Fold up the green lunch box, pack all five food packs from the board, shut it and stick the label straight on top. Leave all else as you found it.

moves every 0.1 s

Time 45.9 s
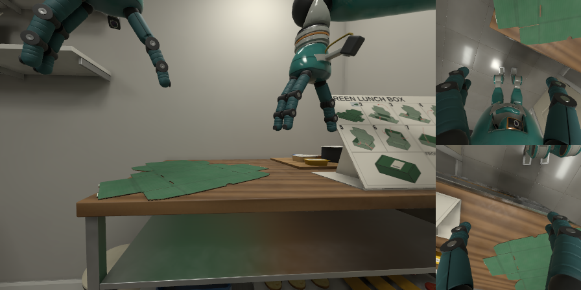C502 R545490324500600500409500459127t500425646i512574647m488574647e612441293 L459472303500600499591500541126t500575645i512426647m488426647e402441266 E476502

hold
E509510
E529536
E555568
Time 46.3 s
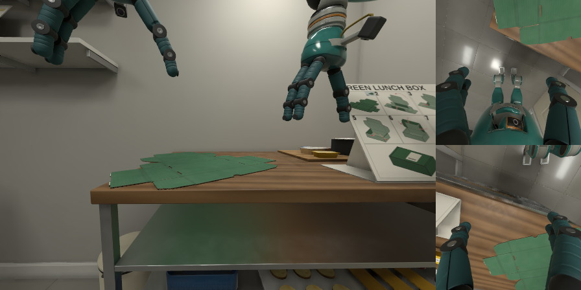C507 R552488321500600500406500465127t500425646i512574647m488574647e617439285 L465470305500600499594500535126t500575645i512426647m488426647e405439272 E480507

E575592
E579597
E565580
E540549
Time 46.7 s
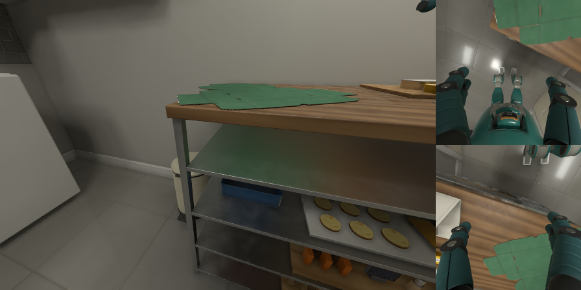C529 R579478301500600500400500496127t500425646i512574647m488574647e630429247 L491460313500600499600500504126t500575645i512426647m488426647e424429300 E498529

hold
hold
hold
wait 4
L500501500
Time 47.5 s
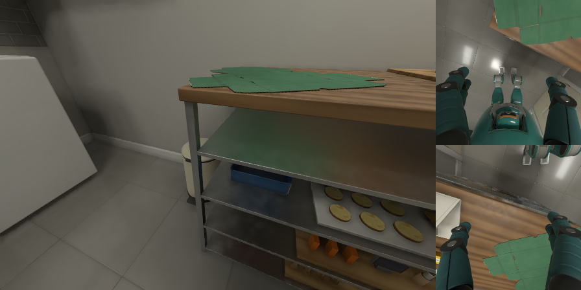C531 R582477299500600500400500500127t500425646i512574647m488574647e631428242 L495459314500600499600500500126t500575645i512426647m488426647e427428304 E500532

R500501500e500496499 Le499499500
Re500493499 Le499497500
Re499491499 Le498495499
Re499489498 Le498495499
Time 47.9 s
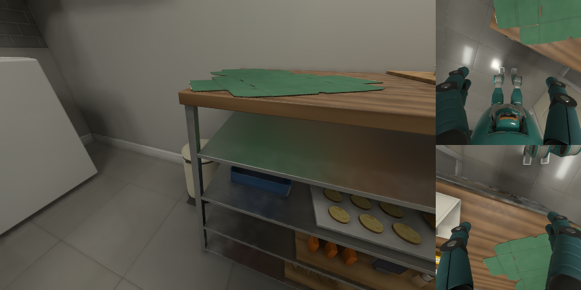C531 R582479298500600500400500500127t500425646i512574647m488574647e630428241 L495462314499600499600501500126t500575645i512426647m488426647e427429303 E500532

Re499486498 L500501500e498494499
R500501500e498482498 Le497493499
Re497479498 Le497492499
Re496476498 Le497491498
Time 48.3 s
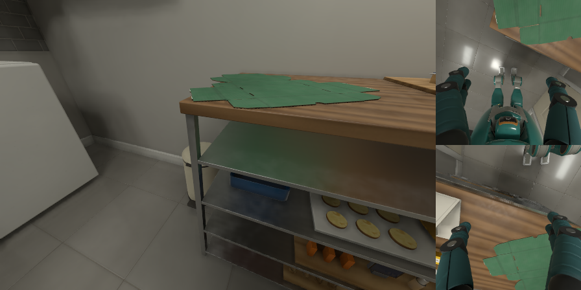C531 R582486297500600499400500500127t500425646i512574647m488574647e630426240 L495468313500600499600500500126t500575645i512426647m488426647e425432302 E500532

Re494473498 Le497490498
R500501500e492469499 L500502500e497489497
Re491466500 Le497488496
R500500501e488463501 Le497487495
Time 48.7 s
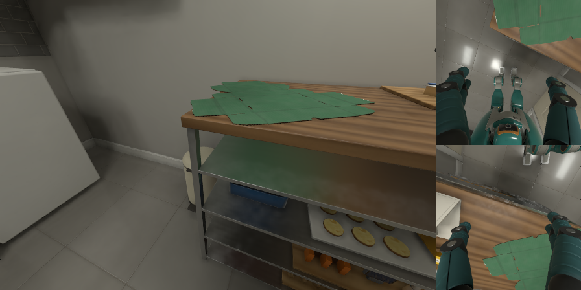C531 R582495296500600499400500500127t500425646i512574647m488574647e626422238 L495477312499600499600501500126t500575645i512426647m488426647e424436299 E500532

Re486463503 Le498487495
R500500500500500500500e486464504 L500501501e498487494
Re485465505 Le499485492
R500500500e484467506 Le499485492
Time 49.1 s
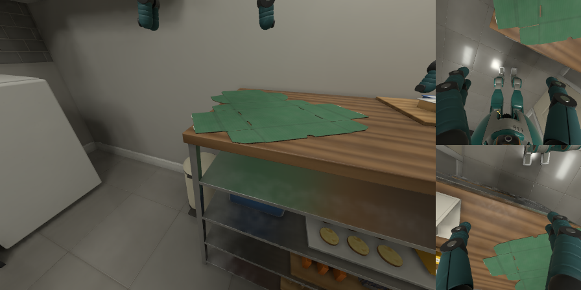C531 R582506295500600499400500500127t500425646i512574647m488574647e620416238 L495488311499600499600501500126t500575645i512426647m488426647e424441295 E500532

R501500500e484471507 Le500487491
Re485475506 L500500500e501487490
R500499500e486479505 Le501487490
Re487484505 Le501490490
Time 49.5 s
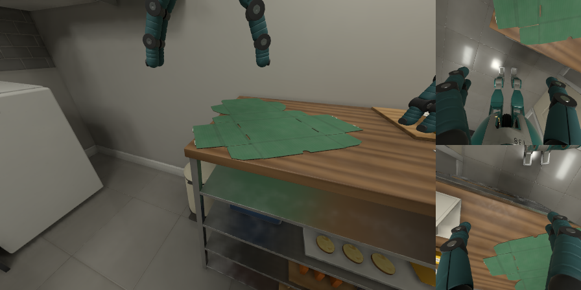C531 R582516294500600499400500500127t500425646i512574647m488574647e613415240 L495499310499600499600501500126t500575645i512426647m488426647e424445290 E500532

R500499500e489487503 L500499500e502490490
R500498501e491489501 Le502490491
R500499500e493493501 L500500500e502494492
Re495495500 L500499500e501495494
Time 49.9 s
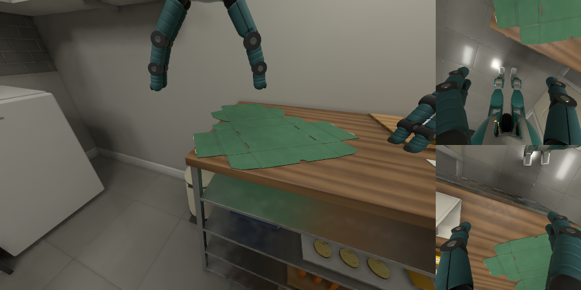C531 R582523294500600499400500500127t500425646i512574647m488574647e608418242 L495506309499600499600501500126t500575645i512426647m488426647e425449286 E500532

R500498500501500500500 L500497500e501495495
Le500498498
hold
L500499500
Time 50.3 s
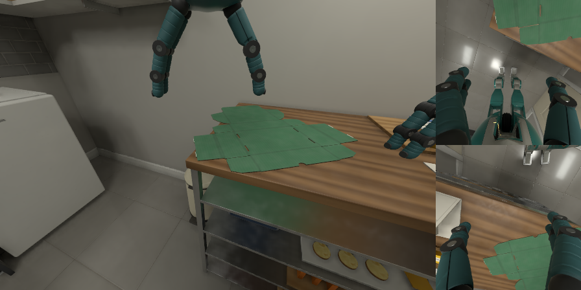C531 R582525293500600499400500500127t500425646i512574647m488574647e607418242 L495507309499600499600501500126t500575645i512426647m488426647e425449285 E500532

hold
hold
hold
E493499
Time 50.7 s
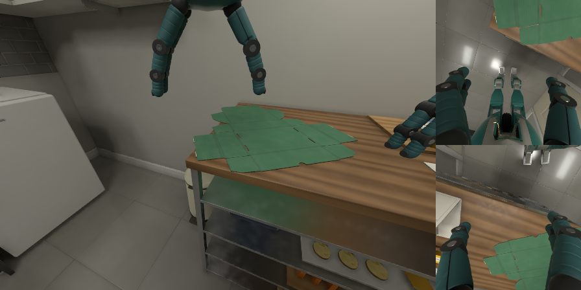C531 R582525294500600499400500500127t500425646i512574647m488574647e607418241 L495507309500600499600500501126t500575645i512426647m488426647e425449284 E500532

E472496
E439492
E406488
E383485
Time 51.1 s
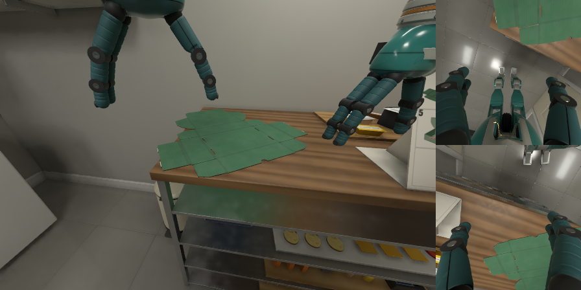C529 R560526313500600499404500473127t500425646i512574647m488574647e599419270 L472508305500600499596500528126t500575645i512426647m488426647e412450262 E484530

E376485
E386486
E412489
E447493
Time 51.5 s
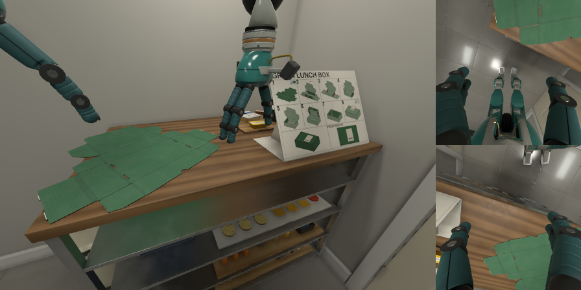C526 R514527331500600499427500432127t500425646i512574647m488574647e568421310 L439509284500600499573500568126t500575645i512426647m488426647e405451218 E457526

hold
hold
hold
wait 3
B500501499
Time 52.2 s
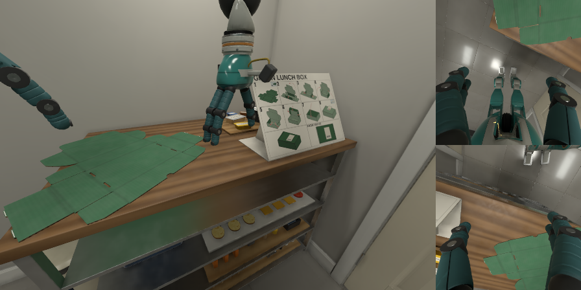C526 R508527332500600499430500428127t500425646i512574647m488574647e563421314 L436509280500600499569500572126t500575645i512426647m488426647e406452213 E454526

B503504492
B509511480
B515518468
B520524457
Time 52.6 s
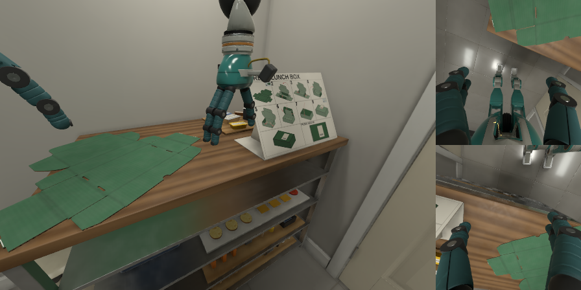C526 R508527332500600499430499428127t500425646i512574647m488574647e563421313 L436509280500600499569501572126t500575645i512426647m488426647e405452213 E454526

B523528449
B525531444
B526531443
B525529445
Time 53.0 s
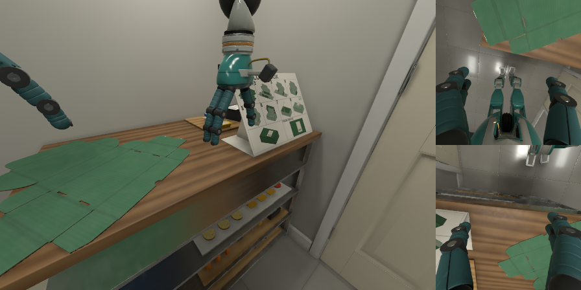C525 R508527332500600499430500428127t500425646i512574647m488574647e564421314 L436509280500600499569501572126t500575645i512426647m488426647e406452213 E454526

B523527450
B519523458
B514517469
B508510482
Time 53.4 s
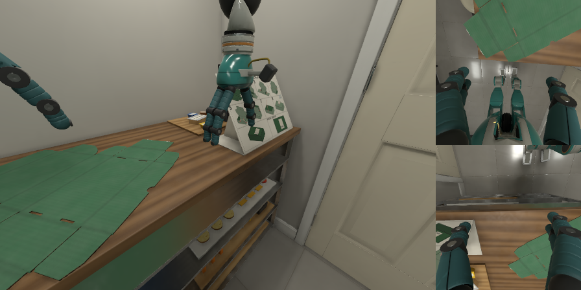C526 R508527332500600499430500428127t500425646i512574647m488574647e564421314 L436510280500600499569500572126t500575645i512426647m488426647e406452213 E454526

hold
hold
hold
hold
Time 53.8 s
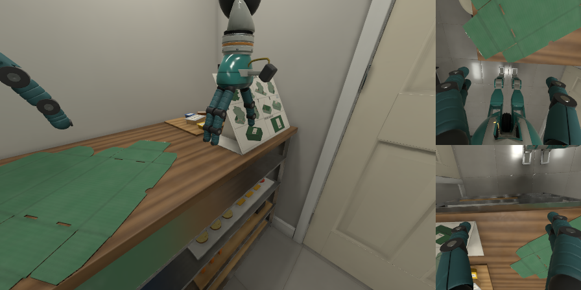C526 R508527332500600499430499428127t500425646i512574647m488574647e563421313 L436509280500600499569501572126t500575645i512426647m488426647e405452213 E454526

hold
hold
hold
hold
E512502
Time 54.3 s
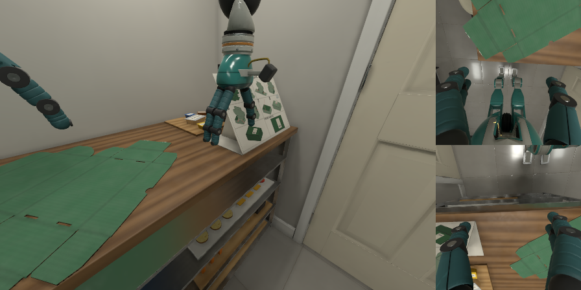C526 R508527332500600499430500428127t500425646i512574647m488574647e563421314 L436509280500600499569500572126t500575645i512426647m488426647e406452213 E454526

E538505
E572509
E602513
E620515
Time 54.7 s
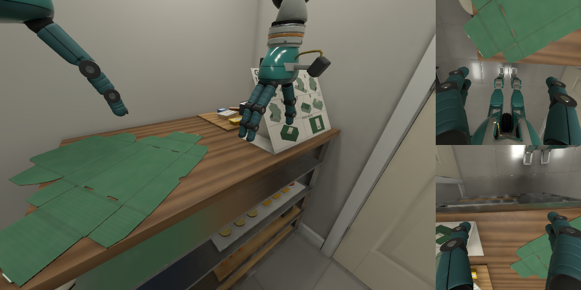C527 R535526326500600499415500448127t500425646i512574647m488574647e583420295 L452509294500600499585500553126t500575645i512426647m488426647e406451237 E469528

E623515
E608513
E578510
hold
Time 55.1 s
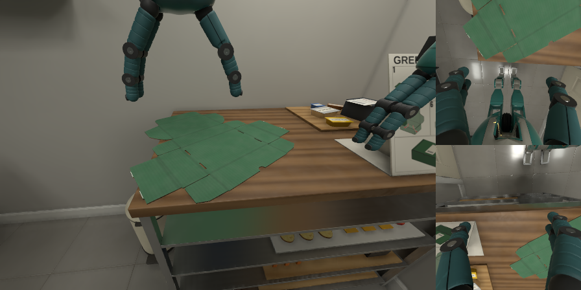C531 R577525299500600500400500494127t500425646i512574647m488574647e606418248 L490507309500600499600500507126t500575645i512426647m488426647e422449279 E496531

hold
hold
hold
hold
hold
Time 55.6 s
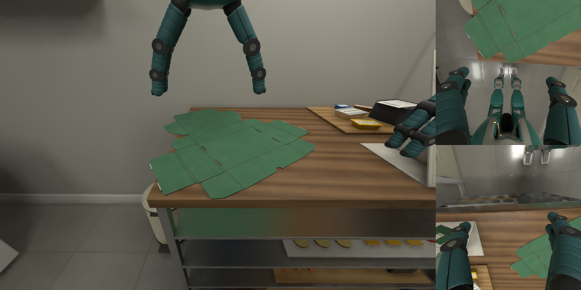C531 R582525294500600500400500500127t500425646i512574647m488574647e607418241 L495507309500600499600500500126t500575645i512426647m488426647e425449284 E500532

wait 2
L501501499499500499500
L503502496497500498500
L505503493495499496500
L508503490493499494500e496505500
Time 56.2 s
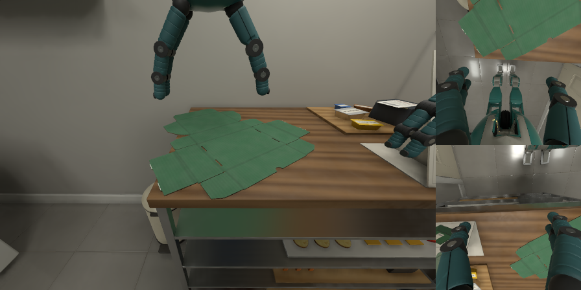C531 R582525294500600500400500500127t500425646i512574647m488574647e607418241 L496508307503600495600497501126t500575645i512426647m488426647e425451285 E500532

L510503487491498491500e495505500
L512503484489498490500e494508500
L514502482487497488500e493511500
L517499481485496486500e492513499
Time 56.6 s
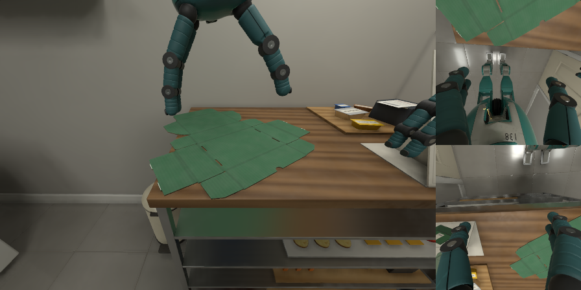C531 R582525293500600500400500500127t500425646i512574647m488574647e607418241 L502509300518596480598483506126t500575645i512426647m488426647e422454285 E500532

L519495481483495484500e492514499
L520492481482493483500e491515498
L521488482480492482500e489518498
L521482485479491480500e488518497
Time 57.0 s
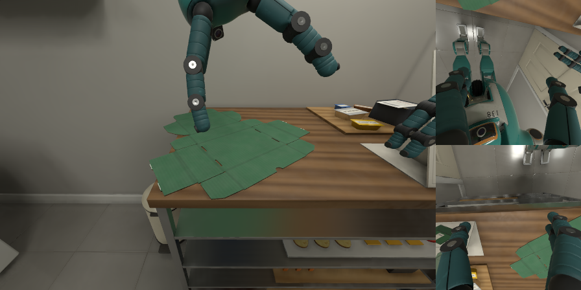C531 R582525294500600500400500500127t500425646i512574647m488574647e607418241 L512505291544580459590462523126t500575645i512426647m488426647e419460284 E500532

L520478490478489479500e487520497
L519471496476486478500e487521495
L516469503475485479500e487522494
L512466512474483479500e487522493
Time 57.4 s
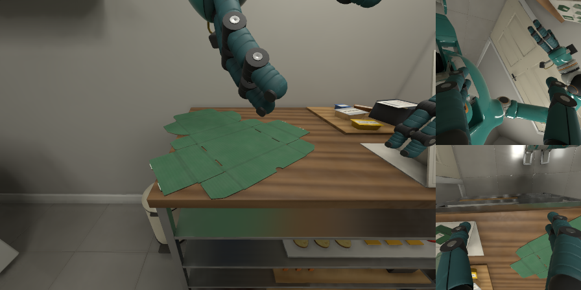C531 R582525294500600500400500500127t500425646i512574647m488574647e607418241 L521492289574544449567451555126t500575645i512426647m488426647e413469282 E500532

L507466521472481479500e486524492
L501465531471479479500e485524491
L495469540471478480500e485523490
L490475547469477482500e486522490
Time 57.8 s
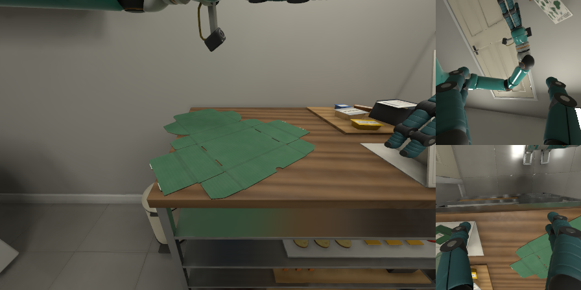C531 R582525294500600500400500500127t500425646i512574647m488574647e607418241 L522476303594498467531467589126t500575645i512426647m488426647e407478278 E500532

L491484553467476486500e491517492
L498496557466476492500e498509496
L505509557465476498500e504501501
L507522554463477502500e506497504
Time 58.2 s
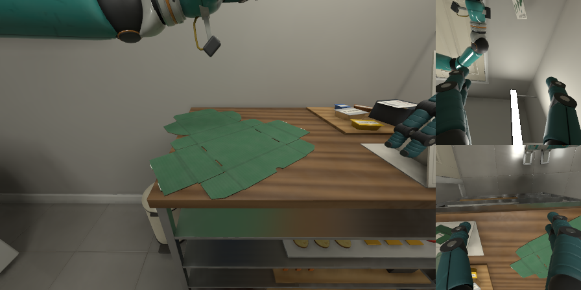C531 R582525294500600500400500500127t500425646i512574647m488574647e607418241 L521473328597479509494515599126t500575645i512426647m488426647e405482277 E500532

L501531552464477504500e505496504
L487531552467475505500e501498501
L471526552470474505500
L460524547472475505500e491500496
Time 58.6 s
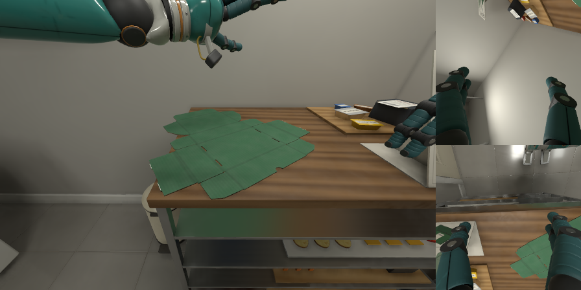C531 R582525294500600500400500500127t500425646i512574647m488574647e607418241 L515486352587500550459558571126t500575645i512426647m488426647e406481277 E500532

L456527537473478505500e490501495
L456530525472481506500e490502495
L459529515472484506500e491501495
L462530505473488505500e492501495
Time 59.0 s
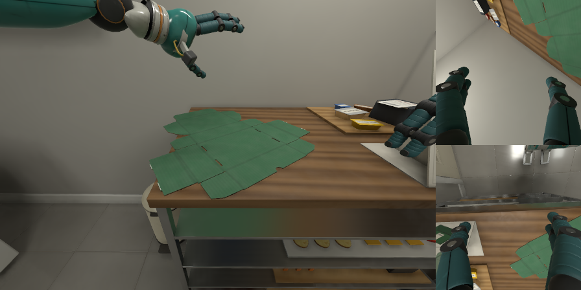C531 R582525294500600500400500500127t500425646i512574647m488574647e607418241 L495499365568532566439574527126t500575645i512426647m488426647e401481275 E500532

L464524498475491504500e491501494
L464518493477493504500e490501494
L464512492479494503500e489502493
L465507490482496502500e489502493
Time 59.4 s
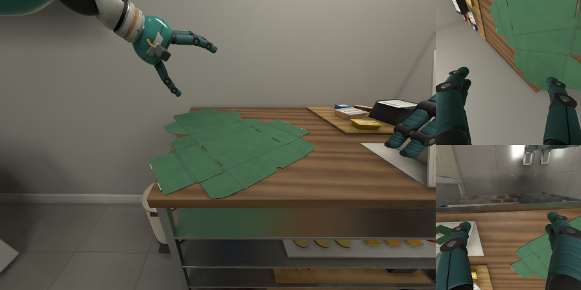C531 R582525294500600500400500500127t500425646i512574647m488574647e607418241 L479508362558557558434575492126t500575645i512426647m488426647e397482272 E500532

L467504488484498501500e489502492
L471501486485499500500e491502492
L475499485487500500500e492502493
L478499485489501500500e492501494
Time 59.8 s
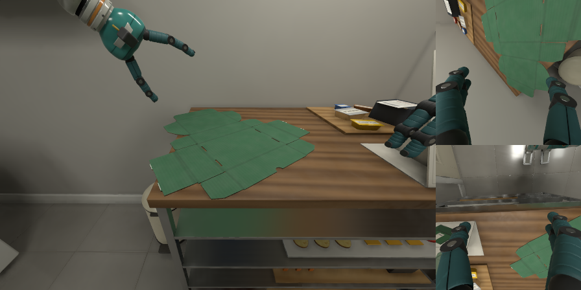C531 R582525294500600500400500500127t500425646i512574647m488574647e607418241 L466509356557569545434571475126t500575645i512426647m488426647e392483269 E500532

L482500486490501500500e493501495
L486497487492501499500e495501496
L488497489493502499500e496501496
L491498491495502500500e497500498
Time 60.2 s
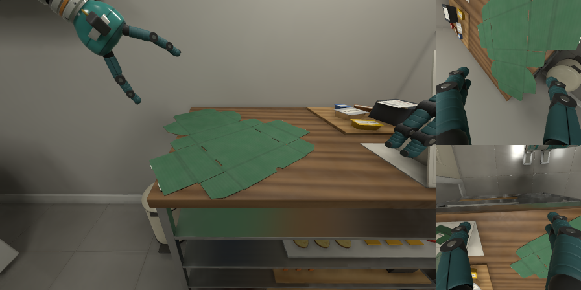C531 R582525294500600500400500500127t500425646i512574647m488574647e607418241 L459509350559573534434568467126t500575645i512426647m488426647e390483267 E500532

L494498494496501500500e498500499
L497499497
L499499499
L500500499
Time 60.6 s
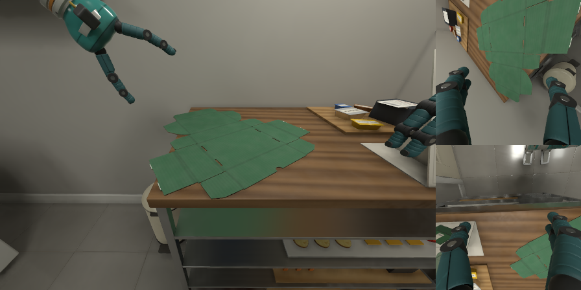C531 R582525293500600500400500500127t500425646i512574647m488574647e607418241 L457508348559574531434567466126t500575645i512426647m488426647e389483266 E500532

hold
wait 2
R501500500
R504498501501502500500
R508494502502504499500
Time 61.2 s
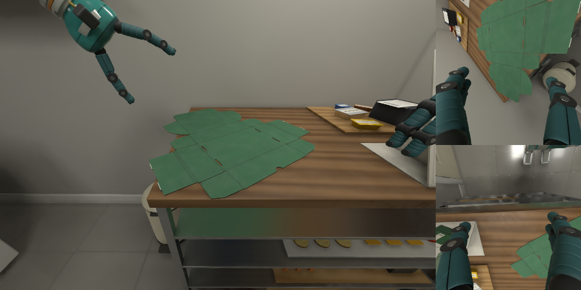C531 R583524294500600500400500501127t500425646i512574647m488574647e608418241 L457508348559574531434567466126t500575645i512426647m488426647e389483266 E500532

R512491502503505499500
R516489502504507499500
R519488503505509500500
R522486503506511500500
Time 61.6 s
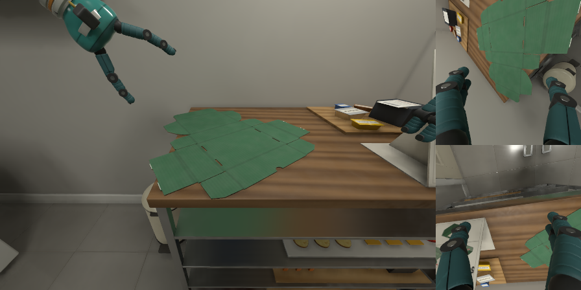C531 R589519295501600506401500512127t500425646i512574647m488574647e612417235 L457508348559574531434567466126t500575645i512426647m488426647e389483266 E500532

R524485502506512500500
R525486501506513500500
R525488500507515501500
R523489499507515503500e522513473
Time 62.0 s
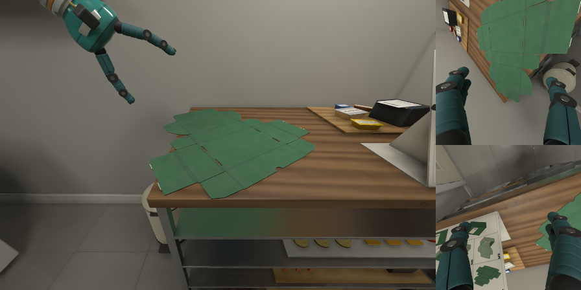C531 R600513296502599516405497532127t500425646i512574647m488574647e619419224 L457508348559574531434567466126t500575645i512426647m488426647e389483266 E500532

R521492499507516504500e523518474
R518496499507516505500e521521477
R513500501506515506500e520525480
R507504502506515507500e520530484
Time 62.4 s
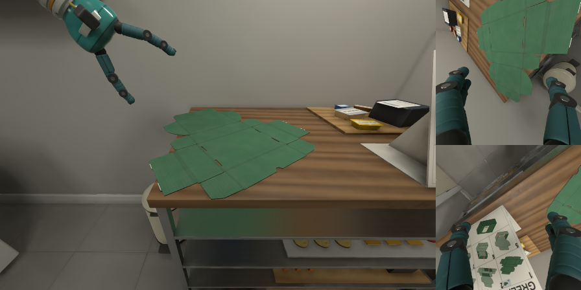C531 R608511296499597526416485552127t500425646i512574647m488574647e629428214 L457508348559574531434567466126t500575645i512426647m488426647e389483266 E500532

R501507505506514508500e519534489
R495507508505512509500e517535493
R488512509504511510500e514538502 L500502500
R479512514504510511500e511540507
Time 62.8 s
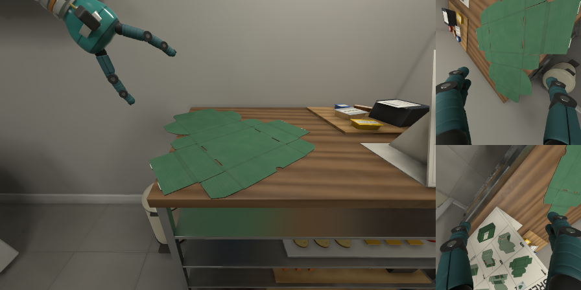C531 R606514299492594534431470566127t500425646i512574647m488574647e636444211 L457509348559575531434567465126t500575645i512426647m488426647e389483266 E500532

R473509517504508510500e508538513
R468511517503506510500e504537519 Le500501501
R462506519503504509500e500532522
R458504519503503508500e496531527
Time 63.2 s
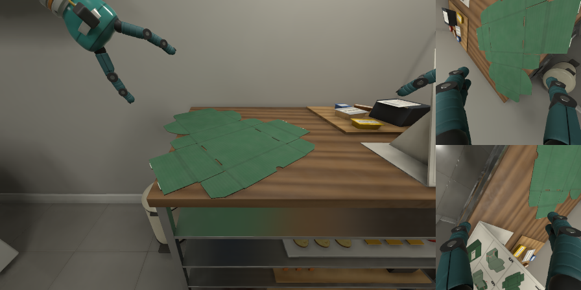C531 R592518307481590539444457571127t500425646i512574647m488574647e638461218 L457508348559574531434567466126t500575645i512426647m488426647e389483266 E500532

R454503519502501507500e494528530
R453502517502500507500e491524532
R454497516503500506500e489518530
R455494513503499505500e487514529
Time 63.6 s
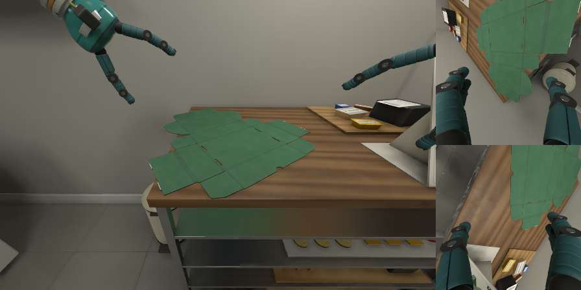C531 R572518315473586543449450570127t500425646i512574647m488574647e635471232 L457508348559575531434567465126t500575645i512426647m488426647e389483266 E500532

R457493510502498504500e486511528
R460494508502498503500e486508527
R465493507502499503500e487505523
R470494505502499502500e489504520
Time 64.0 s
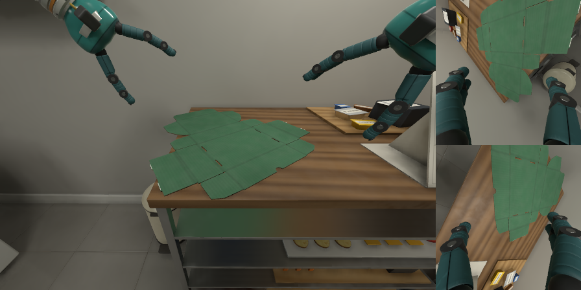C531 R554516319468584544450445567127t500425646i512574647m488574647e628476244 L457509348559575531434567465126t500575645i512426647m488426647e389483266 E500532

R475494504502499501500e490502516
R481496502501499501500e492501512
R487495502501499501500e495499508
R493500500500499501500
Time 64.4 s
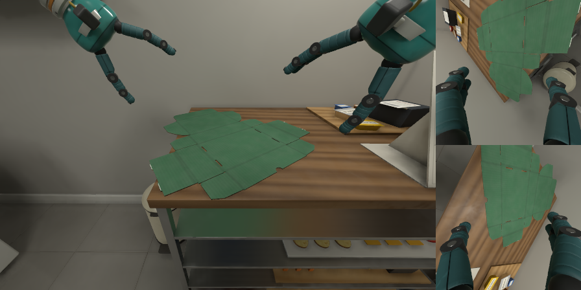C531 R546514320466582545450443565127t500425646i512574647m488574647e625476250 L457508348559574531434567466126t500575645i512426647m488426647e389483266 E500532

hold
hold
hold
R500500500
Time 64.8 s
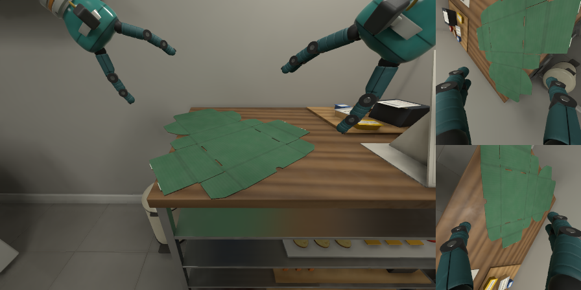C531 R545513320465582545450443565127t500425646i512574647m488574647e624476250 L457508348559574531434567466126t500575645i512426647m488426647e389483266 E500532

R500499505501501500500t500505500i500495500m500495500 Lt500495500i500505500m500505500
R501498523504503502500t500512500i500488500m500488500 Lt500488500i500512500m500512500
R502497541507506504500t500511500i500489500m500489500 L500501500500501499500t500488500i500512500m500512500
R503496548508508504500t500510499i500490499m500490499 L500501500t500490500i500511500m500511500
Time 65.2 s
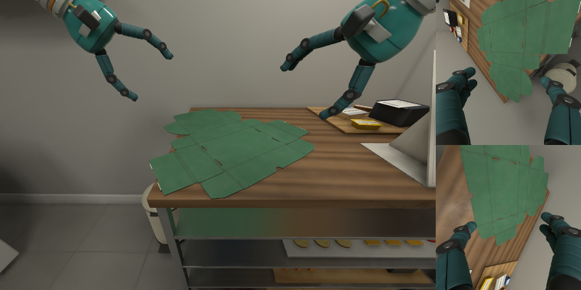C531 R546512333465577553457436564109t500437646i512562647m488562647e622478253 L457508348560574531434567466108t500563646i512438647m488438647e389483266 E500532

R502495549509508504500t500507500i500489500m500489500 Lt500493500i500511500m500511500
R502495549509507505500t500506500i500489500m500489500 Lt500495500i500511500m500511500
R502496549509508505500t500506500i500495500m500495500 Lt500495500i500509500m500509500
R502496549510508504500t500506500i500496500m500496500 Lt500494500i500504500m500504500
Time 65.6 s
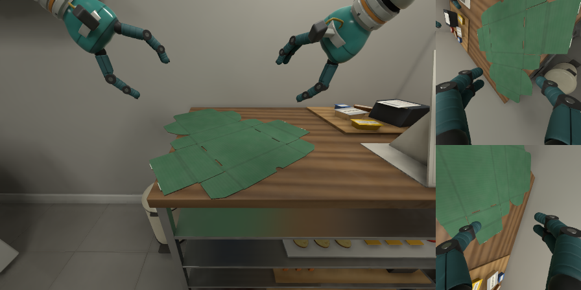C531 R547510355467567566469426559090t500445646i512552647m488552647e615483260 L457508348560574531434567466089t500556646i512450647m488450647e389483266 E500532

R502496549510508504500t500507500i500496500m500496500 Lt500492500i500503500m500503500
R502495549509508504500t500500501i500496500m500496500 Lt500499500i500504500m500504500
R502495549509508505500t500510501i500488500m500488500 Lt500491500i500512499m500512499
R502495549509508505500t500502500i500499500m500499500 Lt500499500i500500499m500500499
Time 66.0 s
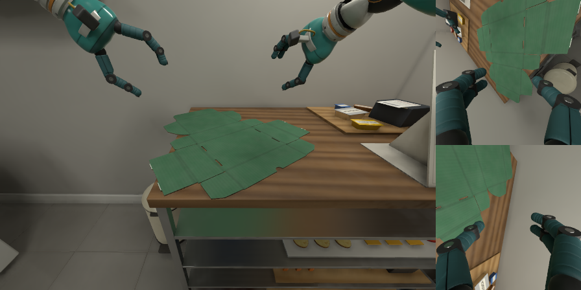C531 R548508376471556578480417552076t500452647i512544647m488544647e604487268 L457508348560574531434567466074t500549646i512457646m488457646e389483266 E500532

R502496549508507504500t500508499i500495500m500495500 Lt500490499i500505500m500505500
R502495547505504502500t500498499i500505500m500505500 Lt500501499i500494500m500494500
R501495543
R501496528 Lt500504500
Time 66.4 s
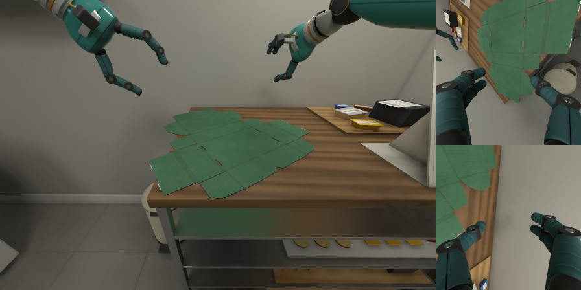C531 R549506396474550582485414548079t500452646i512547647m488547647e590484277 L457508348560574531434567466077t500548645i512453646m488453646e389483266 E500532

Li500498500m500498500
R501499501
hold
R500501500 L500501500
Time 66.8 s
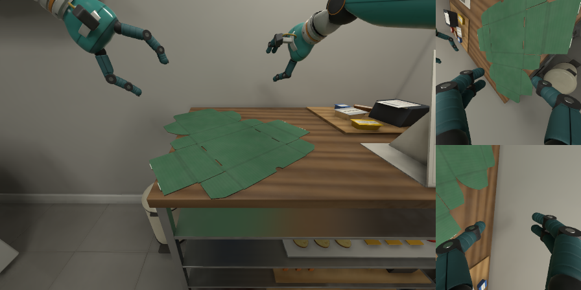C531 R549506397474550583485413548080t500451646i512548647m488548647e587483279 L457508348560574531434567466080t500549646i512452646m488452646e389483266 E500532

R500510501499500500500e502507502 L500508501499500500500e501509502
R499522501498500500500e504521504 L500519501498500500500e500522505
R500532501498500500500e509537506 L500528500497500500500e497533507
R501530501e511543506 L500527500e495536507
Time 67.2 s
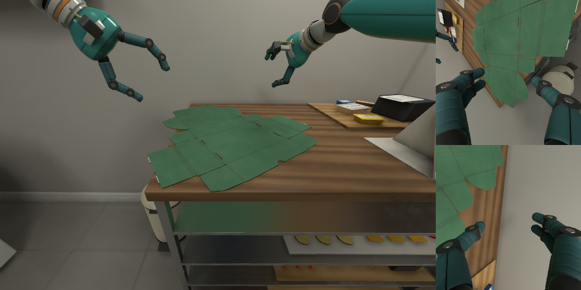C531 R549511397474553581485415551080t500451646i512548647m488548647e588485280 L457512348560575528434566464080t500549646i512452646m488452646e389485268 E500532

R501524500e510541505 L500524500e494535506
R500516500e508535505 L500518500e495530506
R500516500e506532505 L499517500e495528506
R500515500e505530505 L499516500e496526505
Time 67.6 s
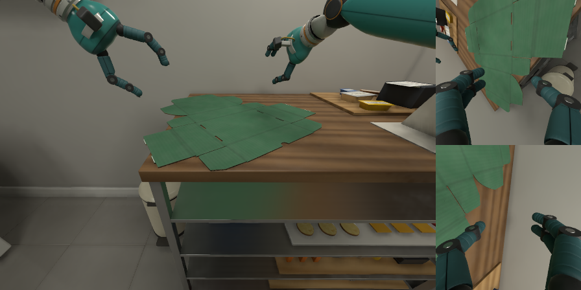C531 R549508398474552581485415550080t500451646i512548647m488548647e592489284 L457509349560575528434566464080t500549646i512452646m488452646e387487272 E500532

R500514500e504529504 L500515500501500500500e497525505
R500512500501500500500e503527504 L500514500e497524505
R500513500e503527504 L500515500e498523504
R500514501501500500500e501527503 L500515500501500500500e498524504
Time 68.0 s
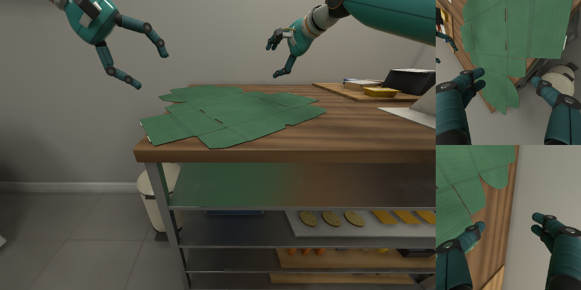C531 R549503400474551582485414549080t500451646i512548647m488548647e593491287 L457504351560575529434566465080t500549646i512452646m488452646e385487275 E500532

R500513501501500500500e500528503 L500514500e499524503
R500509500e500526504 L500511500501500500500e499521505
R500503500501500500500e499518503 Le499514504
R500498500e498508501 L500499500
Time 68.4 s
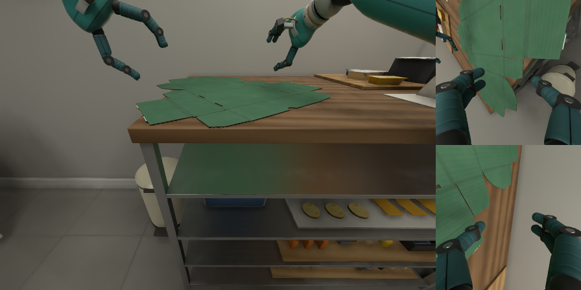C531 R549497401474550583485414548080t500451646i512548647m488548647e593493289 L457499352560574530434567466080t500549646i512452646m488452646e385487278 E500532

hold
L500502500500500500500
hold
hold
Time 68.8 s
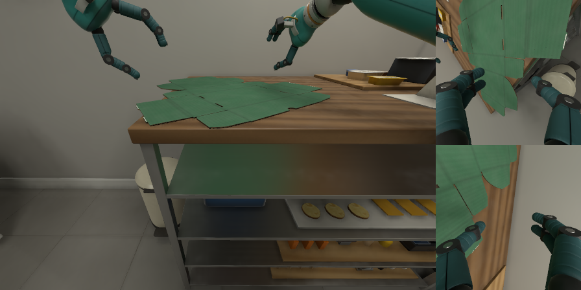C531 R549497401474550583485413548080t500451646i512548647m488548647e593493289 L457499352560574530434567466080t500549646i512452646m488452646e385487278 E500532

R501506513 L502508500
R501510527 L504516500
R501512532 L504519501
R501514529 L503518501
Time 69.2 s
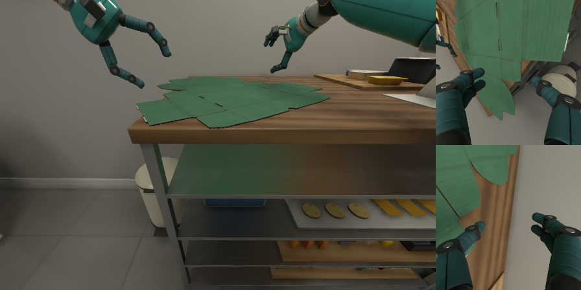C531 R550501412474550583485414548080t500451646i512548647m488548647e587490294 L459505352560574530434567466080t500549646i512452646m488452646e385490277 E500532

R502521520 L502518500
R501526511 L501518500
R500522504 L501515500
R500514501500500500500 L500512500
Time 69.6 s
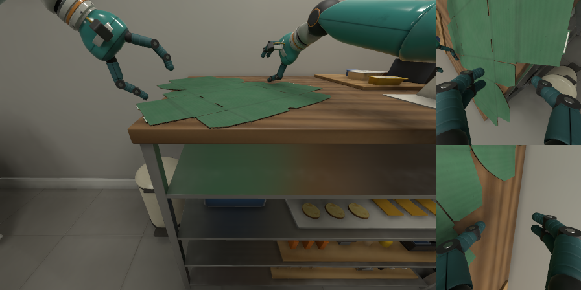C531 R550510416474550583485413548080t500452646i512548647m488548647e581490296 L459512352560574530434567466080t500549646i512452646m488452646e386494276 E500532

R500511500 L500511500
R500512500 L500510500
R500511500t500496500 L500507500
Rt500493500
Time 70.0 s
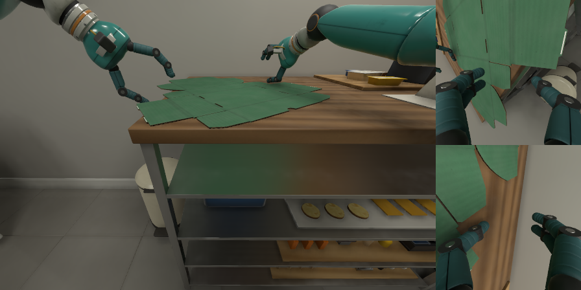C531 R551512416474550583485413547073t500458645i512548647m488548647e581491296 L459516352560574530434567466080t500549646i512452646m488452646e386496275 E500532

R500508501t500490500
Rt500488500
Rt500487500
Rt500486500
Rt500485500 L501501502
Rt500484500
Rt500483499 L500501502
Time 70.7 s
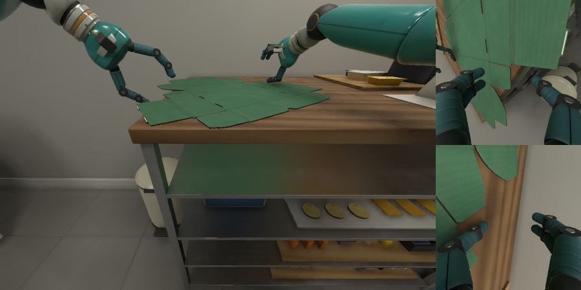C531 R550511417474550583485413547075t500456646i512548647m488548647e580491296 L459516352560574530434567466080t500549646i512452646m488452646e386496275 E500532

Rt500482499
Rt500482499
Rt500481499
R499510498498499500500t500481498 L502500500
R497510494494497499500t500481498 L504499497
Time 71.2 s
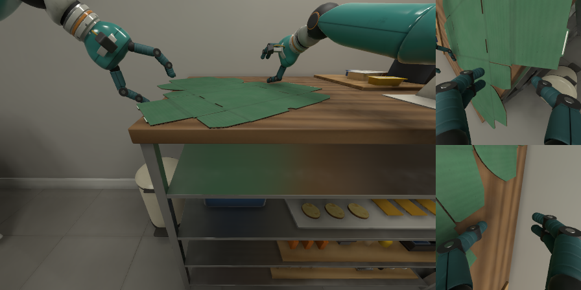C531 R550511416473550582484414548077t500455646i512548647m488548647e581490296 L460516352560574530434567466080t500549646i512452646m488452646e386496275 E500532

R496509491491496498500t500480498 L506499495
R495507489491496497500t500479498 L506499494
R497507481493496498500t500479497 L503499494
R502508468495497499500t500480497 L497500495500501500500
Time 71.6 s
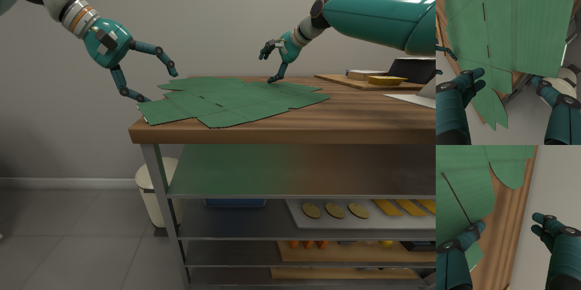C531 R548510410470559575478419554080t500451646i512548647m488548647e583489296 L461515349560574530434567466080t500549646i512452646m488452646e386496274 E500532

R506509460496497499500 L492500497500502500500
R505510462497497499500 L490500498500503501500
R504510466498497500500t500482497 L489500500500503501500
R503510467498497500500e525510479 L489501500
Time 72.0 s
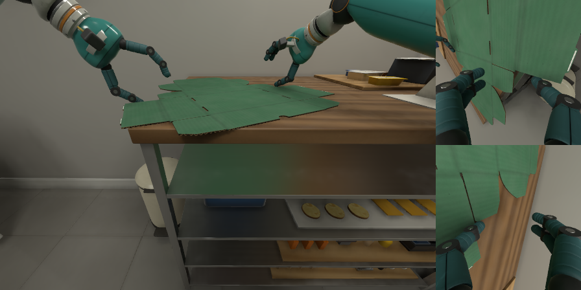C531 R549510394467559573475420554081t500451645i512548647m488548647e595496287 L457515348560575528432566469080t500549646i512452646m488452646e384495273 E500532

R503510467497497500500 L490501500499502500500
R503510467497498499500 L491501500500503501500
R502510467497498499500t500483498 L492500500500503501500
R502510467497497500500 L492500500499502500500
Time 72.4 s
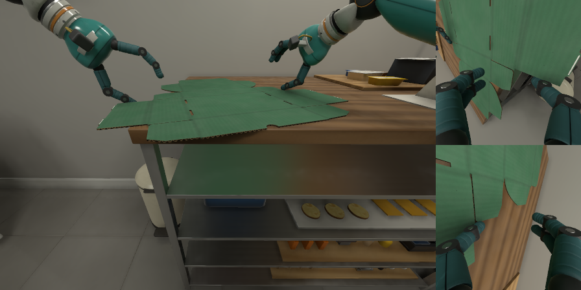C531 R550511381465561571473421554081t500451645i512548647m488548647e604498279 L453515348561575526431566471080t500549646i512452646m488452646e382494271 E500532

R501510468497497500500 L493500500499502500500
R500510468t500483498 L494501500500502501500
R500510469498498499500 L495501500500502501500
R500510470498497500500t500484498 L496501499500502500500
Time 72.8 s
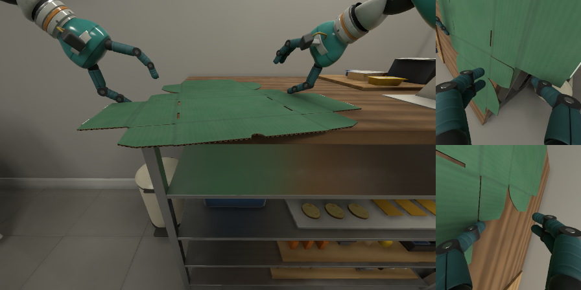C531 R550511368463561570470421553080t500451645i512548647m488548647e611500272 L450515347561576523429565473080t500549646i512452646m488452646e382493271 E500532

R500509472497497500500 L496500500500502500500
R499510473 L496500500500502501500
R499509474498498500500 L497500500500502501500
R499509474498498500500 L498500499499502500500
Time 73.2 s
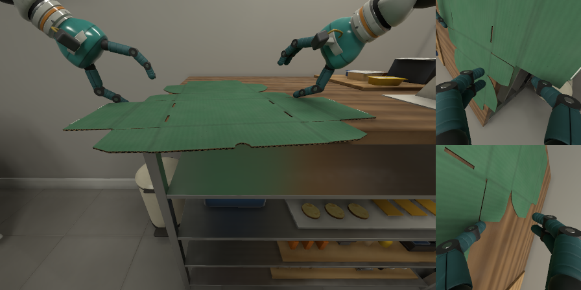C531 R549511357460562568468422553079t500452645i512548647m488548647e616501265 L449516347561576522428565475080t500549646i512452646m488452646e381493271 E500532

R499509476 L498500499
R498509478498499500500 L498500500500501500500
R498509479498498500500 L498501500500501501500
R498509480 L499501500500501501500
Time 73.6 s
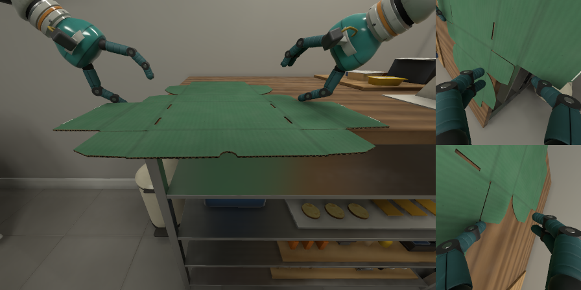C531 R548511349459562567467422553079t500452645i512548647m488548647e619501260 L448515346561576520427565476080t500549646i512452646m488452646e381493271 E500532

R499509482498499500500t500483498 L499501500500501500500
R499509484497499500500 L499500500500501500500
R499508487
hold
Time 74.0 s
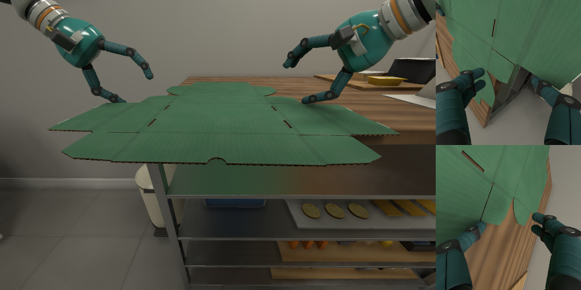C531 R548511343459563565466423553078t500453645i512548647m488548647e621501257 L447515346561576520427564477080t500549646i512452646m488452646e381492271 E500532

hold
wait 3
Rt500482499 L500500499
hold
hold
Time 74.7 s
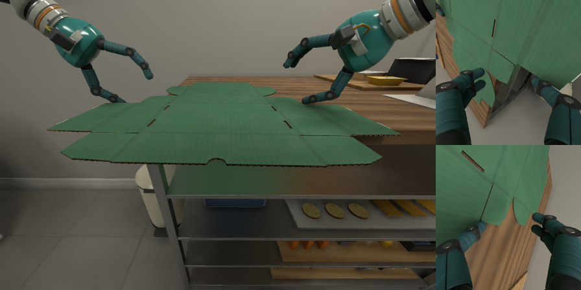C531 R548511343459563565466423553079t500453645i512548647m488548647e621501257 L447515346561576520427564477080t500549646i512452646m488452646e381492271 E500532

hold
R500509498t500482498 L501501500
L501502500
R499510498t500481498e499500494 Le502497499
Re498497492 Le503493498
Re497496490 L500501501e503491497
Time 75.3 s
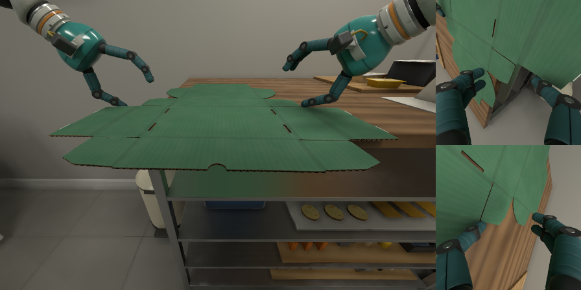C531 R547514343459563565466423553079t500452645i512548647m488548647e621502255 L448518346561576520427564477080t500549646i512452646m488452646e381493270 E500532

R500511497e496495490 L500504500499501500500e504491496
R500512497498500500500e496493488 Le505489495
Re495491488 Le505488494
R499512497e494491488 Le506487494
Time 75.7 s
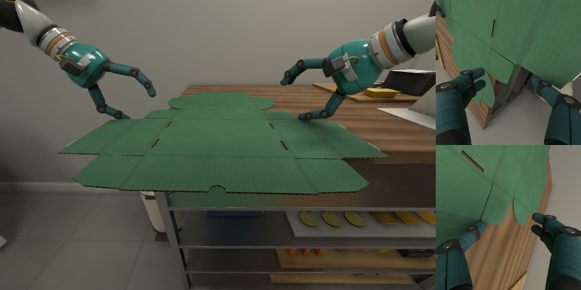C531 R548522342459563565465423553079t500453645i512548647m488548647e619505251 L448527344562576519427564477080t500549646i512452646m488452646e383497267 E500532

Re493490487 Le507486494
Re492489487 L501502500e508485493
Re492488487 Le509484494
R499512497e491488488 Le510484494
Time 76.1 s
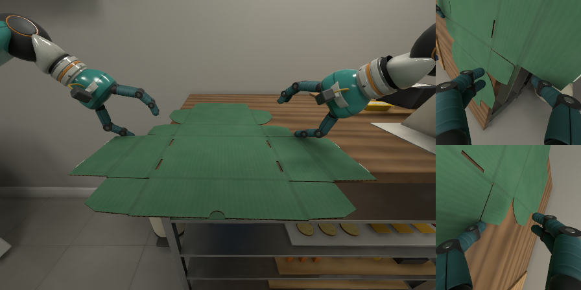C531 R548533341459563565466423553079t500452645i512548647m488548647e616510245 L448538343562577519427564477080t500549646i512452646m488452646e387502263 E500532

Re491487488 L500501501e512483494
R499512497t500482498e490487488 L500500501e513483495
R499511497498500500500e490489490 L500500501e512484495
Re492492491 L501500500e511488496
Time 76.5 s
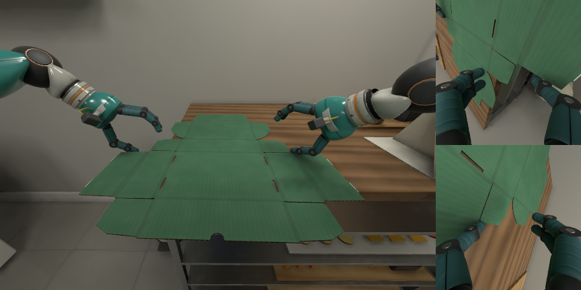C531 R548545340459563565465423553080t500451645i512548647m488548647e613515241 L448550342562576519427565477080t500549646i512452646m488452646e392506260 E500532

R499510497e494495493 L500500500e508491497
Re495497494 L500499501e505493498
R499509497t500484499 L500498502e503495499
hold
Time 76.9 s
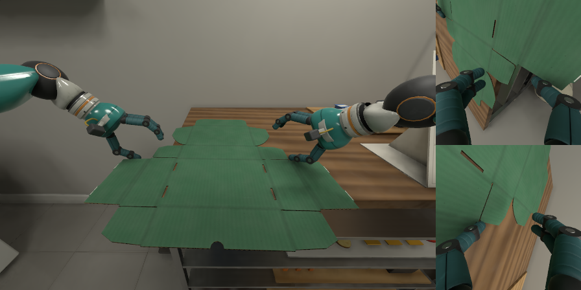C531 R548550340459564565465423553080t500451645i512548647m488548647e611517240 L448555342562577519427564477080t500549646i512452646m488452646e395508259 E500532

L500499501
R499509497499500501500
Rt500483498
hold
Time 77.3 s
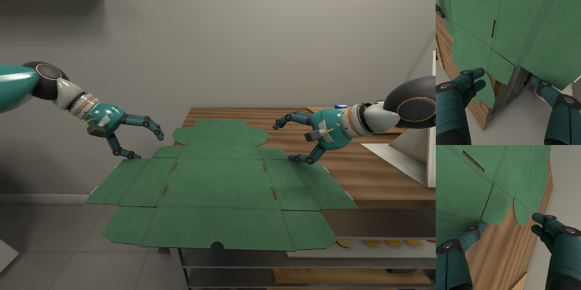C531 R548550340459564565465423554078t500453645i512548647m488548647e611517240 L448555342561577518427564477080t500549646i512452646m488452646e395508259 E500532

L500498501501500500500
R499506497 L499497501
R499505495 L499498500501499500500
R499505491 L500498496
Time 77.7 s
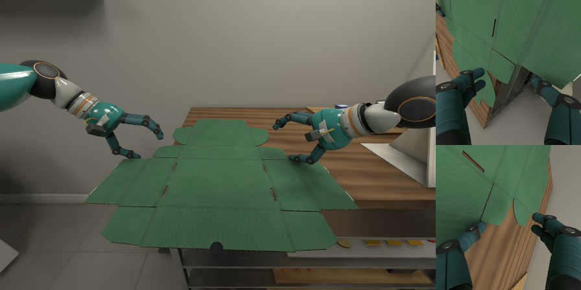C531 R548550339459564565465423554079t500452645i512548647m488548647e611517239 L447554342561577520427564477080t500549646i512452646m488452646e395508258 E500532

R500505487t500483499 L500499491
R500505486 L499499489
R500506488 L500499491
R501507492
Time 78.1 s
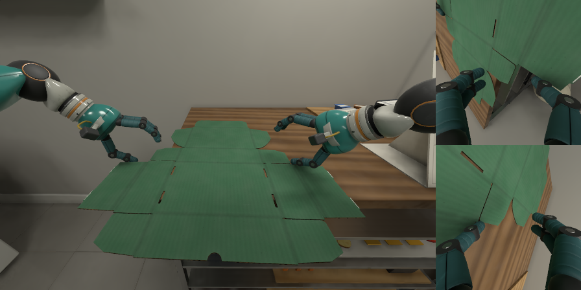C531 R547549335458563565466423553081t500450646i512548647m488548647e613517236 L447554338561577520427564477080t500549646i512452646m488452646e392509255 E500532

hold
R501507497498501500500t500485498
Rt500486498 L500500500
hold
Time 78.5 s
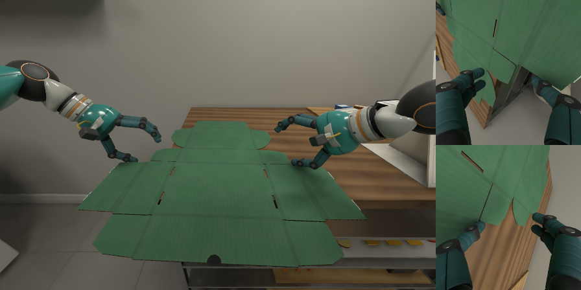C531 R547549335459564565466423554080t500451645i512548647m488548647e613518236 L447554338561576520427564477080t500549646i512452646m488452646e392509254 E500532

R501504499 L500497502
R502499502 L499492505
R504490505 L498484507
R505478505t500490499 L497475506
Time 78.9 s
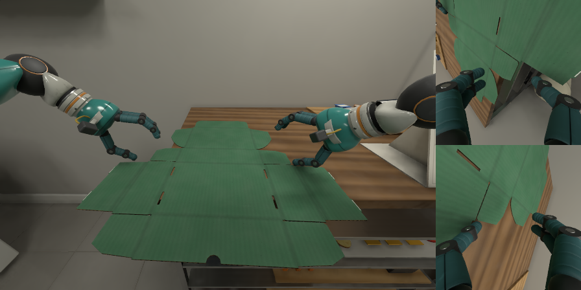C531 R548547336459564564466424555090t500442644i512548647m488548647e613516237 L447550339561576520427564477080t500549646i512452646m488452646e392507256 E500532

R501471501499501503500t500491500i500508500m500508500 L498474506501500499500
R494475490497504509500t500493501i500516500m500516500 L501484509503499497500
R488483481494508514500t500489501i500521500m500521500 L503496512504497495500
R487490476493509515500i500519499m500519499 L504500514504497494500
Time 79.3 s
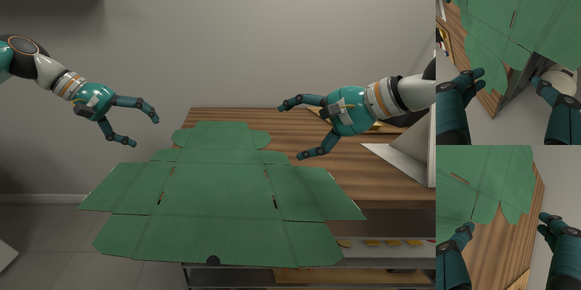C531 R546537332455562564479423560116t500430645i512563647m488563647e615515236 L447543344564573524430568478080t500549646i512452646m488452646e392505257 E500532

R488494474494509516500t500495501i500511499m500511499 L504500514505497495500
R488499471494508516500 L505499514505497495500
R489502469494508516500t500499500 L504500513505497495500
R490502469494509516500 L504500513505497494500
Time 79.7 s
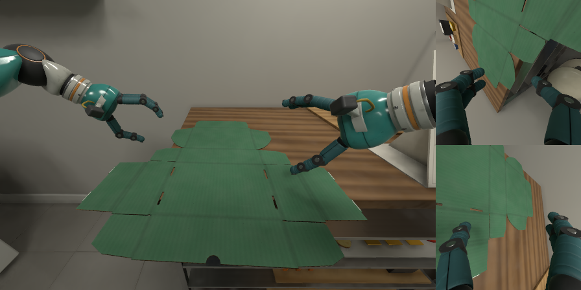C531 R540535319449557565506427568127t500425646i512574646m488574646e613523225 L449542350568566532437575481080t500549646i512452646m488452646e395507258 E500532

R490502469493509516500 L504500514505496494500
R490503469493508516500 L504501514505496495500
R490503469494508515500 L503503513505497495500
R489503469494508515500 L501505513506497494500
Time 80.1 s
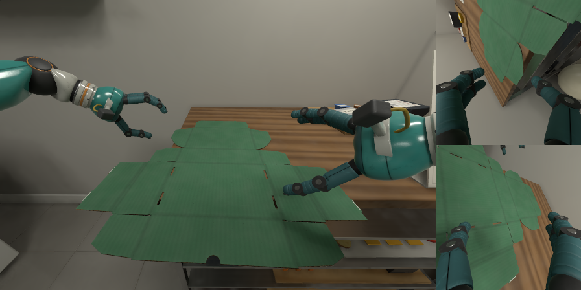C531 R536536305445551566531439573127t500425645i512574646m488574646e608531210 L451542356572557540444581484080t500549646i512452646m488452646e399510259 E500532

R489504472495507512500 L500506514506497494500
R490508478498503506500 L501506514505497495500
R492514486 L501505515505497495500
R496523494 L501506514505497495500
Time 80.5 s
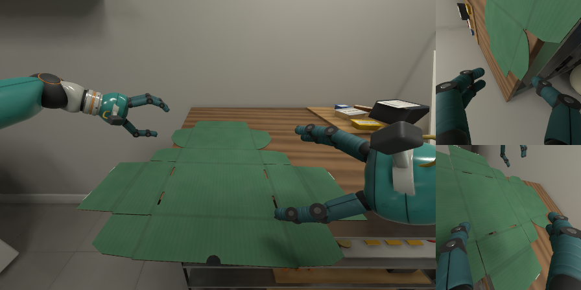C531 R532539296443547568542446573127t500425645i512574646m488574646e603536198 L451544363574547548452587489080t500549646i512452646m488452646e404513260 E500532

R499527498 L501507514505496495500
R500522499 L501506514505496494500
R500516499 L501505512504497495500
R500514500
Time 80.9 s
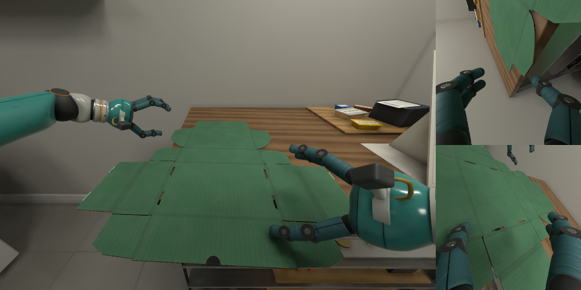C531 R531548295443547568542446573127t500425645i512574646m488574646e602536194 L451546368575537554460591493080t500549646i512452646m488452646e410514263 E500532

R500513500 L504501501
L515501499
R500502500 L525501499500500500500
L528501499
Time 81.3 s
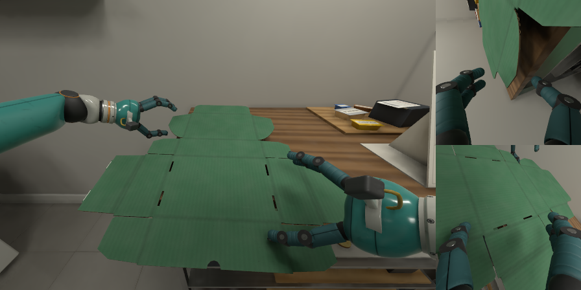C531 R531551295443547568542446573127t500425645i512574646m488574646e601536193 L457547369575537555460591493080t500549646i512452646m488452646e412515263 E500532

L528501499
L528501499
L523500499
R500500500500500500500t500499500 L512500499
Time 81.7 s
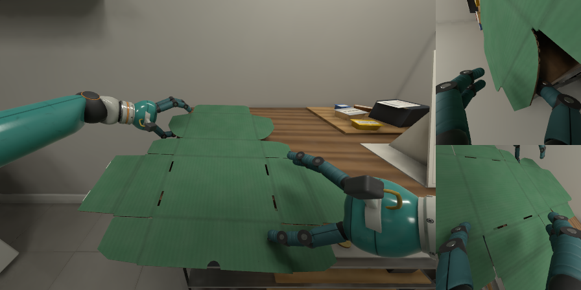C531 R531551295443547568542446573127t500425645i512574646m488574646e601536193 L469547368575537555460591493080t500549646i512452646m488452646e416517263 E500532

hold
L499500500
hold
hold
R500488500
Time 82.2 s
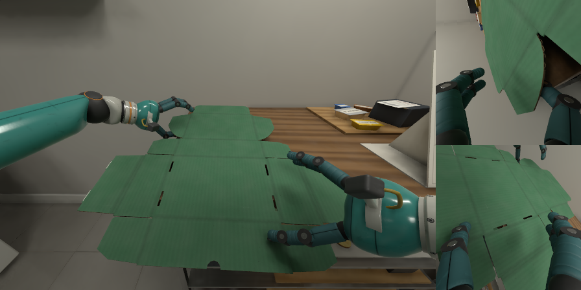C531 R531551295443547568542446573127t500425646i512574646m488574646e601536193 L469547368575537555460591493080t500549646i512452646m488452646e417518263 E500532

R500478501500501501500
R503485506497505505500
R506499511494509510500
R507505514494510512500
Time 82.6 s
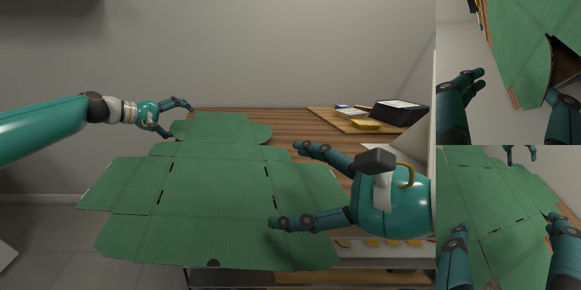C531 R533546298444546569551453572127t500425646i512574646m488574646e599538194 L469547368575537555460591493080t500549646i512452646m488452646e417518263 E500532

R507506514494510512500
R507505513494511512500
R506506513494511512500
R507506513493511512500
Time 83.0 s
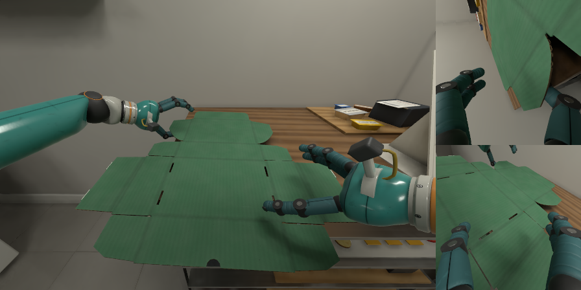C531 R536548304448542574570471566127t500425646i512574646m488574646e592541194 L469547368575537555460591493080t500549646i512452646m488452646e417518263 E500532

R507505514493511512500
R507506514494511512500
R506507513494510511500
R504510511496506506500
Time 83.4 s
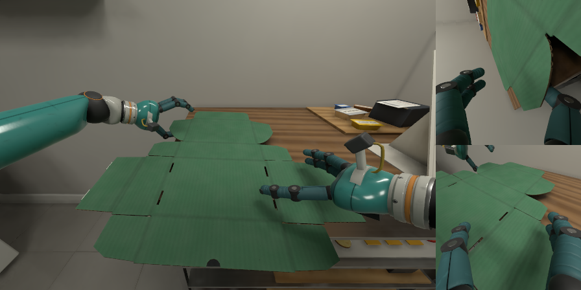C531 R539551310452541578583491555127t500425646i512574646m488574646e584544195 L469547368575537555460591493080t500549646i512452646m488452646e417518263 E500532

R501513509
R500514505
R500513501
R500512499500500500500
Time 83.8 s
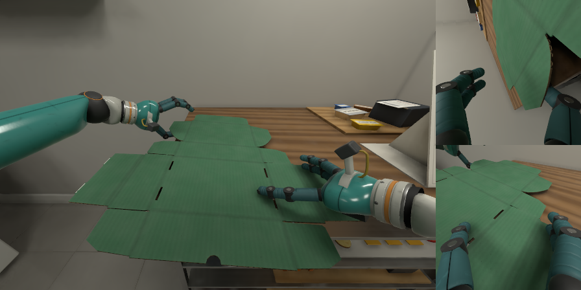C531 R540556313453541578584493554127t500424645i512574646m488574646e583545196 L469547368575537555460591493080t500549646i512452646m488452646e417518263 E500532

R500513499t500501500 L500498499501501500500
R500512499 L500490495502505502500
L500481491504509503500e487493501
L500478489506513504500
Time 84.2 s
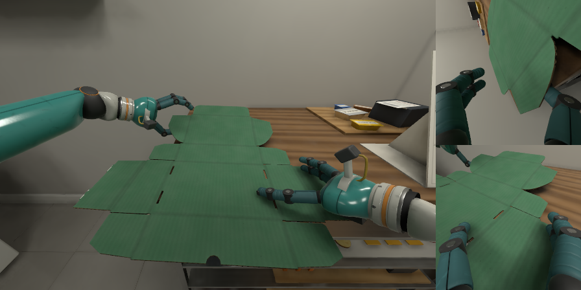C531 R540557313452539579584494554127t500424645i512574646m488574646e584544196 L470543366578537551458591499081t500550646i512452646m488452646e414516263 E500532

L501480489507516505500
Rm500499501 L501481489508516504500
L499481488508516504500
Rt500502501 L498482486508517504500t500498500
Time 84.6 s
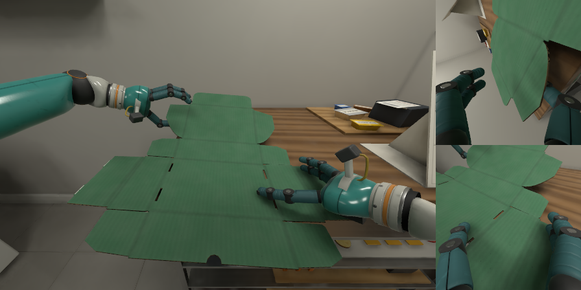C531 R540557313451539578584495554127t500424645i512574646m488574647e584544196 L470535360586537535455587520081t500551645i512452646m488452646e412512265 E500532

L499483486508517503500
L499485485508516503500t500497500
L499485485508516503500
L500487485508517503500
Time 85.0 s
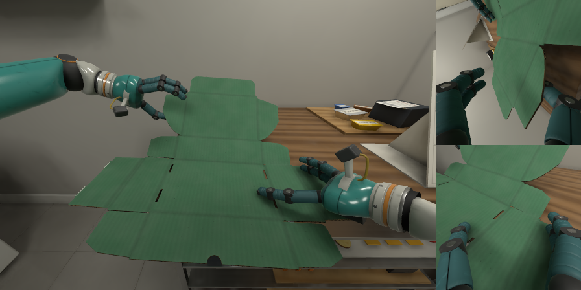C531 R540557313451539578584495554127t500424645i512574646m488574647e584544196 L470529353591537518459581542082t500551645i512452646m488452646e411507268 E500532

Rt500502501 L500490485508517503500t500496500
L500491485508517502500
Rm500499500 L501491485508517502500t500495500
L502492485508517502500
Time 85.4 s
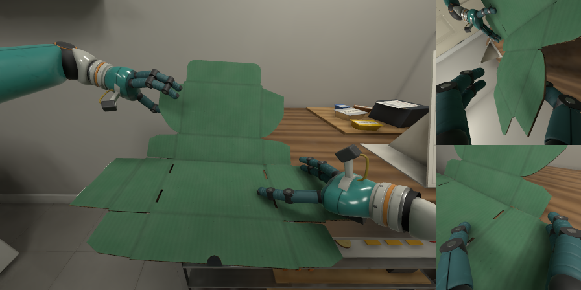C531 R540557313452539578584495554127t500425645i512574646m488575647e584544196 L469524345592540499469573561082t500551645i512452646m488452646e412502272 E500532

Rt500502501 L501494484508517502500
L501494483508517501500t500495500
L501495482508517501500t500495500
Rm500498501 L502495478509516503500t500495500
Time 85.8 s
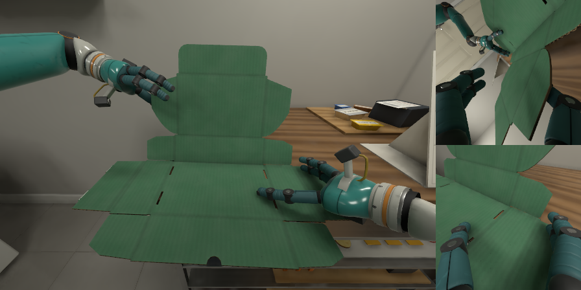C531 R540557313452539578584494554127t500425645i512574646m488575646e584544196 L469522337588543481485564576080t500550645i512452646m488452646e414499274 E500532

L504496473511514504500
Rt500503501 L504498469512513504500e482511487
L504500468512513504500
L504503467512512505500t500497501
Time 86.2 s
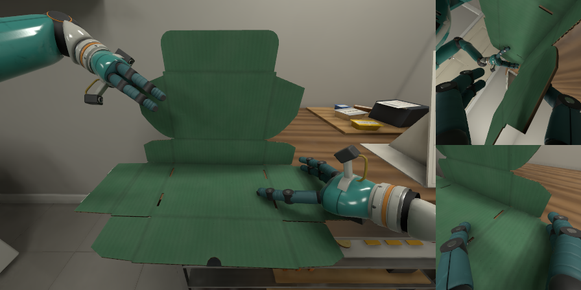C531 R540557313452539578584494554127t500425645i512574646m488575646e584544196 L471521324580553473498548588079t500548645i512452646m488452646e407503269 E500532

L504506466512510505500
Rm500497501 L503509464512508506500
L503513464511506506500
L503517465511505507500t500499500
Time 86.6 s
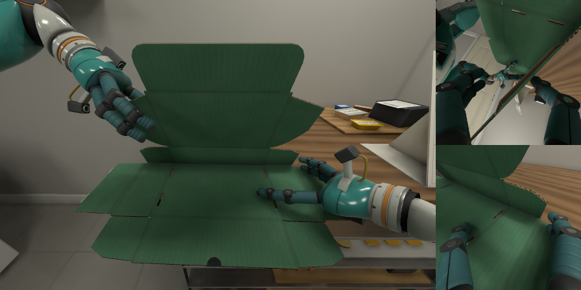C531 R540557313452539578584494554127t500425645i512574646m488575646e584544196 L472525308572565474506531595078t500547646i512452646m488452646e399509260 E500532

L502520467511505507500
L502523470510505507500t500499500
L502524474509505507500t500499500
Rm500496501 L501516484t500501500
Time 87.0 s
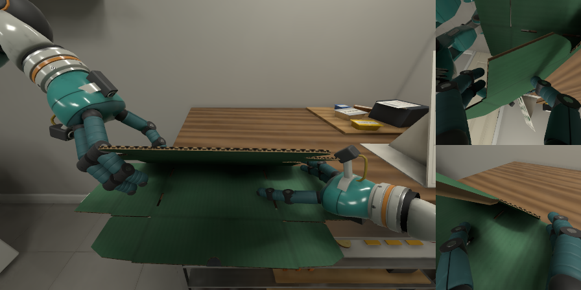C531 R540557313452539578584494554127t500425645i512574646m488575646e584544196 L473535295562576481510516598078t500548646i512452646m488452646e393514251 E500532

L501506495501501501500
hold
hold
Rm500496502 L499488517493498496500
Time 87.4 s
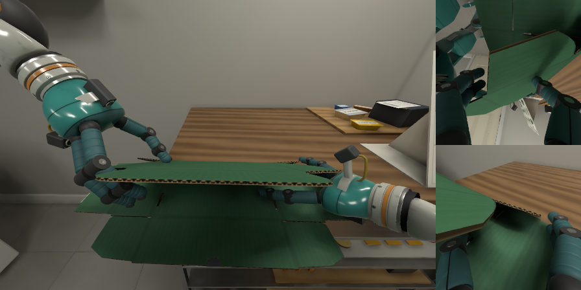C531 R540557313452539578584494554127t500424645i512574646m488575646e584544196 L473536294561577482511514598080t500549646i512452646m488452646e392515250 E500532

L498476533487496492500
L497472540486494491500t500499500
L495476540486493491500
Rt500504502m500496502 L491482540486492492500
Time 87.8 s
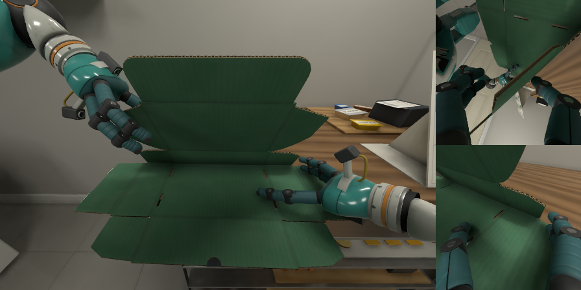C531 R540557313452539579584494554127t500424645i512574646m488574646e584544196 L471525309572564474506533594079t500549646i512452646m488452646e399509260 E500532

L488488542486491493500
L483493541486489494500
L477496538487488495500
L471499533488489495500t500501500
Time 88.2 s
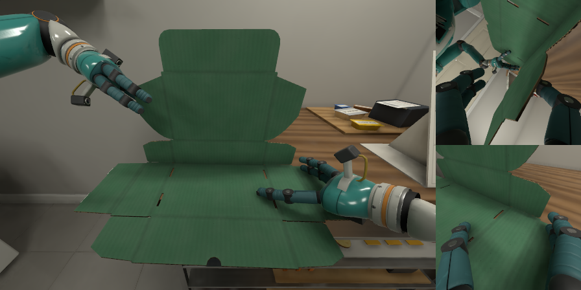C531 R540557313452539579584494554127t500425646i512574646m488574647e583544196 L464521326582550473496552585079t500548646i512452646m488452646e405502269 E500532

Rm500496501 L466502528490490496500
Rt500504501 L461503521493493498500
L458503514496495499500t500503500i500497500m500497500
L470503502498494502500t500512500i500488500m500488500
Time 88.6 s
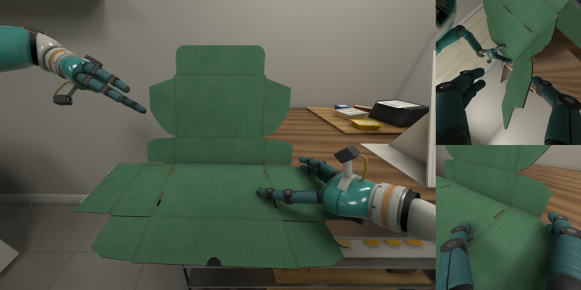C531 R540557313452539578584494554127t500424645i512574646m488574646e584544196 L447521335587543477490561578081t500550646i512452646m488452646e408491275 E500532

L485503491499493506500t500520500i500480500m500480500
L492503484499493507500t500519501i500481501m500481501
Rm500495502 L494502484499493507500e470516472
L495503484499492507500t500506500i500493500m500493500
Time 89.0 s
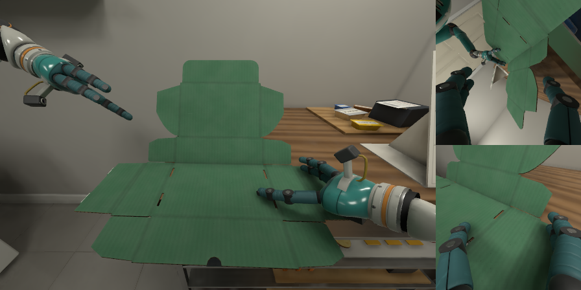C531 R540557313452539578584494554127t500425645i512574646m488574646e584544196 L442522330585551486475561576124t500571647i512430647m488430647e395499264 E500532

L498507483499488510500t500505498i500496499m500496499
Rt500505502 L501510482499484514500t500503499
L504511482499483515500
L507512484499483515500
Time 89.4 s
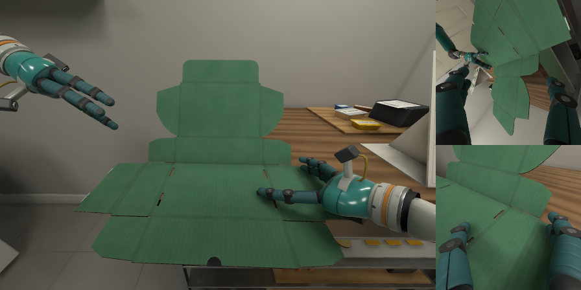C531 R540557313452539578584494554127t500425645i512574646m488574646e584544196 L442526322574567503448554566126t500575645i512426646m488426646e383503250 E500532

L508513485499483515500
L509513486498483515500
L513515489498483516500
Rm500494502 L518515494498483516500
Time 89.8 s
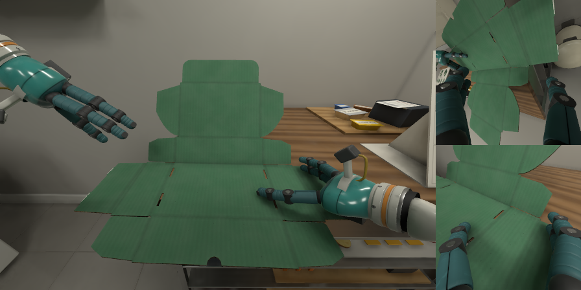C531 R540557313452539578584494554127t500425645i512574646m488575646e584544196 L446532316553583518422539548126t500575646i512426646m488426646e378502244 E500532

L524515497499483515500
L527517499499483515500
L528517500498483516500
L529516500498483516500
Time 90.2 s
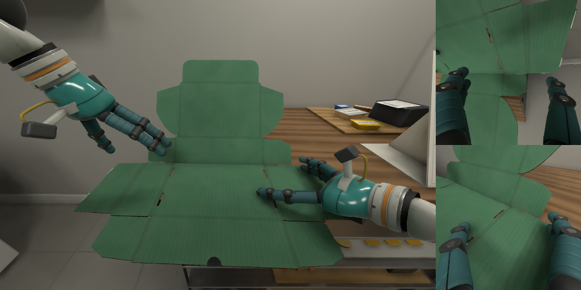C531 R540557313452539579584494554127t500425645i512574646m488574646e584544196 L456540315526593526405519525126t500575646i512426646m488426646e386504253 E500532

L529516500499482515500
L528517501499484514500
L525516506499490509500
L523516511
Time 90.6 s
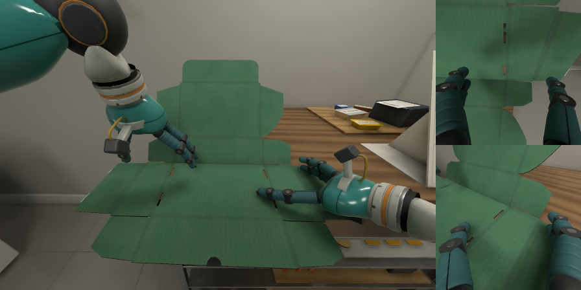C531 R539557313452539579584494554127t500424645i512574646m488574646e583544196 L468547316502596528400501504126t500575646i512426646m488426646e403507265 E500532

Rt500506503 L521516513
L519516513
Rm500494503 L512516508
L504517503501500500500
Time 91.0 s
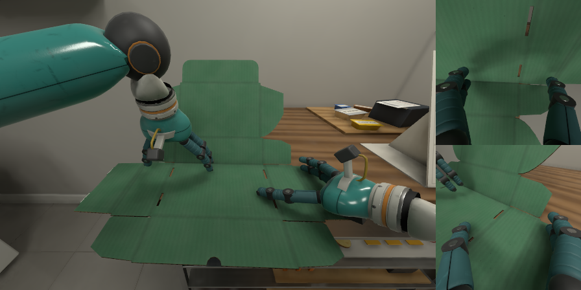C531 R539557313452539578584494554127t500425646i512574646m488574647e584544196 L475554321501596528400500503126t500575646i512426646m488426646e412509268 E500532

L500518500
Rm500494502 L500516501
L500509501
Li500502501
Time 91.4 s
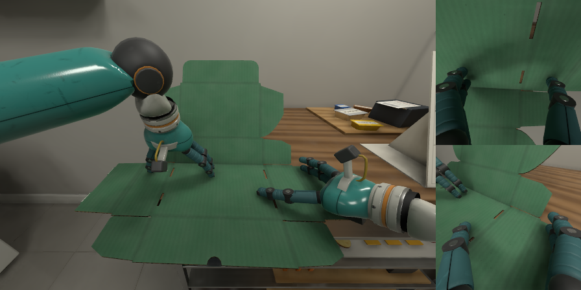C531 R540557313452539579584494554127t500425646i512574646m488574647e584544196 L476558321502596529400502503126t500575646i512424646m488426646e411511266 E500532

Rt500505501
hold
R500507500 Lt500499500i500503502
R501494500
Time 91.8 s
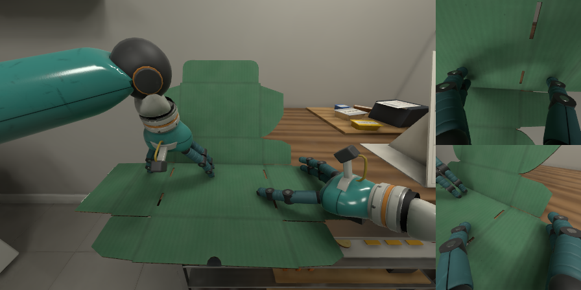C531 R539557313452540578584494554127t500425645i512574646m488574647e584544196 L476558321503596529400502504126t500576645i512424646m488426646e411511266 E500532

R500482499500500497500t500508501i500494500m500492501
R495478493505495495500t500511499i500487500m500489499 Li500504501
R491485485509491491500i500488500
R489491481510489490500t500507499i500489500m500492499 Lt500498501i500504502
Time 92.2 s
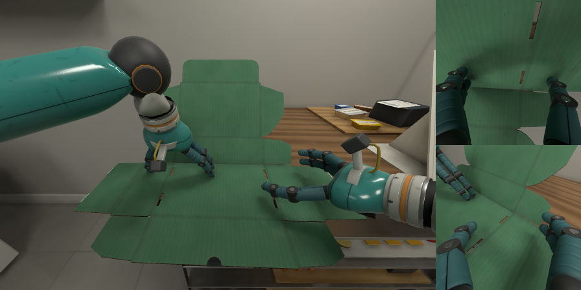C531 R537550309450539577579483559108t500438646i512562647m488562647e586543195 L476558321503596529400502504126t500576645i512425646m488426646e411511266 E500532

R488492481510489490500t500505500i500488500m500490500 Li500505502
R489491482510489490500t500505500i500488500m500489500
R489492482510489490500t500506500i500488500m500489500 Li500505502
R489492482510489489500t500507500i500488500m500489500
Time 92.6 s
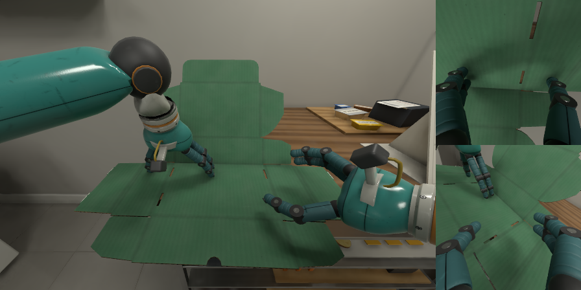C531 R532546300443536574564462567089t500444646i512549647m488550647e594540191 L476558321503596529400502504126t500576645i512425646m488426646e411511266 E500532

R489491482510489489500t500508500i500488500m500489500 Li500506502
R488492482510488490500t500508500i500488500m500489500 Lt500498501
R489492482509488490500t500508500i500495500m500490500 Lt500497501
R489492482509489490500t500509500i500495500m500495500 Li500506503
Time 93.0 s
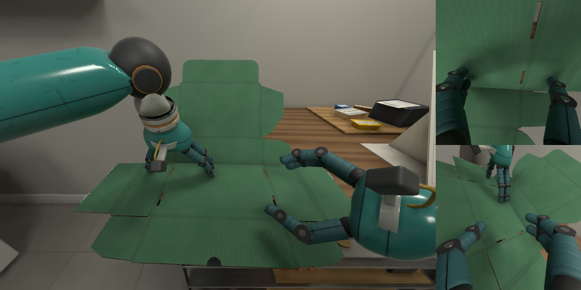C531 R526542292437535569544443569066t500453646i512536647m488537647e602535190 L476558321503596529400502504126t500576645i512425646m488426646e411511266 E500532

R488492482510489490500t500509500m500496500
R489491482510489490500t500510500 Li500507503
R489491482510489490500t500510498i500491498m500490498
R486496483510489490500t500503500i500499500m500499500
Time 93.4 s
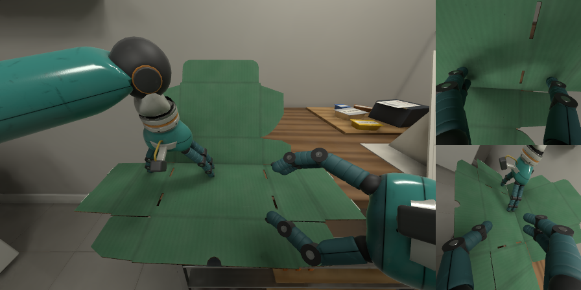C531 R521538284431535564523427564050t500465645i512532646m488532647e608531191 L476558321503596529400502504126t500575645i512425646m488426646e411511266 E500532

R484500484510489489500t500501500m500501500 Li500508503
R482504484509488489500
R481508484509488490500
R480510485510489490500
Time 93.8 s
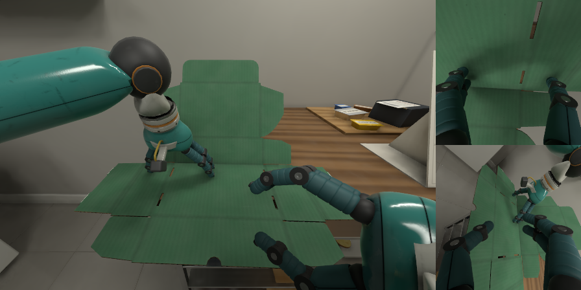C531 R513539276427537557500416555050t500466645i512532647m488533647e610530194 L476558321503596529400502504126t500575645i512425646m488426646e411511266 E500532

R481510485510489490500
R482513486508490491500 Lt500497502i500508503
R485518489506493493500
R489525494503496496500
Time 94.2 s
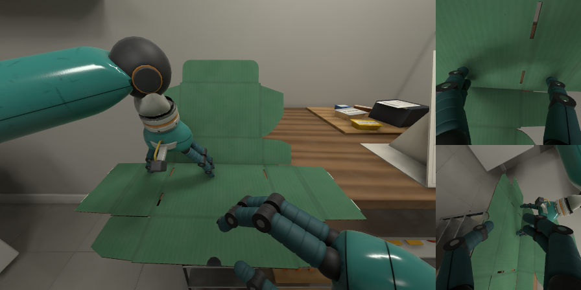C531 R505545270424540552482411542050t500466645i512532647m488533647e609531196 L476558321503596529400502504126t500575646i512425646m488426646e411511266 E500532

R493530499 Lt500497501i500509503
R495525507
R495517514
R495510520 L499507500
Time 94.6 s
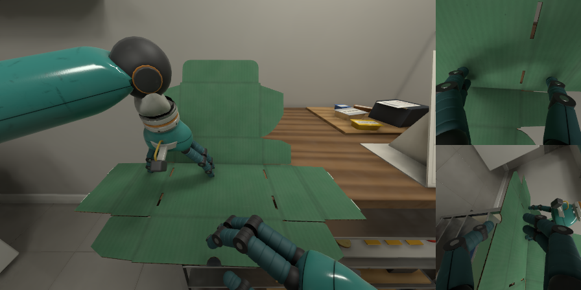C531 R502555272424541551480411541050t500466645i512532647m488533647e606533198 L476558321503596529400502504126t500575646i512425646m488426646e411511266 E500532

R496505521
R498502514
Li500509503
hold
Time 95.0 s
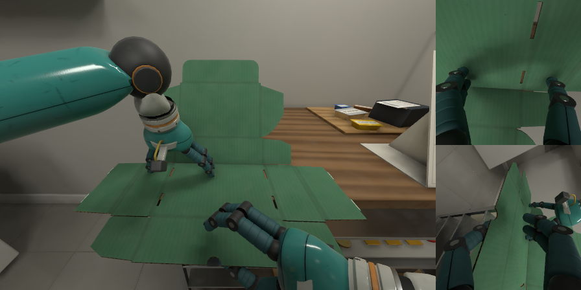C531 R501557278424541551480411541050t500466645i512532647m488533647e605534204 L476558321503596529400502504126t500575646i512426646m488426646e411511266 E500532

hold
R499490501498495497500
R498479501496491494500
R498476506496488492500 Li500510503
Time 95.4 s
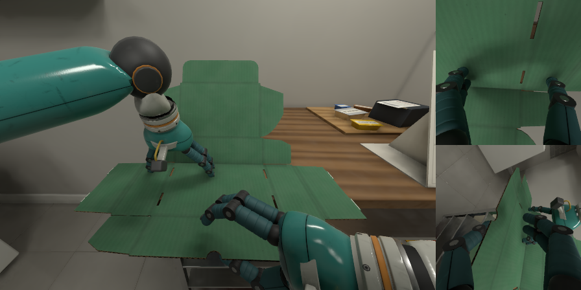C531 R501552278423547543471414542052t500464646i512532647m488533647e608531212 L476558321503596529400502504126t500575646i512425646m488426646e411511266 E500532

R497477510495486491500
R497479515495485490500
R497480519497486490500 Lt500496501i500510504
R498481523498492494500t500504500
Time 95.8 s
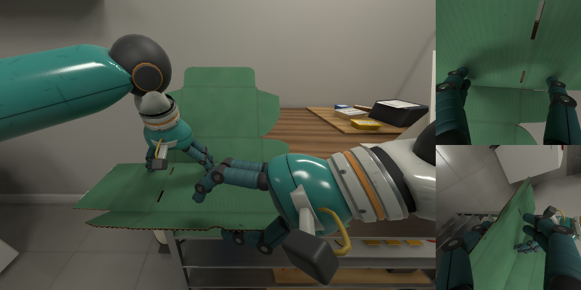C531 R499543283423559524452422539053t500463646i512532647m488533647e611519237 L476558322503596529400502502126t500575645i512425646m488426646e411511266 E500532

R500483526499497498500t500505500
R501489529t500506499 Lt500496501i500511504
R501494531t500507499
R501500531t500508499 Li500512504
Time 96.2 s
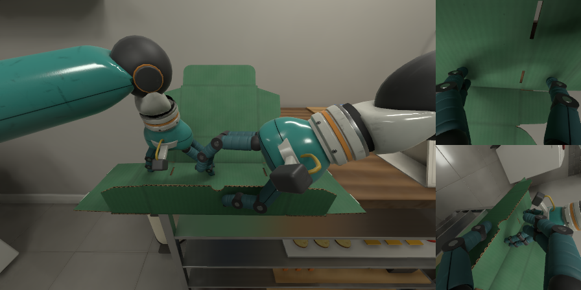C531 R500540294423560522451423540053t500463646i512532647m488533647e610513246 L476558322503596529400502502126t500575645i512425646m488426646e411511266 E500532

R501505530t500508499
R500511528t500508499
R500515525t500507499 Li500511504
R501512516
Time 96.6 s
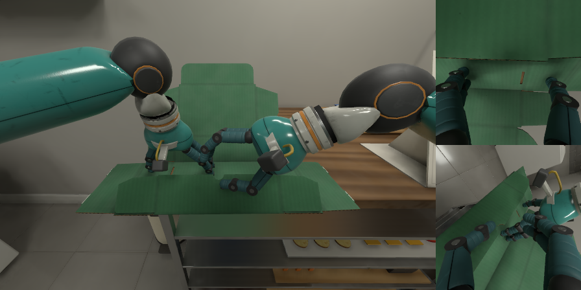C531 R500544304423560522451423540045t500470645i512532647m488533647e607512251 L476558322503596530400502502126t500574645i512427647m488426646e411511266 E500532

R501504506 Lt500497502
R501494493t500499500
R501487481t500498501
R506489473t500497501 Lt500498501i500510503
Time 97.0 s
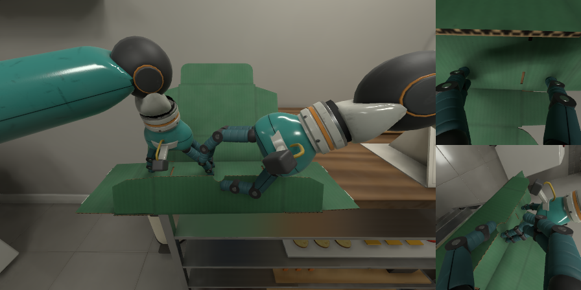C531 R500540298423560523451422539046t500470645i512532647m488533647e608511249 L476558322503596529400502502126t500574646i512427647m488426646e411511266 E500532

R513496470t500497501
R519502470t500497500 Li500509503
R523505473501499500500t500494500i500503500m500503500
R528502478503494498500t500487500i500511500m500511500 Lt500499500
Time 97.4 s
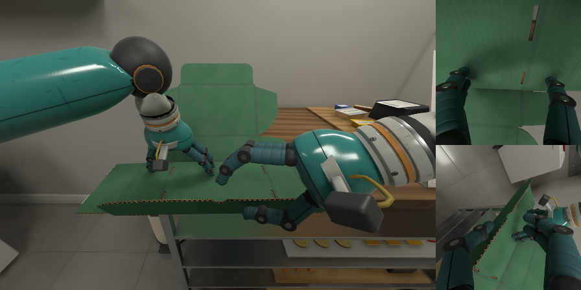C531 R509541285423560523450422537052t500465645i512534647m488534647e618510239 L476558322503596529400502502126t500574646i512427647m488426646e411511266 E500532

R532497483505489496500t500485500i500515500m500515500
R534497487506487495500t500488500 Li500508503
R533500489506487495500
R532504491506486495500
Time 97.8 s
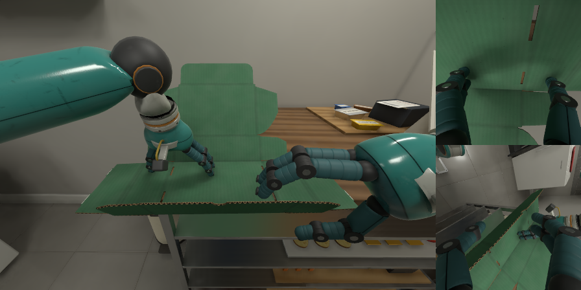C531 R524540279425564514438424520079t500451645i512547647m488547647e629495232 L476558322503596529400502502126t500574646i512427647m488426646e411511266 E500532

R529508495506487495500
R522514503503492497500
R514518510501497499500 Lt500500501
R506513509 Li500507503
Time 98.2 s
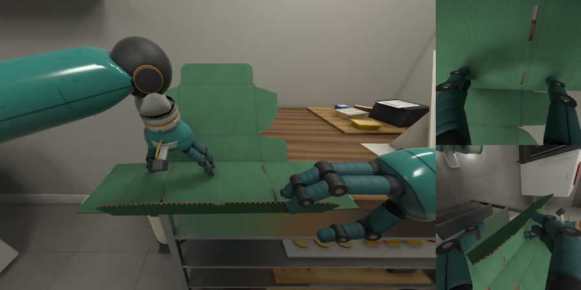C531 R532546280426566510434425510080t500451645i512548647m488548647e632491229 L476558322503596529400502502126t500575646i512427647m488426646e411511266 E500532

hold
Li500507502
R500500500 Lt500500499
R501501502500499500500 Li500506502
R506501513500497500500
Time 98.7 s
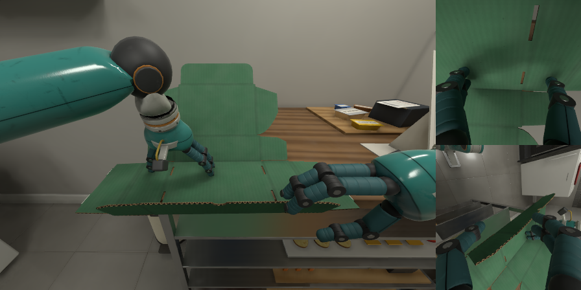C531 R533547281426567510434425509080t500451645i512548647m488548647e632492229 L476558322503596529400502503126t500575646i512427647m488426646e411511266 E500532

R510500524500496500500
R509495528500497500500
R504490529
R496488528 Li500506502
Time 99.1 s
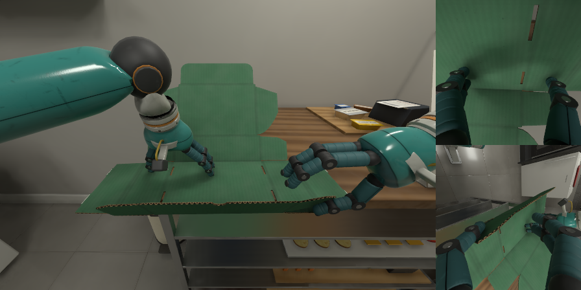C531 R536544292426566507434425506080t500451645i512548647m488548647e629493235 L476558322503596529400502503126t500575645i512427647m488426646e411511266 E500532

R488489527
R481491523 Lt500501500
R475493518t500501500
R471496511
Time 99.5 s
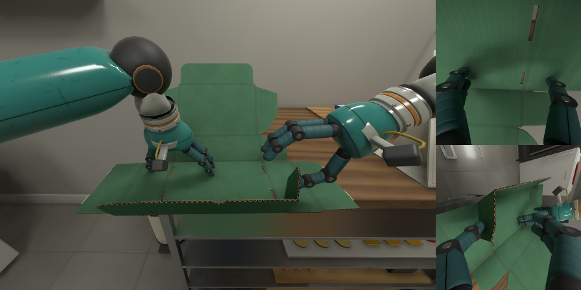C531 R528540302426566507434425507081t500450645i512548647m488548647e622495245 L476558322503596529400502503126t500575645i512427647m488426646e411511266 E500532

R469499504t500502500
R470503496500500500500 Li500505502
R472506489t500502500
R476508483
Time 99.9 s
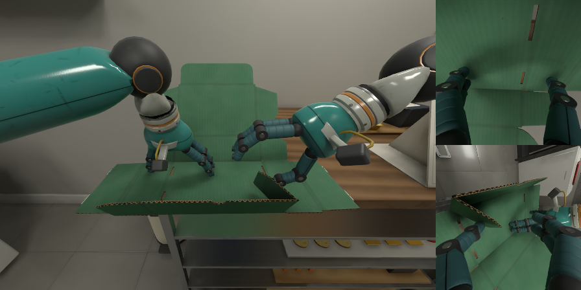C531 R516541301426567507434425507080t500451645i512548647m488548647e616499251 L476558322503596529400502503126t500575645i512427647m488426646e411511266 E500532

R481509479
R490506486
R499501498
R512495514
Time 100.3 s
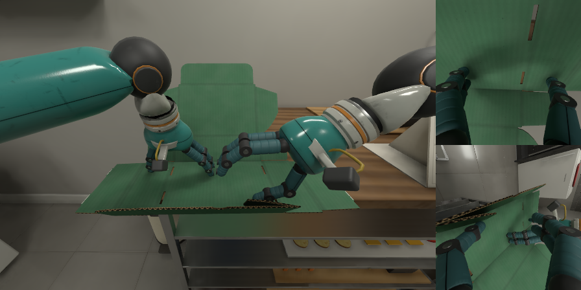C531 R511543295426566507434425506079t500452645i512548647m488548647e615501250 L476558322503596529400502503126t500575645i512426647m488426646e411511266 E500532

R525490525
R536492520 Li500505502
R541496514500499500500t500499500
R536499521501497500500 Lt500499500
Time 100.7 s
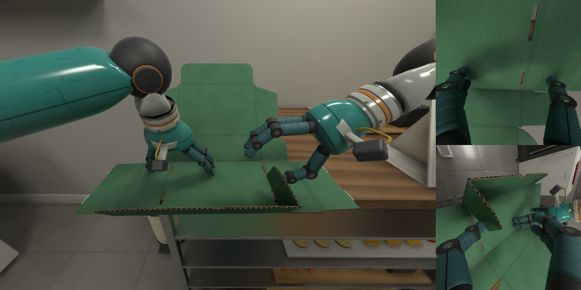C531 R525540304426567506434425506079t500452645i512548647m488548647e620497247 L476558322503596529400502503126t500575645i512426647m488426646e411511266 E500532

R528501533502496500500e495496508
R524501540502495500500
R524501541503495500500
R524502539503495500500
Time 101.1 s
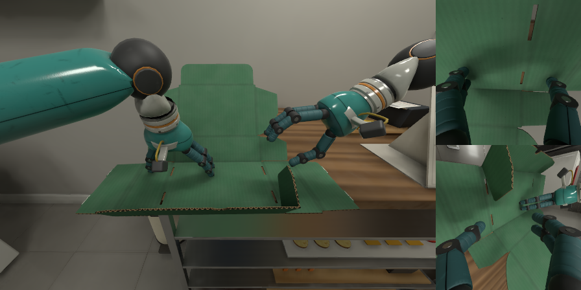C531 R537541320425566504434425499080t500451645i512548647m488548647e616496253 L476559322503596529400502503126t500575645i512426647m488426646e411511266 E500532

R523503539503495500500
R517507538502495499500
R511511535502496499500
R501516530502497499500
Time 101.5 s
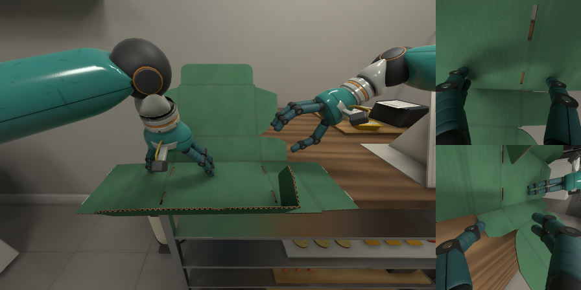C531 R545543336425566500434425491080t500451645i512548647m488548647e604496264 L476558322503596529400502503126t500575645i512426647m488426646e411511266 E500532

R492519524502497499500 Lt500499501
R481513514
R475504503
R482493490
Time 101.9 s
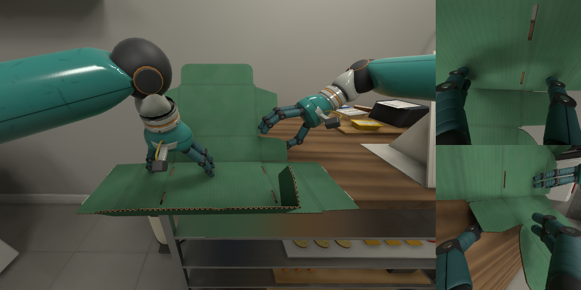C531 R538548342425567499434426487080t500451645i512548647m488548647e593497270 L476558322503596529400502503126t500575646i512426647m488426646e411511266 E500532

R493485480e529498485
R495481476
R490482475
R483484478
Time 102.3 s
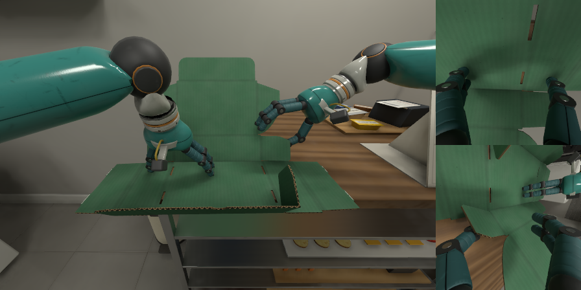C531 R534541332426567500434426488081t500450645i512548647m488548647e604496264 L476558322503596529400502503126t500575646i512426647m488426646e411511266 E500532

R478489482
R472494488500500500500t500502500
R469499493
R468505500
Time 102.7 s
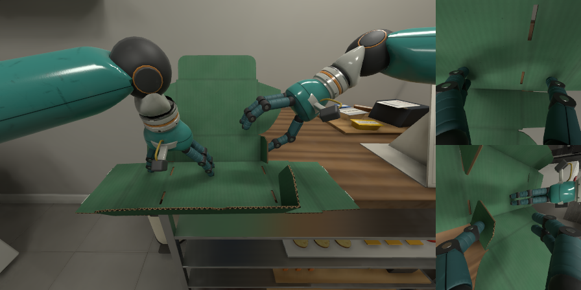C531 R522538326426567500433426488081t500450645i512548647m488548647e604497264 L476558322503596529400502503126t500575646i512426647m488426646e411511266 E500532

R470510507t500502500 Li500505501
R474514513t500502501
R480516516
R488510511t500502500 Lt500499500
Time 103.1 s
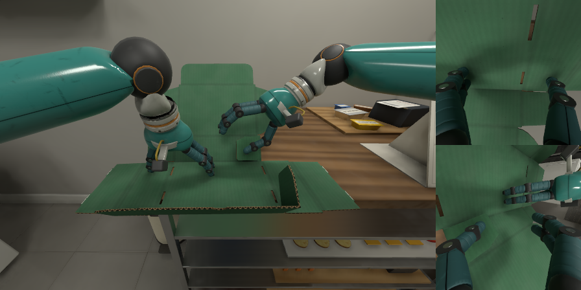C531 R511543331426567500434426488079t500452646i512548647m488548647e593500269 L476558322503596529400502503126t500575646i512426646m488426646e411511266 E500532

R496504504t500501500 Li500506502
Li500506503
hold
Rt500499500
Rt500498500
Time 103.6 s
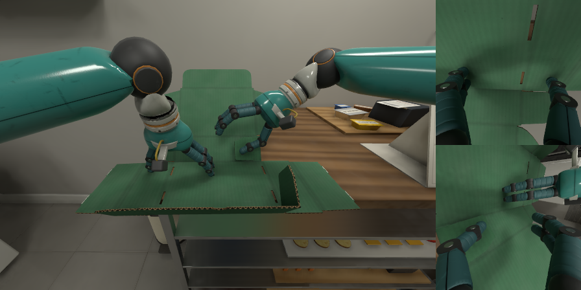C531 R510544332426567500434426488078t500453646i512548647m488548647e592500270 L476558322503596529400502503126t500575645i512426646m488426646e411511266 E500532

hold
hold
R501501501t500498499
hold
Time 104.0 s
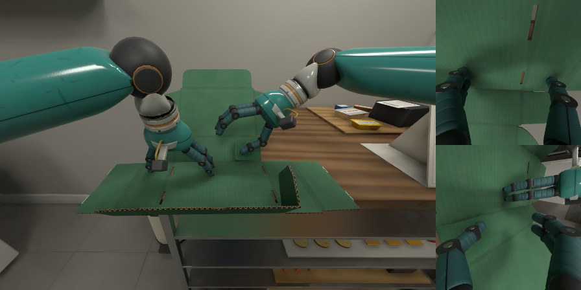C531 R510544332426567500434426488079t500452645i512548647m488548647e592500270 L476558322503596529400502503126t500575645i512426646m488426646e411511266 E500532

Li500506503
R500501501t500498500
hold
Lt500498501
R502499499
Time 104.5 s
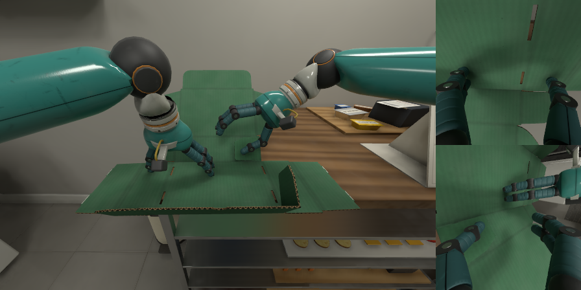C531 R510544332426567500434426488081t500450645i512548647m488548647e592500270 L476558322503596529400502503126t500575645i512426647m488426646e411511266 E500532

R512492488e519494492
R525486478
R536487482 Lt500498501i500507502
R542493490500500501500t500505500i500496500m500496500
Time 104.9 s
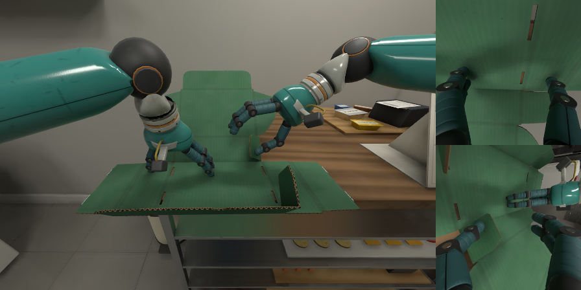C531 R520540325426567500433426488081t500450645i512548647m488548647e603498264 L476558322503596529400502503126t500575646i512426647m488426646e411511266 E500532

R544497490500503505500t500506500i500495500m500495500
R545500483501506508500m500495500
R545501479501507509500t500503500i500496500m500495500e536503457
R544500479501507510500t500502500i500497500e532501457 Li500507502
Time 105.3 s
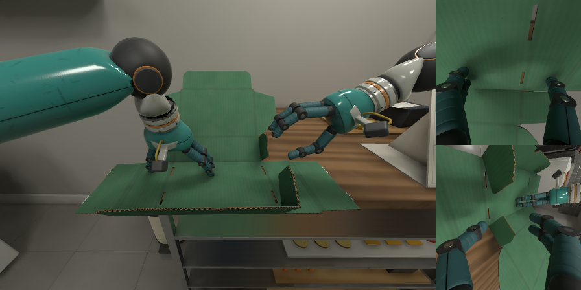C531 R539538318420560507440421492071t500455645i512543647m488543647e618498248 L476558322503596529400502503126t500575646i512426647m488426646e411511266 E500532

R544501480501507510500t500502500i500498500m500499500e527502456
R544501480501508509500t500508500i500494500m500495500
R544500480501508509500t500503500i500498500m500498500
R542502478501508510500t500500501i500501500m500500499
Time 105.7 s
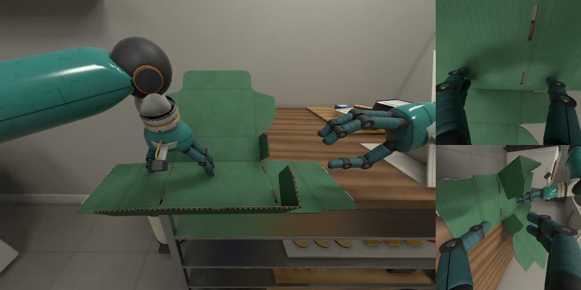C531 R559538309414548518450413496061t500461645i512539647m488539647e629499228 L476558322503596529400502503126t500575646i512426646m488426646e411511266 E500532

R533509470502510513500t500498500i500502500m500502500
R523516463502512516500e504517441
R517520458502514517500t500499500
R514521459502514517500e483534434 Li500507503
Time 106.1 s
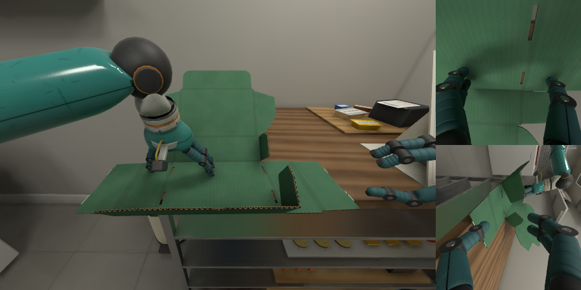C531 R570543294411528536470405501065t500459645i512540647m488541647e631505203 L476558322503596529400502503126t500575646i512426646m488426646e411511266 E500532

R509529465502513516500
R504537473502512514500e464542459
R499543481502510512500e458542473
R496546485501508511500e460536486
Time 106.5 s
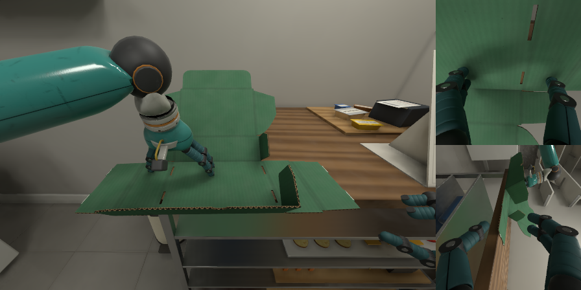C531 R573557282415508552491400501066t500458646i512540647m488541647e616523184 L476558322503596529400502503126t500575646i512426646m488426646e411511266 E500532

R495544493501505507500e471526502 L499507498
R496542500
R498540504 Lt500499500
R497537506
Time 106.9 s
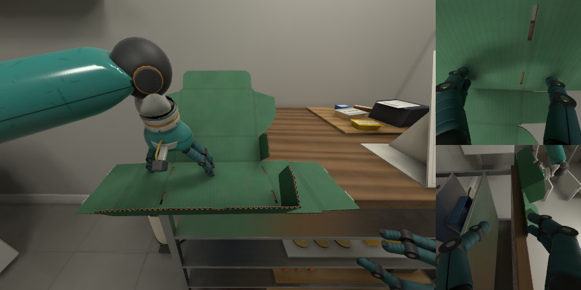C531 R572576281417502556497400500066t500458646i512540647m488541647e605533189 L476558321503596529400502503126t500575646i512426646m488426646e411511266 E500532

R491523515
R485508524
R483501528 Lt500498501
R484500526e496502520
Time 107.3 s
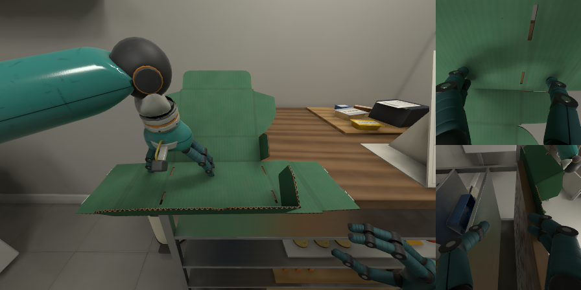C531 R567582289417502556497400500066t500458646i512540647m488541647e600537199 L476558321503596529400502503126t500575645i512426646m488426646e411511266 E500532

R490500516e499500512 Li500508503
R497500506 Lt500497501
hold
hold
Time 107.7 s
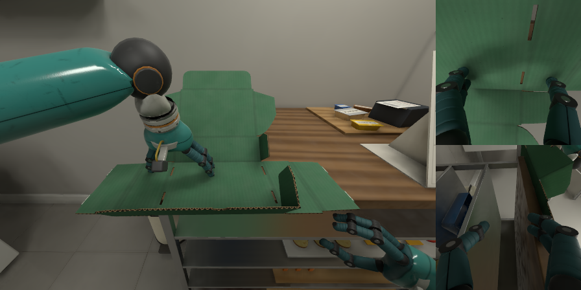C531 R564582294417503556497400500066t500458646i512540647m488541647e600537202 L476558322503596529400502503126t500575645i512426646m488426646e411511266 E500532

R499489502
R497477502
R496471502 Lt500496502
R496470502
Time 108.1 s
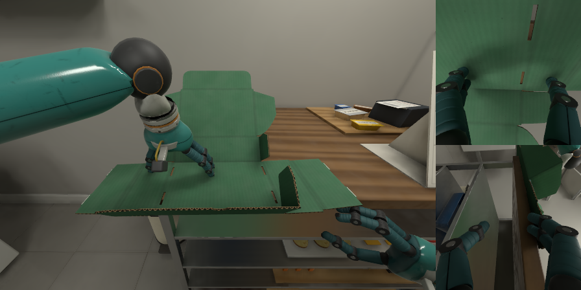C531 R563574294418503556497400500066t500458646i512540647m488541647e603536198 L476558321503596529400502503126t500575645i512426646m488426646e411511266 E500532

R494468503500499500500e514491491
R491465504500499501500t500501500m500499500e514490494
R486465504500498502500e511492496
R481464505500498503500i500499500e508494500
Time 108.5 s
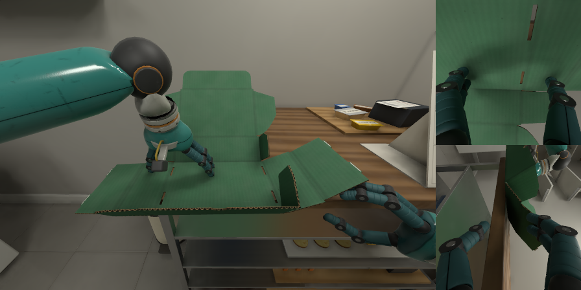C531 R559558296416502555498400500064t500459646i512538647m488540647e608532195 L476558321503596529400502503126t500574646i512426646m488426646e411511266 E500532

R477468507500497503500t500502500i500501500m500499500
R473470512500497503500t500503500i500499500m500497500
R469476515500496502500t500504500i500497500m500496500 Lt500497501
R467482517500495500500t500509498i500493499m500492499
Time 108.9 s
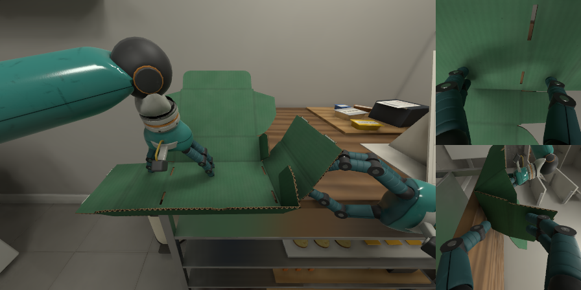C531 R547546300414499551502400500059t500461646i512536646m488538647e609531199 L476558321503596529400502503126t500574646i512426646m488426646e411511266 E500532

R469488515500494496500t500516497i500488498m500488498e504495529 Lt500498501i500509504
R473494511500494492500i500491499m500489499e510489528
R479498507500495487500t500495502i500505502m500503501
R484500504499496483500t500490502i500510502 Li500509503
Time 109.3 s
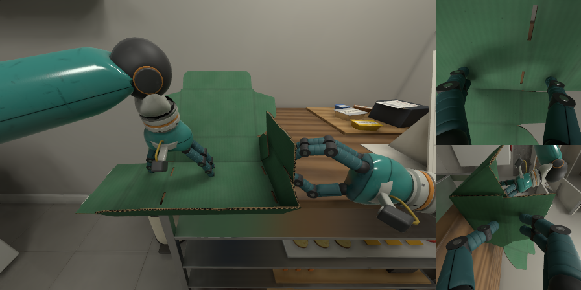C531 R535542305410508543491400500037t500473644i512527645m488528646e613527212 L476558321503596529400502503126t500574646i512426647m488426646e411511266 E500532

R490500503499497482500i500511502 Lt500498500
R493500502500497482500i500508501 Lt500499500
R494500501500497482500t500498500i500506501m500502500
R494500501499498483500i500505500e519458531 Li500508502
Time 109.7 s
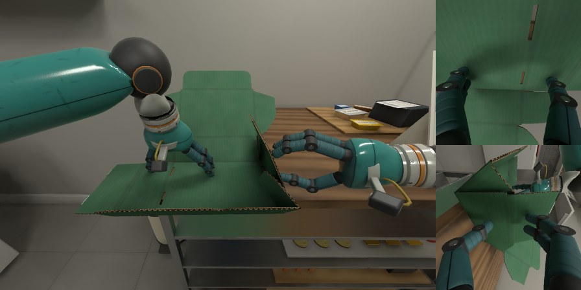C531 R531543306414532539465406499055t500464645i512537647m488534647e623513223 L476558321503596529400502503126t500575645i512426647m488426646e411511266 E500532

R497500501499499489500e512470521
Ri500502500
Ri500500501 Lt500498501
Ri500499500
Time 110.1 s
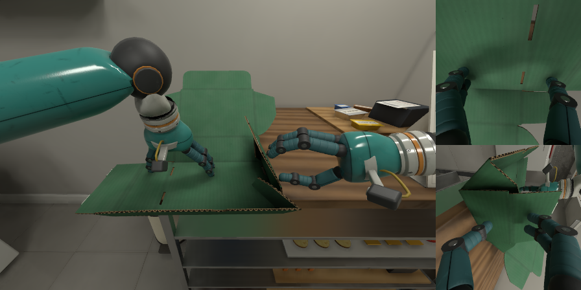C531 R531543306417541538456410500057t500464645i512540647m488535647e626505228 L476558321503596529400502503126t500575645i512426646m488426646e411511266 E500532

Ri500498500
Ri500497499
Li500508503
R500501500500500504500i500497500
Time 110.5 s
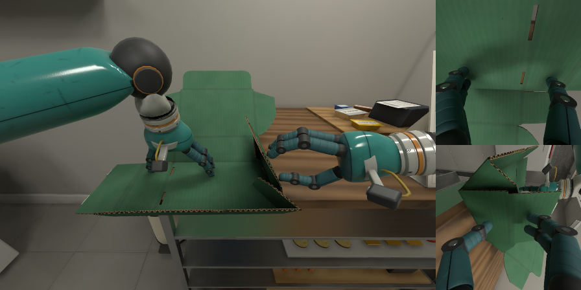C531 R530542306416540538457410500056t500464645i512538646m488535647e626505228 L476558321503596529400502503126t500575646i512426646m488426646e411511266 E500532

R502501500500501510500i500497500
R504501500500502515500i500497500
R505501500501503516500i500497500 Lt500498501
R506501500501503516500
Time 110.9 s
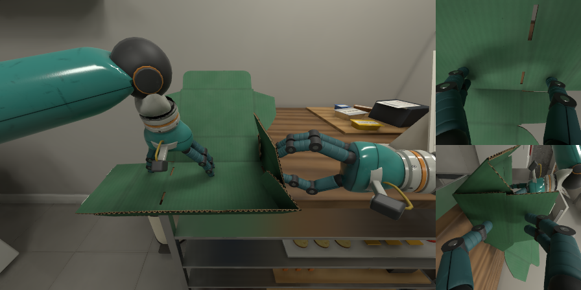C531 R532542305411521541477403500055t500464645i512535646m488535647e620518219 L476558321503596529400502503126t500575646i512426646m488426646e411511266 E500532

R507501500500503516500
R511501498500504516500
R518502494501505514500
R524505488500505511500i500501500e491511471
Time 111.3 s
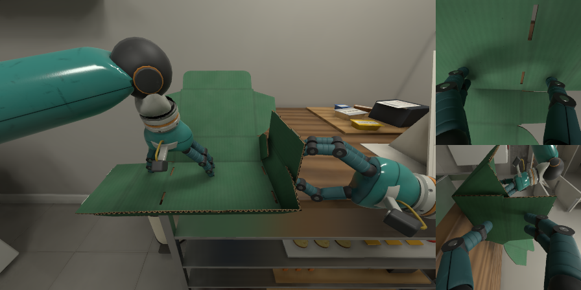C531 R539543303411501546499400500054t500464645i512534646m488535647e611529208 L476558321503596529400502503126t500575646i512426646m488426646e411511266 E500532

R528508481500506506500e498503467
R529512476500506502500e500500463
R527514472500504500500i500501500e501498464 Lt500499500i500508504
R519503471501501494500t500492500i500509500m500508500e512487470
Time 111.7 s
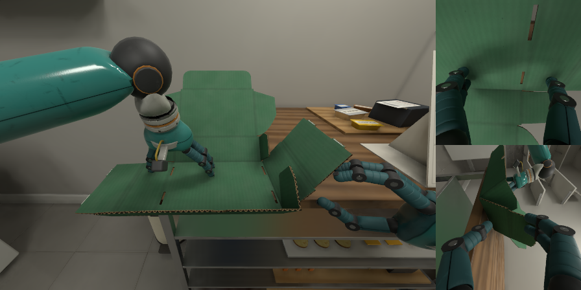C531 R551547292415500553501400501055t500463645i512535646m488535647e611529193 L476558321503596529400502503126t500575646i512426647m488426646e411511266 E500532

R507480474502497486500t500483500i500517500m500517500e531467481
R495467480502493480500
R488468488501491477500
R482474499501491476500
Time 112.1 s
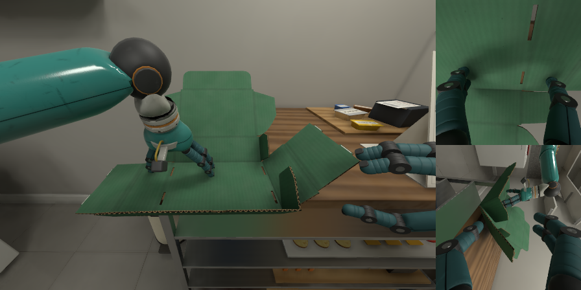C531 R548535284414525543470405497087t500447645i512551647m488551647e627510191 L476558321503596529400502503126t500575645i512426647m488426646e411511266 E500532

R476478508502491475500 Li500508502
R475481513503491475500e519440566
R476482514502491475500e505460560 Lt500498501
R476484514502492475500e493484555
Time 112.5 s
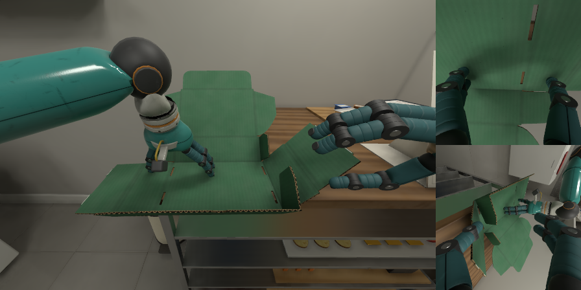C531 R537527289423555533439422486088t500447645i512552646m488552647e636487217 L476558321503596529400502503126t500575645i512426647m488426646e411511266 E500532

R475487516502492475500
R474493518502492475500
R473501520503492474500 Lt500497501
R472507521503491474500
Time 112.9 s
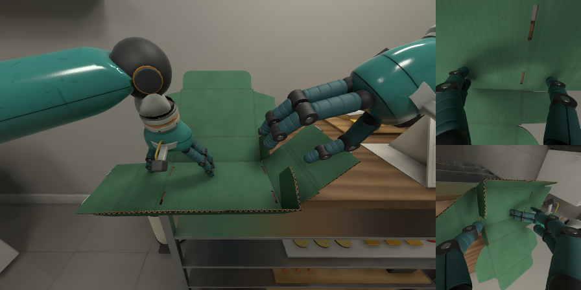C531 R526527296445579527417451474088t500447645i512552646m488552647e626488244 L476558321503596529400502503126t500575645i512426647m488426646e411511266 E500532

R471510520502491474500
R471511520502491474500 L498500497t500492501i500510501m500508501
R472511519503491474500 L495487495t500488500i500513500m500513500
R476513518503493478500 L488473493499500499500t500489500i500512500m500512500
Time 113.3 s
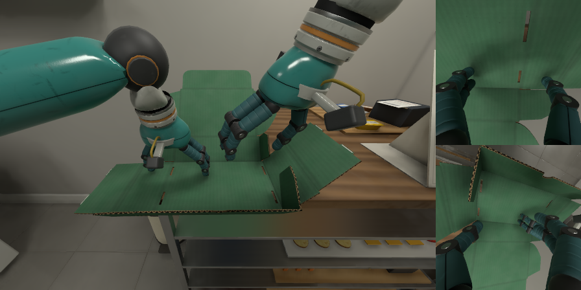C531 R514532305475594524409486461088t500447645i512552646m488552647e602487269 L474554320502596528400501503111t500565646i512437647m488436647e410510266 E500532

R484520517501496487500 L479466490497500490500t500492499i500510499m500510499
R491528516500498493500 L471467487495500484500t500494500i500511500m500511500
R494530517501498496500 L468468487495500482500t500495500i500511500m500511500
R495530517501498497500 L471471482495500482500t500494500i500505500m500505500e463499470
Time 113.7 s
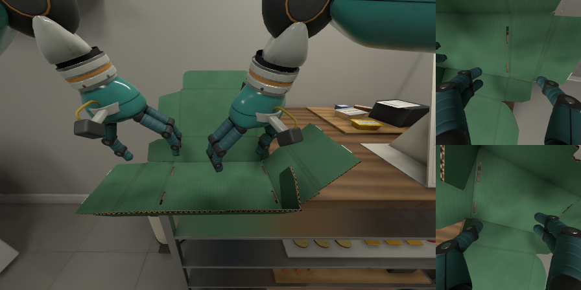C531 R510544313485596524410497457088t500447645i512552646m488552647e590489275 L463539314525594523403525502091t500557646i512449647m488449647e395507259 E500532

R495531517500499497500 L476478471494500482500t500493500i500504500m500505500
R495528513500499497500 L479483463494500481500t500496500i500501500m500501500
R497522506 L481485461494499481500t500494500i500509500m500509500
R500518501 L486492460494499481500t500501500i500502500m500501500
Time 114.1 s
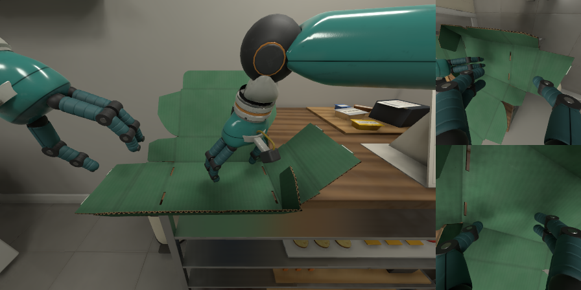C531 R509555317488596524410500456088t500447645i512552646m488552647e585493276 L454531298550585516414551498080t500551646i512454647m488454647e380508240 E500532

R501518499 L495504459494500479500t500500499i500501500m500501500
R501515500 L503515461494500479500t500498500i500497500m500498500
L508520469495500482500t500497500i500498500e505526454
R501508500 L513523481496500488500t500498500m500499500
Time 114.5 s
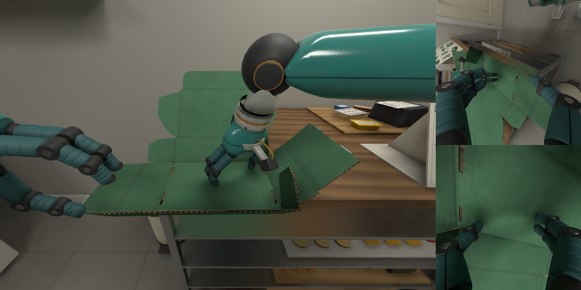C531 R509558317486596524410498456088t500447645i512551645m488552647e585496275 L456537283572568510432573493080t500550646i512452647m488453647e376517218 E500532

L517525494498500495500
Ri500501502 L521526502
L522526504
Ri500502502 L517521504
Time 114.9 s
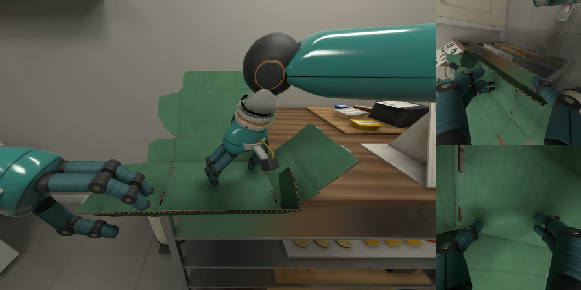C531 R509558317485596523410497456088t500447645i512551646m488552647e585496275 L465548283574567509434574492080t500549646i512452647m488453647e382524216 E500532

L508510502
Ri500502502
hold
Ri500502502
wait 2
L499500502
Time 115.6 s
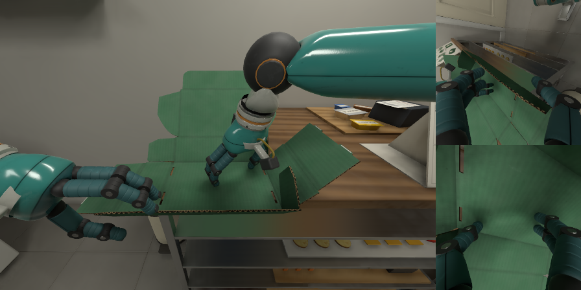C531 R509557317485596523410497456088t500447645i512551647m488552647e585495275 L466549283574567510433574492080t500549646i512452647m488453647e384526216 E500532

hold
Ri500503501
hold
hold
R500508499 L494494512
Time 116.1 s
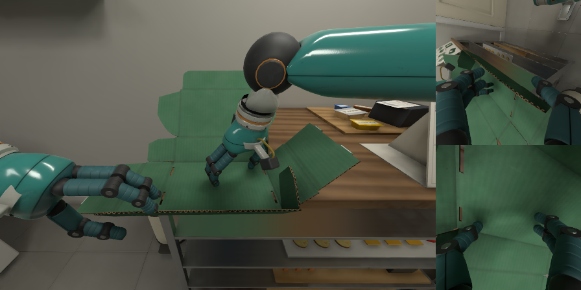C531 R509557317485596523410497456088t500447645i512551647m488552647e585495275 L466549284574567510433574492080t500549646i512452647m488453647e384525217 E500532

L489488523
L495485528
Ri500504501 L505485528
L516486526
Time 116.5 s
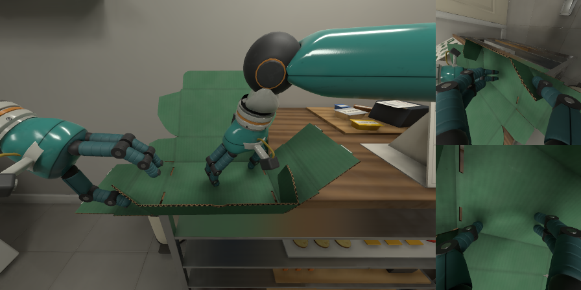C531 R509557317485596523410497456088t500447645i512551647m488552647e585495275 L466542295574567510434574492081t500550646i512452647m488453647e385523227 E500532

L523488522
L528492515t500498500
L531496508
Ri500505501 L532502500t500497500
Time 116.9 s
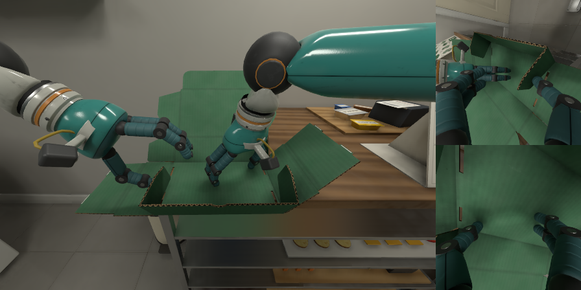C531 R509557317485596523410497456088t500447645i512551647m488552647e585495275 L478540301573567510433574492081t500550646i512452647m488453647e392523238 E500532

L531507493e518512503
L527511485t500497500
L521513481
L511509487
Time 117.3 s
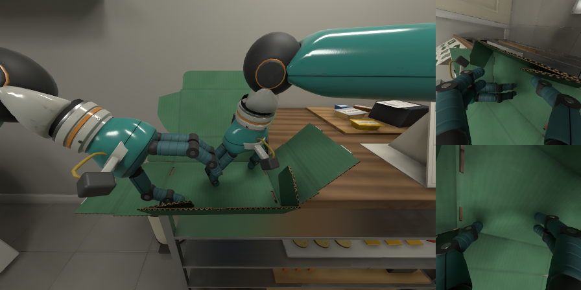C531 R509557317485596523410497456088t500447645i512552647m488552647e585495275 L489544294573567510433574492078t500548645i512452647m488453647e398528237 E500532

Ri500505501 L501501498
L486493512
L472487523t500501500
L462488521
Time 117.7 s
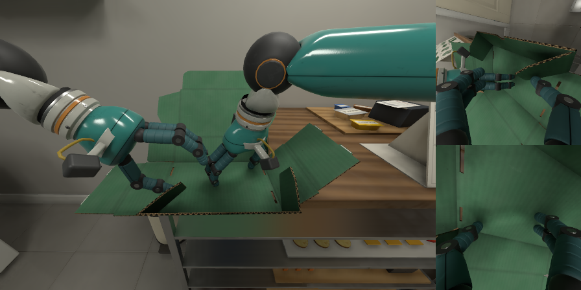C531 R509557317485596523410497456088t500447645i512552647m488552647e585495275 L481540300574567510433574492078t500548645i512452647m488453647e395526239 E500532

L458494516500501500500
L463499523501502500500t500501500
Ri500506500 L471501536502504500500
L475501543502505500500
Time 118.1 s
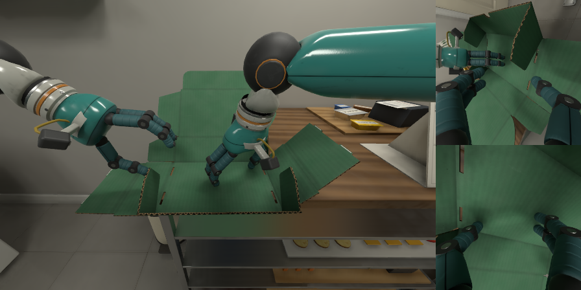C531 R509557317485596523410497456088t500447645i512552647m488552647e585495275 L466540312574567508433574497079t500548645i512452647m488453647e391520242 E500532

L476501544501504500500
L475502544501504500500
L476503543502504501500
L480506541502504501500
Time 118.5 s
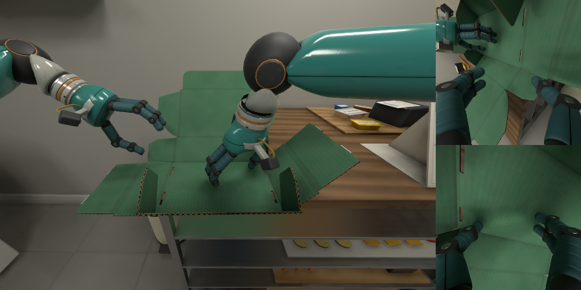C531 R509557317485596523410497456088t500447645i512552646m488552647e585496275 L456540331575567504433574503079t500549645i512452647m488452647e395512255 E500532

L485511538502504501500
L495518532502503501500
L505523526501502501500
L518517515501501501500
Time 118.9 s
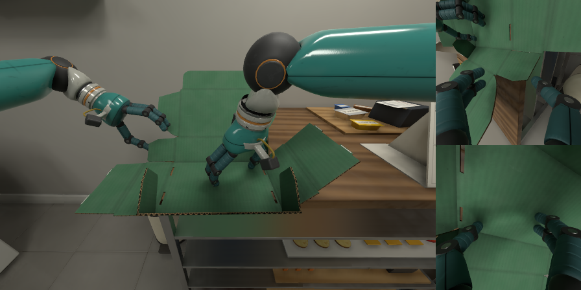C531 R509557317485596523410497456089t500447645i512552646m488552647e585495275 L455548343575567502434574508079t500549645i512452647m488453647e406506267 E500532

L526505504
L519491492
Ri500505501 L509482482
L506480477
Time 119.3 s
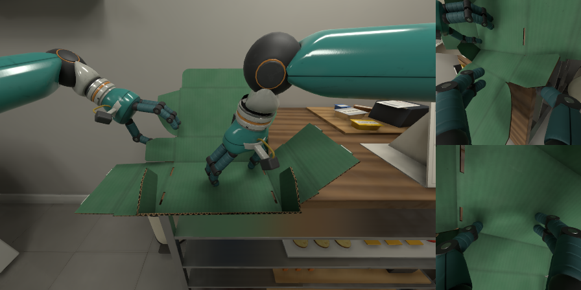C531 R509557317485596523410497456088t500447645i512552646m488552647e585496275 L463543338574567503433573508080t500549645i512452647m488452647e406509265 E500532

L510481477
R500508499 L517485479
L524489483t500499500
L529494488
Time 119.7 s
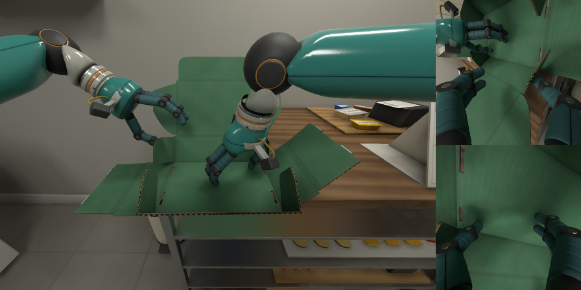C531 R509557317485596523410497456088t500447645i512552646m488552647e585495275 L471537330574567503433573508081t500551645i512452647m488452647e402512260 E500532

L531500492t500498500
L531507499
L530512505t500497500
L525517512
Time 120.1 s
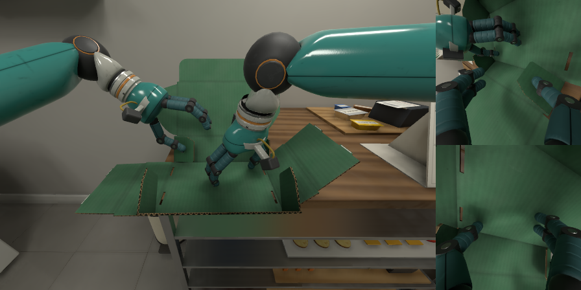C531 R509557317485596523410497456088t500447645i512552646m488552647e585496275 L485540330574567502433574508080t500549645i512452647m488452647e409514262 E500532

L519518516
L510513511
L503505505
hold
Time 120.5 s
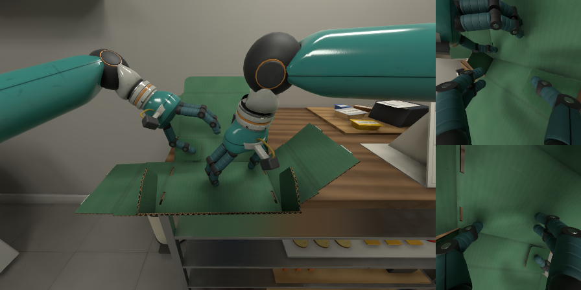C531 R509557317485596523410497456088t500447645i512552646m488552647e585496275 L489544334574567502433574508078t500547645i512452647m488452647e415514265 E500532

hold
Ri500506501 L490492486t500506501i500496500m500495500
L478485473t500516500i500487500m500487500
L466487477t500527498i500482500m500482500
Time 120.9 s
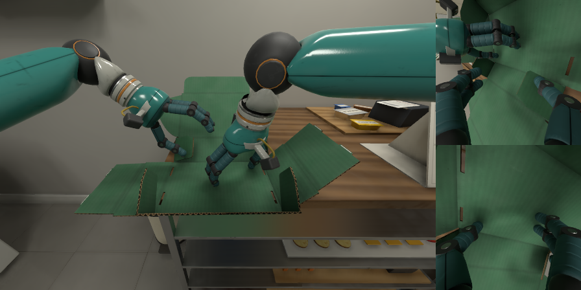C531 R509557318485596523410497456089t500447645i512552647m488552647e585495275 L482540326574567503433574508097t500558646i512444647m488444647e409516261 E500532

Ri500505501 L460492488498500499500t500524498i500478499m500479499
L461499493491495498500t500514499i500485499m500485499
L465504493483490496500t500503501
L467507492478486495500t500499501m500498500
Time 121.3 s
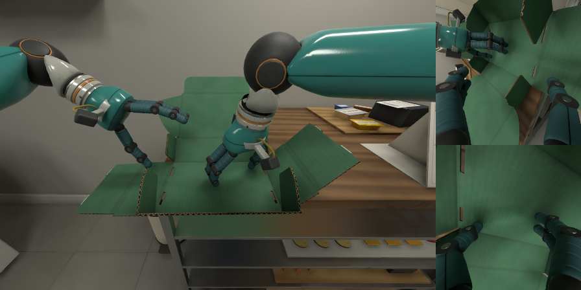C531 R509557317485596523410497456089t500447645i512552647m488552647e585495275 L466540322577564499436576488126t500576645i512426646m488426646e399516254 E500532

L467507492477485496500
L468507492477486496500
L470508492477486495500
Ri500505500 L477509493477485495500
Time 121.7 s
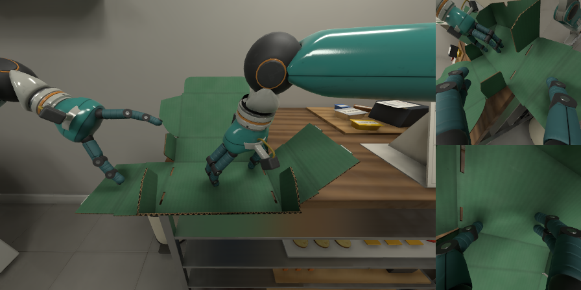C531 R509557317485596523410497456089t500447645i512552647m488552647e585495275 L453543318582558496449569449126t500576645i512426646m488426646e393516249 E500532

L483512494477485496500
L488513495477486496500
L492514496477486495500
L493514496477485495500
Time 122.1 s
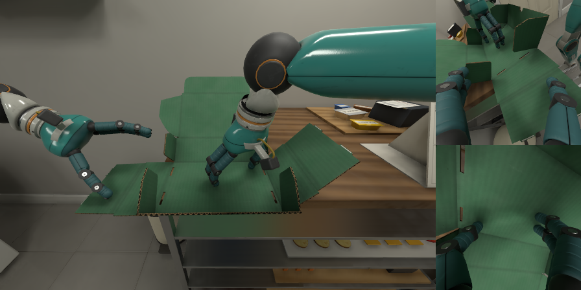C531 R509557317485596523410497456089t500447645i512552646m488552647e585495275 L448548316586550496468548418126t500576645i512426646m488426646e392519245 E500532

L493515496477485496500
L494514497477485496500
L497512498477485495500
L504509503477486495500
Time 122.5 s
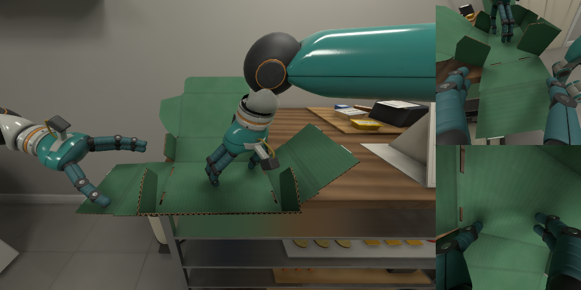C531 R509557318485596523410497456089t500447645i512552646m488552647e585496275 L446553315590543500492516402126t500576645i512426646m488426646e392521241 E500532

L510507507479487496500
L508504506487492498500
hold
L500500501
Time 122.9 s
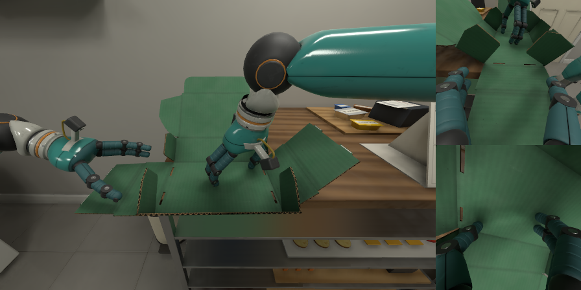C531 R509557317485596523410497456089t500447645i512552646m488552647e585496275 L449554317591541502502501400126t500576645i512426646m488426646e394523242 E500532

hold
hold
Ri500504501 Lt500504498i500496498m500495498
Lt500513492i500486493m500486493
Lt500521485i500477487m500477487
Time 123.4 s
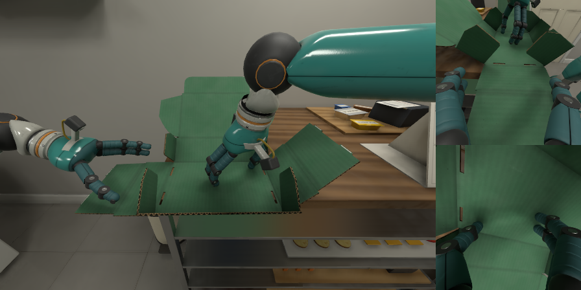C531 R509557317485596523410497456089t500447645i512552646m488552647e585496275 L449554317591541502501501400126t500583641i512417642m488417642e394523242 E500532

Lt500522483i500477485m500477485
Lt500515487i500485488m500484488
hold
Lm500497497
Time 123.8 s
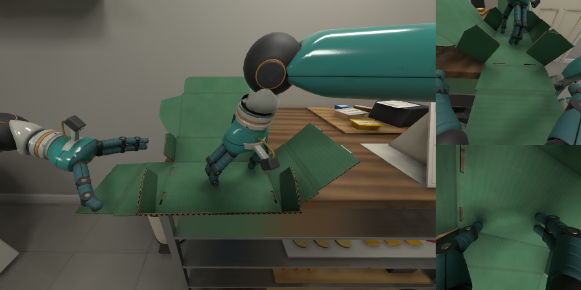C531 R509557317485596523410497456089t500447645i512552646m488552647e585496275 L449554317591541502501501400126t500602626i512400630m488398629e394523242 E500532

hold
L502501502
L514503508500501500500
L527505514500503500500
Ri500505501 L533505517500505500500
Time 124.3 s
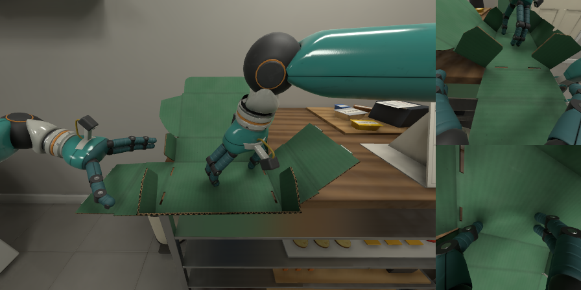C531 R509557317485596523410497456088t500447645i512552646m488552647e585496275 L455555320591541500499501400126t500602626i512400630m488398629e398523246 E500532

L532505517500506500500
L526504511500509500500
L518502503500511501500
L512500496500510501500
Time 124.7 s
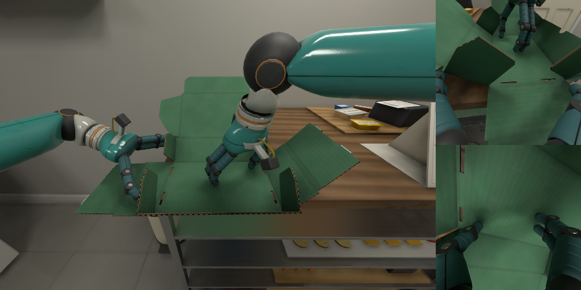C531 R509557317485596523410497456089t500447645i512552646m488552647e585495275 L467557324591541488486501401126t500602626i512400630m488398629e409519258 E500532

L508500490500508500500i500497498
L504500484501505500500
L501500479i500497498e484510481
L500500478501500500500
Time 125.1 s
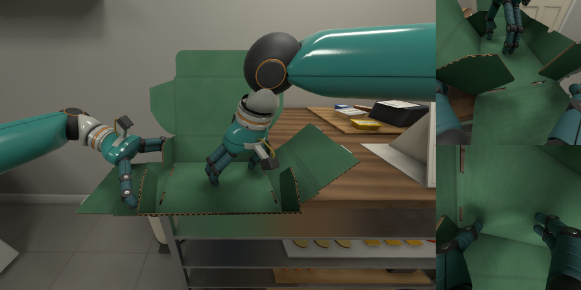C531 R509557317485596523410497456089t500447645i512552646m488552647e585495275 L469556317589541481479502402126t500602626i512396627m488398629e407521255 E500532

L501500480502499499500
L503500487503495497500i500502502
L506501495502490495500i500503502
L508499499501487495500i500504503
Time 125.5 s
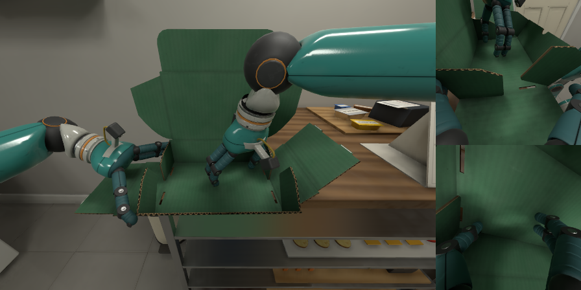C531 R509557317485596523410497456089t500447645i512552647m488552647e585495275 L470556311592538490487506401126t500602626i512396627m488398629e402526244 E500532

L507498500500487495500t500496504i500503502m500505503
L504497501500492496500t500488510m500513508
L501497502499497498500t500497503i500499499m500513508
Ri500503501 L500497503498499499500t500502498m500512508
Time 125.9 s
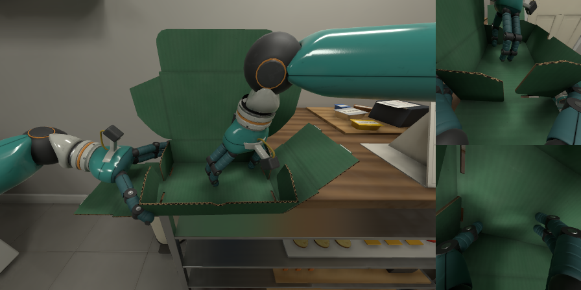C531 R509557317485596523410497456089t500447645i512553647m488552647e585495275 L472555312594534501499506400126t500597630i512399630m488407634e402530238 E500532

L500498502498499499500t500497502i500504504m500499500
L499498502498499499500t500489507i500507505m500501500
L499497502498499500500t500484510i500510507m500504502
L499497502498499500500t500488508m500506504
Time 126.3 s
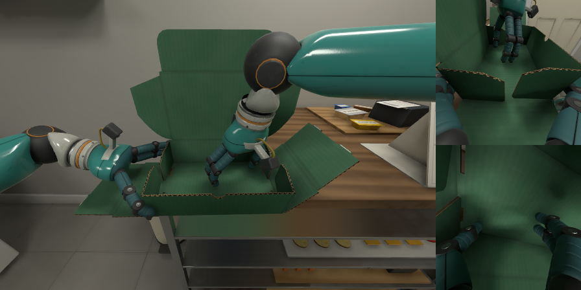C531 R509557317485596523410497456089t500447645i512553647m488552647e585495275 L472554312594533501501503400126t500592633i512404633m488409636e402530239 E500532

L500498502498499499500t500490506i500508504m500508504
Lt500493505i500507504m500510505
Ri500502501 Lt500492505i500507504m500510505
Lt500491505i500507503m500511505
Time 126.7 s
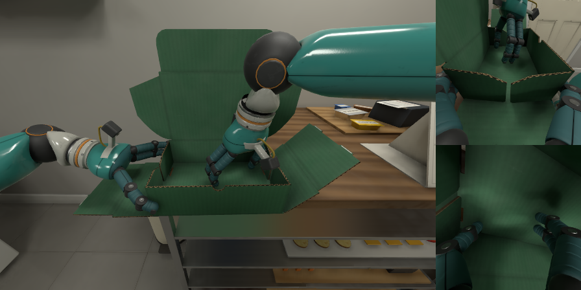C531 R509557317485596523410497456089t500447645i512553647m488552647e585495275 L471554312595532501501501400126t500588637i512411637m488413638e402530239 E500532

Lt500490505i500507503m500512505
Lm500512506
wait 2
R500494499t500508500i500492501m500492500 Lt500488506i500506504m500514507
R500479499501502498500t500512500i500488500m500488500 Li500507504m500515507
R494468501501507503500i500490499m500488500 Lm500515507
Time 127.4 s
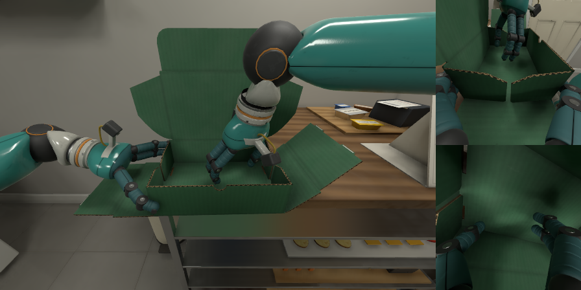C531 R509553317486596524410498457076t500453645i512547647m488546647e585493276 L472553312595532501501501400126t500588637i512412637m488414638e402529239 E500532

R489468500499512508500t500506500i500490499m500488500 L499500500
R485470498497516511500t500504500i500489500m500490500
R482470498497518514500t500504500i500495500m500495500
R480471499497520515500t500504500i500495500m500496500
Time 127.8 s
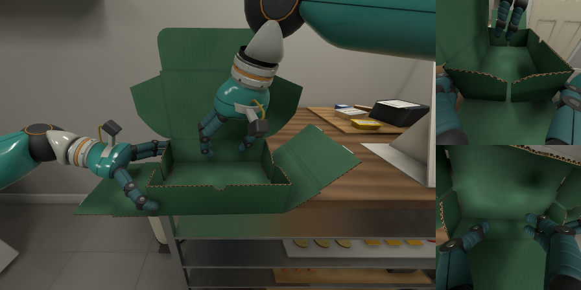C531 R502539317477594525404482478058t500460645i512535647m488534647e585492276 L472553312595532502501501400126t500588637i512412637m488414639e402529239 E500532

R480473499497520515500t500505500i500497500m500498500 L500501500
R481476499497520515500t500505500i500497500 Lt500488506m500516507
R481480499497520516500t500502500m500498500
R480482498497520516500t500507499i500494499m500494499
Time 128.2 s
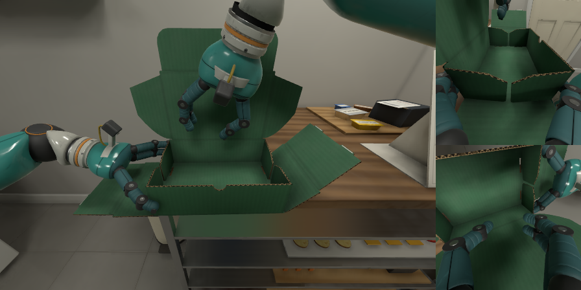C531 R493528317464588530409460509050t500465645i512533647m488532647e582494276 L472553312595532502501501400126t500588637i512412637m488414639e402529239 E500532

R481482498497521515500t500502500i500498500m500498500
R480481498497521515500i500501500m500501500
R481482500497519515500
R486489508498513511500t500499500 Lt500489506i500506503m500517507
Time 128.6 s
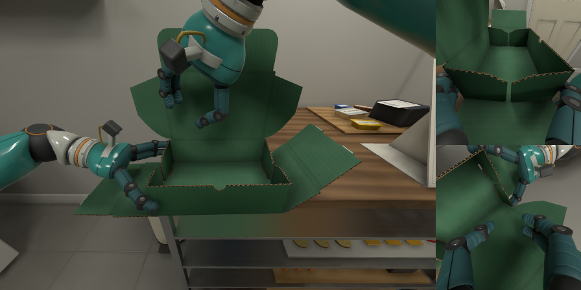C531 R485519316455581538427442537047t500468645i512531646m488531647e577498276 L472553312595532502501501400126t500588637i512412637m488414639e402530239 E500532

R492497516499507506500
R497501523m500501500
R499503526500501501500
R499505527
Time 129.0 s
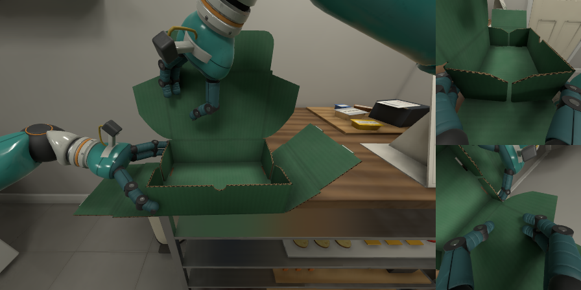C531 R482518326453579540434439542048t500467645i512532646m488531647e574498277 L472553312595532502502501400126t500589636i512413638m488415639e402530239 E500532

R499506527
R500506527
R500505526
R500502516m500502500
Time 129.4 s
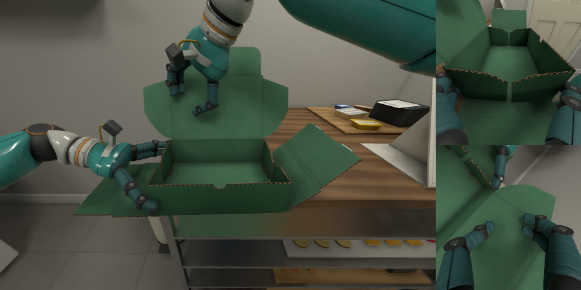C531 R482520337453579541434438542047t500467645i512532646m488530646e571496278 L472553313595532502502500400126t500589636i512413637m488415639e402529239 E500532

R500501505m500503501
Lt500489506i500504502m500517507
Rm500504501
hold
Rm500504501
R501501498
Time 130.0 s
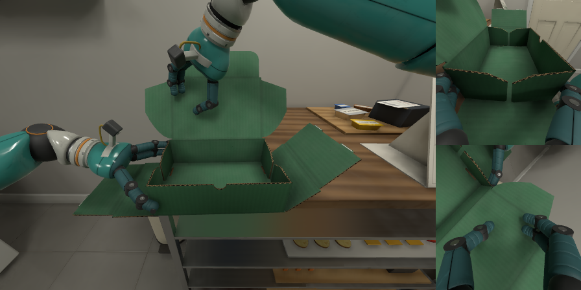C531 R482520339453578541434438542048t500467645i512532646m488531646e570496278 L472553313595532502502500400126t500589636i512413637m488415639e402529239 E500532

R505499485m500504501
R510497471 Lm500518508
R513496464
R516496465m500500499
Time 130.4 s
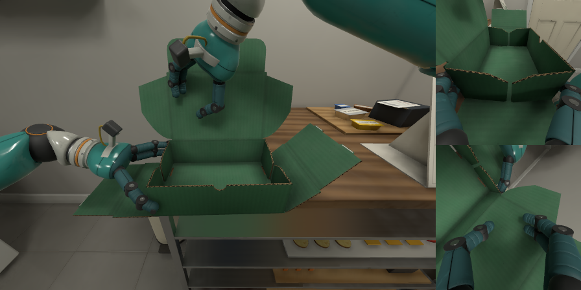C531 R486519328453578541434438542050t500467645i512532646m488535647e577499276 L472553312595532502502501400126t500589636i512413638m488415639e402530239 E500532

R530497474t500504500i500498500m500496499e533502488
R546497483t500507499i500495500m500493499
R555497487t500501500i500499500m500497500
R556498487t500498500
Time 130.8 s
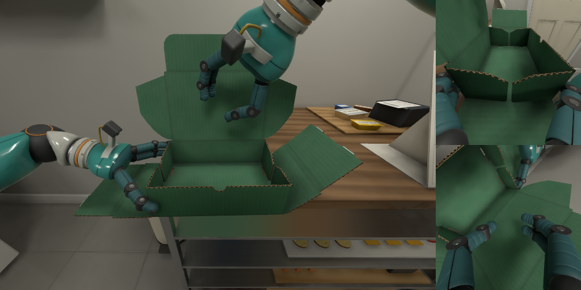C531 R504518319453578541434438542041t500472645i512529646m488530646e594499268 L472554312595532502502501400126t500590636i512414638m488416640e402530238 E500532

R555498487
R554498487500500501500 Lm500519508
R555498488501500504500
R556499488503500508500
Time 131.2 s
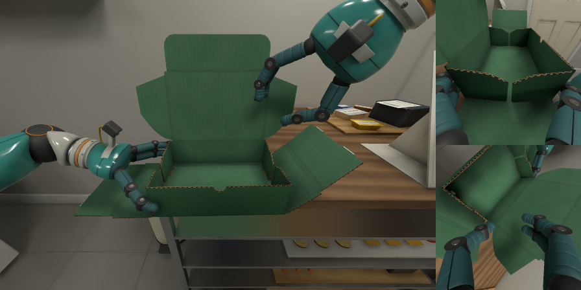C531 R528517313451577542435436542045t500469645i512531646m488530647e616497252 L472554312595532502502501400126t500590636i512414638m488416640e402530238 E500532

R556500488504499512500
R556501488505499513500
R555502489505499514500e528496432
R552504489505499515500e515507437
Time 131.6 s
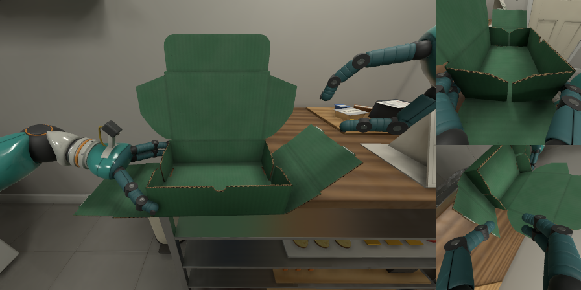C531 R552516308437563546449422536045t500469645i512531646m488530647e632495223 L472554312595532502502501400126t500590636i512414638m488416640e402530239 E500532

R544511490507499519500e500527443
R537519491509499522500e484547450
R534523492510499524500
R529524492510499525500
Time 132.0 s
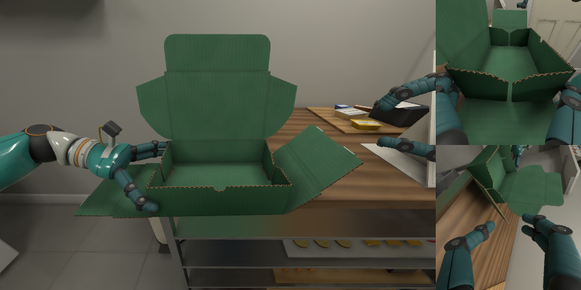C531 R570522304422534552476406525045t500469645i512531646m488530647e627512201 L472553312595532502502501400126t500590636i512414638m488416640e402530239 E500532

R515531493510499524500
R500538493510499524500
R493540494510499524500
R489539494510499523500
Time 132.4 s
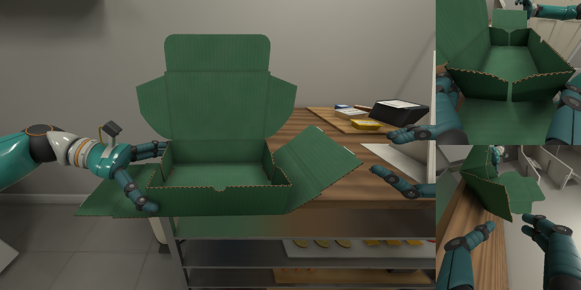C531 R574536301416495554512401510045t500469645i512531646m488530647e606533197 L472554312595532502502501400126t500590636i512414638m488416640e402530239 E500532

R474534496508499518500
R460527498505499511500
R458516499502500505500e475512500
R466509498 Lt500489506i500502501m500520508
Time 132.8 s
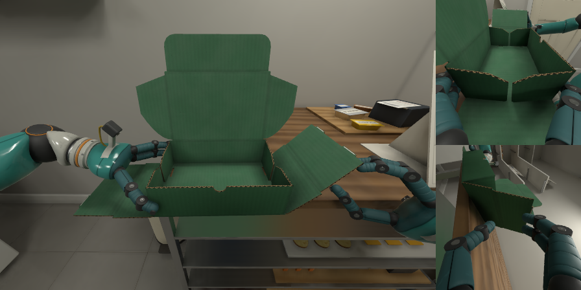C531 R560547300419474553531405501045t500469645i512531646m488530647e590542200 L472553312595532502501501400126t500590636i512414638m488416640e402530238 E500532

R481504498
hold
hold
hold
hold
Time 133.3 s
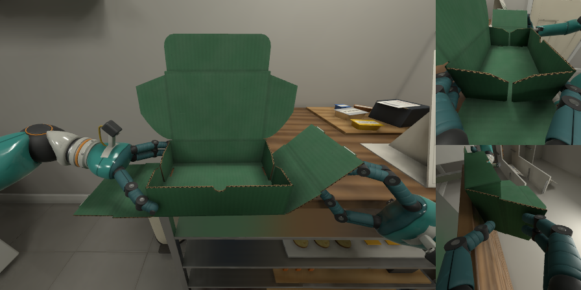C531 R555548299419475553531405502045t500469645i512531646m488530647e588543199 L472553312595532502502501400126t500590636i512414638m488416640e402530239 E500532

hold
L501500499
hold
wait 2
R498499498501500495500t500491500i500509500m500509500
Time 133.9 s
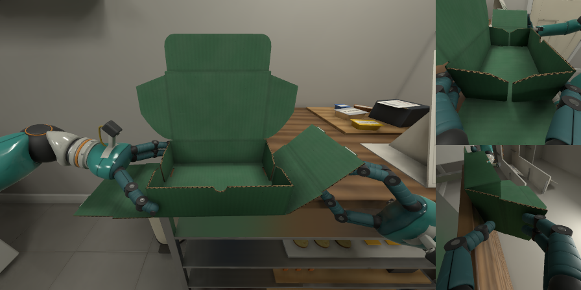C531 R555548299419475553531405502045t500469645i512531646m488530647e588543199 L472553312595532502502501400126t500590636i512414638m488416640e402530238 E500532

R496499496501500489500
R496500496500500487500
R496500496500500487500
R496499496500500487500
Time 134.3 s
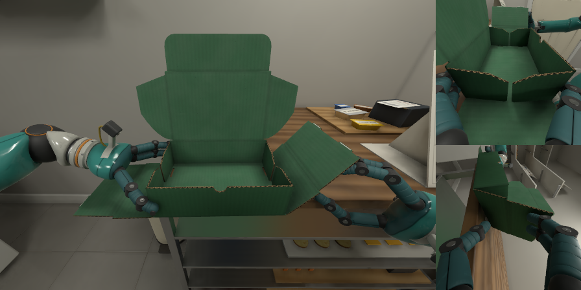C531 R553548298416489553513401501062t500460645i512539646m488539647e592541195 L472553312595532502502501400126t500590636i512414638m488416640e402530238 E500532

R494498498500500488500t500501500i500499500m500499500
R482490506500498493500t500505500i500497500m500497500
R470483514500496499500t500509499i500493499m500493499
R467485516501495499500t500515498i500489499m500488499
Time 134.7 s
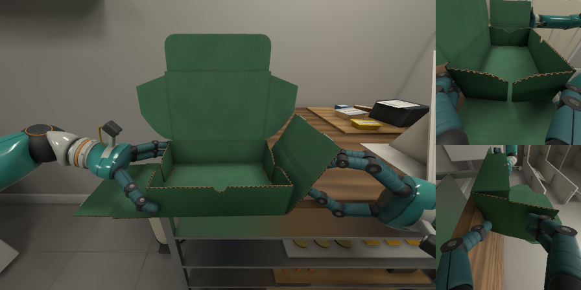C531 R545544300413498550503400501055t500464645i512536646m488536646e594540197 L472553312595532502502501400126t500590636i512414638m488416640e402530238 E500532

R469491513500494495500t500515497i500488498m500487498e505497524
R474495509500494489500t500495501i500502501m500502500
R481498505500495485500t500490502i500507502m500507501
R488500503500496483500i500509502 Li500501501m500521508
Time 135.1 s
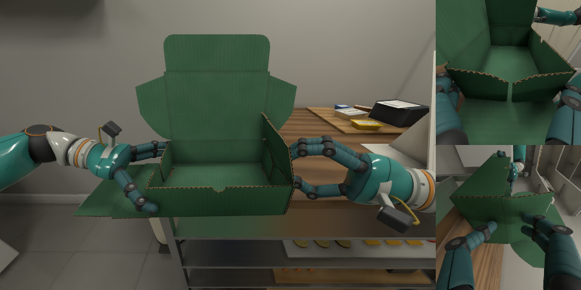C531 R534542304410511543488401500045t500470644i512531646m488531646e599538206 L471554312595533502502501400126t500590636i512414638m488416640e401530238 E500532

R490500501500497482500t500493502i500508502
R491500500499497481500t500494501i500506501 L503500499
R491501500499497481500
R492502500499497482500i500501501
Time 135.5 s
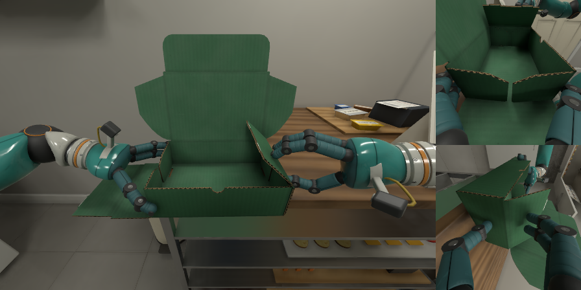C531 R531542305415535538462408500058t500462646i512539647m488535647e608530214 L471554312595532502501502400126t500590636i512413638m488416640e401530238 E500532

R494502500499497483500t500504500i500497500m500498500
R495503500498497482500t500512498i500490499m500492499
R495504500498497482500t500509498i500492498m500494499
R495504501498498482500t500506499i500493499m500497500
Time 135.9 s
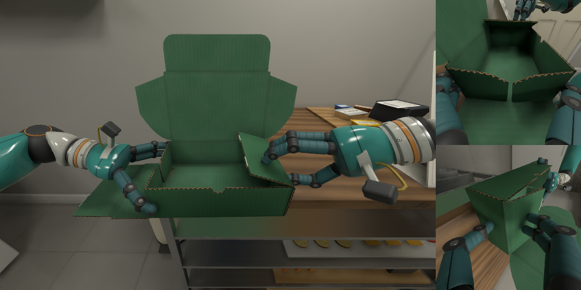C531 R528544304425557533439421499050t500467645i512537647m488530646e612524224 L471554312595532502501502400126t500590636i512413638m488416640e402530238 E500532

R495504501498498481500
R496505500498498481500t500505500i500494500m500499500
R496505500498498482500
R496506500498498481500
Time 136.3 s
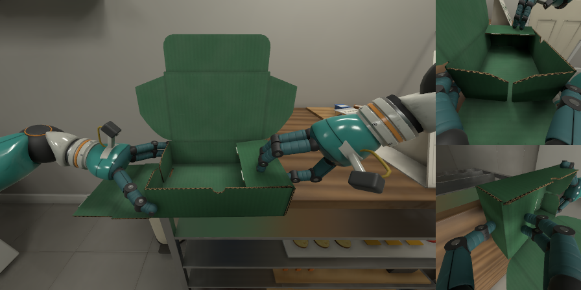C531 R527546305442576530420440499045t500470645i512534646m488529646e611519236 L471554312595532502501502400126t500590636i512413638m488416640e402530238 E500532

R496506500497499482500
R497505500498499488500
R499504500
Li500501500m500520508
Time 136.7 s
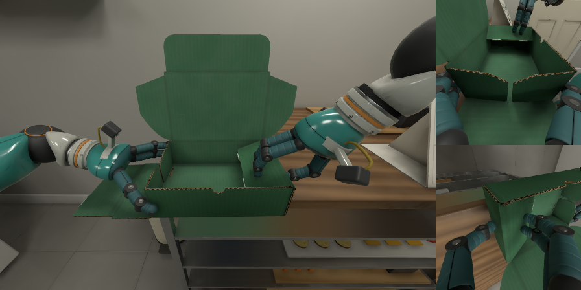C531 R527547305455585527411454498043t500471645i512533646m488528646e608516244 L471554312595532502502502400126t500591635i512413638m488416640e402530238 E500532

hold
R499503500499500499500
R498505500498500492500 L502500500
R497507500498499485500
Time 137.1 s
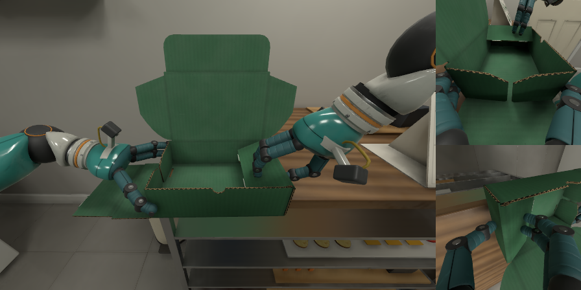C531 R526547305459588526409458499043t500471645i512533646m488528646e607515246 L471554312595533502501502400126t500591635i512413637m488416640e401530238 E500532

R497508500498499482500
R497508500497499481500t500504500i500495500m500497500
R497508500497500481500m500496500
R497508499497500481500
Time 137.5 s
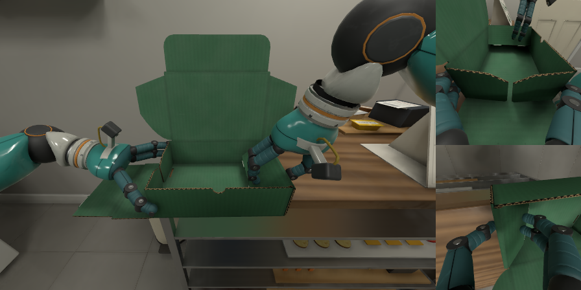C531 R526550305484596523401484499039t500472645i512530646m488527646e598512258 L471554312595532502501502400126t500591635i512413637m488416640e402530238 E500532

R498507499498500481500t500505499i500497500m500497500
R498507499498500482500t500506499i500496500m500497500e476488523
R499507500498500481500t500507499i500496500m500496500e477480526
R499506500498500481500t500508498i500495499e476476526
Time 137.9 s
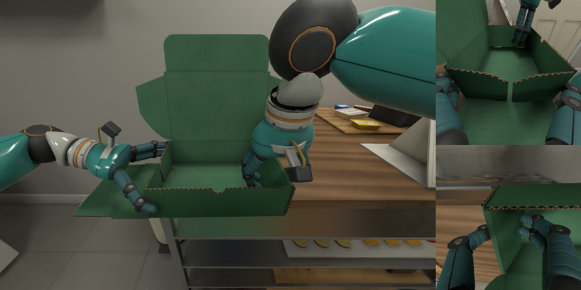C531 R526552305511597521401511499034t500474645i512527646m488523646e588505268 L471554312595532502502502400126t500591635i512413637m488416640e401530238 E500532

R501504500498500487500t500509498i500495500m500496500e483481518
R502503500498500493500t500510497i500495499m500495499e492488509
R503503499498500495500t500510497i500495499m500495499e495491506
R503502499498500496500t500510498i500494499m500494499
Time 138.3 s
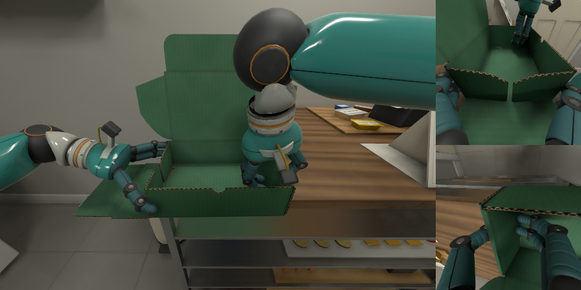C531 R527554305525595519403526498025t500479644i512523645m488520645e584499274 L471554312595533502502502400126t500591635i512413637m488416640e401530238 E500532

Rt500509498i500493499m500493499
R501501500t500509498i500492499m500492498e501496502
R502501500499500507500t500510497i500492499m500491498e514493498
R502501500499500515500t500512496i500493498m500491497
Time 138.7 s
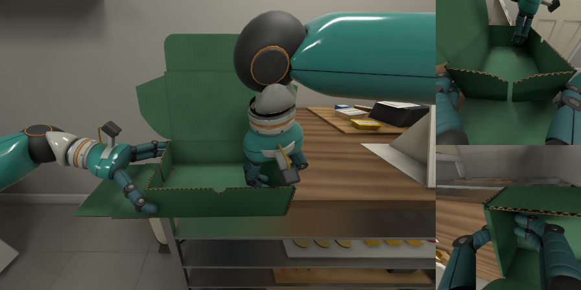C531 R528554305523596517403524498017t500483643i512518645m488515645e586497274 L472554312595532502501502400126t500591635i512413637m488416640e402530238 E500532

R503500500499500518500t500513496i500493498m500492498
R503500499499500519500t500513495i500494498m500492497
R502501499500500519500t500512496i500494499m500491497
R502501500500500519500t500512496i500494499m500490497
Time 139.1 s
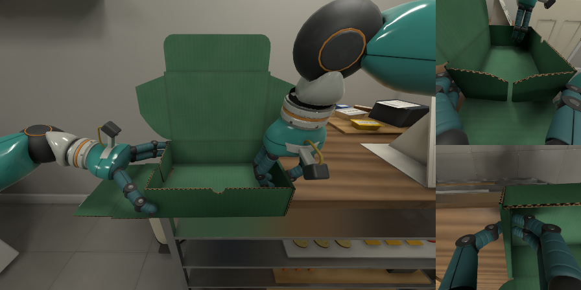C531 R529553305497599517400497499007t500489642i512512644m488511644e599498266 L471554312595532502501502400126t500591635i512413637m488416640e402530238 E500532

R502500500499500519500t500512495i500494498m500490496
R502500500499499517500t500512495i500493498m500488496
R501500500500499511500t500513495i500492497m500486494
Rt500513495i500491497m500485494
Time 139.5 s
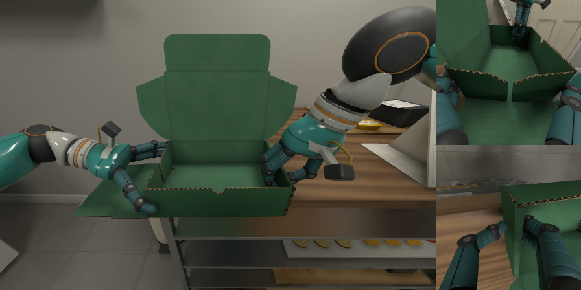C531 R530553305474595516403474498004t500491642i512512645m488512645e608500258 L471554312595532502501501400126t500591635i512413637m488416640e401530238 E500532

Rt500514494i500490496m500484493
Ri500489495m500483492
Rt500515493i500488495m500482492 Lt500491505i500501500m500515506
Rt500512495i500491496m500485493 Lt500497502i500501500m500505503
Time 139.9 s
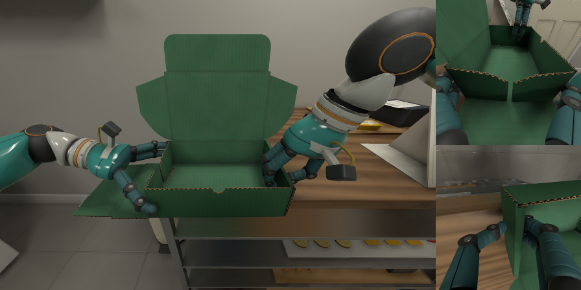C531 R530553305474595516403474498004t500491642i512511645m488511646e609500258 L471554312595532502501501400126t500591635i512413637m488416640e402530238 E500532

Rt500509496i500493497m500488494 Lt500501500i500499500m500499500
Rt500507498i500495498m500488495 Lt500502499i500497499m500498499
Rt500506498i500496498m500489495 Lt500503497i500495498m500498497
Rt500506499i500497499m500490496 Lm500498498
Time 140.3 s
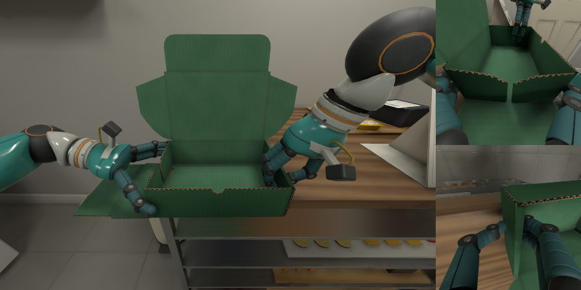C531 R530553305474595516404474498005t500490643i512512645m488511646e609500258 L472554312595532502501501400126t500594633i512410636m488413638e402530238 E500532

Rt500505499 Li500498499
Ri500497499m500491496 Li500501500
Rt500504499 Li500502501
hold
Rt500503499 L498500500
Ri500497499 L489499500
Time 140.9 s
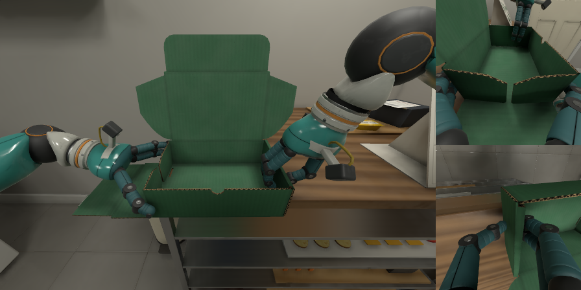C531 R530553305474595516404474498005t500490643i512512645m488512646e609500258 L472554312595532502501501400126t500595632i512410636m488411637e402530238 E500532

L479498500
L474497500i500499499m500496497
L474496499t500497503i500503502m500503502
L474494498t500489509i500511508m500511508
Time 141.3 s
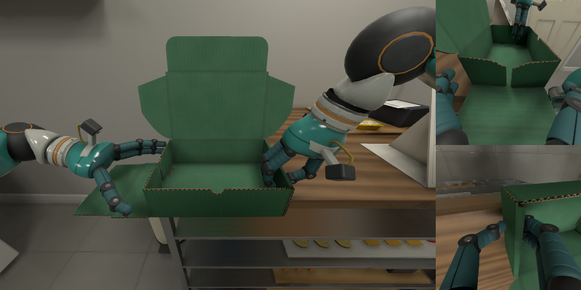C531 R530553305474595516404474498005t500490643i512512645m488512646e609500258 L461552312595532502502501400126t500595632i512410636m488410636e397528237 E500532

L474491497t500488509m500511508
L475489495t500486509i500511507m500511507
Rt500504499i500496498m500489495 L479487492t500486507i500512505m500512505
L484483488t500489504i500512503m500512503
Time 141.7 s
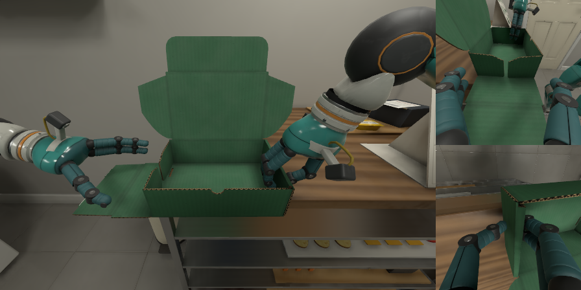C531 R530553305474595516404474498005t500490643i512512645m488512646e609500258 L451547310595532502502501400126t500579643i512424645m488424645e391525234 E500532

L488480484t500492502i500510502m500510501
L491478483t500495501i500514501m500513501
L493479484501501500500t500497500i500512500m500512500
L503481489509502501500t500494500i500511500m500512500
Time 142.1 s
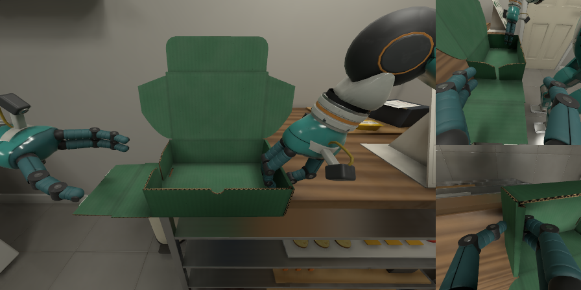C531 R530553305474595516404474498005t500490643i512512645m488512646e609500258 L446538303594533502501502400113t500570646i512440647m488440647e385523227 E500532

L515484495517504502500t500490500i500511500m500511500
L520485499520505502500t500489500i500512500m500512500
L521485500521505502500t500490500i500512500m500512500
Rt500503500i500496499m500488495 L521484499522504503500t500491500i500510500m500504500
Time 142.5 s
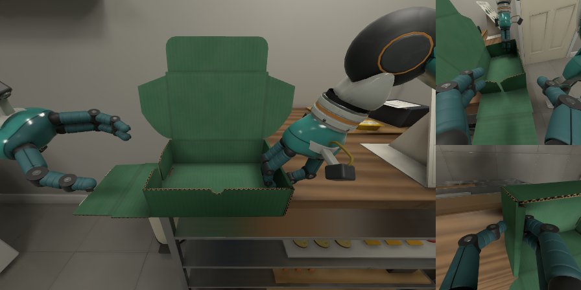C531 R530553305474595516404474498005t500490643i512512645m488512646e609500258 L454531301594535505494530405087t500558646i512454647m488454647e386524226 E500532

L520484498521504503500t500491500i500505500m500505500
L520485498521505502500t500491500i500503500m500504500
L522486499521505502500t500490500
L525490503521504502500t500500499i500503500m500502500
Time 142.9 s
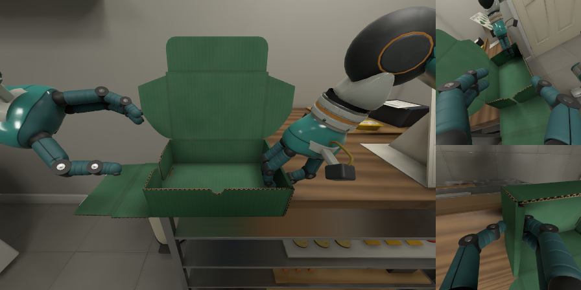C531 R530553305474595516404474498005t500490644i512512646m488512646e609500258 L463524301593536511486558420071t500547646i512459647m488459647e389526227 E500532

L528494507521504503500t500498500i500505500m500505500
L530496509521505503500t500496500i500501500m500501500
L531497509521505502500t500495500i500502500m500502500
L532498509521504502500t500498500i500498500m500498500
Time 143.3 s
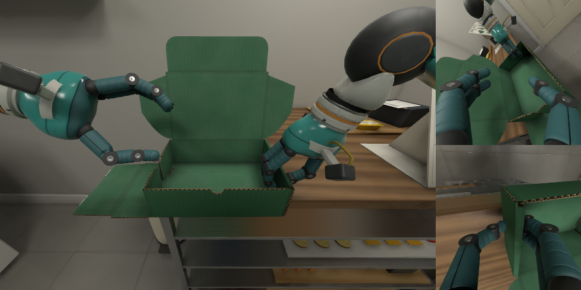C531 R530553305474595516404474498005t500490644i512512646m488511646e608500258 L476522304592536516478580444064t500543646i512462647m488461647e395529232 E500532

L532498510521504503500t500499500
L531498510521504503500t500499500
L531498510520504502500
L532500510517504502500
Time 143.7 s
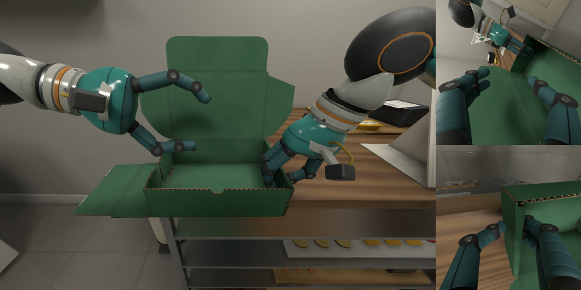C531 R530553305474595516404474498005t500490644i512512646m488511646e608500258 L490522309592533521472592474065t500542646i512460647m488460647e403531237 E500532

L534501511513503502500
L536503511509502501500
L536504511507501501500
L536504511507501501500
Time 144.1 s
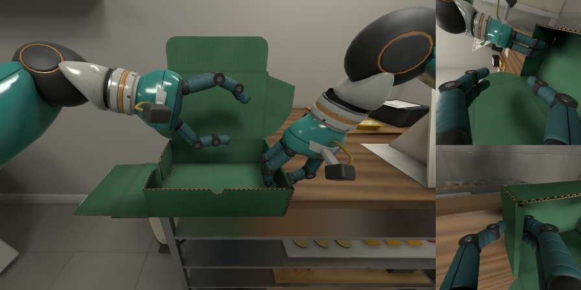C531 R530553305474595516404474498005t500490644i512512646m488511646e608500258 L506523313592532522469595490065t500542646i512460647m488460647e413532244 E500532

L537504511507501501500
L536505510507501501500
L535505510507501501500
L532505508
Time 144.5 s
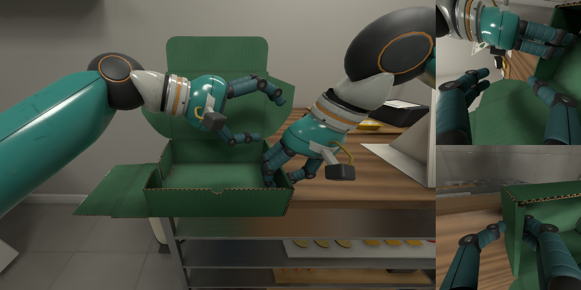C531 R530553305474595516404474498006t500490644i512512646m488511646e608500258 L522525318592531524468595501065t500542646i512460647m488460647e424531250 E500532

L529505505
L527505504
L525504505
L515503503
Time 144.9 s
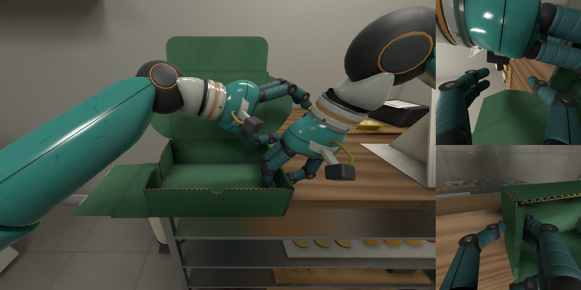C531 R530553305474595516404474498006t500490644i512512646m488511646e608500258 L534527320592531524468595501065t500542646i512460647m488460647e433530253 E500532

hold
hold
hold
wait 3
L500501501
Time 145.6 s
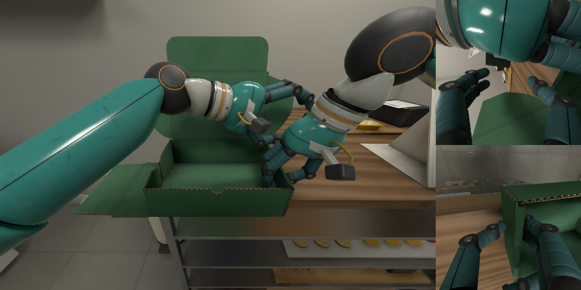C531 R530553305474595516404474498005t500489644i512512646m488511646e609500258 L535527320592531524468595501065t500542646i512460647m488460647e434530253 E500532

hold
hold
L500499500
hold
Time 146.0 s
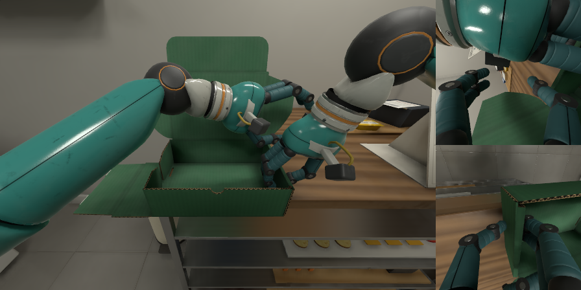C531 R530553305474595516404474498005t500489644i512512646m488511646e609500258 L535527321592531524468595501065t500542646i512460647m488460647e434530253 E500532

L499505501
L499514502
L500518501
L500514501
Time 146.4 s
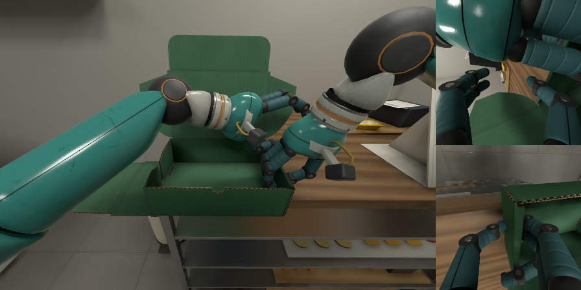C531 R530553305474595516403474498006t500489644i512512646m488511646e609500258 L535532321592530524468595502061t500539645i512460647m488460647e434531252 E500532

L500512501
L500514501t500505500
L500516501t500509501
L500518501t500513501
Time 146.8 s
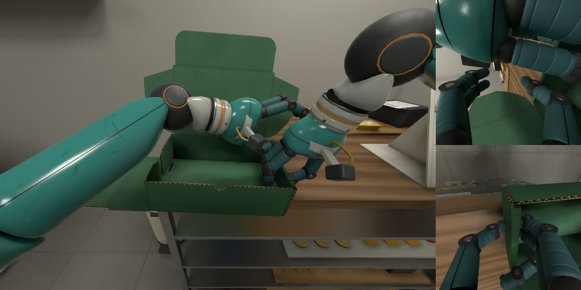C531 R530553305474595517403474498006t500489644i512511645m488510646e609500258 L535534321592530524468595502052t500529644i512460647m488460647e434531252 E500532

Rt500506498i500498499m500490495 L500518501t500517501
Lt500522501
Lt500526501
Lt500529501
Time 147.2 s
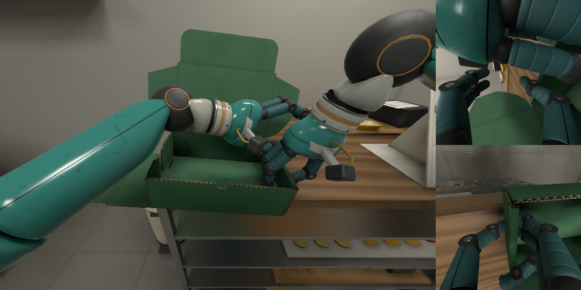C531 R530553305474595516403474498006t500489644i512511645m488510646e609500258 L535534321592531524468595502050t500527644i512460647m488460647e435531252 E500532

Lt500532500
Lt500534499
L498510501t500535498
L498501501t500536498
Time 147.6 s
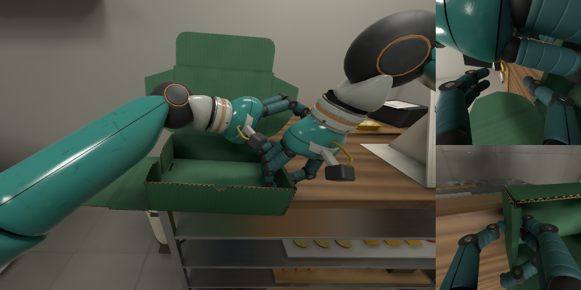C531 R530553305474595516403474498006t500489644i512512645m488511646e609500258 L535533322592531524468595502061t500538645i512460647m488460647e434531253 E500532

L498492500t500534497
L499486500t500528496
L499486500t500518496
L498492500t500508498
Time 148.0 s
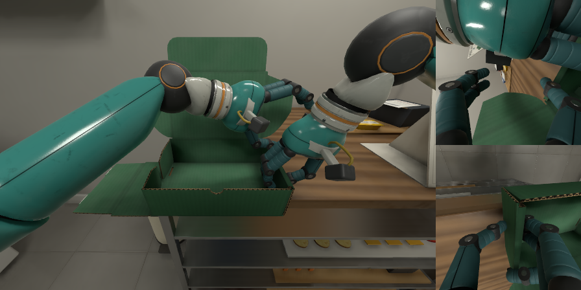C531 R530553305474595516404474498006t500490644i512513646m488512646e608500258 L535527321592531524467595501088t500565643i512460647m488460647e434529254 E500532

Lt500503499
Lt500497501
Lt500493501
Lt500481503
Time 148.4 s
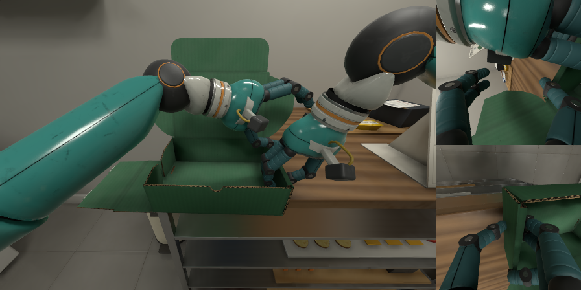C531 R530553305474595516404474498006t500490644i512513646m488512646e608500258 L535526321592531524468595502084t500561643i512460647m488460647e433529254 E500532

Rt500502500i500499500m500492497 Lt500480503
L501502499t500484502
Ri500498499 Lt500492500
Rt500504499i500496499m500491496
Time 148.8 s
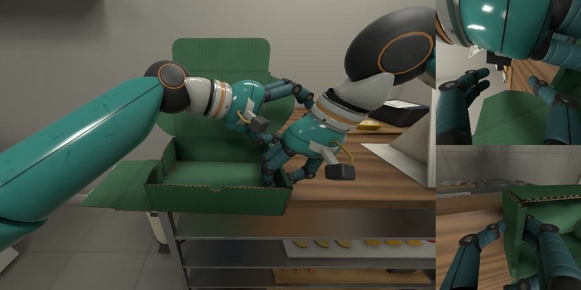C531 R530553305474595516404474498007t500489645i512513646m488512646e608500258 L535527321592531524468595502065t500542645i512460647m488460647e434530254 E500532

hold
hold
Rt500506498i500496498m500489495 L480501495500499499500
Rt500511495i500491497m500485493 L460501490501497498500
Rt500514493i500489495m500483491 L452502488501497497500e467514472
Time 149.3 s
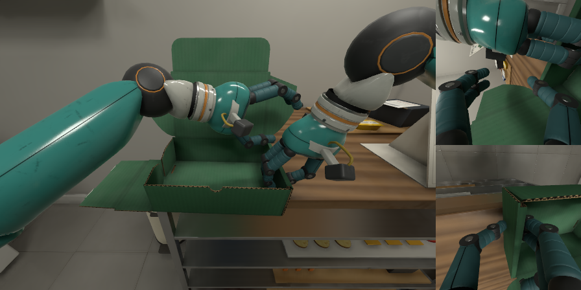C531 R530553305474595516404474498006t500490645i512512646m488511646e608500258 L526527319592530526469595501065t500542645i512460647m488460647e427532249 E500532

Rt500514493m500482491 L453501488500497497500
Ri500489496 L455502488500497498500
R500500501t500514494 L455501489501497498500
R500501501500499500500 L454502489501497497500
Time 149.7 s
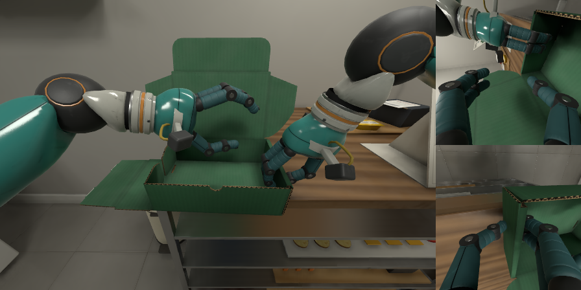C531 R530553305474595516404474498005t500490644i512512646m488511646e608500258 L506527314591526531472596501065t500542645i512460647m488460647e413535237 E500532

R500501501500498500500 L454502488500497497500
L455503486500497497500
R500500501500499500500t500511495i500492496m500487494 L456504484501496497500
R499500499499500496500t500504499i500497499m500495498 L457506481501496497500e483502459
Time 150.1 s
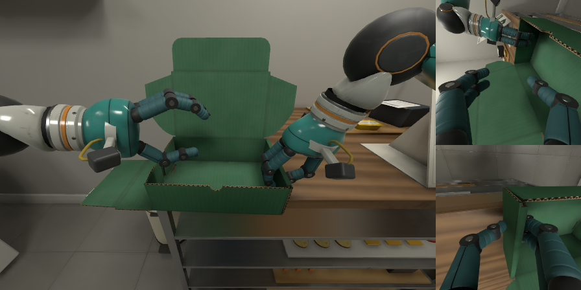C531 R530553305474595516404474496005t500490644i512512646m488511646e608500258 L486528308590522537477597500065t500542645i512460647m488460647e401536222 E500532

R497500497499501492500t500499500i500501500m500501500 L458508479501496497500
R496501498499501491500t500498500i500502500m500502500 L459508479500496497500
R497501500499500492500t500497500i500503500m500503500 L459508479500496497500
R499501501499500493500t500496500i500504500m500504500 L458508479501496496500
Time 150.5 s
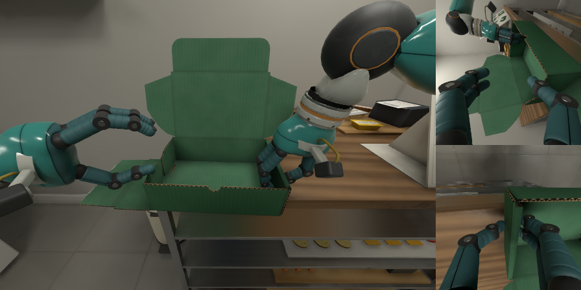C531 R529553305485598514401486497010t500487645i512515646m488513646e603499263 L467531299589518543481598499065t500542645i512460647m488460647e395536204 E500532

R499501501499500494500t500486500i500512500m500512500 L459509479501496496500
R499501501498500495500t500479500i500519500m500520500 L460513480501496497500
R499501501498500496500t500476500i500522500m500523500 L461517480501496497500
R499501501498500496500 L462520480500495496500
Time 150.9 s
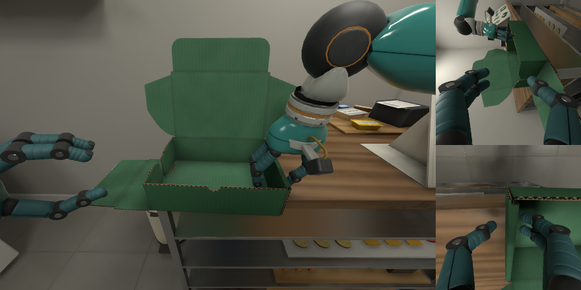C531 R528554305493599512400493497047t500467645i512532647m488531646e599498266 L449536289587513549486599500065t500542645i512460647m488460647e394534187 E500532

R499501502499500496500t500491500 L462520480500495496500
R498501502499499497500m500504500 L462520480501496496500
R497501501498500497500 L465522481501496496500
R497500501498500497500 L476531486501495497500
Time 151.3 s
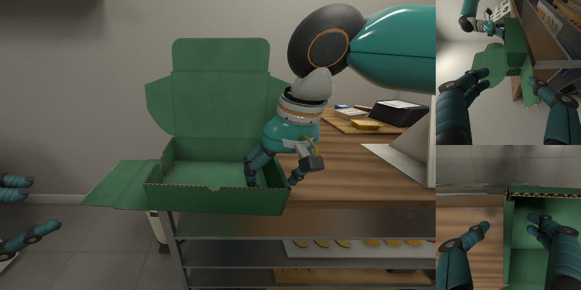C531 R528554306498600510400498497065t500459645i512540646m488540646e596498269 L432545281583507555492600500065t500542645i512460647m488460647e398534176 E500532

R497500501499500498500 L488541492501496497500
R497501501499500498500 L494546495500496497500
R496502501498500498500 L496546496500497498500
R496501501498500498500 L498544499500498499500
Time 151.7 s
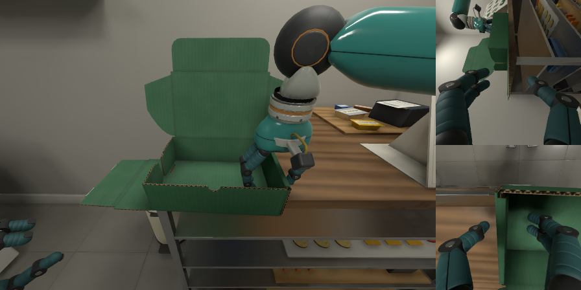C531 R526554306501600507400502497065t500459645i512540646m488540646e592497270 L428564278580503560496600501065t500542645i512460647m488460647e406538177 E500532

R497501502499500498500 L501541503
R497501502499500498500 L502538505
R497501501498500498500 L503535507
R497503500499500496500 L508521515
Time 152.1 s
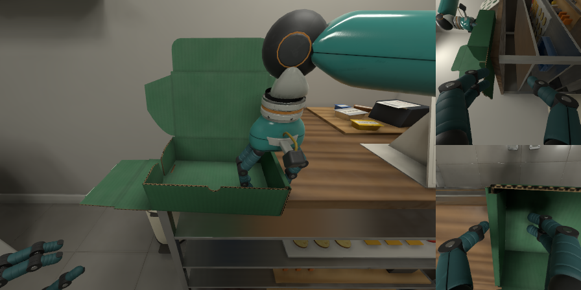C531 R525555307504600505400505497065t500459645i512540646m488540646e589497272 L428581279580502560497600501065t500542645i512460647m488460647e410542186 E500532

R498506500500500493500 L513507524e501504520
R499508500501500492500 L515501528
R499507500501500492500 L514500526
R500504500500500495500 L509499517
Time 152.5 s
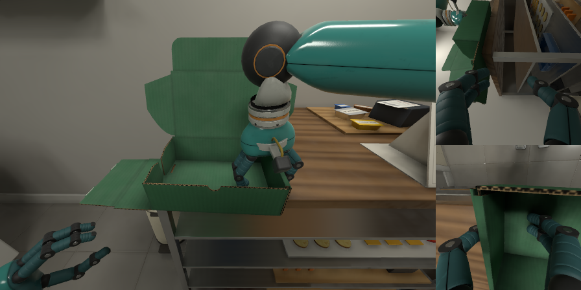C531 R524557307515599505401515497064t500459645i512539646m488540646e584497275 L435583291580502560496600501065t500542645i512460647m488460647e411543196 E500532

hold
R502505500
Ri500503502
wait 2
Ri500504502 L500499501
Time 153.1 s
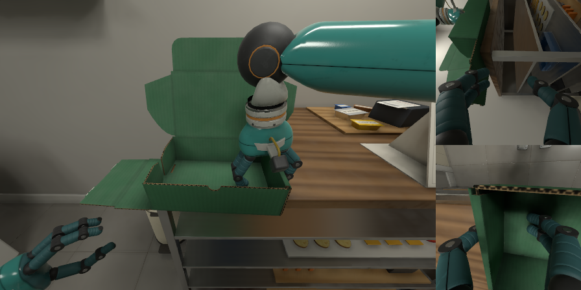C531 R524557307515599505401515496064t500459645i512539646m488540646e583497275 L435583292580503560496600501065t500542645i512460647m488460647e411544196 E500532

L500498501
Ri500505502
hold
Ri500506502
hold
L499500505500501500500
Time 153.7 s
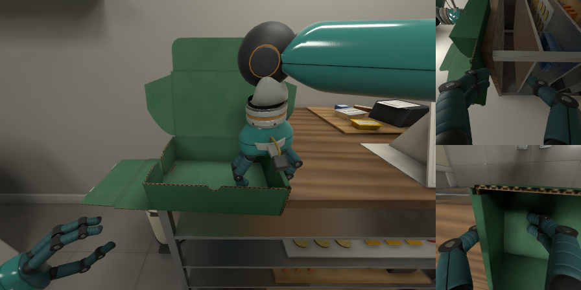C531 R524556307515599505401515496064t500459645i512539646m488540646e583497275 L435582292580503560496600501065t500542645i512460647m488460647e411544196 E500532

Ri500506502 L497500512500504500500
Ri500507502 L496499517500506500500
L496499519500506500500
L498493515500505500500
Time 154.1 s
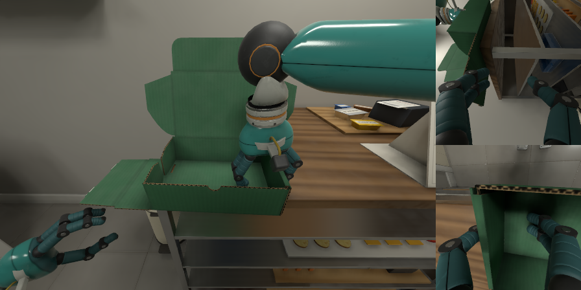C531 R524556307515599505401515496064t500459645i512539647m488540646e583497275 L434582298584502555496600501065t500542645i512460647m488460647e408542207 E500532

L501482507
Ri500508501 L503473502
L504469501
Ri500509501 L506467502
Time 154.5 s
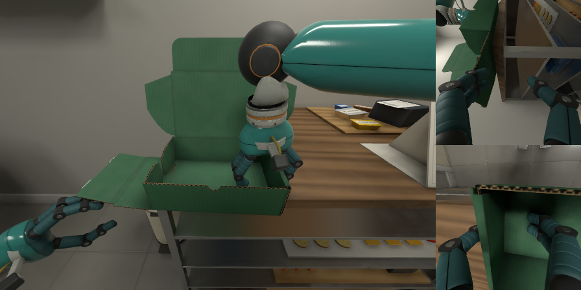C531 R524556307515599505401515496064t500459645i512539647m488540646e583497275 L435572300585503553496600501065t500542645i512460647m488460647e406542204 E500532

L510464503500501499500e493497488
L514462503t500499500e493497491
L519463502500502497500e497498493
L524465503500503496500t500498500i500501500m500502500
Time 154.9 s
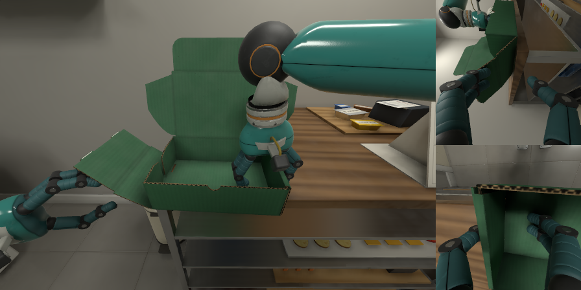C531 R524556307515599505401515496065t500459645i512540646m488540646e583497275 L441556301586501551498600501063t500541645i512462647m488460647e404541199 E500532

Ri500509501 L528468505500503496500t500494500i500504500m500505500
L532475507500504498500t500489499i500508499m500509499
L534481510500506500500t500483497i500512498m500514498
L533488510501506504500t500500501i500498500m500501500
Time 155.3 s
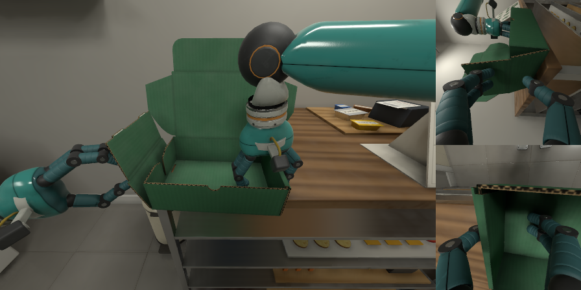C531 R524557307515599505401515496065t500459645i512540646m488540646e583497275 L455544304589499545501600501044t500530644i512471645m488468646e405541203 E500532

L529494509501506509500t500506501i500494501
Ri500510501 L523498506500505514500i500490502
L515498504500504517500
L510499501500503518500i500495501
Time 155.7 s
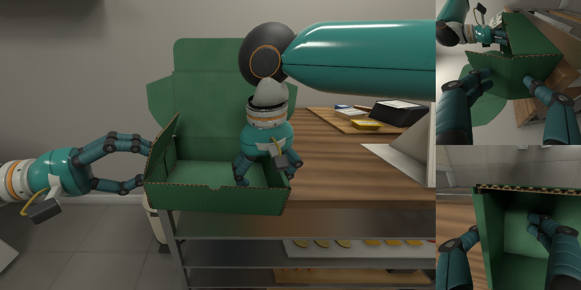C531 R525557307515599505401516496065t500459645i512539646m488540646e583497275 L464543306591516538482598502052t500535645i512465646m488466647e401539211 E500532

L509500500500503519500i500496501
L509501500500503519500
L509502500499503518500t500501501i500499501
Ri500511502 L508503500499502518500t500499500i500501500m500501500
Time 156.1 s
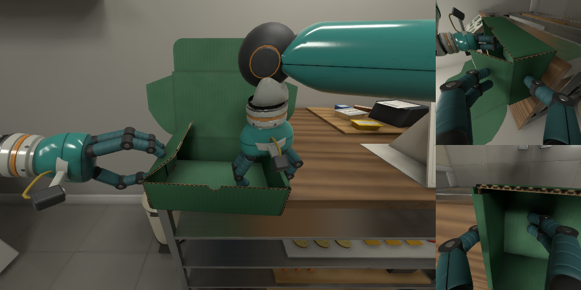C531 R525557307515599505401516496065t500459645i512540646m488540646e583497275 L467543306585540535456590503055t500536645i512461647m488466647e393533217 E500532

L507505500499503518500t500493499i500506499m500506499
L507505500498503519500t500486497i500512498m500510498
Ri500512501 L507505500498503520500t500491499i500509499m500506499
L505504500499502515500t500498500i500504499m500499500
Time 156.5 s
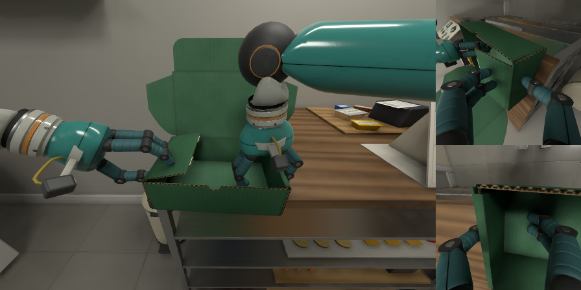C531 R525556307515599505401516496064t500459645i512539647m488540646e583497275 L469545306571563531433574504044t500530644i512465646m488473645e389526228 E500532

L503503500499501507500i500502500m500497501
Li500501500
hold
Ri500513501 L502502500t500501500i500500501m500499500
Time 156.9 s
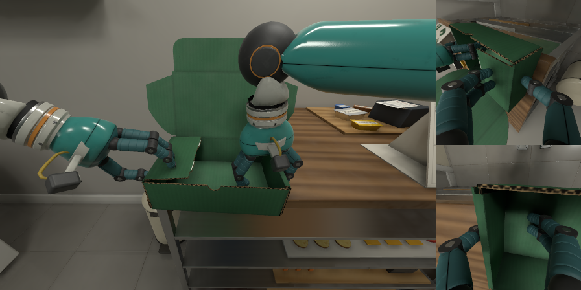C531 R525556307515599505401516496065t500459645i512540647m488540646e583497275 L470545306567568530428570505046t500531644i512466646m488470646e389525230 E500532

L503503500499501504500t500499500i500501500
L504505500499501511500
L505507500498502516500t500496500i500505500m500503500
L505508500498502518500
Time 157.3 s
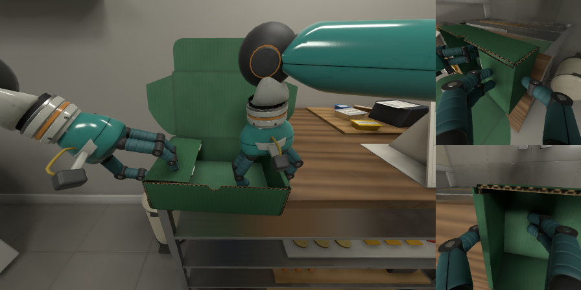C531 R525556307515599505401516496065t500459645i512540647m488540646e583497275 L470546306558577528419559505045t500530644i512466646m488470646e390523236 E500532

L505507500498501519500m500503500
L505507500498501520500
L504508500498501519500t500498500i500501500
Ri500514500 L504509500497501519500
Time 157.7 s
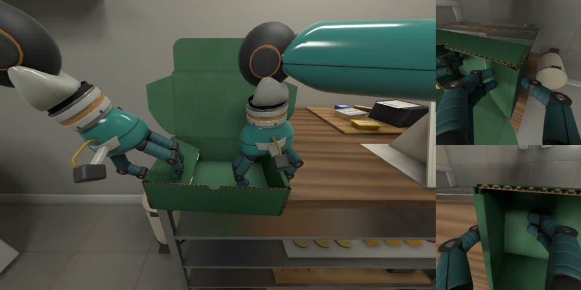C531 R525556307515599505401516496065t500459645i512540647m488540646e583497275 L471548306534590526406534506041t500529644i512468646m488473646e395518248 E500532

L504509500497501519500t500496500i500503500m500503500
L504509501498500519500
L503510500498500520500m500502500
Ri500513501 L502509500498500519500t500495499i500502500
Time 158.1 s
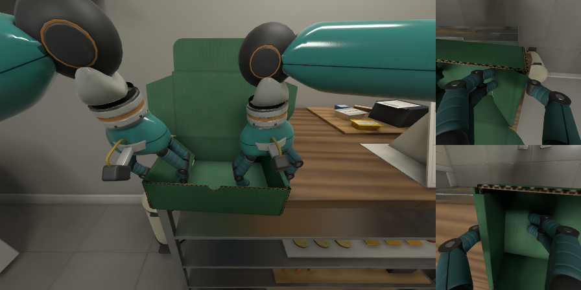C531 R525557307516599505401516496065t500459645i512541646m488540646e583497275 L472551307507597524400506506039t500528645i512470646m488475646e404514260 E500532

L502508500498500519500t500493499i500504500m500503500e522485525
L502508500498499520500t500492499m500504500e522476528
L500507500498499517500t500492498i500504499m500505499e519477524
L498505500498500510500t500490498i500504499m500505499e510485514
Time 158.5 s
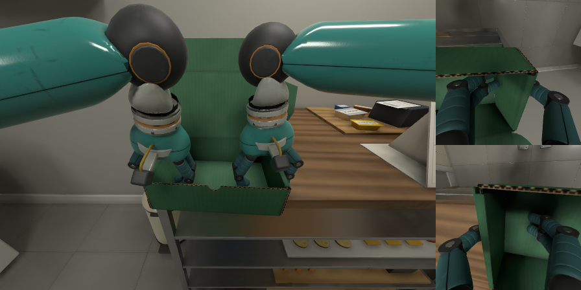C531 R525557307516599505401516496065t500459645i512541646m488540646e583497275 L471553307480596522402479505033t500526645i512474646m488477646e413505270 E500532

L497504500498500506500t500490498i500505500m500505499e505491508
L496503500498500505500t500490498i500505500m500505499e504492506
Lt500490497i500506499m500507498e503493504
L499502500t500490497i500508498m500509498
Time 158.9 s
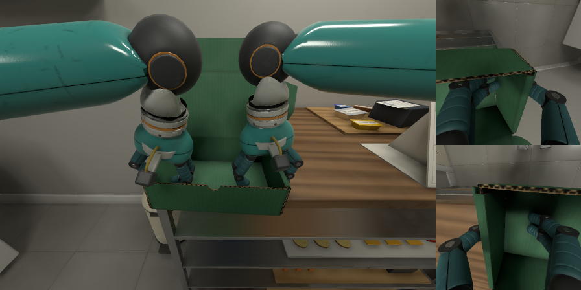C531 R525556307515599505401516496065t500459645i512541646m488540646e583497275 L470554307474594521404472505026t500521644i512476646m488479645e414502273 E500532

L498502500499500497500t500489497m500510498
L496502500498500489500i500509498e480497494
L495501500498500484500t500488496i500510498m500512497
L495501500498500482500t500487496i500510498m500513496
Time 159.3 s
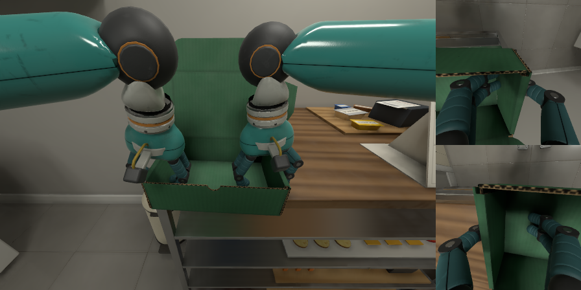C531 R525556307515599505401516496065t500459645i512541646m488540646e583497275 L469554307487597519401486505021t500518644i512478646m488481646e407501271 E500532

L496501500498500482500t500487495i500510497m500514495
L496501500499500482500t500487496i500511497m500515495
L496501500499500481500t500487495i500512496m500516494
L496501500498500481500t500487495i500512496m500517494
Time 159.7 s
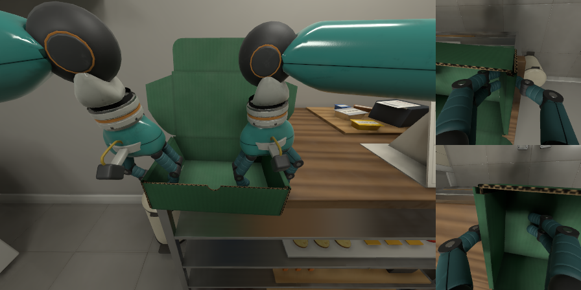C531 R525556307515599505401516496065t500459645i512541646m488540646e583497275 L468553307514597518401513506017t500515643i512480646m488481646e395503262 E500532

L497501500499500486500t500486495i500513496m500518493
Ri500513501 L498501500500500493500
Lt500486495i500514495m500521492
hold
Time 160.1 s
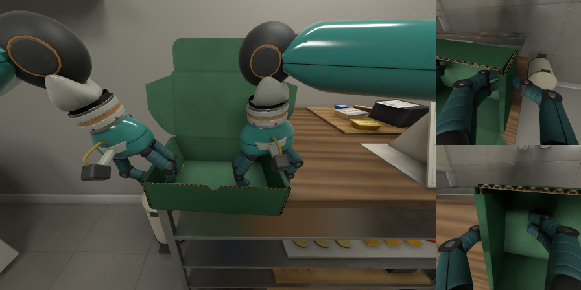C531 R525556307515599505401516496065t500459645i512541646m488540646e583497275 L468553307526595517403525506016t500514643i512480646m488481647e390504257 E500532

Ri500512501 Lt500485494i500516494m500522491
Ri500512502 L500501500499500498500
L500501500499500492500t500484493i500516494m500522490
L500501500499500487500
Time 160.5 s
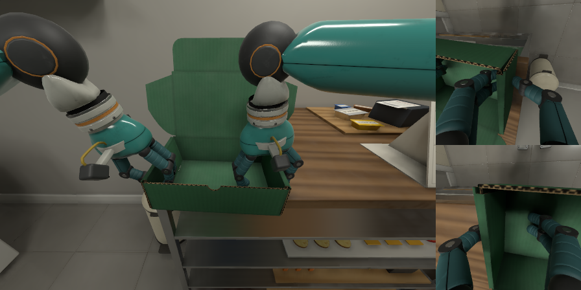C531 R525556307515599505401516496065t500459645i512540647m488540646e583497275 L468553307530594517405530506011t500513642i512484645m488484646e389504255 E500532

L501501499499500485500t500483492m500520490
L502500500499500485500t500485493i500509496m500518491
Ri500514501 L503500500499501484500t500483493i500511495m500517492
L503499500500501485500
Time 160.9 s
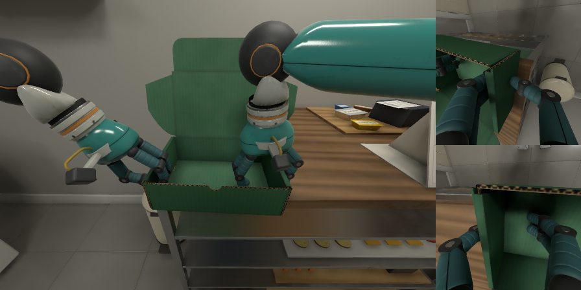C531 R525556307515599505401516496064t500459645i512539647m488540646e584497275 L467554307549586515413549505005t500511641i512489644m488488645e384507248 E500532

L504499500500500491500
Ri500515500 L505499501500500497500
L506499501501500504500t500485494i500513494m500520490
L505499501501500510500
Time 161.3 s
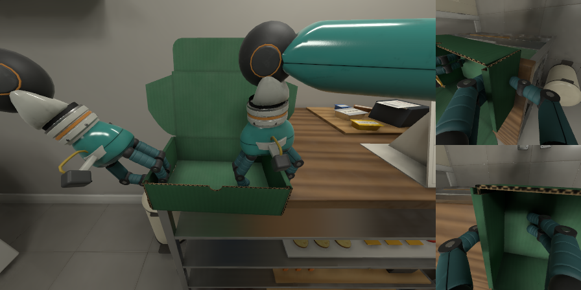C531 R525556307516599505401516496064t500459645i512539647m488540646e584497275 L467554307552584515414551505005t500510642i512489644m488487645e383507247 E500532

Ri500516500 L505499501501500513500
L504499501501500514500
L504500501501499514500
L503500501501499512500
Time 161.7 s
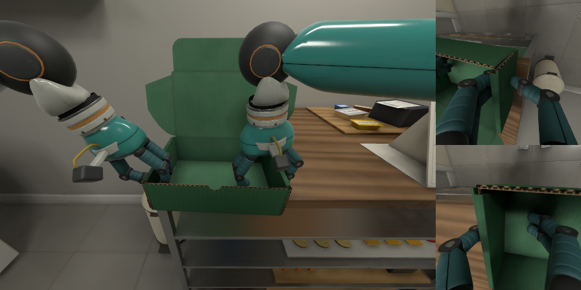C531 R525556307516599505401516496065t500459645i512540647m488540646e583497275 L468553307533593517405532505004t500511643i512490644m488489645e388504255 E500532

L502500501500500507500m500517491
hold
Ri500516500 L501501501
hold
R499504500 Lt500486493i500510495m500514493
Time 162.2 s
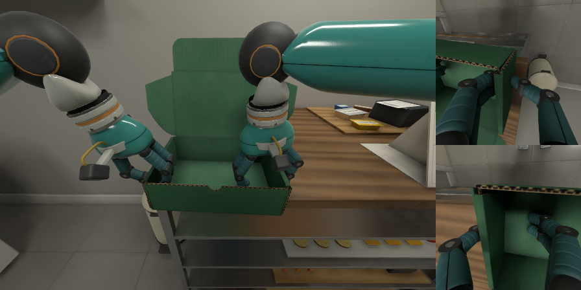C531 R525556307516599505401516496065t500459645i512540646m488540646e583497275 L468553307527595516404526505004t500511643i512490644m488490644e390504257 E500532

R499496500 Lt500489496i500507497m500512495
R498486500e499489505 Lt500492497i500505497m500510495
R500475500i500502500e502475509 Lt500493498i500504498m500509496
R502467500i500489500e504470509 Lt500495498i500504498m500508496
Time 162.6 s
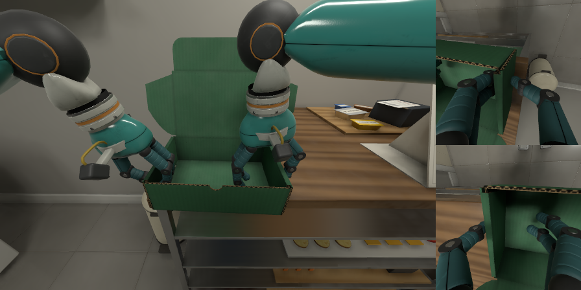C531 R524550307516599505401516496072t500459645i512554647m488540646e584491277 L468553307527595517404526506005t500511643i512489644m488489645e390503257 E500532

R504466500i500487500e505467508 Lt500499500i500500499m500504498
R503467500500501502500e509471505
R500473501501502512500i500495500 L500501500500500500500
R498480502502502523500 Lt500498500i500502500
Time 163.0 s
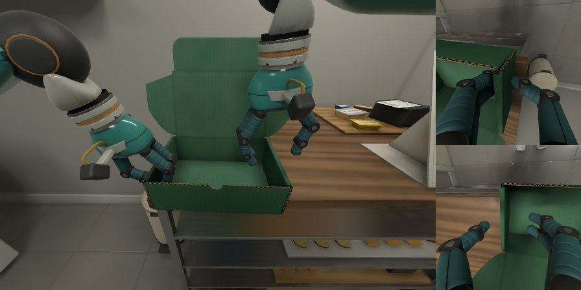C531 R525536307509599506400509498066t500459645i512542647m488540646e589480278 L468553307527595517404526506007t500512643i512488644m488488645e390504257 E500532

R498482503503503527500
R498482502503503528500e537515474
R496483502503503528500
R493485503503503527500
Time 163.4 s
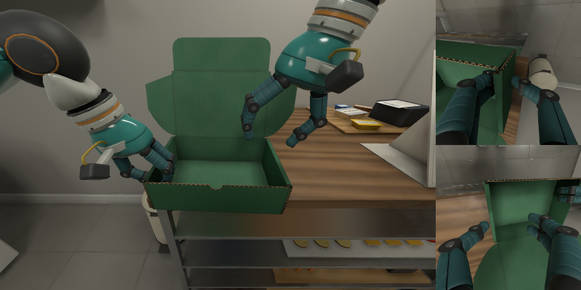C531 R523527308468594512405468502065t500458645i512541647m488540646e605486267 L468553307527595517404526506007t500512644i512488644m488488645e390503257 E500532

R482489504503503527500 Li500503499
R472494505503503528500
R467497505504503528500
R467497505504503527500
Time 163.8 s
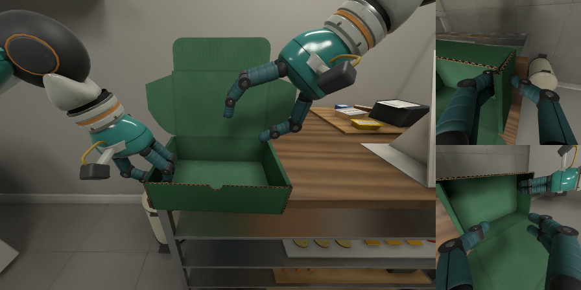C531 R511523311434573519426432504065t500458645i512541647m488540646e609497259 L468553307527595517404526506007t500512644i512488644m488488645e390504257 E500532

R466498505503503527500 Lt500497500i500503499m500506499
R464499507503503525500 Lt500496499i500504498m500507498
R460503511503502518500 Lt500498499i500503499m500505498
R457505515502502513500 Lt500497499m500506498
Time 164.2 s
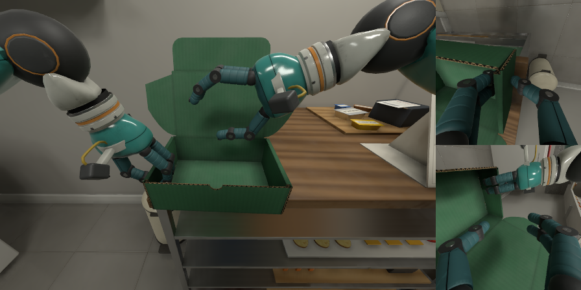C531 R495521315414545525454411502065t500458645i512541647m488540646e601512255 L468553307526595517404526506006t500512644i512489644m488489645e390504257 E500532

R455507516501501511500 Lt500498499m500505498
R455507516501501509500
R457507513501501506500 Lt500496499i500504498m500506497
R460507510501501504500 Lt500495499i500505498m500507497
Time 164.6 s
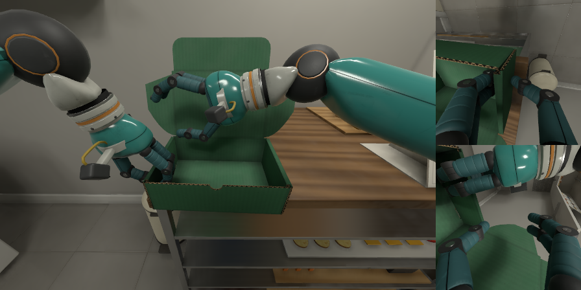C531 R476524322409532527467406502065t500458645i512541647m488540646e584519260 L468553307527595517404526506006t500512644i512489644m488489645e390503257 E500532

R464507508
R469507507 Lt500495498i500505498m500508497
R482504504 Li500506498
hold
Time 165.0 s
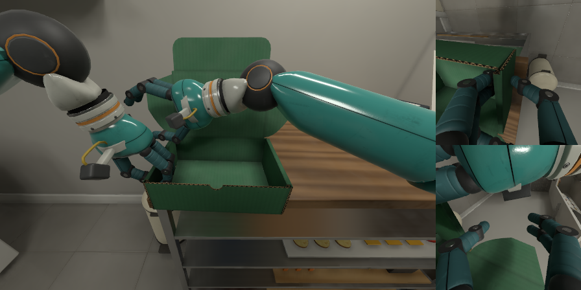C531 R463526325409530528469405501065t500458645i512541647m488540646e573519263 L468553307527595517404526506006t500511644i512489644m488489645e390503257 E500532

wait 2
R500501500
hold
R500501500
R500501500
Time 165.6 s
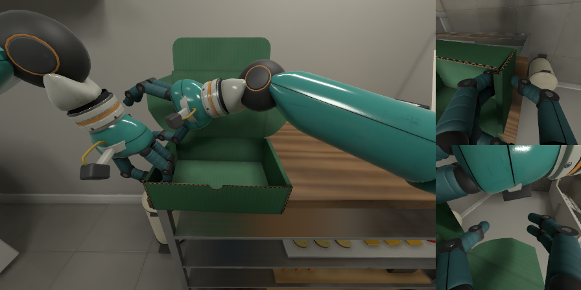C531 R463526325409530528469405501065t500458645i512541647m488540646e573519263 L468553307527595517404526506006t500512644i512489644m488489645e390504257 E500532

hold
hold
R500509503500499500500
R500518505
R500517503 Lt500496499i500505498m500506498
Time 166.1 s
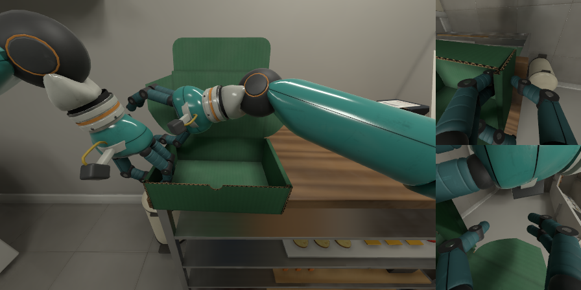C531 R463530326409531527469405501065t500458645i512541647m488540646e572520262 L468553307527595517404526506006t500512644i512489644m488489645e390504257 E500532

R500511500 Lt500495499m500507498
R500513500 Lt500496499m500506498
R499515500t500494501 Lt500497499i500503499
R499517500t500490501 Lt500495499i500504499
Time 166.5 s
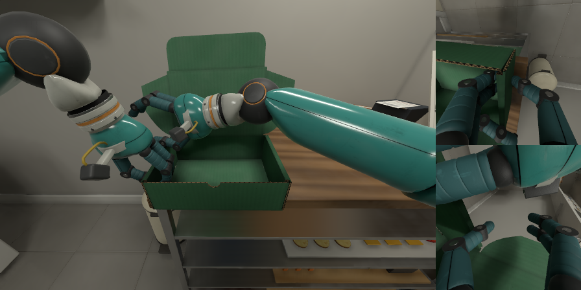C531 R463533326409530528469405501055t500468645i512541647m488540646e572521262 L468553307526595517404526505006t500512644i512489644m488489645e390504257 E500532

R500519500t500486501 Lt500494498i500504498m500506497
Rt500482501 Lt500493497
R501516500t500478501 Li500504498
Rt500474501 Lt500493498
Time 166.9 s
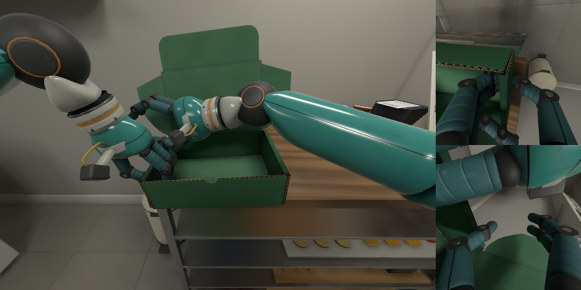C531 R463534326409531528468405501051t500472644i512541647m488540646e571521262 L467554307526595517403526505005t500512644i512490644m488490645e390504257 E500532

Rt500471500 Lt500494498m500506498
Rt500469500
R502514500t500467499
R502506500t500466498
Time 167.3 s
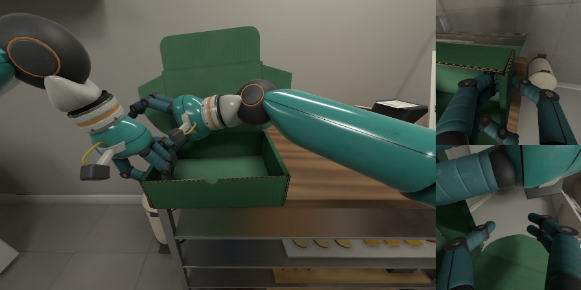C531 R463533326409531528468405501056t500468645i512541647m488540646e571521262 L467553307526595517403526505005t500512644i512490644m488490645e390504257 E500532

R502497500t500466497
R501489500t500470497
R501484500
R502488500t500487498 Li500506498m500508497
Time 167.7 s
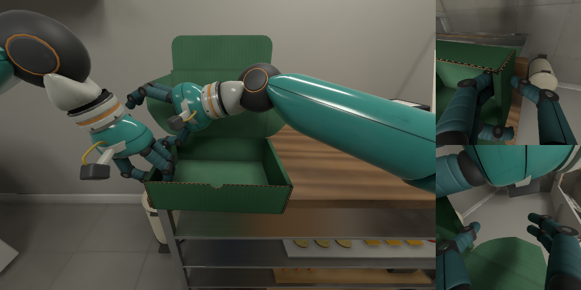C531 R463527326409532527468405502085t500439644i512541647m488540646e573519264 L468553307527595516404526506005t500511644i512489644m488488646e390503257 E500532

R501494500t500498499
Rt500515502 Lt500497500i500505498m500507497
Rt500521502 Lt500498500i500503499m500506498
Rt500519502
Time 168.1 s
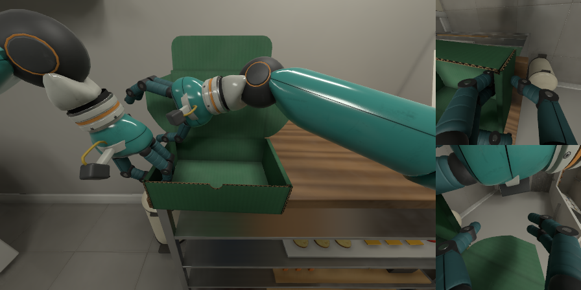C531 R463526326409531527469405501077t500447645i512541647m488540646e573519264 L468553307526595517404526506006t500512644i512489645m488489646e390503257 E500532

R503501499t500503501i500508500m500509500 Lt500495498i500505498m500507497
R518499495t500495500i500510499m500510500 Lt500490496i500509496m500512495
R535496490t500494500i500508500 Lt500487494i500512494m500514493
R545494487499500497500m500504500 Lt500486494i500513494m500515493
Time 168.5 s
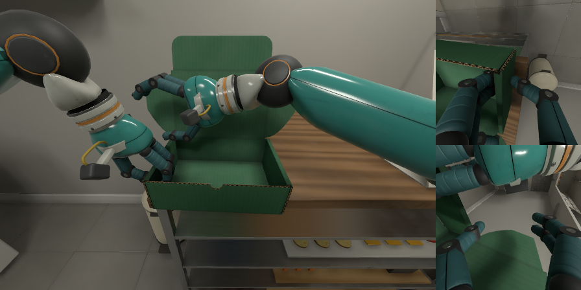C531 R471524324409530528469405501083t500450645i512549647m488549646e580519261 L468553307527595517404526506005t500511644i512489644m488489646e390503257 E500532

R547494485498499494500
R550493482498498489500
R553493480497497485500
R555492480496497484500 L500501502
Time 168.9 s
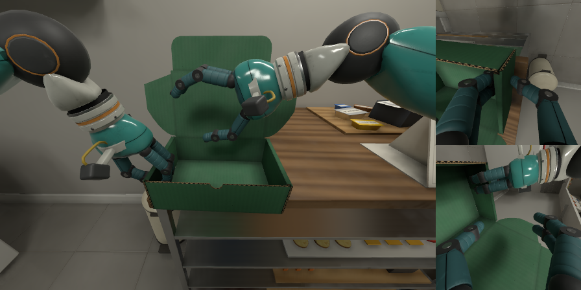C531 R493521316414545525454411503085t500449646i512550647m488550647e599512257 L468553307527595517404526506004t500511644i512489644m488489646e390504257 E500532

R555492479496498483500 L500501505
R555492479497497483500 L501500509
R555492479496497483500 L501500513500499500500
R555492480496497483500 L500500517
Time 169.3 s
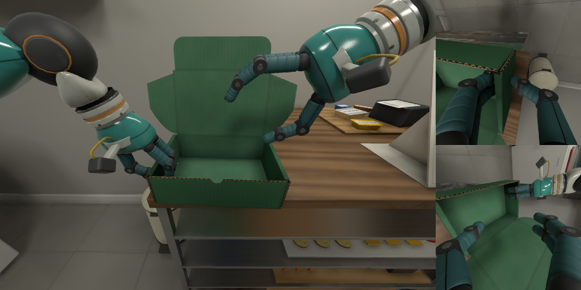C531 R517518306428566519433426505085t500449646i512550647m488550647e617497251 L468553310526595517404526505004t500511644i512489644m488489646e392503259 E500532

R555492481496497483500 L500500520
R556490486496497481500 L501500522500499500500t500484493i500514493m500517492
R557488493495497478500 L501499523t500486494i500513494m500516493
R557488496495496477500 L500499524500499500500t500487494i500512494m500515493
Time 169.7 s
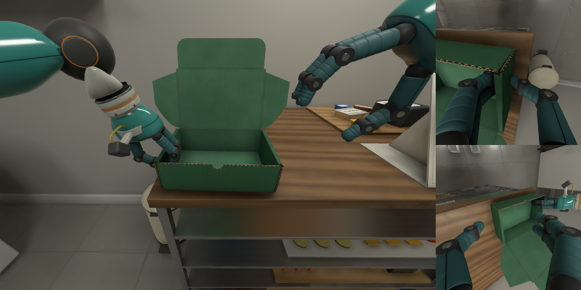C531 R542515299449585512415448506085t500449646i512550647m488550647e627481245 L468553320526595517403526504004t500511644i512489644m488489646e396502263 E500532

R557488496495496478500 L501500524
R558488496495497478500 L501500522t500487495
R557488496495497477500 L501499520500499499500
R557488497495497477500 L500500517
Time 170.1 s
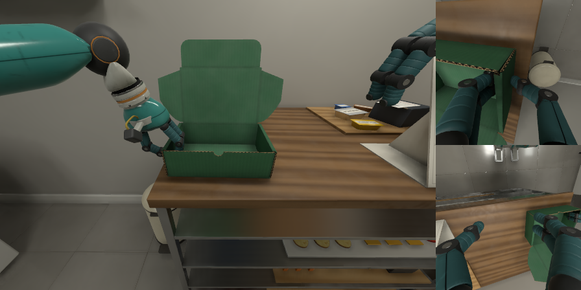C531 R568510297479598504402479504085t500449646i512550647m488550647e630468242 L469553330526595517403526503004t500511644i512489644m488489646e401500267 E500532

R553489497495497479500 L500500515501499500500
R533493498497498486500 L500500511
L501499507
L501501503
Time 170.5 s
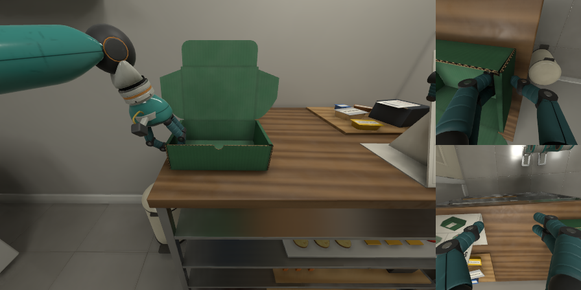C531 R583507296499600499400499501085t500449646i512550647m488550647e631463241 L469552335526595518403526502004t500511644i512489644m488489646e404499270 E500532

L500503501t500490496i500510496m500512495
R500500500 Lt500497499i500503499m500504499
Lt500501500i500499500m500499500
Lt500502500i500498500m500498500
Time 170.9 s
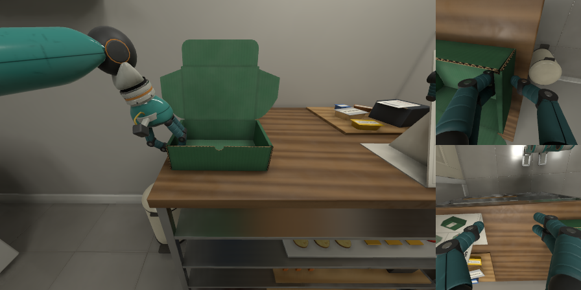C531 R583507296500600499400500501085t500449646i512550647m488550647e631463241 L469553335526595518403526502007t500512645i512488645m488488647e404500270 E500532

Lt500503500i500497500m500497500
Lt500504500i500496500m500496500
Lt500512500i500489500m500490499
Li500491501m500491500
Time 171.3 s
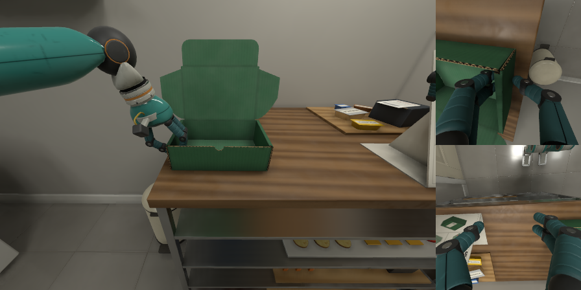C531 R583507296500600499400500501085t500449646i512550647m488550647e631463241 L469553335526595518403526502018t500518645i512483645m488483646e404500269 E500532

hold
hold
Lt500501501i500499501
hold
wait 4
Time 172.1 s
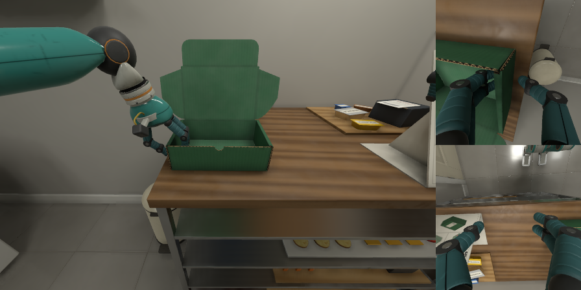C531 R583507296500600499400500501085t500449646i512550647m488550647e631464241 L469553335526595518403526502032t500525646i512476647m488477647e404500269 E500532

L500486500
L500471500
L500465500
L499468498499499499500
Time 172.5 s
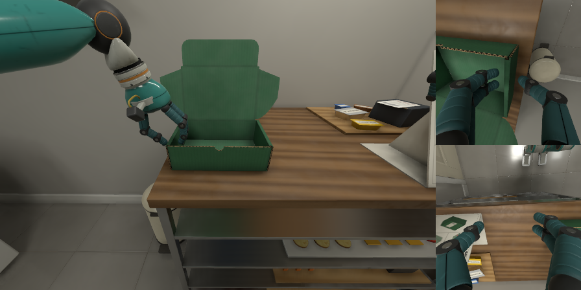C531 R583507296500600499400500501085t500449646i512550647m488550647e631464241 L469543335526595518403526502032t500525646i512476647m488477647e403496271 E500532

L496474497494495497500
L492480495489490495500
L489484494486487493500
L488486493484486492500
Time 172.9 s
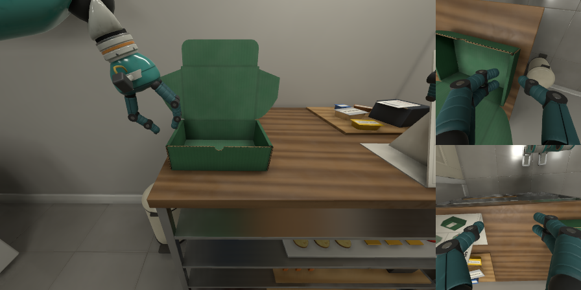C531 R583507296500600499400500501085t500449646i512550647m488550647e631464241 L466533333531595509406532485032t500525646i512476647m488477647e401492272 E500532

L488487492483485491500
L488487492484485491500
L488487493484486492500
L487487493484486492500
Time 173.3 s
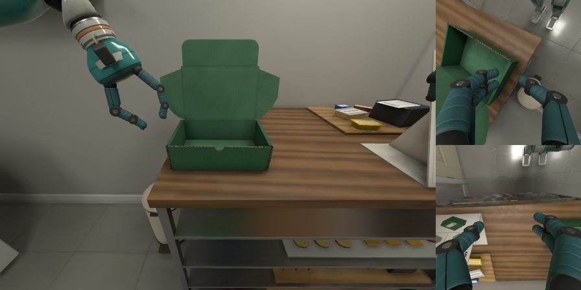C531 R583507296499600499400500501085t500449646i512550647m488550647e631464241 L461527329543590494418537457032t500525646i512476647m488477647e399491270 E500532

L488486492484485492500
L488487492484485491500
L488487492484486491500
L488488492484486492500
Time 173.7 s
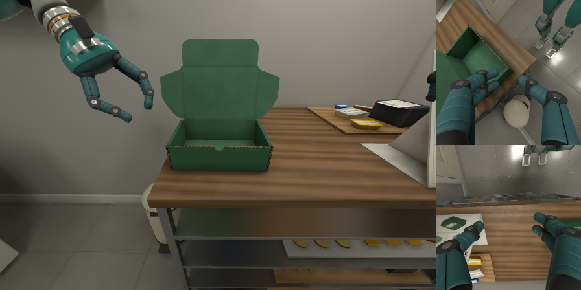C531 R583507296499600499400500501085t500449646i512550647m488550647e631464241 L456521326557581484435533431032t500525646i512476647m488477647e395492268 E500532

L489490489484485492500
L491493485484485492500
L492493483484486491500e483507482
L493494483484486491500
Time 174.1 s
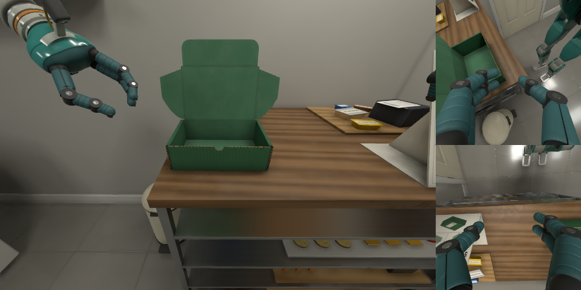C531 R583507296499600499400499501085t500449646i512550647m488550647e631464241 L452517319571568481456520412032t500525646i512476647m488477647e389494262 E500532

L492495483484486492500
L492495483484485491500
L492494482484485491500
L493494482484486491500
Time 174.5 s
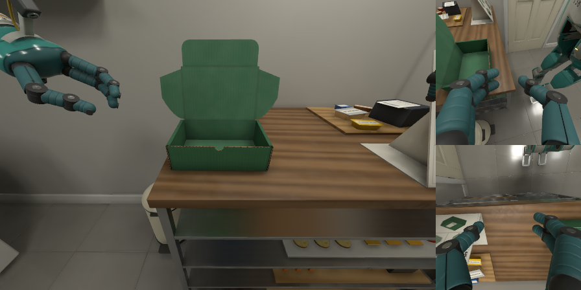C531 R583507296499600499400499501085t500449646i512550647m488550647e631464241 L449514312583554483479501402032t500525646i512476647m488477647e382499251 E500532

L493494482484486491500
L492495482484485492500
L493495482484485492500
L493495483485487492500
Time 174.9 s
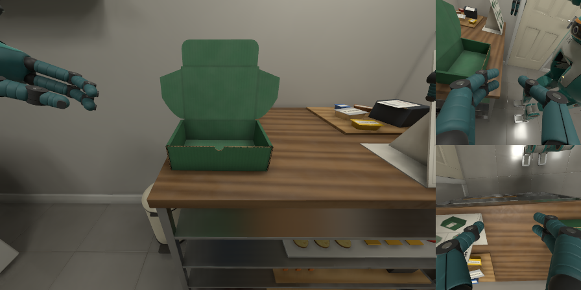C531 R583507296499600499400499501085t500449646i512550647m488550647e631464241 L446511304591540492501479402032t500525646i512476647m488477647e374502238 E500532

L496497490491492494500
hold
hold
hold
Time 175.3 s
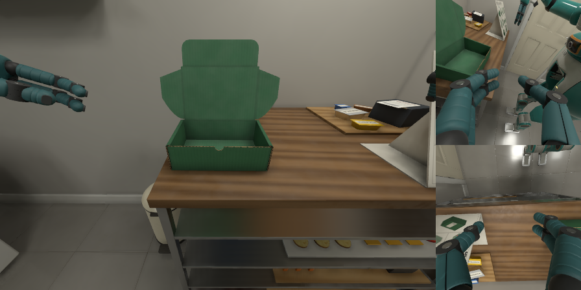C531 R583507296500600499400500501085t500449646i512550647m488550647e631464241 L445510302594534496507471405032t500525646i512476647m488477647e372503233 E500532

L500500500
hold
L500500499
R500499500
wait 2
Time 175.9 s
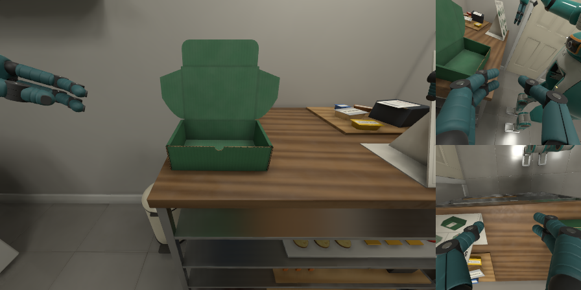C531 R583507296500600499400500501085t500449646i512550647m488550647e631463241 L445510301594534496506471405032t500525646i512476647m488477647e372503233 E500532

hold
Re501492498
Re501483497
Re500479496
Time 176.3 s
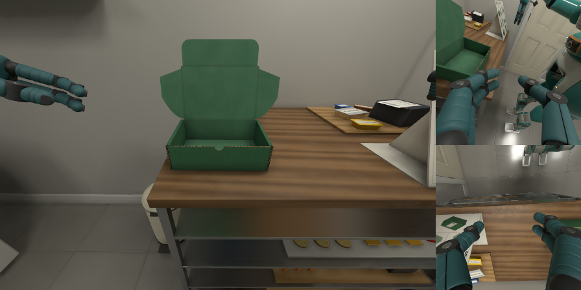C531 R583507296500600499400500501085t500449646i512550647m488550647e631460241 L445510301594534496506471405032t500525646i512476647m488477647e372503233 E500532

Re500480496
Re499482497
Re499482497
Re498482497
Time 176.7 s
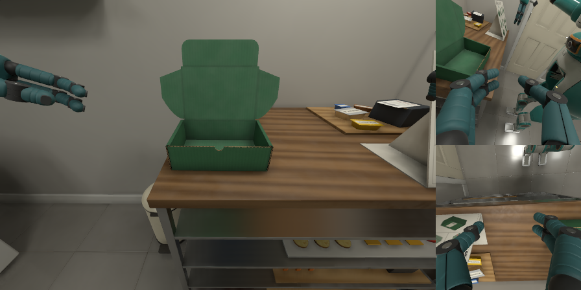C531 R583507296500600499400500501085t500449646i512550647m488550647e630451239 L445510301594534496506471405032t500525646i512476647m488477647e372503233 E500532

Re498485498
Re498485498
Re497486499
hold
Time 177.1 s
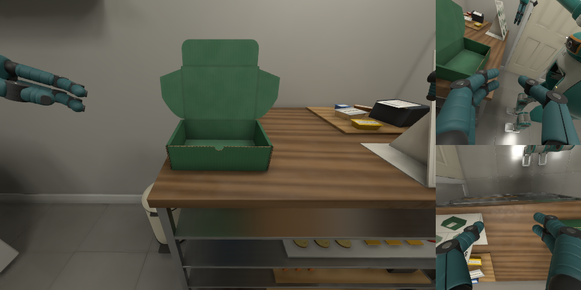C531 R583507296499600499400499501085t500449646i512550647m488550647e630445238 L445510301594534496506471405032t500525646i512476647m488477647e372503233 E500532

hold
hold
hold
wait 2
B500499501
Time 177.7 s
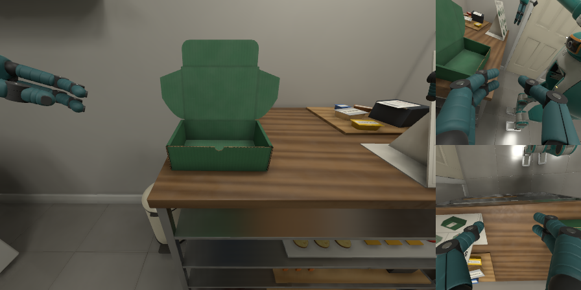C531 R583507296499600499400499501085t500449646i512550647m488550647e629445238 L445510301594534496506471405032t500525646i512476647m488477647e372503233 E500532

B499497504
L500500500 B498494508
B498491511
B498488515
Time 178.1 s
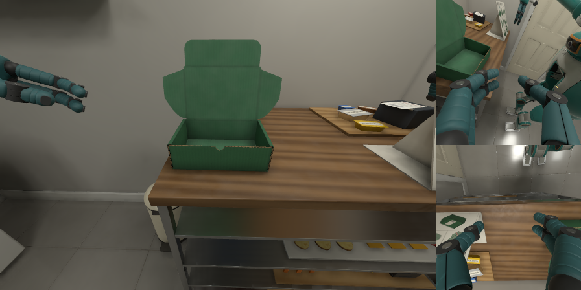C531 R583507296499600499400499501085t500449646i512550647m488550647e629445238 L445510301594534496506471405032t500525646i512476647m488477647e372503234 E500532

B497485519
B496482522
B495480525
B495477528
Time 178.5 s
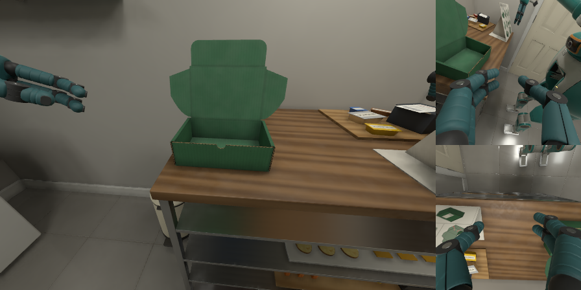C531 R583507296499600499400499501085t500449646i512550647m488550647e629445237 L445510301594534496506471405032t500525646i512476647m488477647e372503235 E500532

B495475532
B495473535
B494471537
B493469539
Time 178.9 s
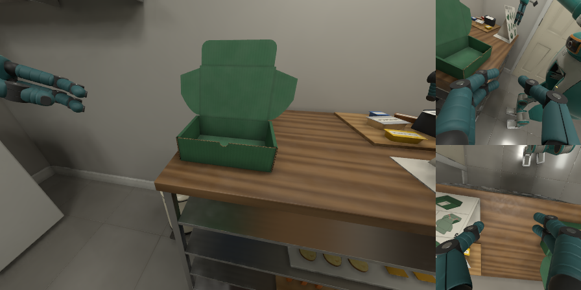C531 R583507296499600499400499501085t500449646i512550647m488550647e628445237 L445510301594534496506471405032t500525646i512476647m488477647e371503235 E500532

B493467541
B493465543
B493464545
B493463547
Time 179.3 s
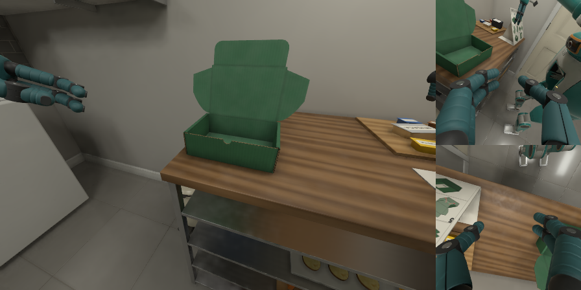C531 R583507296499600499400499501085t500449646i512550647m488550647e628445237 L445510301594534496506471405032t500525646i512476647m488477647e371503236 E500532

B493462548
B493461549
B493461549
B492460549
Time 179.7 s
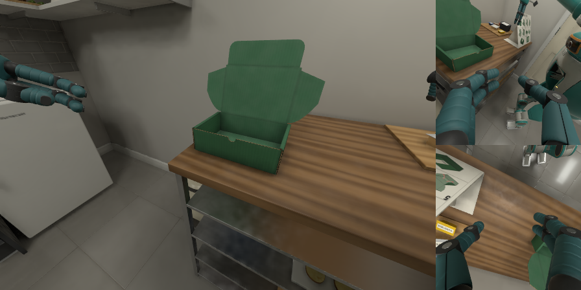C531 R583507296499600499400499501085t500449646i512550647m488550647e628445237 L445510301594534496506471405032t500525646i512476647m488477647e371503236 E500532

B492460549
B493461549
B493462549
B493463548
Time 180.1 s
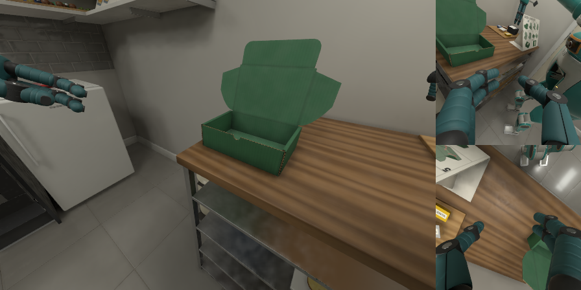C531 R583507296499600499400499501085t500449646i512550647m488550647e628445236 L445510301594534496506471405032t500525646i512476647m488477647e371503236 E500532

B493463546
B493464544
B493465543
B493467542
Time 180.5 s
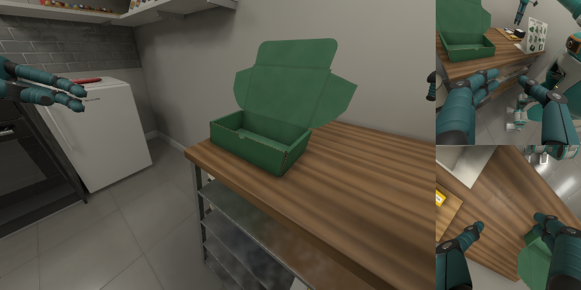C531 R583507296499600499400499501085t500449646i512550647m488550647e628445237 L445510301594534496506471405032t500525646i512476647m488477647e371503235 E500532

B494469539
B494471536
B494473534
B495476532
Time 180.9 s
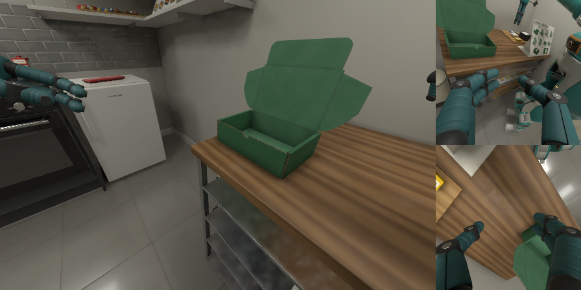C531 R583507296499600499400499501085t500449646i512550647m488550647e628445237 L445510301594534496506471405032t500525646i512476647m488477647e371503235 E500532

B495478528
B496480525
B496483521
B497486518
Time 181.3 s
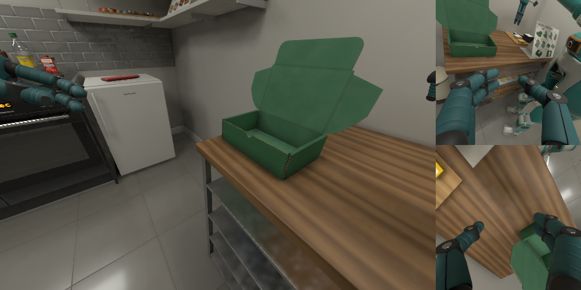C531 R583507296499600499400499501085t500449646i512550647m488550647e629445238 L445510301594534496506471405032t500525646i512476647m488477647e372503234 E500532

B498488515
B498491511
B498495507
B499498503
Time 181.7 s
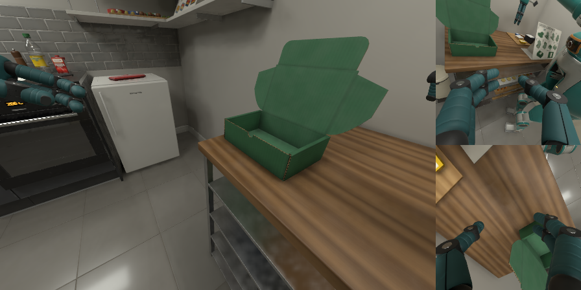C531 R583507296499600499400499501085t500449646i512550647m488550647e629445238 L445510301594534496506471405032t500525646i512476647m488477647e372503233 E500532

hold
hold
hold
hold
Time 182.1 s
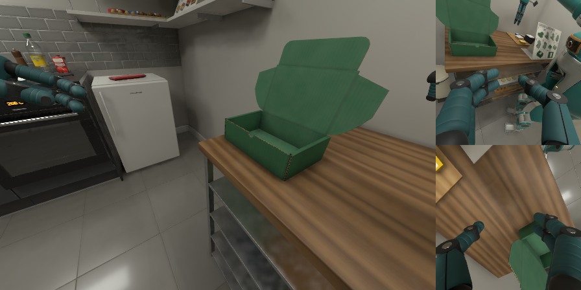C531 R583507296499600499400499501085t500449646i512550647m488550647e629445238 L445510301594534496506471405032t500525646i512476647m488477647e372503233 E500532

hold
hold
R521507502500506500500t500499500i500501500m500501500
R542513505500512500500t500491500i500509500m500509500
R551515505500514500500t500487500i500513500m500513500
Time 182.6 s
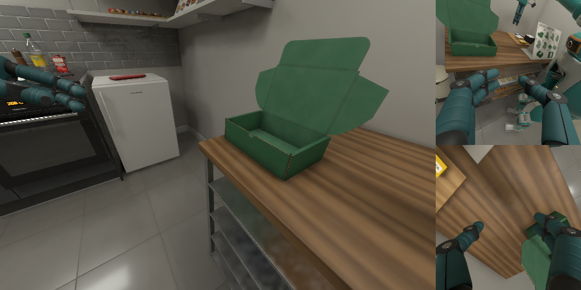C531 R592510297499600499401499510089t500446646i512553647m488552647e631445234 L445510301594534496506471405032t500525646i512476647m488477647e373503233 E500532

R550515504500514500500
R549515501500515500500
R548515497500515499500
R547515489500514499500
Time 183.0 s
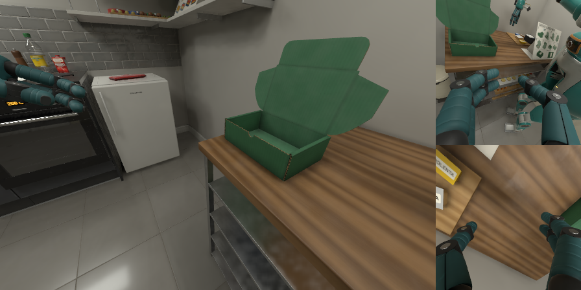C531 R614516297499600499405500532110t500436646i512563647m488563647e634446227 L445510301594534496506471405032t500525646i512476647m488477647e372503233 E500532

R546514482501514500500
R543512475501514500500
R540511470500514499500
R537510466500514499500
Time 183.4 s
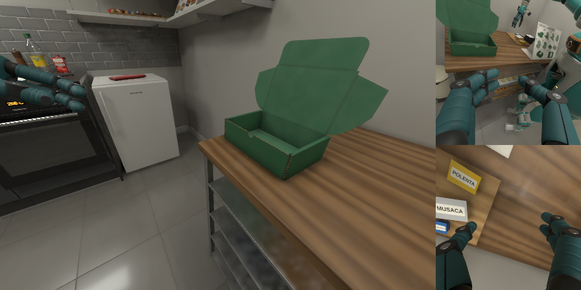C531 R633522287500600500414500552110t500436646i512563647m488563647e636443216 L445510301594534496506471405032t500525646i512476647m488477647e372503233 E500532

R534510464500514500500
R532509461500514500500
R532508460500515500500
R531508459500515500500
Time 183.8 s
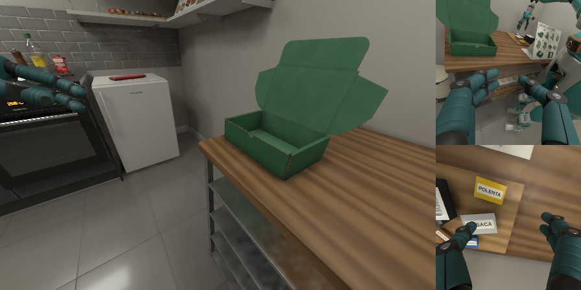C531 R648526270500600500428500569111t500436646i512563647m488563647e635438203 L445510301594534496506471405032t500525646i512476647m488477647e372503233 E500532

R531509459500514500500e496492476
R531509459500514500500
R528507463500513500500
R517505476499508500500
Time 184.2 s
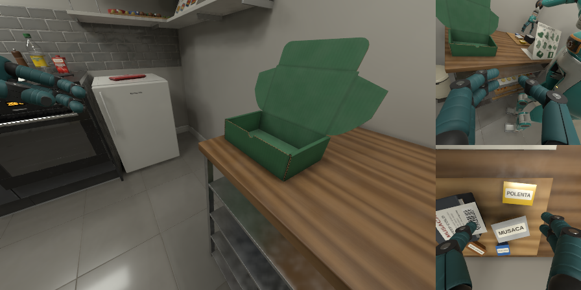C531 R661529252500600500445500583111t500436646i512563647m488563647e633434194 L445510301594534496506471405032t500525646i512476647m488477647e372503233 E500532

hold
R501500500500500499500
hold
hold
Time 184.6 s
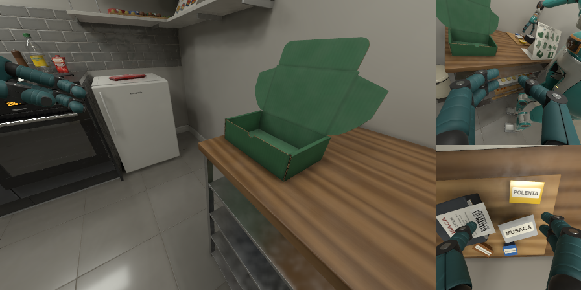C531 R662530250500600500446500584111t500436646i512563647m488563647e632434193 L445510301594534496506471405032t500525646i512476647m488477647e373503233 E500532

R500502505t500506500i500497500m500496500
R500504510500501500500i500496500m500495500
R500505511500505498500m500495500
R500505511500510496500t500502500i500496500m500497500
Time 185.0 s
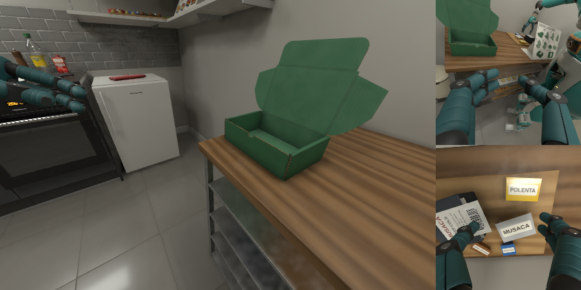C531 R663531253501600500449501586101t500441646i512560647m488559647e633435196 L445510301594534496506471405032t500525646i512476647m488477647e372503233 E500532

R500504511499516494500t500499500i500501500m500499500
R500504511499521492500t500504501i500495501m500495501
R500505511500523491500t500501500i500498500m500499500
R500504511500524491500t500505500i500495500m500495500
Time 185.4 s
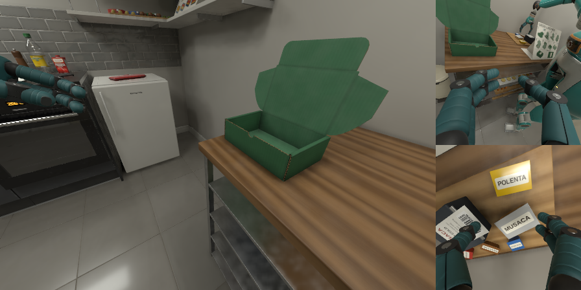C531 R663533258512599497476506597096t500443646i512557647m488555647e634437200 L445510301594534496506471405032t500525646i512476647m488477647e372503233 E500532

R500504511500524492500t500499499i500500499m500501499
R500505511500524492500m500502500
R500505511500523491500t500498500
R500504511499523491500
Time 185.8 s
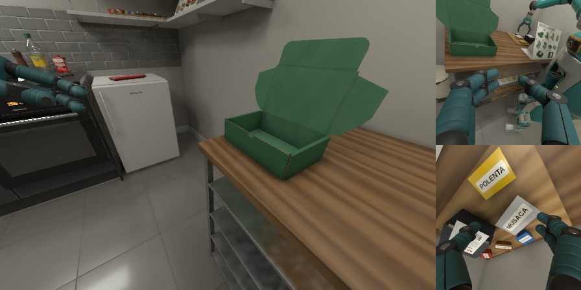C531 R663535263522597491513507599097t500443645i512556647m488556647e636441206 L445510301594534496506471405032t500525646i512476647m488477647e372503233 E500532

R500504512499524491500
R500505512500524491500
R500505512500523491500
R500504511500522492500
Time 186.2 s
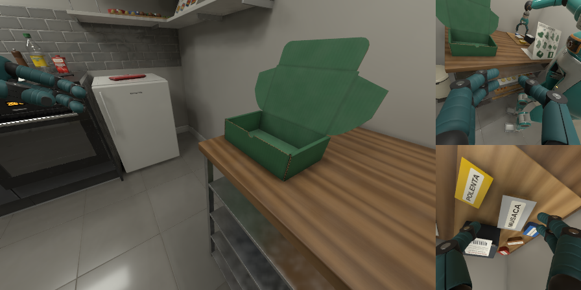C531 R663537268529594480548504588097t500443646i512556646m488557647e637447215 L445510301594534496506471405032t500525646i512476647m488477647e372503233 E500532

R500504511500519493500
R500504511500513495500
R500505511500507497500
R500505510
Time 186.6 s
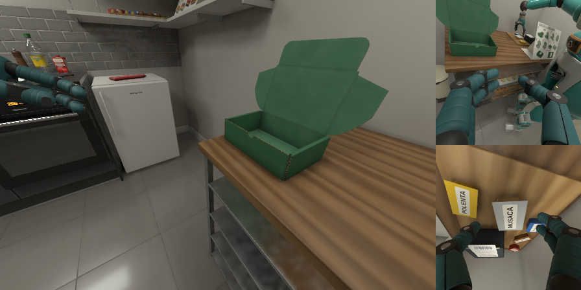C531 R664539272531591474565500576097t500443646i512556646m488557647e636452222 L445510301594534496506471405032t500525646i512476647m488477647e372503233 E500532

R500503506
hold
hold
R509508493
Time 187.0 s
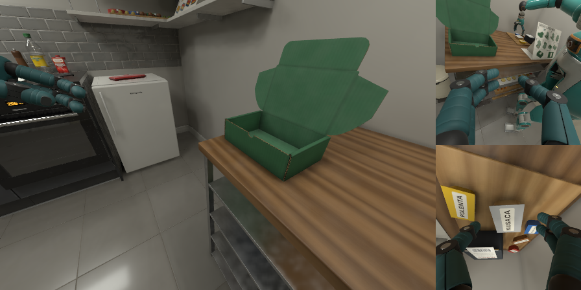C531 R663540274531591474565500576097t500443646i512556646m488557647e636453224 L445510301594534496506471405032t500525646i512476647m488477647e372503233 E500532

R517516487
R517520487
R513520490
R506521495e499505507
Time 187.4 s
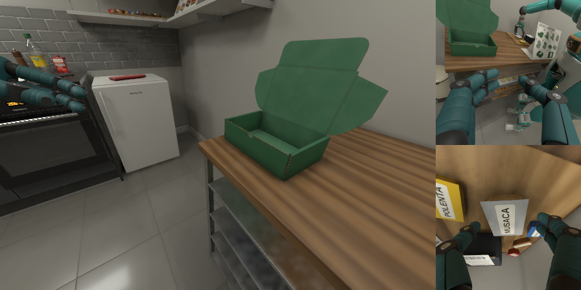C531 R670548269531591473565500576097t500443646i512556646m488557647e637455223 L445510301594534496506471405032t500525646i512476647m488477647e372503233 E500532

R502520499500499500500t500506500i500495500m500496500e499507508
R500515501t500513500i500488500m500489500
R500511499i500487500m500489500
R500505500i500488500m500489500
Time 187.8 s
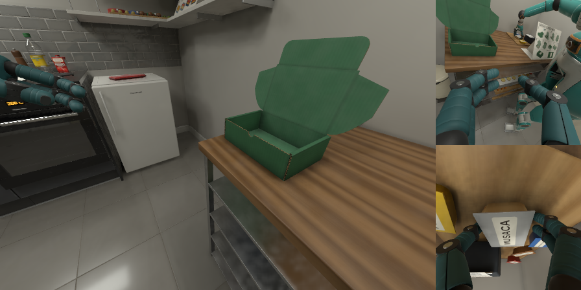C531 R671554268531591474565500576080t500452646i512548646m488548647e636457226 L445510301594534496506471405032t500525646i512476647m488477647e372503233 E500532

Rt500492500i500487500m500488500
Rm500489500
R499502499499500501500i500487501m500495500
Rt500503500i500498501m500500499
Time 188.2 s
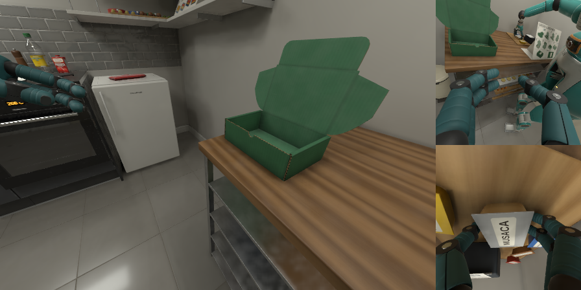C531 R671554269532591475565498576080t500445646i512545646m488537647e636458225 L445510301594534496506471405032t500525646i512476647m488477647e372503233 E500532

Rt500510500i500496500m500497499
Rt500515500i500492500m500492499
R499503498t500518499i500486499m500487499
Rt500516499i500485499m500487498
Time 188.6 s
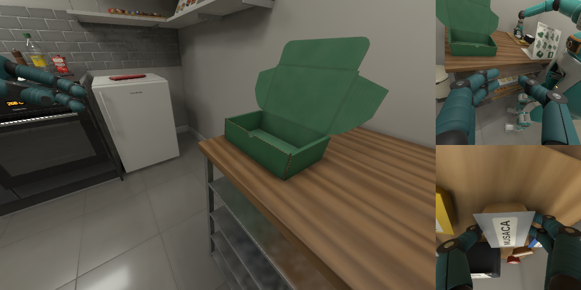C531 R671554269532591475565498576071t500454646i512545647m488538646e636458225 L445510301594534496506471405032t500525646i512476647m488477647e372503233 E500532

Rt500516498i500482498m500484497
R499501499t500516498m500480497
R499494503t500517497i500489499m500478496
R499487507
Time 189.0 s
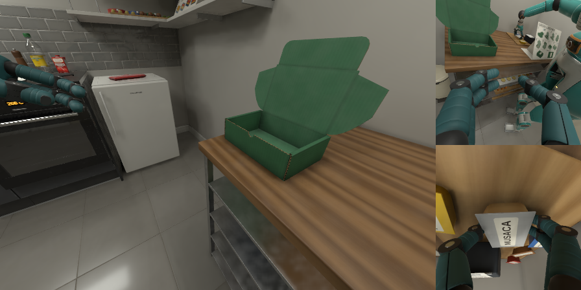C531 R671554269531591474565500576064t500456646i512537646m488537646e636457226 L445510301594534496506471405032t500525646i512476647m488477647e372503233 E500532

R500481510i500492500
R497478510
R485473510
R471469509
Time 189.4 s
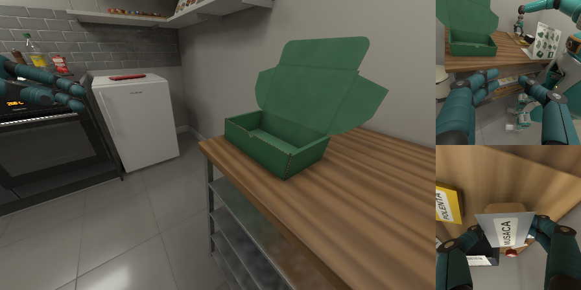C531 R668544273531591474565500576064t500456645i512536646m488536647e636454225 L445510301594534496506471405032t500525646i512476647m488477647e372503233 E500532

R461470510
R454476511
R451481512499495500500
R450484512499490500500
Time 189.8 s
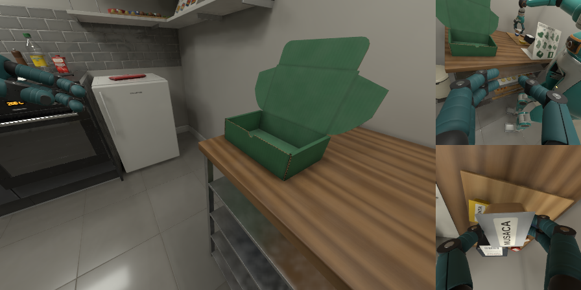C531 R648534278532591475562500578064t500456645i512536646m488536647e635451225 L445510301594534496506471405032t500525646i512476647m488477647e372503233 E500532

R449488512500487500500
R447490512500485500500e496499513
R447493511500485500500e494499518
R447495510500485500500
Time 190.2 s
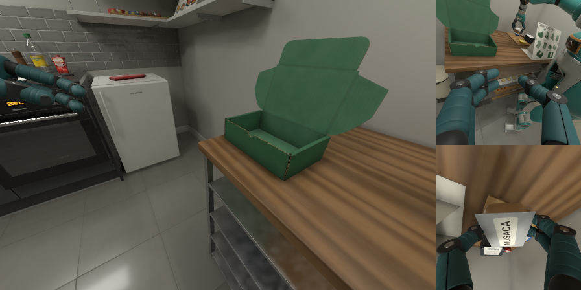C531 R626529283537591482544500590064t500456645i512536646m488536647e634450231 L445510301594534496506471405032t500525646i512476647m488477647e372503233 E500532

R447498510500484500500
R447499510500484500500
R447499510500485500500
R446499510500485500500
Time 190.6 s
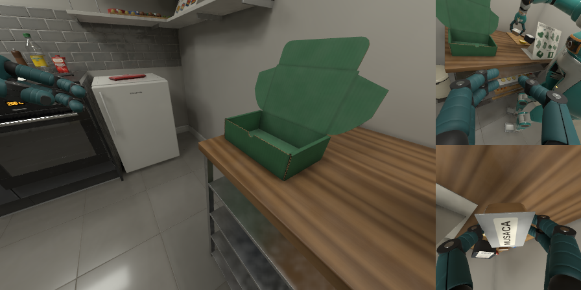C531 R602529288540591492521499598064t500456645i512536646m488536647e629454243 L445510301594534496506471405032t500525646i512476647m488477647e372503233 E500532

R446500511500484501500
R447500513500484500500e476508536
R449500517500485500500e471507537
R452500522500485500500
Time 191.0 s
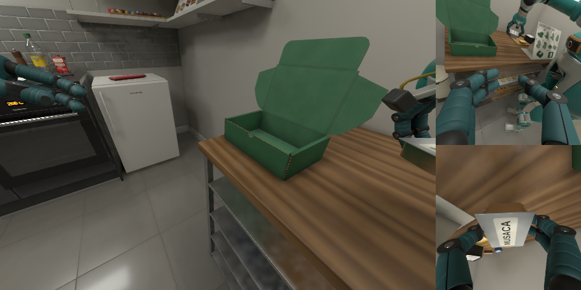C531 R579529294541591502497499600064t500456645i512536646m488536647e618458259 L445510301594534496506471405032t500525646i512476647m488477647e372503233 E500532

R455501527500484500500
R458501532500484500500
R463501537500484500500
R467501542500484500500
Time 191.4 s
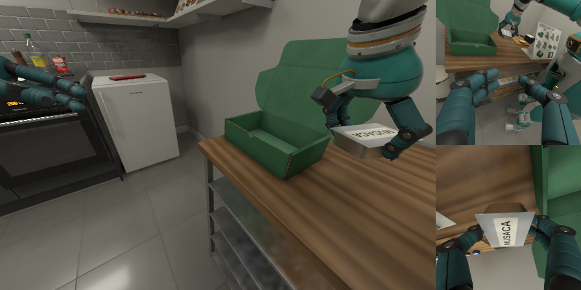C531 R561530309539591512473499596064t500456645i512536646m488536647e604462272 L445510301594534496506471405032t500525646i512476647m488477647e372503233 E500532

R470502544500484500500
R472502545501485500500
R473502544501486500500e468501515
R472502545500488500500e465501515
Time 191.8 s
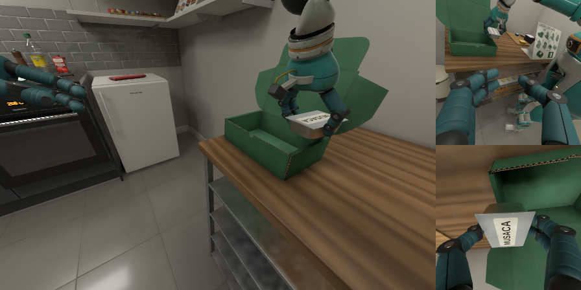C531 R548531329535591520452499588064t500456645i512536646m488536647e590464280 L445510301594534496506471405032t500525646i512476647m488477647e372503233 E500532

R472501546500493501500e459504514
R472502545e453506513
R473500543
R476503539
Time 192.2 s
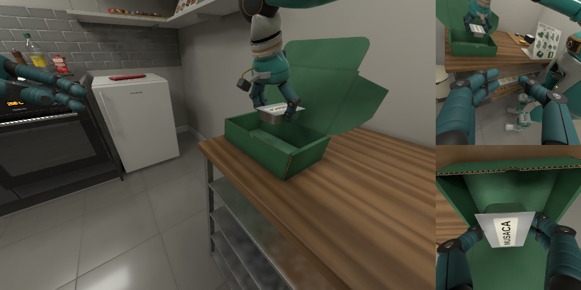C531 R536532349533592521447500585064t500456645i512536646m488536647e569466285 L445510301594534496506471405032t500525646i512476647m488477647e372503233 E500532

R483501528
R493499512
hold
hold
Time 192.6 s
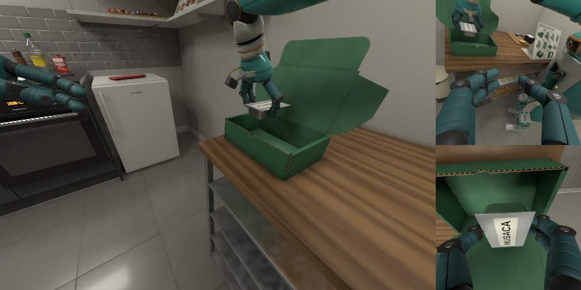C531 R531532356533592522447499585064t500456645i512536646m488536647e558467286 L445510301594534496506471405032t500525646i512476647m488477647e372503233 E500532

hold
hold
R497513499500499499500
R494526499500498499500
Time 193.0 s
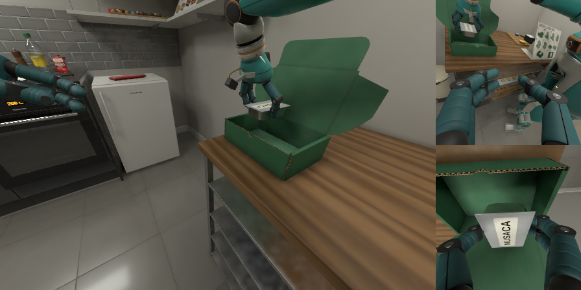C531 R531535356533591523446499584064t500456645i512536646m488536647e558469286 L445510301594534496506471405032t500525646i512476647m488477647e372503233 E500532

R495532499
R499530500
R500531500
R499529500
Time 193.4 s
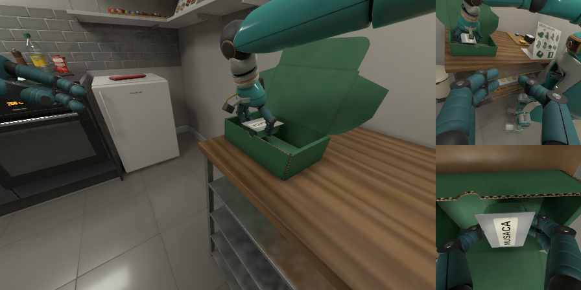C531 R530549356533591523445499584064t500456645i512536646m488536647e553477285 L445510301594534496506471405032t500525646i512476647m488477647e372503233 E500532

R500520500
R500511500
R500507499
R499507499t500513499i500494499m500485497
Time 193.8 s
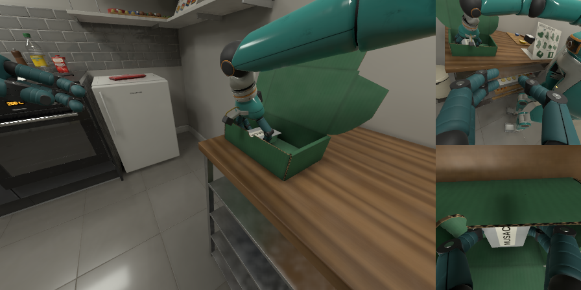C531 R530556356534591523445499584064t500456645i512536646m488536647e551481284 L445510301594534496506471405032t500525646i512476647m488477647e372503233 E500532

Rt500504500i500498500m500495500
Rt500499500i500501500m500501500
Rt500498500i500502500m500502500
Rt500497500i500503500m500503500
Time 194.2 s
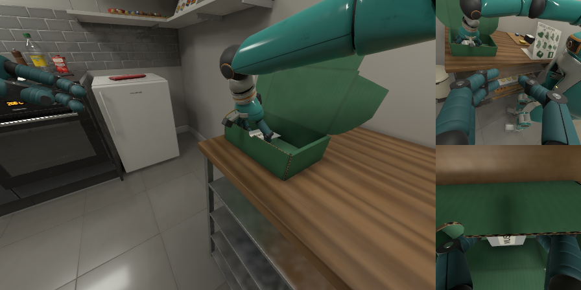C531 R530557356533591523445499584068t500453645i512538647m488539647e551482284 L445510301594534496506471405032t500525646i512476647m488477647e372503233 E500532

Rt500497500i500504500m500503500
Rt500491500i500515500m500514500
Ri500512500m500512500
Rt500496500
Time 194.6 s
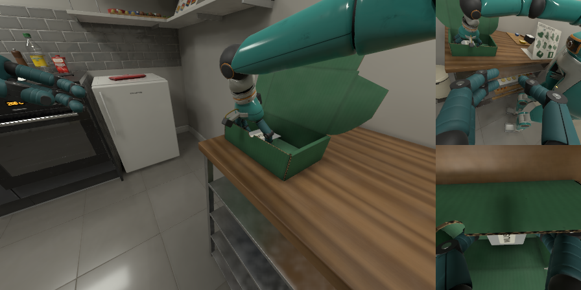C531 R530557356534591523445499584087t500445645i512549647m488549647e551482284 L445510301594534496506471405032t500525646i512476647m488477647e372503233 E500532

Rt500502500m500502499
hold
hold
R505481495e521484505
R511462487t500505500i500496500m500495500e540471507
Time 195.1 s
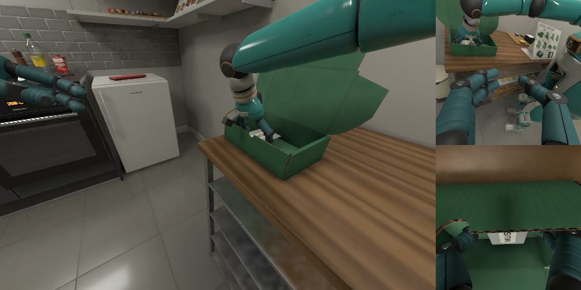C531 R530553355534591523445499584087t500447645i512551647m488551646e554479285 L445510301594534496506471405032t500525646i512476647m488477647e372503233 E500532

R520460477t500504500i500498500m500497500e552471502
R526469468500499501500t500509500i500493500m500493500e556476496
R530475464498496501500t500499500i500499500m500498500
R531476463496492500500t500506500i500494500m500493500
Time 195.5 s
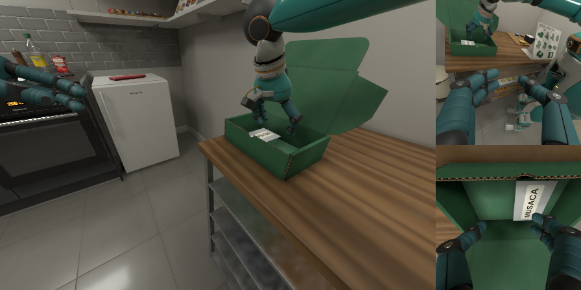C531 R540539342532592524443498582076t500454646i512547647m488546646e578468283 L445510301594534496506471405032t500525646i512476647m488477647e372503233 E500532

R531478462495488500500t500499500i500499500m500501500
R532478462494485501500t500502500i500496500m500498500
R532477462494484501500t500498500i500502500m500503500
R531478462494483501500i500502500
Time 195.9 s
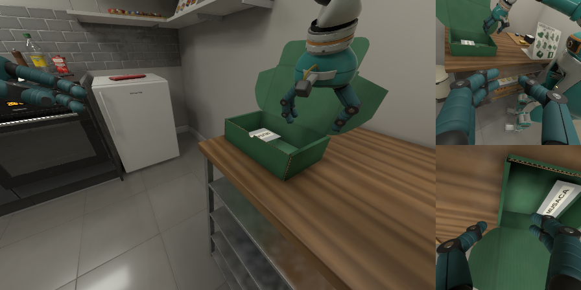C531 R554529326526593524427503568074t500454646i512544647m488544646e601460274 L445510301594534496506471405032t500525646i512476647m488477647e372503233 E500532

R531478462493483501500
R532478463493483501500
R535479464493483501500
R538482465493483501500e536479453
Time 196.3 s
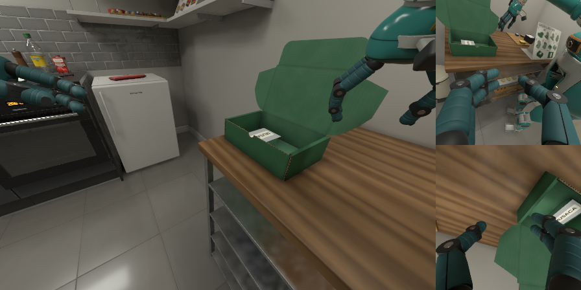C531 R568519309518596522411506546077t500453646i512546647m488546646e619452257 L445510301594534496506471405032t500525646i512476647m488477647e372503233 E500532

R541485468494484501500
R543488472494484501500
R546491476494483501500
R549494479494483501500
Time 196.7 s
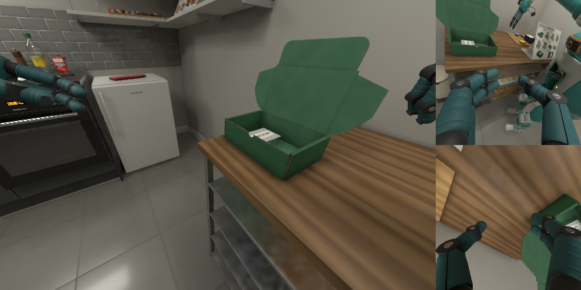C531 R586513296511598518403507522077t500453646i512546647m488546646e631445234 L445510301594534496506471405032t500525646i512476647m488477647e372503233 E500532

R551497482493483501500
R551499485493483501500
R551500486494483501500
R551501486495483501500
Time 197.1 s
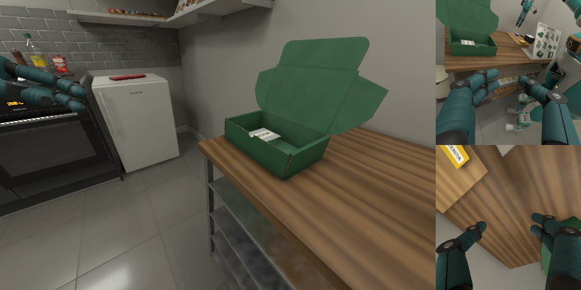C531 R609512289505599512400506496077t500453646i512546647m488546646e635441216 L445510301594534496506471405032t500525646i512476647m488477647e372503233 E500532

R551503483494483501500
R549506481494483501500
R545511477494483501500
R541516473495483501500
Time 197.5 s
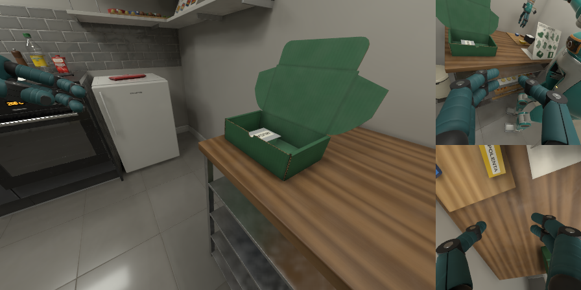C531 R630515280501600504405503470077t500453646i512546647m488546646e635438206 L445510301594534496506471405032t500525646i512476647m488477647e372503233 E500532

R535522469496486501500
R528527466497489500500
R522530464498493500500e498498483
R518532462
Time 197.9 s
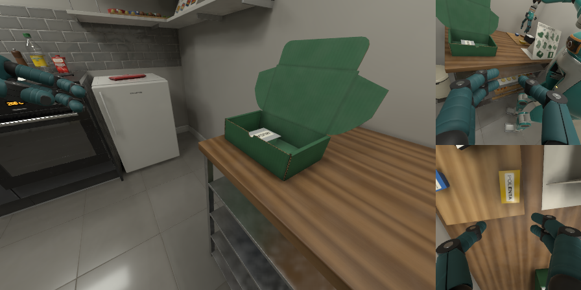C531 R643526265500600500411500455077t500453646i512546647m488546646e634437199 L445510301594534496506471405032t500525646i512476647m488477647e372503233 E500532

R515534462
R514531464
R509519478
hold
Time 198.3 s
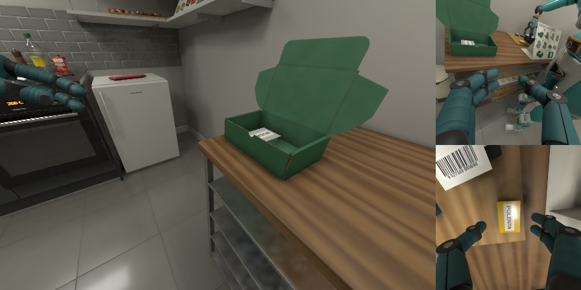C531 R649538252500600500411500454077t500453646i512546647m488546646e633435194 L445510301594534496506471405032t500525646i512476647m488477647e372503233 E500532

hold
hold
R498512503
R496524506
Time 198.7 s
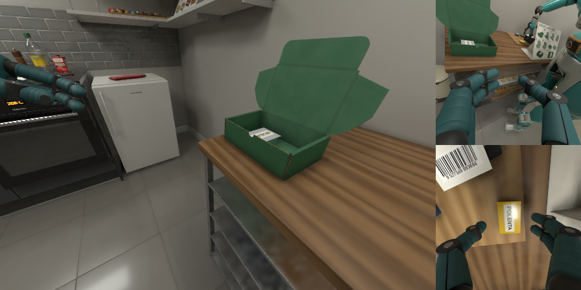C531 R649540252500600500411500454077t500453646i512546647m488546646e634436196 L445510301594534496506471405032t500525646i512476647m488477647e372503233 E500532

R496527506
R497523504
R498521501
R499519500t500504500i500496500m500495500
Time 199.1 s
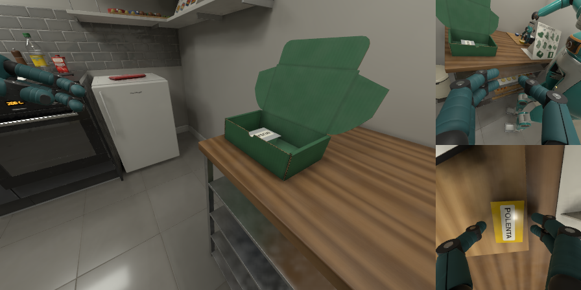C531 R647551253500600500411500455077t500453646i512546647m488546646e636440202 L445510301594534496506471405032t500525646i512476647m488477647e372503233 E500532

R500515500t500512500i500488500m500488500
R500510500i500488500m500488500
R500505500t500511500i500488500m500488500
Rt500512500i500499500m500499500
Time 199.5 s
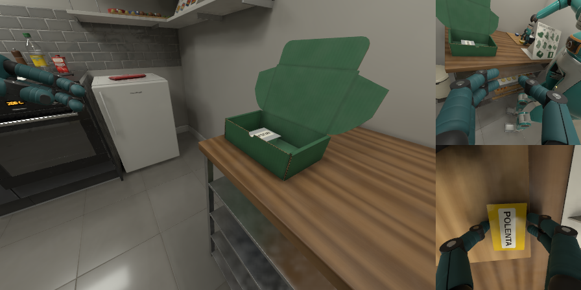C531 R647555253500600500411500455063t500460646i512539647m488540647e636442205 L445510301594534496506471405032t500525646i512476647m488477647e372503233 E500532

hold
Rt500512500i500501500m500501500
Rt500503499i500496500m500496500
Rt500509498i500490499m500490499
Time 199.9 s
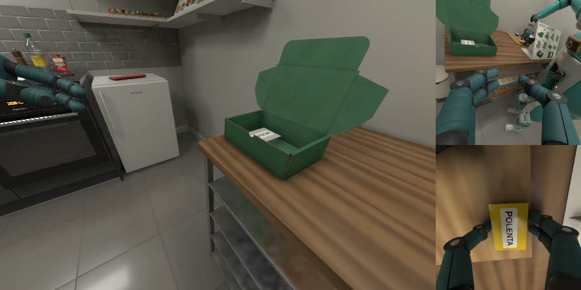C531 R648555254501600501411501455061t500464646i512541647m488543647e636442205 L445510301594534496506471405032t500525646i512476647m488477647e372503233 E500532

Rt500515496i500485498m500485498
Rt500517496i500485498m500485498
hold
Rt500508498
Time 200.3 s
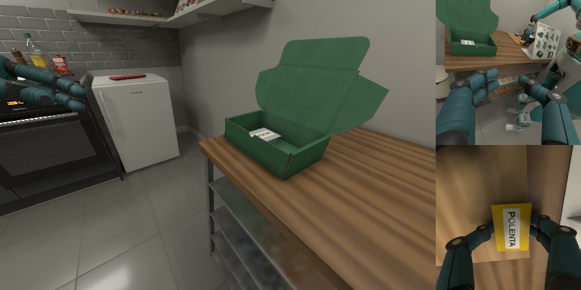C531 R647555253500600500411500455048t500473644i512537646m488538646e636442205 L445510301594534496506471405032t500525646i512476647m488477647e373503233 E500532

R502499502t500511497i500484497m500484498
R501482505
R500462510
R493458520t500513497i500485498
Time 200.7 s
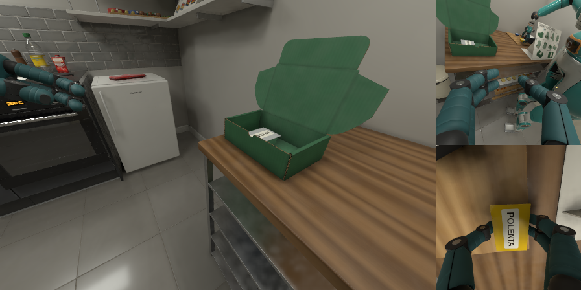C531 R647547255500600500411500455046t500472644i512534646m488534646e635439201 L445509301594534496506471405032t500525646i512476647m488477647e372503233 E500532

R486465532
R483473539t500515496i500487498m500490498
R480478541500499500500
R473482538
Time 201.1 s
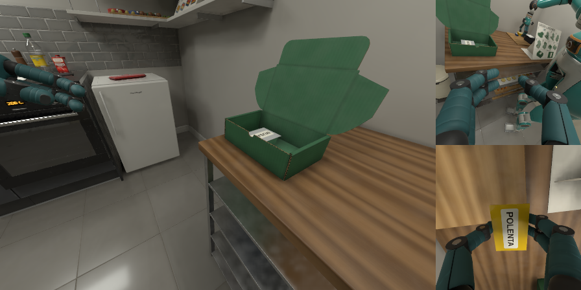C531 R639535271500600500411500454046t500472645i512534646m488534646e636440206 L445510301594534496506471405032t500525646i512476647m488477647e372503233 E500532

R467485533500499500500
R460489526
R455493521500498500500
R453496516
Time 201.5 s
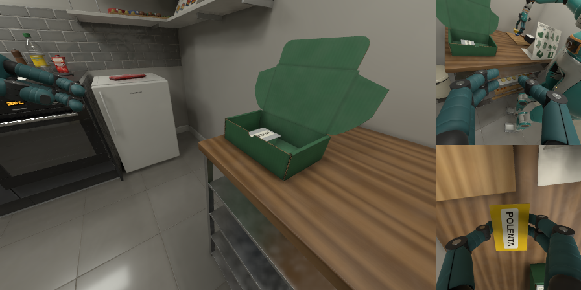C531 R622530283500600500412500452046t500472645i512534646m488534646e636443216 L445510301594534496506471405032t500525646i512476647m488477647e372503233 E500532

R452498513500499500500e498503523
R451499511500499500500
R451499510501498500500
R451501509500498500500
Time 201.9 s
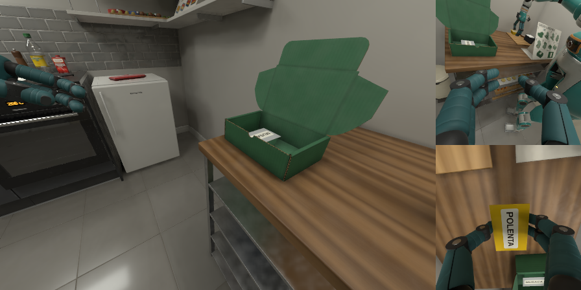C531 R601530288500600500413500450046t500472645i512534646m488534646e634446227 L445510301594534496506471405032t500525646i512476647m488477647e372503233 E500532

R451500511
R451500513500499500500
R452501517e483507539
R455501522500498500500e478506541
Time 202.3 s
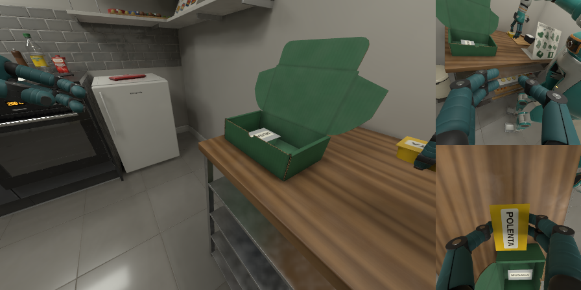C531 R579530294500600500414500449046t500472645i512534646m488534646e628450243 L445510301594534496506471405032t500525646i512476647m488477647e372503233 E500532

R459501528
R463502533
R466503537500499501500
R471502540501498501500
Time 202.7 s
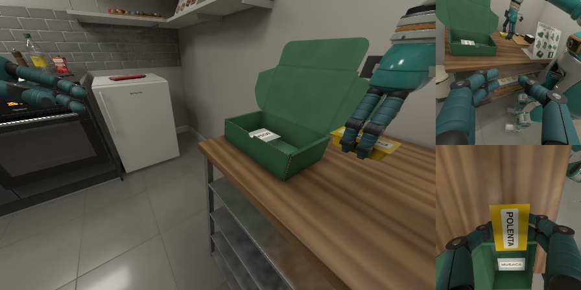C531 R563531309500600499415500447046t500472645i512534646m488534646e616455261 L445510301594534496506471405032t500525646i512476647m488477647e372503233 E500532

R475502542501498500500
R476503543
R476504544e461507528
R477503544
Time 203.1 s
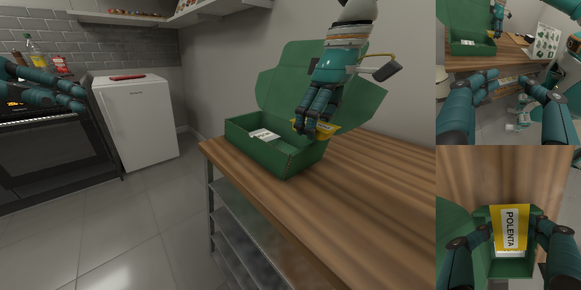C531 R552533328500600499416500446046t500472645i512534646m488534646e600459274 L445510301594534496506471405032t500525646i512476647m488477647e372503233 E500532

R479502541
R487501525
R496501508
hold
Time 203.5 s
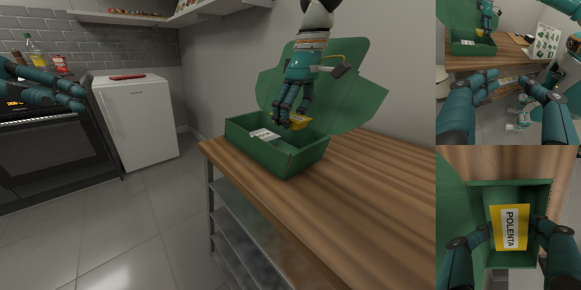C531 R546534339500600500416500446046t500472645i512534646m488534646e588462280 L445510301594534496506471405032t500525646i512476647m488477647e373503233 E500532

hold
hold
hold
R502513498500501500500
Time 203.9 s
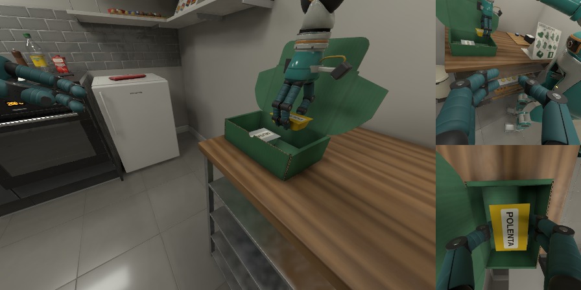C531 R546534339500600500416500446046t500472645i512534646m488534646e589462280 L445510301594534496506471405032t500525646i512476647m488477647e372503233 E500532

R504526496
R503533497500501500500
R501531499
R499532500e494515502
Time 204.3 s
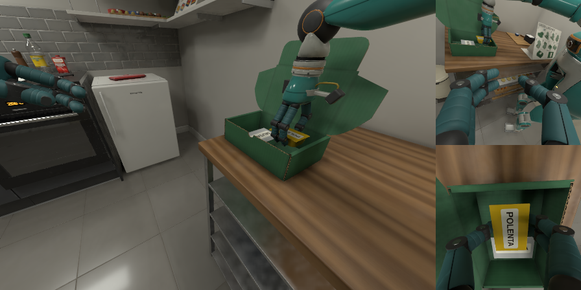C531 R547547338500600500415500447046t500472645i512534646m488534646e589469280 L445510301594534496506471405032t500525646i512476647m488477647e372503233 E500532

R499530500
R500521500
R501512500
R500508500
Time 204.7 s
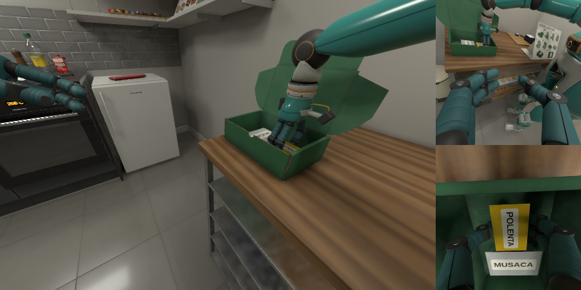C531 R547556338500600500415500447046t500472645i512534646m488534646e587473280 L445510301594534496506471405032t500525646i512476647m488477647e372503233 E500532

R500508500t500512497i500490499m500493499
R500505500t500504499i500497500m500498500
Rt500499500i500501500m500501500
Rt500498500i500502500m500502500
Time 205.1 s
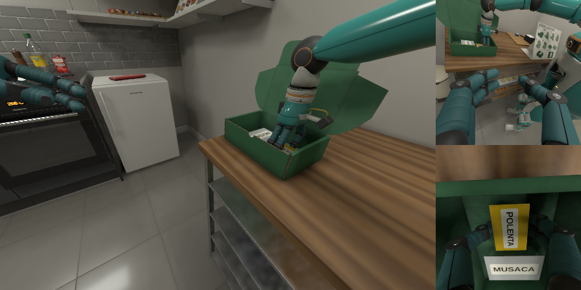C531 R547558338500600500415500447048t500470645i512534646m488534646e586475280 L445510301594534496506471405032t500525646i512476647m488477647e372503233 E500532

Rt500497500i500504500m500503500
Rt500497500i500505500m500505500
Rt500487500i500512500m500512500
Ri500513500m500513500
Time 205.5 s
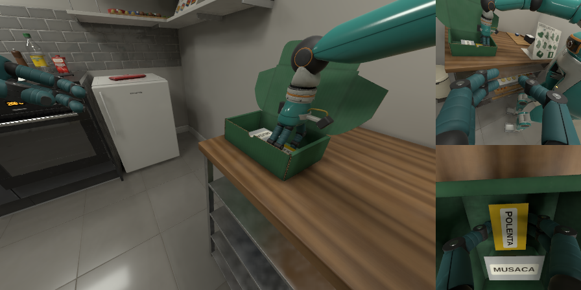C531 R547558338500600500415500447057t500464645i512538646m488538646e586475280 L445510301594534496506471405032t500525646i512476647m488477647e372503233 E500532

Rt500492500i500512500m500512500
Ri500508500m500508500
hold
hold
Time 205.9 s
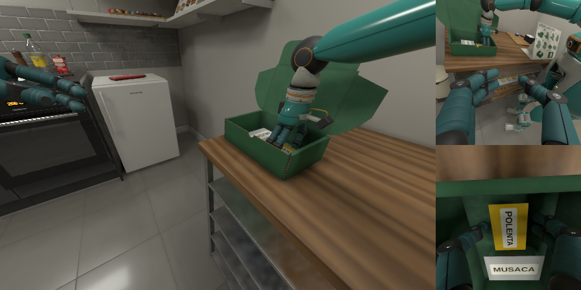C531 R547558338500600500415500447076t500457645i512549646m488549646e586475280 L445510301594534496506471405032t500525646i512476647m488477647e372503233 E500532

hold
R500478498i500501501m500500501
R502455495t500495500i500505500m500504500
R506448486i500499500m500499500e522466492
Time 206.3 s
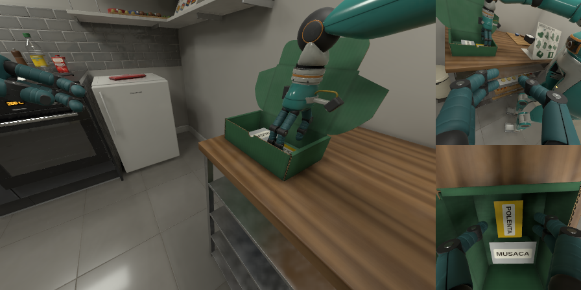C531 R548546337500600501415500447080t500454645i512552647m488551647e590469279 L445510301594534496506471405032t500525646i512476647m488477647e372503233 E500532

R511457473i500496500m500497500e529468487
R514463465500502500500m500496500
R516467460500505500500
R517468457502509499500
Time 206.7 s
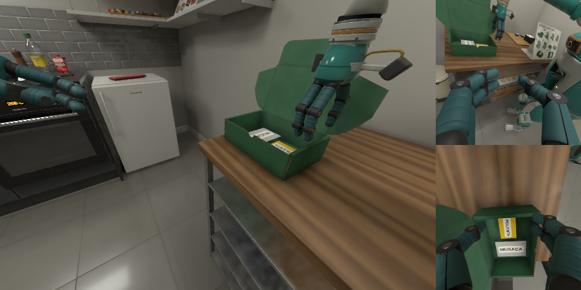C531 R554529321501600502413502452079t500452645i512547647m488548646e604457271 L445510301594534496506471405032t500525646i512476647m488477647e372503233 E500532

R517471456504512499500
R519473457504514500500
R522473458504515500500
R529475461504515500500
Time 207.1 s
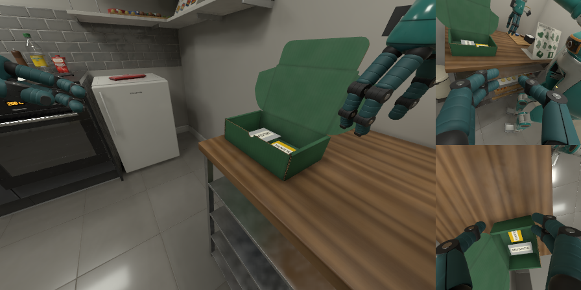C531 R563517302503600509404505471079t500452645i512547647m488548646e619448256 L445510301594534496506471405032t500525646i512476647m488477647e372503233 E500532

R536479466504514500500e528482453
R543485473504514499500e525485451
R548489480504515499500
R552494487504515500500
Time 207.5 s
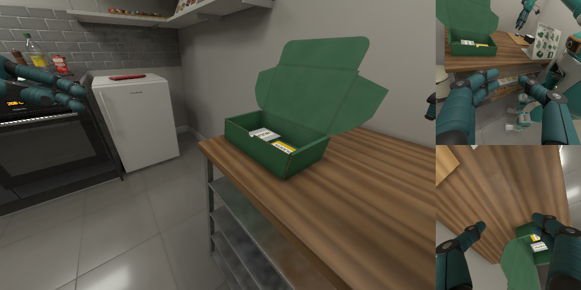C531 R582511291506599515400507493079t500452645i512547647m488548646e630441234 L445510301594534496506471405032t500525646i512476647m488477647e372503233 E500532

R554498493504514500500
R554500495504514499500
R554500496504514499500
R555500497504514499500
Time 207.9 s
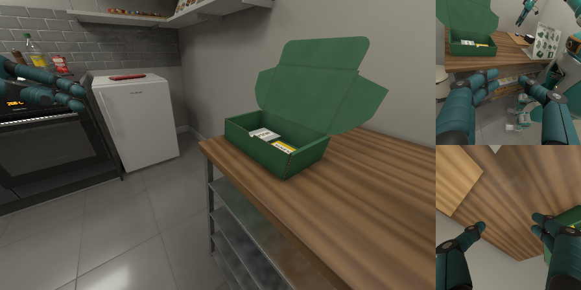C531 R607510289510598520401507515079t500452645i512547647m488548646e635440215 L445510301594534496506471405032t500525646i512476647m488477647e372503233 E500532

R555500496504514499500
R554500495505514499500
R553500495505514499500
R553501493505515499500
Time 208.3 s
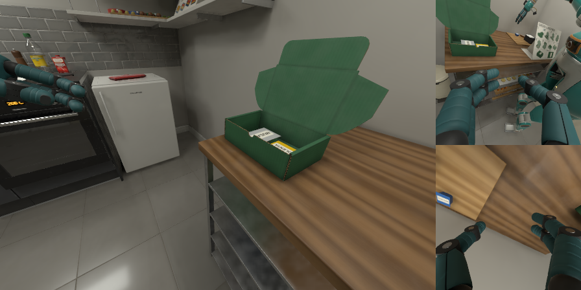C531 R631510287516596524407507537079t500452645i512547647m488548646e635438203 L445510301594534496506471405032t500525646i512476647m488477647e372503233 E500532

R553501491505515499500
R552500488505514499500e499500482
R552500485504514499500
R551500482505514499500
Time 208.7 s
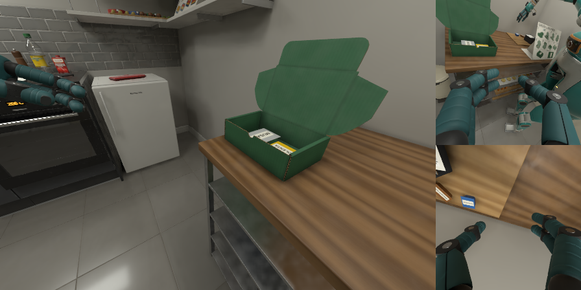C531 R654511281523594526418504557079t500452645i512547647m488548646e634438195 L445510302594534496506471405032t500525646i512476647m488477647e372503233 E500532

R550502479504514499500
R549502478505514499500
R548505478505514499500
R546513478503510499500
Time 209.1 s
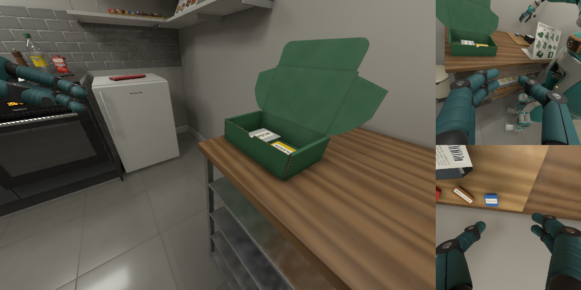C531 R676513272529592527431501573079t500452645i512547647m488547646e633436190 L445510301594534496506471405032t500525646i512476647m488477647e373503233 E500532

R541523480502506500500
R529536487
R516547493
R506553498
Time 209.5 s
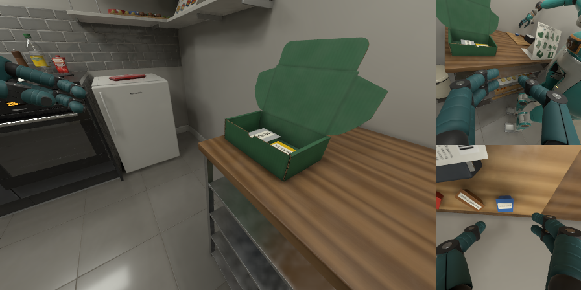C531 R687530266530591527434500575079t500452645i512547647m488547646e634438195 L445510301594534496506471405032t500525646i512476647m488477647e372503233 E500532

R501550500
R500531499
R500510499
hold
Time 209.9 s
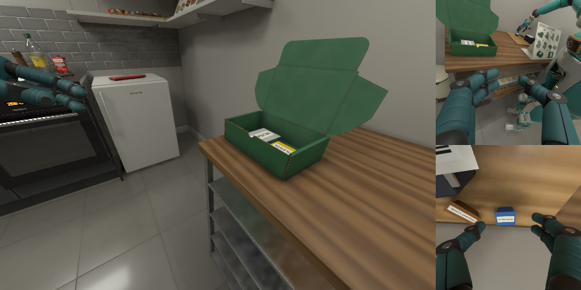C531 R687541266530591527434500575079t500452645i512547647m488547646e636442202 L445510301594534496506471405032t500525646i512476647m488477647e372503233 E500532

hold
hold
hold
R499500501
hold
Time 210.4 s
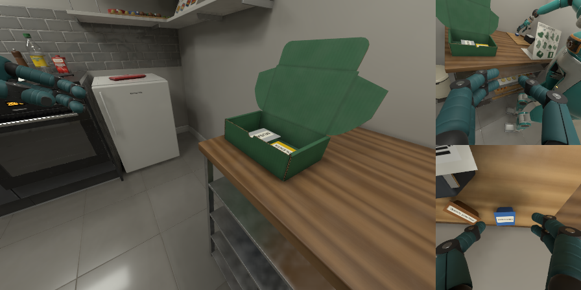C531 R687541266530591527434500575079t500452645i512547647m488547646e636442202 L445510301594534496506471405032t500525646i512476647m488477647e372503233 E500532

R500500501
hold
hold
hold
R509507508
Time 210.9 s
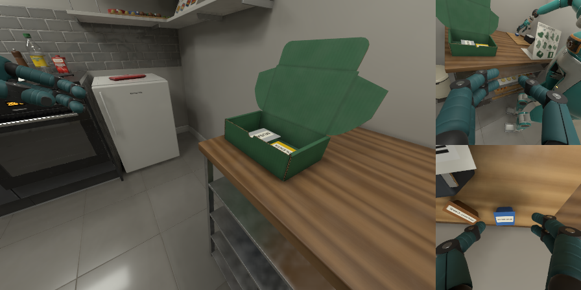C531 R687541266530591527434500575079t500452645i512547647m488547646e636442202 L445510301594534496506471405032t500525646i512476647m488477647e372503233 E500532

R518514516500501500500
R519518517
R515518513500501500500
R508519506
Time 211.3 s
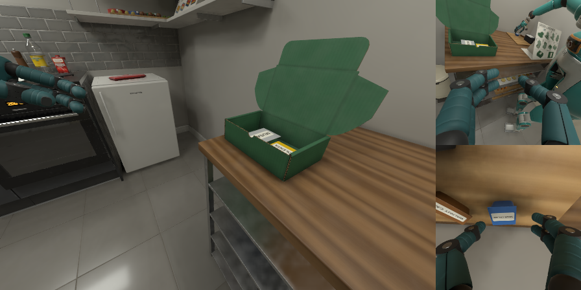C531 R695548272531592526435500576079t500452645i512547647m488547646e637448214 L445510301594534496506471405032t500525646i512476647m488477647e372503233 E500532

R503520502t500502500i500496500m500496500e500510516
R500517500t500510500i500488500m500488500
R500511501i500488500m500488500
Rt500509500i500488500m500488500
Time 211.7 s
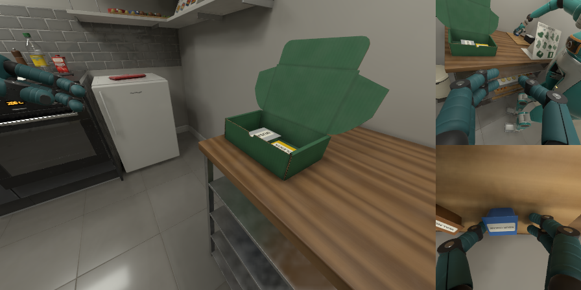C531 R695554273531591527435499576065t500459645i512542646m488539646e637451219 L445510301594534496506471405032t500525646i512476647m488477647e372503233 E500532

Rt500497500i500488500m500488500
R502504498i500488500m500488500
Ri500488500m500490500
Ri500488500m500495500
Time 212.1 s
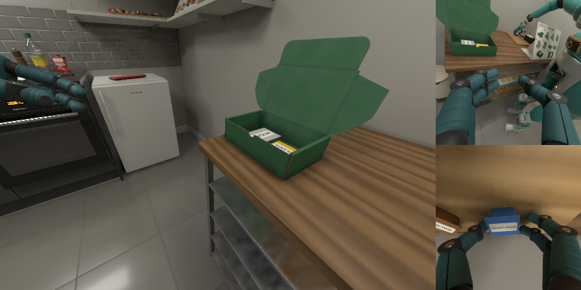C531 R695554274530591528435499576059t500457645i512539647m488525647e637451219 L445510301594534496506471405032t500525646i512476647m488477647e373503233 E500532

Ri500488500m500497500
Ri500488500
hold
hold
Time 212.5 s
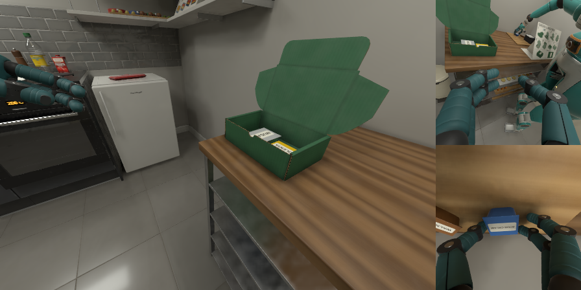C531 R695554274530591528435498576058t500456645i512538647m488523647e637451219 L445510301594534496506471405032t500525646i512476647m488477647e373503233 E500532

R499484498i500488499
R492464501t500504500i500497499m500498499
R477461509t500511499i500499499m500493498
R463471514499501499500t500517498i500495498m500489497
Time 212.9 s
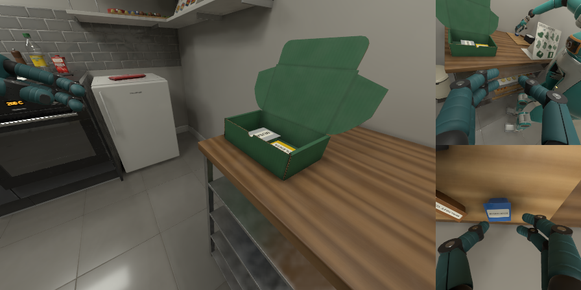C531 R689543275530591527435499576049t500460645i512532646m488520646e637445211 L445510301594534496506471405032t500525646i512476647m488477647e372503233 E500532

R457478518t500505500i500493500m500502501
R456481519500501499500t500507501i500496501m500505502
R455484518t500508501i500497501
R453486517500501500500t500504501i500496501
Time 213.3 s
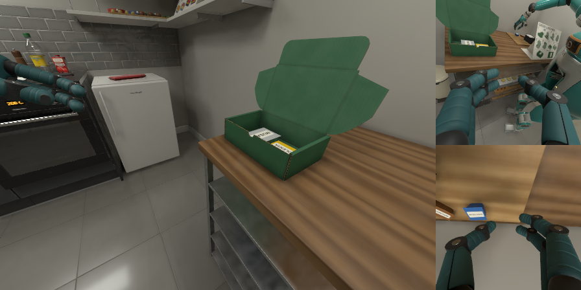C531 R669534283531591526436500577035t500472645i512526647m488521647e636442206 L445510301594534496506471405032t500525646i512476647m488477647e372503233 E500532

R452488516500502500500t500504500i500496500
R451490515t500504499i500496499m500497499
R450492512501501500500t500510497i500493498m500493498
R449493510501502500500t500501500i500499500m500499500
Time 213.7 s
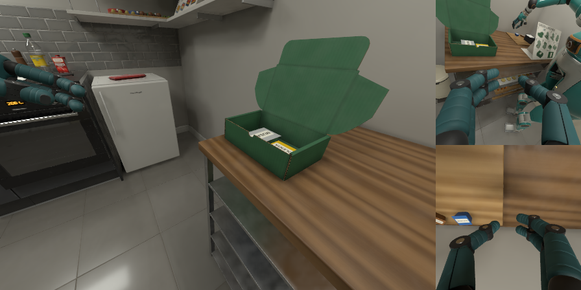C531 R648529290532591526437500578024t500478644i512520646m488519646e636441209 L445510301594534496506471405032t500525646i512476647m488477647e372503233 E500532

R448496508i500502501m500503501
R448498506500501501500i500503501
R448499505500502501500e497501523
R448500504e495500528
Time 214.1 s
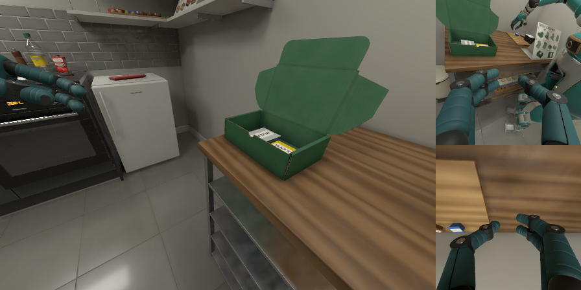C531 R625528292532591525439499580028t500477645i512522647m488521647e635442218 L445510301594534496506471405032t500525646i512476647m488477647e372503233 E500532

R448500504500501500500e493499533
R448501504500502500500
R447501504
R447499504501501500500
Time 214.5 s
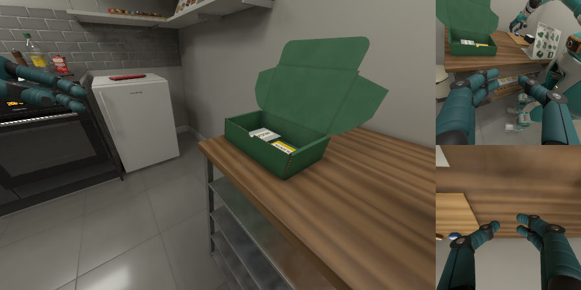C531 R602528294533591524441500581028t500477645i512522647m488521647e631443234 L445510301594534496506471405032t500525646i512476647m488477647e372503233 E500532

R448500506501502500500
R448501510e474502547
R450501516500501501500e469501546
R453501523500501501500
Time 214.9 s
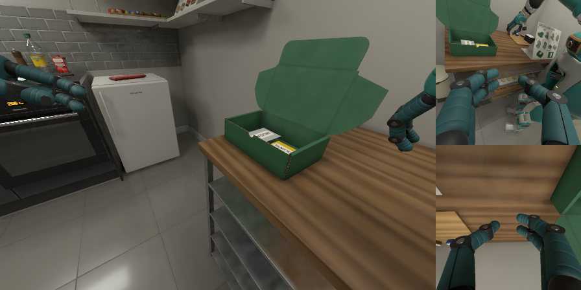C531 R579528299533591524443499582028t500477645i512522647m488521647e620444254 L445510301594534496506471405032t500525646i512476647m488477647e372503233 E500532

R458502530500502501500
R463502536
R469502541500501500500
R473502544500501500500
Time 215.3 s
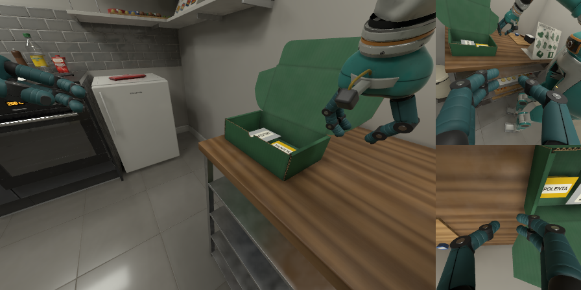C531 R563529314534591523445499584028t500477645i512522647m488521647e604448270 L445510301594534496506471405032t500525646i512476647m488477647e372503233 E500532

R475502545501501500500e465507523
R476502546501501501500e464507521
R476502547
R477502546
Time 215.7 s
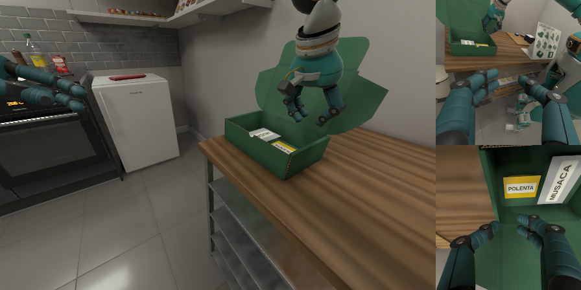C531 R552531335533592522447499585028t500477645i512522647m488521647e588452280 L445510301594534496506471405032t500525646i512476647m488477647e372503233 E500532

R477502546501500500500
R478502545
R480502540
R483502535500500500500
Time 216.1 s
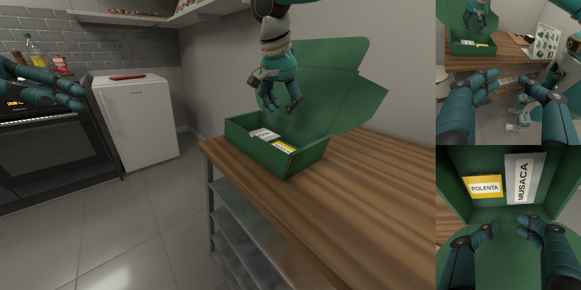C531 R542531354534591523447499585028t500477645i512522647m488521647e568459285 L445510301594534496506471405032t500525646i512476647m488477647e372503233 E500532

R486502529
R492501517
hold
R501500501
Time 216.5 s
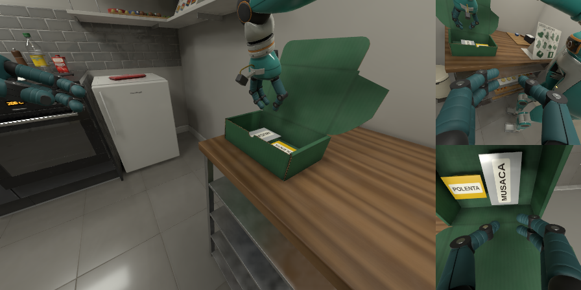C531 R538532362534592522447499585028t500477645i512522647m488521647e556464286 L445510301594534496506471405032t500525646i512476647m488477647e372503233 E500532

hold
R502497498
R505482490e521480499
R510470480t500495500i500506500m500506500
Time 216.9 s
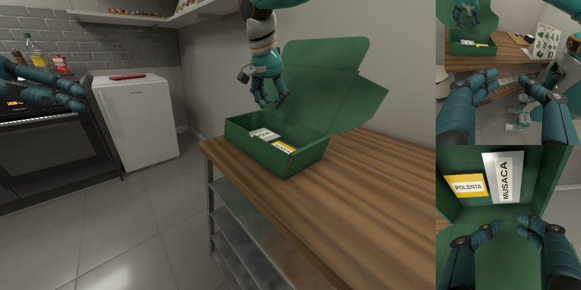C531 R539529360534591523447498585028t500477645i512522647m488521647e560460286 L445510301594534496506471405032t500525646i512476647m488477647e372503233 E500532

R517476469t500486500i500514500m500514500
R521490460500500500500t500479500i500521500m500521500
R523497455t500480500i500520500m500520500
R524500453e546484483
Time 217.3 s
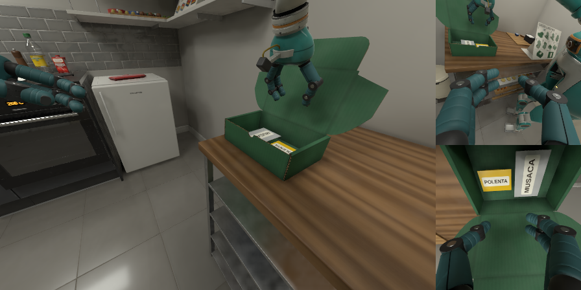C531 R547522344534591524446498584066t500458645i512541647m488540647e581450282 L445510301594534496506471405032t500525646i512476647m488477647e372503233 E500532

R525501452499499500500
R525501451t500498500
R525501451499499500500
R525501452499499500500
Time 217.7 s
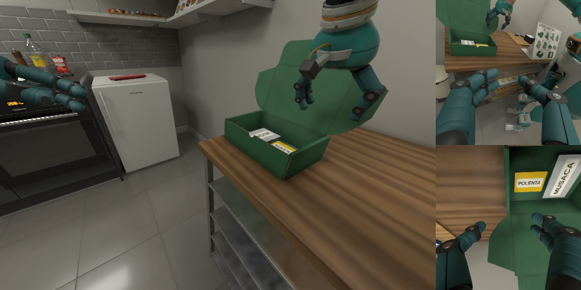C531 R558522323533591525445498583078t500452645i512547647m488546647e599445273 L445510301594534496506471405032t500525646i512476647m488477647e372503233 E500532

R528501454499499500500
R531501457499499499500e534492470
R537501461499499499500e534492465
R542500467499499500500
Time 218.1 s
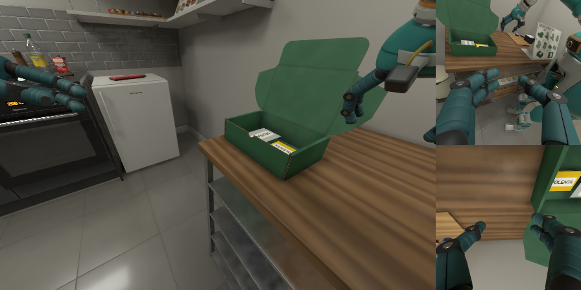C531 R572522303533591525443498582078t500452645i512547647m488547647e615442259 L445510301594534496506471405032t500525646i512476647m488477647e372503233 E500532

R547501475498498500500
R551501483
R553501489499499500500
R553500493499499500500
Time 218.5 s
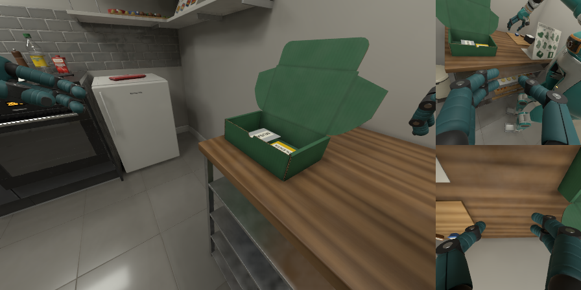C531 R593522295532591525441499581078t500452645i512547647m488547647e629442238 L445510301594534496506471405032t500525646i512476647m488477647e372503233 E500532

R554500495499499499500
R554500497500498499500
R554500497500498500500
R554500496499499500500
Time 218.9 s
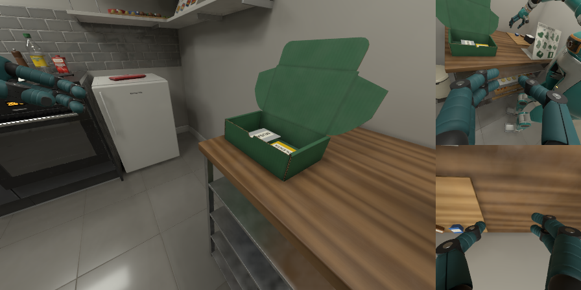C531 R617522293532591525439499579078t500452645i512547647m488547647e635442219 L445510301594534496506471405032t500525646i512476647m488477647e372503233 E500532

R553501495499499500500
R553502494500498500500
R553504492
R552506489500499500500
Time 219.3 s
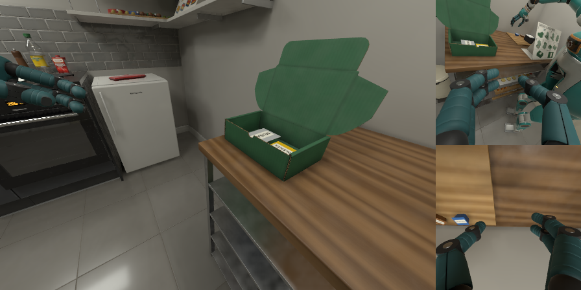C531 R641523290531591526437499578078t500452645i512547647m488547647e636441208 L445510301594534496506471405032t500525646i512476647m488477647e372503233 E500532

R550510485499498500500
R549513482
R546516478500499499500e500502486
R544518475500499499500e500503488
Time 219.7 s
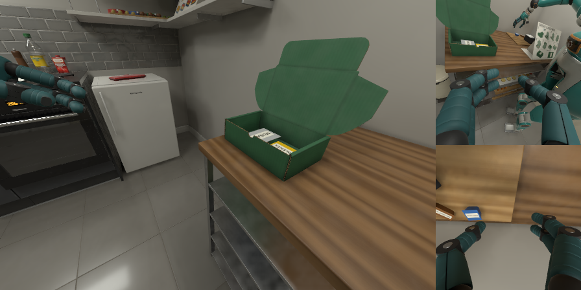C531 R663529282531591526436500577078t500452645i512547647m488547647e636441202 L445510301594534496506471405032t500525646i512476647m488477647e372503233 E500532

R541520474500499500500e500502492
R541521473
R540521473
R538521474500500500500
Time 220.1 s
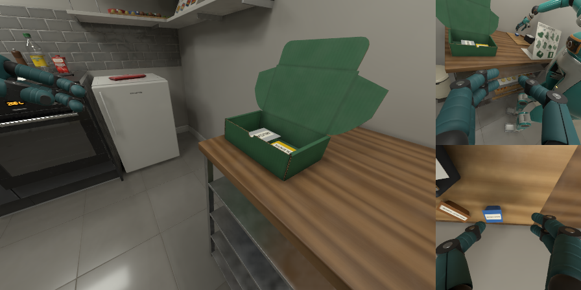C531 R681537270531591526435500576078t500452645i512547647m488547647e636442200 L445510301594534496506471405032t500525646i512476647m488477647e372503233 E500532

R525513483
R509504494
hold
hold
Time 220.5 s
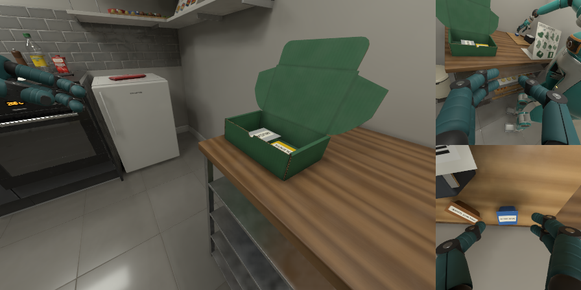C531 R687541266531591526435500576078t500452645i512547647m488547647e636442202 L445510301594534496506471405032t500525646i512476647m488477647e372503233 E500532

R510505507
R519511513
R518516513
R513517510
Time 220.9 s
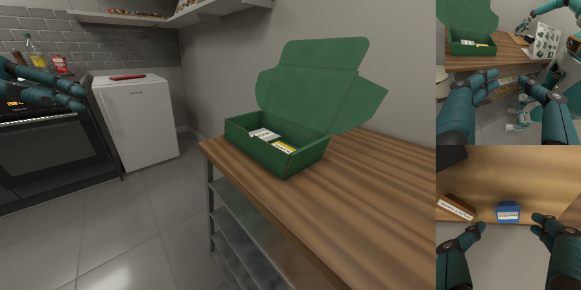C531 R693545270531591526436500576078t500452645i512547647m488547647e637445211 L445510301594534496506471405032t500525646i512476647m488477647e372503233 E500532

R507518505500500500500
R502519501t500505500i500496500m500497500
R500516500t500513500i500488500m500489500
R500510500m500489500
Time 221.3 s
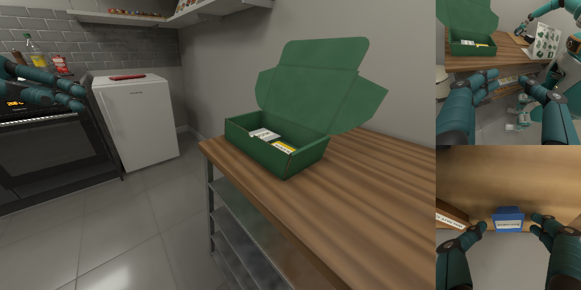C531 R695552271532591526436501577070t500457645i512543647m488543647e637450217 L445510301594534496506471405032t500525646i512476647m488477647e372503233 E500532

R500505500t500511500i500488500m500488500
Rt500511500i500488500m500488500
Rt500512500i500488500m500487500
Rt500501500i500499500m500499500
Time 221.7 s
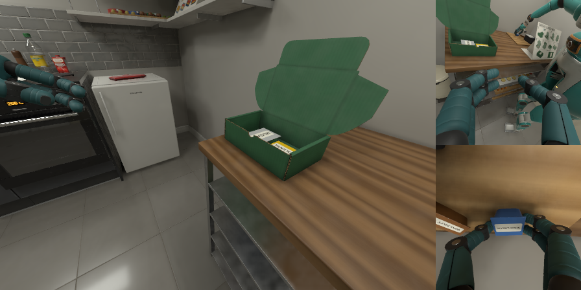C531 R695554271532591526436501577044t500469646i512530647m488531647e637450218 L445510301594534496506471405032t500525646i512476647m488477647e372503233 E500532

Rt500505498i500497499m500496498
Rt500512496i500493497m500491497
Rt500516495i500489497m500488496
Rm500488497
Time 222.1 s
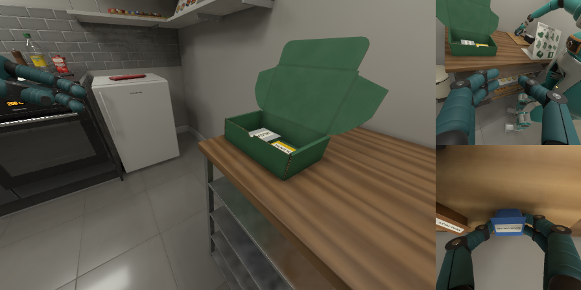C531 R695554271532591526436501577043t500470645i512529646m488530646e637450218 L445510301594534496506471405032t500525646i512476647m488477647e372503233 E500532

Rt500516496i500488498m500486497
Ri500488497
hold
hold
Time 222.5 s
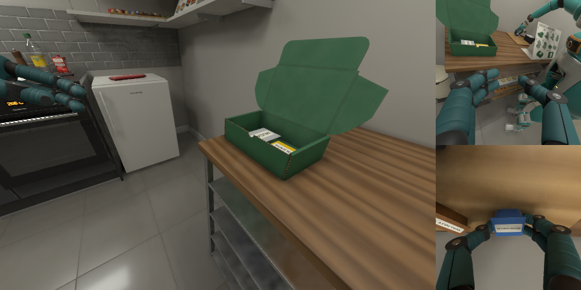C531 R695554271532591526436501577042t500470645i512529646m488530646e637450218 L445510301594534496506471405032t500525646i512476647m488477647e372503233 E500532

R495480502
R488461505
R476461510
R464472515500501500500
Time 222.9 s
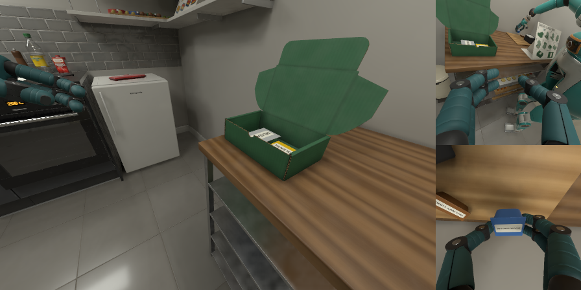C531 R687540275531591526436500577042t500470645i512529646m488530646e637444210 L445510301594534496506471405032t500525646i512476647m488477647e372503233 E500532

R458480519
R456484521
R455486520500501500500
R453487519
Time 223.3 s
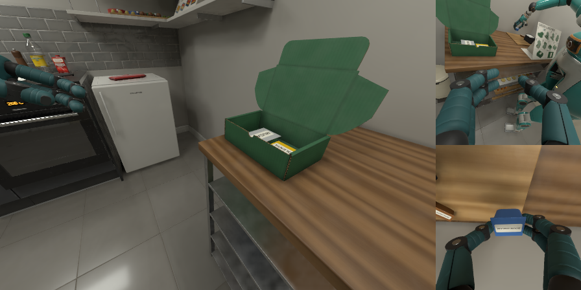C531 R667533283532591526437500577042t500470645i512529646m488530646e636442206 L445510301594534496506471405032t500525646i512476647m488477647e372503233 E500532

R452490517500502500500
R451491516
R451493514500501500500
R450494511500502500500
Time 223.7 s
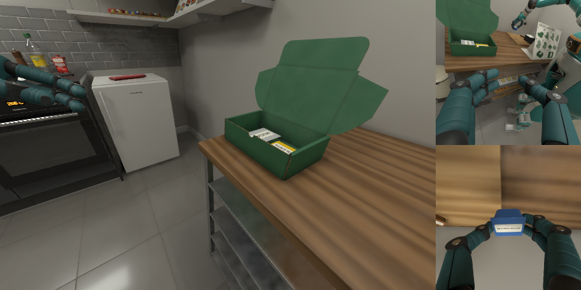C531 R645530290532591525438500579042t500470645i512529646m488530646e636442209 L445510301594534496506471405032t500525646i512476647m488477647e372503233 E500532

R449496508500502500500
R448498507
R448499505500501500500
R448500504501502500500
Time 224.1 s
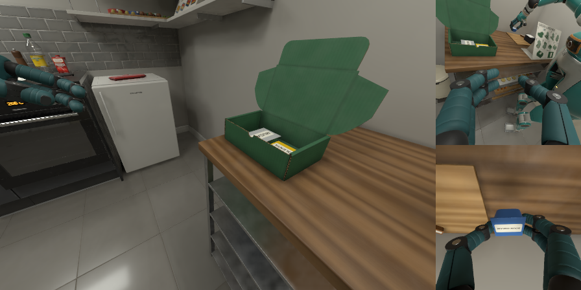C531 R622529292533591524440501580042t500470645i512529646m488530646e635443218 L445510301594534496506471405032t500525646i512476647m488477647e372503233 E500532

R448500504
R448500504500501500500
R448500504500502500500e487502540
R448500504e482500543
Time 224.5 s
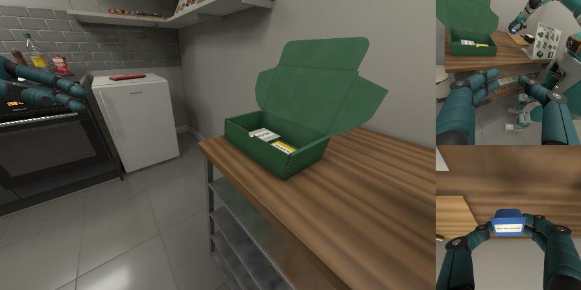C531 R599529294534591524442500582042t500470645i512529646m488530646e631444234 L445510301594534496506471405032t500525646i512476647m488477647e372503233 E500532

R448500506500501500500e480504544
R449501508500501500500e476506545
R451501514500502500500
R453500522
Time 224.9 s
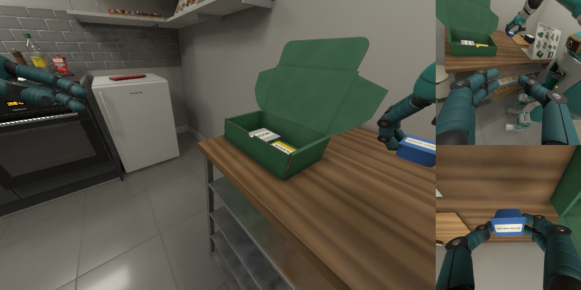C531 R578529299535591523444501583042t500470645i512529646m488530646e620446254 L445510301594534496506471405032t500525646i512476647m488477647e372503233 E500532

R457501529500501501500
R462501535500501501500
R468502540500501500500
R472502543500501500500e464506527
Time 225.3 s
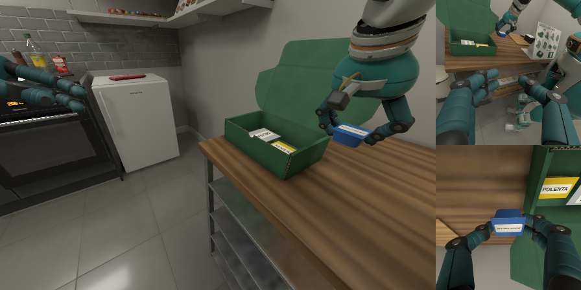C531 R562530316535591521446501584042t500470645i512529646m488530646e605450270 L445510301594534496506471405032t500525646i512476647m488477647e372503233 E500532

R475502545500501500500e464506524
R476502545500501500500e464508521
R477502546e462511519
R477501546e460511517
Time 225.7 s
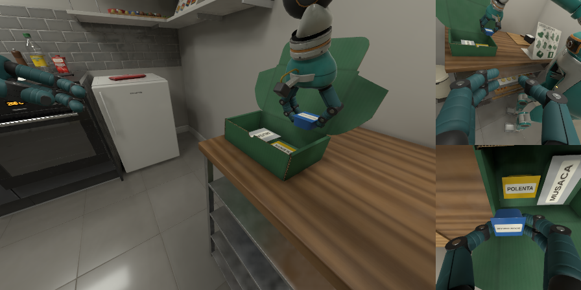C531 R551531336535591520447502585042t500470645i512529646m488530646e588454280 L445510301594534496506471405032t500525646i512476647m488477647e372503233 E500532

R477503546501500500500
R477503545
R480502541
R483501536
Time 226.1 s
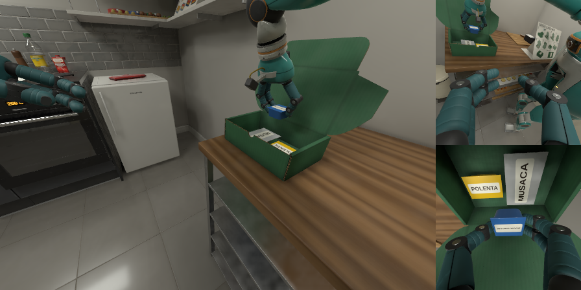C531 R542533355535591520447502585042t500470645i512529646m488530646e568461285 L445510301594534496506471405032t500525646i512476647m488477647e372503233 E500532

R486501529501500500500
R493501516
hold
hold
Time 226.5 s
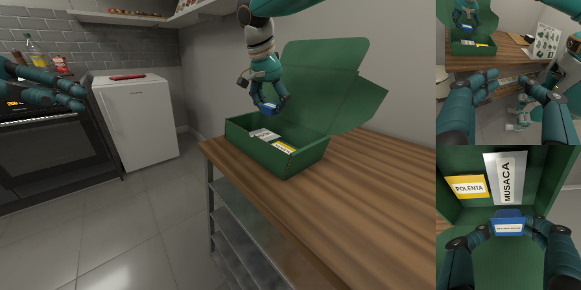C531 R539533361535591521447501585042t500470645i512529646m488530646e556465286 L445510301594534496506471405032t500525646i512476647m488477647e372503233 E500532

hold
R500500500
hold
R499509500500499500500
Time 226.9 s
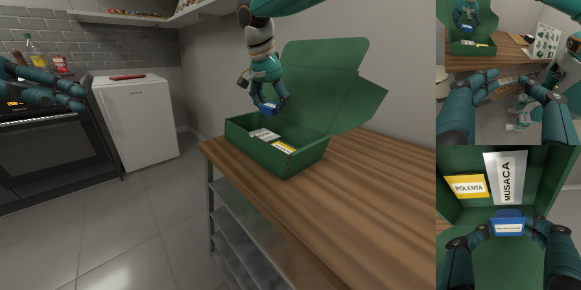C531 R539533361535591521447501585042t500470645i512529646m488530646e556465286 L445510301594534496506471405032t500525646i512476647m488477647e372503233 E500532

R499523500500498500500
R499532500
R499532500
R499525500
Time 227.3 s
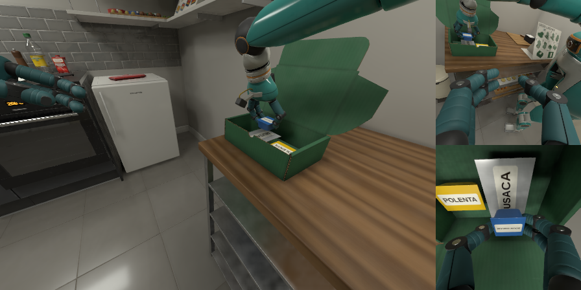C531 R539547361535591522446501584042t500470645i512529646m488530646e553472285 L445510301594534496506471405032t500525646i512476647m488477647e372503233 E500532

R500515500
R500508500
R500508500t500515496i500490498m500488498
R500506500t500507498i500495499m500495499
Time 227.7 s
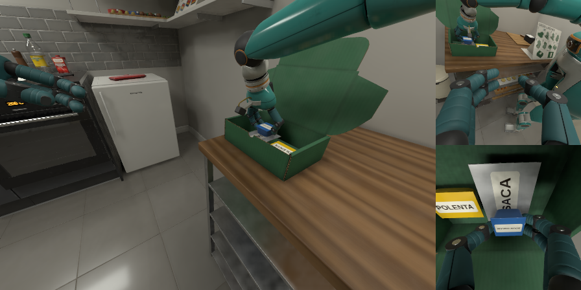C531 R539551361535591522446501584043t500470645i512529646m488530647e551476285 L445510301594534496506471405032t500525646i512476647m488477647e372503233 E500532

Rt500499500i500501500m500501500
R500501500t500498500i500502500m500502500
Rt500497500i500503500m500503500
Rt500497500i500504500m500504500
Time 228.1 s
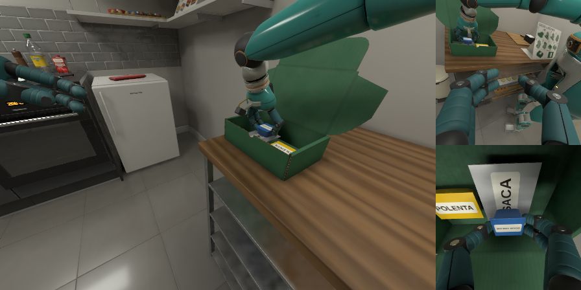C531 R539551361535591522446501584048t500467645i512530646m488532647e551476285 L445510301594534496506471405032t500525646i512476647m488477647e372503233 E500532

Rt500491500i500511501m500509500
Ri500513501
Ri500514501
Rm500502500
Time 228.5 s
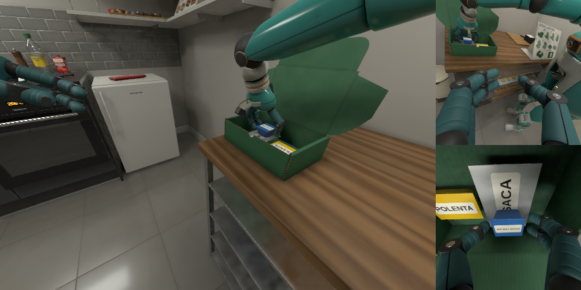C531 R539551361535591522446501584066t500459645i512543647m488540647e551476285 L445510301594534496506471405032t500525646i512476647m488477647e372503233 E500532

Ri500501500
Ri500497500
Ri500496500
hold
hold
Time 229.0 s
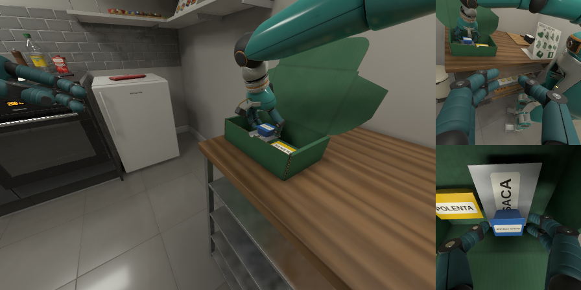C531 R539551361535591522446501584066t500459645i512541647m488540647e551476285 L445510301594534496506471405032t500525646i512476647m488477647e372503233 E500532

R504483493e522480504
R509467485t500497500i500502500m500503500
R517468476t500489500i500510500m500511500
R521480467t500482500i500518500m500518500
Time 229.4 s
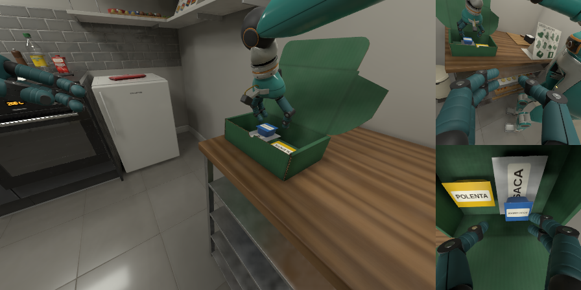C531 R542541355535591522446500584072t500455645i512544647m488544647e565465286 L445510301594534496506471405032t500525646i512476647m488477647e372503233 E500532

R524486461
R526488457500502500500e549478487
R527489455500504501500t500497500e545479484
R528489454499506501500e542483482
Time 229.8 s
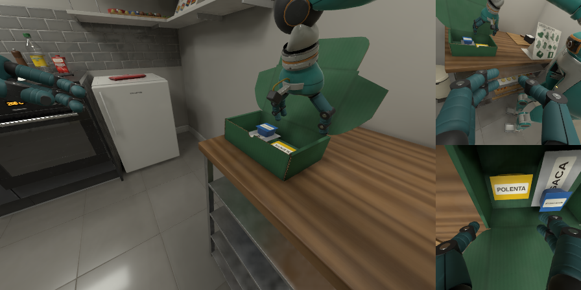C531 R553535336535591522448499585101t500441645i512559647m488558647e587456280 L445510301594534496506471405032t500525646i512476647m488477647e372503233 E500532

R528490454498508501500e539486480
R528490455499509502500e537487478
R529489456499509502500e536487475
R531491456499509501500e536489473
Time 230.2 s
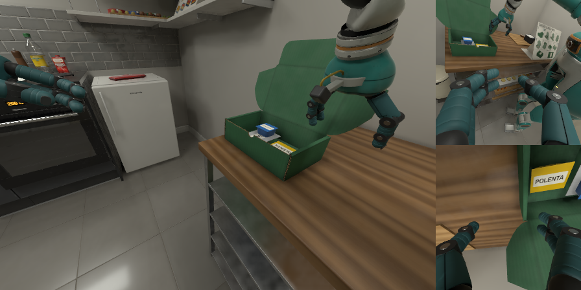C531 R565530316535592517458499591102t500440645i512559647m488559647e604450270 L445510301594534496506471405032t500525646i512476647m488477647e372503233 E500532

R535492459499508501500e535490469
R539493463499508502500e535491465
R543493468499509502500e533491461
R546497472499509501500
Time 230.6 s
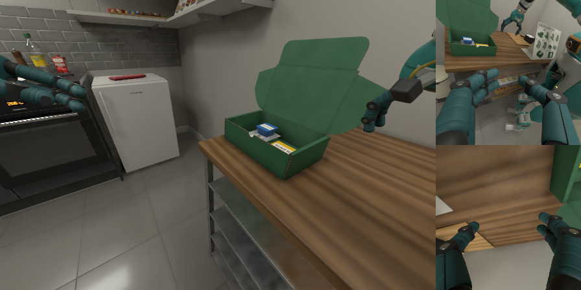C531 R582527300535593512470499595102t500440645i512559647m488559647e620446255 L445510301594534496506471405032t500525646i512476647m488477647e372503233 E500532

R548497477499508501500
R550500481499508502500
R552500484499508502500
R552500485499508501500
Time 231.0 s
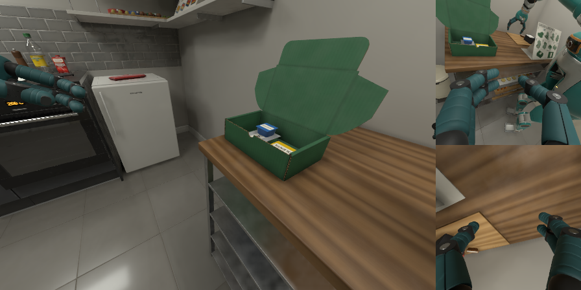C531 R604526291533594508482499598102t500440645i512559647m488559647e631444235 L445510301594534496506471405032t500525646i512476647m488477647e372503233 E500532

R552500485499508501500
R552500485500508501500
R552501485500508501500
R551502484499508502500
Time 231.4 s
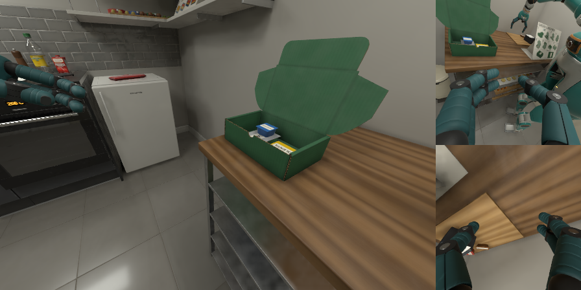C531 R627526284532595503494499600102t500440645i512559647m488559647e635443219 L445510301594534496506471405032t500525646i512476647m488477647e372503233 E500532

R550502482499508502500
R550503481500508501500
R550504481500508501500
R549505480500508501500
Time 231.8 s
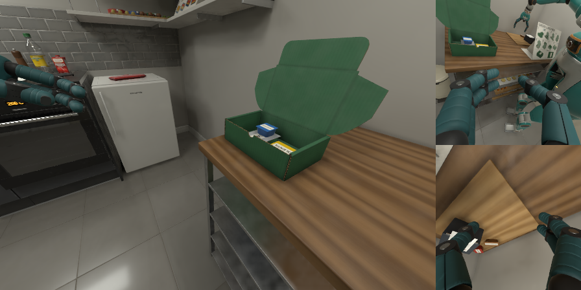C531 R649528276530595499506499600102t500440645i512559647m488559647e636441209 L445510301594534496506471405032t500525646i512476647m488477647e372503233 E500532

R549505479500508501500
R549505479500508502500
R548505479500507502500
R548506479500505501500
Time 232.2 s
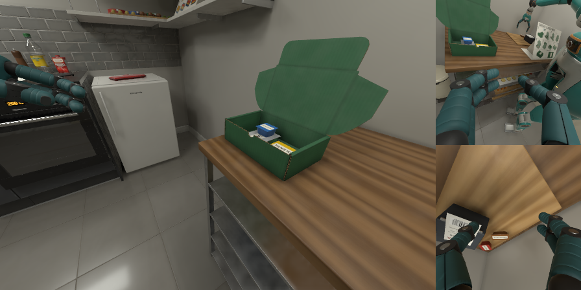C531 R670530266527596495518500598102t500440645i512559647m488559647e636441205 L445510301594534496506471405032t500525646i512476647m488477647e372503233 E500532

R549506479
R548506479
R548506478
R548506478
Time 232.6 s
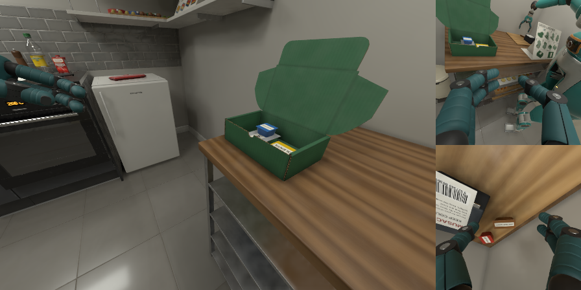C531 R692532257527596495520500598102t500440645i512559647m488559647e636443207 L445510301594534496506471405032t500525646i512476647m488477647e372503233 E500532

R537504484500500500500
R517502493
hold
hold
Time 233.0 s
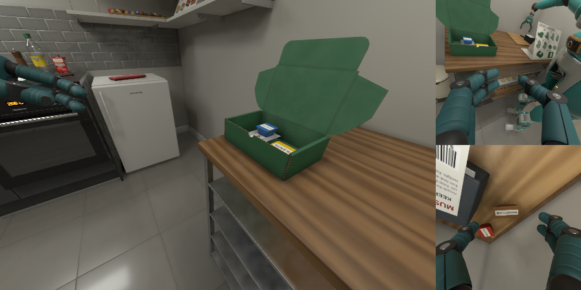C531 R702533252527596495520500598102t500440645i512559647m488559647e637445210 L445510301594534496506471405032t500525646i512476647m488477647e372503233 E500532

hold
hold
R509513499500499500500
R516526498
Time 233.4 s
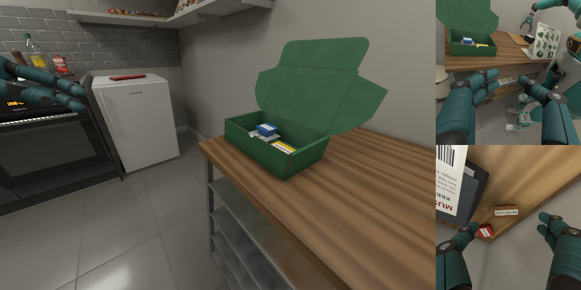C531 R704535252527596495520500598102t500440645i512559647m488559647e637446212 L445510301594534496506471405032t500525646i512476647m488477647e372503233 E500532

R517531499500499500500
R515530499500499500500
R509527499500499500500
R502524500t500507500i500497500m500496500
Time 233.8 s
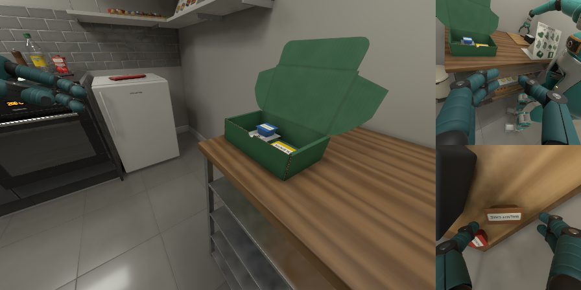C531 R710548251527596495518500598102t500440645i512559647m488559647e637457221 L445510301594534496506471405032t500525646i512476647m488477647e372503233 E500532

R500518500t500515500i500489500m500488500
R500511500t500513500i500489500m500488500
R500505500t500502500i500489500m500488500
Rt500491500i500489500m500488500
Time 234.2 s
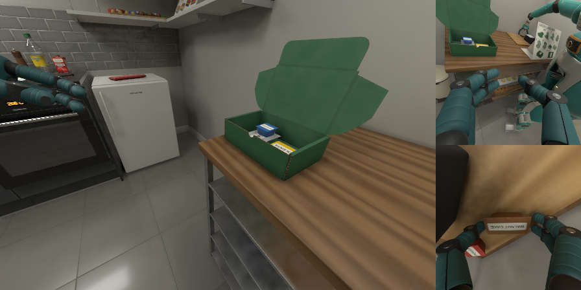C531 R710554251527596495518500598078t500452645i512548647m488546647e637461222 L445510301594534496506471405032t500525646i512476647m488477647e372503233 E500532

Rt500490500i500489500m500488500
Ri500489500m500495500
Ri500495500m500495500
Rt500504500i500500499m500499500
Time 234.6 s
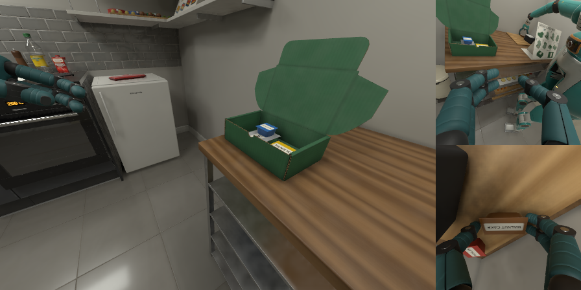C531 R710554251527596495518500598077t500443646i512536647m488537647e637461222 L445510301594534496506471405032t500525646i512476647m488477647e372503233 E500532

Rt500512500i500497499m500496499
Rt500518500i500493499m500491499
Rt500522499i500488499m500487498
Ri500486498m500485498
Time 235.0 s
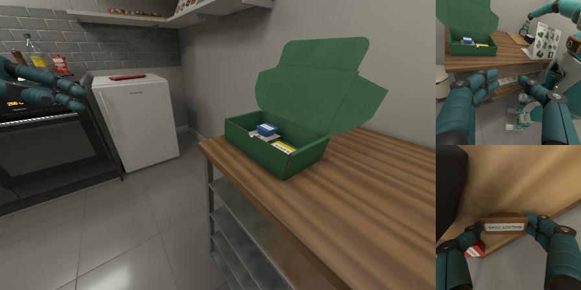C531 R710554251527596495518500598069t500451646i512536646m488536647e637461222 L445510301594534496506471405032t500525646i512476647m488477647e372503233 E500532

Ri500485498m500483497
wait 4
R500500499
hold
hold
hold
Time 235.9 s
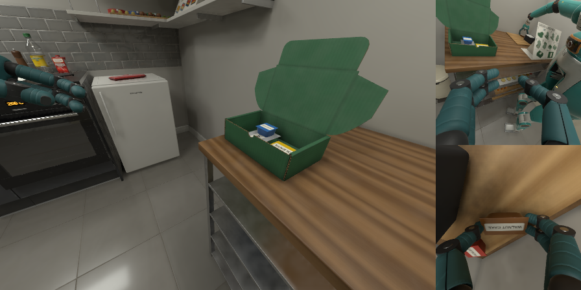C531 R710554251527596495518500598068t500451646i512536647m488536647e637461222 L445510301594534496506471405032t500525646i512476647m488477647e372503233 E500532

R496479503
R489461507
R477463515
R466476523
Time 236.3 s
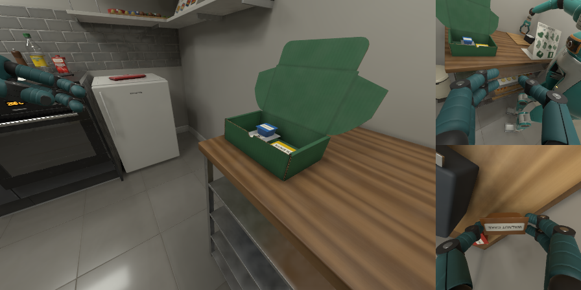C531 R704542255527596495518500598068t500451646i512536647m488536647e637451217 L445510301594534496506471405032t500525646i512476647m488477647e372503233 E500532

R461484527499500499500
R459488528
R458489528500497500500
R458490528500494500500
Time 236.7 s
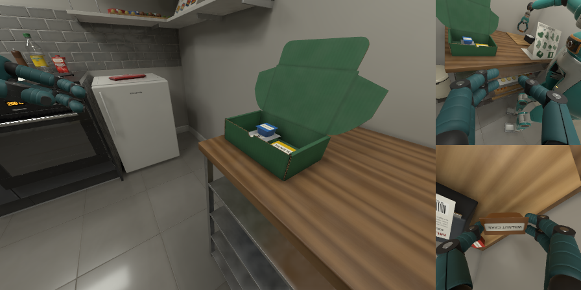C531 R686536267528596495516500599068t500451646i512536647m488536647e636445213 L445510301594534496506471405032t500525646i512476647m488477647e372503233 E500532

R458490528500493500500
R458491528500493501500
R457491527500493501500
R456492526500493500500
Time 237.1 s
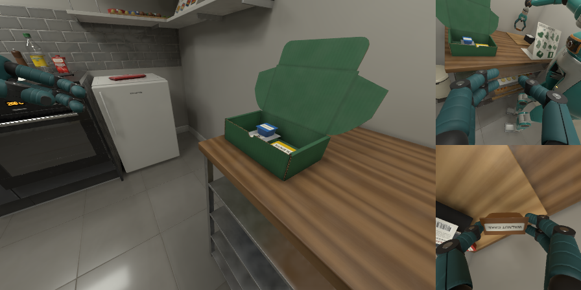C531 R667532279528596498505500600068t500451646i512536647m488536647e636444215 L445510301594534496506471405032t500525646i512476647m488477647e372503233 E500532

R455493524500493500500
R453494521500493500500e496499513
R452495517500493500500e497498512
R451496514500493500500e498499513
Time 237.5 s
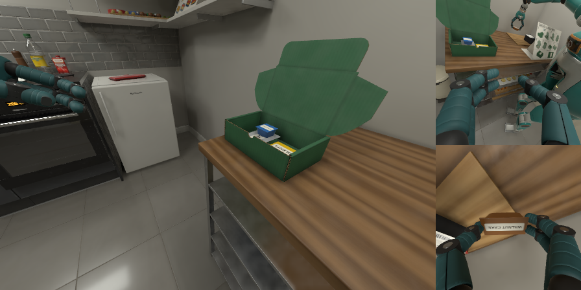C531 R647530289528596502495500600068t500451646i512536647m488536647e635444220 L445510302594534496506471404032t500525646i512476647m488477647e373503233 E500532

R450499510500494500500e498500513
R449498508500493500500e497500514
R448499505500493501500e496502516
R448500504500493501500e495501518
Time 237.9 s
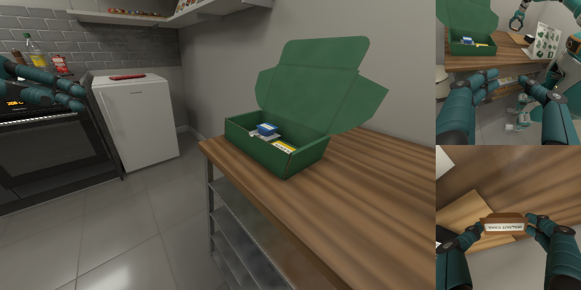C531 R624528293528596505484500599068t500451646i512536647m488536647e634444226 L445510301594534496506471405032t500525646i512476647m488477647e372503233 E500532

R449500503500493500500
R449500503500493500500
R448501503500493500500
R448500504500493500500
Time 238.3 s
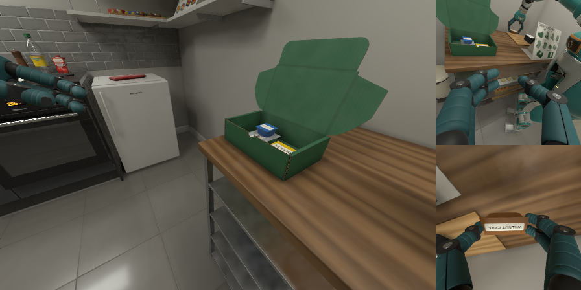C531 R601529294527596508474500596068t500451646i512536647m488536647e630446237 L445510301594534496506471405032t500525646i512476647m488477647e372503233 E500532

R448500506500493500500e483502534
R449500509500493501500e479502536
R451501513500493501500e475504538
R453502519500493500500
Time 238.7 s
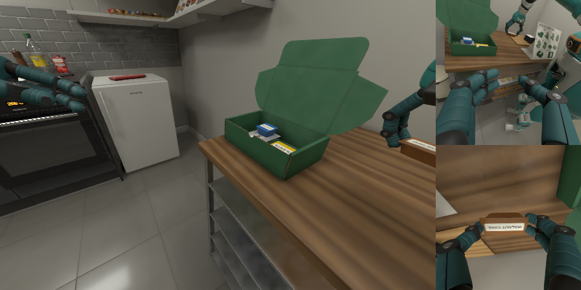C531 R579529298526596510464500593068t500451646i512536647m488536647e621447253 L445510301594534496506471405032t500525646i512476647m488477647e372503233 E500532

R455501525500493500500
R458501530500493500500
R462502535500493500500
R465502538500493500500
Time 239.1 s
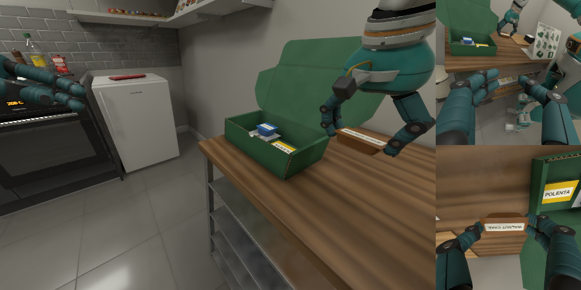C531 R560530311525596513454501589068t500451646i512536647m488536647e607450269 L445510301594534496506471405032t500525646i512476647m488477647e372503233 E500532

R468502540500493501500
R469502540500493501500e463506521
R469503540e460506520
R469502541
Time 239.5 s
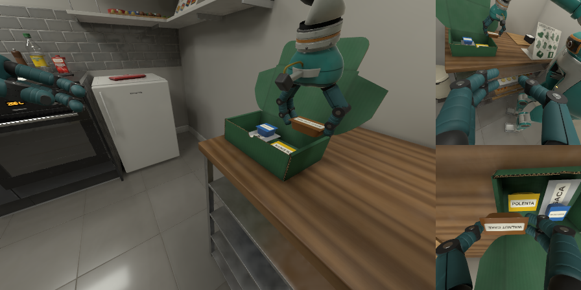C531 R546531329523596514446500584068t500451646i512536647m488536647e590454279 L445510302594534496506471404032t500525646i512476647m488477647e372503233 E500532

R469504541
R470502541
R471502538
R473502535
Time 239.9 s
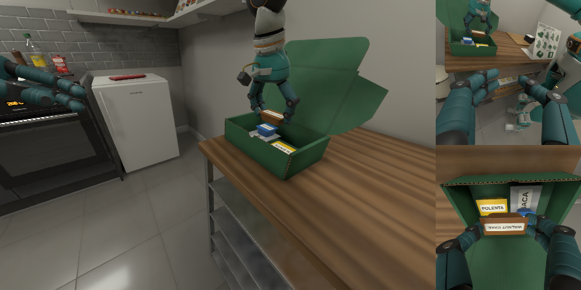C531 R533533347523596514446501584068t500451646i512536647m488536647e568460285 L445510301594534496506471405032t500525646i512476647m488477647e372503233 E500532

R481501525
R492500511
hold
hold
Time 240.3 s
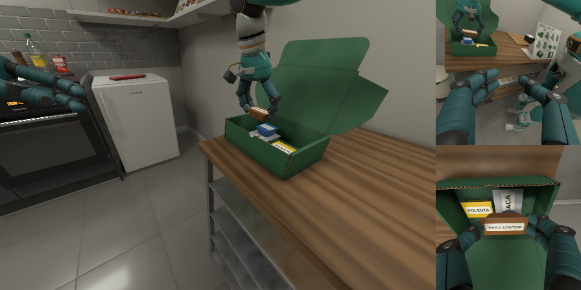C531 R528533354523596515446500584068t500451646i512536647m488536647e558463286 L445510301594534496506471405032t500525646i512476647m488477647e372503233 E500532

hold
hold
R500514502500501500500
R500528503500502500500
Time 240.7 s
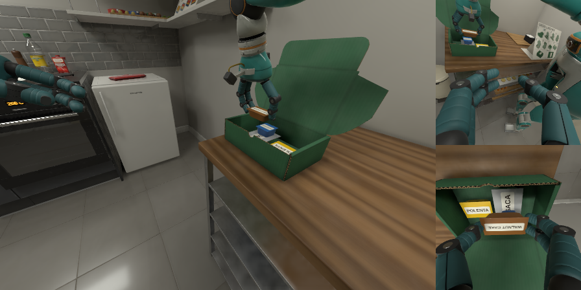C531 R528535354523596515447500585068t500451646i512536647m488536647e557464286 L445510301594534496506471405032t500525646i512476647m488477647e372503233 E500532

R500534501
R500530501
R500522500
R500512500
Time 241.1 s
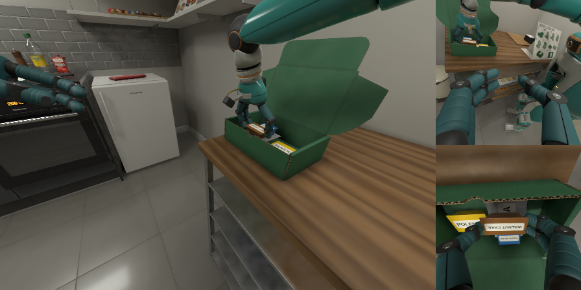C531 R528548355524596515448500585068t500451646i512536647m488536647e553473285 L445510301594534496506471405032t500525646i512476647m488477647e372503233 E500532

R500508500
R500508500t500514499i500489498m500488498
Rt500505500i500496500m500496500
Rt500499500i500501500m500501500
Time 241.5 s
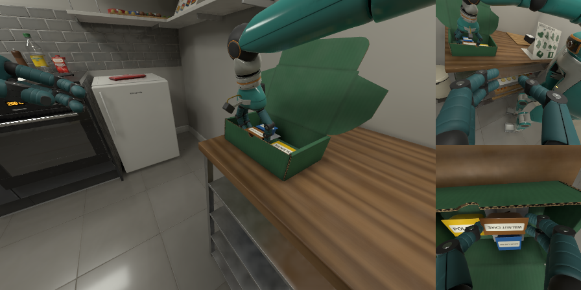C531 R528551355524596515448500585069t500450645i512536647m488536647e552474285 L445510301594534496506471405032t500525646i512476647m488477647e372503233 E500532

Rt500498500i500502500m500502500
R500501500t500497500i500503500m500503500
Rt500496500i500504500m500504500
Rt500492500i500514500m500514500
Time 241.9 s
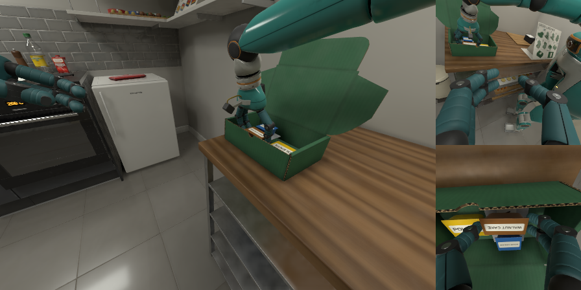C531 R528551355524596515448500585076t500447645i512539647m488539647e552475285 L445510301594534496506471405032t500525646i512476647m488477647e372503233 E500532

Rt500496500
Rt500501500
Rt500505500
Rt500504500
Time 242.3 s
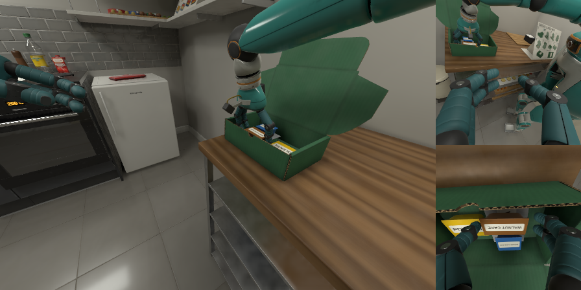C531 R528551355524596515448500585089t500446645i512551647m488552647e552475285 L445510301594534496506471405032t500525646i512476647m488477647e372503233 E500532

hold
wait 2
R506482493e518481503
R513465485e537467504
R523466477e550467500
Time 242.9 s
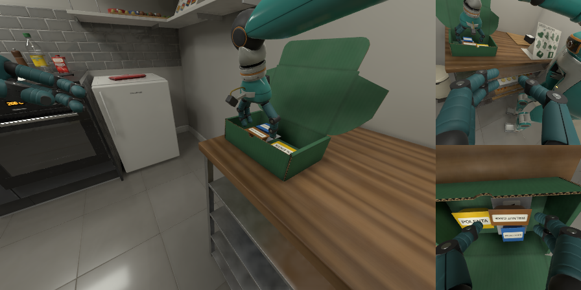C531 R531543352524596515448500585088t500447645i512552647m488552647e561467286 L445510301594534496506471404032t500525646i512476647m488477647e373503233 E500532

R529480467500501500500
R533485463
R534485462t500503500i500497500m500497500
R534487461499503500500t500505500i500495500m500496500
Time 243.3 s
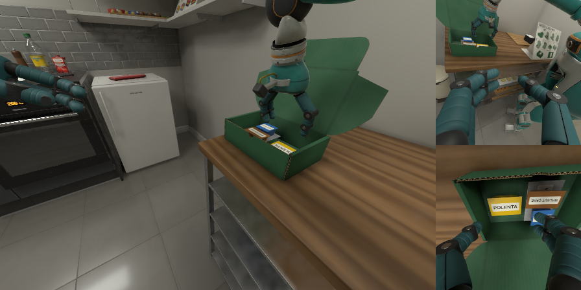C531 R544536336524596516448499585087t500447645i512551647m488551647e585458281 L445510301594534496506471405032t500525646i512476647m488477647e372503233 E500532

R534488461499505500500m500496500
R534489461499506500500t500503500i500495500m500495500
R535489461499506500500t500502500i500496500m500495500e538484475
R536489462499506500500t500502500
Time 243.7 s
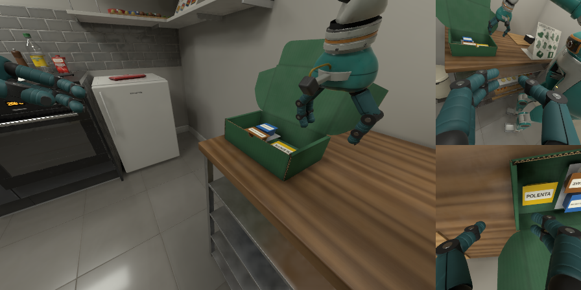C531 R559531318525596513455499589077t500452645i512545647m488546647e603451271 L445510301594534496506471405032t500525646i512476647m488477647e372503233 E500532

R536489463499506500500t500503500
R539491465499506500500t500501500i500498500
R542492468500506500500t500505500i500494500m500495500
R545494471500506500500t500501500i500499500m500499500
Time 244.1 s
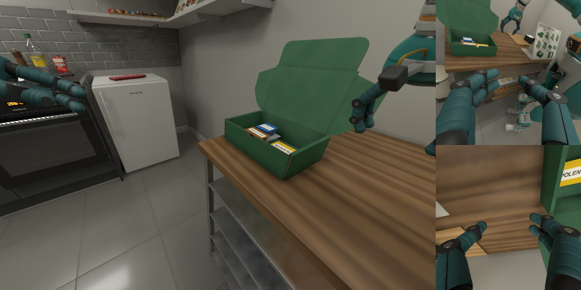C531 R576526303526596511463499593072t500454645i512542647m488543647e619447256 L445510301594534496506471405032t500525646i512476647m488477647e372503233 E500532

R546496475499506500500i500502500m500501500
R548497479499505499500i500503500
R550498482499505499500
R551500484499506500500
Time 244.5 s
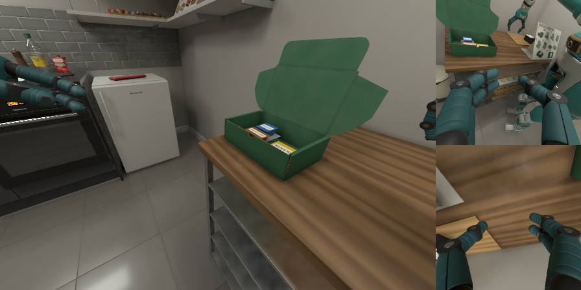C531 R597525293527596509470500596072t500455645i512544647m488544647e630444237 L445510301594534496506471405032t500525646i512476647m488477647e372503233 E500532

R551500485499506500500
R551500485500506500500
R551500485500505500500
R550501484500505500500
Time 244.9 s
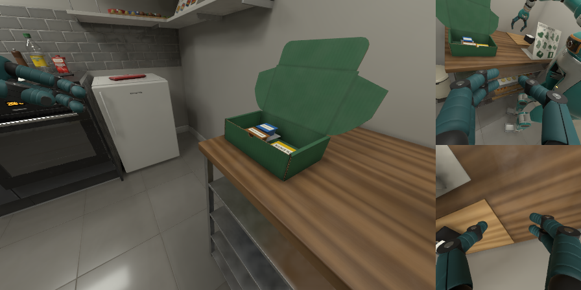C531 R619525286527596506479500598072t500455645i512544647m488544647e635443220 L445510301594534496506471405032t500525646i512476647m488477647e372503233 E500532

R550501483500506500500
R550502482500506500500
R549503481499505500500
R548503479499505500500
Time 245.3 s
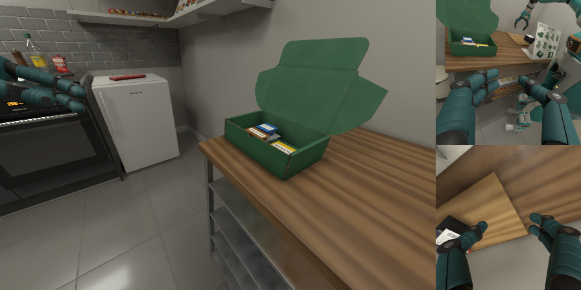C531 R641525278527596503487500599072t500455645i512544647m488544647e636441208 L445510301594534496506471405032t500525646i512476647m488477647e372503233 E500532

R547503478500505500500
R547505477500506500500e499498482
R547505476500506499500e500501485
R546505476500505500500
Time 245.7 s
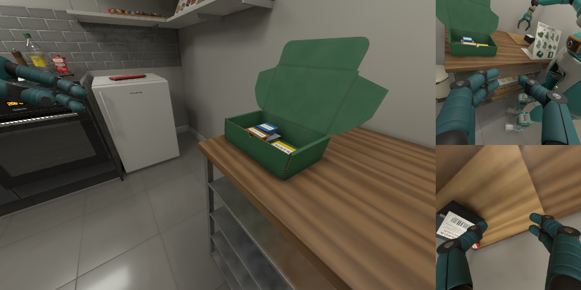C531 R662527268528596501496500600072t500455645i512544647m488544647e635440201 L445510301594534496506471405032t500525646i512476647m488477647e372503233 E500532

R546505476500505500500
R546506475500504500500
R546505476
R546505475
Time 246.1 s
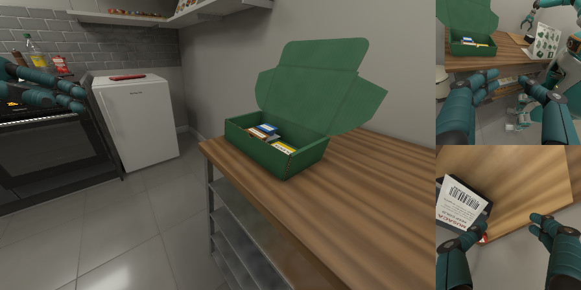C531 R683530257527596500501500600072t500455645i512544647m488544647e635440198 L445510301594534496506471405032t500525646i512476647m488477647e373503233 E500532

R546505476
R546505477500500500500
R544505478
R528503486
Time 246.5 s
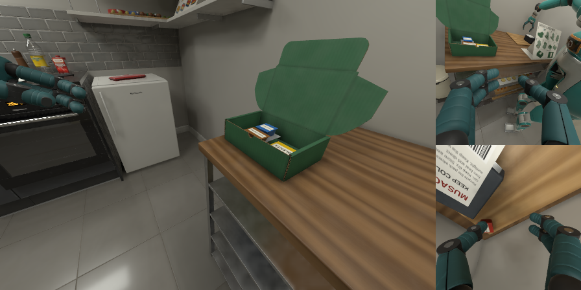C531 R703532246527596500501500600072t500455645i512544647m488544647e636442203 L445510301594534496506471405032t500525646i512476647m488477647e373503233 E500532

R510501495
hold
hold
hold
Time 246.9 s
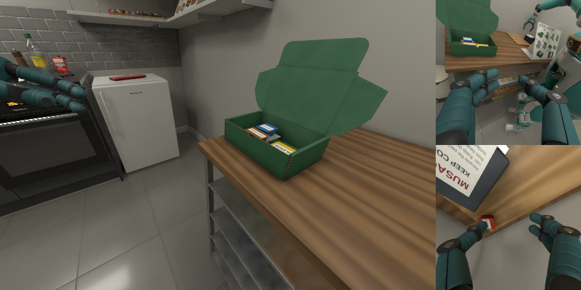C531 R706532245528596500501500600072t500455645i512544647m488544647e636443205 L445510301594534496506471405032t500525646i512476647m488477647e373503233 E500532

hold
B497498500
B487492500
B474484500
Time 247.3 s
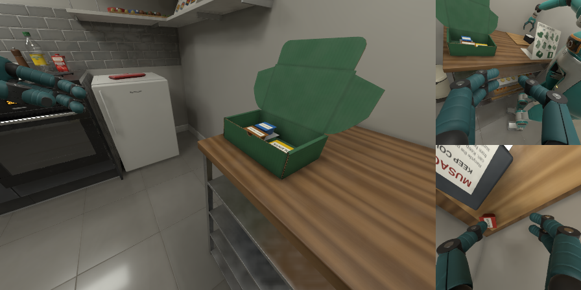C532 R706531245528596499501500600072t500455645i512544647m488544647e636443205 L445511301594534495506470405032t500525646i512476647m488477647e372503233 E500532

B465477500
B463476500
B469480500
B482489500
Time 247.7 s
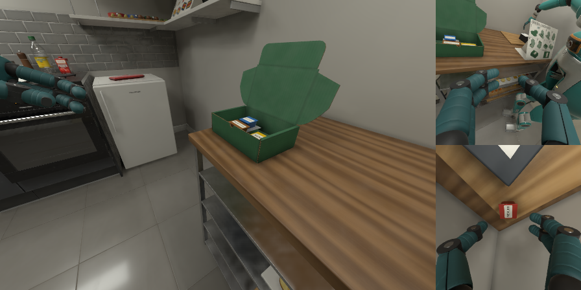C531 R706533245528596500501500600072t500455645i512544647m488544647e635443207 L445510301594535496506471404032t500525646i512476647m488477647e371504235 E500532

R497498504
hold
hold
hold
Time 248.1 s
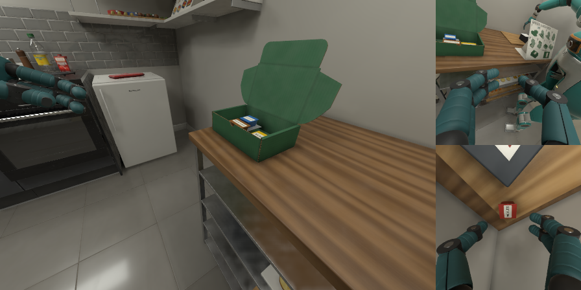C531 R706532245528596500501500600072t500455645i512544647m488544647e637443204 L445511301594534496506471405032t500525646i512476647m488477647e373503232 E500532

hold
hold
hold
hold
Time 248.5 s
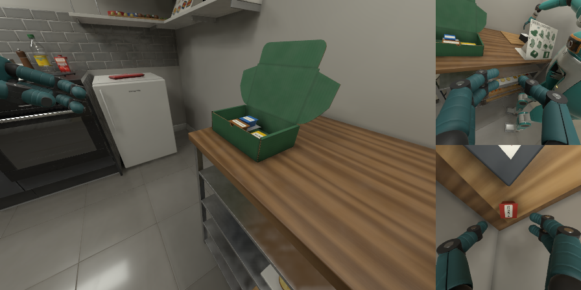C531 R706532245528596500501500600072t500455645i512544647m488544647e636443204 L445510301594534496506471405032t500525646i512476647m488477647e373503233 E500532

hold
hold
R508515501
R517529502500501501500
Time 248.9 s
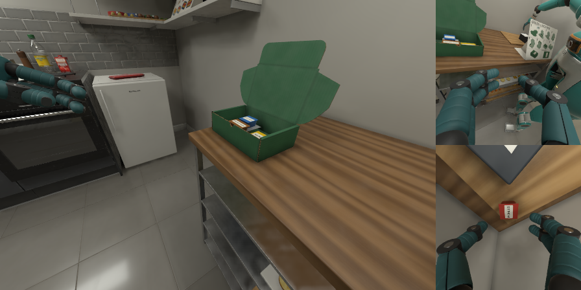C531 R708536245527596499502500600072t500455645i512544647m488544647e637444207 L445510301594534496506471405032t500525646i512476647m488477647e373503233 E500532

R520534503
R517533502
R509530500e502529514
R502527499t500504500i500496500m500496500e502523504
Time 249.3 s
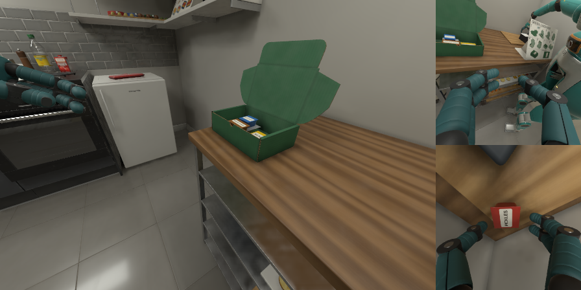C531 R714550245527596499502500600072t500455645i512544647m488544647e638457219 L445510301594534496506471405032t500525646i512476647m488477647e372503233 E500532

R500519499t500512500i500488500m500488500
R500512501t500512500i500488500m500488500
Rt500512500i500488500m500488500
R500502500t500512500i500488500m500488500
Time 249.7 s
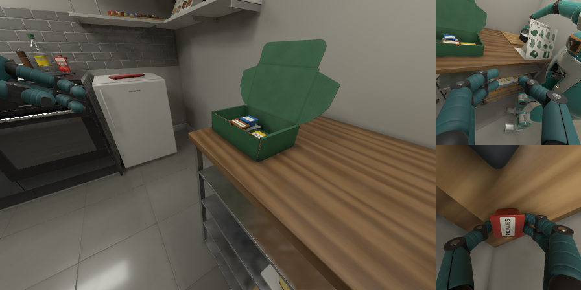C531 R714554245528596499502500600046t500468646i512531647m488531647e638462220 L445510301594534496506471405032t500525646i512476647m488477647e373503233 E500532

Rt500502500i500498500m500498500
R500501499500500500500t500506498i500495499m500495498
Rt500513496i500490497m500490497
Rt500516495i500487497m500487496
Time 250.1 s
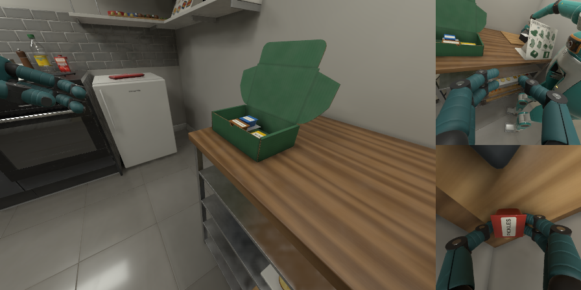C531 R714554245528596500502500600042t500471645i512530646m488530647e638462220 L445510301594534496506471405032t500525646i512476647m488477647e372503233 E500532

Rm500487497
Rt500516496i500487497m500486497
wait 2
R500477500
R499455501
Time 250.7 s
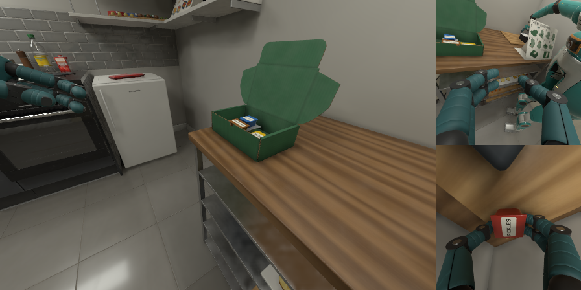C531 R714551245527596499502500600042t500471645i512529646m488529646e638459219 L445510301594534496506471405032t500525646i512476647m488477647e372503233 E500532

R492447504
R482454510
R471467517
R462480524
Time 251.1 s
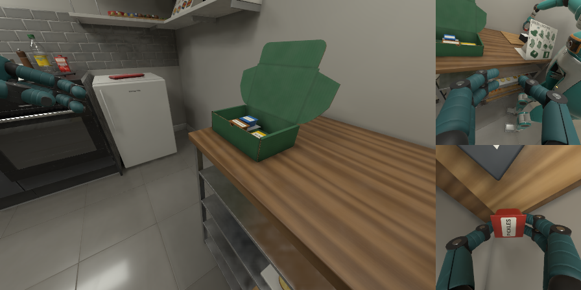C531 R706532250527596500502499600042t500471645i512529646m488529646e637444208 L445510301594534496506471405032t500525646i512476647m488477647e373503233 E500532

R458490527
R456495527499501499500
R455497527
R455498528
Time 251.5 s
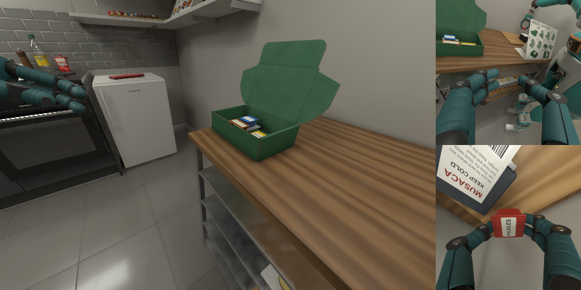C531 R687529262528596499503500600042t500471645i512529646m488529646e636441205 L445510301594534496506471405032t500525646i512476647m488477647e372503233 E500532

R455499528
R454499528
R454499528501500500500
R455499528
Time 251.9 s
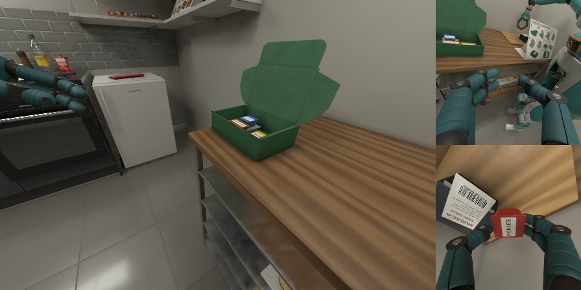C531 R666528274528596499503500600042t500471645i512529646m488529646e636442208 L445510301594534496506471405032t500525646i512476647m488477647e372503233 E500532

R455499528
R455499528
R454499528
R454498527e496504529
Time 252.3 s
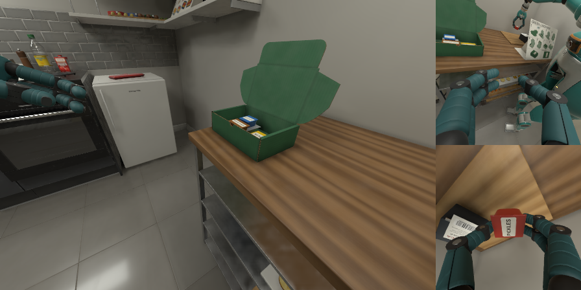C531 R646528287528596500503500600042t500471645i512529646m488529646e636445218 L445510301594534496506471405032t500525646i512476647m488477647e372503233 E500532

R454499526
R453498525
R452500522
R451499521
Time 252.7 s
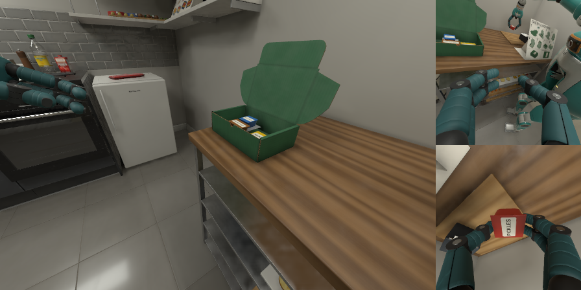C531 R626528297527596499503500600042t500471645i512529646m488529646e633447232 L445511301594534496506471405032t500525646i512476647m488477647e373503233 E500532

R450499520
R449500518e484503534
R449499516
R449499515
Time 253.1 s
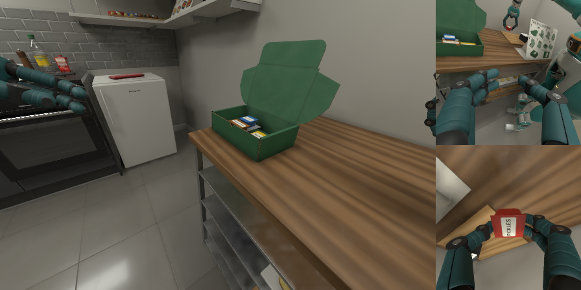C531 R603527306527596499503500600042t500471645i512529646m488529646e626449247 L445510301594534496506471405032t500525646i512476647m488477647e373503233 E500532

R449500514501500500500
R448500514
R448500514
R449500511e469503531
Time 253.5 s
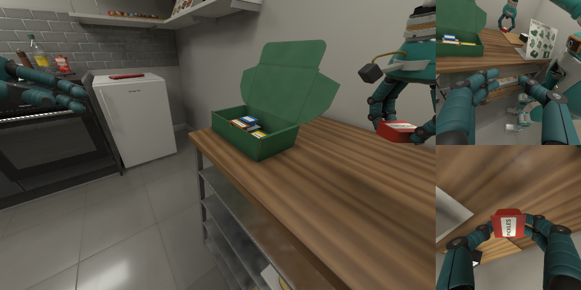C531 R580527312527596499503500600042t500471645i512529646m488529646e615452261 L445510301594534496506471405032t500525646i512476647m488477647e372503233 E500532

R454500502e474500523
R463499493
R479500493
hold
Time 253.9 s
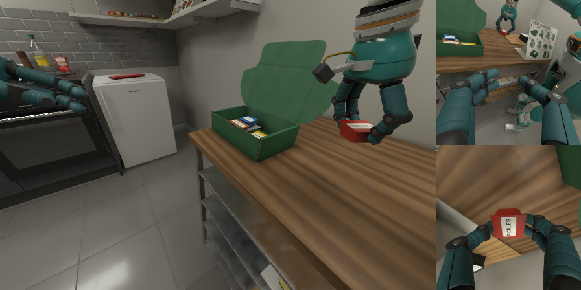C531 R565527311527596499503500600042t500471645i512529646m488529646e606453269 L445511301594534496506471405032t500525646i512476647m488477647e373503233 E500532

hold
R501500500
hold
B501502498
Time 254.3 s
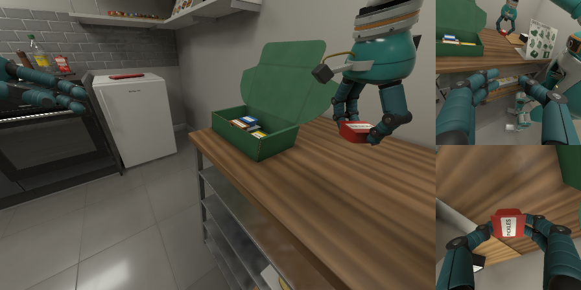C531 R565528311527596499503500600042t500471645i512529646m488529646e606453269 L445511301594534496506471405032t500525646i512476647m488477647e373503233 E500532

B502504495
B504507492
B505510489
B506512485
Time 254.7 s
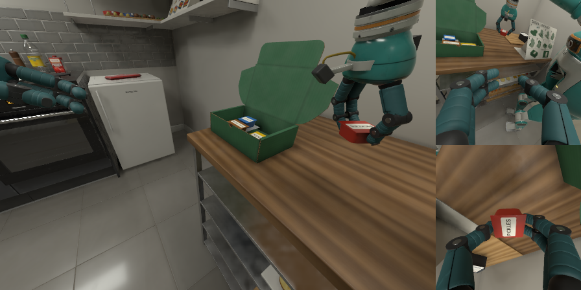C531 R565528311527596499503500600042t500471645i512529646m488529646e606453269 L445511301594534496506471405032t500525646i512476647m488477647e372503233 E500532

B508515482
B509518479
R499500500500500499500 B510520476
B512522473
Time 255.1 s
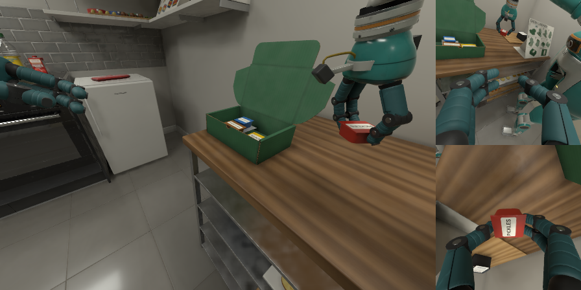C531 R565528311527596499503500600042t500471645i512529646m488529646e606453269 L445511301594534496506471405032t500525646i512476647m488477647e373503233 E500532

B513524470
R500500501 B514526468
B515529466
B516531463
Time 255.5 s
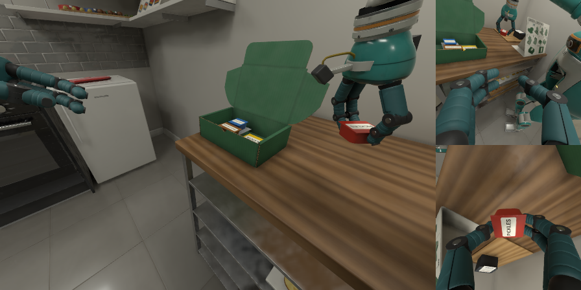C531 R565528311528596499503500600042t500471645i512529646m488529646e606453269 L445510301594534496506471405032t500525646i512476647m488477647e372503233 E500532

B517532461
B518533460
B519534458
B520536456
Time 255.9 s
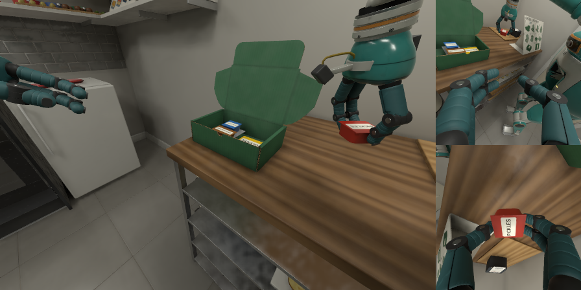C531 R565528311528596499503500600042t500471645i512529646m488529646e606453269 L445511301594534496506471405032t500525646i512476647m488477647e373503233 E500532

B520537455
B521537455
B521538454
B521538454
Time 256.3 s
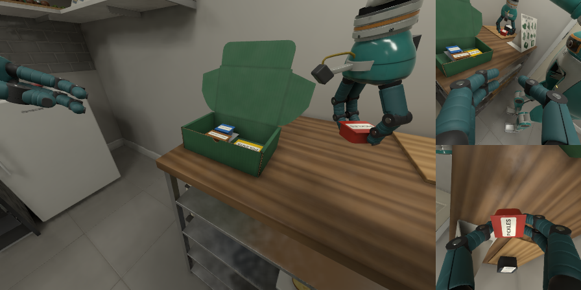C531 R565528311528596499503500600042t500471645i512529646m488529646e606453269 L445511301594534496506471405032t500525646i512476647m488477647e373503233 E500532

B521538453
B521538453
B521538453
B520538455
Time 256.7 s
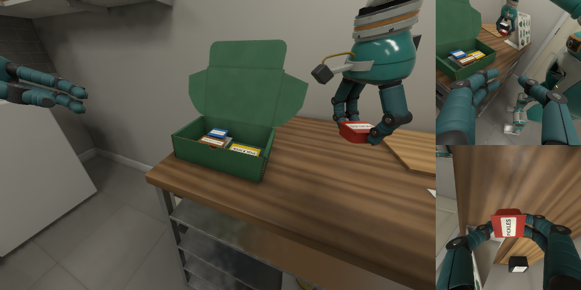C531 R565528311528596499503500600042t500471645i512529646m488529646e606453269 L445511301594534496506471405032t500525646i512476647m488477647e373503233 E500532

B520537455
B520536456
B519535457
B518534459
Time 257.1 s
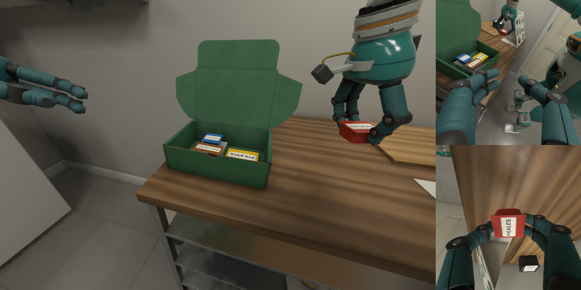C531 R565528311528596499503500600042t500471645i512529646m488529646e606453269 L445511301594534496506471405032t500525646i512476647m488477647e373503233 E500532

B518532461
B517531463
B516529465
B514527467
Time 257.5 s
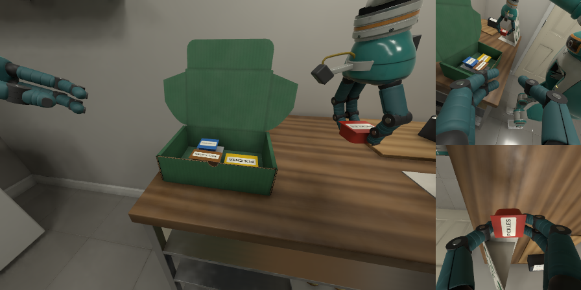C531 R565528311528596499503500600042t500471645i512529646m488529646e606453269 L445511301594534496506471405032t500525646i512476647m488477647e373503233 E500532

B513525469
B512523472
B511521475
B510518478
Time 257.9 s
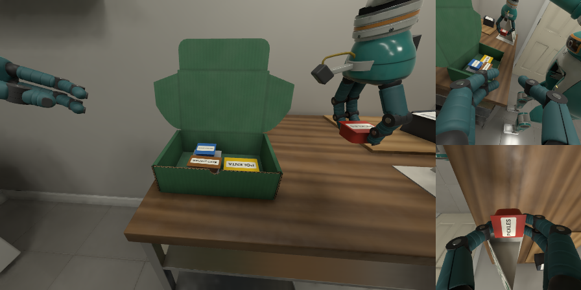C531 R565528311528596499503500600042t500471645i512529646m488529646e606453269 L445511301594534496506471405032t500525646i512476647m488477647e373503233 E500532

B508516481
B507513484
B505511487
B504508490
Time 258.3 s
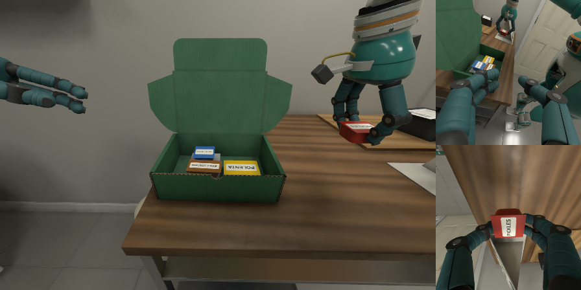C531 R565528311528596499503500600042t500471645i512529646m488529646e606453269 L445511301594534496506471405032t500525646i512476647m488477647e373503233 E500532

B503505494
hold
hold
hold
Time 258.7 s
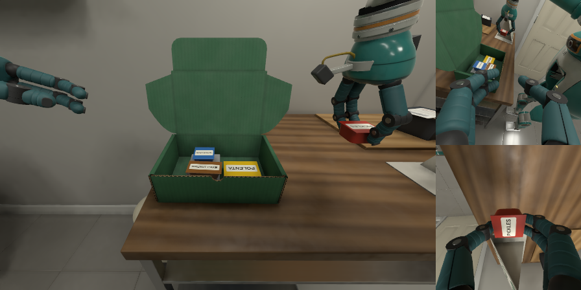C531 R565528311528596499503500600042t500471645i512529646m488529646e606453269 L445511301594534496506471405032t500525646i512476647m488477647e373503233 E500532

hold
hold
R483500504 L504487514501500500500t500502500i500498500m500497500
R467502508 L509474528t500503500i500497500
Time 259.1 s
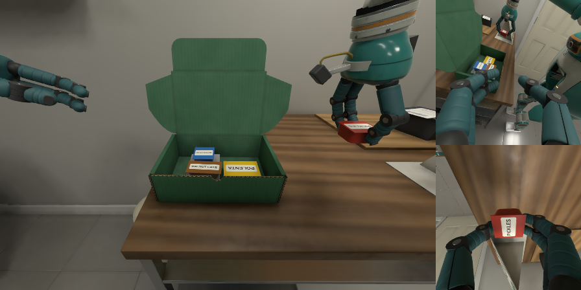C531 R562528312528596499503500600042t500471645i512529646m488529646e604453271 L445508304594534496506471404033t500526646i512476647m488476647e373503235 E500532

R461503510 L510470534502500500500m500497500
R461503510 L510471534502500500500
R461502508501499500500 L510471534502500500500
R461503507 L510473535502500500500
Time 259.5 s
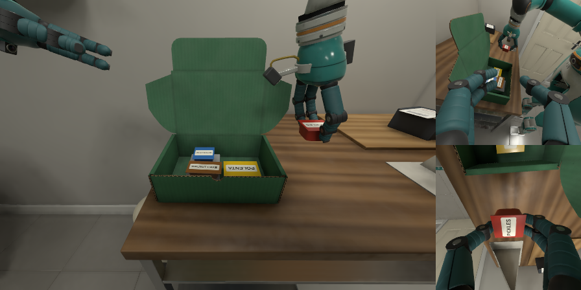C531 R545529316528596499502500600042t500471645i512529646m488529646e590456279 L450495319594534496506474404038t500528646i512474647m488473647e380496251 E500532

R461504506e465503513 L510479538502500500500
R461504505 L509484541
R461504504 L508489543502499500500
R461505503 L507494541502499501500
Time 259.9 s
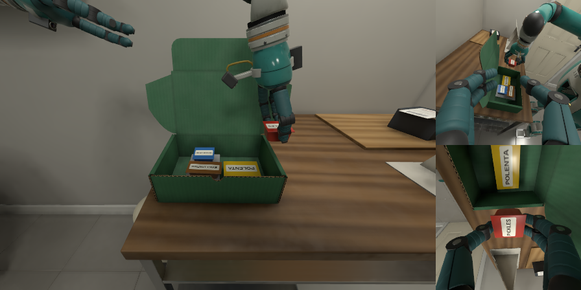C531 R528531318528596499502500600042t500471645i512529646m488529646e575459284 L454488337594534497505476403038t500528646i512473647m488473647e393488267 E500532

R460505503500499501500 L504498525
R463504502 L501499508
R477503500
hold
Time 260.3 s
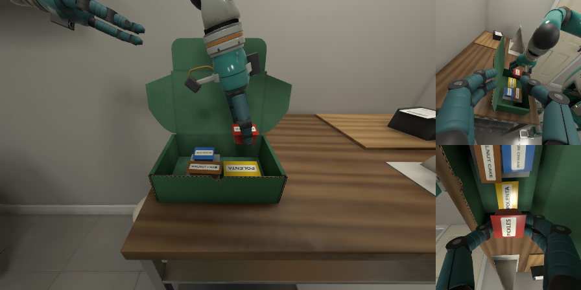C531 R513533319528596499501500600042t500471645i512529646m488529646e561462286 L455487343594535497506477403038t500528646i512473647m488473647e399484272 E500532

R501500500501500500500
hold
hold
hold
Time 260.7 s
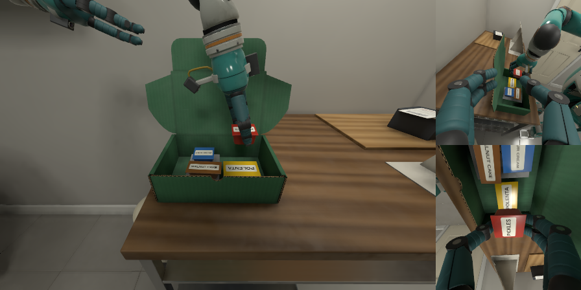C531 R513533319528596500501499600042t500471645i512529646m488529646e561462286 L455487343594535498506477403038t500528646i512473647m488473647e398484272 E500532

hold
L500501500
hold
R500501500
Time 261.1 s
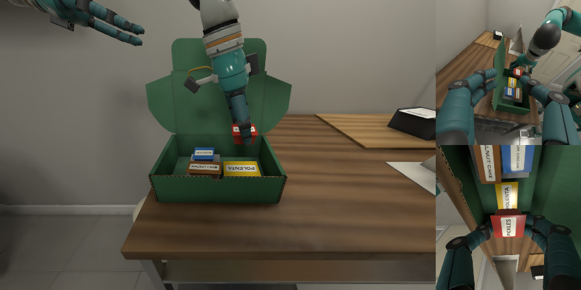C531 R513533319528596500501499600042t500471645i512529646m488529646e561462286 L455488343594535498506477403038t500528646i512473647m488473647e398484272 E500532

hold
hold
hold
R500515500
R500530500e496514500
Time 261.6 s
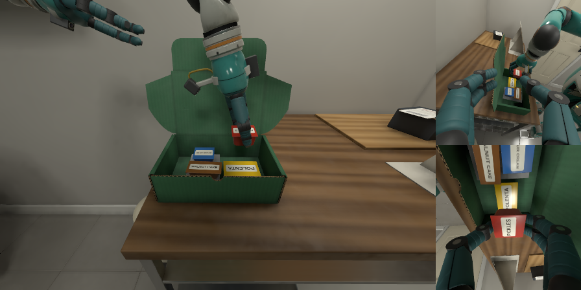C531 R513535319527596500502499600042t500471645i512529646m488529646e561463286 L455487343594535498506477403038t500528646i512473647m488473647e398484272 E500532

R500536499e495517500
R499532500
R500524500500499500500
R501513500 L500500500
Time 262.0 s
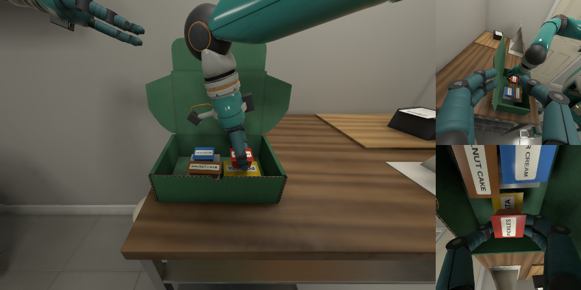C531 R513549319528596500501500600042t500471645i512529646m488529646e559470285 L455488343594535498506477403038t500528646i512473647m488473647e398484272 E500532

R500508500
R499508500t500512497i500491498m500490498
Rt500504499i500497499m500496499
R500501500t500499500i500501500m500501500
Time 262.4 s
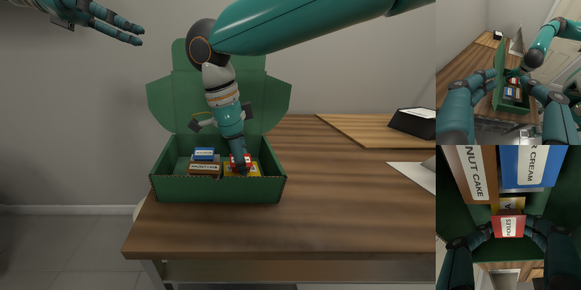C531 R513552319528596500501500600042t500470645i512529646m488530646e558472285 L455488343594535498506477403038t500528646i512473647m488473647e398484272 E500532

Rt500498500i500502500m500502500
Rt500497500i500503500m500503500
Rt500496500i500504500m500504500
Rt500491500i500509500m500509500
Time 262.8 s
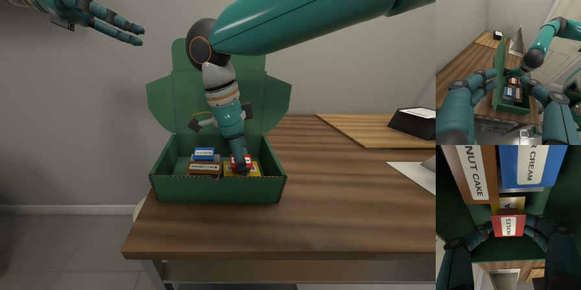C531 R513552319528596500501500600049t500467645i512533646m488533646e558472285 L455488343594535498506477403038t500528646i512473647m488473647e398484272 E500532

Rm500507500
Rm500505500
hold
hold
hold
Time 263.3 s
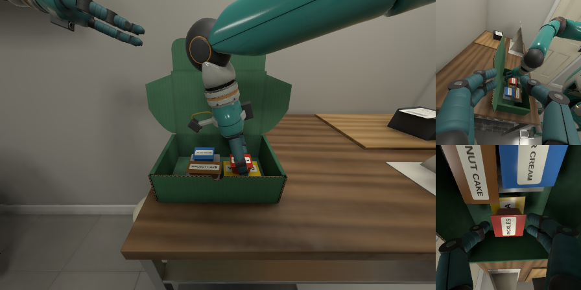C531 R513552319528596500501500600064t500459645i512540646m488540646e558472285 L455488343594535498506477403038t500528646i512473647m488473647e398484272 E500532

R500490500
R500480500
R500473498
R500471495
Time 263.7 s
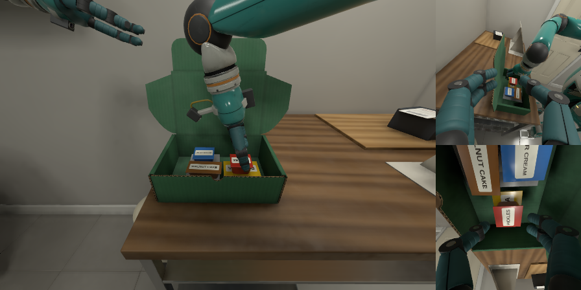C531 R513545319528596500501499600064t500459645i512540646m488540646e560468286 L455488343594535498506477403038t500528646i512473647m488473647e398484272 E500532

R500469495
R503468495500500501500t500504500i500496500m500496500e509478500 L502500502
R518467494499500505500t500512500i500488500m500488500 L511503509501500500500
R535466495499501509500t500512500m500488500 L521506517502500500500
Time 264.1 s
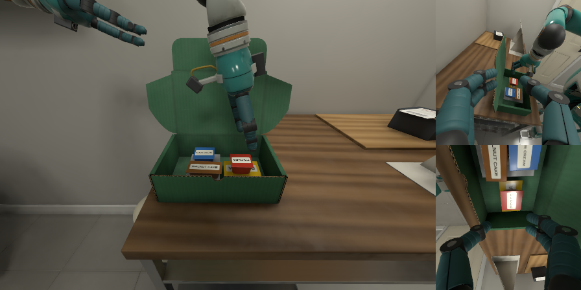C531 R516531316524597500500499600056t500464645i512536646m488536647e568459285 L457488345594535498506478403038t500528646i512473647m488473647e401484273 E500532

R543467495499501512500t500510500i500489500m500489500 L526508517502500500500
R542468496499500514500t500507499i500495499m500495499 L525507512502500500500
R537474500499500518500t500503500i500498500m500497500 L522508506
R534480504499500523500t500506498i500496499m500495499 L520508502t500495500i500504500m500504500
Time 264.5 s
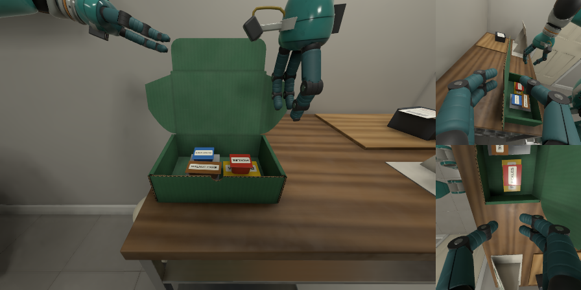C531 R533517315502600500501500600036t500474645i512527646m488526646e595454276 L467492350594534499506480402038t500528646i512473647m488473647e409483278 E500532

R533483506499500526500t500513496i500490498m500490498 L516506500t500494500i500505500m500505500
R533484507499500526500t500501500i500499500m500499500e546505466 L513504500t500494500i500505500m500505500
R533484507499500526500t500495502i500502501m500503501 L510504500t500494500i500505500m500505500
R530485510499499526500 L509504499t500494500i500505500m500505500
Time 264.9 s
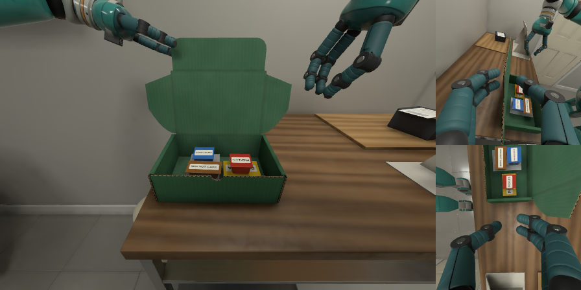C531 R547509318464593500502501600028t500478644i512523646m488522646e615456261 L473494350594535499506480402026t500521646i512479647m488478647e411486278 E500532

R521489525499500526500i500502501 L506502499t500494500i500505500m500505500
R510496540499500526500 L502501500t500494500i500505500m500505500
R497502546499500525500 Lt500494500i500505500m500505500
R489505542500500522500 Lt500494500i500505500m500505500
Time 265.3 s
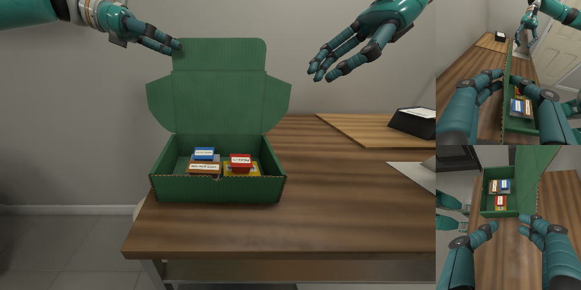C531 R552506333431572499501502600034t500475645i512525647m488524646e614467263 L475495350594535499506480402012t500514646i512485647m488484647e411486278 E500532

R491504525501500513500 Lt500494500i500505500m500505500
Lt500494500i500505500m500505500
Lt500495500i500506500m500506500
Li500506500m500506500
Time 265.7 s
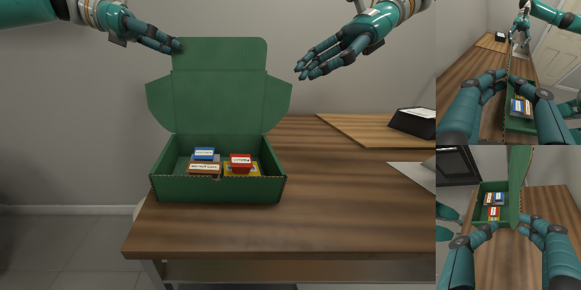C531 R549506340423564500501501600034t500474645i512525647m488525646e609471267 L475494350594535499506480402001t500508646i512490647m488489647e411486278 E500532

Lt500498499i500502499m500502499
Lt500488494i500507496m500508496
Lt500479487i500514492m500515492
Lt500474484i500519490m500520490
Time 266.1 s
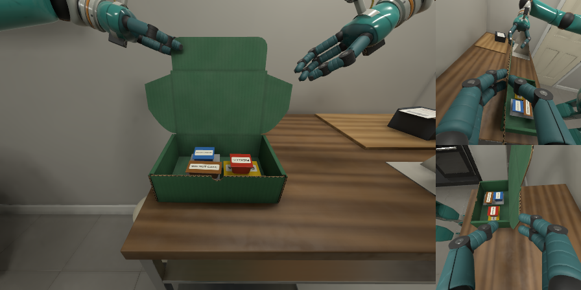C531 R549507339423564500501501600034t500474645i512525647m488525646e609471267 L475494350594535499506480402000t500506645i512492646m488491647e411486278 E500532

L500500499502500500500
L499499492512501500500e484509490
L499499484524502501500
L499499481529503501500i500519490
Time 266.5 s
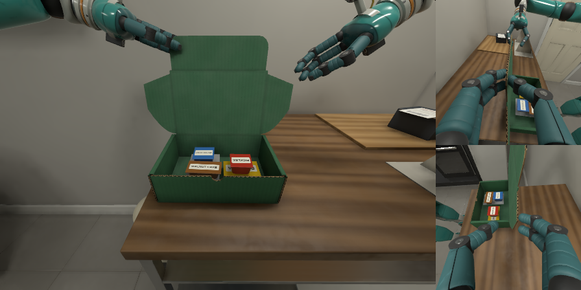C531 R549506340423564500501501600034t500474645i512525647m488525646e609471267 L475494347594535504505498400000t500505645i512491646m488492646e405491274 E500532

L499501481529503501500
L499503483529503502500
L499505485530503502500t500476485i500522489m500516491
L499507488530503503500
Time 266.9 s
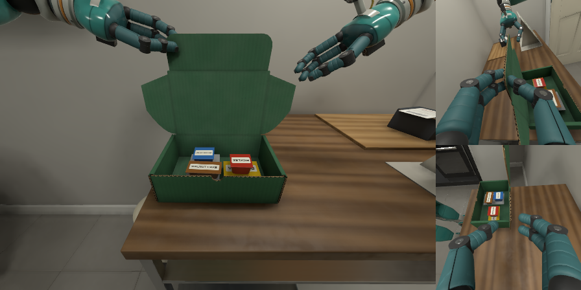C531 R549507339423564500501501600034t500474645i512525647m488525646e609471267 L475494339593533515500542409000t500505645i512488647m488494646e397500265 E500532

L499510490529502504500i500525488m500515492
L499513493529502504500
L500516496530502505500e495518483
L500517499530501505500
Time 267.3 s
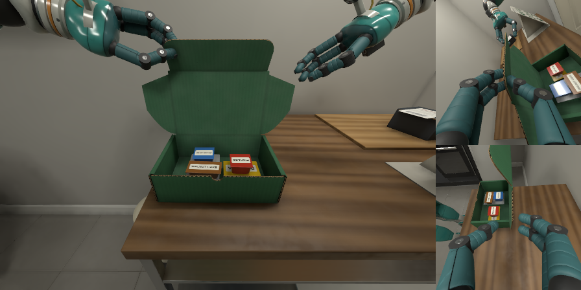C531 R549507339423564500501501600034t500474645i512525647m488525646e609471267 L475497336592528527495577436000t500504644i512488646m488493646e394508257 E500532

L500517500529500505500
L500517500529499505500
L500517501530499505500t500477486i500524489m500517491
L500517501530499505500
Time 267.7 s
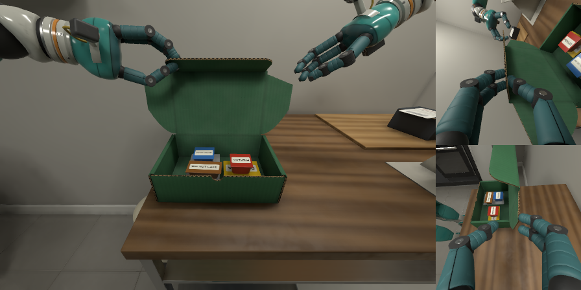C531 R549507340423564500501501600034t500474645i512525647m488525646e609471267 L475503336591519538490596476000t500505645i512489646m488492646e396518249 E500532

L500517501529498504500
L500516502529498503500
L500515502530498502500
L500515502530498501500
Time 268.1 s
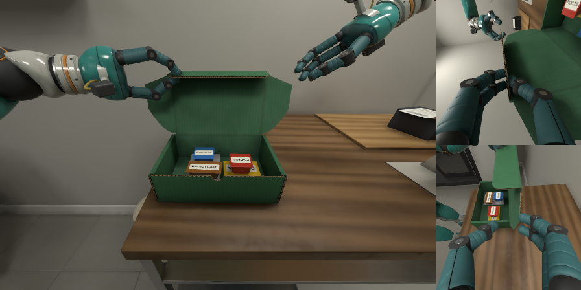C531 R549507339423564500501501600034t500474645i512525647m488525646e609471267 L475509336589504545486597520000t500505645i512490646m488493646e403529242 E500532

L500514502530498501500
L500512502530498500500
L500511503529499500500
L500509502525499500500
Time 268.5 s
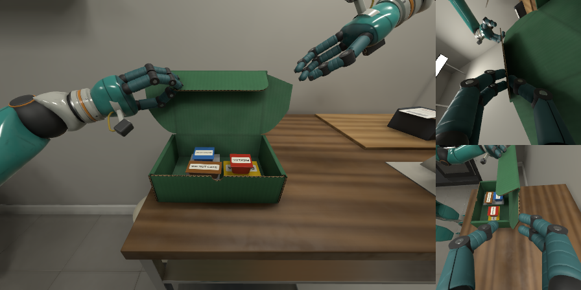C531 R549506339423564500501501600034t500474645i512525647m488525646e609471267 L475514337589484543486580559000t500505645i512490646m488493646e416536239 E500532

L500506501519498500500
L500503501511498500500
hold
hold
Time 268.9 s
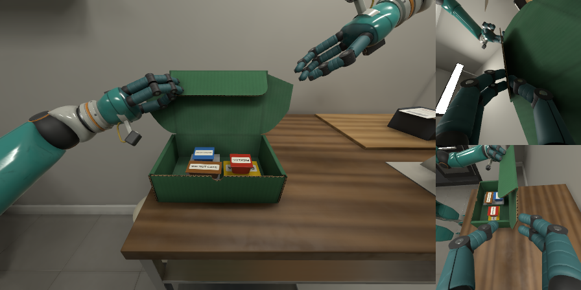C531 R549506339423564500501501600034t500474645i512525647m488525646e609471267 L475515337589477540485568572000t500506645i512490646m488493646e421537239 E500532

L500496500488500500500t500481489i500517493m500512494
L500492499476500501500t500493497i500506498m500504498
L500490499472499501500t500501500i500499500m500499500e468491497
L500491498471499500500t500502500i500498500m500498500
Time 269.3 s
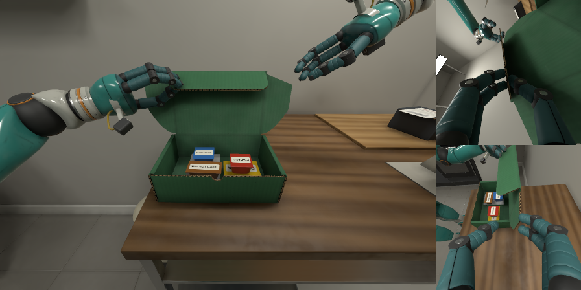C531 R549506339423564500501501600034t500474645i512525647m488525646e609471267 L475512337589490545485585550000t500507646i512488646m488492646e412535239 E500532

L500490493471500500500t500503500i500497500m500497500
L500487486472501499500t500504500i500497500m500496500
L500486478472502497500t500514500i500488500m500487500
L498487473473503496500t500516500i500482500m500481500
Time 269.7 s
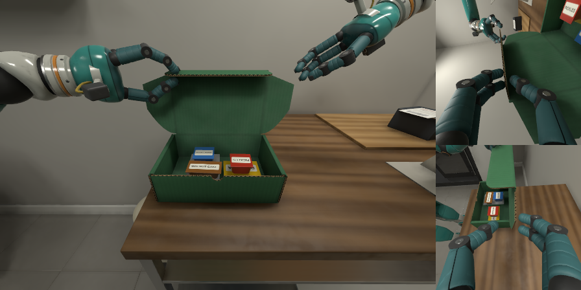C531 R549506339423564500501501600034t500474645i512525647m488525646e609471267 L475507331589507544487599510012t500513646i512482646m488486646e398527239 E500532

L489490477480503497500i500482499m500488500
L479492485488502498500i500494500
L474493489492501499500i500504500
L474493490492500499500m500501500
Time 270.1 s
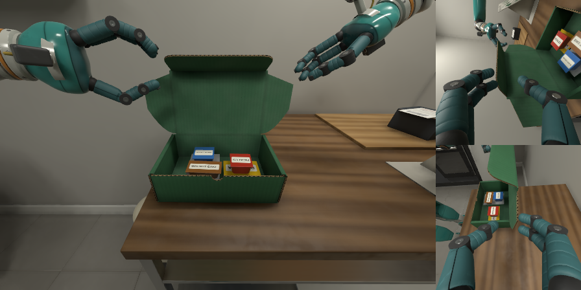C531 R549506339423564500501501600034t500474645i512525647m488525646e609471267 L467503323591514540490599488036t500525646i512470646m488474646e389522235 E500532

L475497494483499500500
L476502499474498500500
L477503502470497500500e479471506
L478504503469497501500
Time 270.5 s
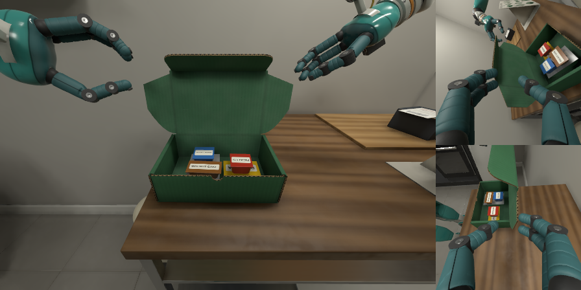C531 R549506340423564500501501600034t500474645i512525647m488525646e609471267 L456503321590527536491589455034t500526646i512474646m488475646e380513235 E500532

L479503508469497501500
L482503516469497501500
L485502523469497501500
L487502528469497501500
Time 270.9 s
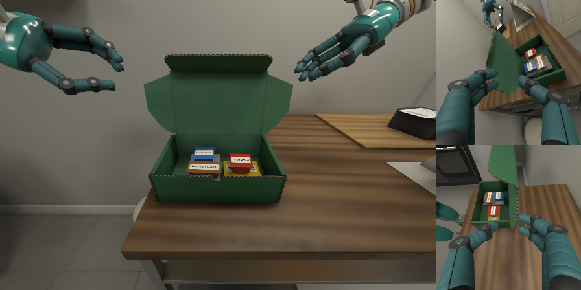C531 R549507339423564500501501600034t500474645i512525647m488525646e609471267 L448505327588542523494558419034t500526646i512474646m488475646e378501245 E500532

L487502530469497501500
L489502529469497501500
L498503523469497501500
L507505515471497502500
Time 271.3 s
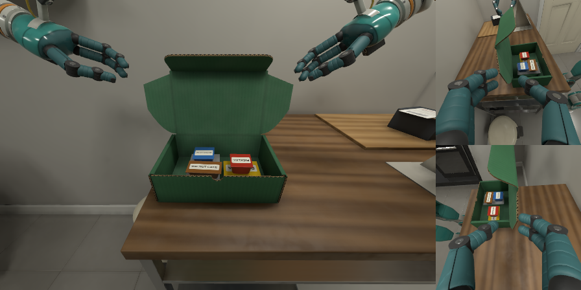C531 R549507339423564500501501600034t500474645i512525647m488525646e609471267 L444506339587549504497514401034t500526646i512474646m488475646e389490263 E500532

L507504507482498502500
hold
hold
hold
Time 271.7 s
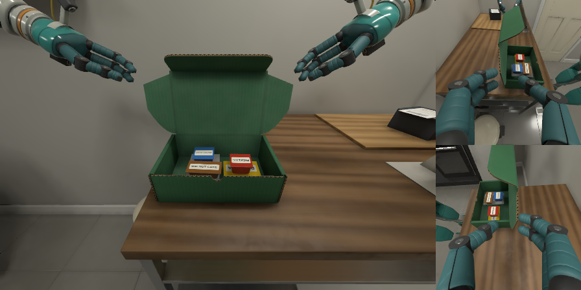C531 R549507339423564500501501600034t500474645i512525647m488525646e609471267 L446507340586550498499498400034t500526646i512474646m488475646e394488268 E500532

hold
R500500501e498504501
Re496511501
Re495516501
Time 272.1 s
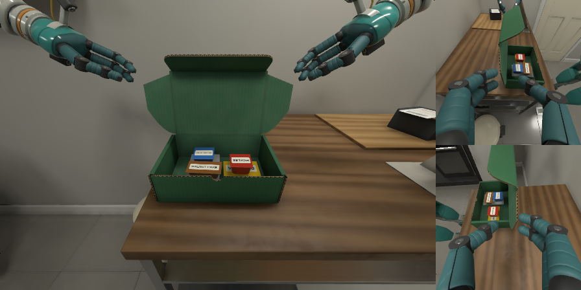C531 R549506340423564500501501600034t500474645i512525647m488525646e608474267 L446507340586550498499498400034t500526646i512474646m488475646e394488268 E500532

R500501499499500500500e495517501
Re495517502
Re494517502
R499500500e492516502
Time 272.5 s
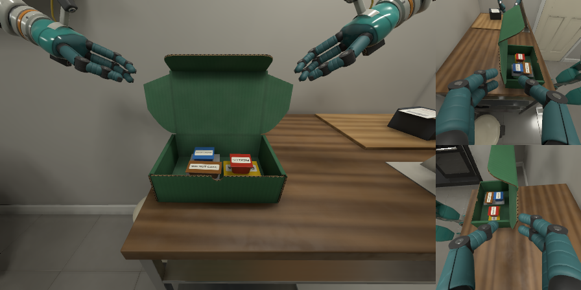C531 R549506339423564500501502600034t500474645i512525647m488525646e606481268 L446507340586550498499498400034t500526646i512474646m488475646e393488268 E500532

Re492514502
hold
hold
hold
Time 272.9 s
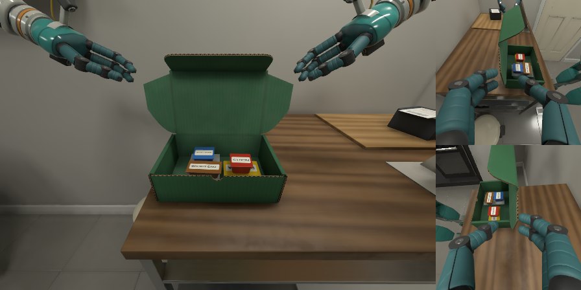C531 R549506340423564500501502600034t500474645i512525647m488525646e604485268 L446507340586550498499498400034t500526646i512474646m488475646e393488268 E500532

R500500500
hold
R499502501499500500500 L502501501499500500500
R493505504496500500500 L509506504496500500500
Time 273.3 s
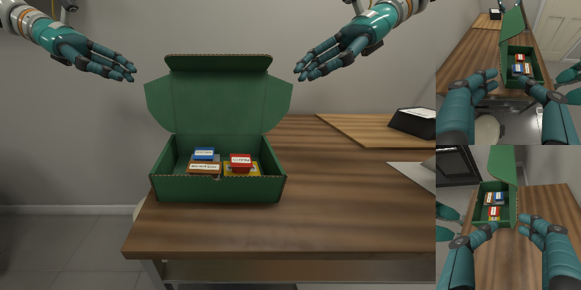C531 R549507340423564499501503600034t500474645i512525647m488525646e604485269 L447508341586550498499497400034t500526646i512474646m488475646e394488268 E500532

R488509508494500500500 L516511507494499500500
R485512509493499500500 L518512509493499500500
R486511508493499500500t500505500i500495500m500495500 L517511507493500500500t500494499i500504500m500504500
R488509504 L515508504
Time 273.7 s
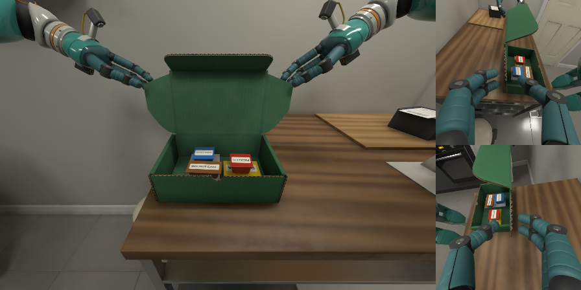C531 R543512343423563491500513599029t500477645i512523647m488523647e595483274 L454513343587549493499487401029t500523645i512476646m488477646e402488273 E500532

R491508501t500505500i500495500m500495500 L511507500t500495500i500504500m500505500
R492507499t500505500i500495500m500495500 L509505499t500496500i500504500m500504500
R492506499t500505500i500495500m500495500 L509505499t500496500i500504500m500504500
R495504500t500505500i500495500m500495500 L506503500t500495500i500504500m500504500
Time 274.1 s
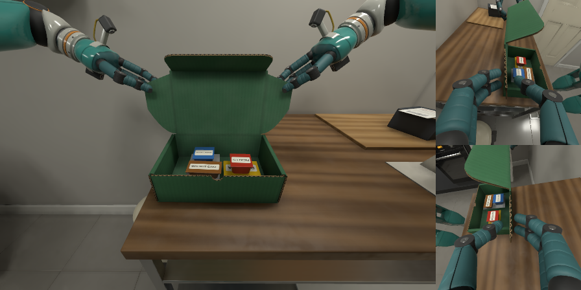C531 R539514343423563492500513599017t500483645i512517647m488517647e593485275 L458515343587550493499487401019t500517645i512481646m488482646e404489273 E500532

Rt500505500i500495500m500495500 Lt500496500i500504500m500504500
R500500500t500505500i500495500m500495500 Lt500496500i500504500m500504500
Rt500505500i500495500m500495500 Lt500496500i500504500m500504500
Rt500505500i500495500m500495500 Lt500496500i500504500m500505500
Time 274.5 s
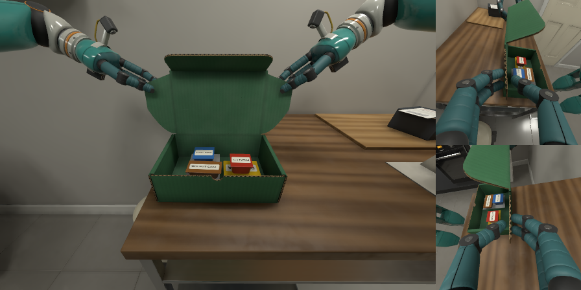C531 R539515343423563492500513599006t500489645i512512647m488511647e593485275 L459515343587550493499487401009t500512645i512485646m488486646e404490273 E500532

R500500499500502499500t500505500i500495500m500495500 L499500499500498500500t500496500i500504500m500505500
R500500495501508499500t500505500i500494500m500495500 L500500495501492501500t500496500i500504500m500505500
R500500490503514499500t500501500i500499500m500499500 L501500490502486502500t500496500i500504500m500505500e464515471
R500500487503518498500t500510495i500492496m500492496 L501499486503483502500t500496500i500504500m500501500e461513465
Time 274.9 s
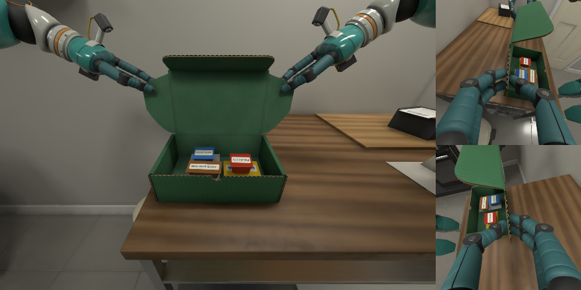C531 R539514341424565505515510598000t500492646i512508647m488509647e600489269 L459515341585552507514489402001t500508645i512490646m488490647e395493267 E500532

R498501485504522498500t500519489i500486493m500484492 L502500484504479502500t500501500i500504500
R497501484505525499500t500524484i500482490m500478488 L504500483504475502500t500501500i500505500m500500499
R496501483505526500500t500523485 L506501481504474501500t500494497i500503498m500507497
R494502483505526501500t500523486i500484492m500477488 L508501481504475501500t500484493i500510495m500514495
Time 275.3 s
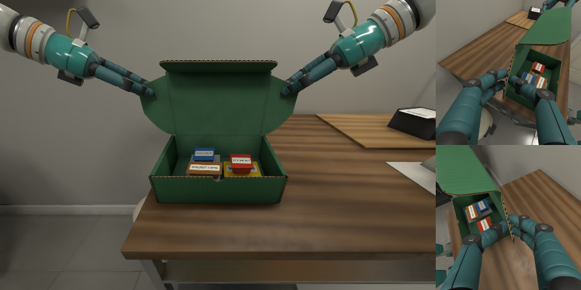C531 R538515334433565536550503587000t500494644i512506645m488510647e615494255 L460515335574553541550496413000t500507645i512492646m488489647e379496250 E500532

R492502485505524501500t500522487 L509501484504477500500t500476487i500516491m500521491
R491502488505522502500m500476488 L510502486504479499500t500477486i500518491m500524489
R490503489505521503500 L512502488504480499500i500519490m500524488e503520490
R488503489505522503500 L513502489504479499500e518543492
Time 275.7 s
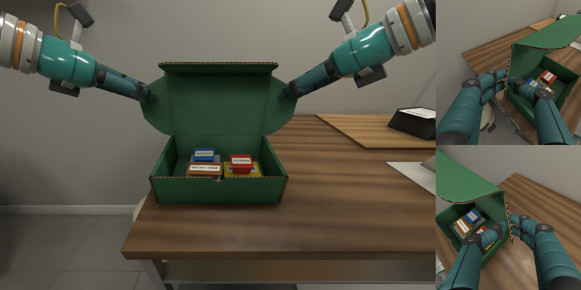C531 R535515329448560561575498566000t500494644i512507646m488509646e620496247 L463516329558550565574501433000t500505644i512492646m488490646e374497242 E500532

R487504490506523503500 L513502490504477499500m500522489e529554494
R486504491507524503500i500482491m500478489 L514502492504475499500
R485505492508526504500 L514503493505473498500
R484505493508527504500 L515503494505473497500
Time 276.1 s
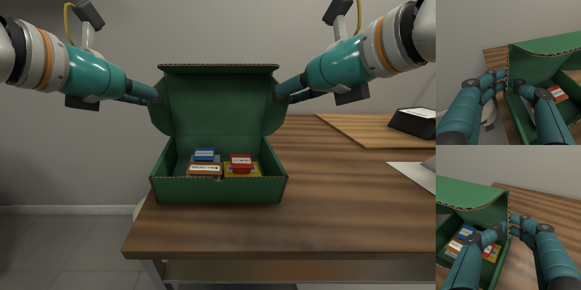C531 R530516325472550582594497533000t500494644i512508646m488507646e610512246 L468517325530543585594503465000t500505644i512491646m488491646e389520240 E500532

R483505493509526504500 L516503495504473497500e558538506
R483506495509526504500i500480490m500480490 L516503497504473497500e559529508
R484506496509524503500 L515504497504476497500e554522506
R489506494507515502500m500482491 L510505495504485498500
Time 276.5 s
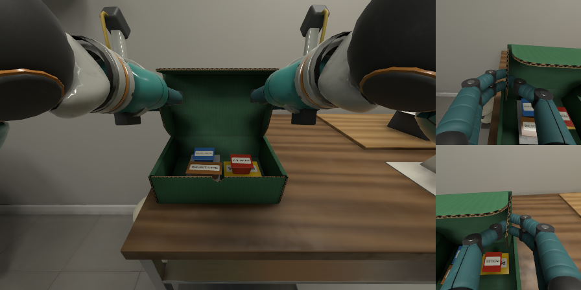C531 R525517323502537593600501498000t500493644i512509647m488506645e588527248 L472518323500537593600499501000t500505644i512491646m488491646e413533242 E500532

R495508492506505500500 L505506493505495500500
R497510491507500500500 L502508492506499501500
R498513489508499500500e502514476 L501511490508500501500
R498516488509499499500e499519467 L501514489509500500500
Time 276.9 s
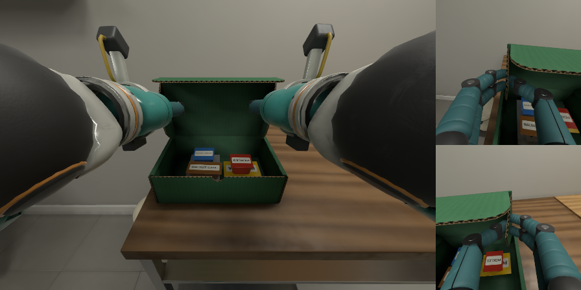C531 R525520319503526596600502496000t500493644i512509646m488507645e587532241 L472521318497526596600498503000t500505644i512491646m488491646e413537236 E500532

R498519487509500499500e498520462 L501516488509500500500
R499521489509500499500e497518461 L501518490509500500500
R499523490509499499500e497516461 L500520491509501501500e497509470
R499524492508499499500e496514463 L500520492508501501500e502511466
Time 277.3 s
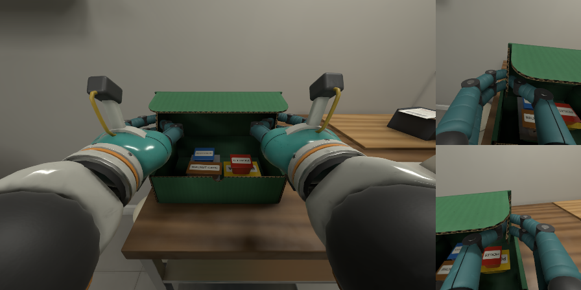C531 R525526313503511599600503496000t500494644i512508646m488507645e586540225 L472527313498512599600497502000t500505644i512492645m488491646e410540224 E500532

R499523494507499499500e494511466 L500519494507500501500e507511467
R500522496506499499500e492509469 L499518496507500501500e509509470
R500521497506500499500e491508472 L498518497506500500500e509507473
R501520499506500499500e492505478 L498516499506500500500e508505479
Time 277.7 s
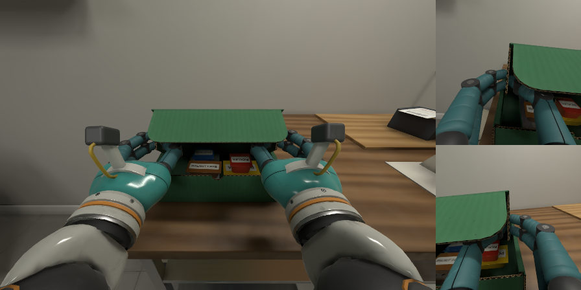C531 R526532310503499600600504497000t500494644i512508645m488507646e583544210 L472534311498500600600496502000t500505644i512492645m488491647e413544210 E500532

R500517499504500499500e495503484 L499513499505500501500e507503485
R500513500501500499500e497501492 L500509500
Re499501498
L501503502
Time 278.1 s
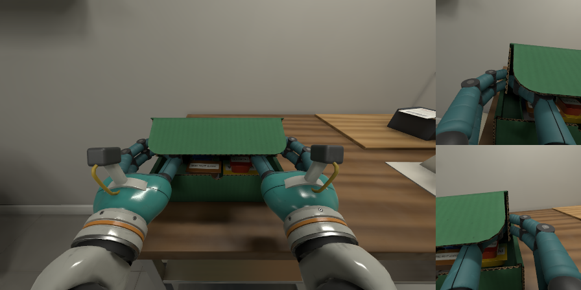C531 R526535310503495600600504497000t500494644i512508645m488508646e582545206 L471536310498496600600497501000t500505644i512492645m488491647e414545205 E500532

Li500518492
R499505503t500522487i500482492
Rt500511495i500491497m500491496
Rt500499500i500499500m500501500
Rt500498500i500501500m500502500
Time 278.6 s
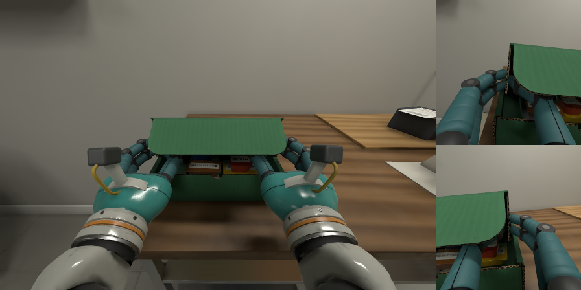C531 R526535310503495600600504497000t500492645i512509646m488509647e582545206 L471536310498496600600497501000t500505644i512492645m488491647e415545205 E500532

Rt500497500i500502500m500502500
Rt500497500i500503500m500503500
Rt500491501i500509500m500508500
R500502501t500488501i500514500m500513500
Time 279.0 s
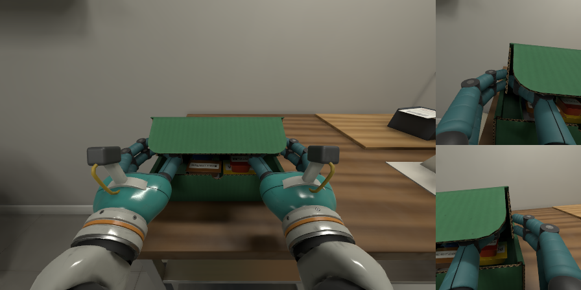C531 R526536310503496600600503497013t500486645i512515646m488516647e582545206 L471536310498496600600497501000t500505644i512492645m488491647e415545205 E500532

Rt500489500i500513500m500512499
Ri500505501m500506500 Li500518493m500522488
Rt500497500i500499500m500501500
R500501493m500498500
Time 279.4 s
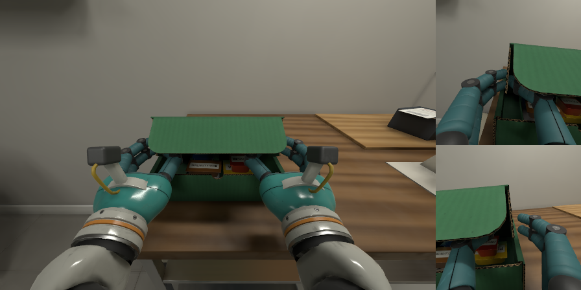C531 R526536310503497600600503497029t500477645i512523647m488524647e582545206 L471536310498496600600497501000t500505644i512492645m488491647e415545205 E500532

R500501481
R500502473
R500501472t500499500i500501500m500501500
R514500478t500490500i500510500m500509500
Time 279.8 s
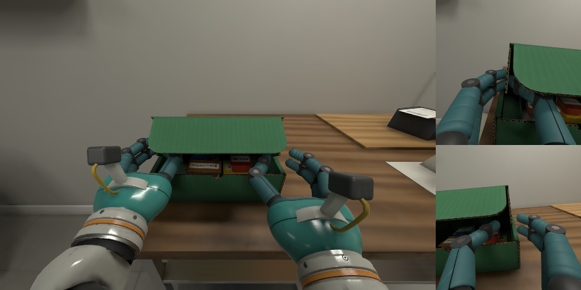C531 R526537298503497600600503497030t500476646i512523646m488523647e583545197 L471536310498496600600497501000t500505644i512492645m488491647e415545205 E500532

R536498486t500487500i500514500m500513500e525489470
R545495493500498498500t500489500e528485467
R540493498498495496500i500506500e528484473
R527491507495490492500e531483491
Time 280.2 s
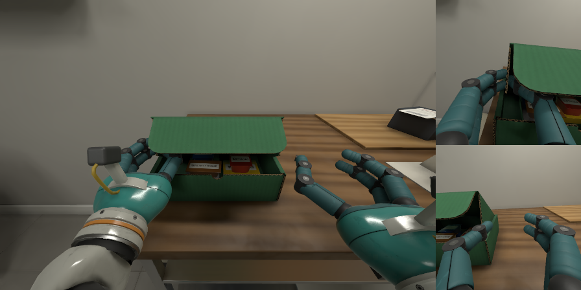C531 R543534296497500600600499503054t500464646i512535646m488535647e594539185 L471536310498496600600497501000t500505644i512492645m488491647e415545205 E500532

R511487515492485488500e538481515
R502482520491482486500e547474538
R499482521490480485500e556459554
R498483521490480485500e558442563
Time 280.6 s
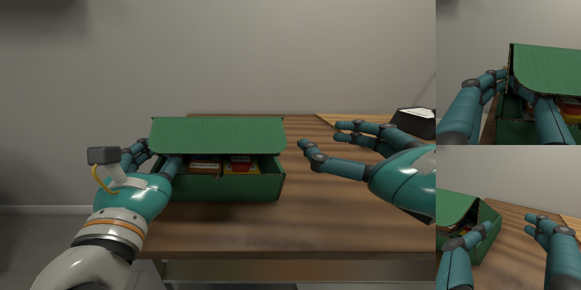C531 R543526304471515594593480532055t500464646i512535646m488535647e615527199 L471536310498496600600497501000t500505644i512492645m488491647e415545205 E500532

R498483520490480485500e551428564
R496482517490481484500e539421558 Li500517492m500523487
R491479512490481484500
R485475504490481485500e513427544
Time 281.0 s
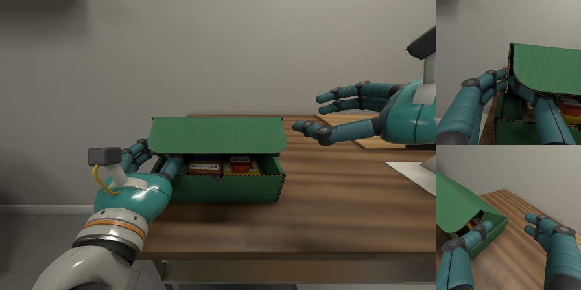C531 R540519310452537579572466560055t500464646i512535646m488535647e632495225 L471536310498495600600497501000t500505644i512492645m488491647e415545205 E500532

R478475495489481485500e503443537 L500504501
R472474490489481485500e494460535
R467475489489481485500e487470538
R460484492490481486500
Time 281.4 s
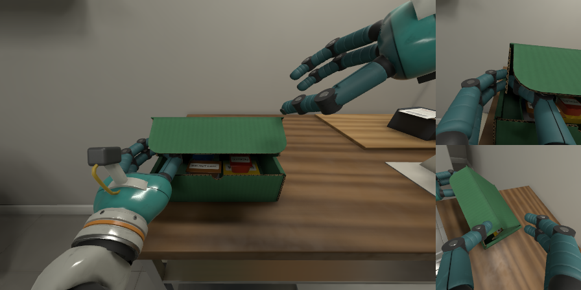C531 R527508306443559557545463582055t500464646i512535646m488535647e630476241 L471536310498496600600497502000t500505644i512492645m488491647e415545205 E500532

R452495497490481486500
R447503500490482486500
R446504501491482486500
R448505501492483487500 Li500516494
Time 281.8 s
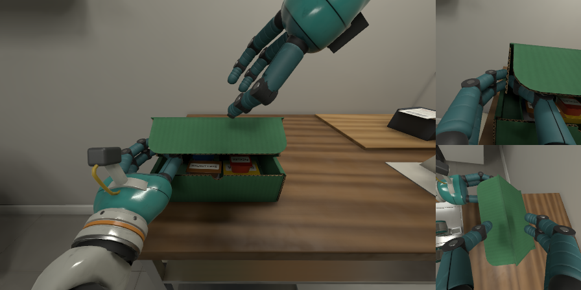C531 R504510305445577532513470594055t500464646i512535646m488535647e611473265 L471536310498496600600497502000t500505644i512492645m488491647e415545205 E500532

R452507501492485488500
R463512501494489491500 Lt500488494i500509497m500513494
R478518502 Lt500501500i500501500m500501500
R490517502 Lt500501500i500499500m500499500
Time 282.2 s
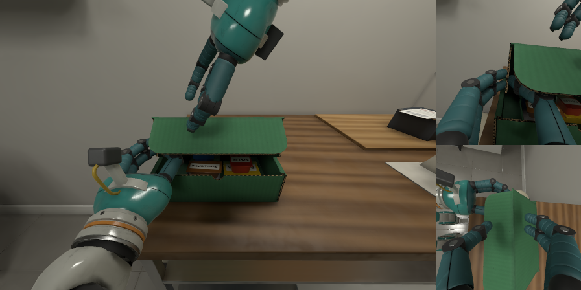C531 R491516306450584520498476597055t500464646i512535646m488535647e592473277 L472536310498496600600497501000t500507645i512491646m488490647e415545205 E500532

Lt500502500i500497500m500497500
R500501501 Lt500503499i500497499m500497499
Lt500510500i500492500m500493499
Lt500514501i500486500m500488499
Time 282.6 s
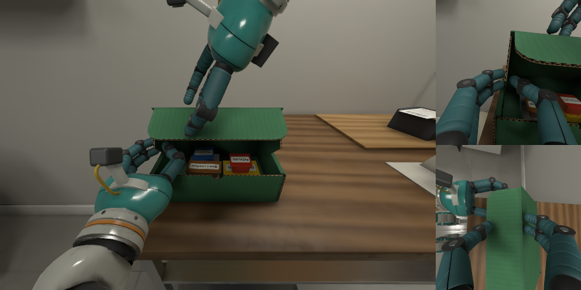C531 R490517306450584520498475597055t500464646i512535646m488535646e591474278 L472537310498497600600497501012t500513645i512485646m488484646e415545205 E500532

R499503500 L500501497t500512501i500489501m500490500
R495511501 L500501485i500496500m500495500
R492518502e493507503 L499501473m500500501
R494513501 L493501470i500501500m500501500
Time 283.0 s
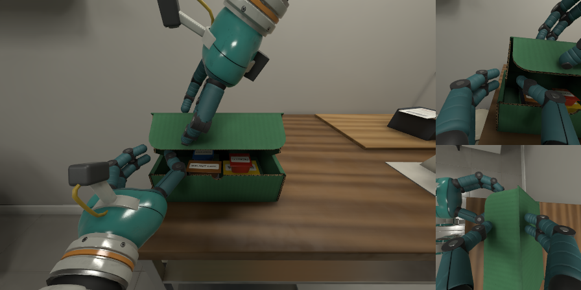C531 R488521306450584520498476597056t500463646i512535646m488536646e590476278 L471537302499497600600497501028t500522645i512478646m488477647e414545200 E500532

R498504500 L483500473
L468497482499501499500
L459496493495502498500e466483480
Rm500498500 L468494509489503495500e477488493
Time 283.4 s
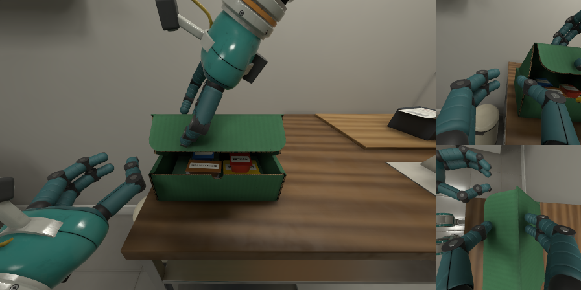C531 R488521306449584520498475597056t500463646i512535646m488536646e590476278 L457536296501503600600495500028t500523645i512478646m488478647e402539190 E500532

L481491520484505493500e480491516
L487489526482507493500e471486538
Rm500499500 L488491527480508492500e463477550
L487490528479508492500e461468554
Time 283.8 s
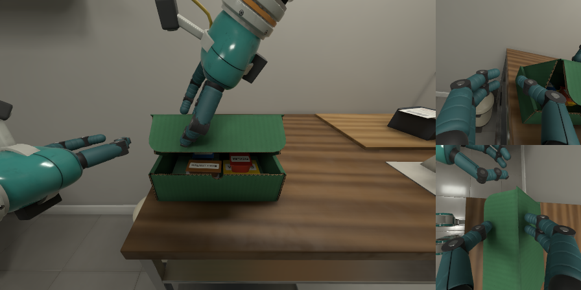C531 R488521306449584520498475597056t500463646i512535646m488536646e589476278 L451531308512529595598482493028t500523645i512478646m488478647e390532203 E500532

L487490529478508492500e462459553
R500501500 L486491529478508491500e466452548
L490492531477508491500e474451547
L500498535475509490500e487456551
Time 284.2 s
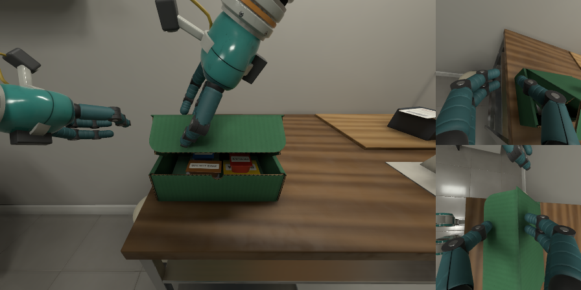C531 R488522306450584520498475597056t500463646i512535646m488536646e589476278 L446528321528556578594467490028t500523645i512478646m488478647e376513225 E500532

L509500539474509489500e501464554
L513503540473509490500e514473554
L514503539474510490500e524481553
L515504537475509490500
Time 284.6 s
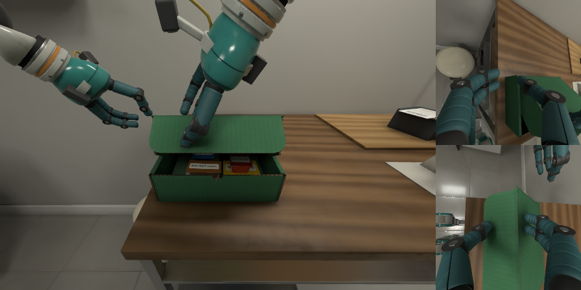C531 R488522306450584520498475597056t500463646i512535646m488536646e589476278 L452530338547575547586450494028t500523645i512478646m488478647e381501248 E500532

L517505534477508490500
Rm500498501 L524506530480507491500
L533510523483506493500
L545514513488504496500
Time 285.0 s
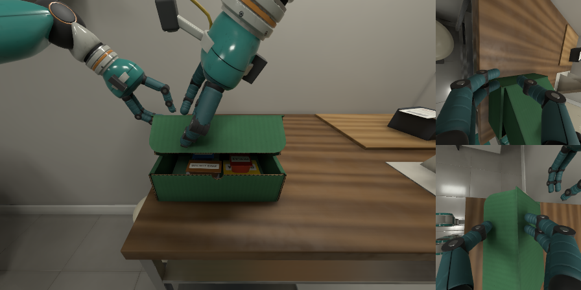C531 R488522306450584520498475597055t500463646i512535646m488535647e589476278 L465533349560578519579438502028t500523645i512478646m488478647e400497268 E500532

Rm500499500 L553517505492503497500
L555518503493502497500
L552516502494501498500
L539514496496501499500
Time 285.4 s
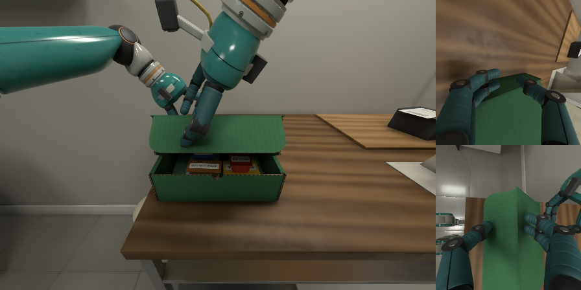C531 R488522306450584520498475597055t500463646i512535646m488535647e589476278 L488540350564577509577436506028t500523645i512478646m488478647e420498276 E500532

Rm500499499 L525512490
L516510487
L512508487
L507505491
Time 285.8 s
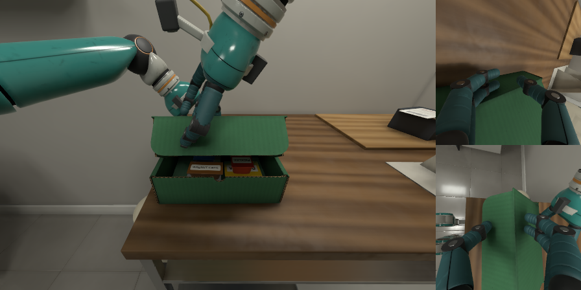C531 R488522306450584520498476597056t500463646i512535646m488535646e589476278 L495544345564577508577436506028t500523645i512478646m488478647e422502275 E500532

hold
Rm500501500
Lm500501500
R500500501502500500500t500502499i500499500m500500501
R503501502508500500500t500505499i500497500m500497500
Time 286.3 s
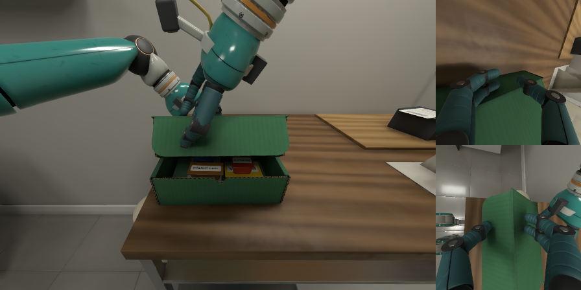C531 R488522306450584521498475597056t500463645i512535646m488535646e589476278 L495544345563577508577436506028t500523645i512478646m488478647e422502275 E500532

R505502502514501500500t500509498i500494499m500493499
R504504502517501500500t500514497i500489498m500489498 Lm500501500
R501506501518500501500t500513498m500491499
R500508500518500501500t500505500i500496500m500495500
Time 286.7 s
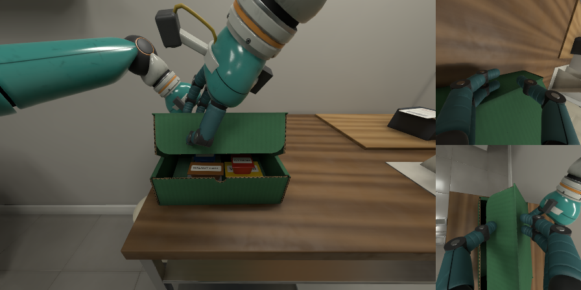C531 R489523307449576540499453588038t500473643i512526645m488529646e592480276 L495544345563577508577436505028t500523645i512478646m488478647e422502275 E500532

R501509499519500500500m500495500
R501510499520500500500i500499501m500496500
R500510500519501501500t500500501m500498500
R500507500512501501500t500499501i500500501
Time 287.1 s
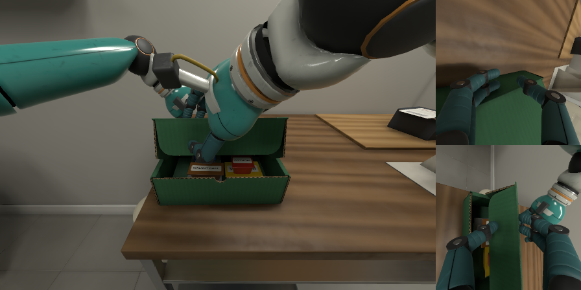C531 R489526307449561560499430571035t500474644i512525646m488526646e593490273 L495544345563577508577436505028t500523645i512478646m488478647e422502275 E500532

R500503501504500500500t500498501i500501500m500500501
Rt500498501i500501500
Rt500498501
R500503501i500501500m500501500
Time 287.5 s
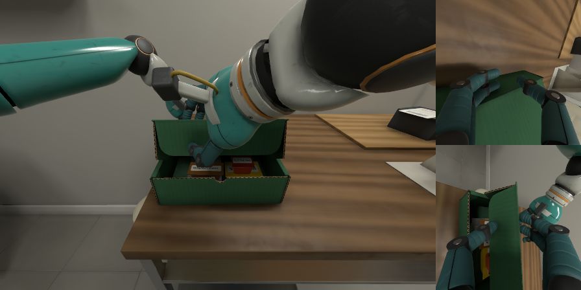C531 R489527307449559562499427568037t500473645i512526646m488527647e593491273 L495544345563577508577436505028t500523645i512478646m488478647e422502275 E500532

R501507499504500500500
R501511496506500500500t500500501m500498499
R501513495505500500500m500498499
R501513495503500500500t500504499i500496499m500495499e500510496
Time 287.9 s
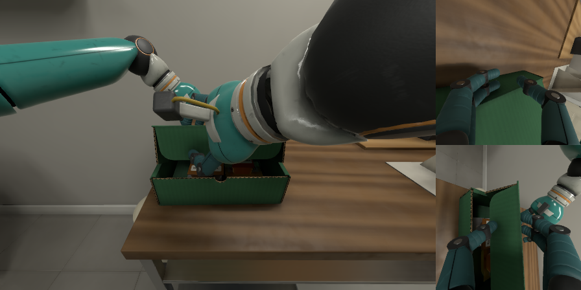C531 R489530305448555566499423564039t500472646i512528646m488528646e593496270 L495544345563577508577436505028t500523645i512478646m488478647e422502275 E500532

R501511496500500500500t500505498e500504498
R501509496496500499500i500495499m500494499
R501508496492500499500t500506499m500493499
R502507496488501499500t500503499m500494499
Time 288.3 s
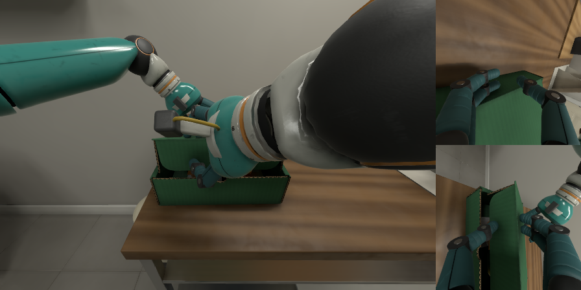C531 R489533303449558563499426567036t500474645i512526646m488528646e593496270 L495544345563577508577436505028t500523645i512478646m488478647e422502275 E500532

R508505496482503497500t500501500i500500499m500498500
R513503495478504495500t500499500i500502500m500501500
R510501496479503494500t500497501i500504501m500501500e499474510
R504501497482503495500t500496500i500505501m500501500e494478510
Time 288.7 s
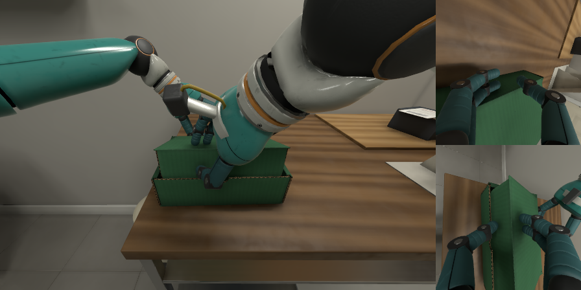C531 R493535301455576547498447585039t500473645i512526646m488532647e593488274 L495545344563577508577436506027t500523645i512478646m488479646e422502275 E500532

R501501496483503495500t500496500i500504500m500500499 Lm500499500
R500502496482502495500t500495500i500505500m500501499
R500502496478502492500t500495500i500504500 L500501500
R499503496475503489500
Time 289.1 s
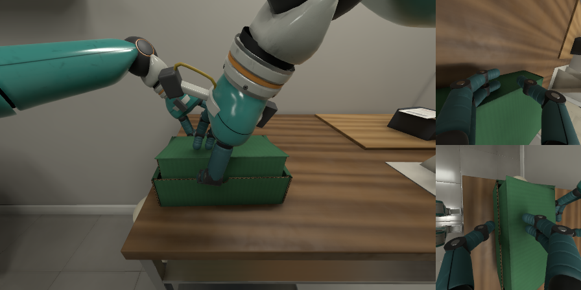C531 R493535299463590525498472596050t500468645i512532646m488538646e588481278 L495545344563577508577436506027t500523645i512478646m488478646e422503274 E500532

R498505497476502487500i500502501m500496500
R497508497481501487500m500495500 Lm500499501
R498510497490501490500m500494500
R499512498497501494500
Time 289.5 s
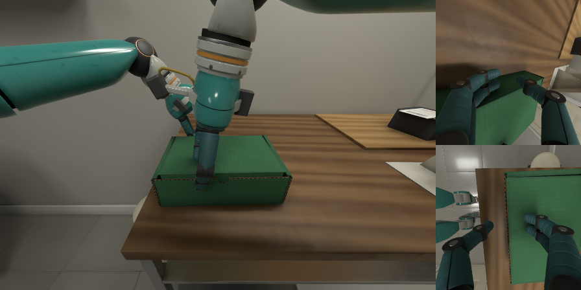C531 R493539297481598500498499600053t500466645i512534647m488537646e576479282 L495545344564577508577436506028t500523645i512478646m488478647e422503274 E500532

R500511499t500499501m500495500
R500508499
R500505499 Lm500500499
hold
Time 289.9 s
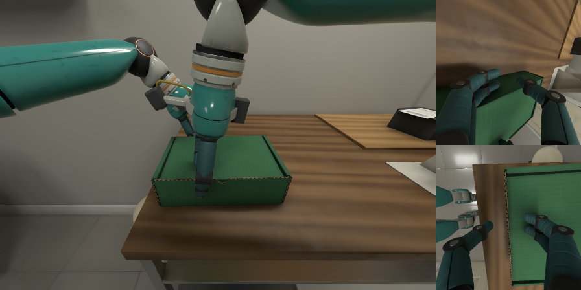C531 R493541298483598501499499600053t500465646i512534647m488534646e575480282 L495545344564577508577436506028t500523645i512478646m488477647e422503274 E500532

hold
R500495499 L496492506
R500487499 L490483511500501501500
R500480501m500499501 L483475510506504504500
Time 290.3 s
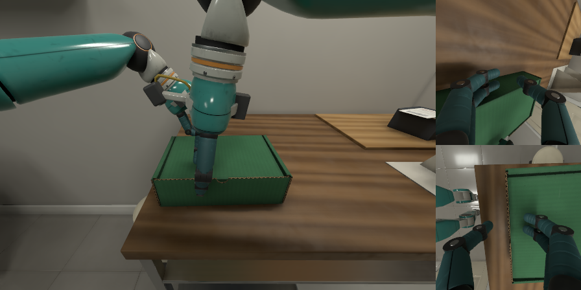C531 R493538297483599500498499600052t500465646i512534647m488532646e575478282 L493541347563577508577436505028t500523645i512478646m488478646e422500276 E500532

R502479500499501500500t500505500i500495500m500496501 L477472506513508509500e478482502
R509479500497509501500t500506500m500495500e510487500 L472470503518512512500e472481500
R518480500496518502500t500506500i500495500m500494500 L468471501520514514500t500504500i500497500m500498500
R522479500495522502500t500506500i500494500m500494500 L462479498523515516500
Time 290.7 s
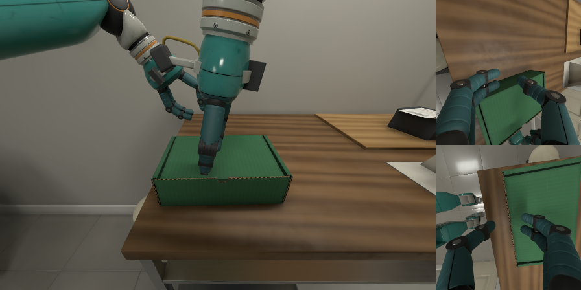C531 R497529297481598500512503599042t500470646i512529647m488528647e580473282 L481528349552583519585452478029t500523645i512477646m488477646e411492276 E500532

R522480499494523501500t500506500i500494500m500494500 L456489494525517517500t500503500m500498500
R521480499494523501500t500506500i500494500m500494500 L452494492525518518500
R521480499495522501500t500506500i500494500m500494500 L451494493525517518500
R522485499495522501500t500506500i500494500m500494500 L452494493525517517500
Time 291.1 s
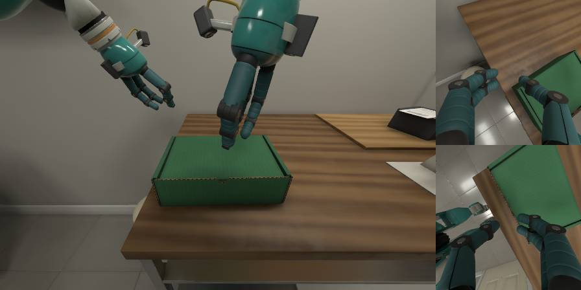C531 R506520297479598498545511589028t500477646i512523647m488521647e590469279 L460524346536584541582491444034t500526645i512475646m488475647e393489266 E500532

R522491499495523502500t500506500i500494500m500494500 L452494493526518517500e457490465
R522495498494523502500t500506500i500494500m500494500 L452494493526517518500
R521495498494522501500t500506500i500494500m500494500 L451495492525517518500
R521496498495522501500t500506500i500494500m500494500 L449499493525517517500
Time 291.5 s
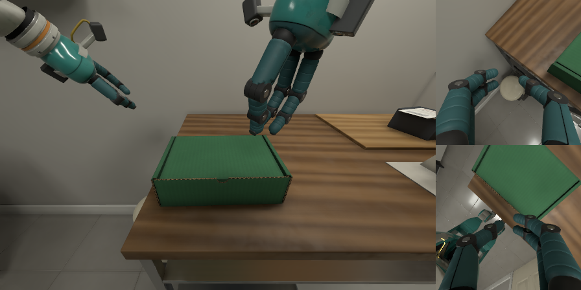C531 R516517296476597497572519566014t500485646i512516647m488514647e599468274 L438521344529572563561537430034t500526645i512475646m488475647e374485250 E500532

R521496498495522501500t500506500i500494500m500494500e522493486 L447502493526518517500
R522496498495522501500t500506500i500494500m500494500 L446504493526518518500
R522495498495523502500t500506499i500494499m500494499 L446505493526517518500
R521496498494523502500t500505499i500494499m500495499 L446508493526517517500
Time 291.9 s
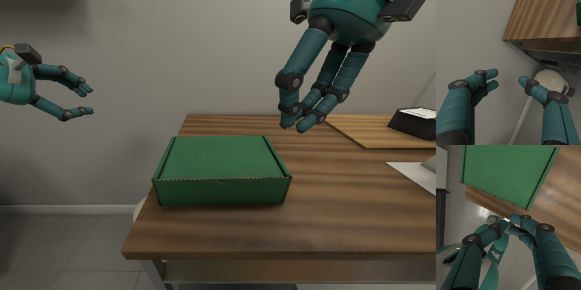C531 R525515295473596499590525536000t500492646i512509647m488507647e609466268 L415522341531552580527576441034t500526645i512475646m488475647e363478229 E500532

R521496498495522501500t500507497i500495498m500494498 L445507494526518517500
R521496498495522501500t500514493i500489495m500489495 L443505495527517518500e496475492
R520496498495521501500t500521487i500483491m500483491 L447502495525516517500e499494497
R512497499497513501500t500515491i500488494m500487493 L470504495515511510500
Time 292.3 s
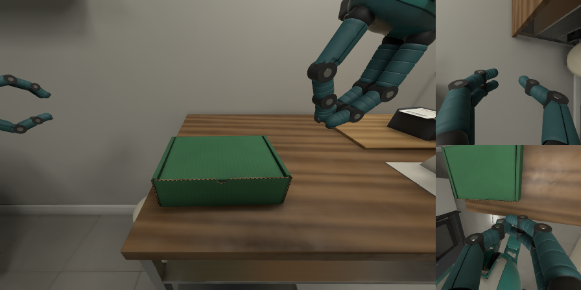C531 R534513294472596501596528503000t500498643i512503645m488503645e617463260 L391524338542529586491596472034t500526645i512475646m488475647e360469224 E500532

R504499500t500508496i500494498m500493497 L491501498
Rt500501500i500500501m500499500
Rt500498501i500502501m500501501
hold
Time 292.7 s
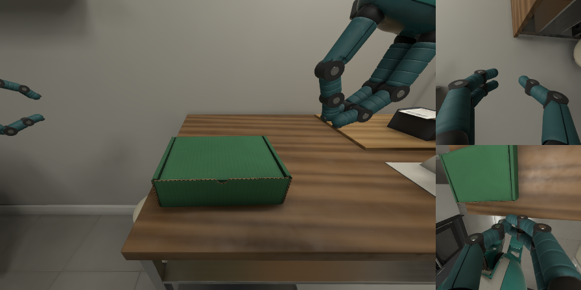C531 R536513294471596501596529499000t500496644i512505646m488504646e618463259 L388524338544526586488597477034t500526645i512475646m488475647e360470224 E500532

hold
hold
L501500500
Ri500499500
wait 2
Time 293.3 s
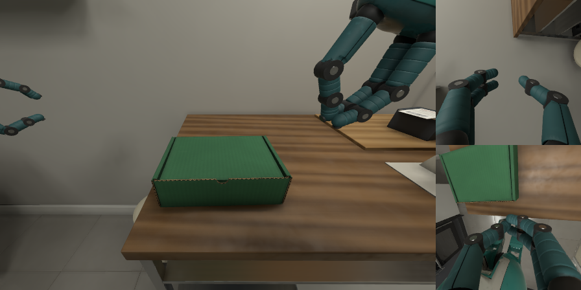C531 R535513294471596501596529499000t500496644i512504646m488504646e618463259 L389524338544526586488597477034t500526645i512475646m488475647e360470224 E500532

Rm500499499 B500498497
B502493486
B503487472
B504480458
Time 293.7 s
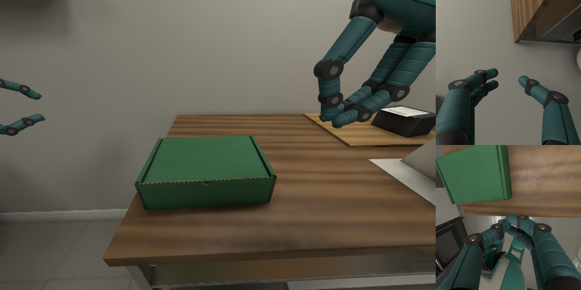C531 R535513294471596501596529499000t500496644i512504646m488504646e616463261 L389525338544526586488597477034t500526645i512475646m488475647e359470221 E500532

B506475446
B507471437
B507468431
B506466429
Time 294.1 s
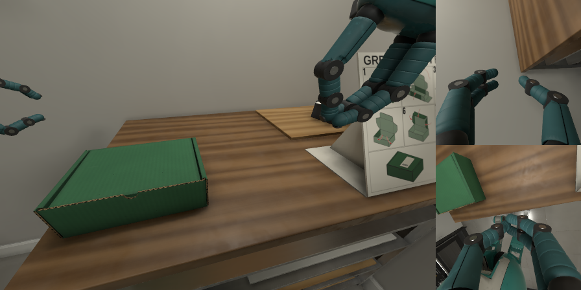C531 R536513294471596501596529499000t500496644i512504646m488504646e614463262 L389525338544526586488597477034t500526645i512475646m488475647e358470219 E500532

B506467430
Rt500501500 B506469434
B506473441
B505478451
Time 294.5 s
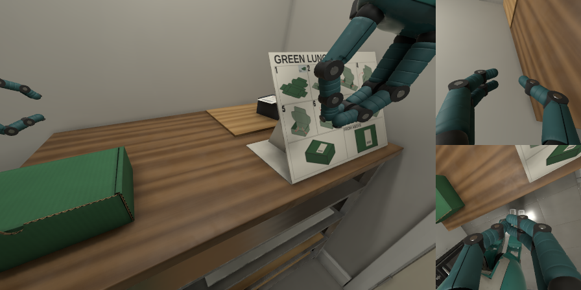C531 R535513294471596501596529499000t500496645i512504646m488504646e615463261 L389524338544526586488597477034t500526645i512475646m488475647e358470221 E500532

B504483463
B502489477
B501496490
B503498491
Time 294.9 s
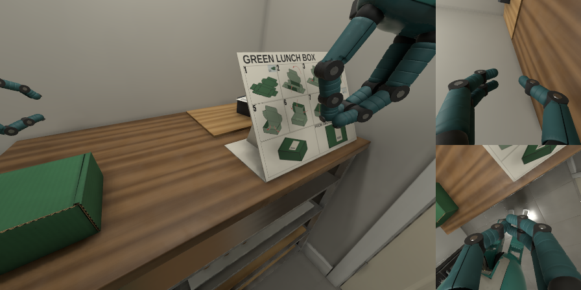C531 R535513294471596501596529499000t500496645i512504646m488504646e617463259 L388524338544526586488597477034t500526645i512475646m488475647e360471224 E500532

B508494479
B513488464
B517483451
B520480440
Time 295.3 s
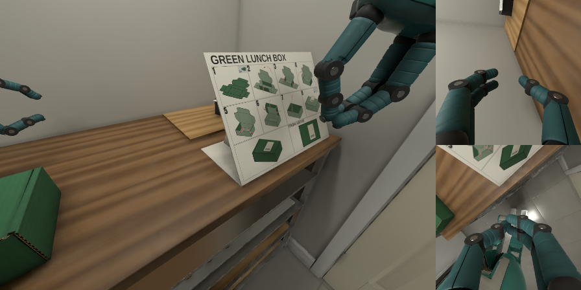C531 R536513294471596501596529499000t500496645i512504646m488504646e615463261 L389524338544526586488597477034t500526645i512475646m488475647e359470219 E500532

B522478433
Rt500501499m500498499 B523476429
B524476428
B523477431
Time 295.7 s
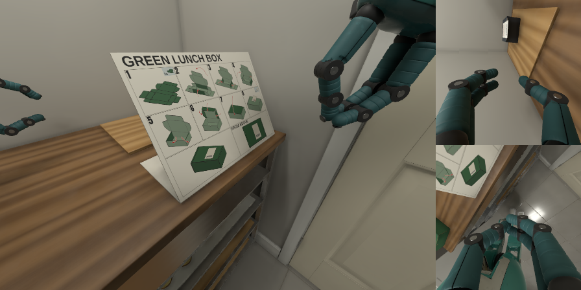C531 R536513294471596501596529499000t500496644i512504646m488504646e615463261 L389524338544526586488597477034t500526645i512475646m488475647e358470219 E500532

Rm500498500 B521479437
B518482445
B514486456
B510490469
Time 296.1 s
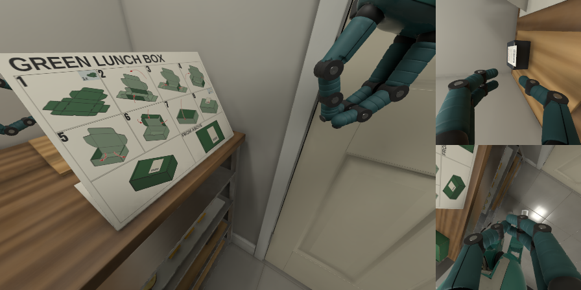C531 R535513294471596501596529499000t500496644i512504646m488504646e616463260 L389524338544526586488597477034t500526645i512475646m488475647e359470221 E500532

B506495484
hold
hold
hold
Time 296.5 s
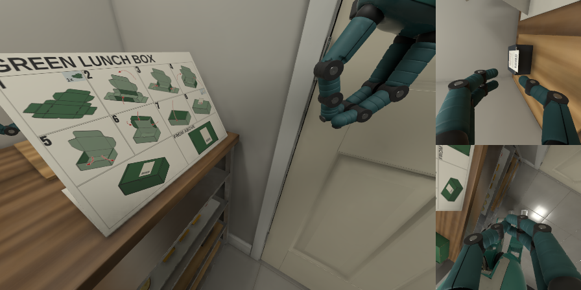C531 R535513294471596501596529499000t500496644i512504646m488503646e618463259 L389524338544526586488597477034t500526645i512475646m488475647e361470224 E500532

Rt500502500
hold
Rt500501499m500499499
Rt500501499
L500500500
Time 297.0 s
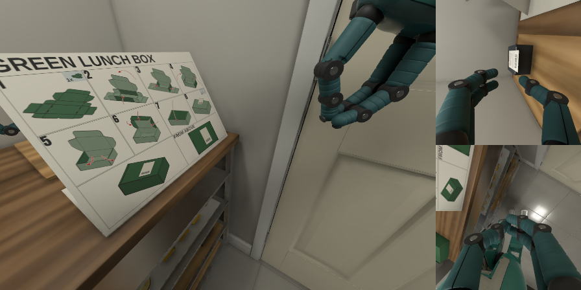C531 R535513294471596501596529499000t500496644i512505646m488504646e618463259 L389524338544526586488597477034t500526645i512475646m488475647e360470224 E500532

Ri500499500
hold
L503501506
L507507515501500500500
Ri500499499 L511515522
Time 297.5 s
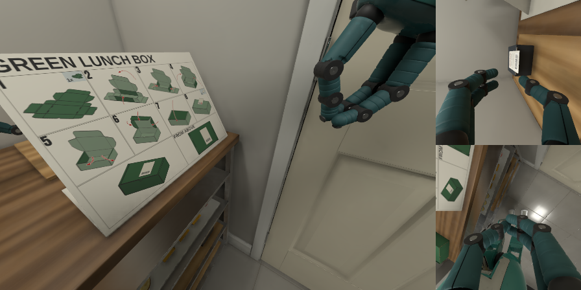C531 R535513294471596501596529499000t500496644i512504646m488504646e618463259 L390526341544525586488597478034t500526645i512475646m488475647e361473226 E500532

L512519524
L511519524500499500500
L510518522
L510518520
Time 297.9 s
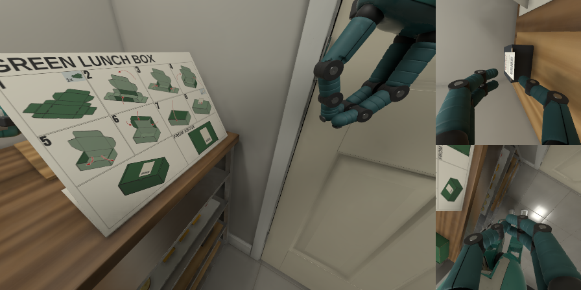C531 R535513294471596501596529499000t500496644i512504646m488504646e618463259 L395534351544525586489597478034t500526645i512475646m488475647e366482236 E500532

L509516518
L507512513
L503505506
hold
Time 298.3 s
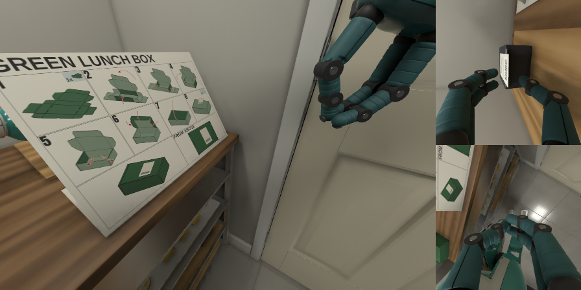C531 R535513294471596501596529499000t500496644i512504646m488504646e618463259 L398539357544525586489597478034t500526645i512475646m488475647e370487241 E500532

L500500500
hold
L502502503t500498500m500501500
L505503509t500495499i500503500m500504499
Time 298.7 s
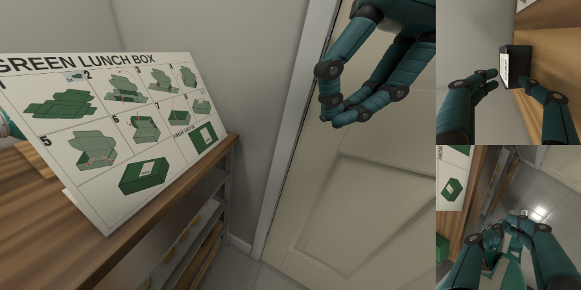C531 R535513294471596501596529499000t500496644i512504646m488504646e618463259 L399540358544525586489597478033t500525645i512475646m488475647e371488242 E500532

L507504514t500499500i500501500m500501500
Rt500502500m500498500 L507503516t500495498i500504499m500504499
L506502514t500496500i500504500m500504500
L506501511
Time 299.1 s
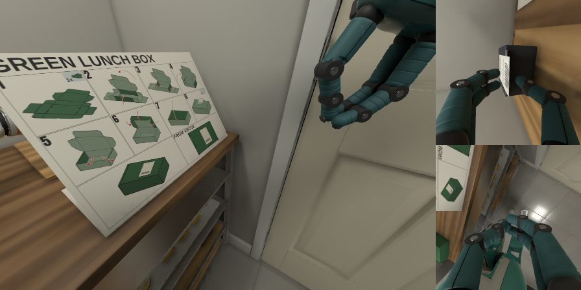C531 R535513294471596501596529499000t500496645i512504646m488504647e618463259 L401541364544525586488597478024t500520645i512479646m488480646e375489248 E500532

Rt500501499 L505500509t500498501i500503501m500503501
Ri500499500m500499499 L505500509t500497501i500504501m500504501
L503500507t500496500i500504500m500504500
Rm500498499 Lt500496500i500505500m500505500
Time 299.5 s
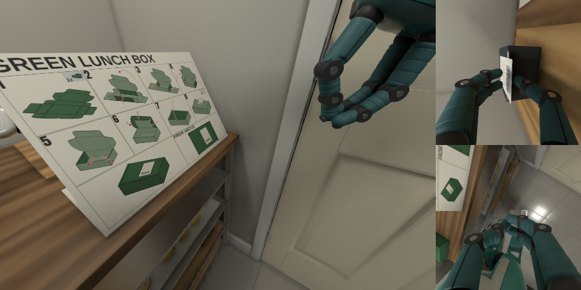C531 R535513294471596501596529499000t500496644i512504646m488504646e618463259 L403541367544525586489597478016t500517645i512483647m488484647e378490251 E500532

Lt500495500i500505500m500505500
Lt500496500i500505500m500505500
Lt500495500i500505500m500505500
Lt500495500i500505500m500505500
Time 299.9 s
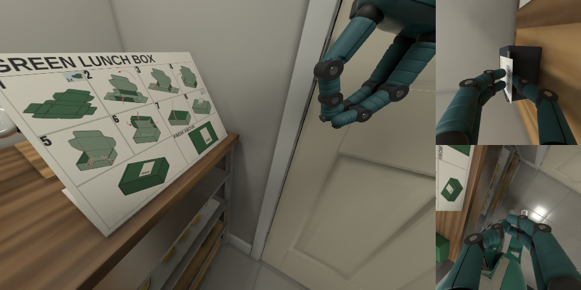C531 R535513294471596501596529499000t500496644i512504646m488503646e618463259 L403541367544525586489597478005t500511645i512489647m488489647e378490251 E500532

Lt500496500i500505500m500505500
Lt500495500i500505500m500506500
L500496501t500498500i500503500m500502500
L501489502t500497498i500503498m500503498
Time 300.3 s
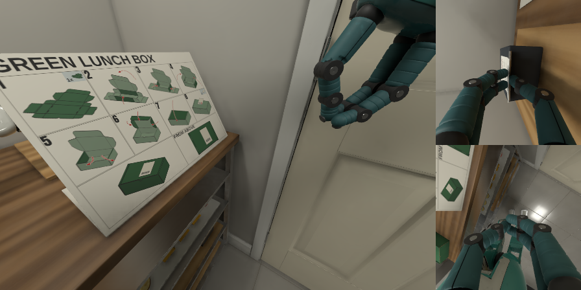C531 R535513294471596501596529499000t500496644i512504646m488503646e618463259 L403539367544525586489597478000t500508646i512492647m488493647e378490251 E500532

L501483503t500493496i500506497m500506496
L501481502t500490495i500507496m500507496
L501478502
L501475502i500507497
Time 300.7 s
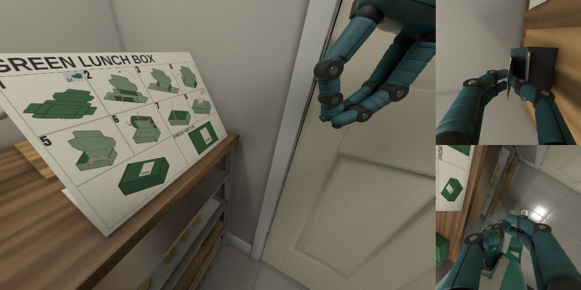C531 R535513294471596501596529499000t500496644i512504646m488503646e618463259 L404530368544525586489597478000t500507645i512493646m488494646e376484251 E500532

L498473499
L496472493
L493475485
L488479477500500500500
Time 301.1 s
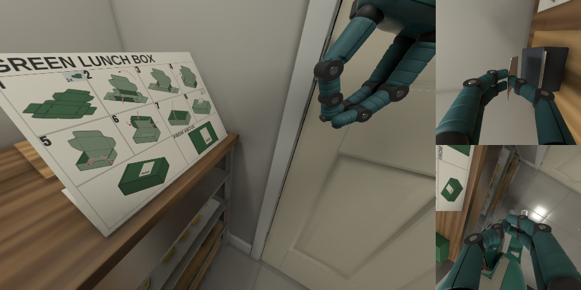C531 R535513294471596501596529499000t500496644i512504646m488503646e618463259 L401519364544525586489597478000t500507645i512493646m488494646e371476247 E500532

L484485470
L483489465
Rm500499499 L487494472
L494497487
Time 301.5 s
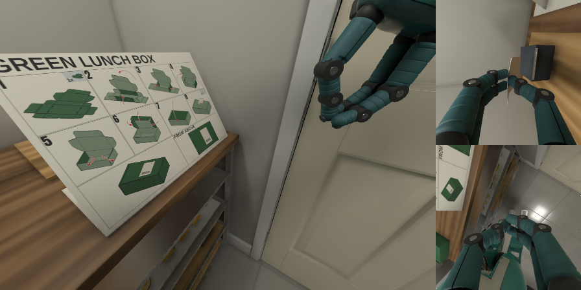C531 R535513294471596501596529499000t500496644i512504646m488504646e618463259 L395515352543525587488597478000t500507645i512493646m488494646e364470234 E500532

hold
hold
L500501500
hold
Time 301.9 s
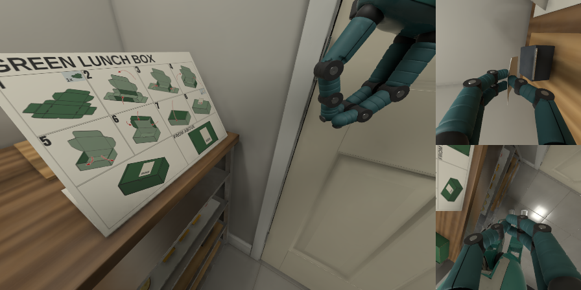C531 R535513294471596501596529499000t500496644i512504646m488504646e618463259 L395515351544525586488597478000t500507645i512493646m488494646e363469233 E500532

hold
hold
hold
L499502500
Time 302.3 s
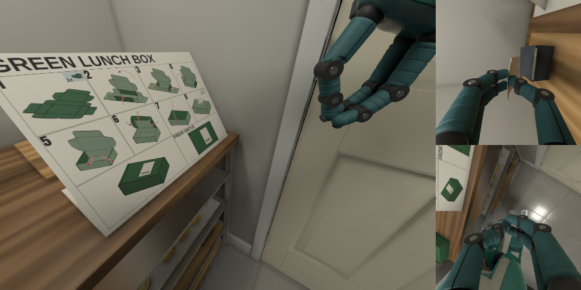C531 R535513294471596501596529499000t500496644i512504646m488504646e618463259 L395515351544525586488597478000t500507645i512493646m488494646e363469233 E500532

L499504500
L499504500
hold
hold
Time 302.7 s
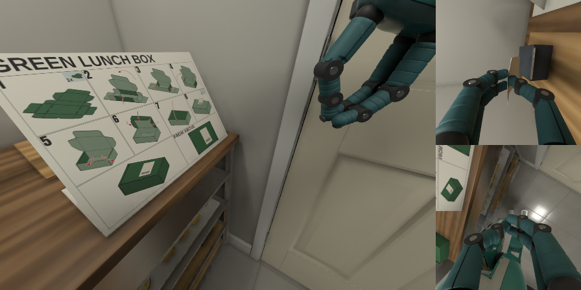C531 R535513294471596501596529499000t500496644i512504646m488504646e618463259 L395516351544525586488597478000t500507645i512493646m488494646e363470233 E500532

hold
B499501505
B495503516
B491506531
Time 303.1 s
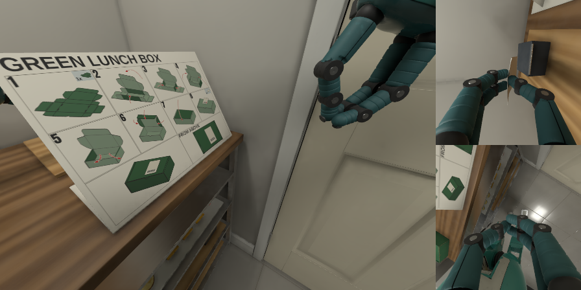C531 R535513294471596500596529499000t500496644i512504646m488504646e618463258 L395516351544525586488597477000t500507645i512493646m488494646e364470235 E500532

B487508545
B483510556
B481511564
B479512570
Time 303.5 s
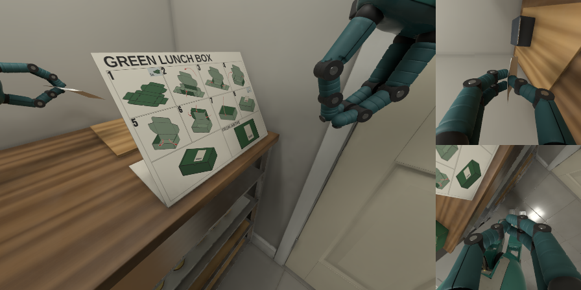C531 R535513294471596501596529499000t500496644i512504646m488504646e620463257 L395516351544525586488597478000t500507645i512493646m488494646e365470238 E500532

L500500500 B479512572
B479512570
B481511565
B483510558
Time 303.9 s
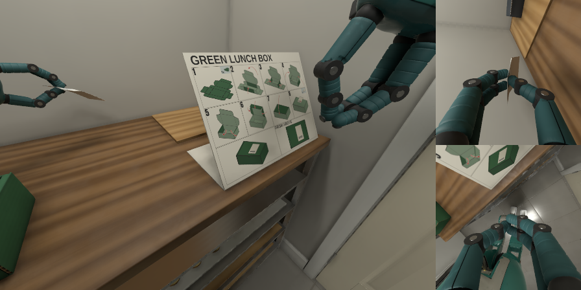C531 R535513294471596501596529499000t500496644i512504646m488504646e620463258 L395516351544525586489597478000t500507645i512493646m488494646e365470238 E500532

Lt500491496i500507497m500505498 B486508548
B490506535
B494504521
B498502509
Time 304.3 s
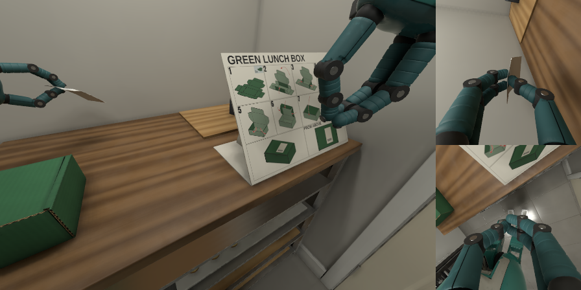C531 R536513294471596501596529499000t500496644i512504646m488504646e618463259 L395516351544525586489597478000t500507645i512493646m488494646e364470234 E500532

B500503510
B499507522
B497513538
B495517551
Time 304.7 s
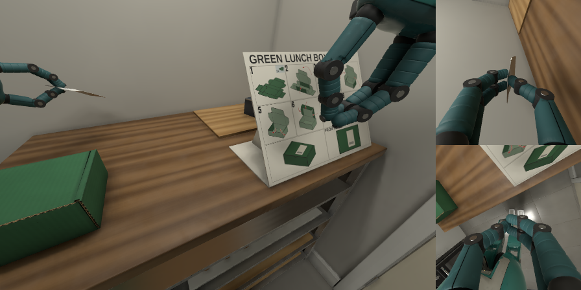C531 R535513294471596501596529499000t500496644i512504646m488504646e619463257 L395516351543525586488597478000t500507645i512493646m488494646e365470236 E500532

B494520560
B493522567
B493523571
Rt500502500m500498500 B493523572
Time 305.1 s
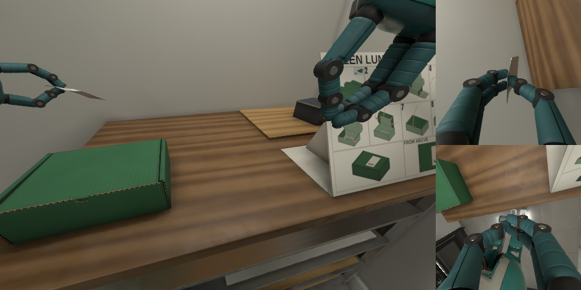C531 R535513294471596501596529499000t500496644i512504646m488504646e620463256 L395516351544525586488597478000t500507645i512493646m488494646e366470238 E500532

B493523569
B493521564
B494518556
Rt500501500 B496515545
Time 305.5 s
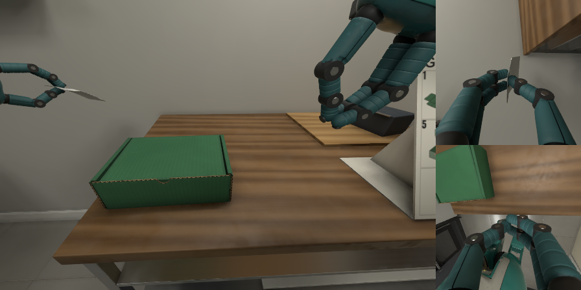C531 R535513294471596501596529499000t500496645i512505646m488504647e620463258 L395516351544525586489597478000t500507645i512493646m488494646e365470236 E500532

Rm500499499 B498510531
B499505517
Rt500500499 L502500501
hold
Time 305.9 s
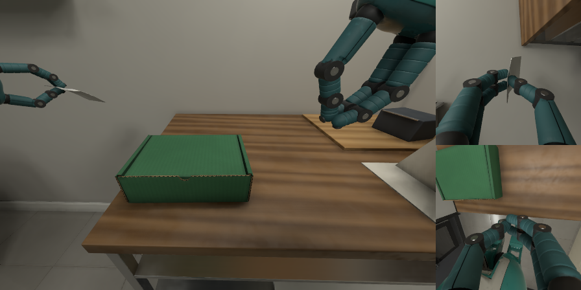C531 R535513294471596501596529499000t500496645i512505646m488504646e617463259 L395516351544525586488597478000t500507645i512493646m488494646e363470234 E500532

Rt500501499
Rt500503499i500498499m500497499
hold
hold
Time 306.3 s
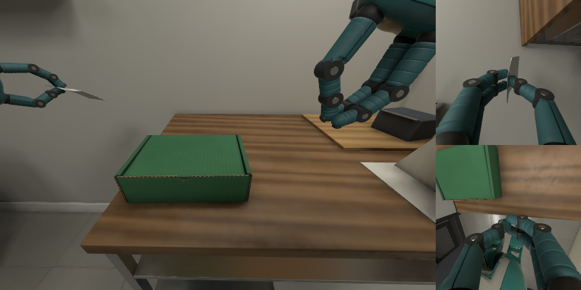C531 R535513294471596501596529499000t500496645i512504646m488504646e618463259 L395516352544525586488597478000t500507645i512493646m488494646e364470234 E500532

Rm500498499
Rt500501499m500499499
hold
hold
L515496495501498500500
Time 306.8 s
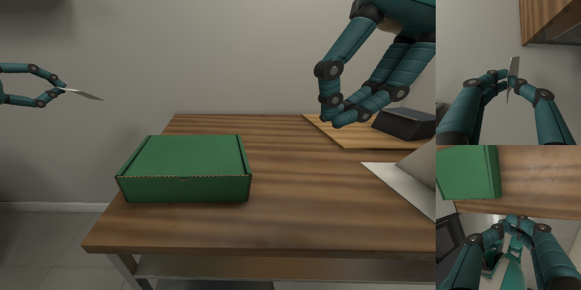C531 R535513294471596501596529499000t500496644i512504646m488504646e618463259 L395516352544525586488597478000t500507645i512493646m488494646e364470234 E500532

Rm500498500 L530496489501497500500
Rt500502500 L535500486500496500500
L534501486500496499500
Rm500498499 L532502487500496499500
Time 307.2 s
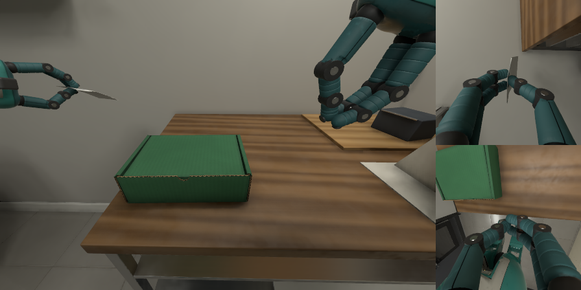C531 R535513294471596501596529499000t500496645i512504646m488504647e618463259 L409516346539525589490597477000t500507645i512493646m488494646e363483226 E500532

Ri500499500 L535501487501496500500
Rt500501500 L540500485501495500500
R495498508501500500500m500499500 L542500483501494499500
R489498519 L543501483500494499500
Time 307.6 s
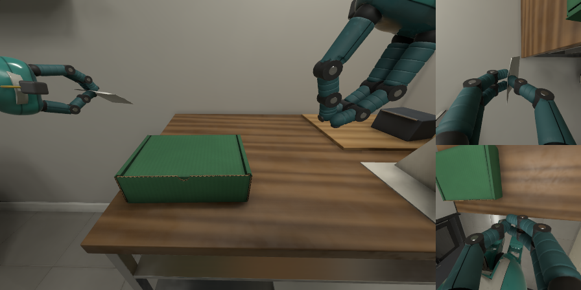C531 R535512295471596501596529499000t500496645i512505647m488504647e617463260 L426516340533524591492597477000t500507645i512493646m488494646e371509221 E500532

R485501526t500500499 L544503484500495499500
R484503528i500499500m500499499 L544503484500495499500
R484504527500501500500t500501500 L544505484500495499500
R485505526t500502500i500499499m500498499 L544506484501495499500
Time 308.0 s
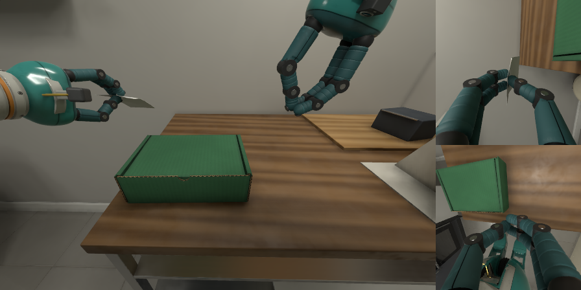C531 R528513307471596501596529498000t500495645i512504647m488504647e608465268 L445518332525524594495597476000t500507645i512493646m488494646e388528221 E500532

R487508524 L544507483500495499500
R488513521m500499499 L544507483500494500500
R489516519 L544508484500494500500e549524496
R489516519 L544508484500495499500e548520494
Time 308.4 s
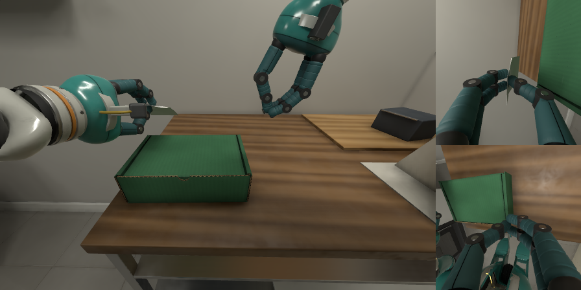C531 R523519317471596501596529498000t500496645i512505646m488504646e599469274 L464522325517524596498597476000t500507645i512493646m488494646e409541220 E500532

R489516519m500498499 L542508484500496499500e547516492
R489517519 L539509485500496500500e543513490
R489515519 L535508487e535508491
R489515519500501500500 L530510489500499500500e526505491
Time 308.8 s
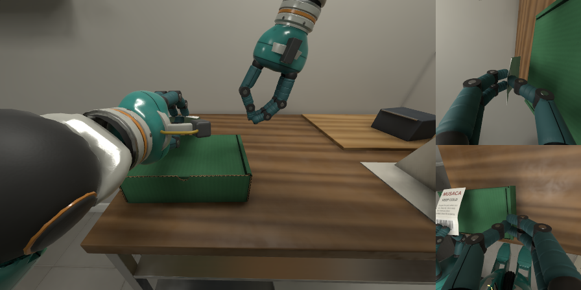C531 R518526326471596501596529498000t500496645i512505646m488504646e591472278 L482525318512523596500597477000t500506645i512493646m488494646e428546216 E500532

R492511513 L521512489499500499500
R496504505 L513514489498500500500
L506515489497500500500
L503515489495500500500
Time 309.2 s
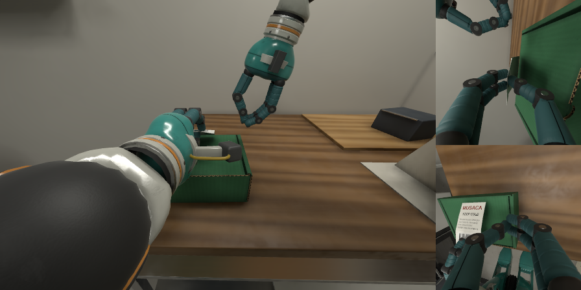C531 R516529329471596501596529497000t500496645i512505646m488504646e588474279 L488531313512526596500597474000t500506645i512493646m488494646e433548211 E500532

L501514491495500500500
L500513492494500500500
L500509494
hold
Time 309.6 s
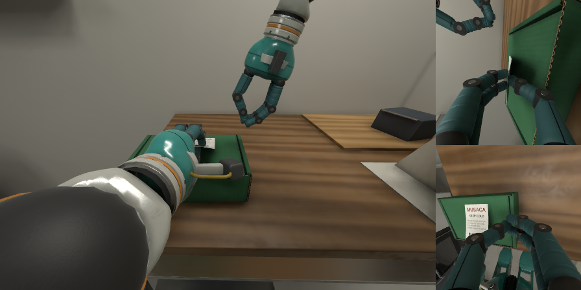C531 R516529329471596502596529497000t500496645i512505646m488504646e588474279 L489536310512533594500594467000t500506645i512493646m488494646e433548207 E500532

hold
hold
hold
R500501500
R500502500
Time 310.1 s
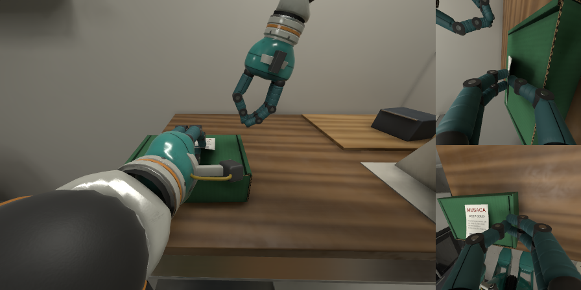C531 R516529329471596502596529497000t500496645i512505646m488504646e588474279 L489536310512533594500594467000t500506645i512493646m488494646e433548207 E500532

R500504500 L500499499
hold
hold
hold
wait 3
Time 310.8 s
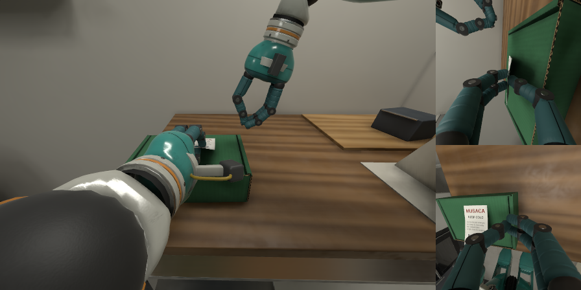C531 R516530329471596502596529497000t500496645i512505646m488504646e588474279 L489536309512533594500594467000t500506645i512493646m488494646e433548207 E500532

Li500508497m500505499
hold
hold
hold
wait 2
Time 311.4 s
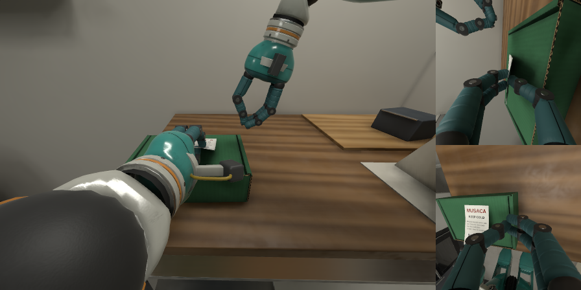C531 R516530329471596502596529497000t500496645i512505646m488504646e588474279 L489536309512533594500594467000t500507645i512494646m488493647e433548207 E500532

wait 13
Lt500491495i500506497m500506497
hold
hold
hold
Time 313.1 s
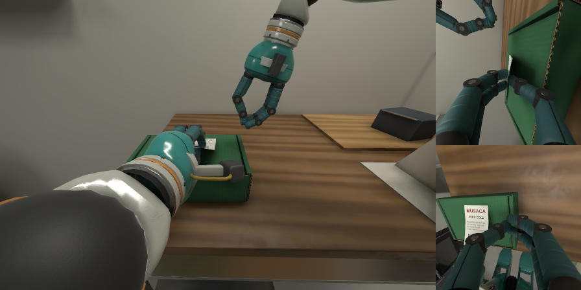C531 R516530329471596502596529497000t500496645i512505646m488504646e588474279 L489536309512533594500594467000t500507644i512494646m488494646e433548207 E500532

hold
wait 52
Lt500491496i500506498m500507497
hold
R491501501
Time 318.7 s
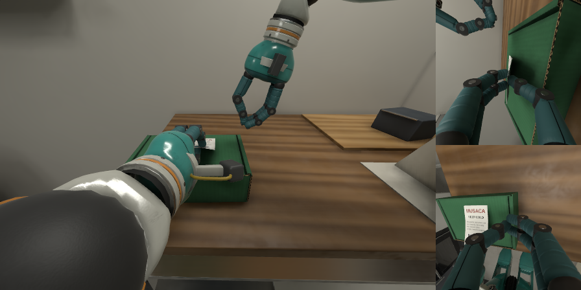C531 R515530329471596502596529497000t500496645i512505646m488504646e588474279 L489536309512533594500594467000t500507644i512493646m488494646e433548207 E500532

R477502501
R469503501 L499500500499499500500
R468502502
R471504501 L500499500500499500500
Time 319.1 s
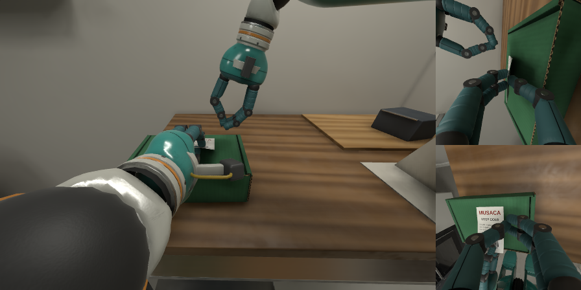C531 R502531330471596501596529497000t500496645i512505646m488504646e578475282 L488536309511534594501594466000t500506644i512493646m488494646e434548207 E500532

R473506500
R476508500
R478510500e481501503
R481511500
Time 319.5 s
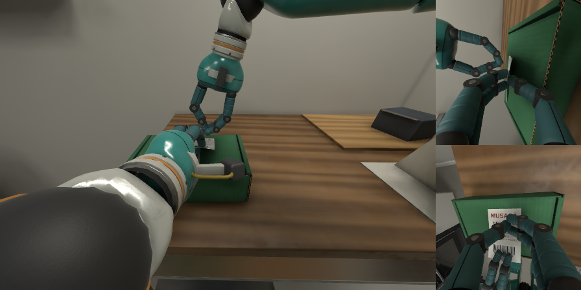C531 R492535330471596501596529497000t500496645i512505646m488504646e568476284 L488536309510534594501594466000t500506644i512493646m488494646e435548207 E500532

R484511500
R490511500
R497512500
R500512500
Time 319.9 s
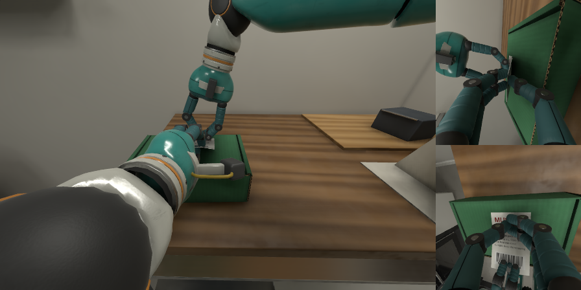C531 R489540330471596501596529497000t500496645i512505646m488504646e564479284 L488536309510533594501594466000t500506644i512493646m488494646e435548207 E500532

R501512500
R500508500
R500506500i500499500
R500506500500500499500t500502499m500499500
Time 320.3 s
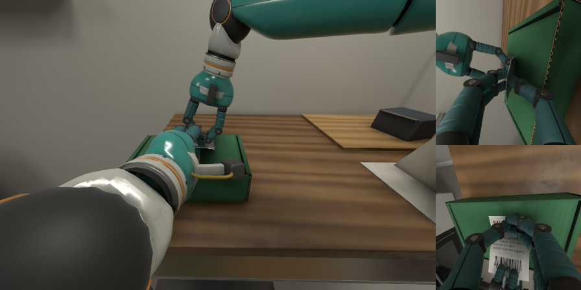C531 R489542330471596502596529497000t500496645i512503645m488503645e564480284 L488536309510533594501594466000t500507645i512493646m488494646e434548207 E500532

hold
R499505500t500508496i500496499m500495499
R499507500t500518490i500488495m500488494
R499509500t500524484i500483491m500482490
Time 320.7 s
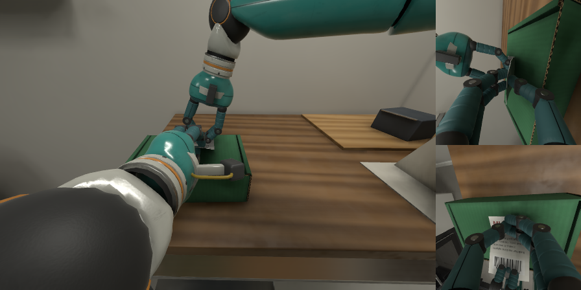C531 R488542330471596502596529497000t500497644i512501645m488501645e563480284 L488536309510534594501594466000t500507645i512493646m488494646e434548207 E500532

Rt500522486i500484492m500484491
R501509500t500522486m500483491
Rt500521487i500485492
hold
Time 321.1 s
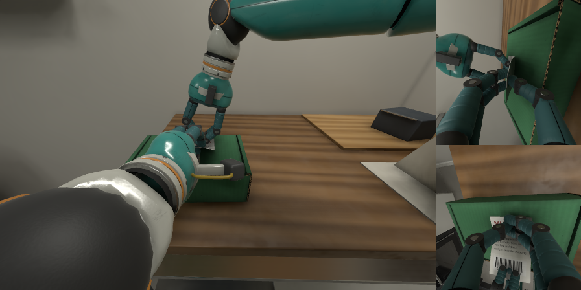C531 R488542330470595502595530498000t500499643i512501644m488500644e563481284 L488536309510534594501594466000t500507645i512493646m488494646e434548207 E500532

Lt500492496m500506498
L500498501t500496498i500503499m500503499
L500497502t500501500i500499500m500499500
L500497502t500502500i500498500m500498500
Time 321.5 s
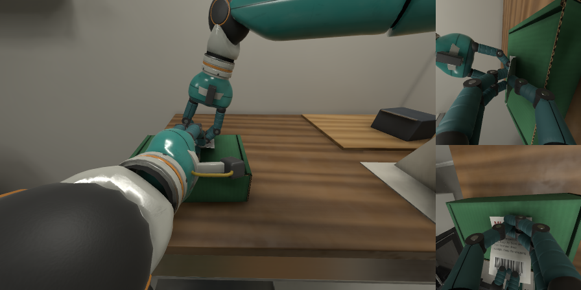C531 R488542330470595502595530498000t500499643i512501644m488500644e563481284 L488536310510533594501594466000t500508645i512493646m488493647e435548208 E500532

L500497501t500503500i500497500m500497500
L500497501t500504500i500496500m500496500
L500497502t500509500i500491500m500490500
L500497502t500510500i500492500
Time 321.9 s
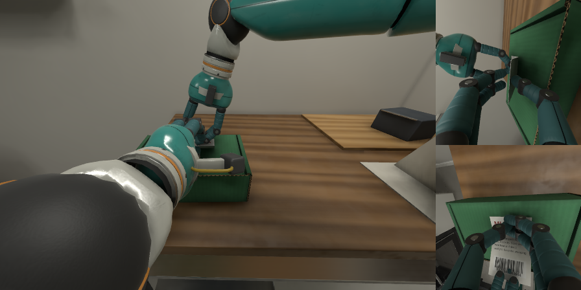C531 R488542330470595502595530498000t500499643i512501644m488500644e563481284 L488534310510533594501594466011t500515645i512487646m488487646e435548209 E500532

L500497502t500510500
L500498502t500508500
Lt500505500
Li500499500
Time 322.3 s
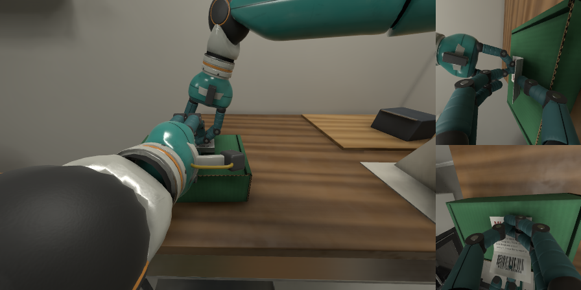C531 R488542330470595502595530498000t500499643i512501644m488500644e563481284 L488534310510533594501594466024t500524645i512483646m488482646e435548209 E500532

Lt500500501
L500500501t500498501
Lt500497501
Lt500497500
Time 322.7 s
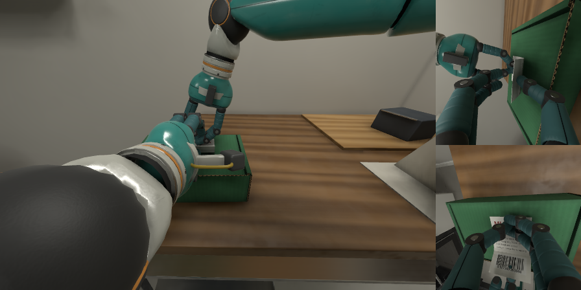C531 R488542330470595502595530498000t500499643i512501644m488500644e563481284 L488534310510533594501594466023t500522646i512482646m488482646e435548209 E500532

Lt500497500
L500501498
L500501494t500498500
L500501491
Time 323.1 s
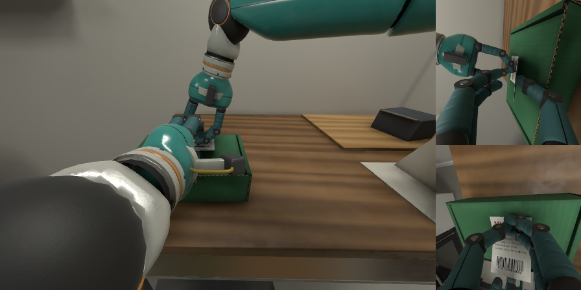C531 R488542330470595502595530498000t500499643i512501644m488500644e563481284 L488534309510533594501594466023t500522647i512482646m488482646e435548208 E500532

L500501490t500497499e496500492
L499501485t500495498e494500488
L499502481t500494497e495501483
L499503479t500494497e495501480
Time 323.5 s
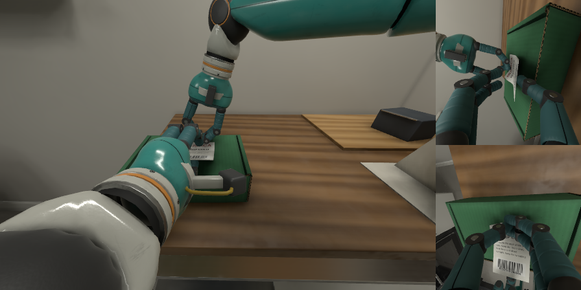C531 R488542330470596502595530498000t500499643i512501644m488500644e563480284 L488535303511533594501594467021t500520646i512482646m488482646e433548203 E500532

Rm500485492 L498503479e494500480
L490501491t500499500
L480495505t500501501
L474491513
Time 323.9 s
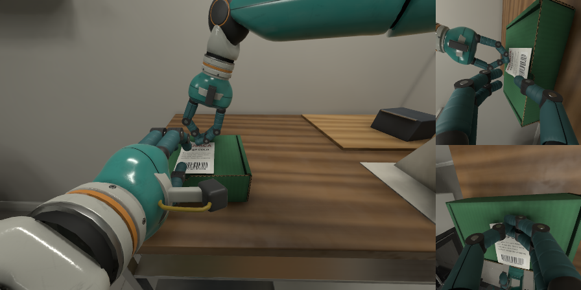C531 R488542330470596502595530498000t500499643i512501644m488500644e563481284 L482534300511533594501594467019t500518645i512482646m488482646e429548199 E500532

L473488516500501500500
L472484520500502500500
L471479526500503500500t500502500i500498500m500498500e470492531
L471476528500504500500t500510500i500490500m500490500e466488535
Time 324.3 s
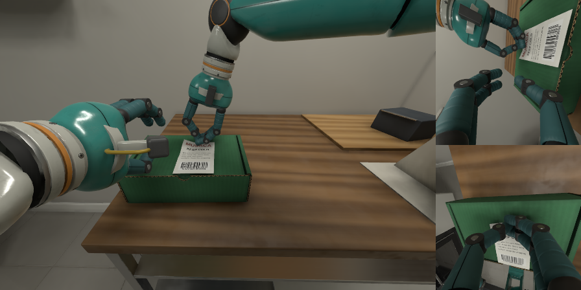C531 R488542330470596502595530498000t500499643i512501644m488500644e563481284 L469526310514533593500594467022t500520646i512481646m488481646e418546208 E500532

L470476529500504500500t500518500i500482500m500482500
L468478526500506500500t500517500i500483500m500482500
L464479522500509500500m500488500
L461480519500512500500
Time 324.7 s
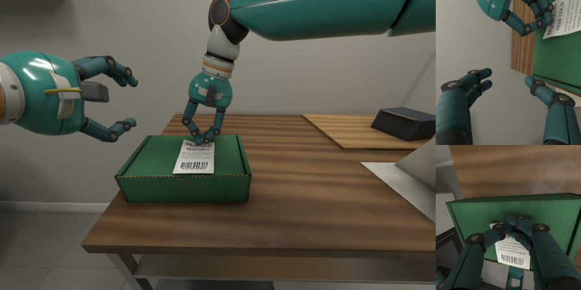C531 R488542330470595502595530498000t500499643i512501644m488500644e563481284 L455516320524533591496594467057t500538646i512464646m488463647e400537220 E500532

L461481517500514500500t500502500
L472486511500510500500
L488494504i500499500
hold
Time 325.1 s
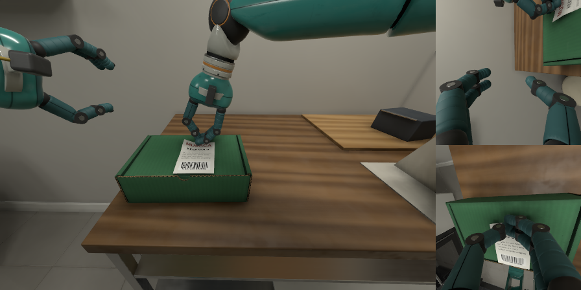C531 R488542330470596502595530498000t500499643i512501644m488500644e563481284 L445511324534533588492594468059t500539646i512462646m488462647e383524220 E500532

L501501501
R502508500
R502502500
R502493499
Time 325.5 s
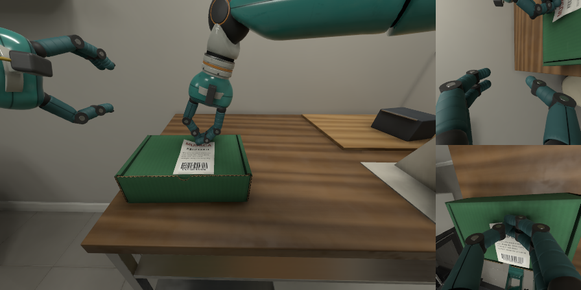C531 R488542330471596502596529497000t500499643i512501644m488500645e563480284 L445511324534533588492594468060t500539646i512462646m488462647e383524220 E500532

R502488489
R501487474t500517490i500487494m500487493
R501498472
R501507481t500516491i500488494m500488494
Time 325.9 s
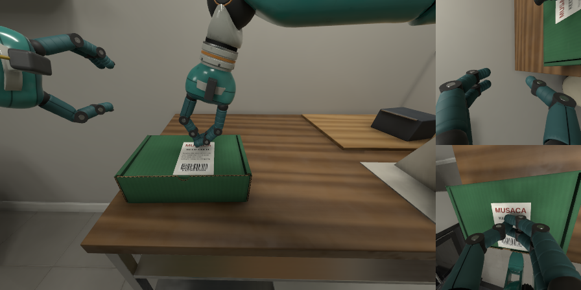C531 R489538321471596502596529497000t500499643i512501645m488500645e569479283 L445510324534533588492594468060t500539646i512462646m488462647e383524220 E500532

R500512491t500513493i500490495m500490495
R500512498t500512494i500491496m500491496e501503499
R499511500t500511494i500493496m500492496
R500509500t500505497i500497498m500497498
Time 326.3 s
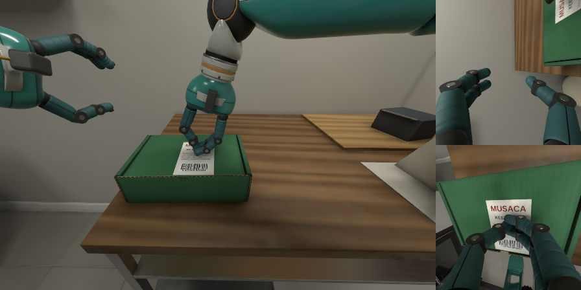C531 R489542320471596502596529497000t500498644i512501645m488501645e570481283 L445510324534533588492594468060t500539646i512462646m488462647e383524220 E500532

R500509499t500504498i500499499m500498499
Rt500515492i500490495m500489495
R500502499t500522486i500484492m500483491
R500494499
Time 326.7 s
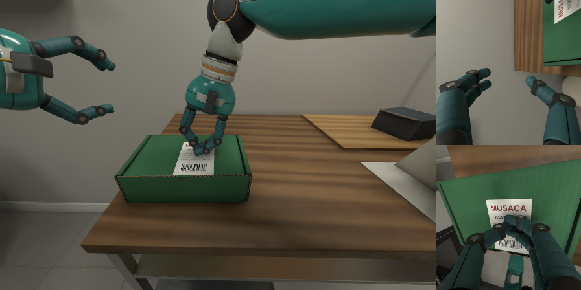C531 R489542319471596501596529497000t500499643i512501645m488500645e570481283 L445511324534533588492594468060t500539646i512462646m488462647e383524220 E500532

R501488489t500517490i500488494m500488493
R501487474t500512493i500491495m500491495
R501497472
R501507481500500500500t500514492i500490495m500490495
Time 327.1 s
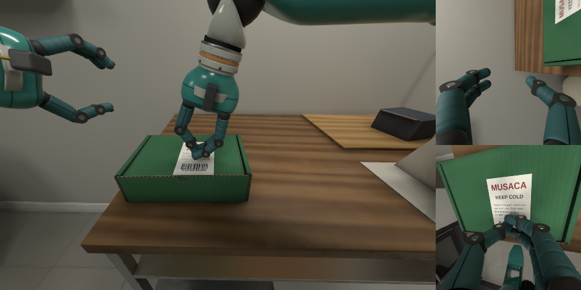C531 R489538310471596502596529498000t500499643i512501645m488501645e574480282 L445510324534533588492594468060t500539646i512462646m488462647e383524220 E500532

R500511491t500515491i500489494m500488494
R500511497
R499510500t500514492i500489495m500489494 L500501500
R500510501t500512493i500491496m500491495
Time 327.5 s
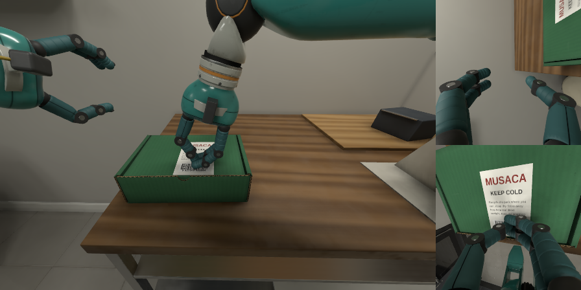C531 R489542309471596502596529497000t500499643i512501645m488501645e575482282 L445511324534533588492594468060t500539646i512462646m488462647e383524220 E500532

R500508500t500509495i500493497m500493497
Rt500516491i500488494m500488494
Rt500518489i500487493m500486493
hold
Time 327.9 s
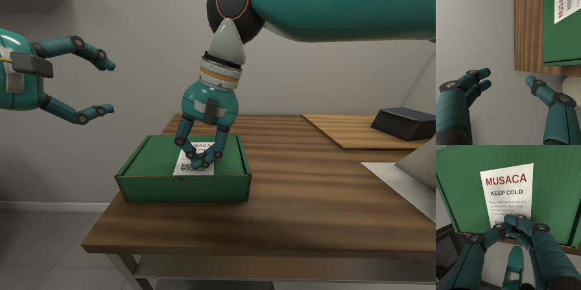C531 R489542309471596502596529498000t500499643i512501644m488500645e575483281 L445511324534533588492594468060t500539646i512462646m488462647e383524220 E500532

hold
Rt500518489i500486493m500486492
Rm500485492
R501502500
R501495500m500486492e500493502
R501488500t500517490i500488493m500487493
R501482500t500515491i500489494m500488494
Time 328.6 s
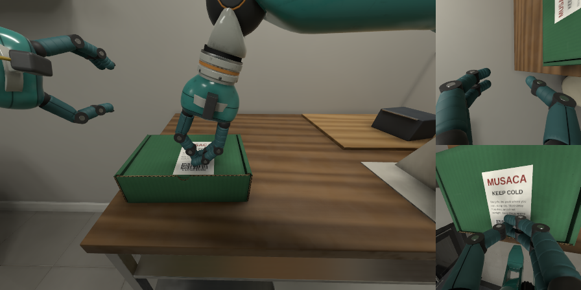C531 R489539309471596502596529498000t500499643i512501645m488500645e575480282 L445511324534533588492594468060t500539646i512462646m488462647e383524220 E500532

R510480499t500508495i500495497m500495497
R524477499t500487501i500515501m500515501
R533476499t500472503i500526502m500526502
R535476499t500468503i500532502m500531502
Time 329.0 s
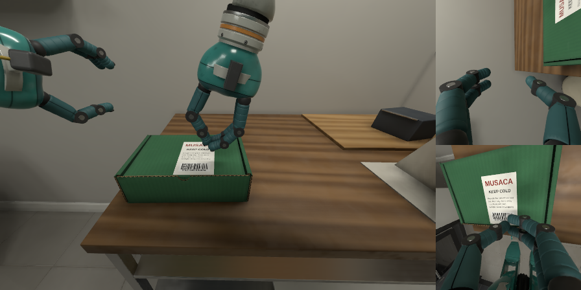C531 R498530308471596502596529497007t500488644i512512645m488511646e584475280 L445511324534533588492594468060t500539646i512462646m488462647e383524220 E500532

R536481501t500473501i500525501m500525501
R539489504i500515500m500516500
R541495506e531492485
R542495507
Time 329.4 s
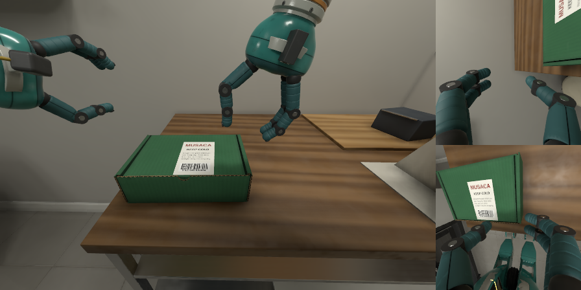C531 R515524310471596502596529498058t500462645i512536647m488536647e597471275 L445511324534533588492594468060t500539646i512462646m488462647e383524220 E500532

R541495507
R541496506499500500500i500501500
R529497504
R512499502
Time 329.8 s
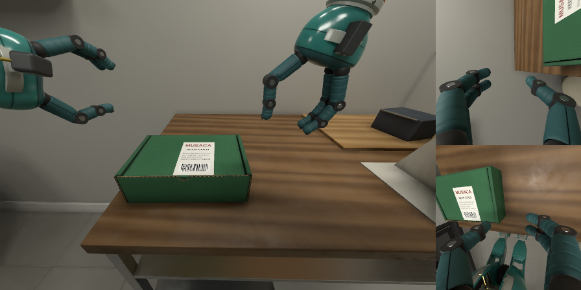C531 R531522312471596502596529497060t500461645i512538646m488537647e608469268 L445511324534533588492594468060t500539646i512462646m488462647e383524220 E500532

R501500501
hold
hold
hold
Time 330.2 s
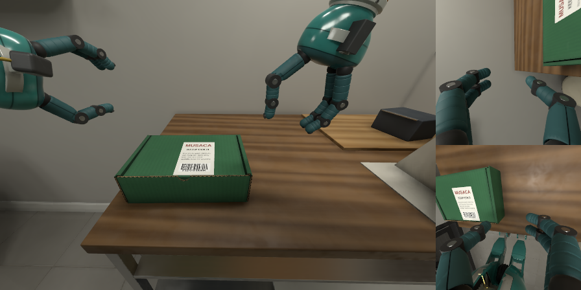C531 R531522312471596502596529497060t500461645i512538646m488537647e608469268 L445511324534533588492594468060t500539646i512462646m488462647e383524220 E500532

hold
hold
hold
hold
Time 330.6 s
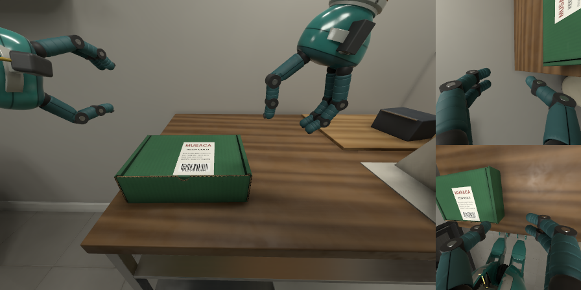C531 R531522312471596502596529497060t500461645i512538646m488537647e608469268 L445511324534533588492594468060t500539646i512462646m488462647e383524220 E500532

hold
hold
hold
hold
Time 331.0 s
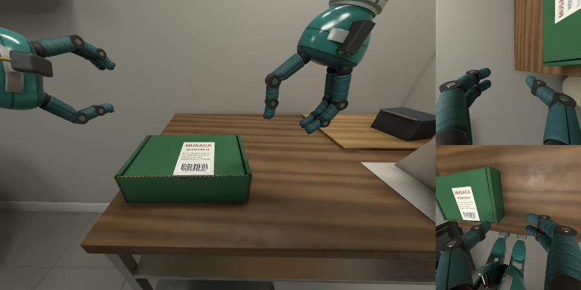C531 R531522312471596502596529497060t500461645i512538646m488537647e608469268 L445511324534533588492594468060t500539646i512462646m488462647e383524220 E500532

done
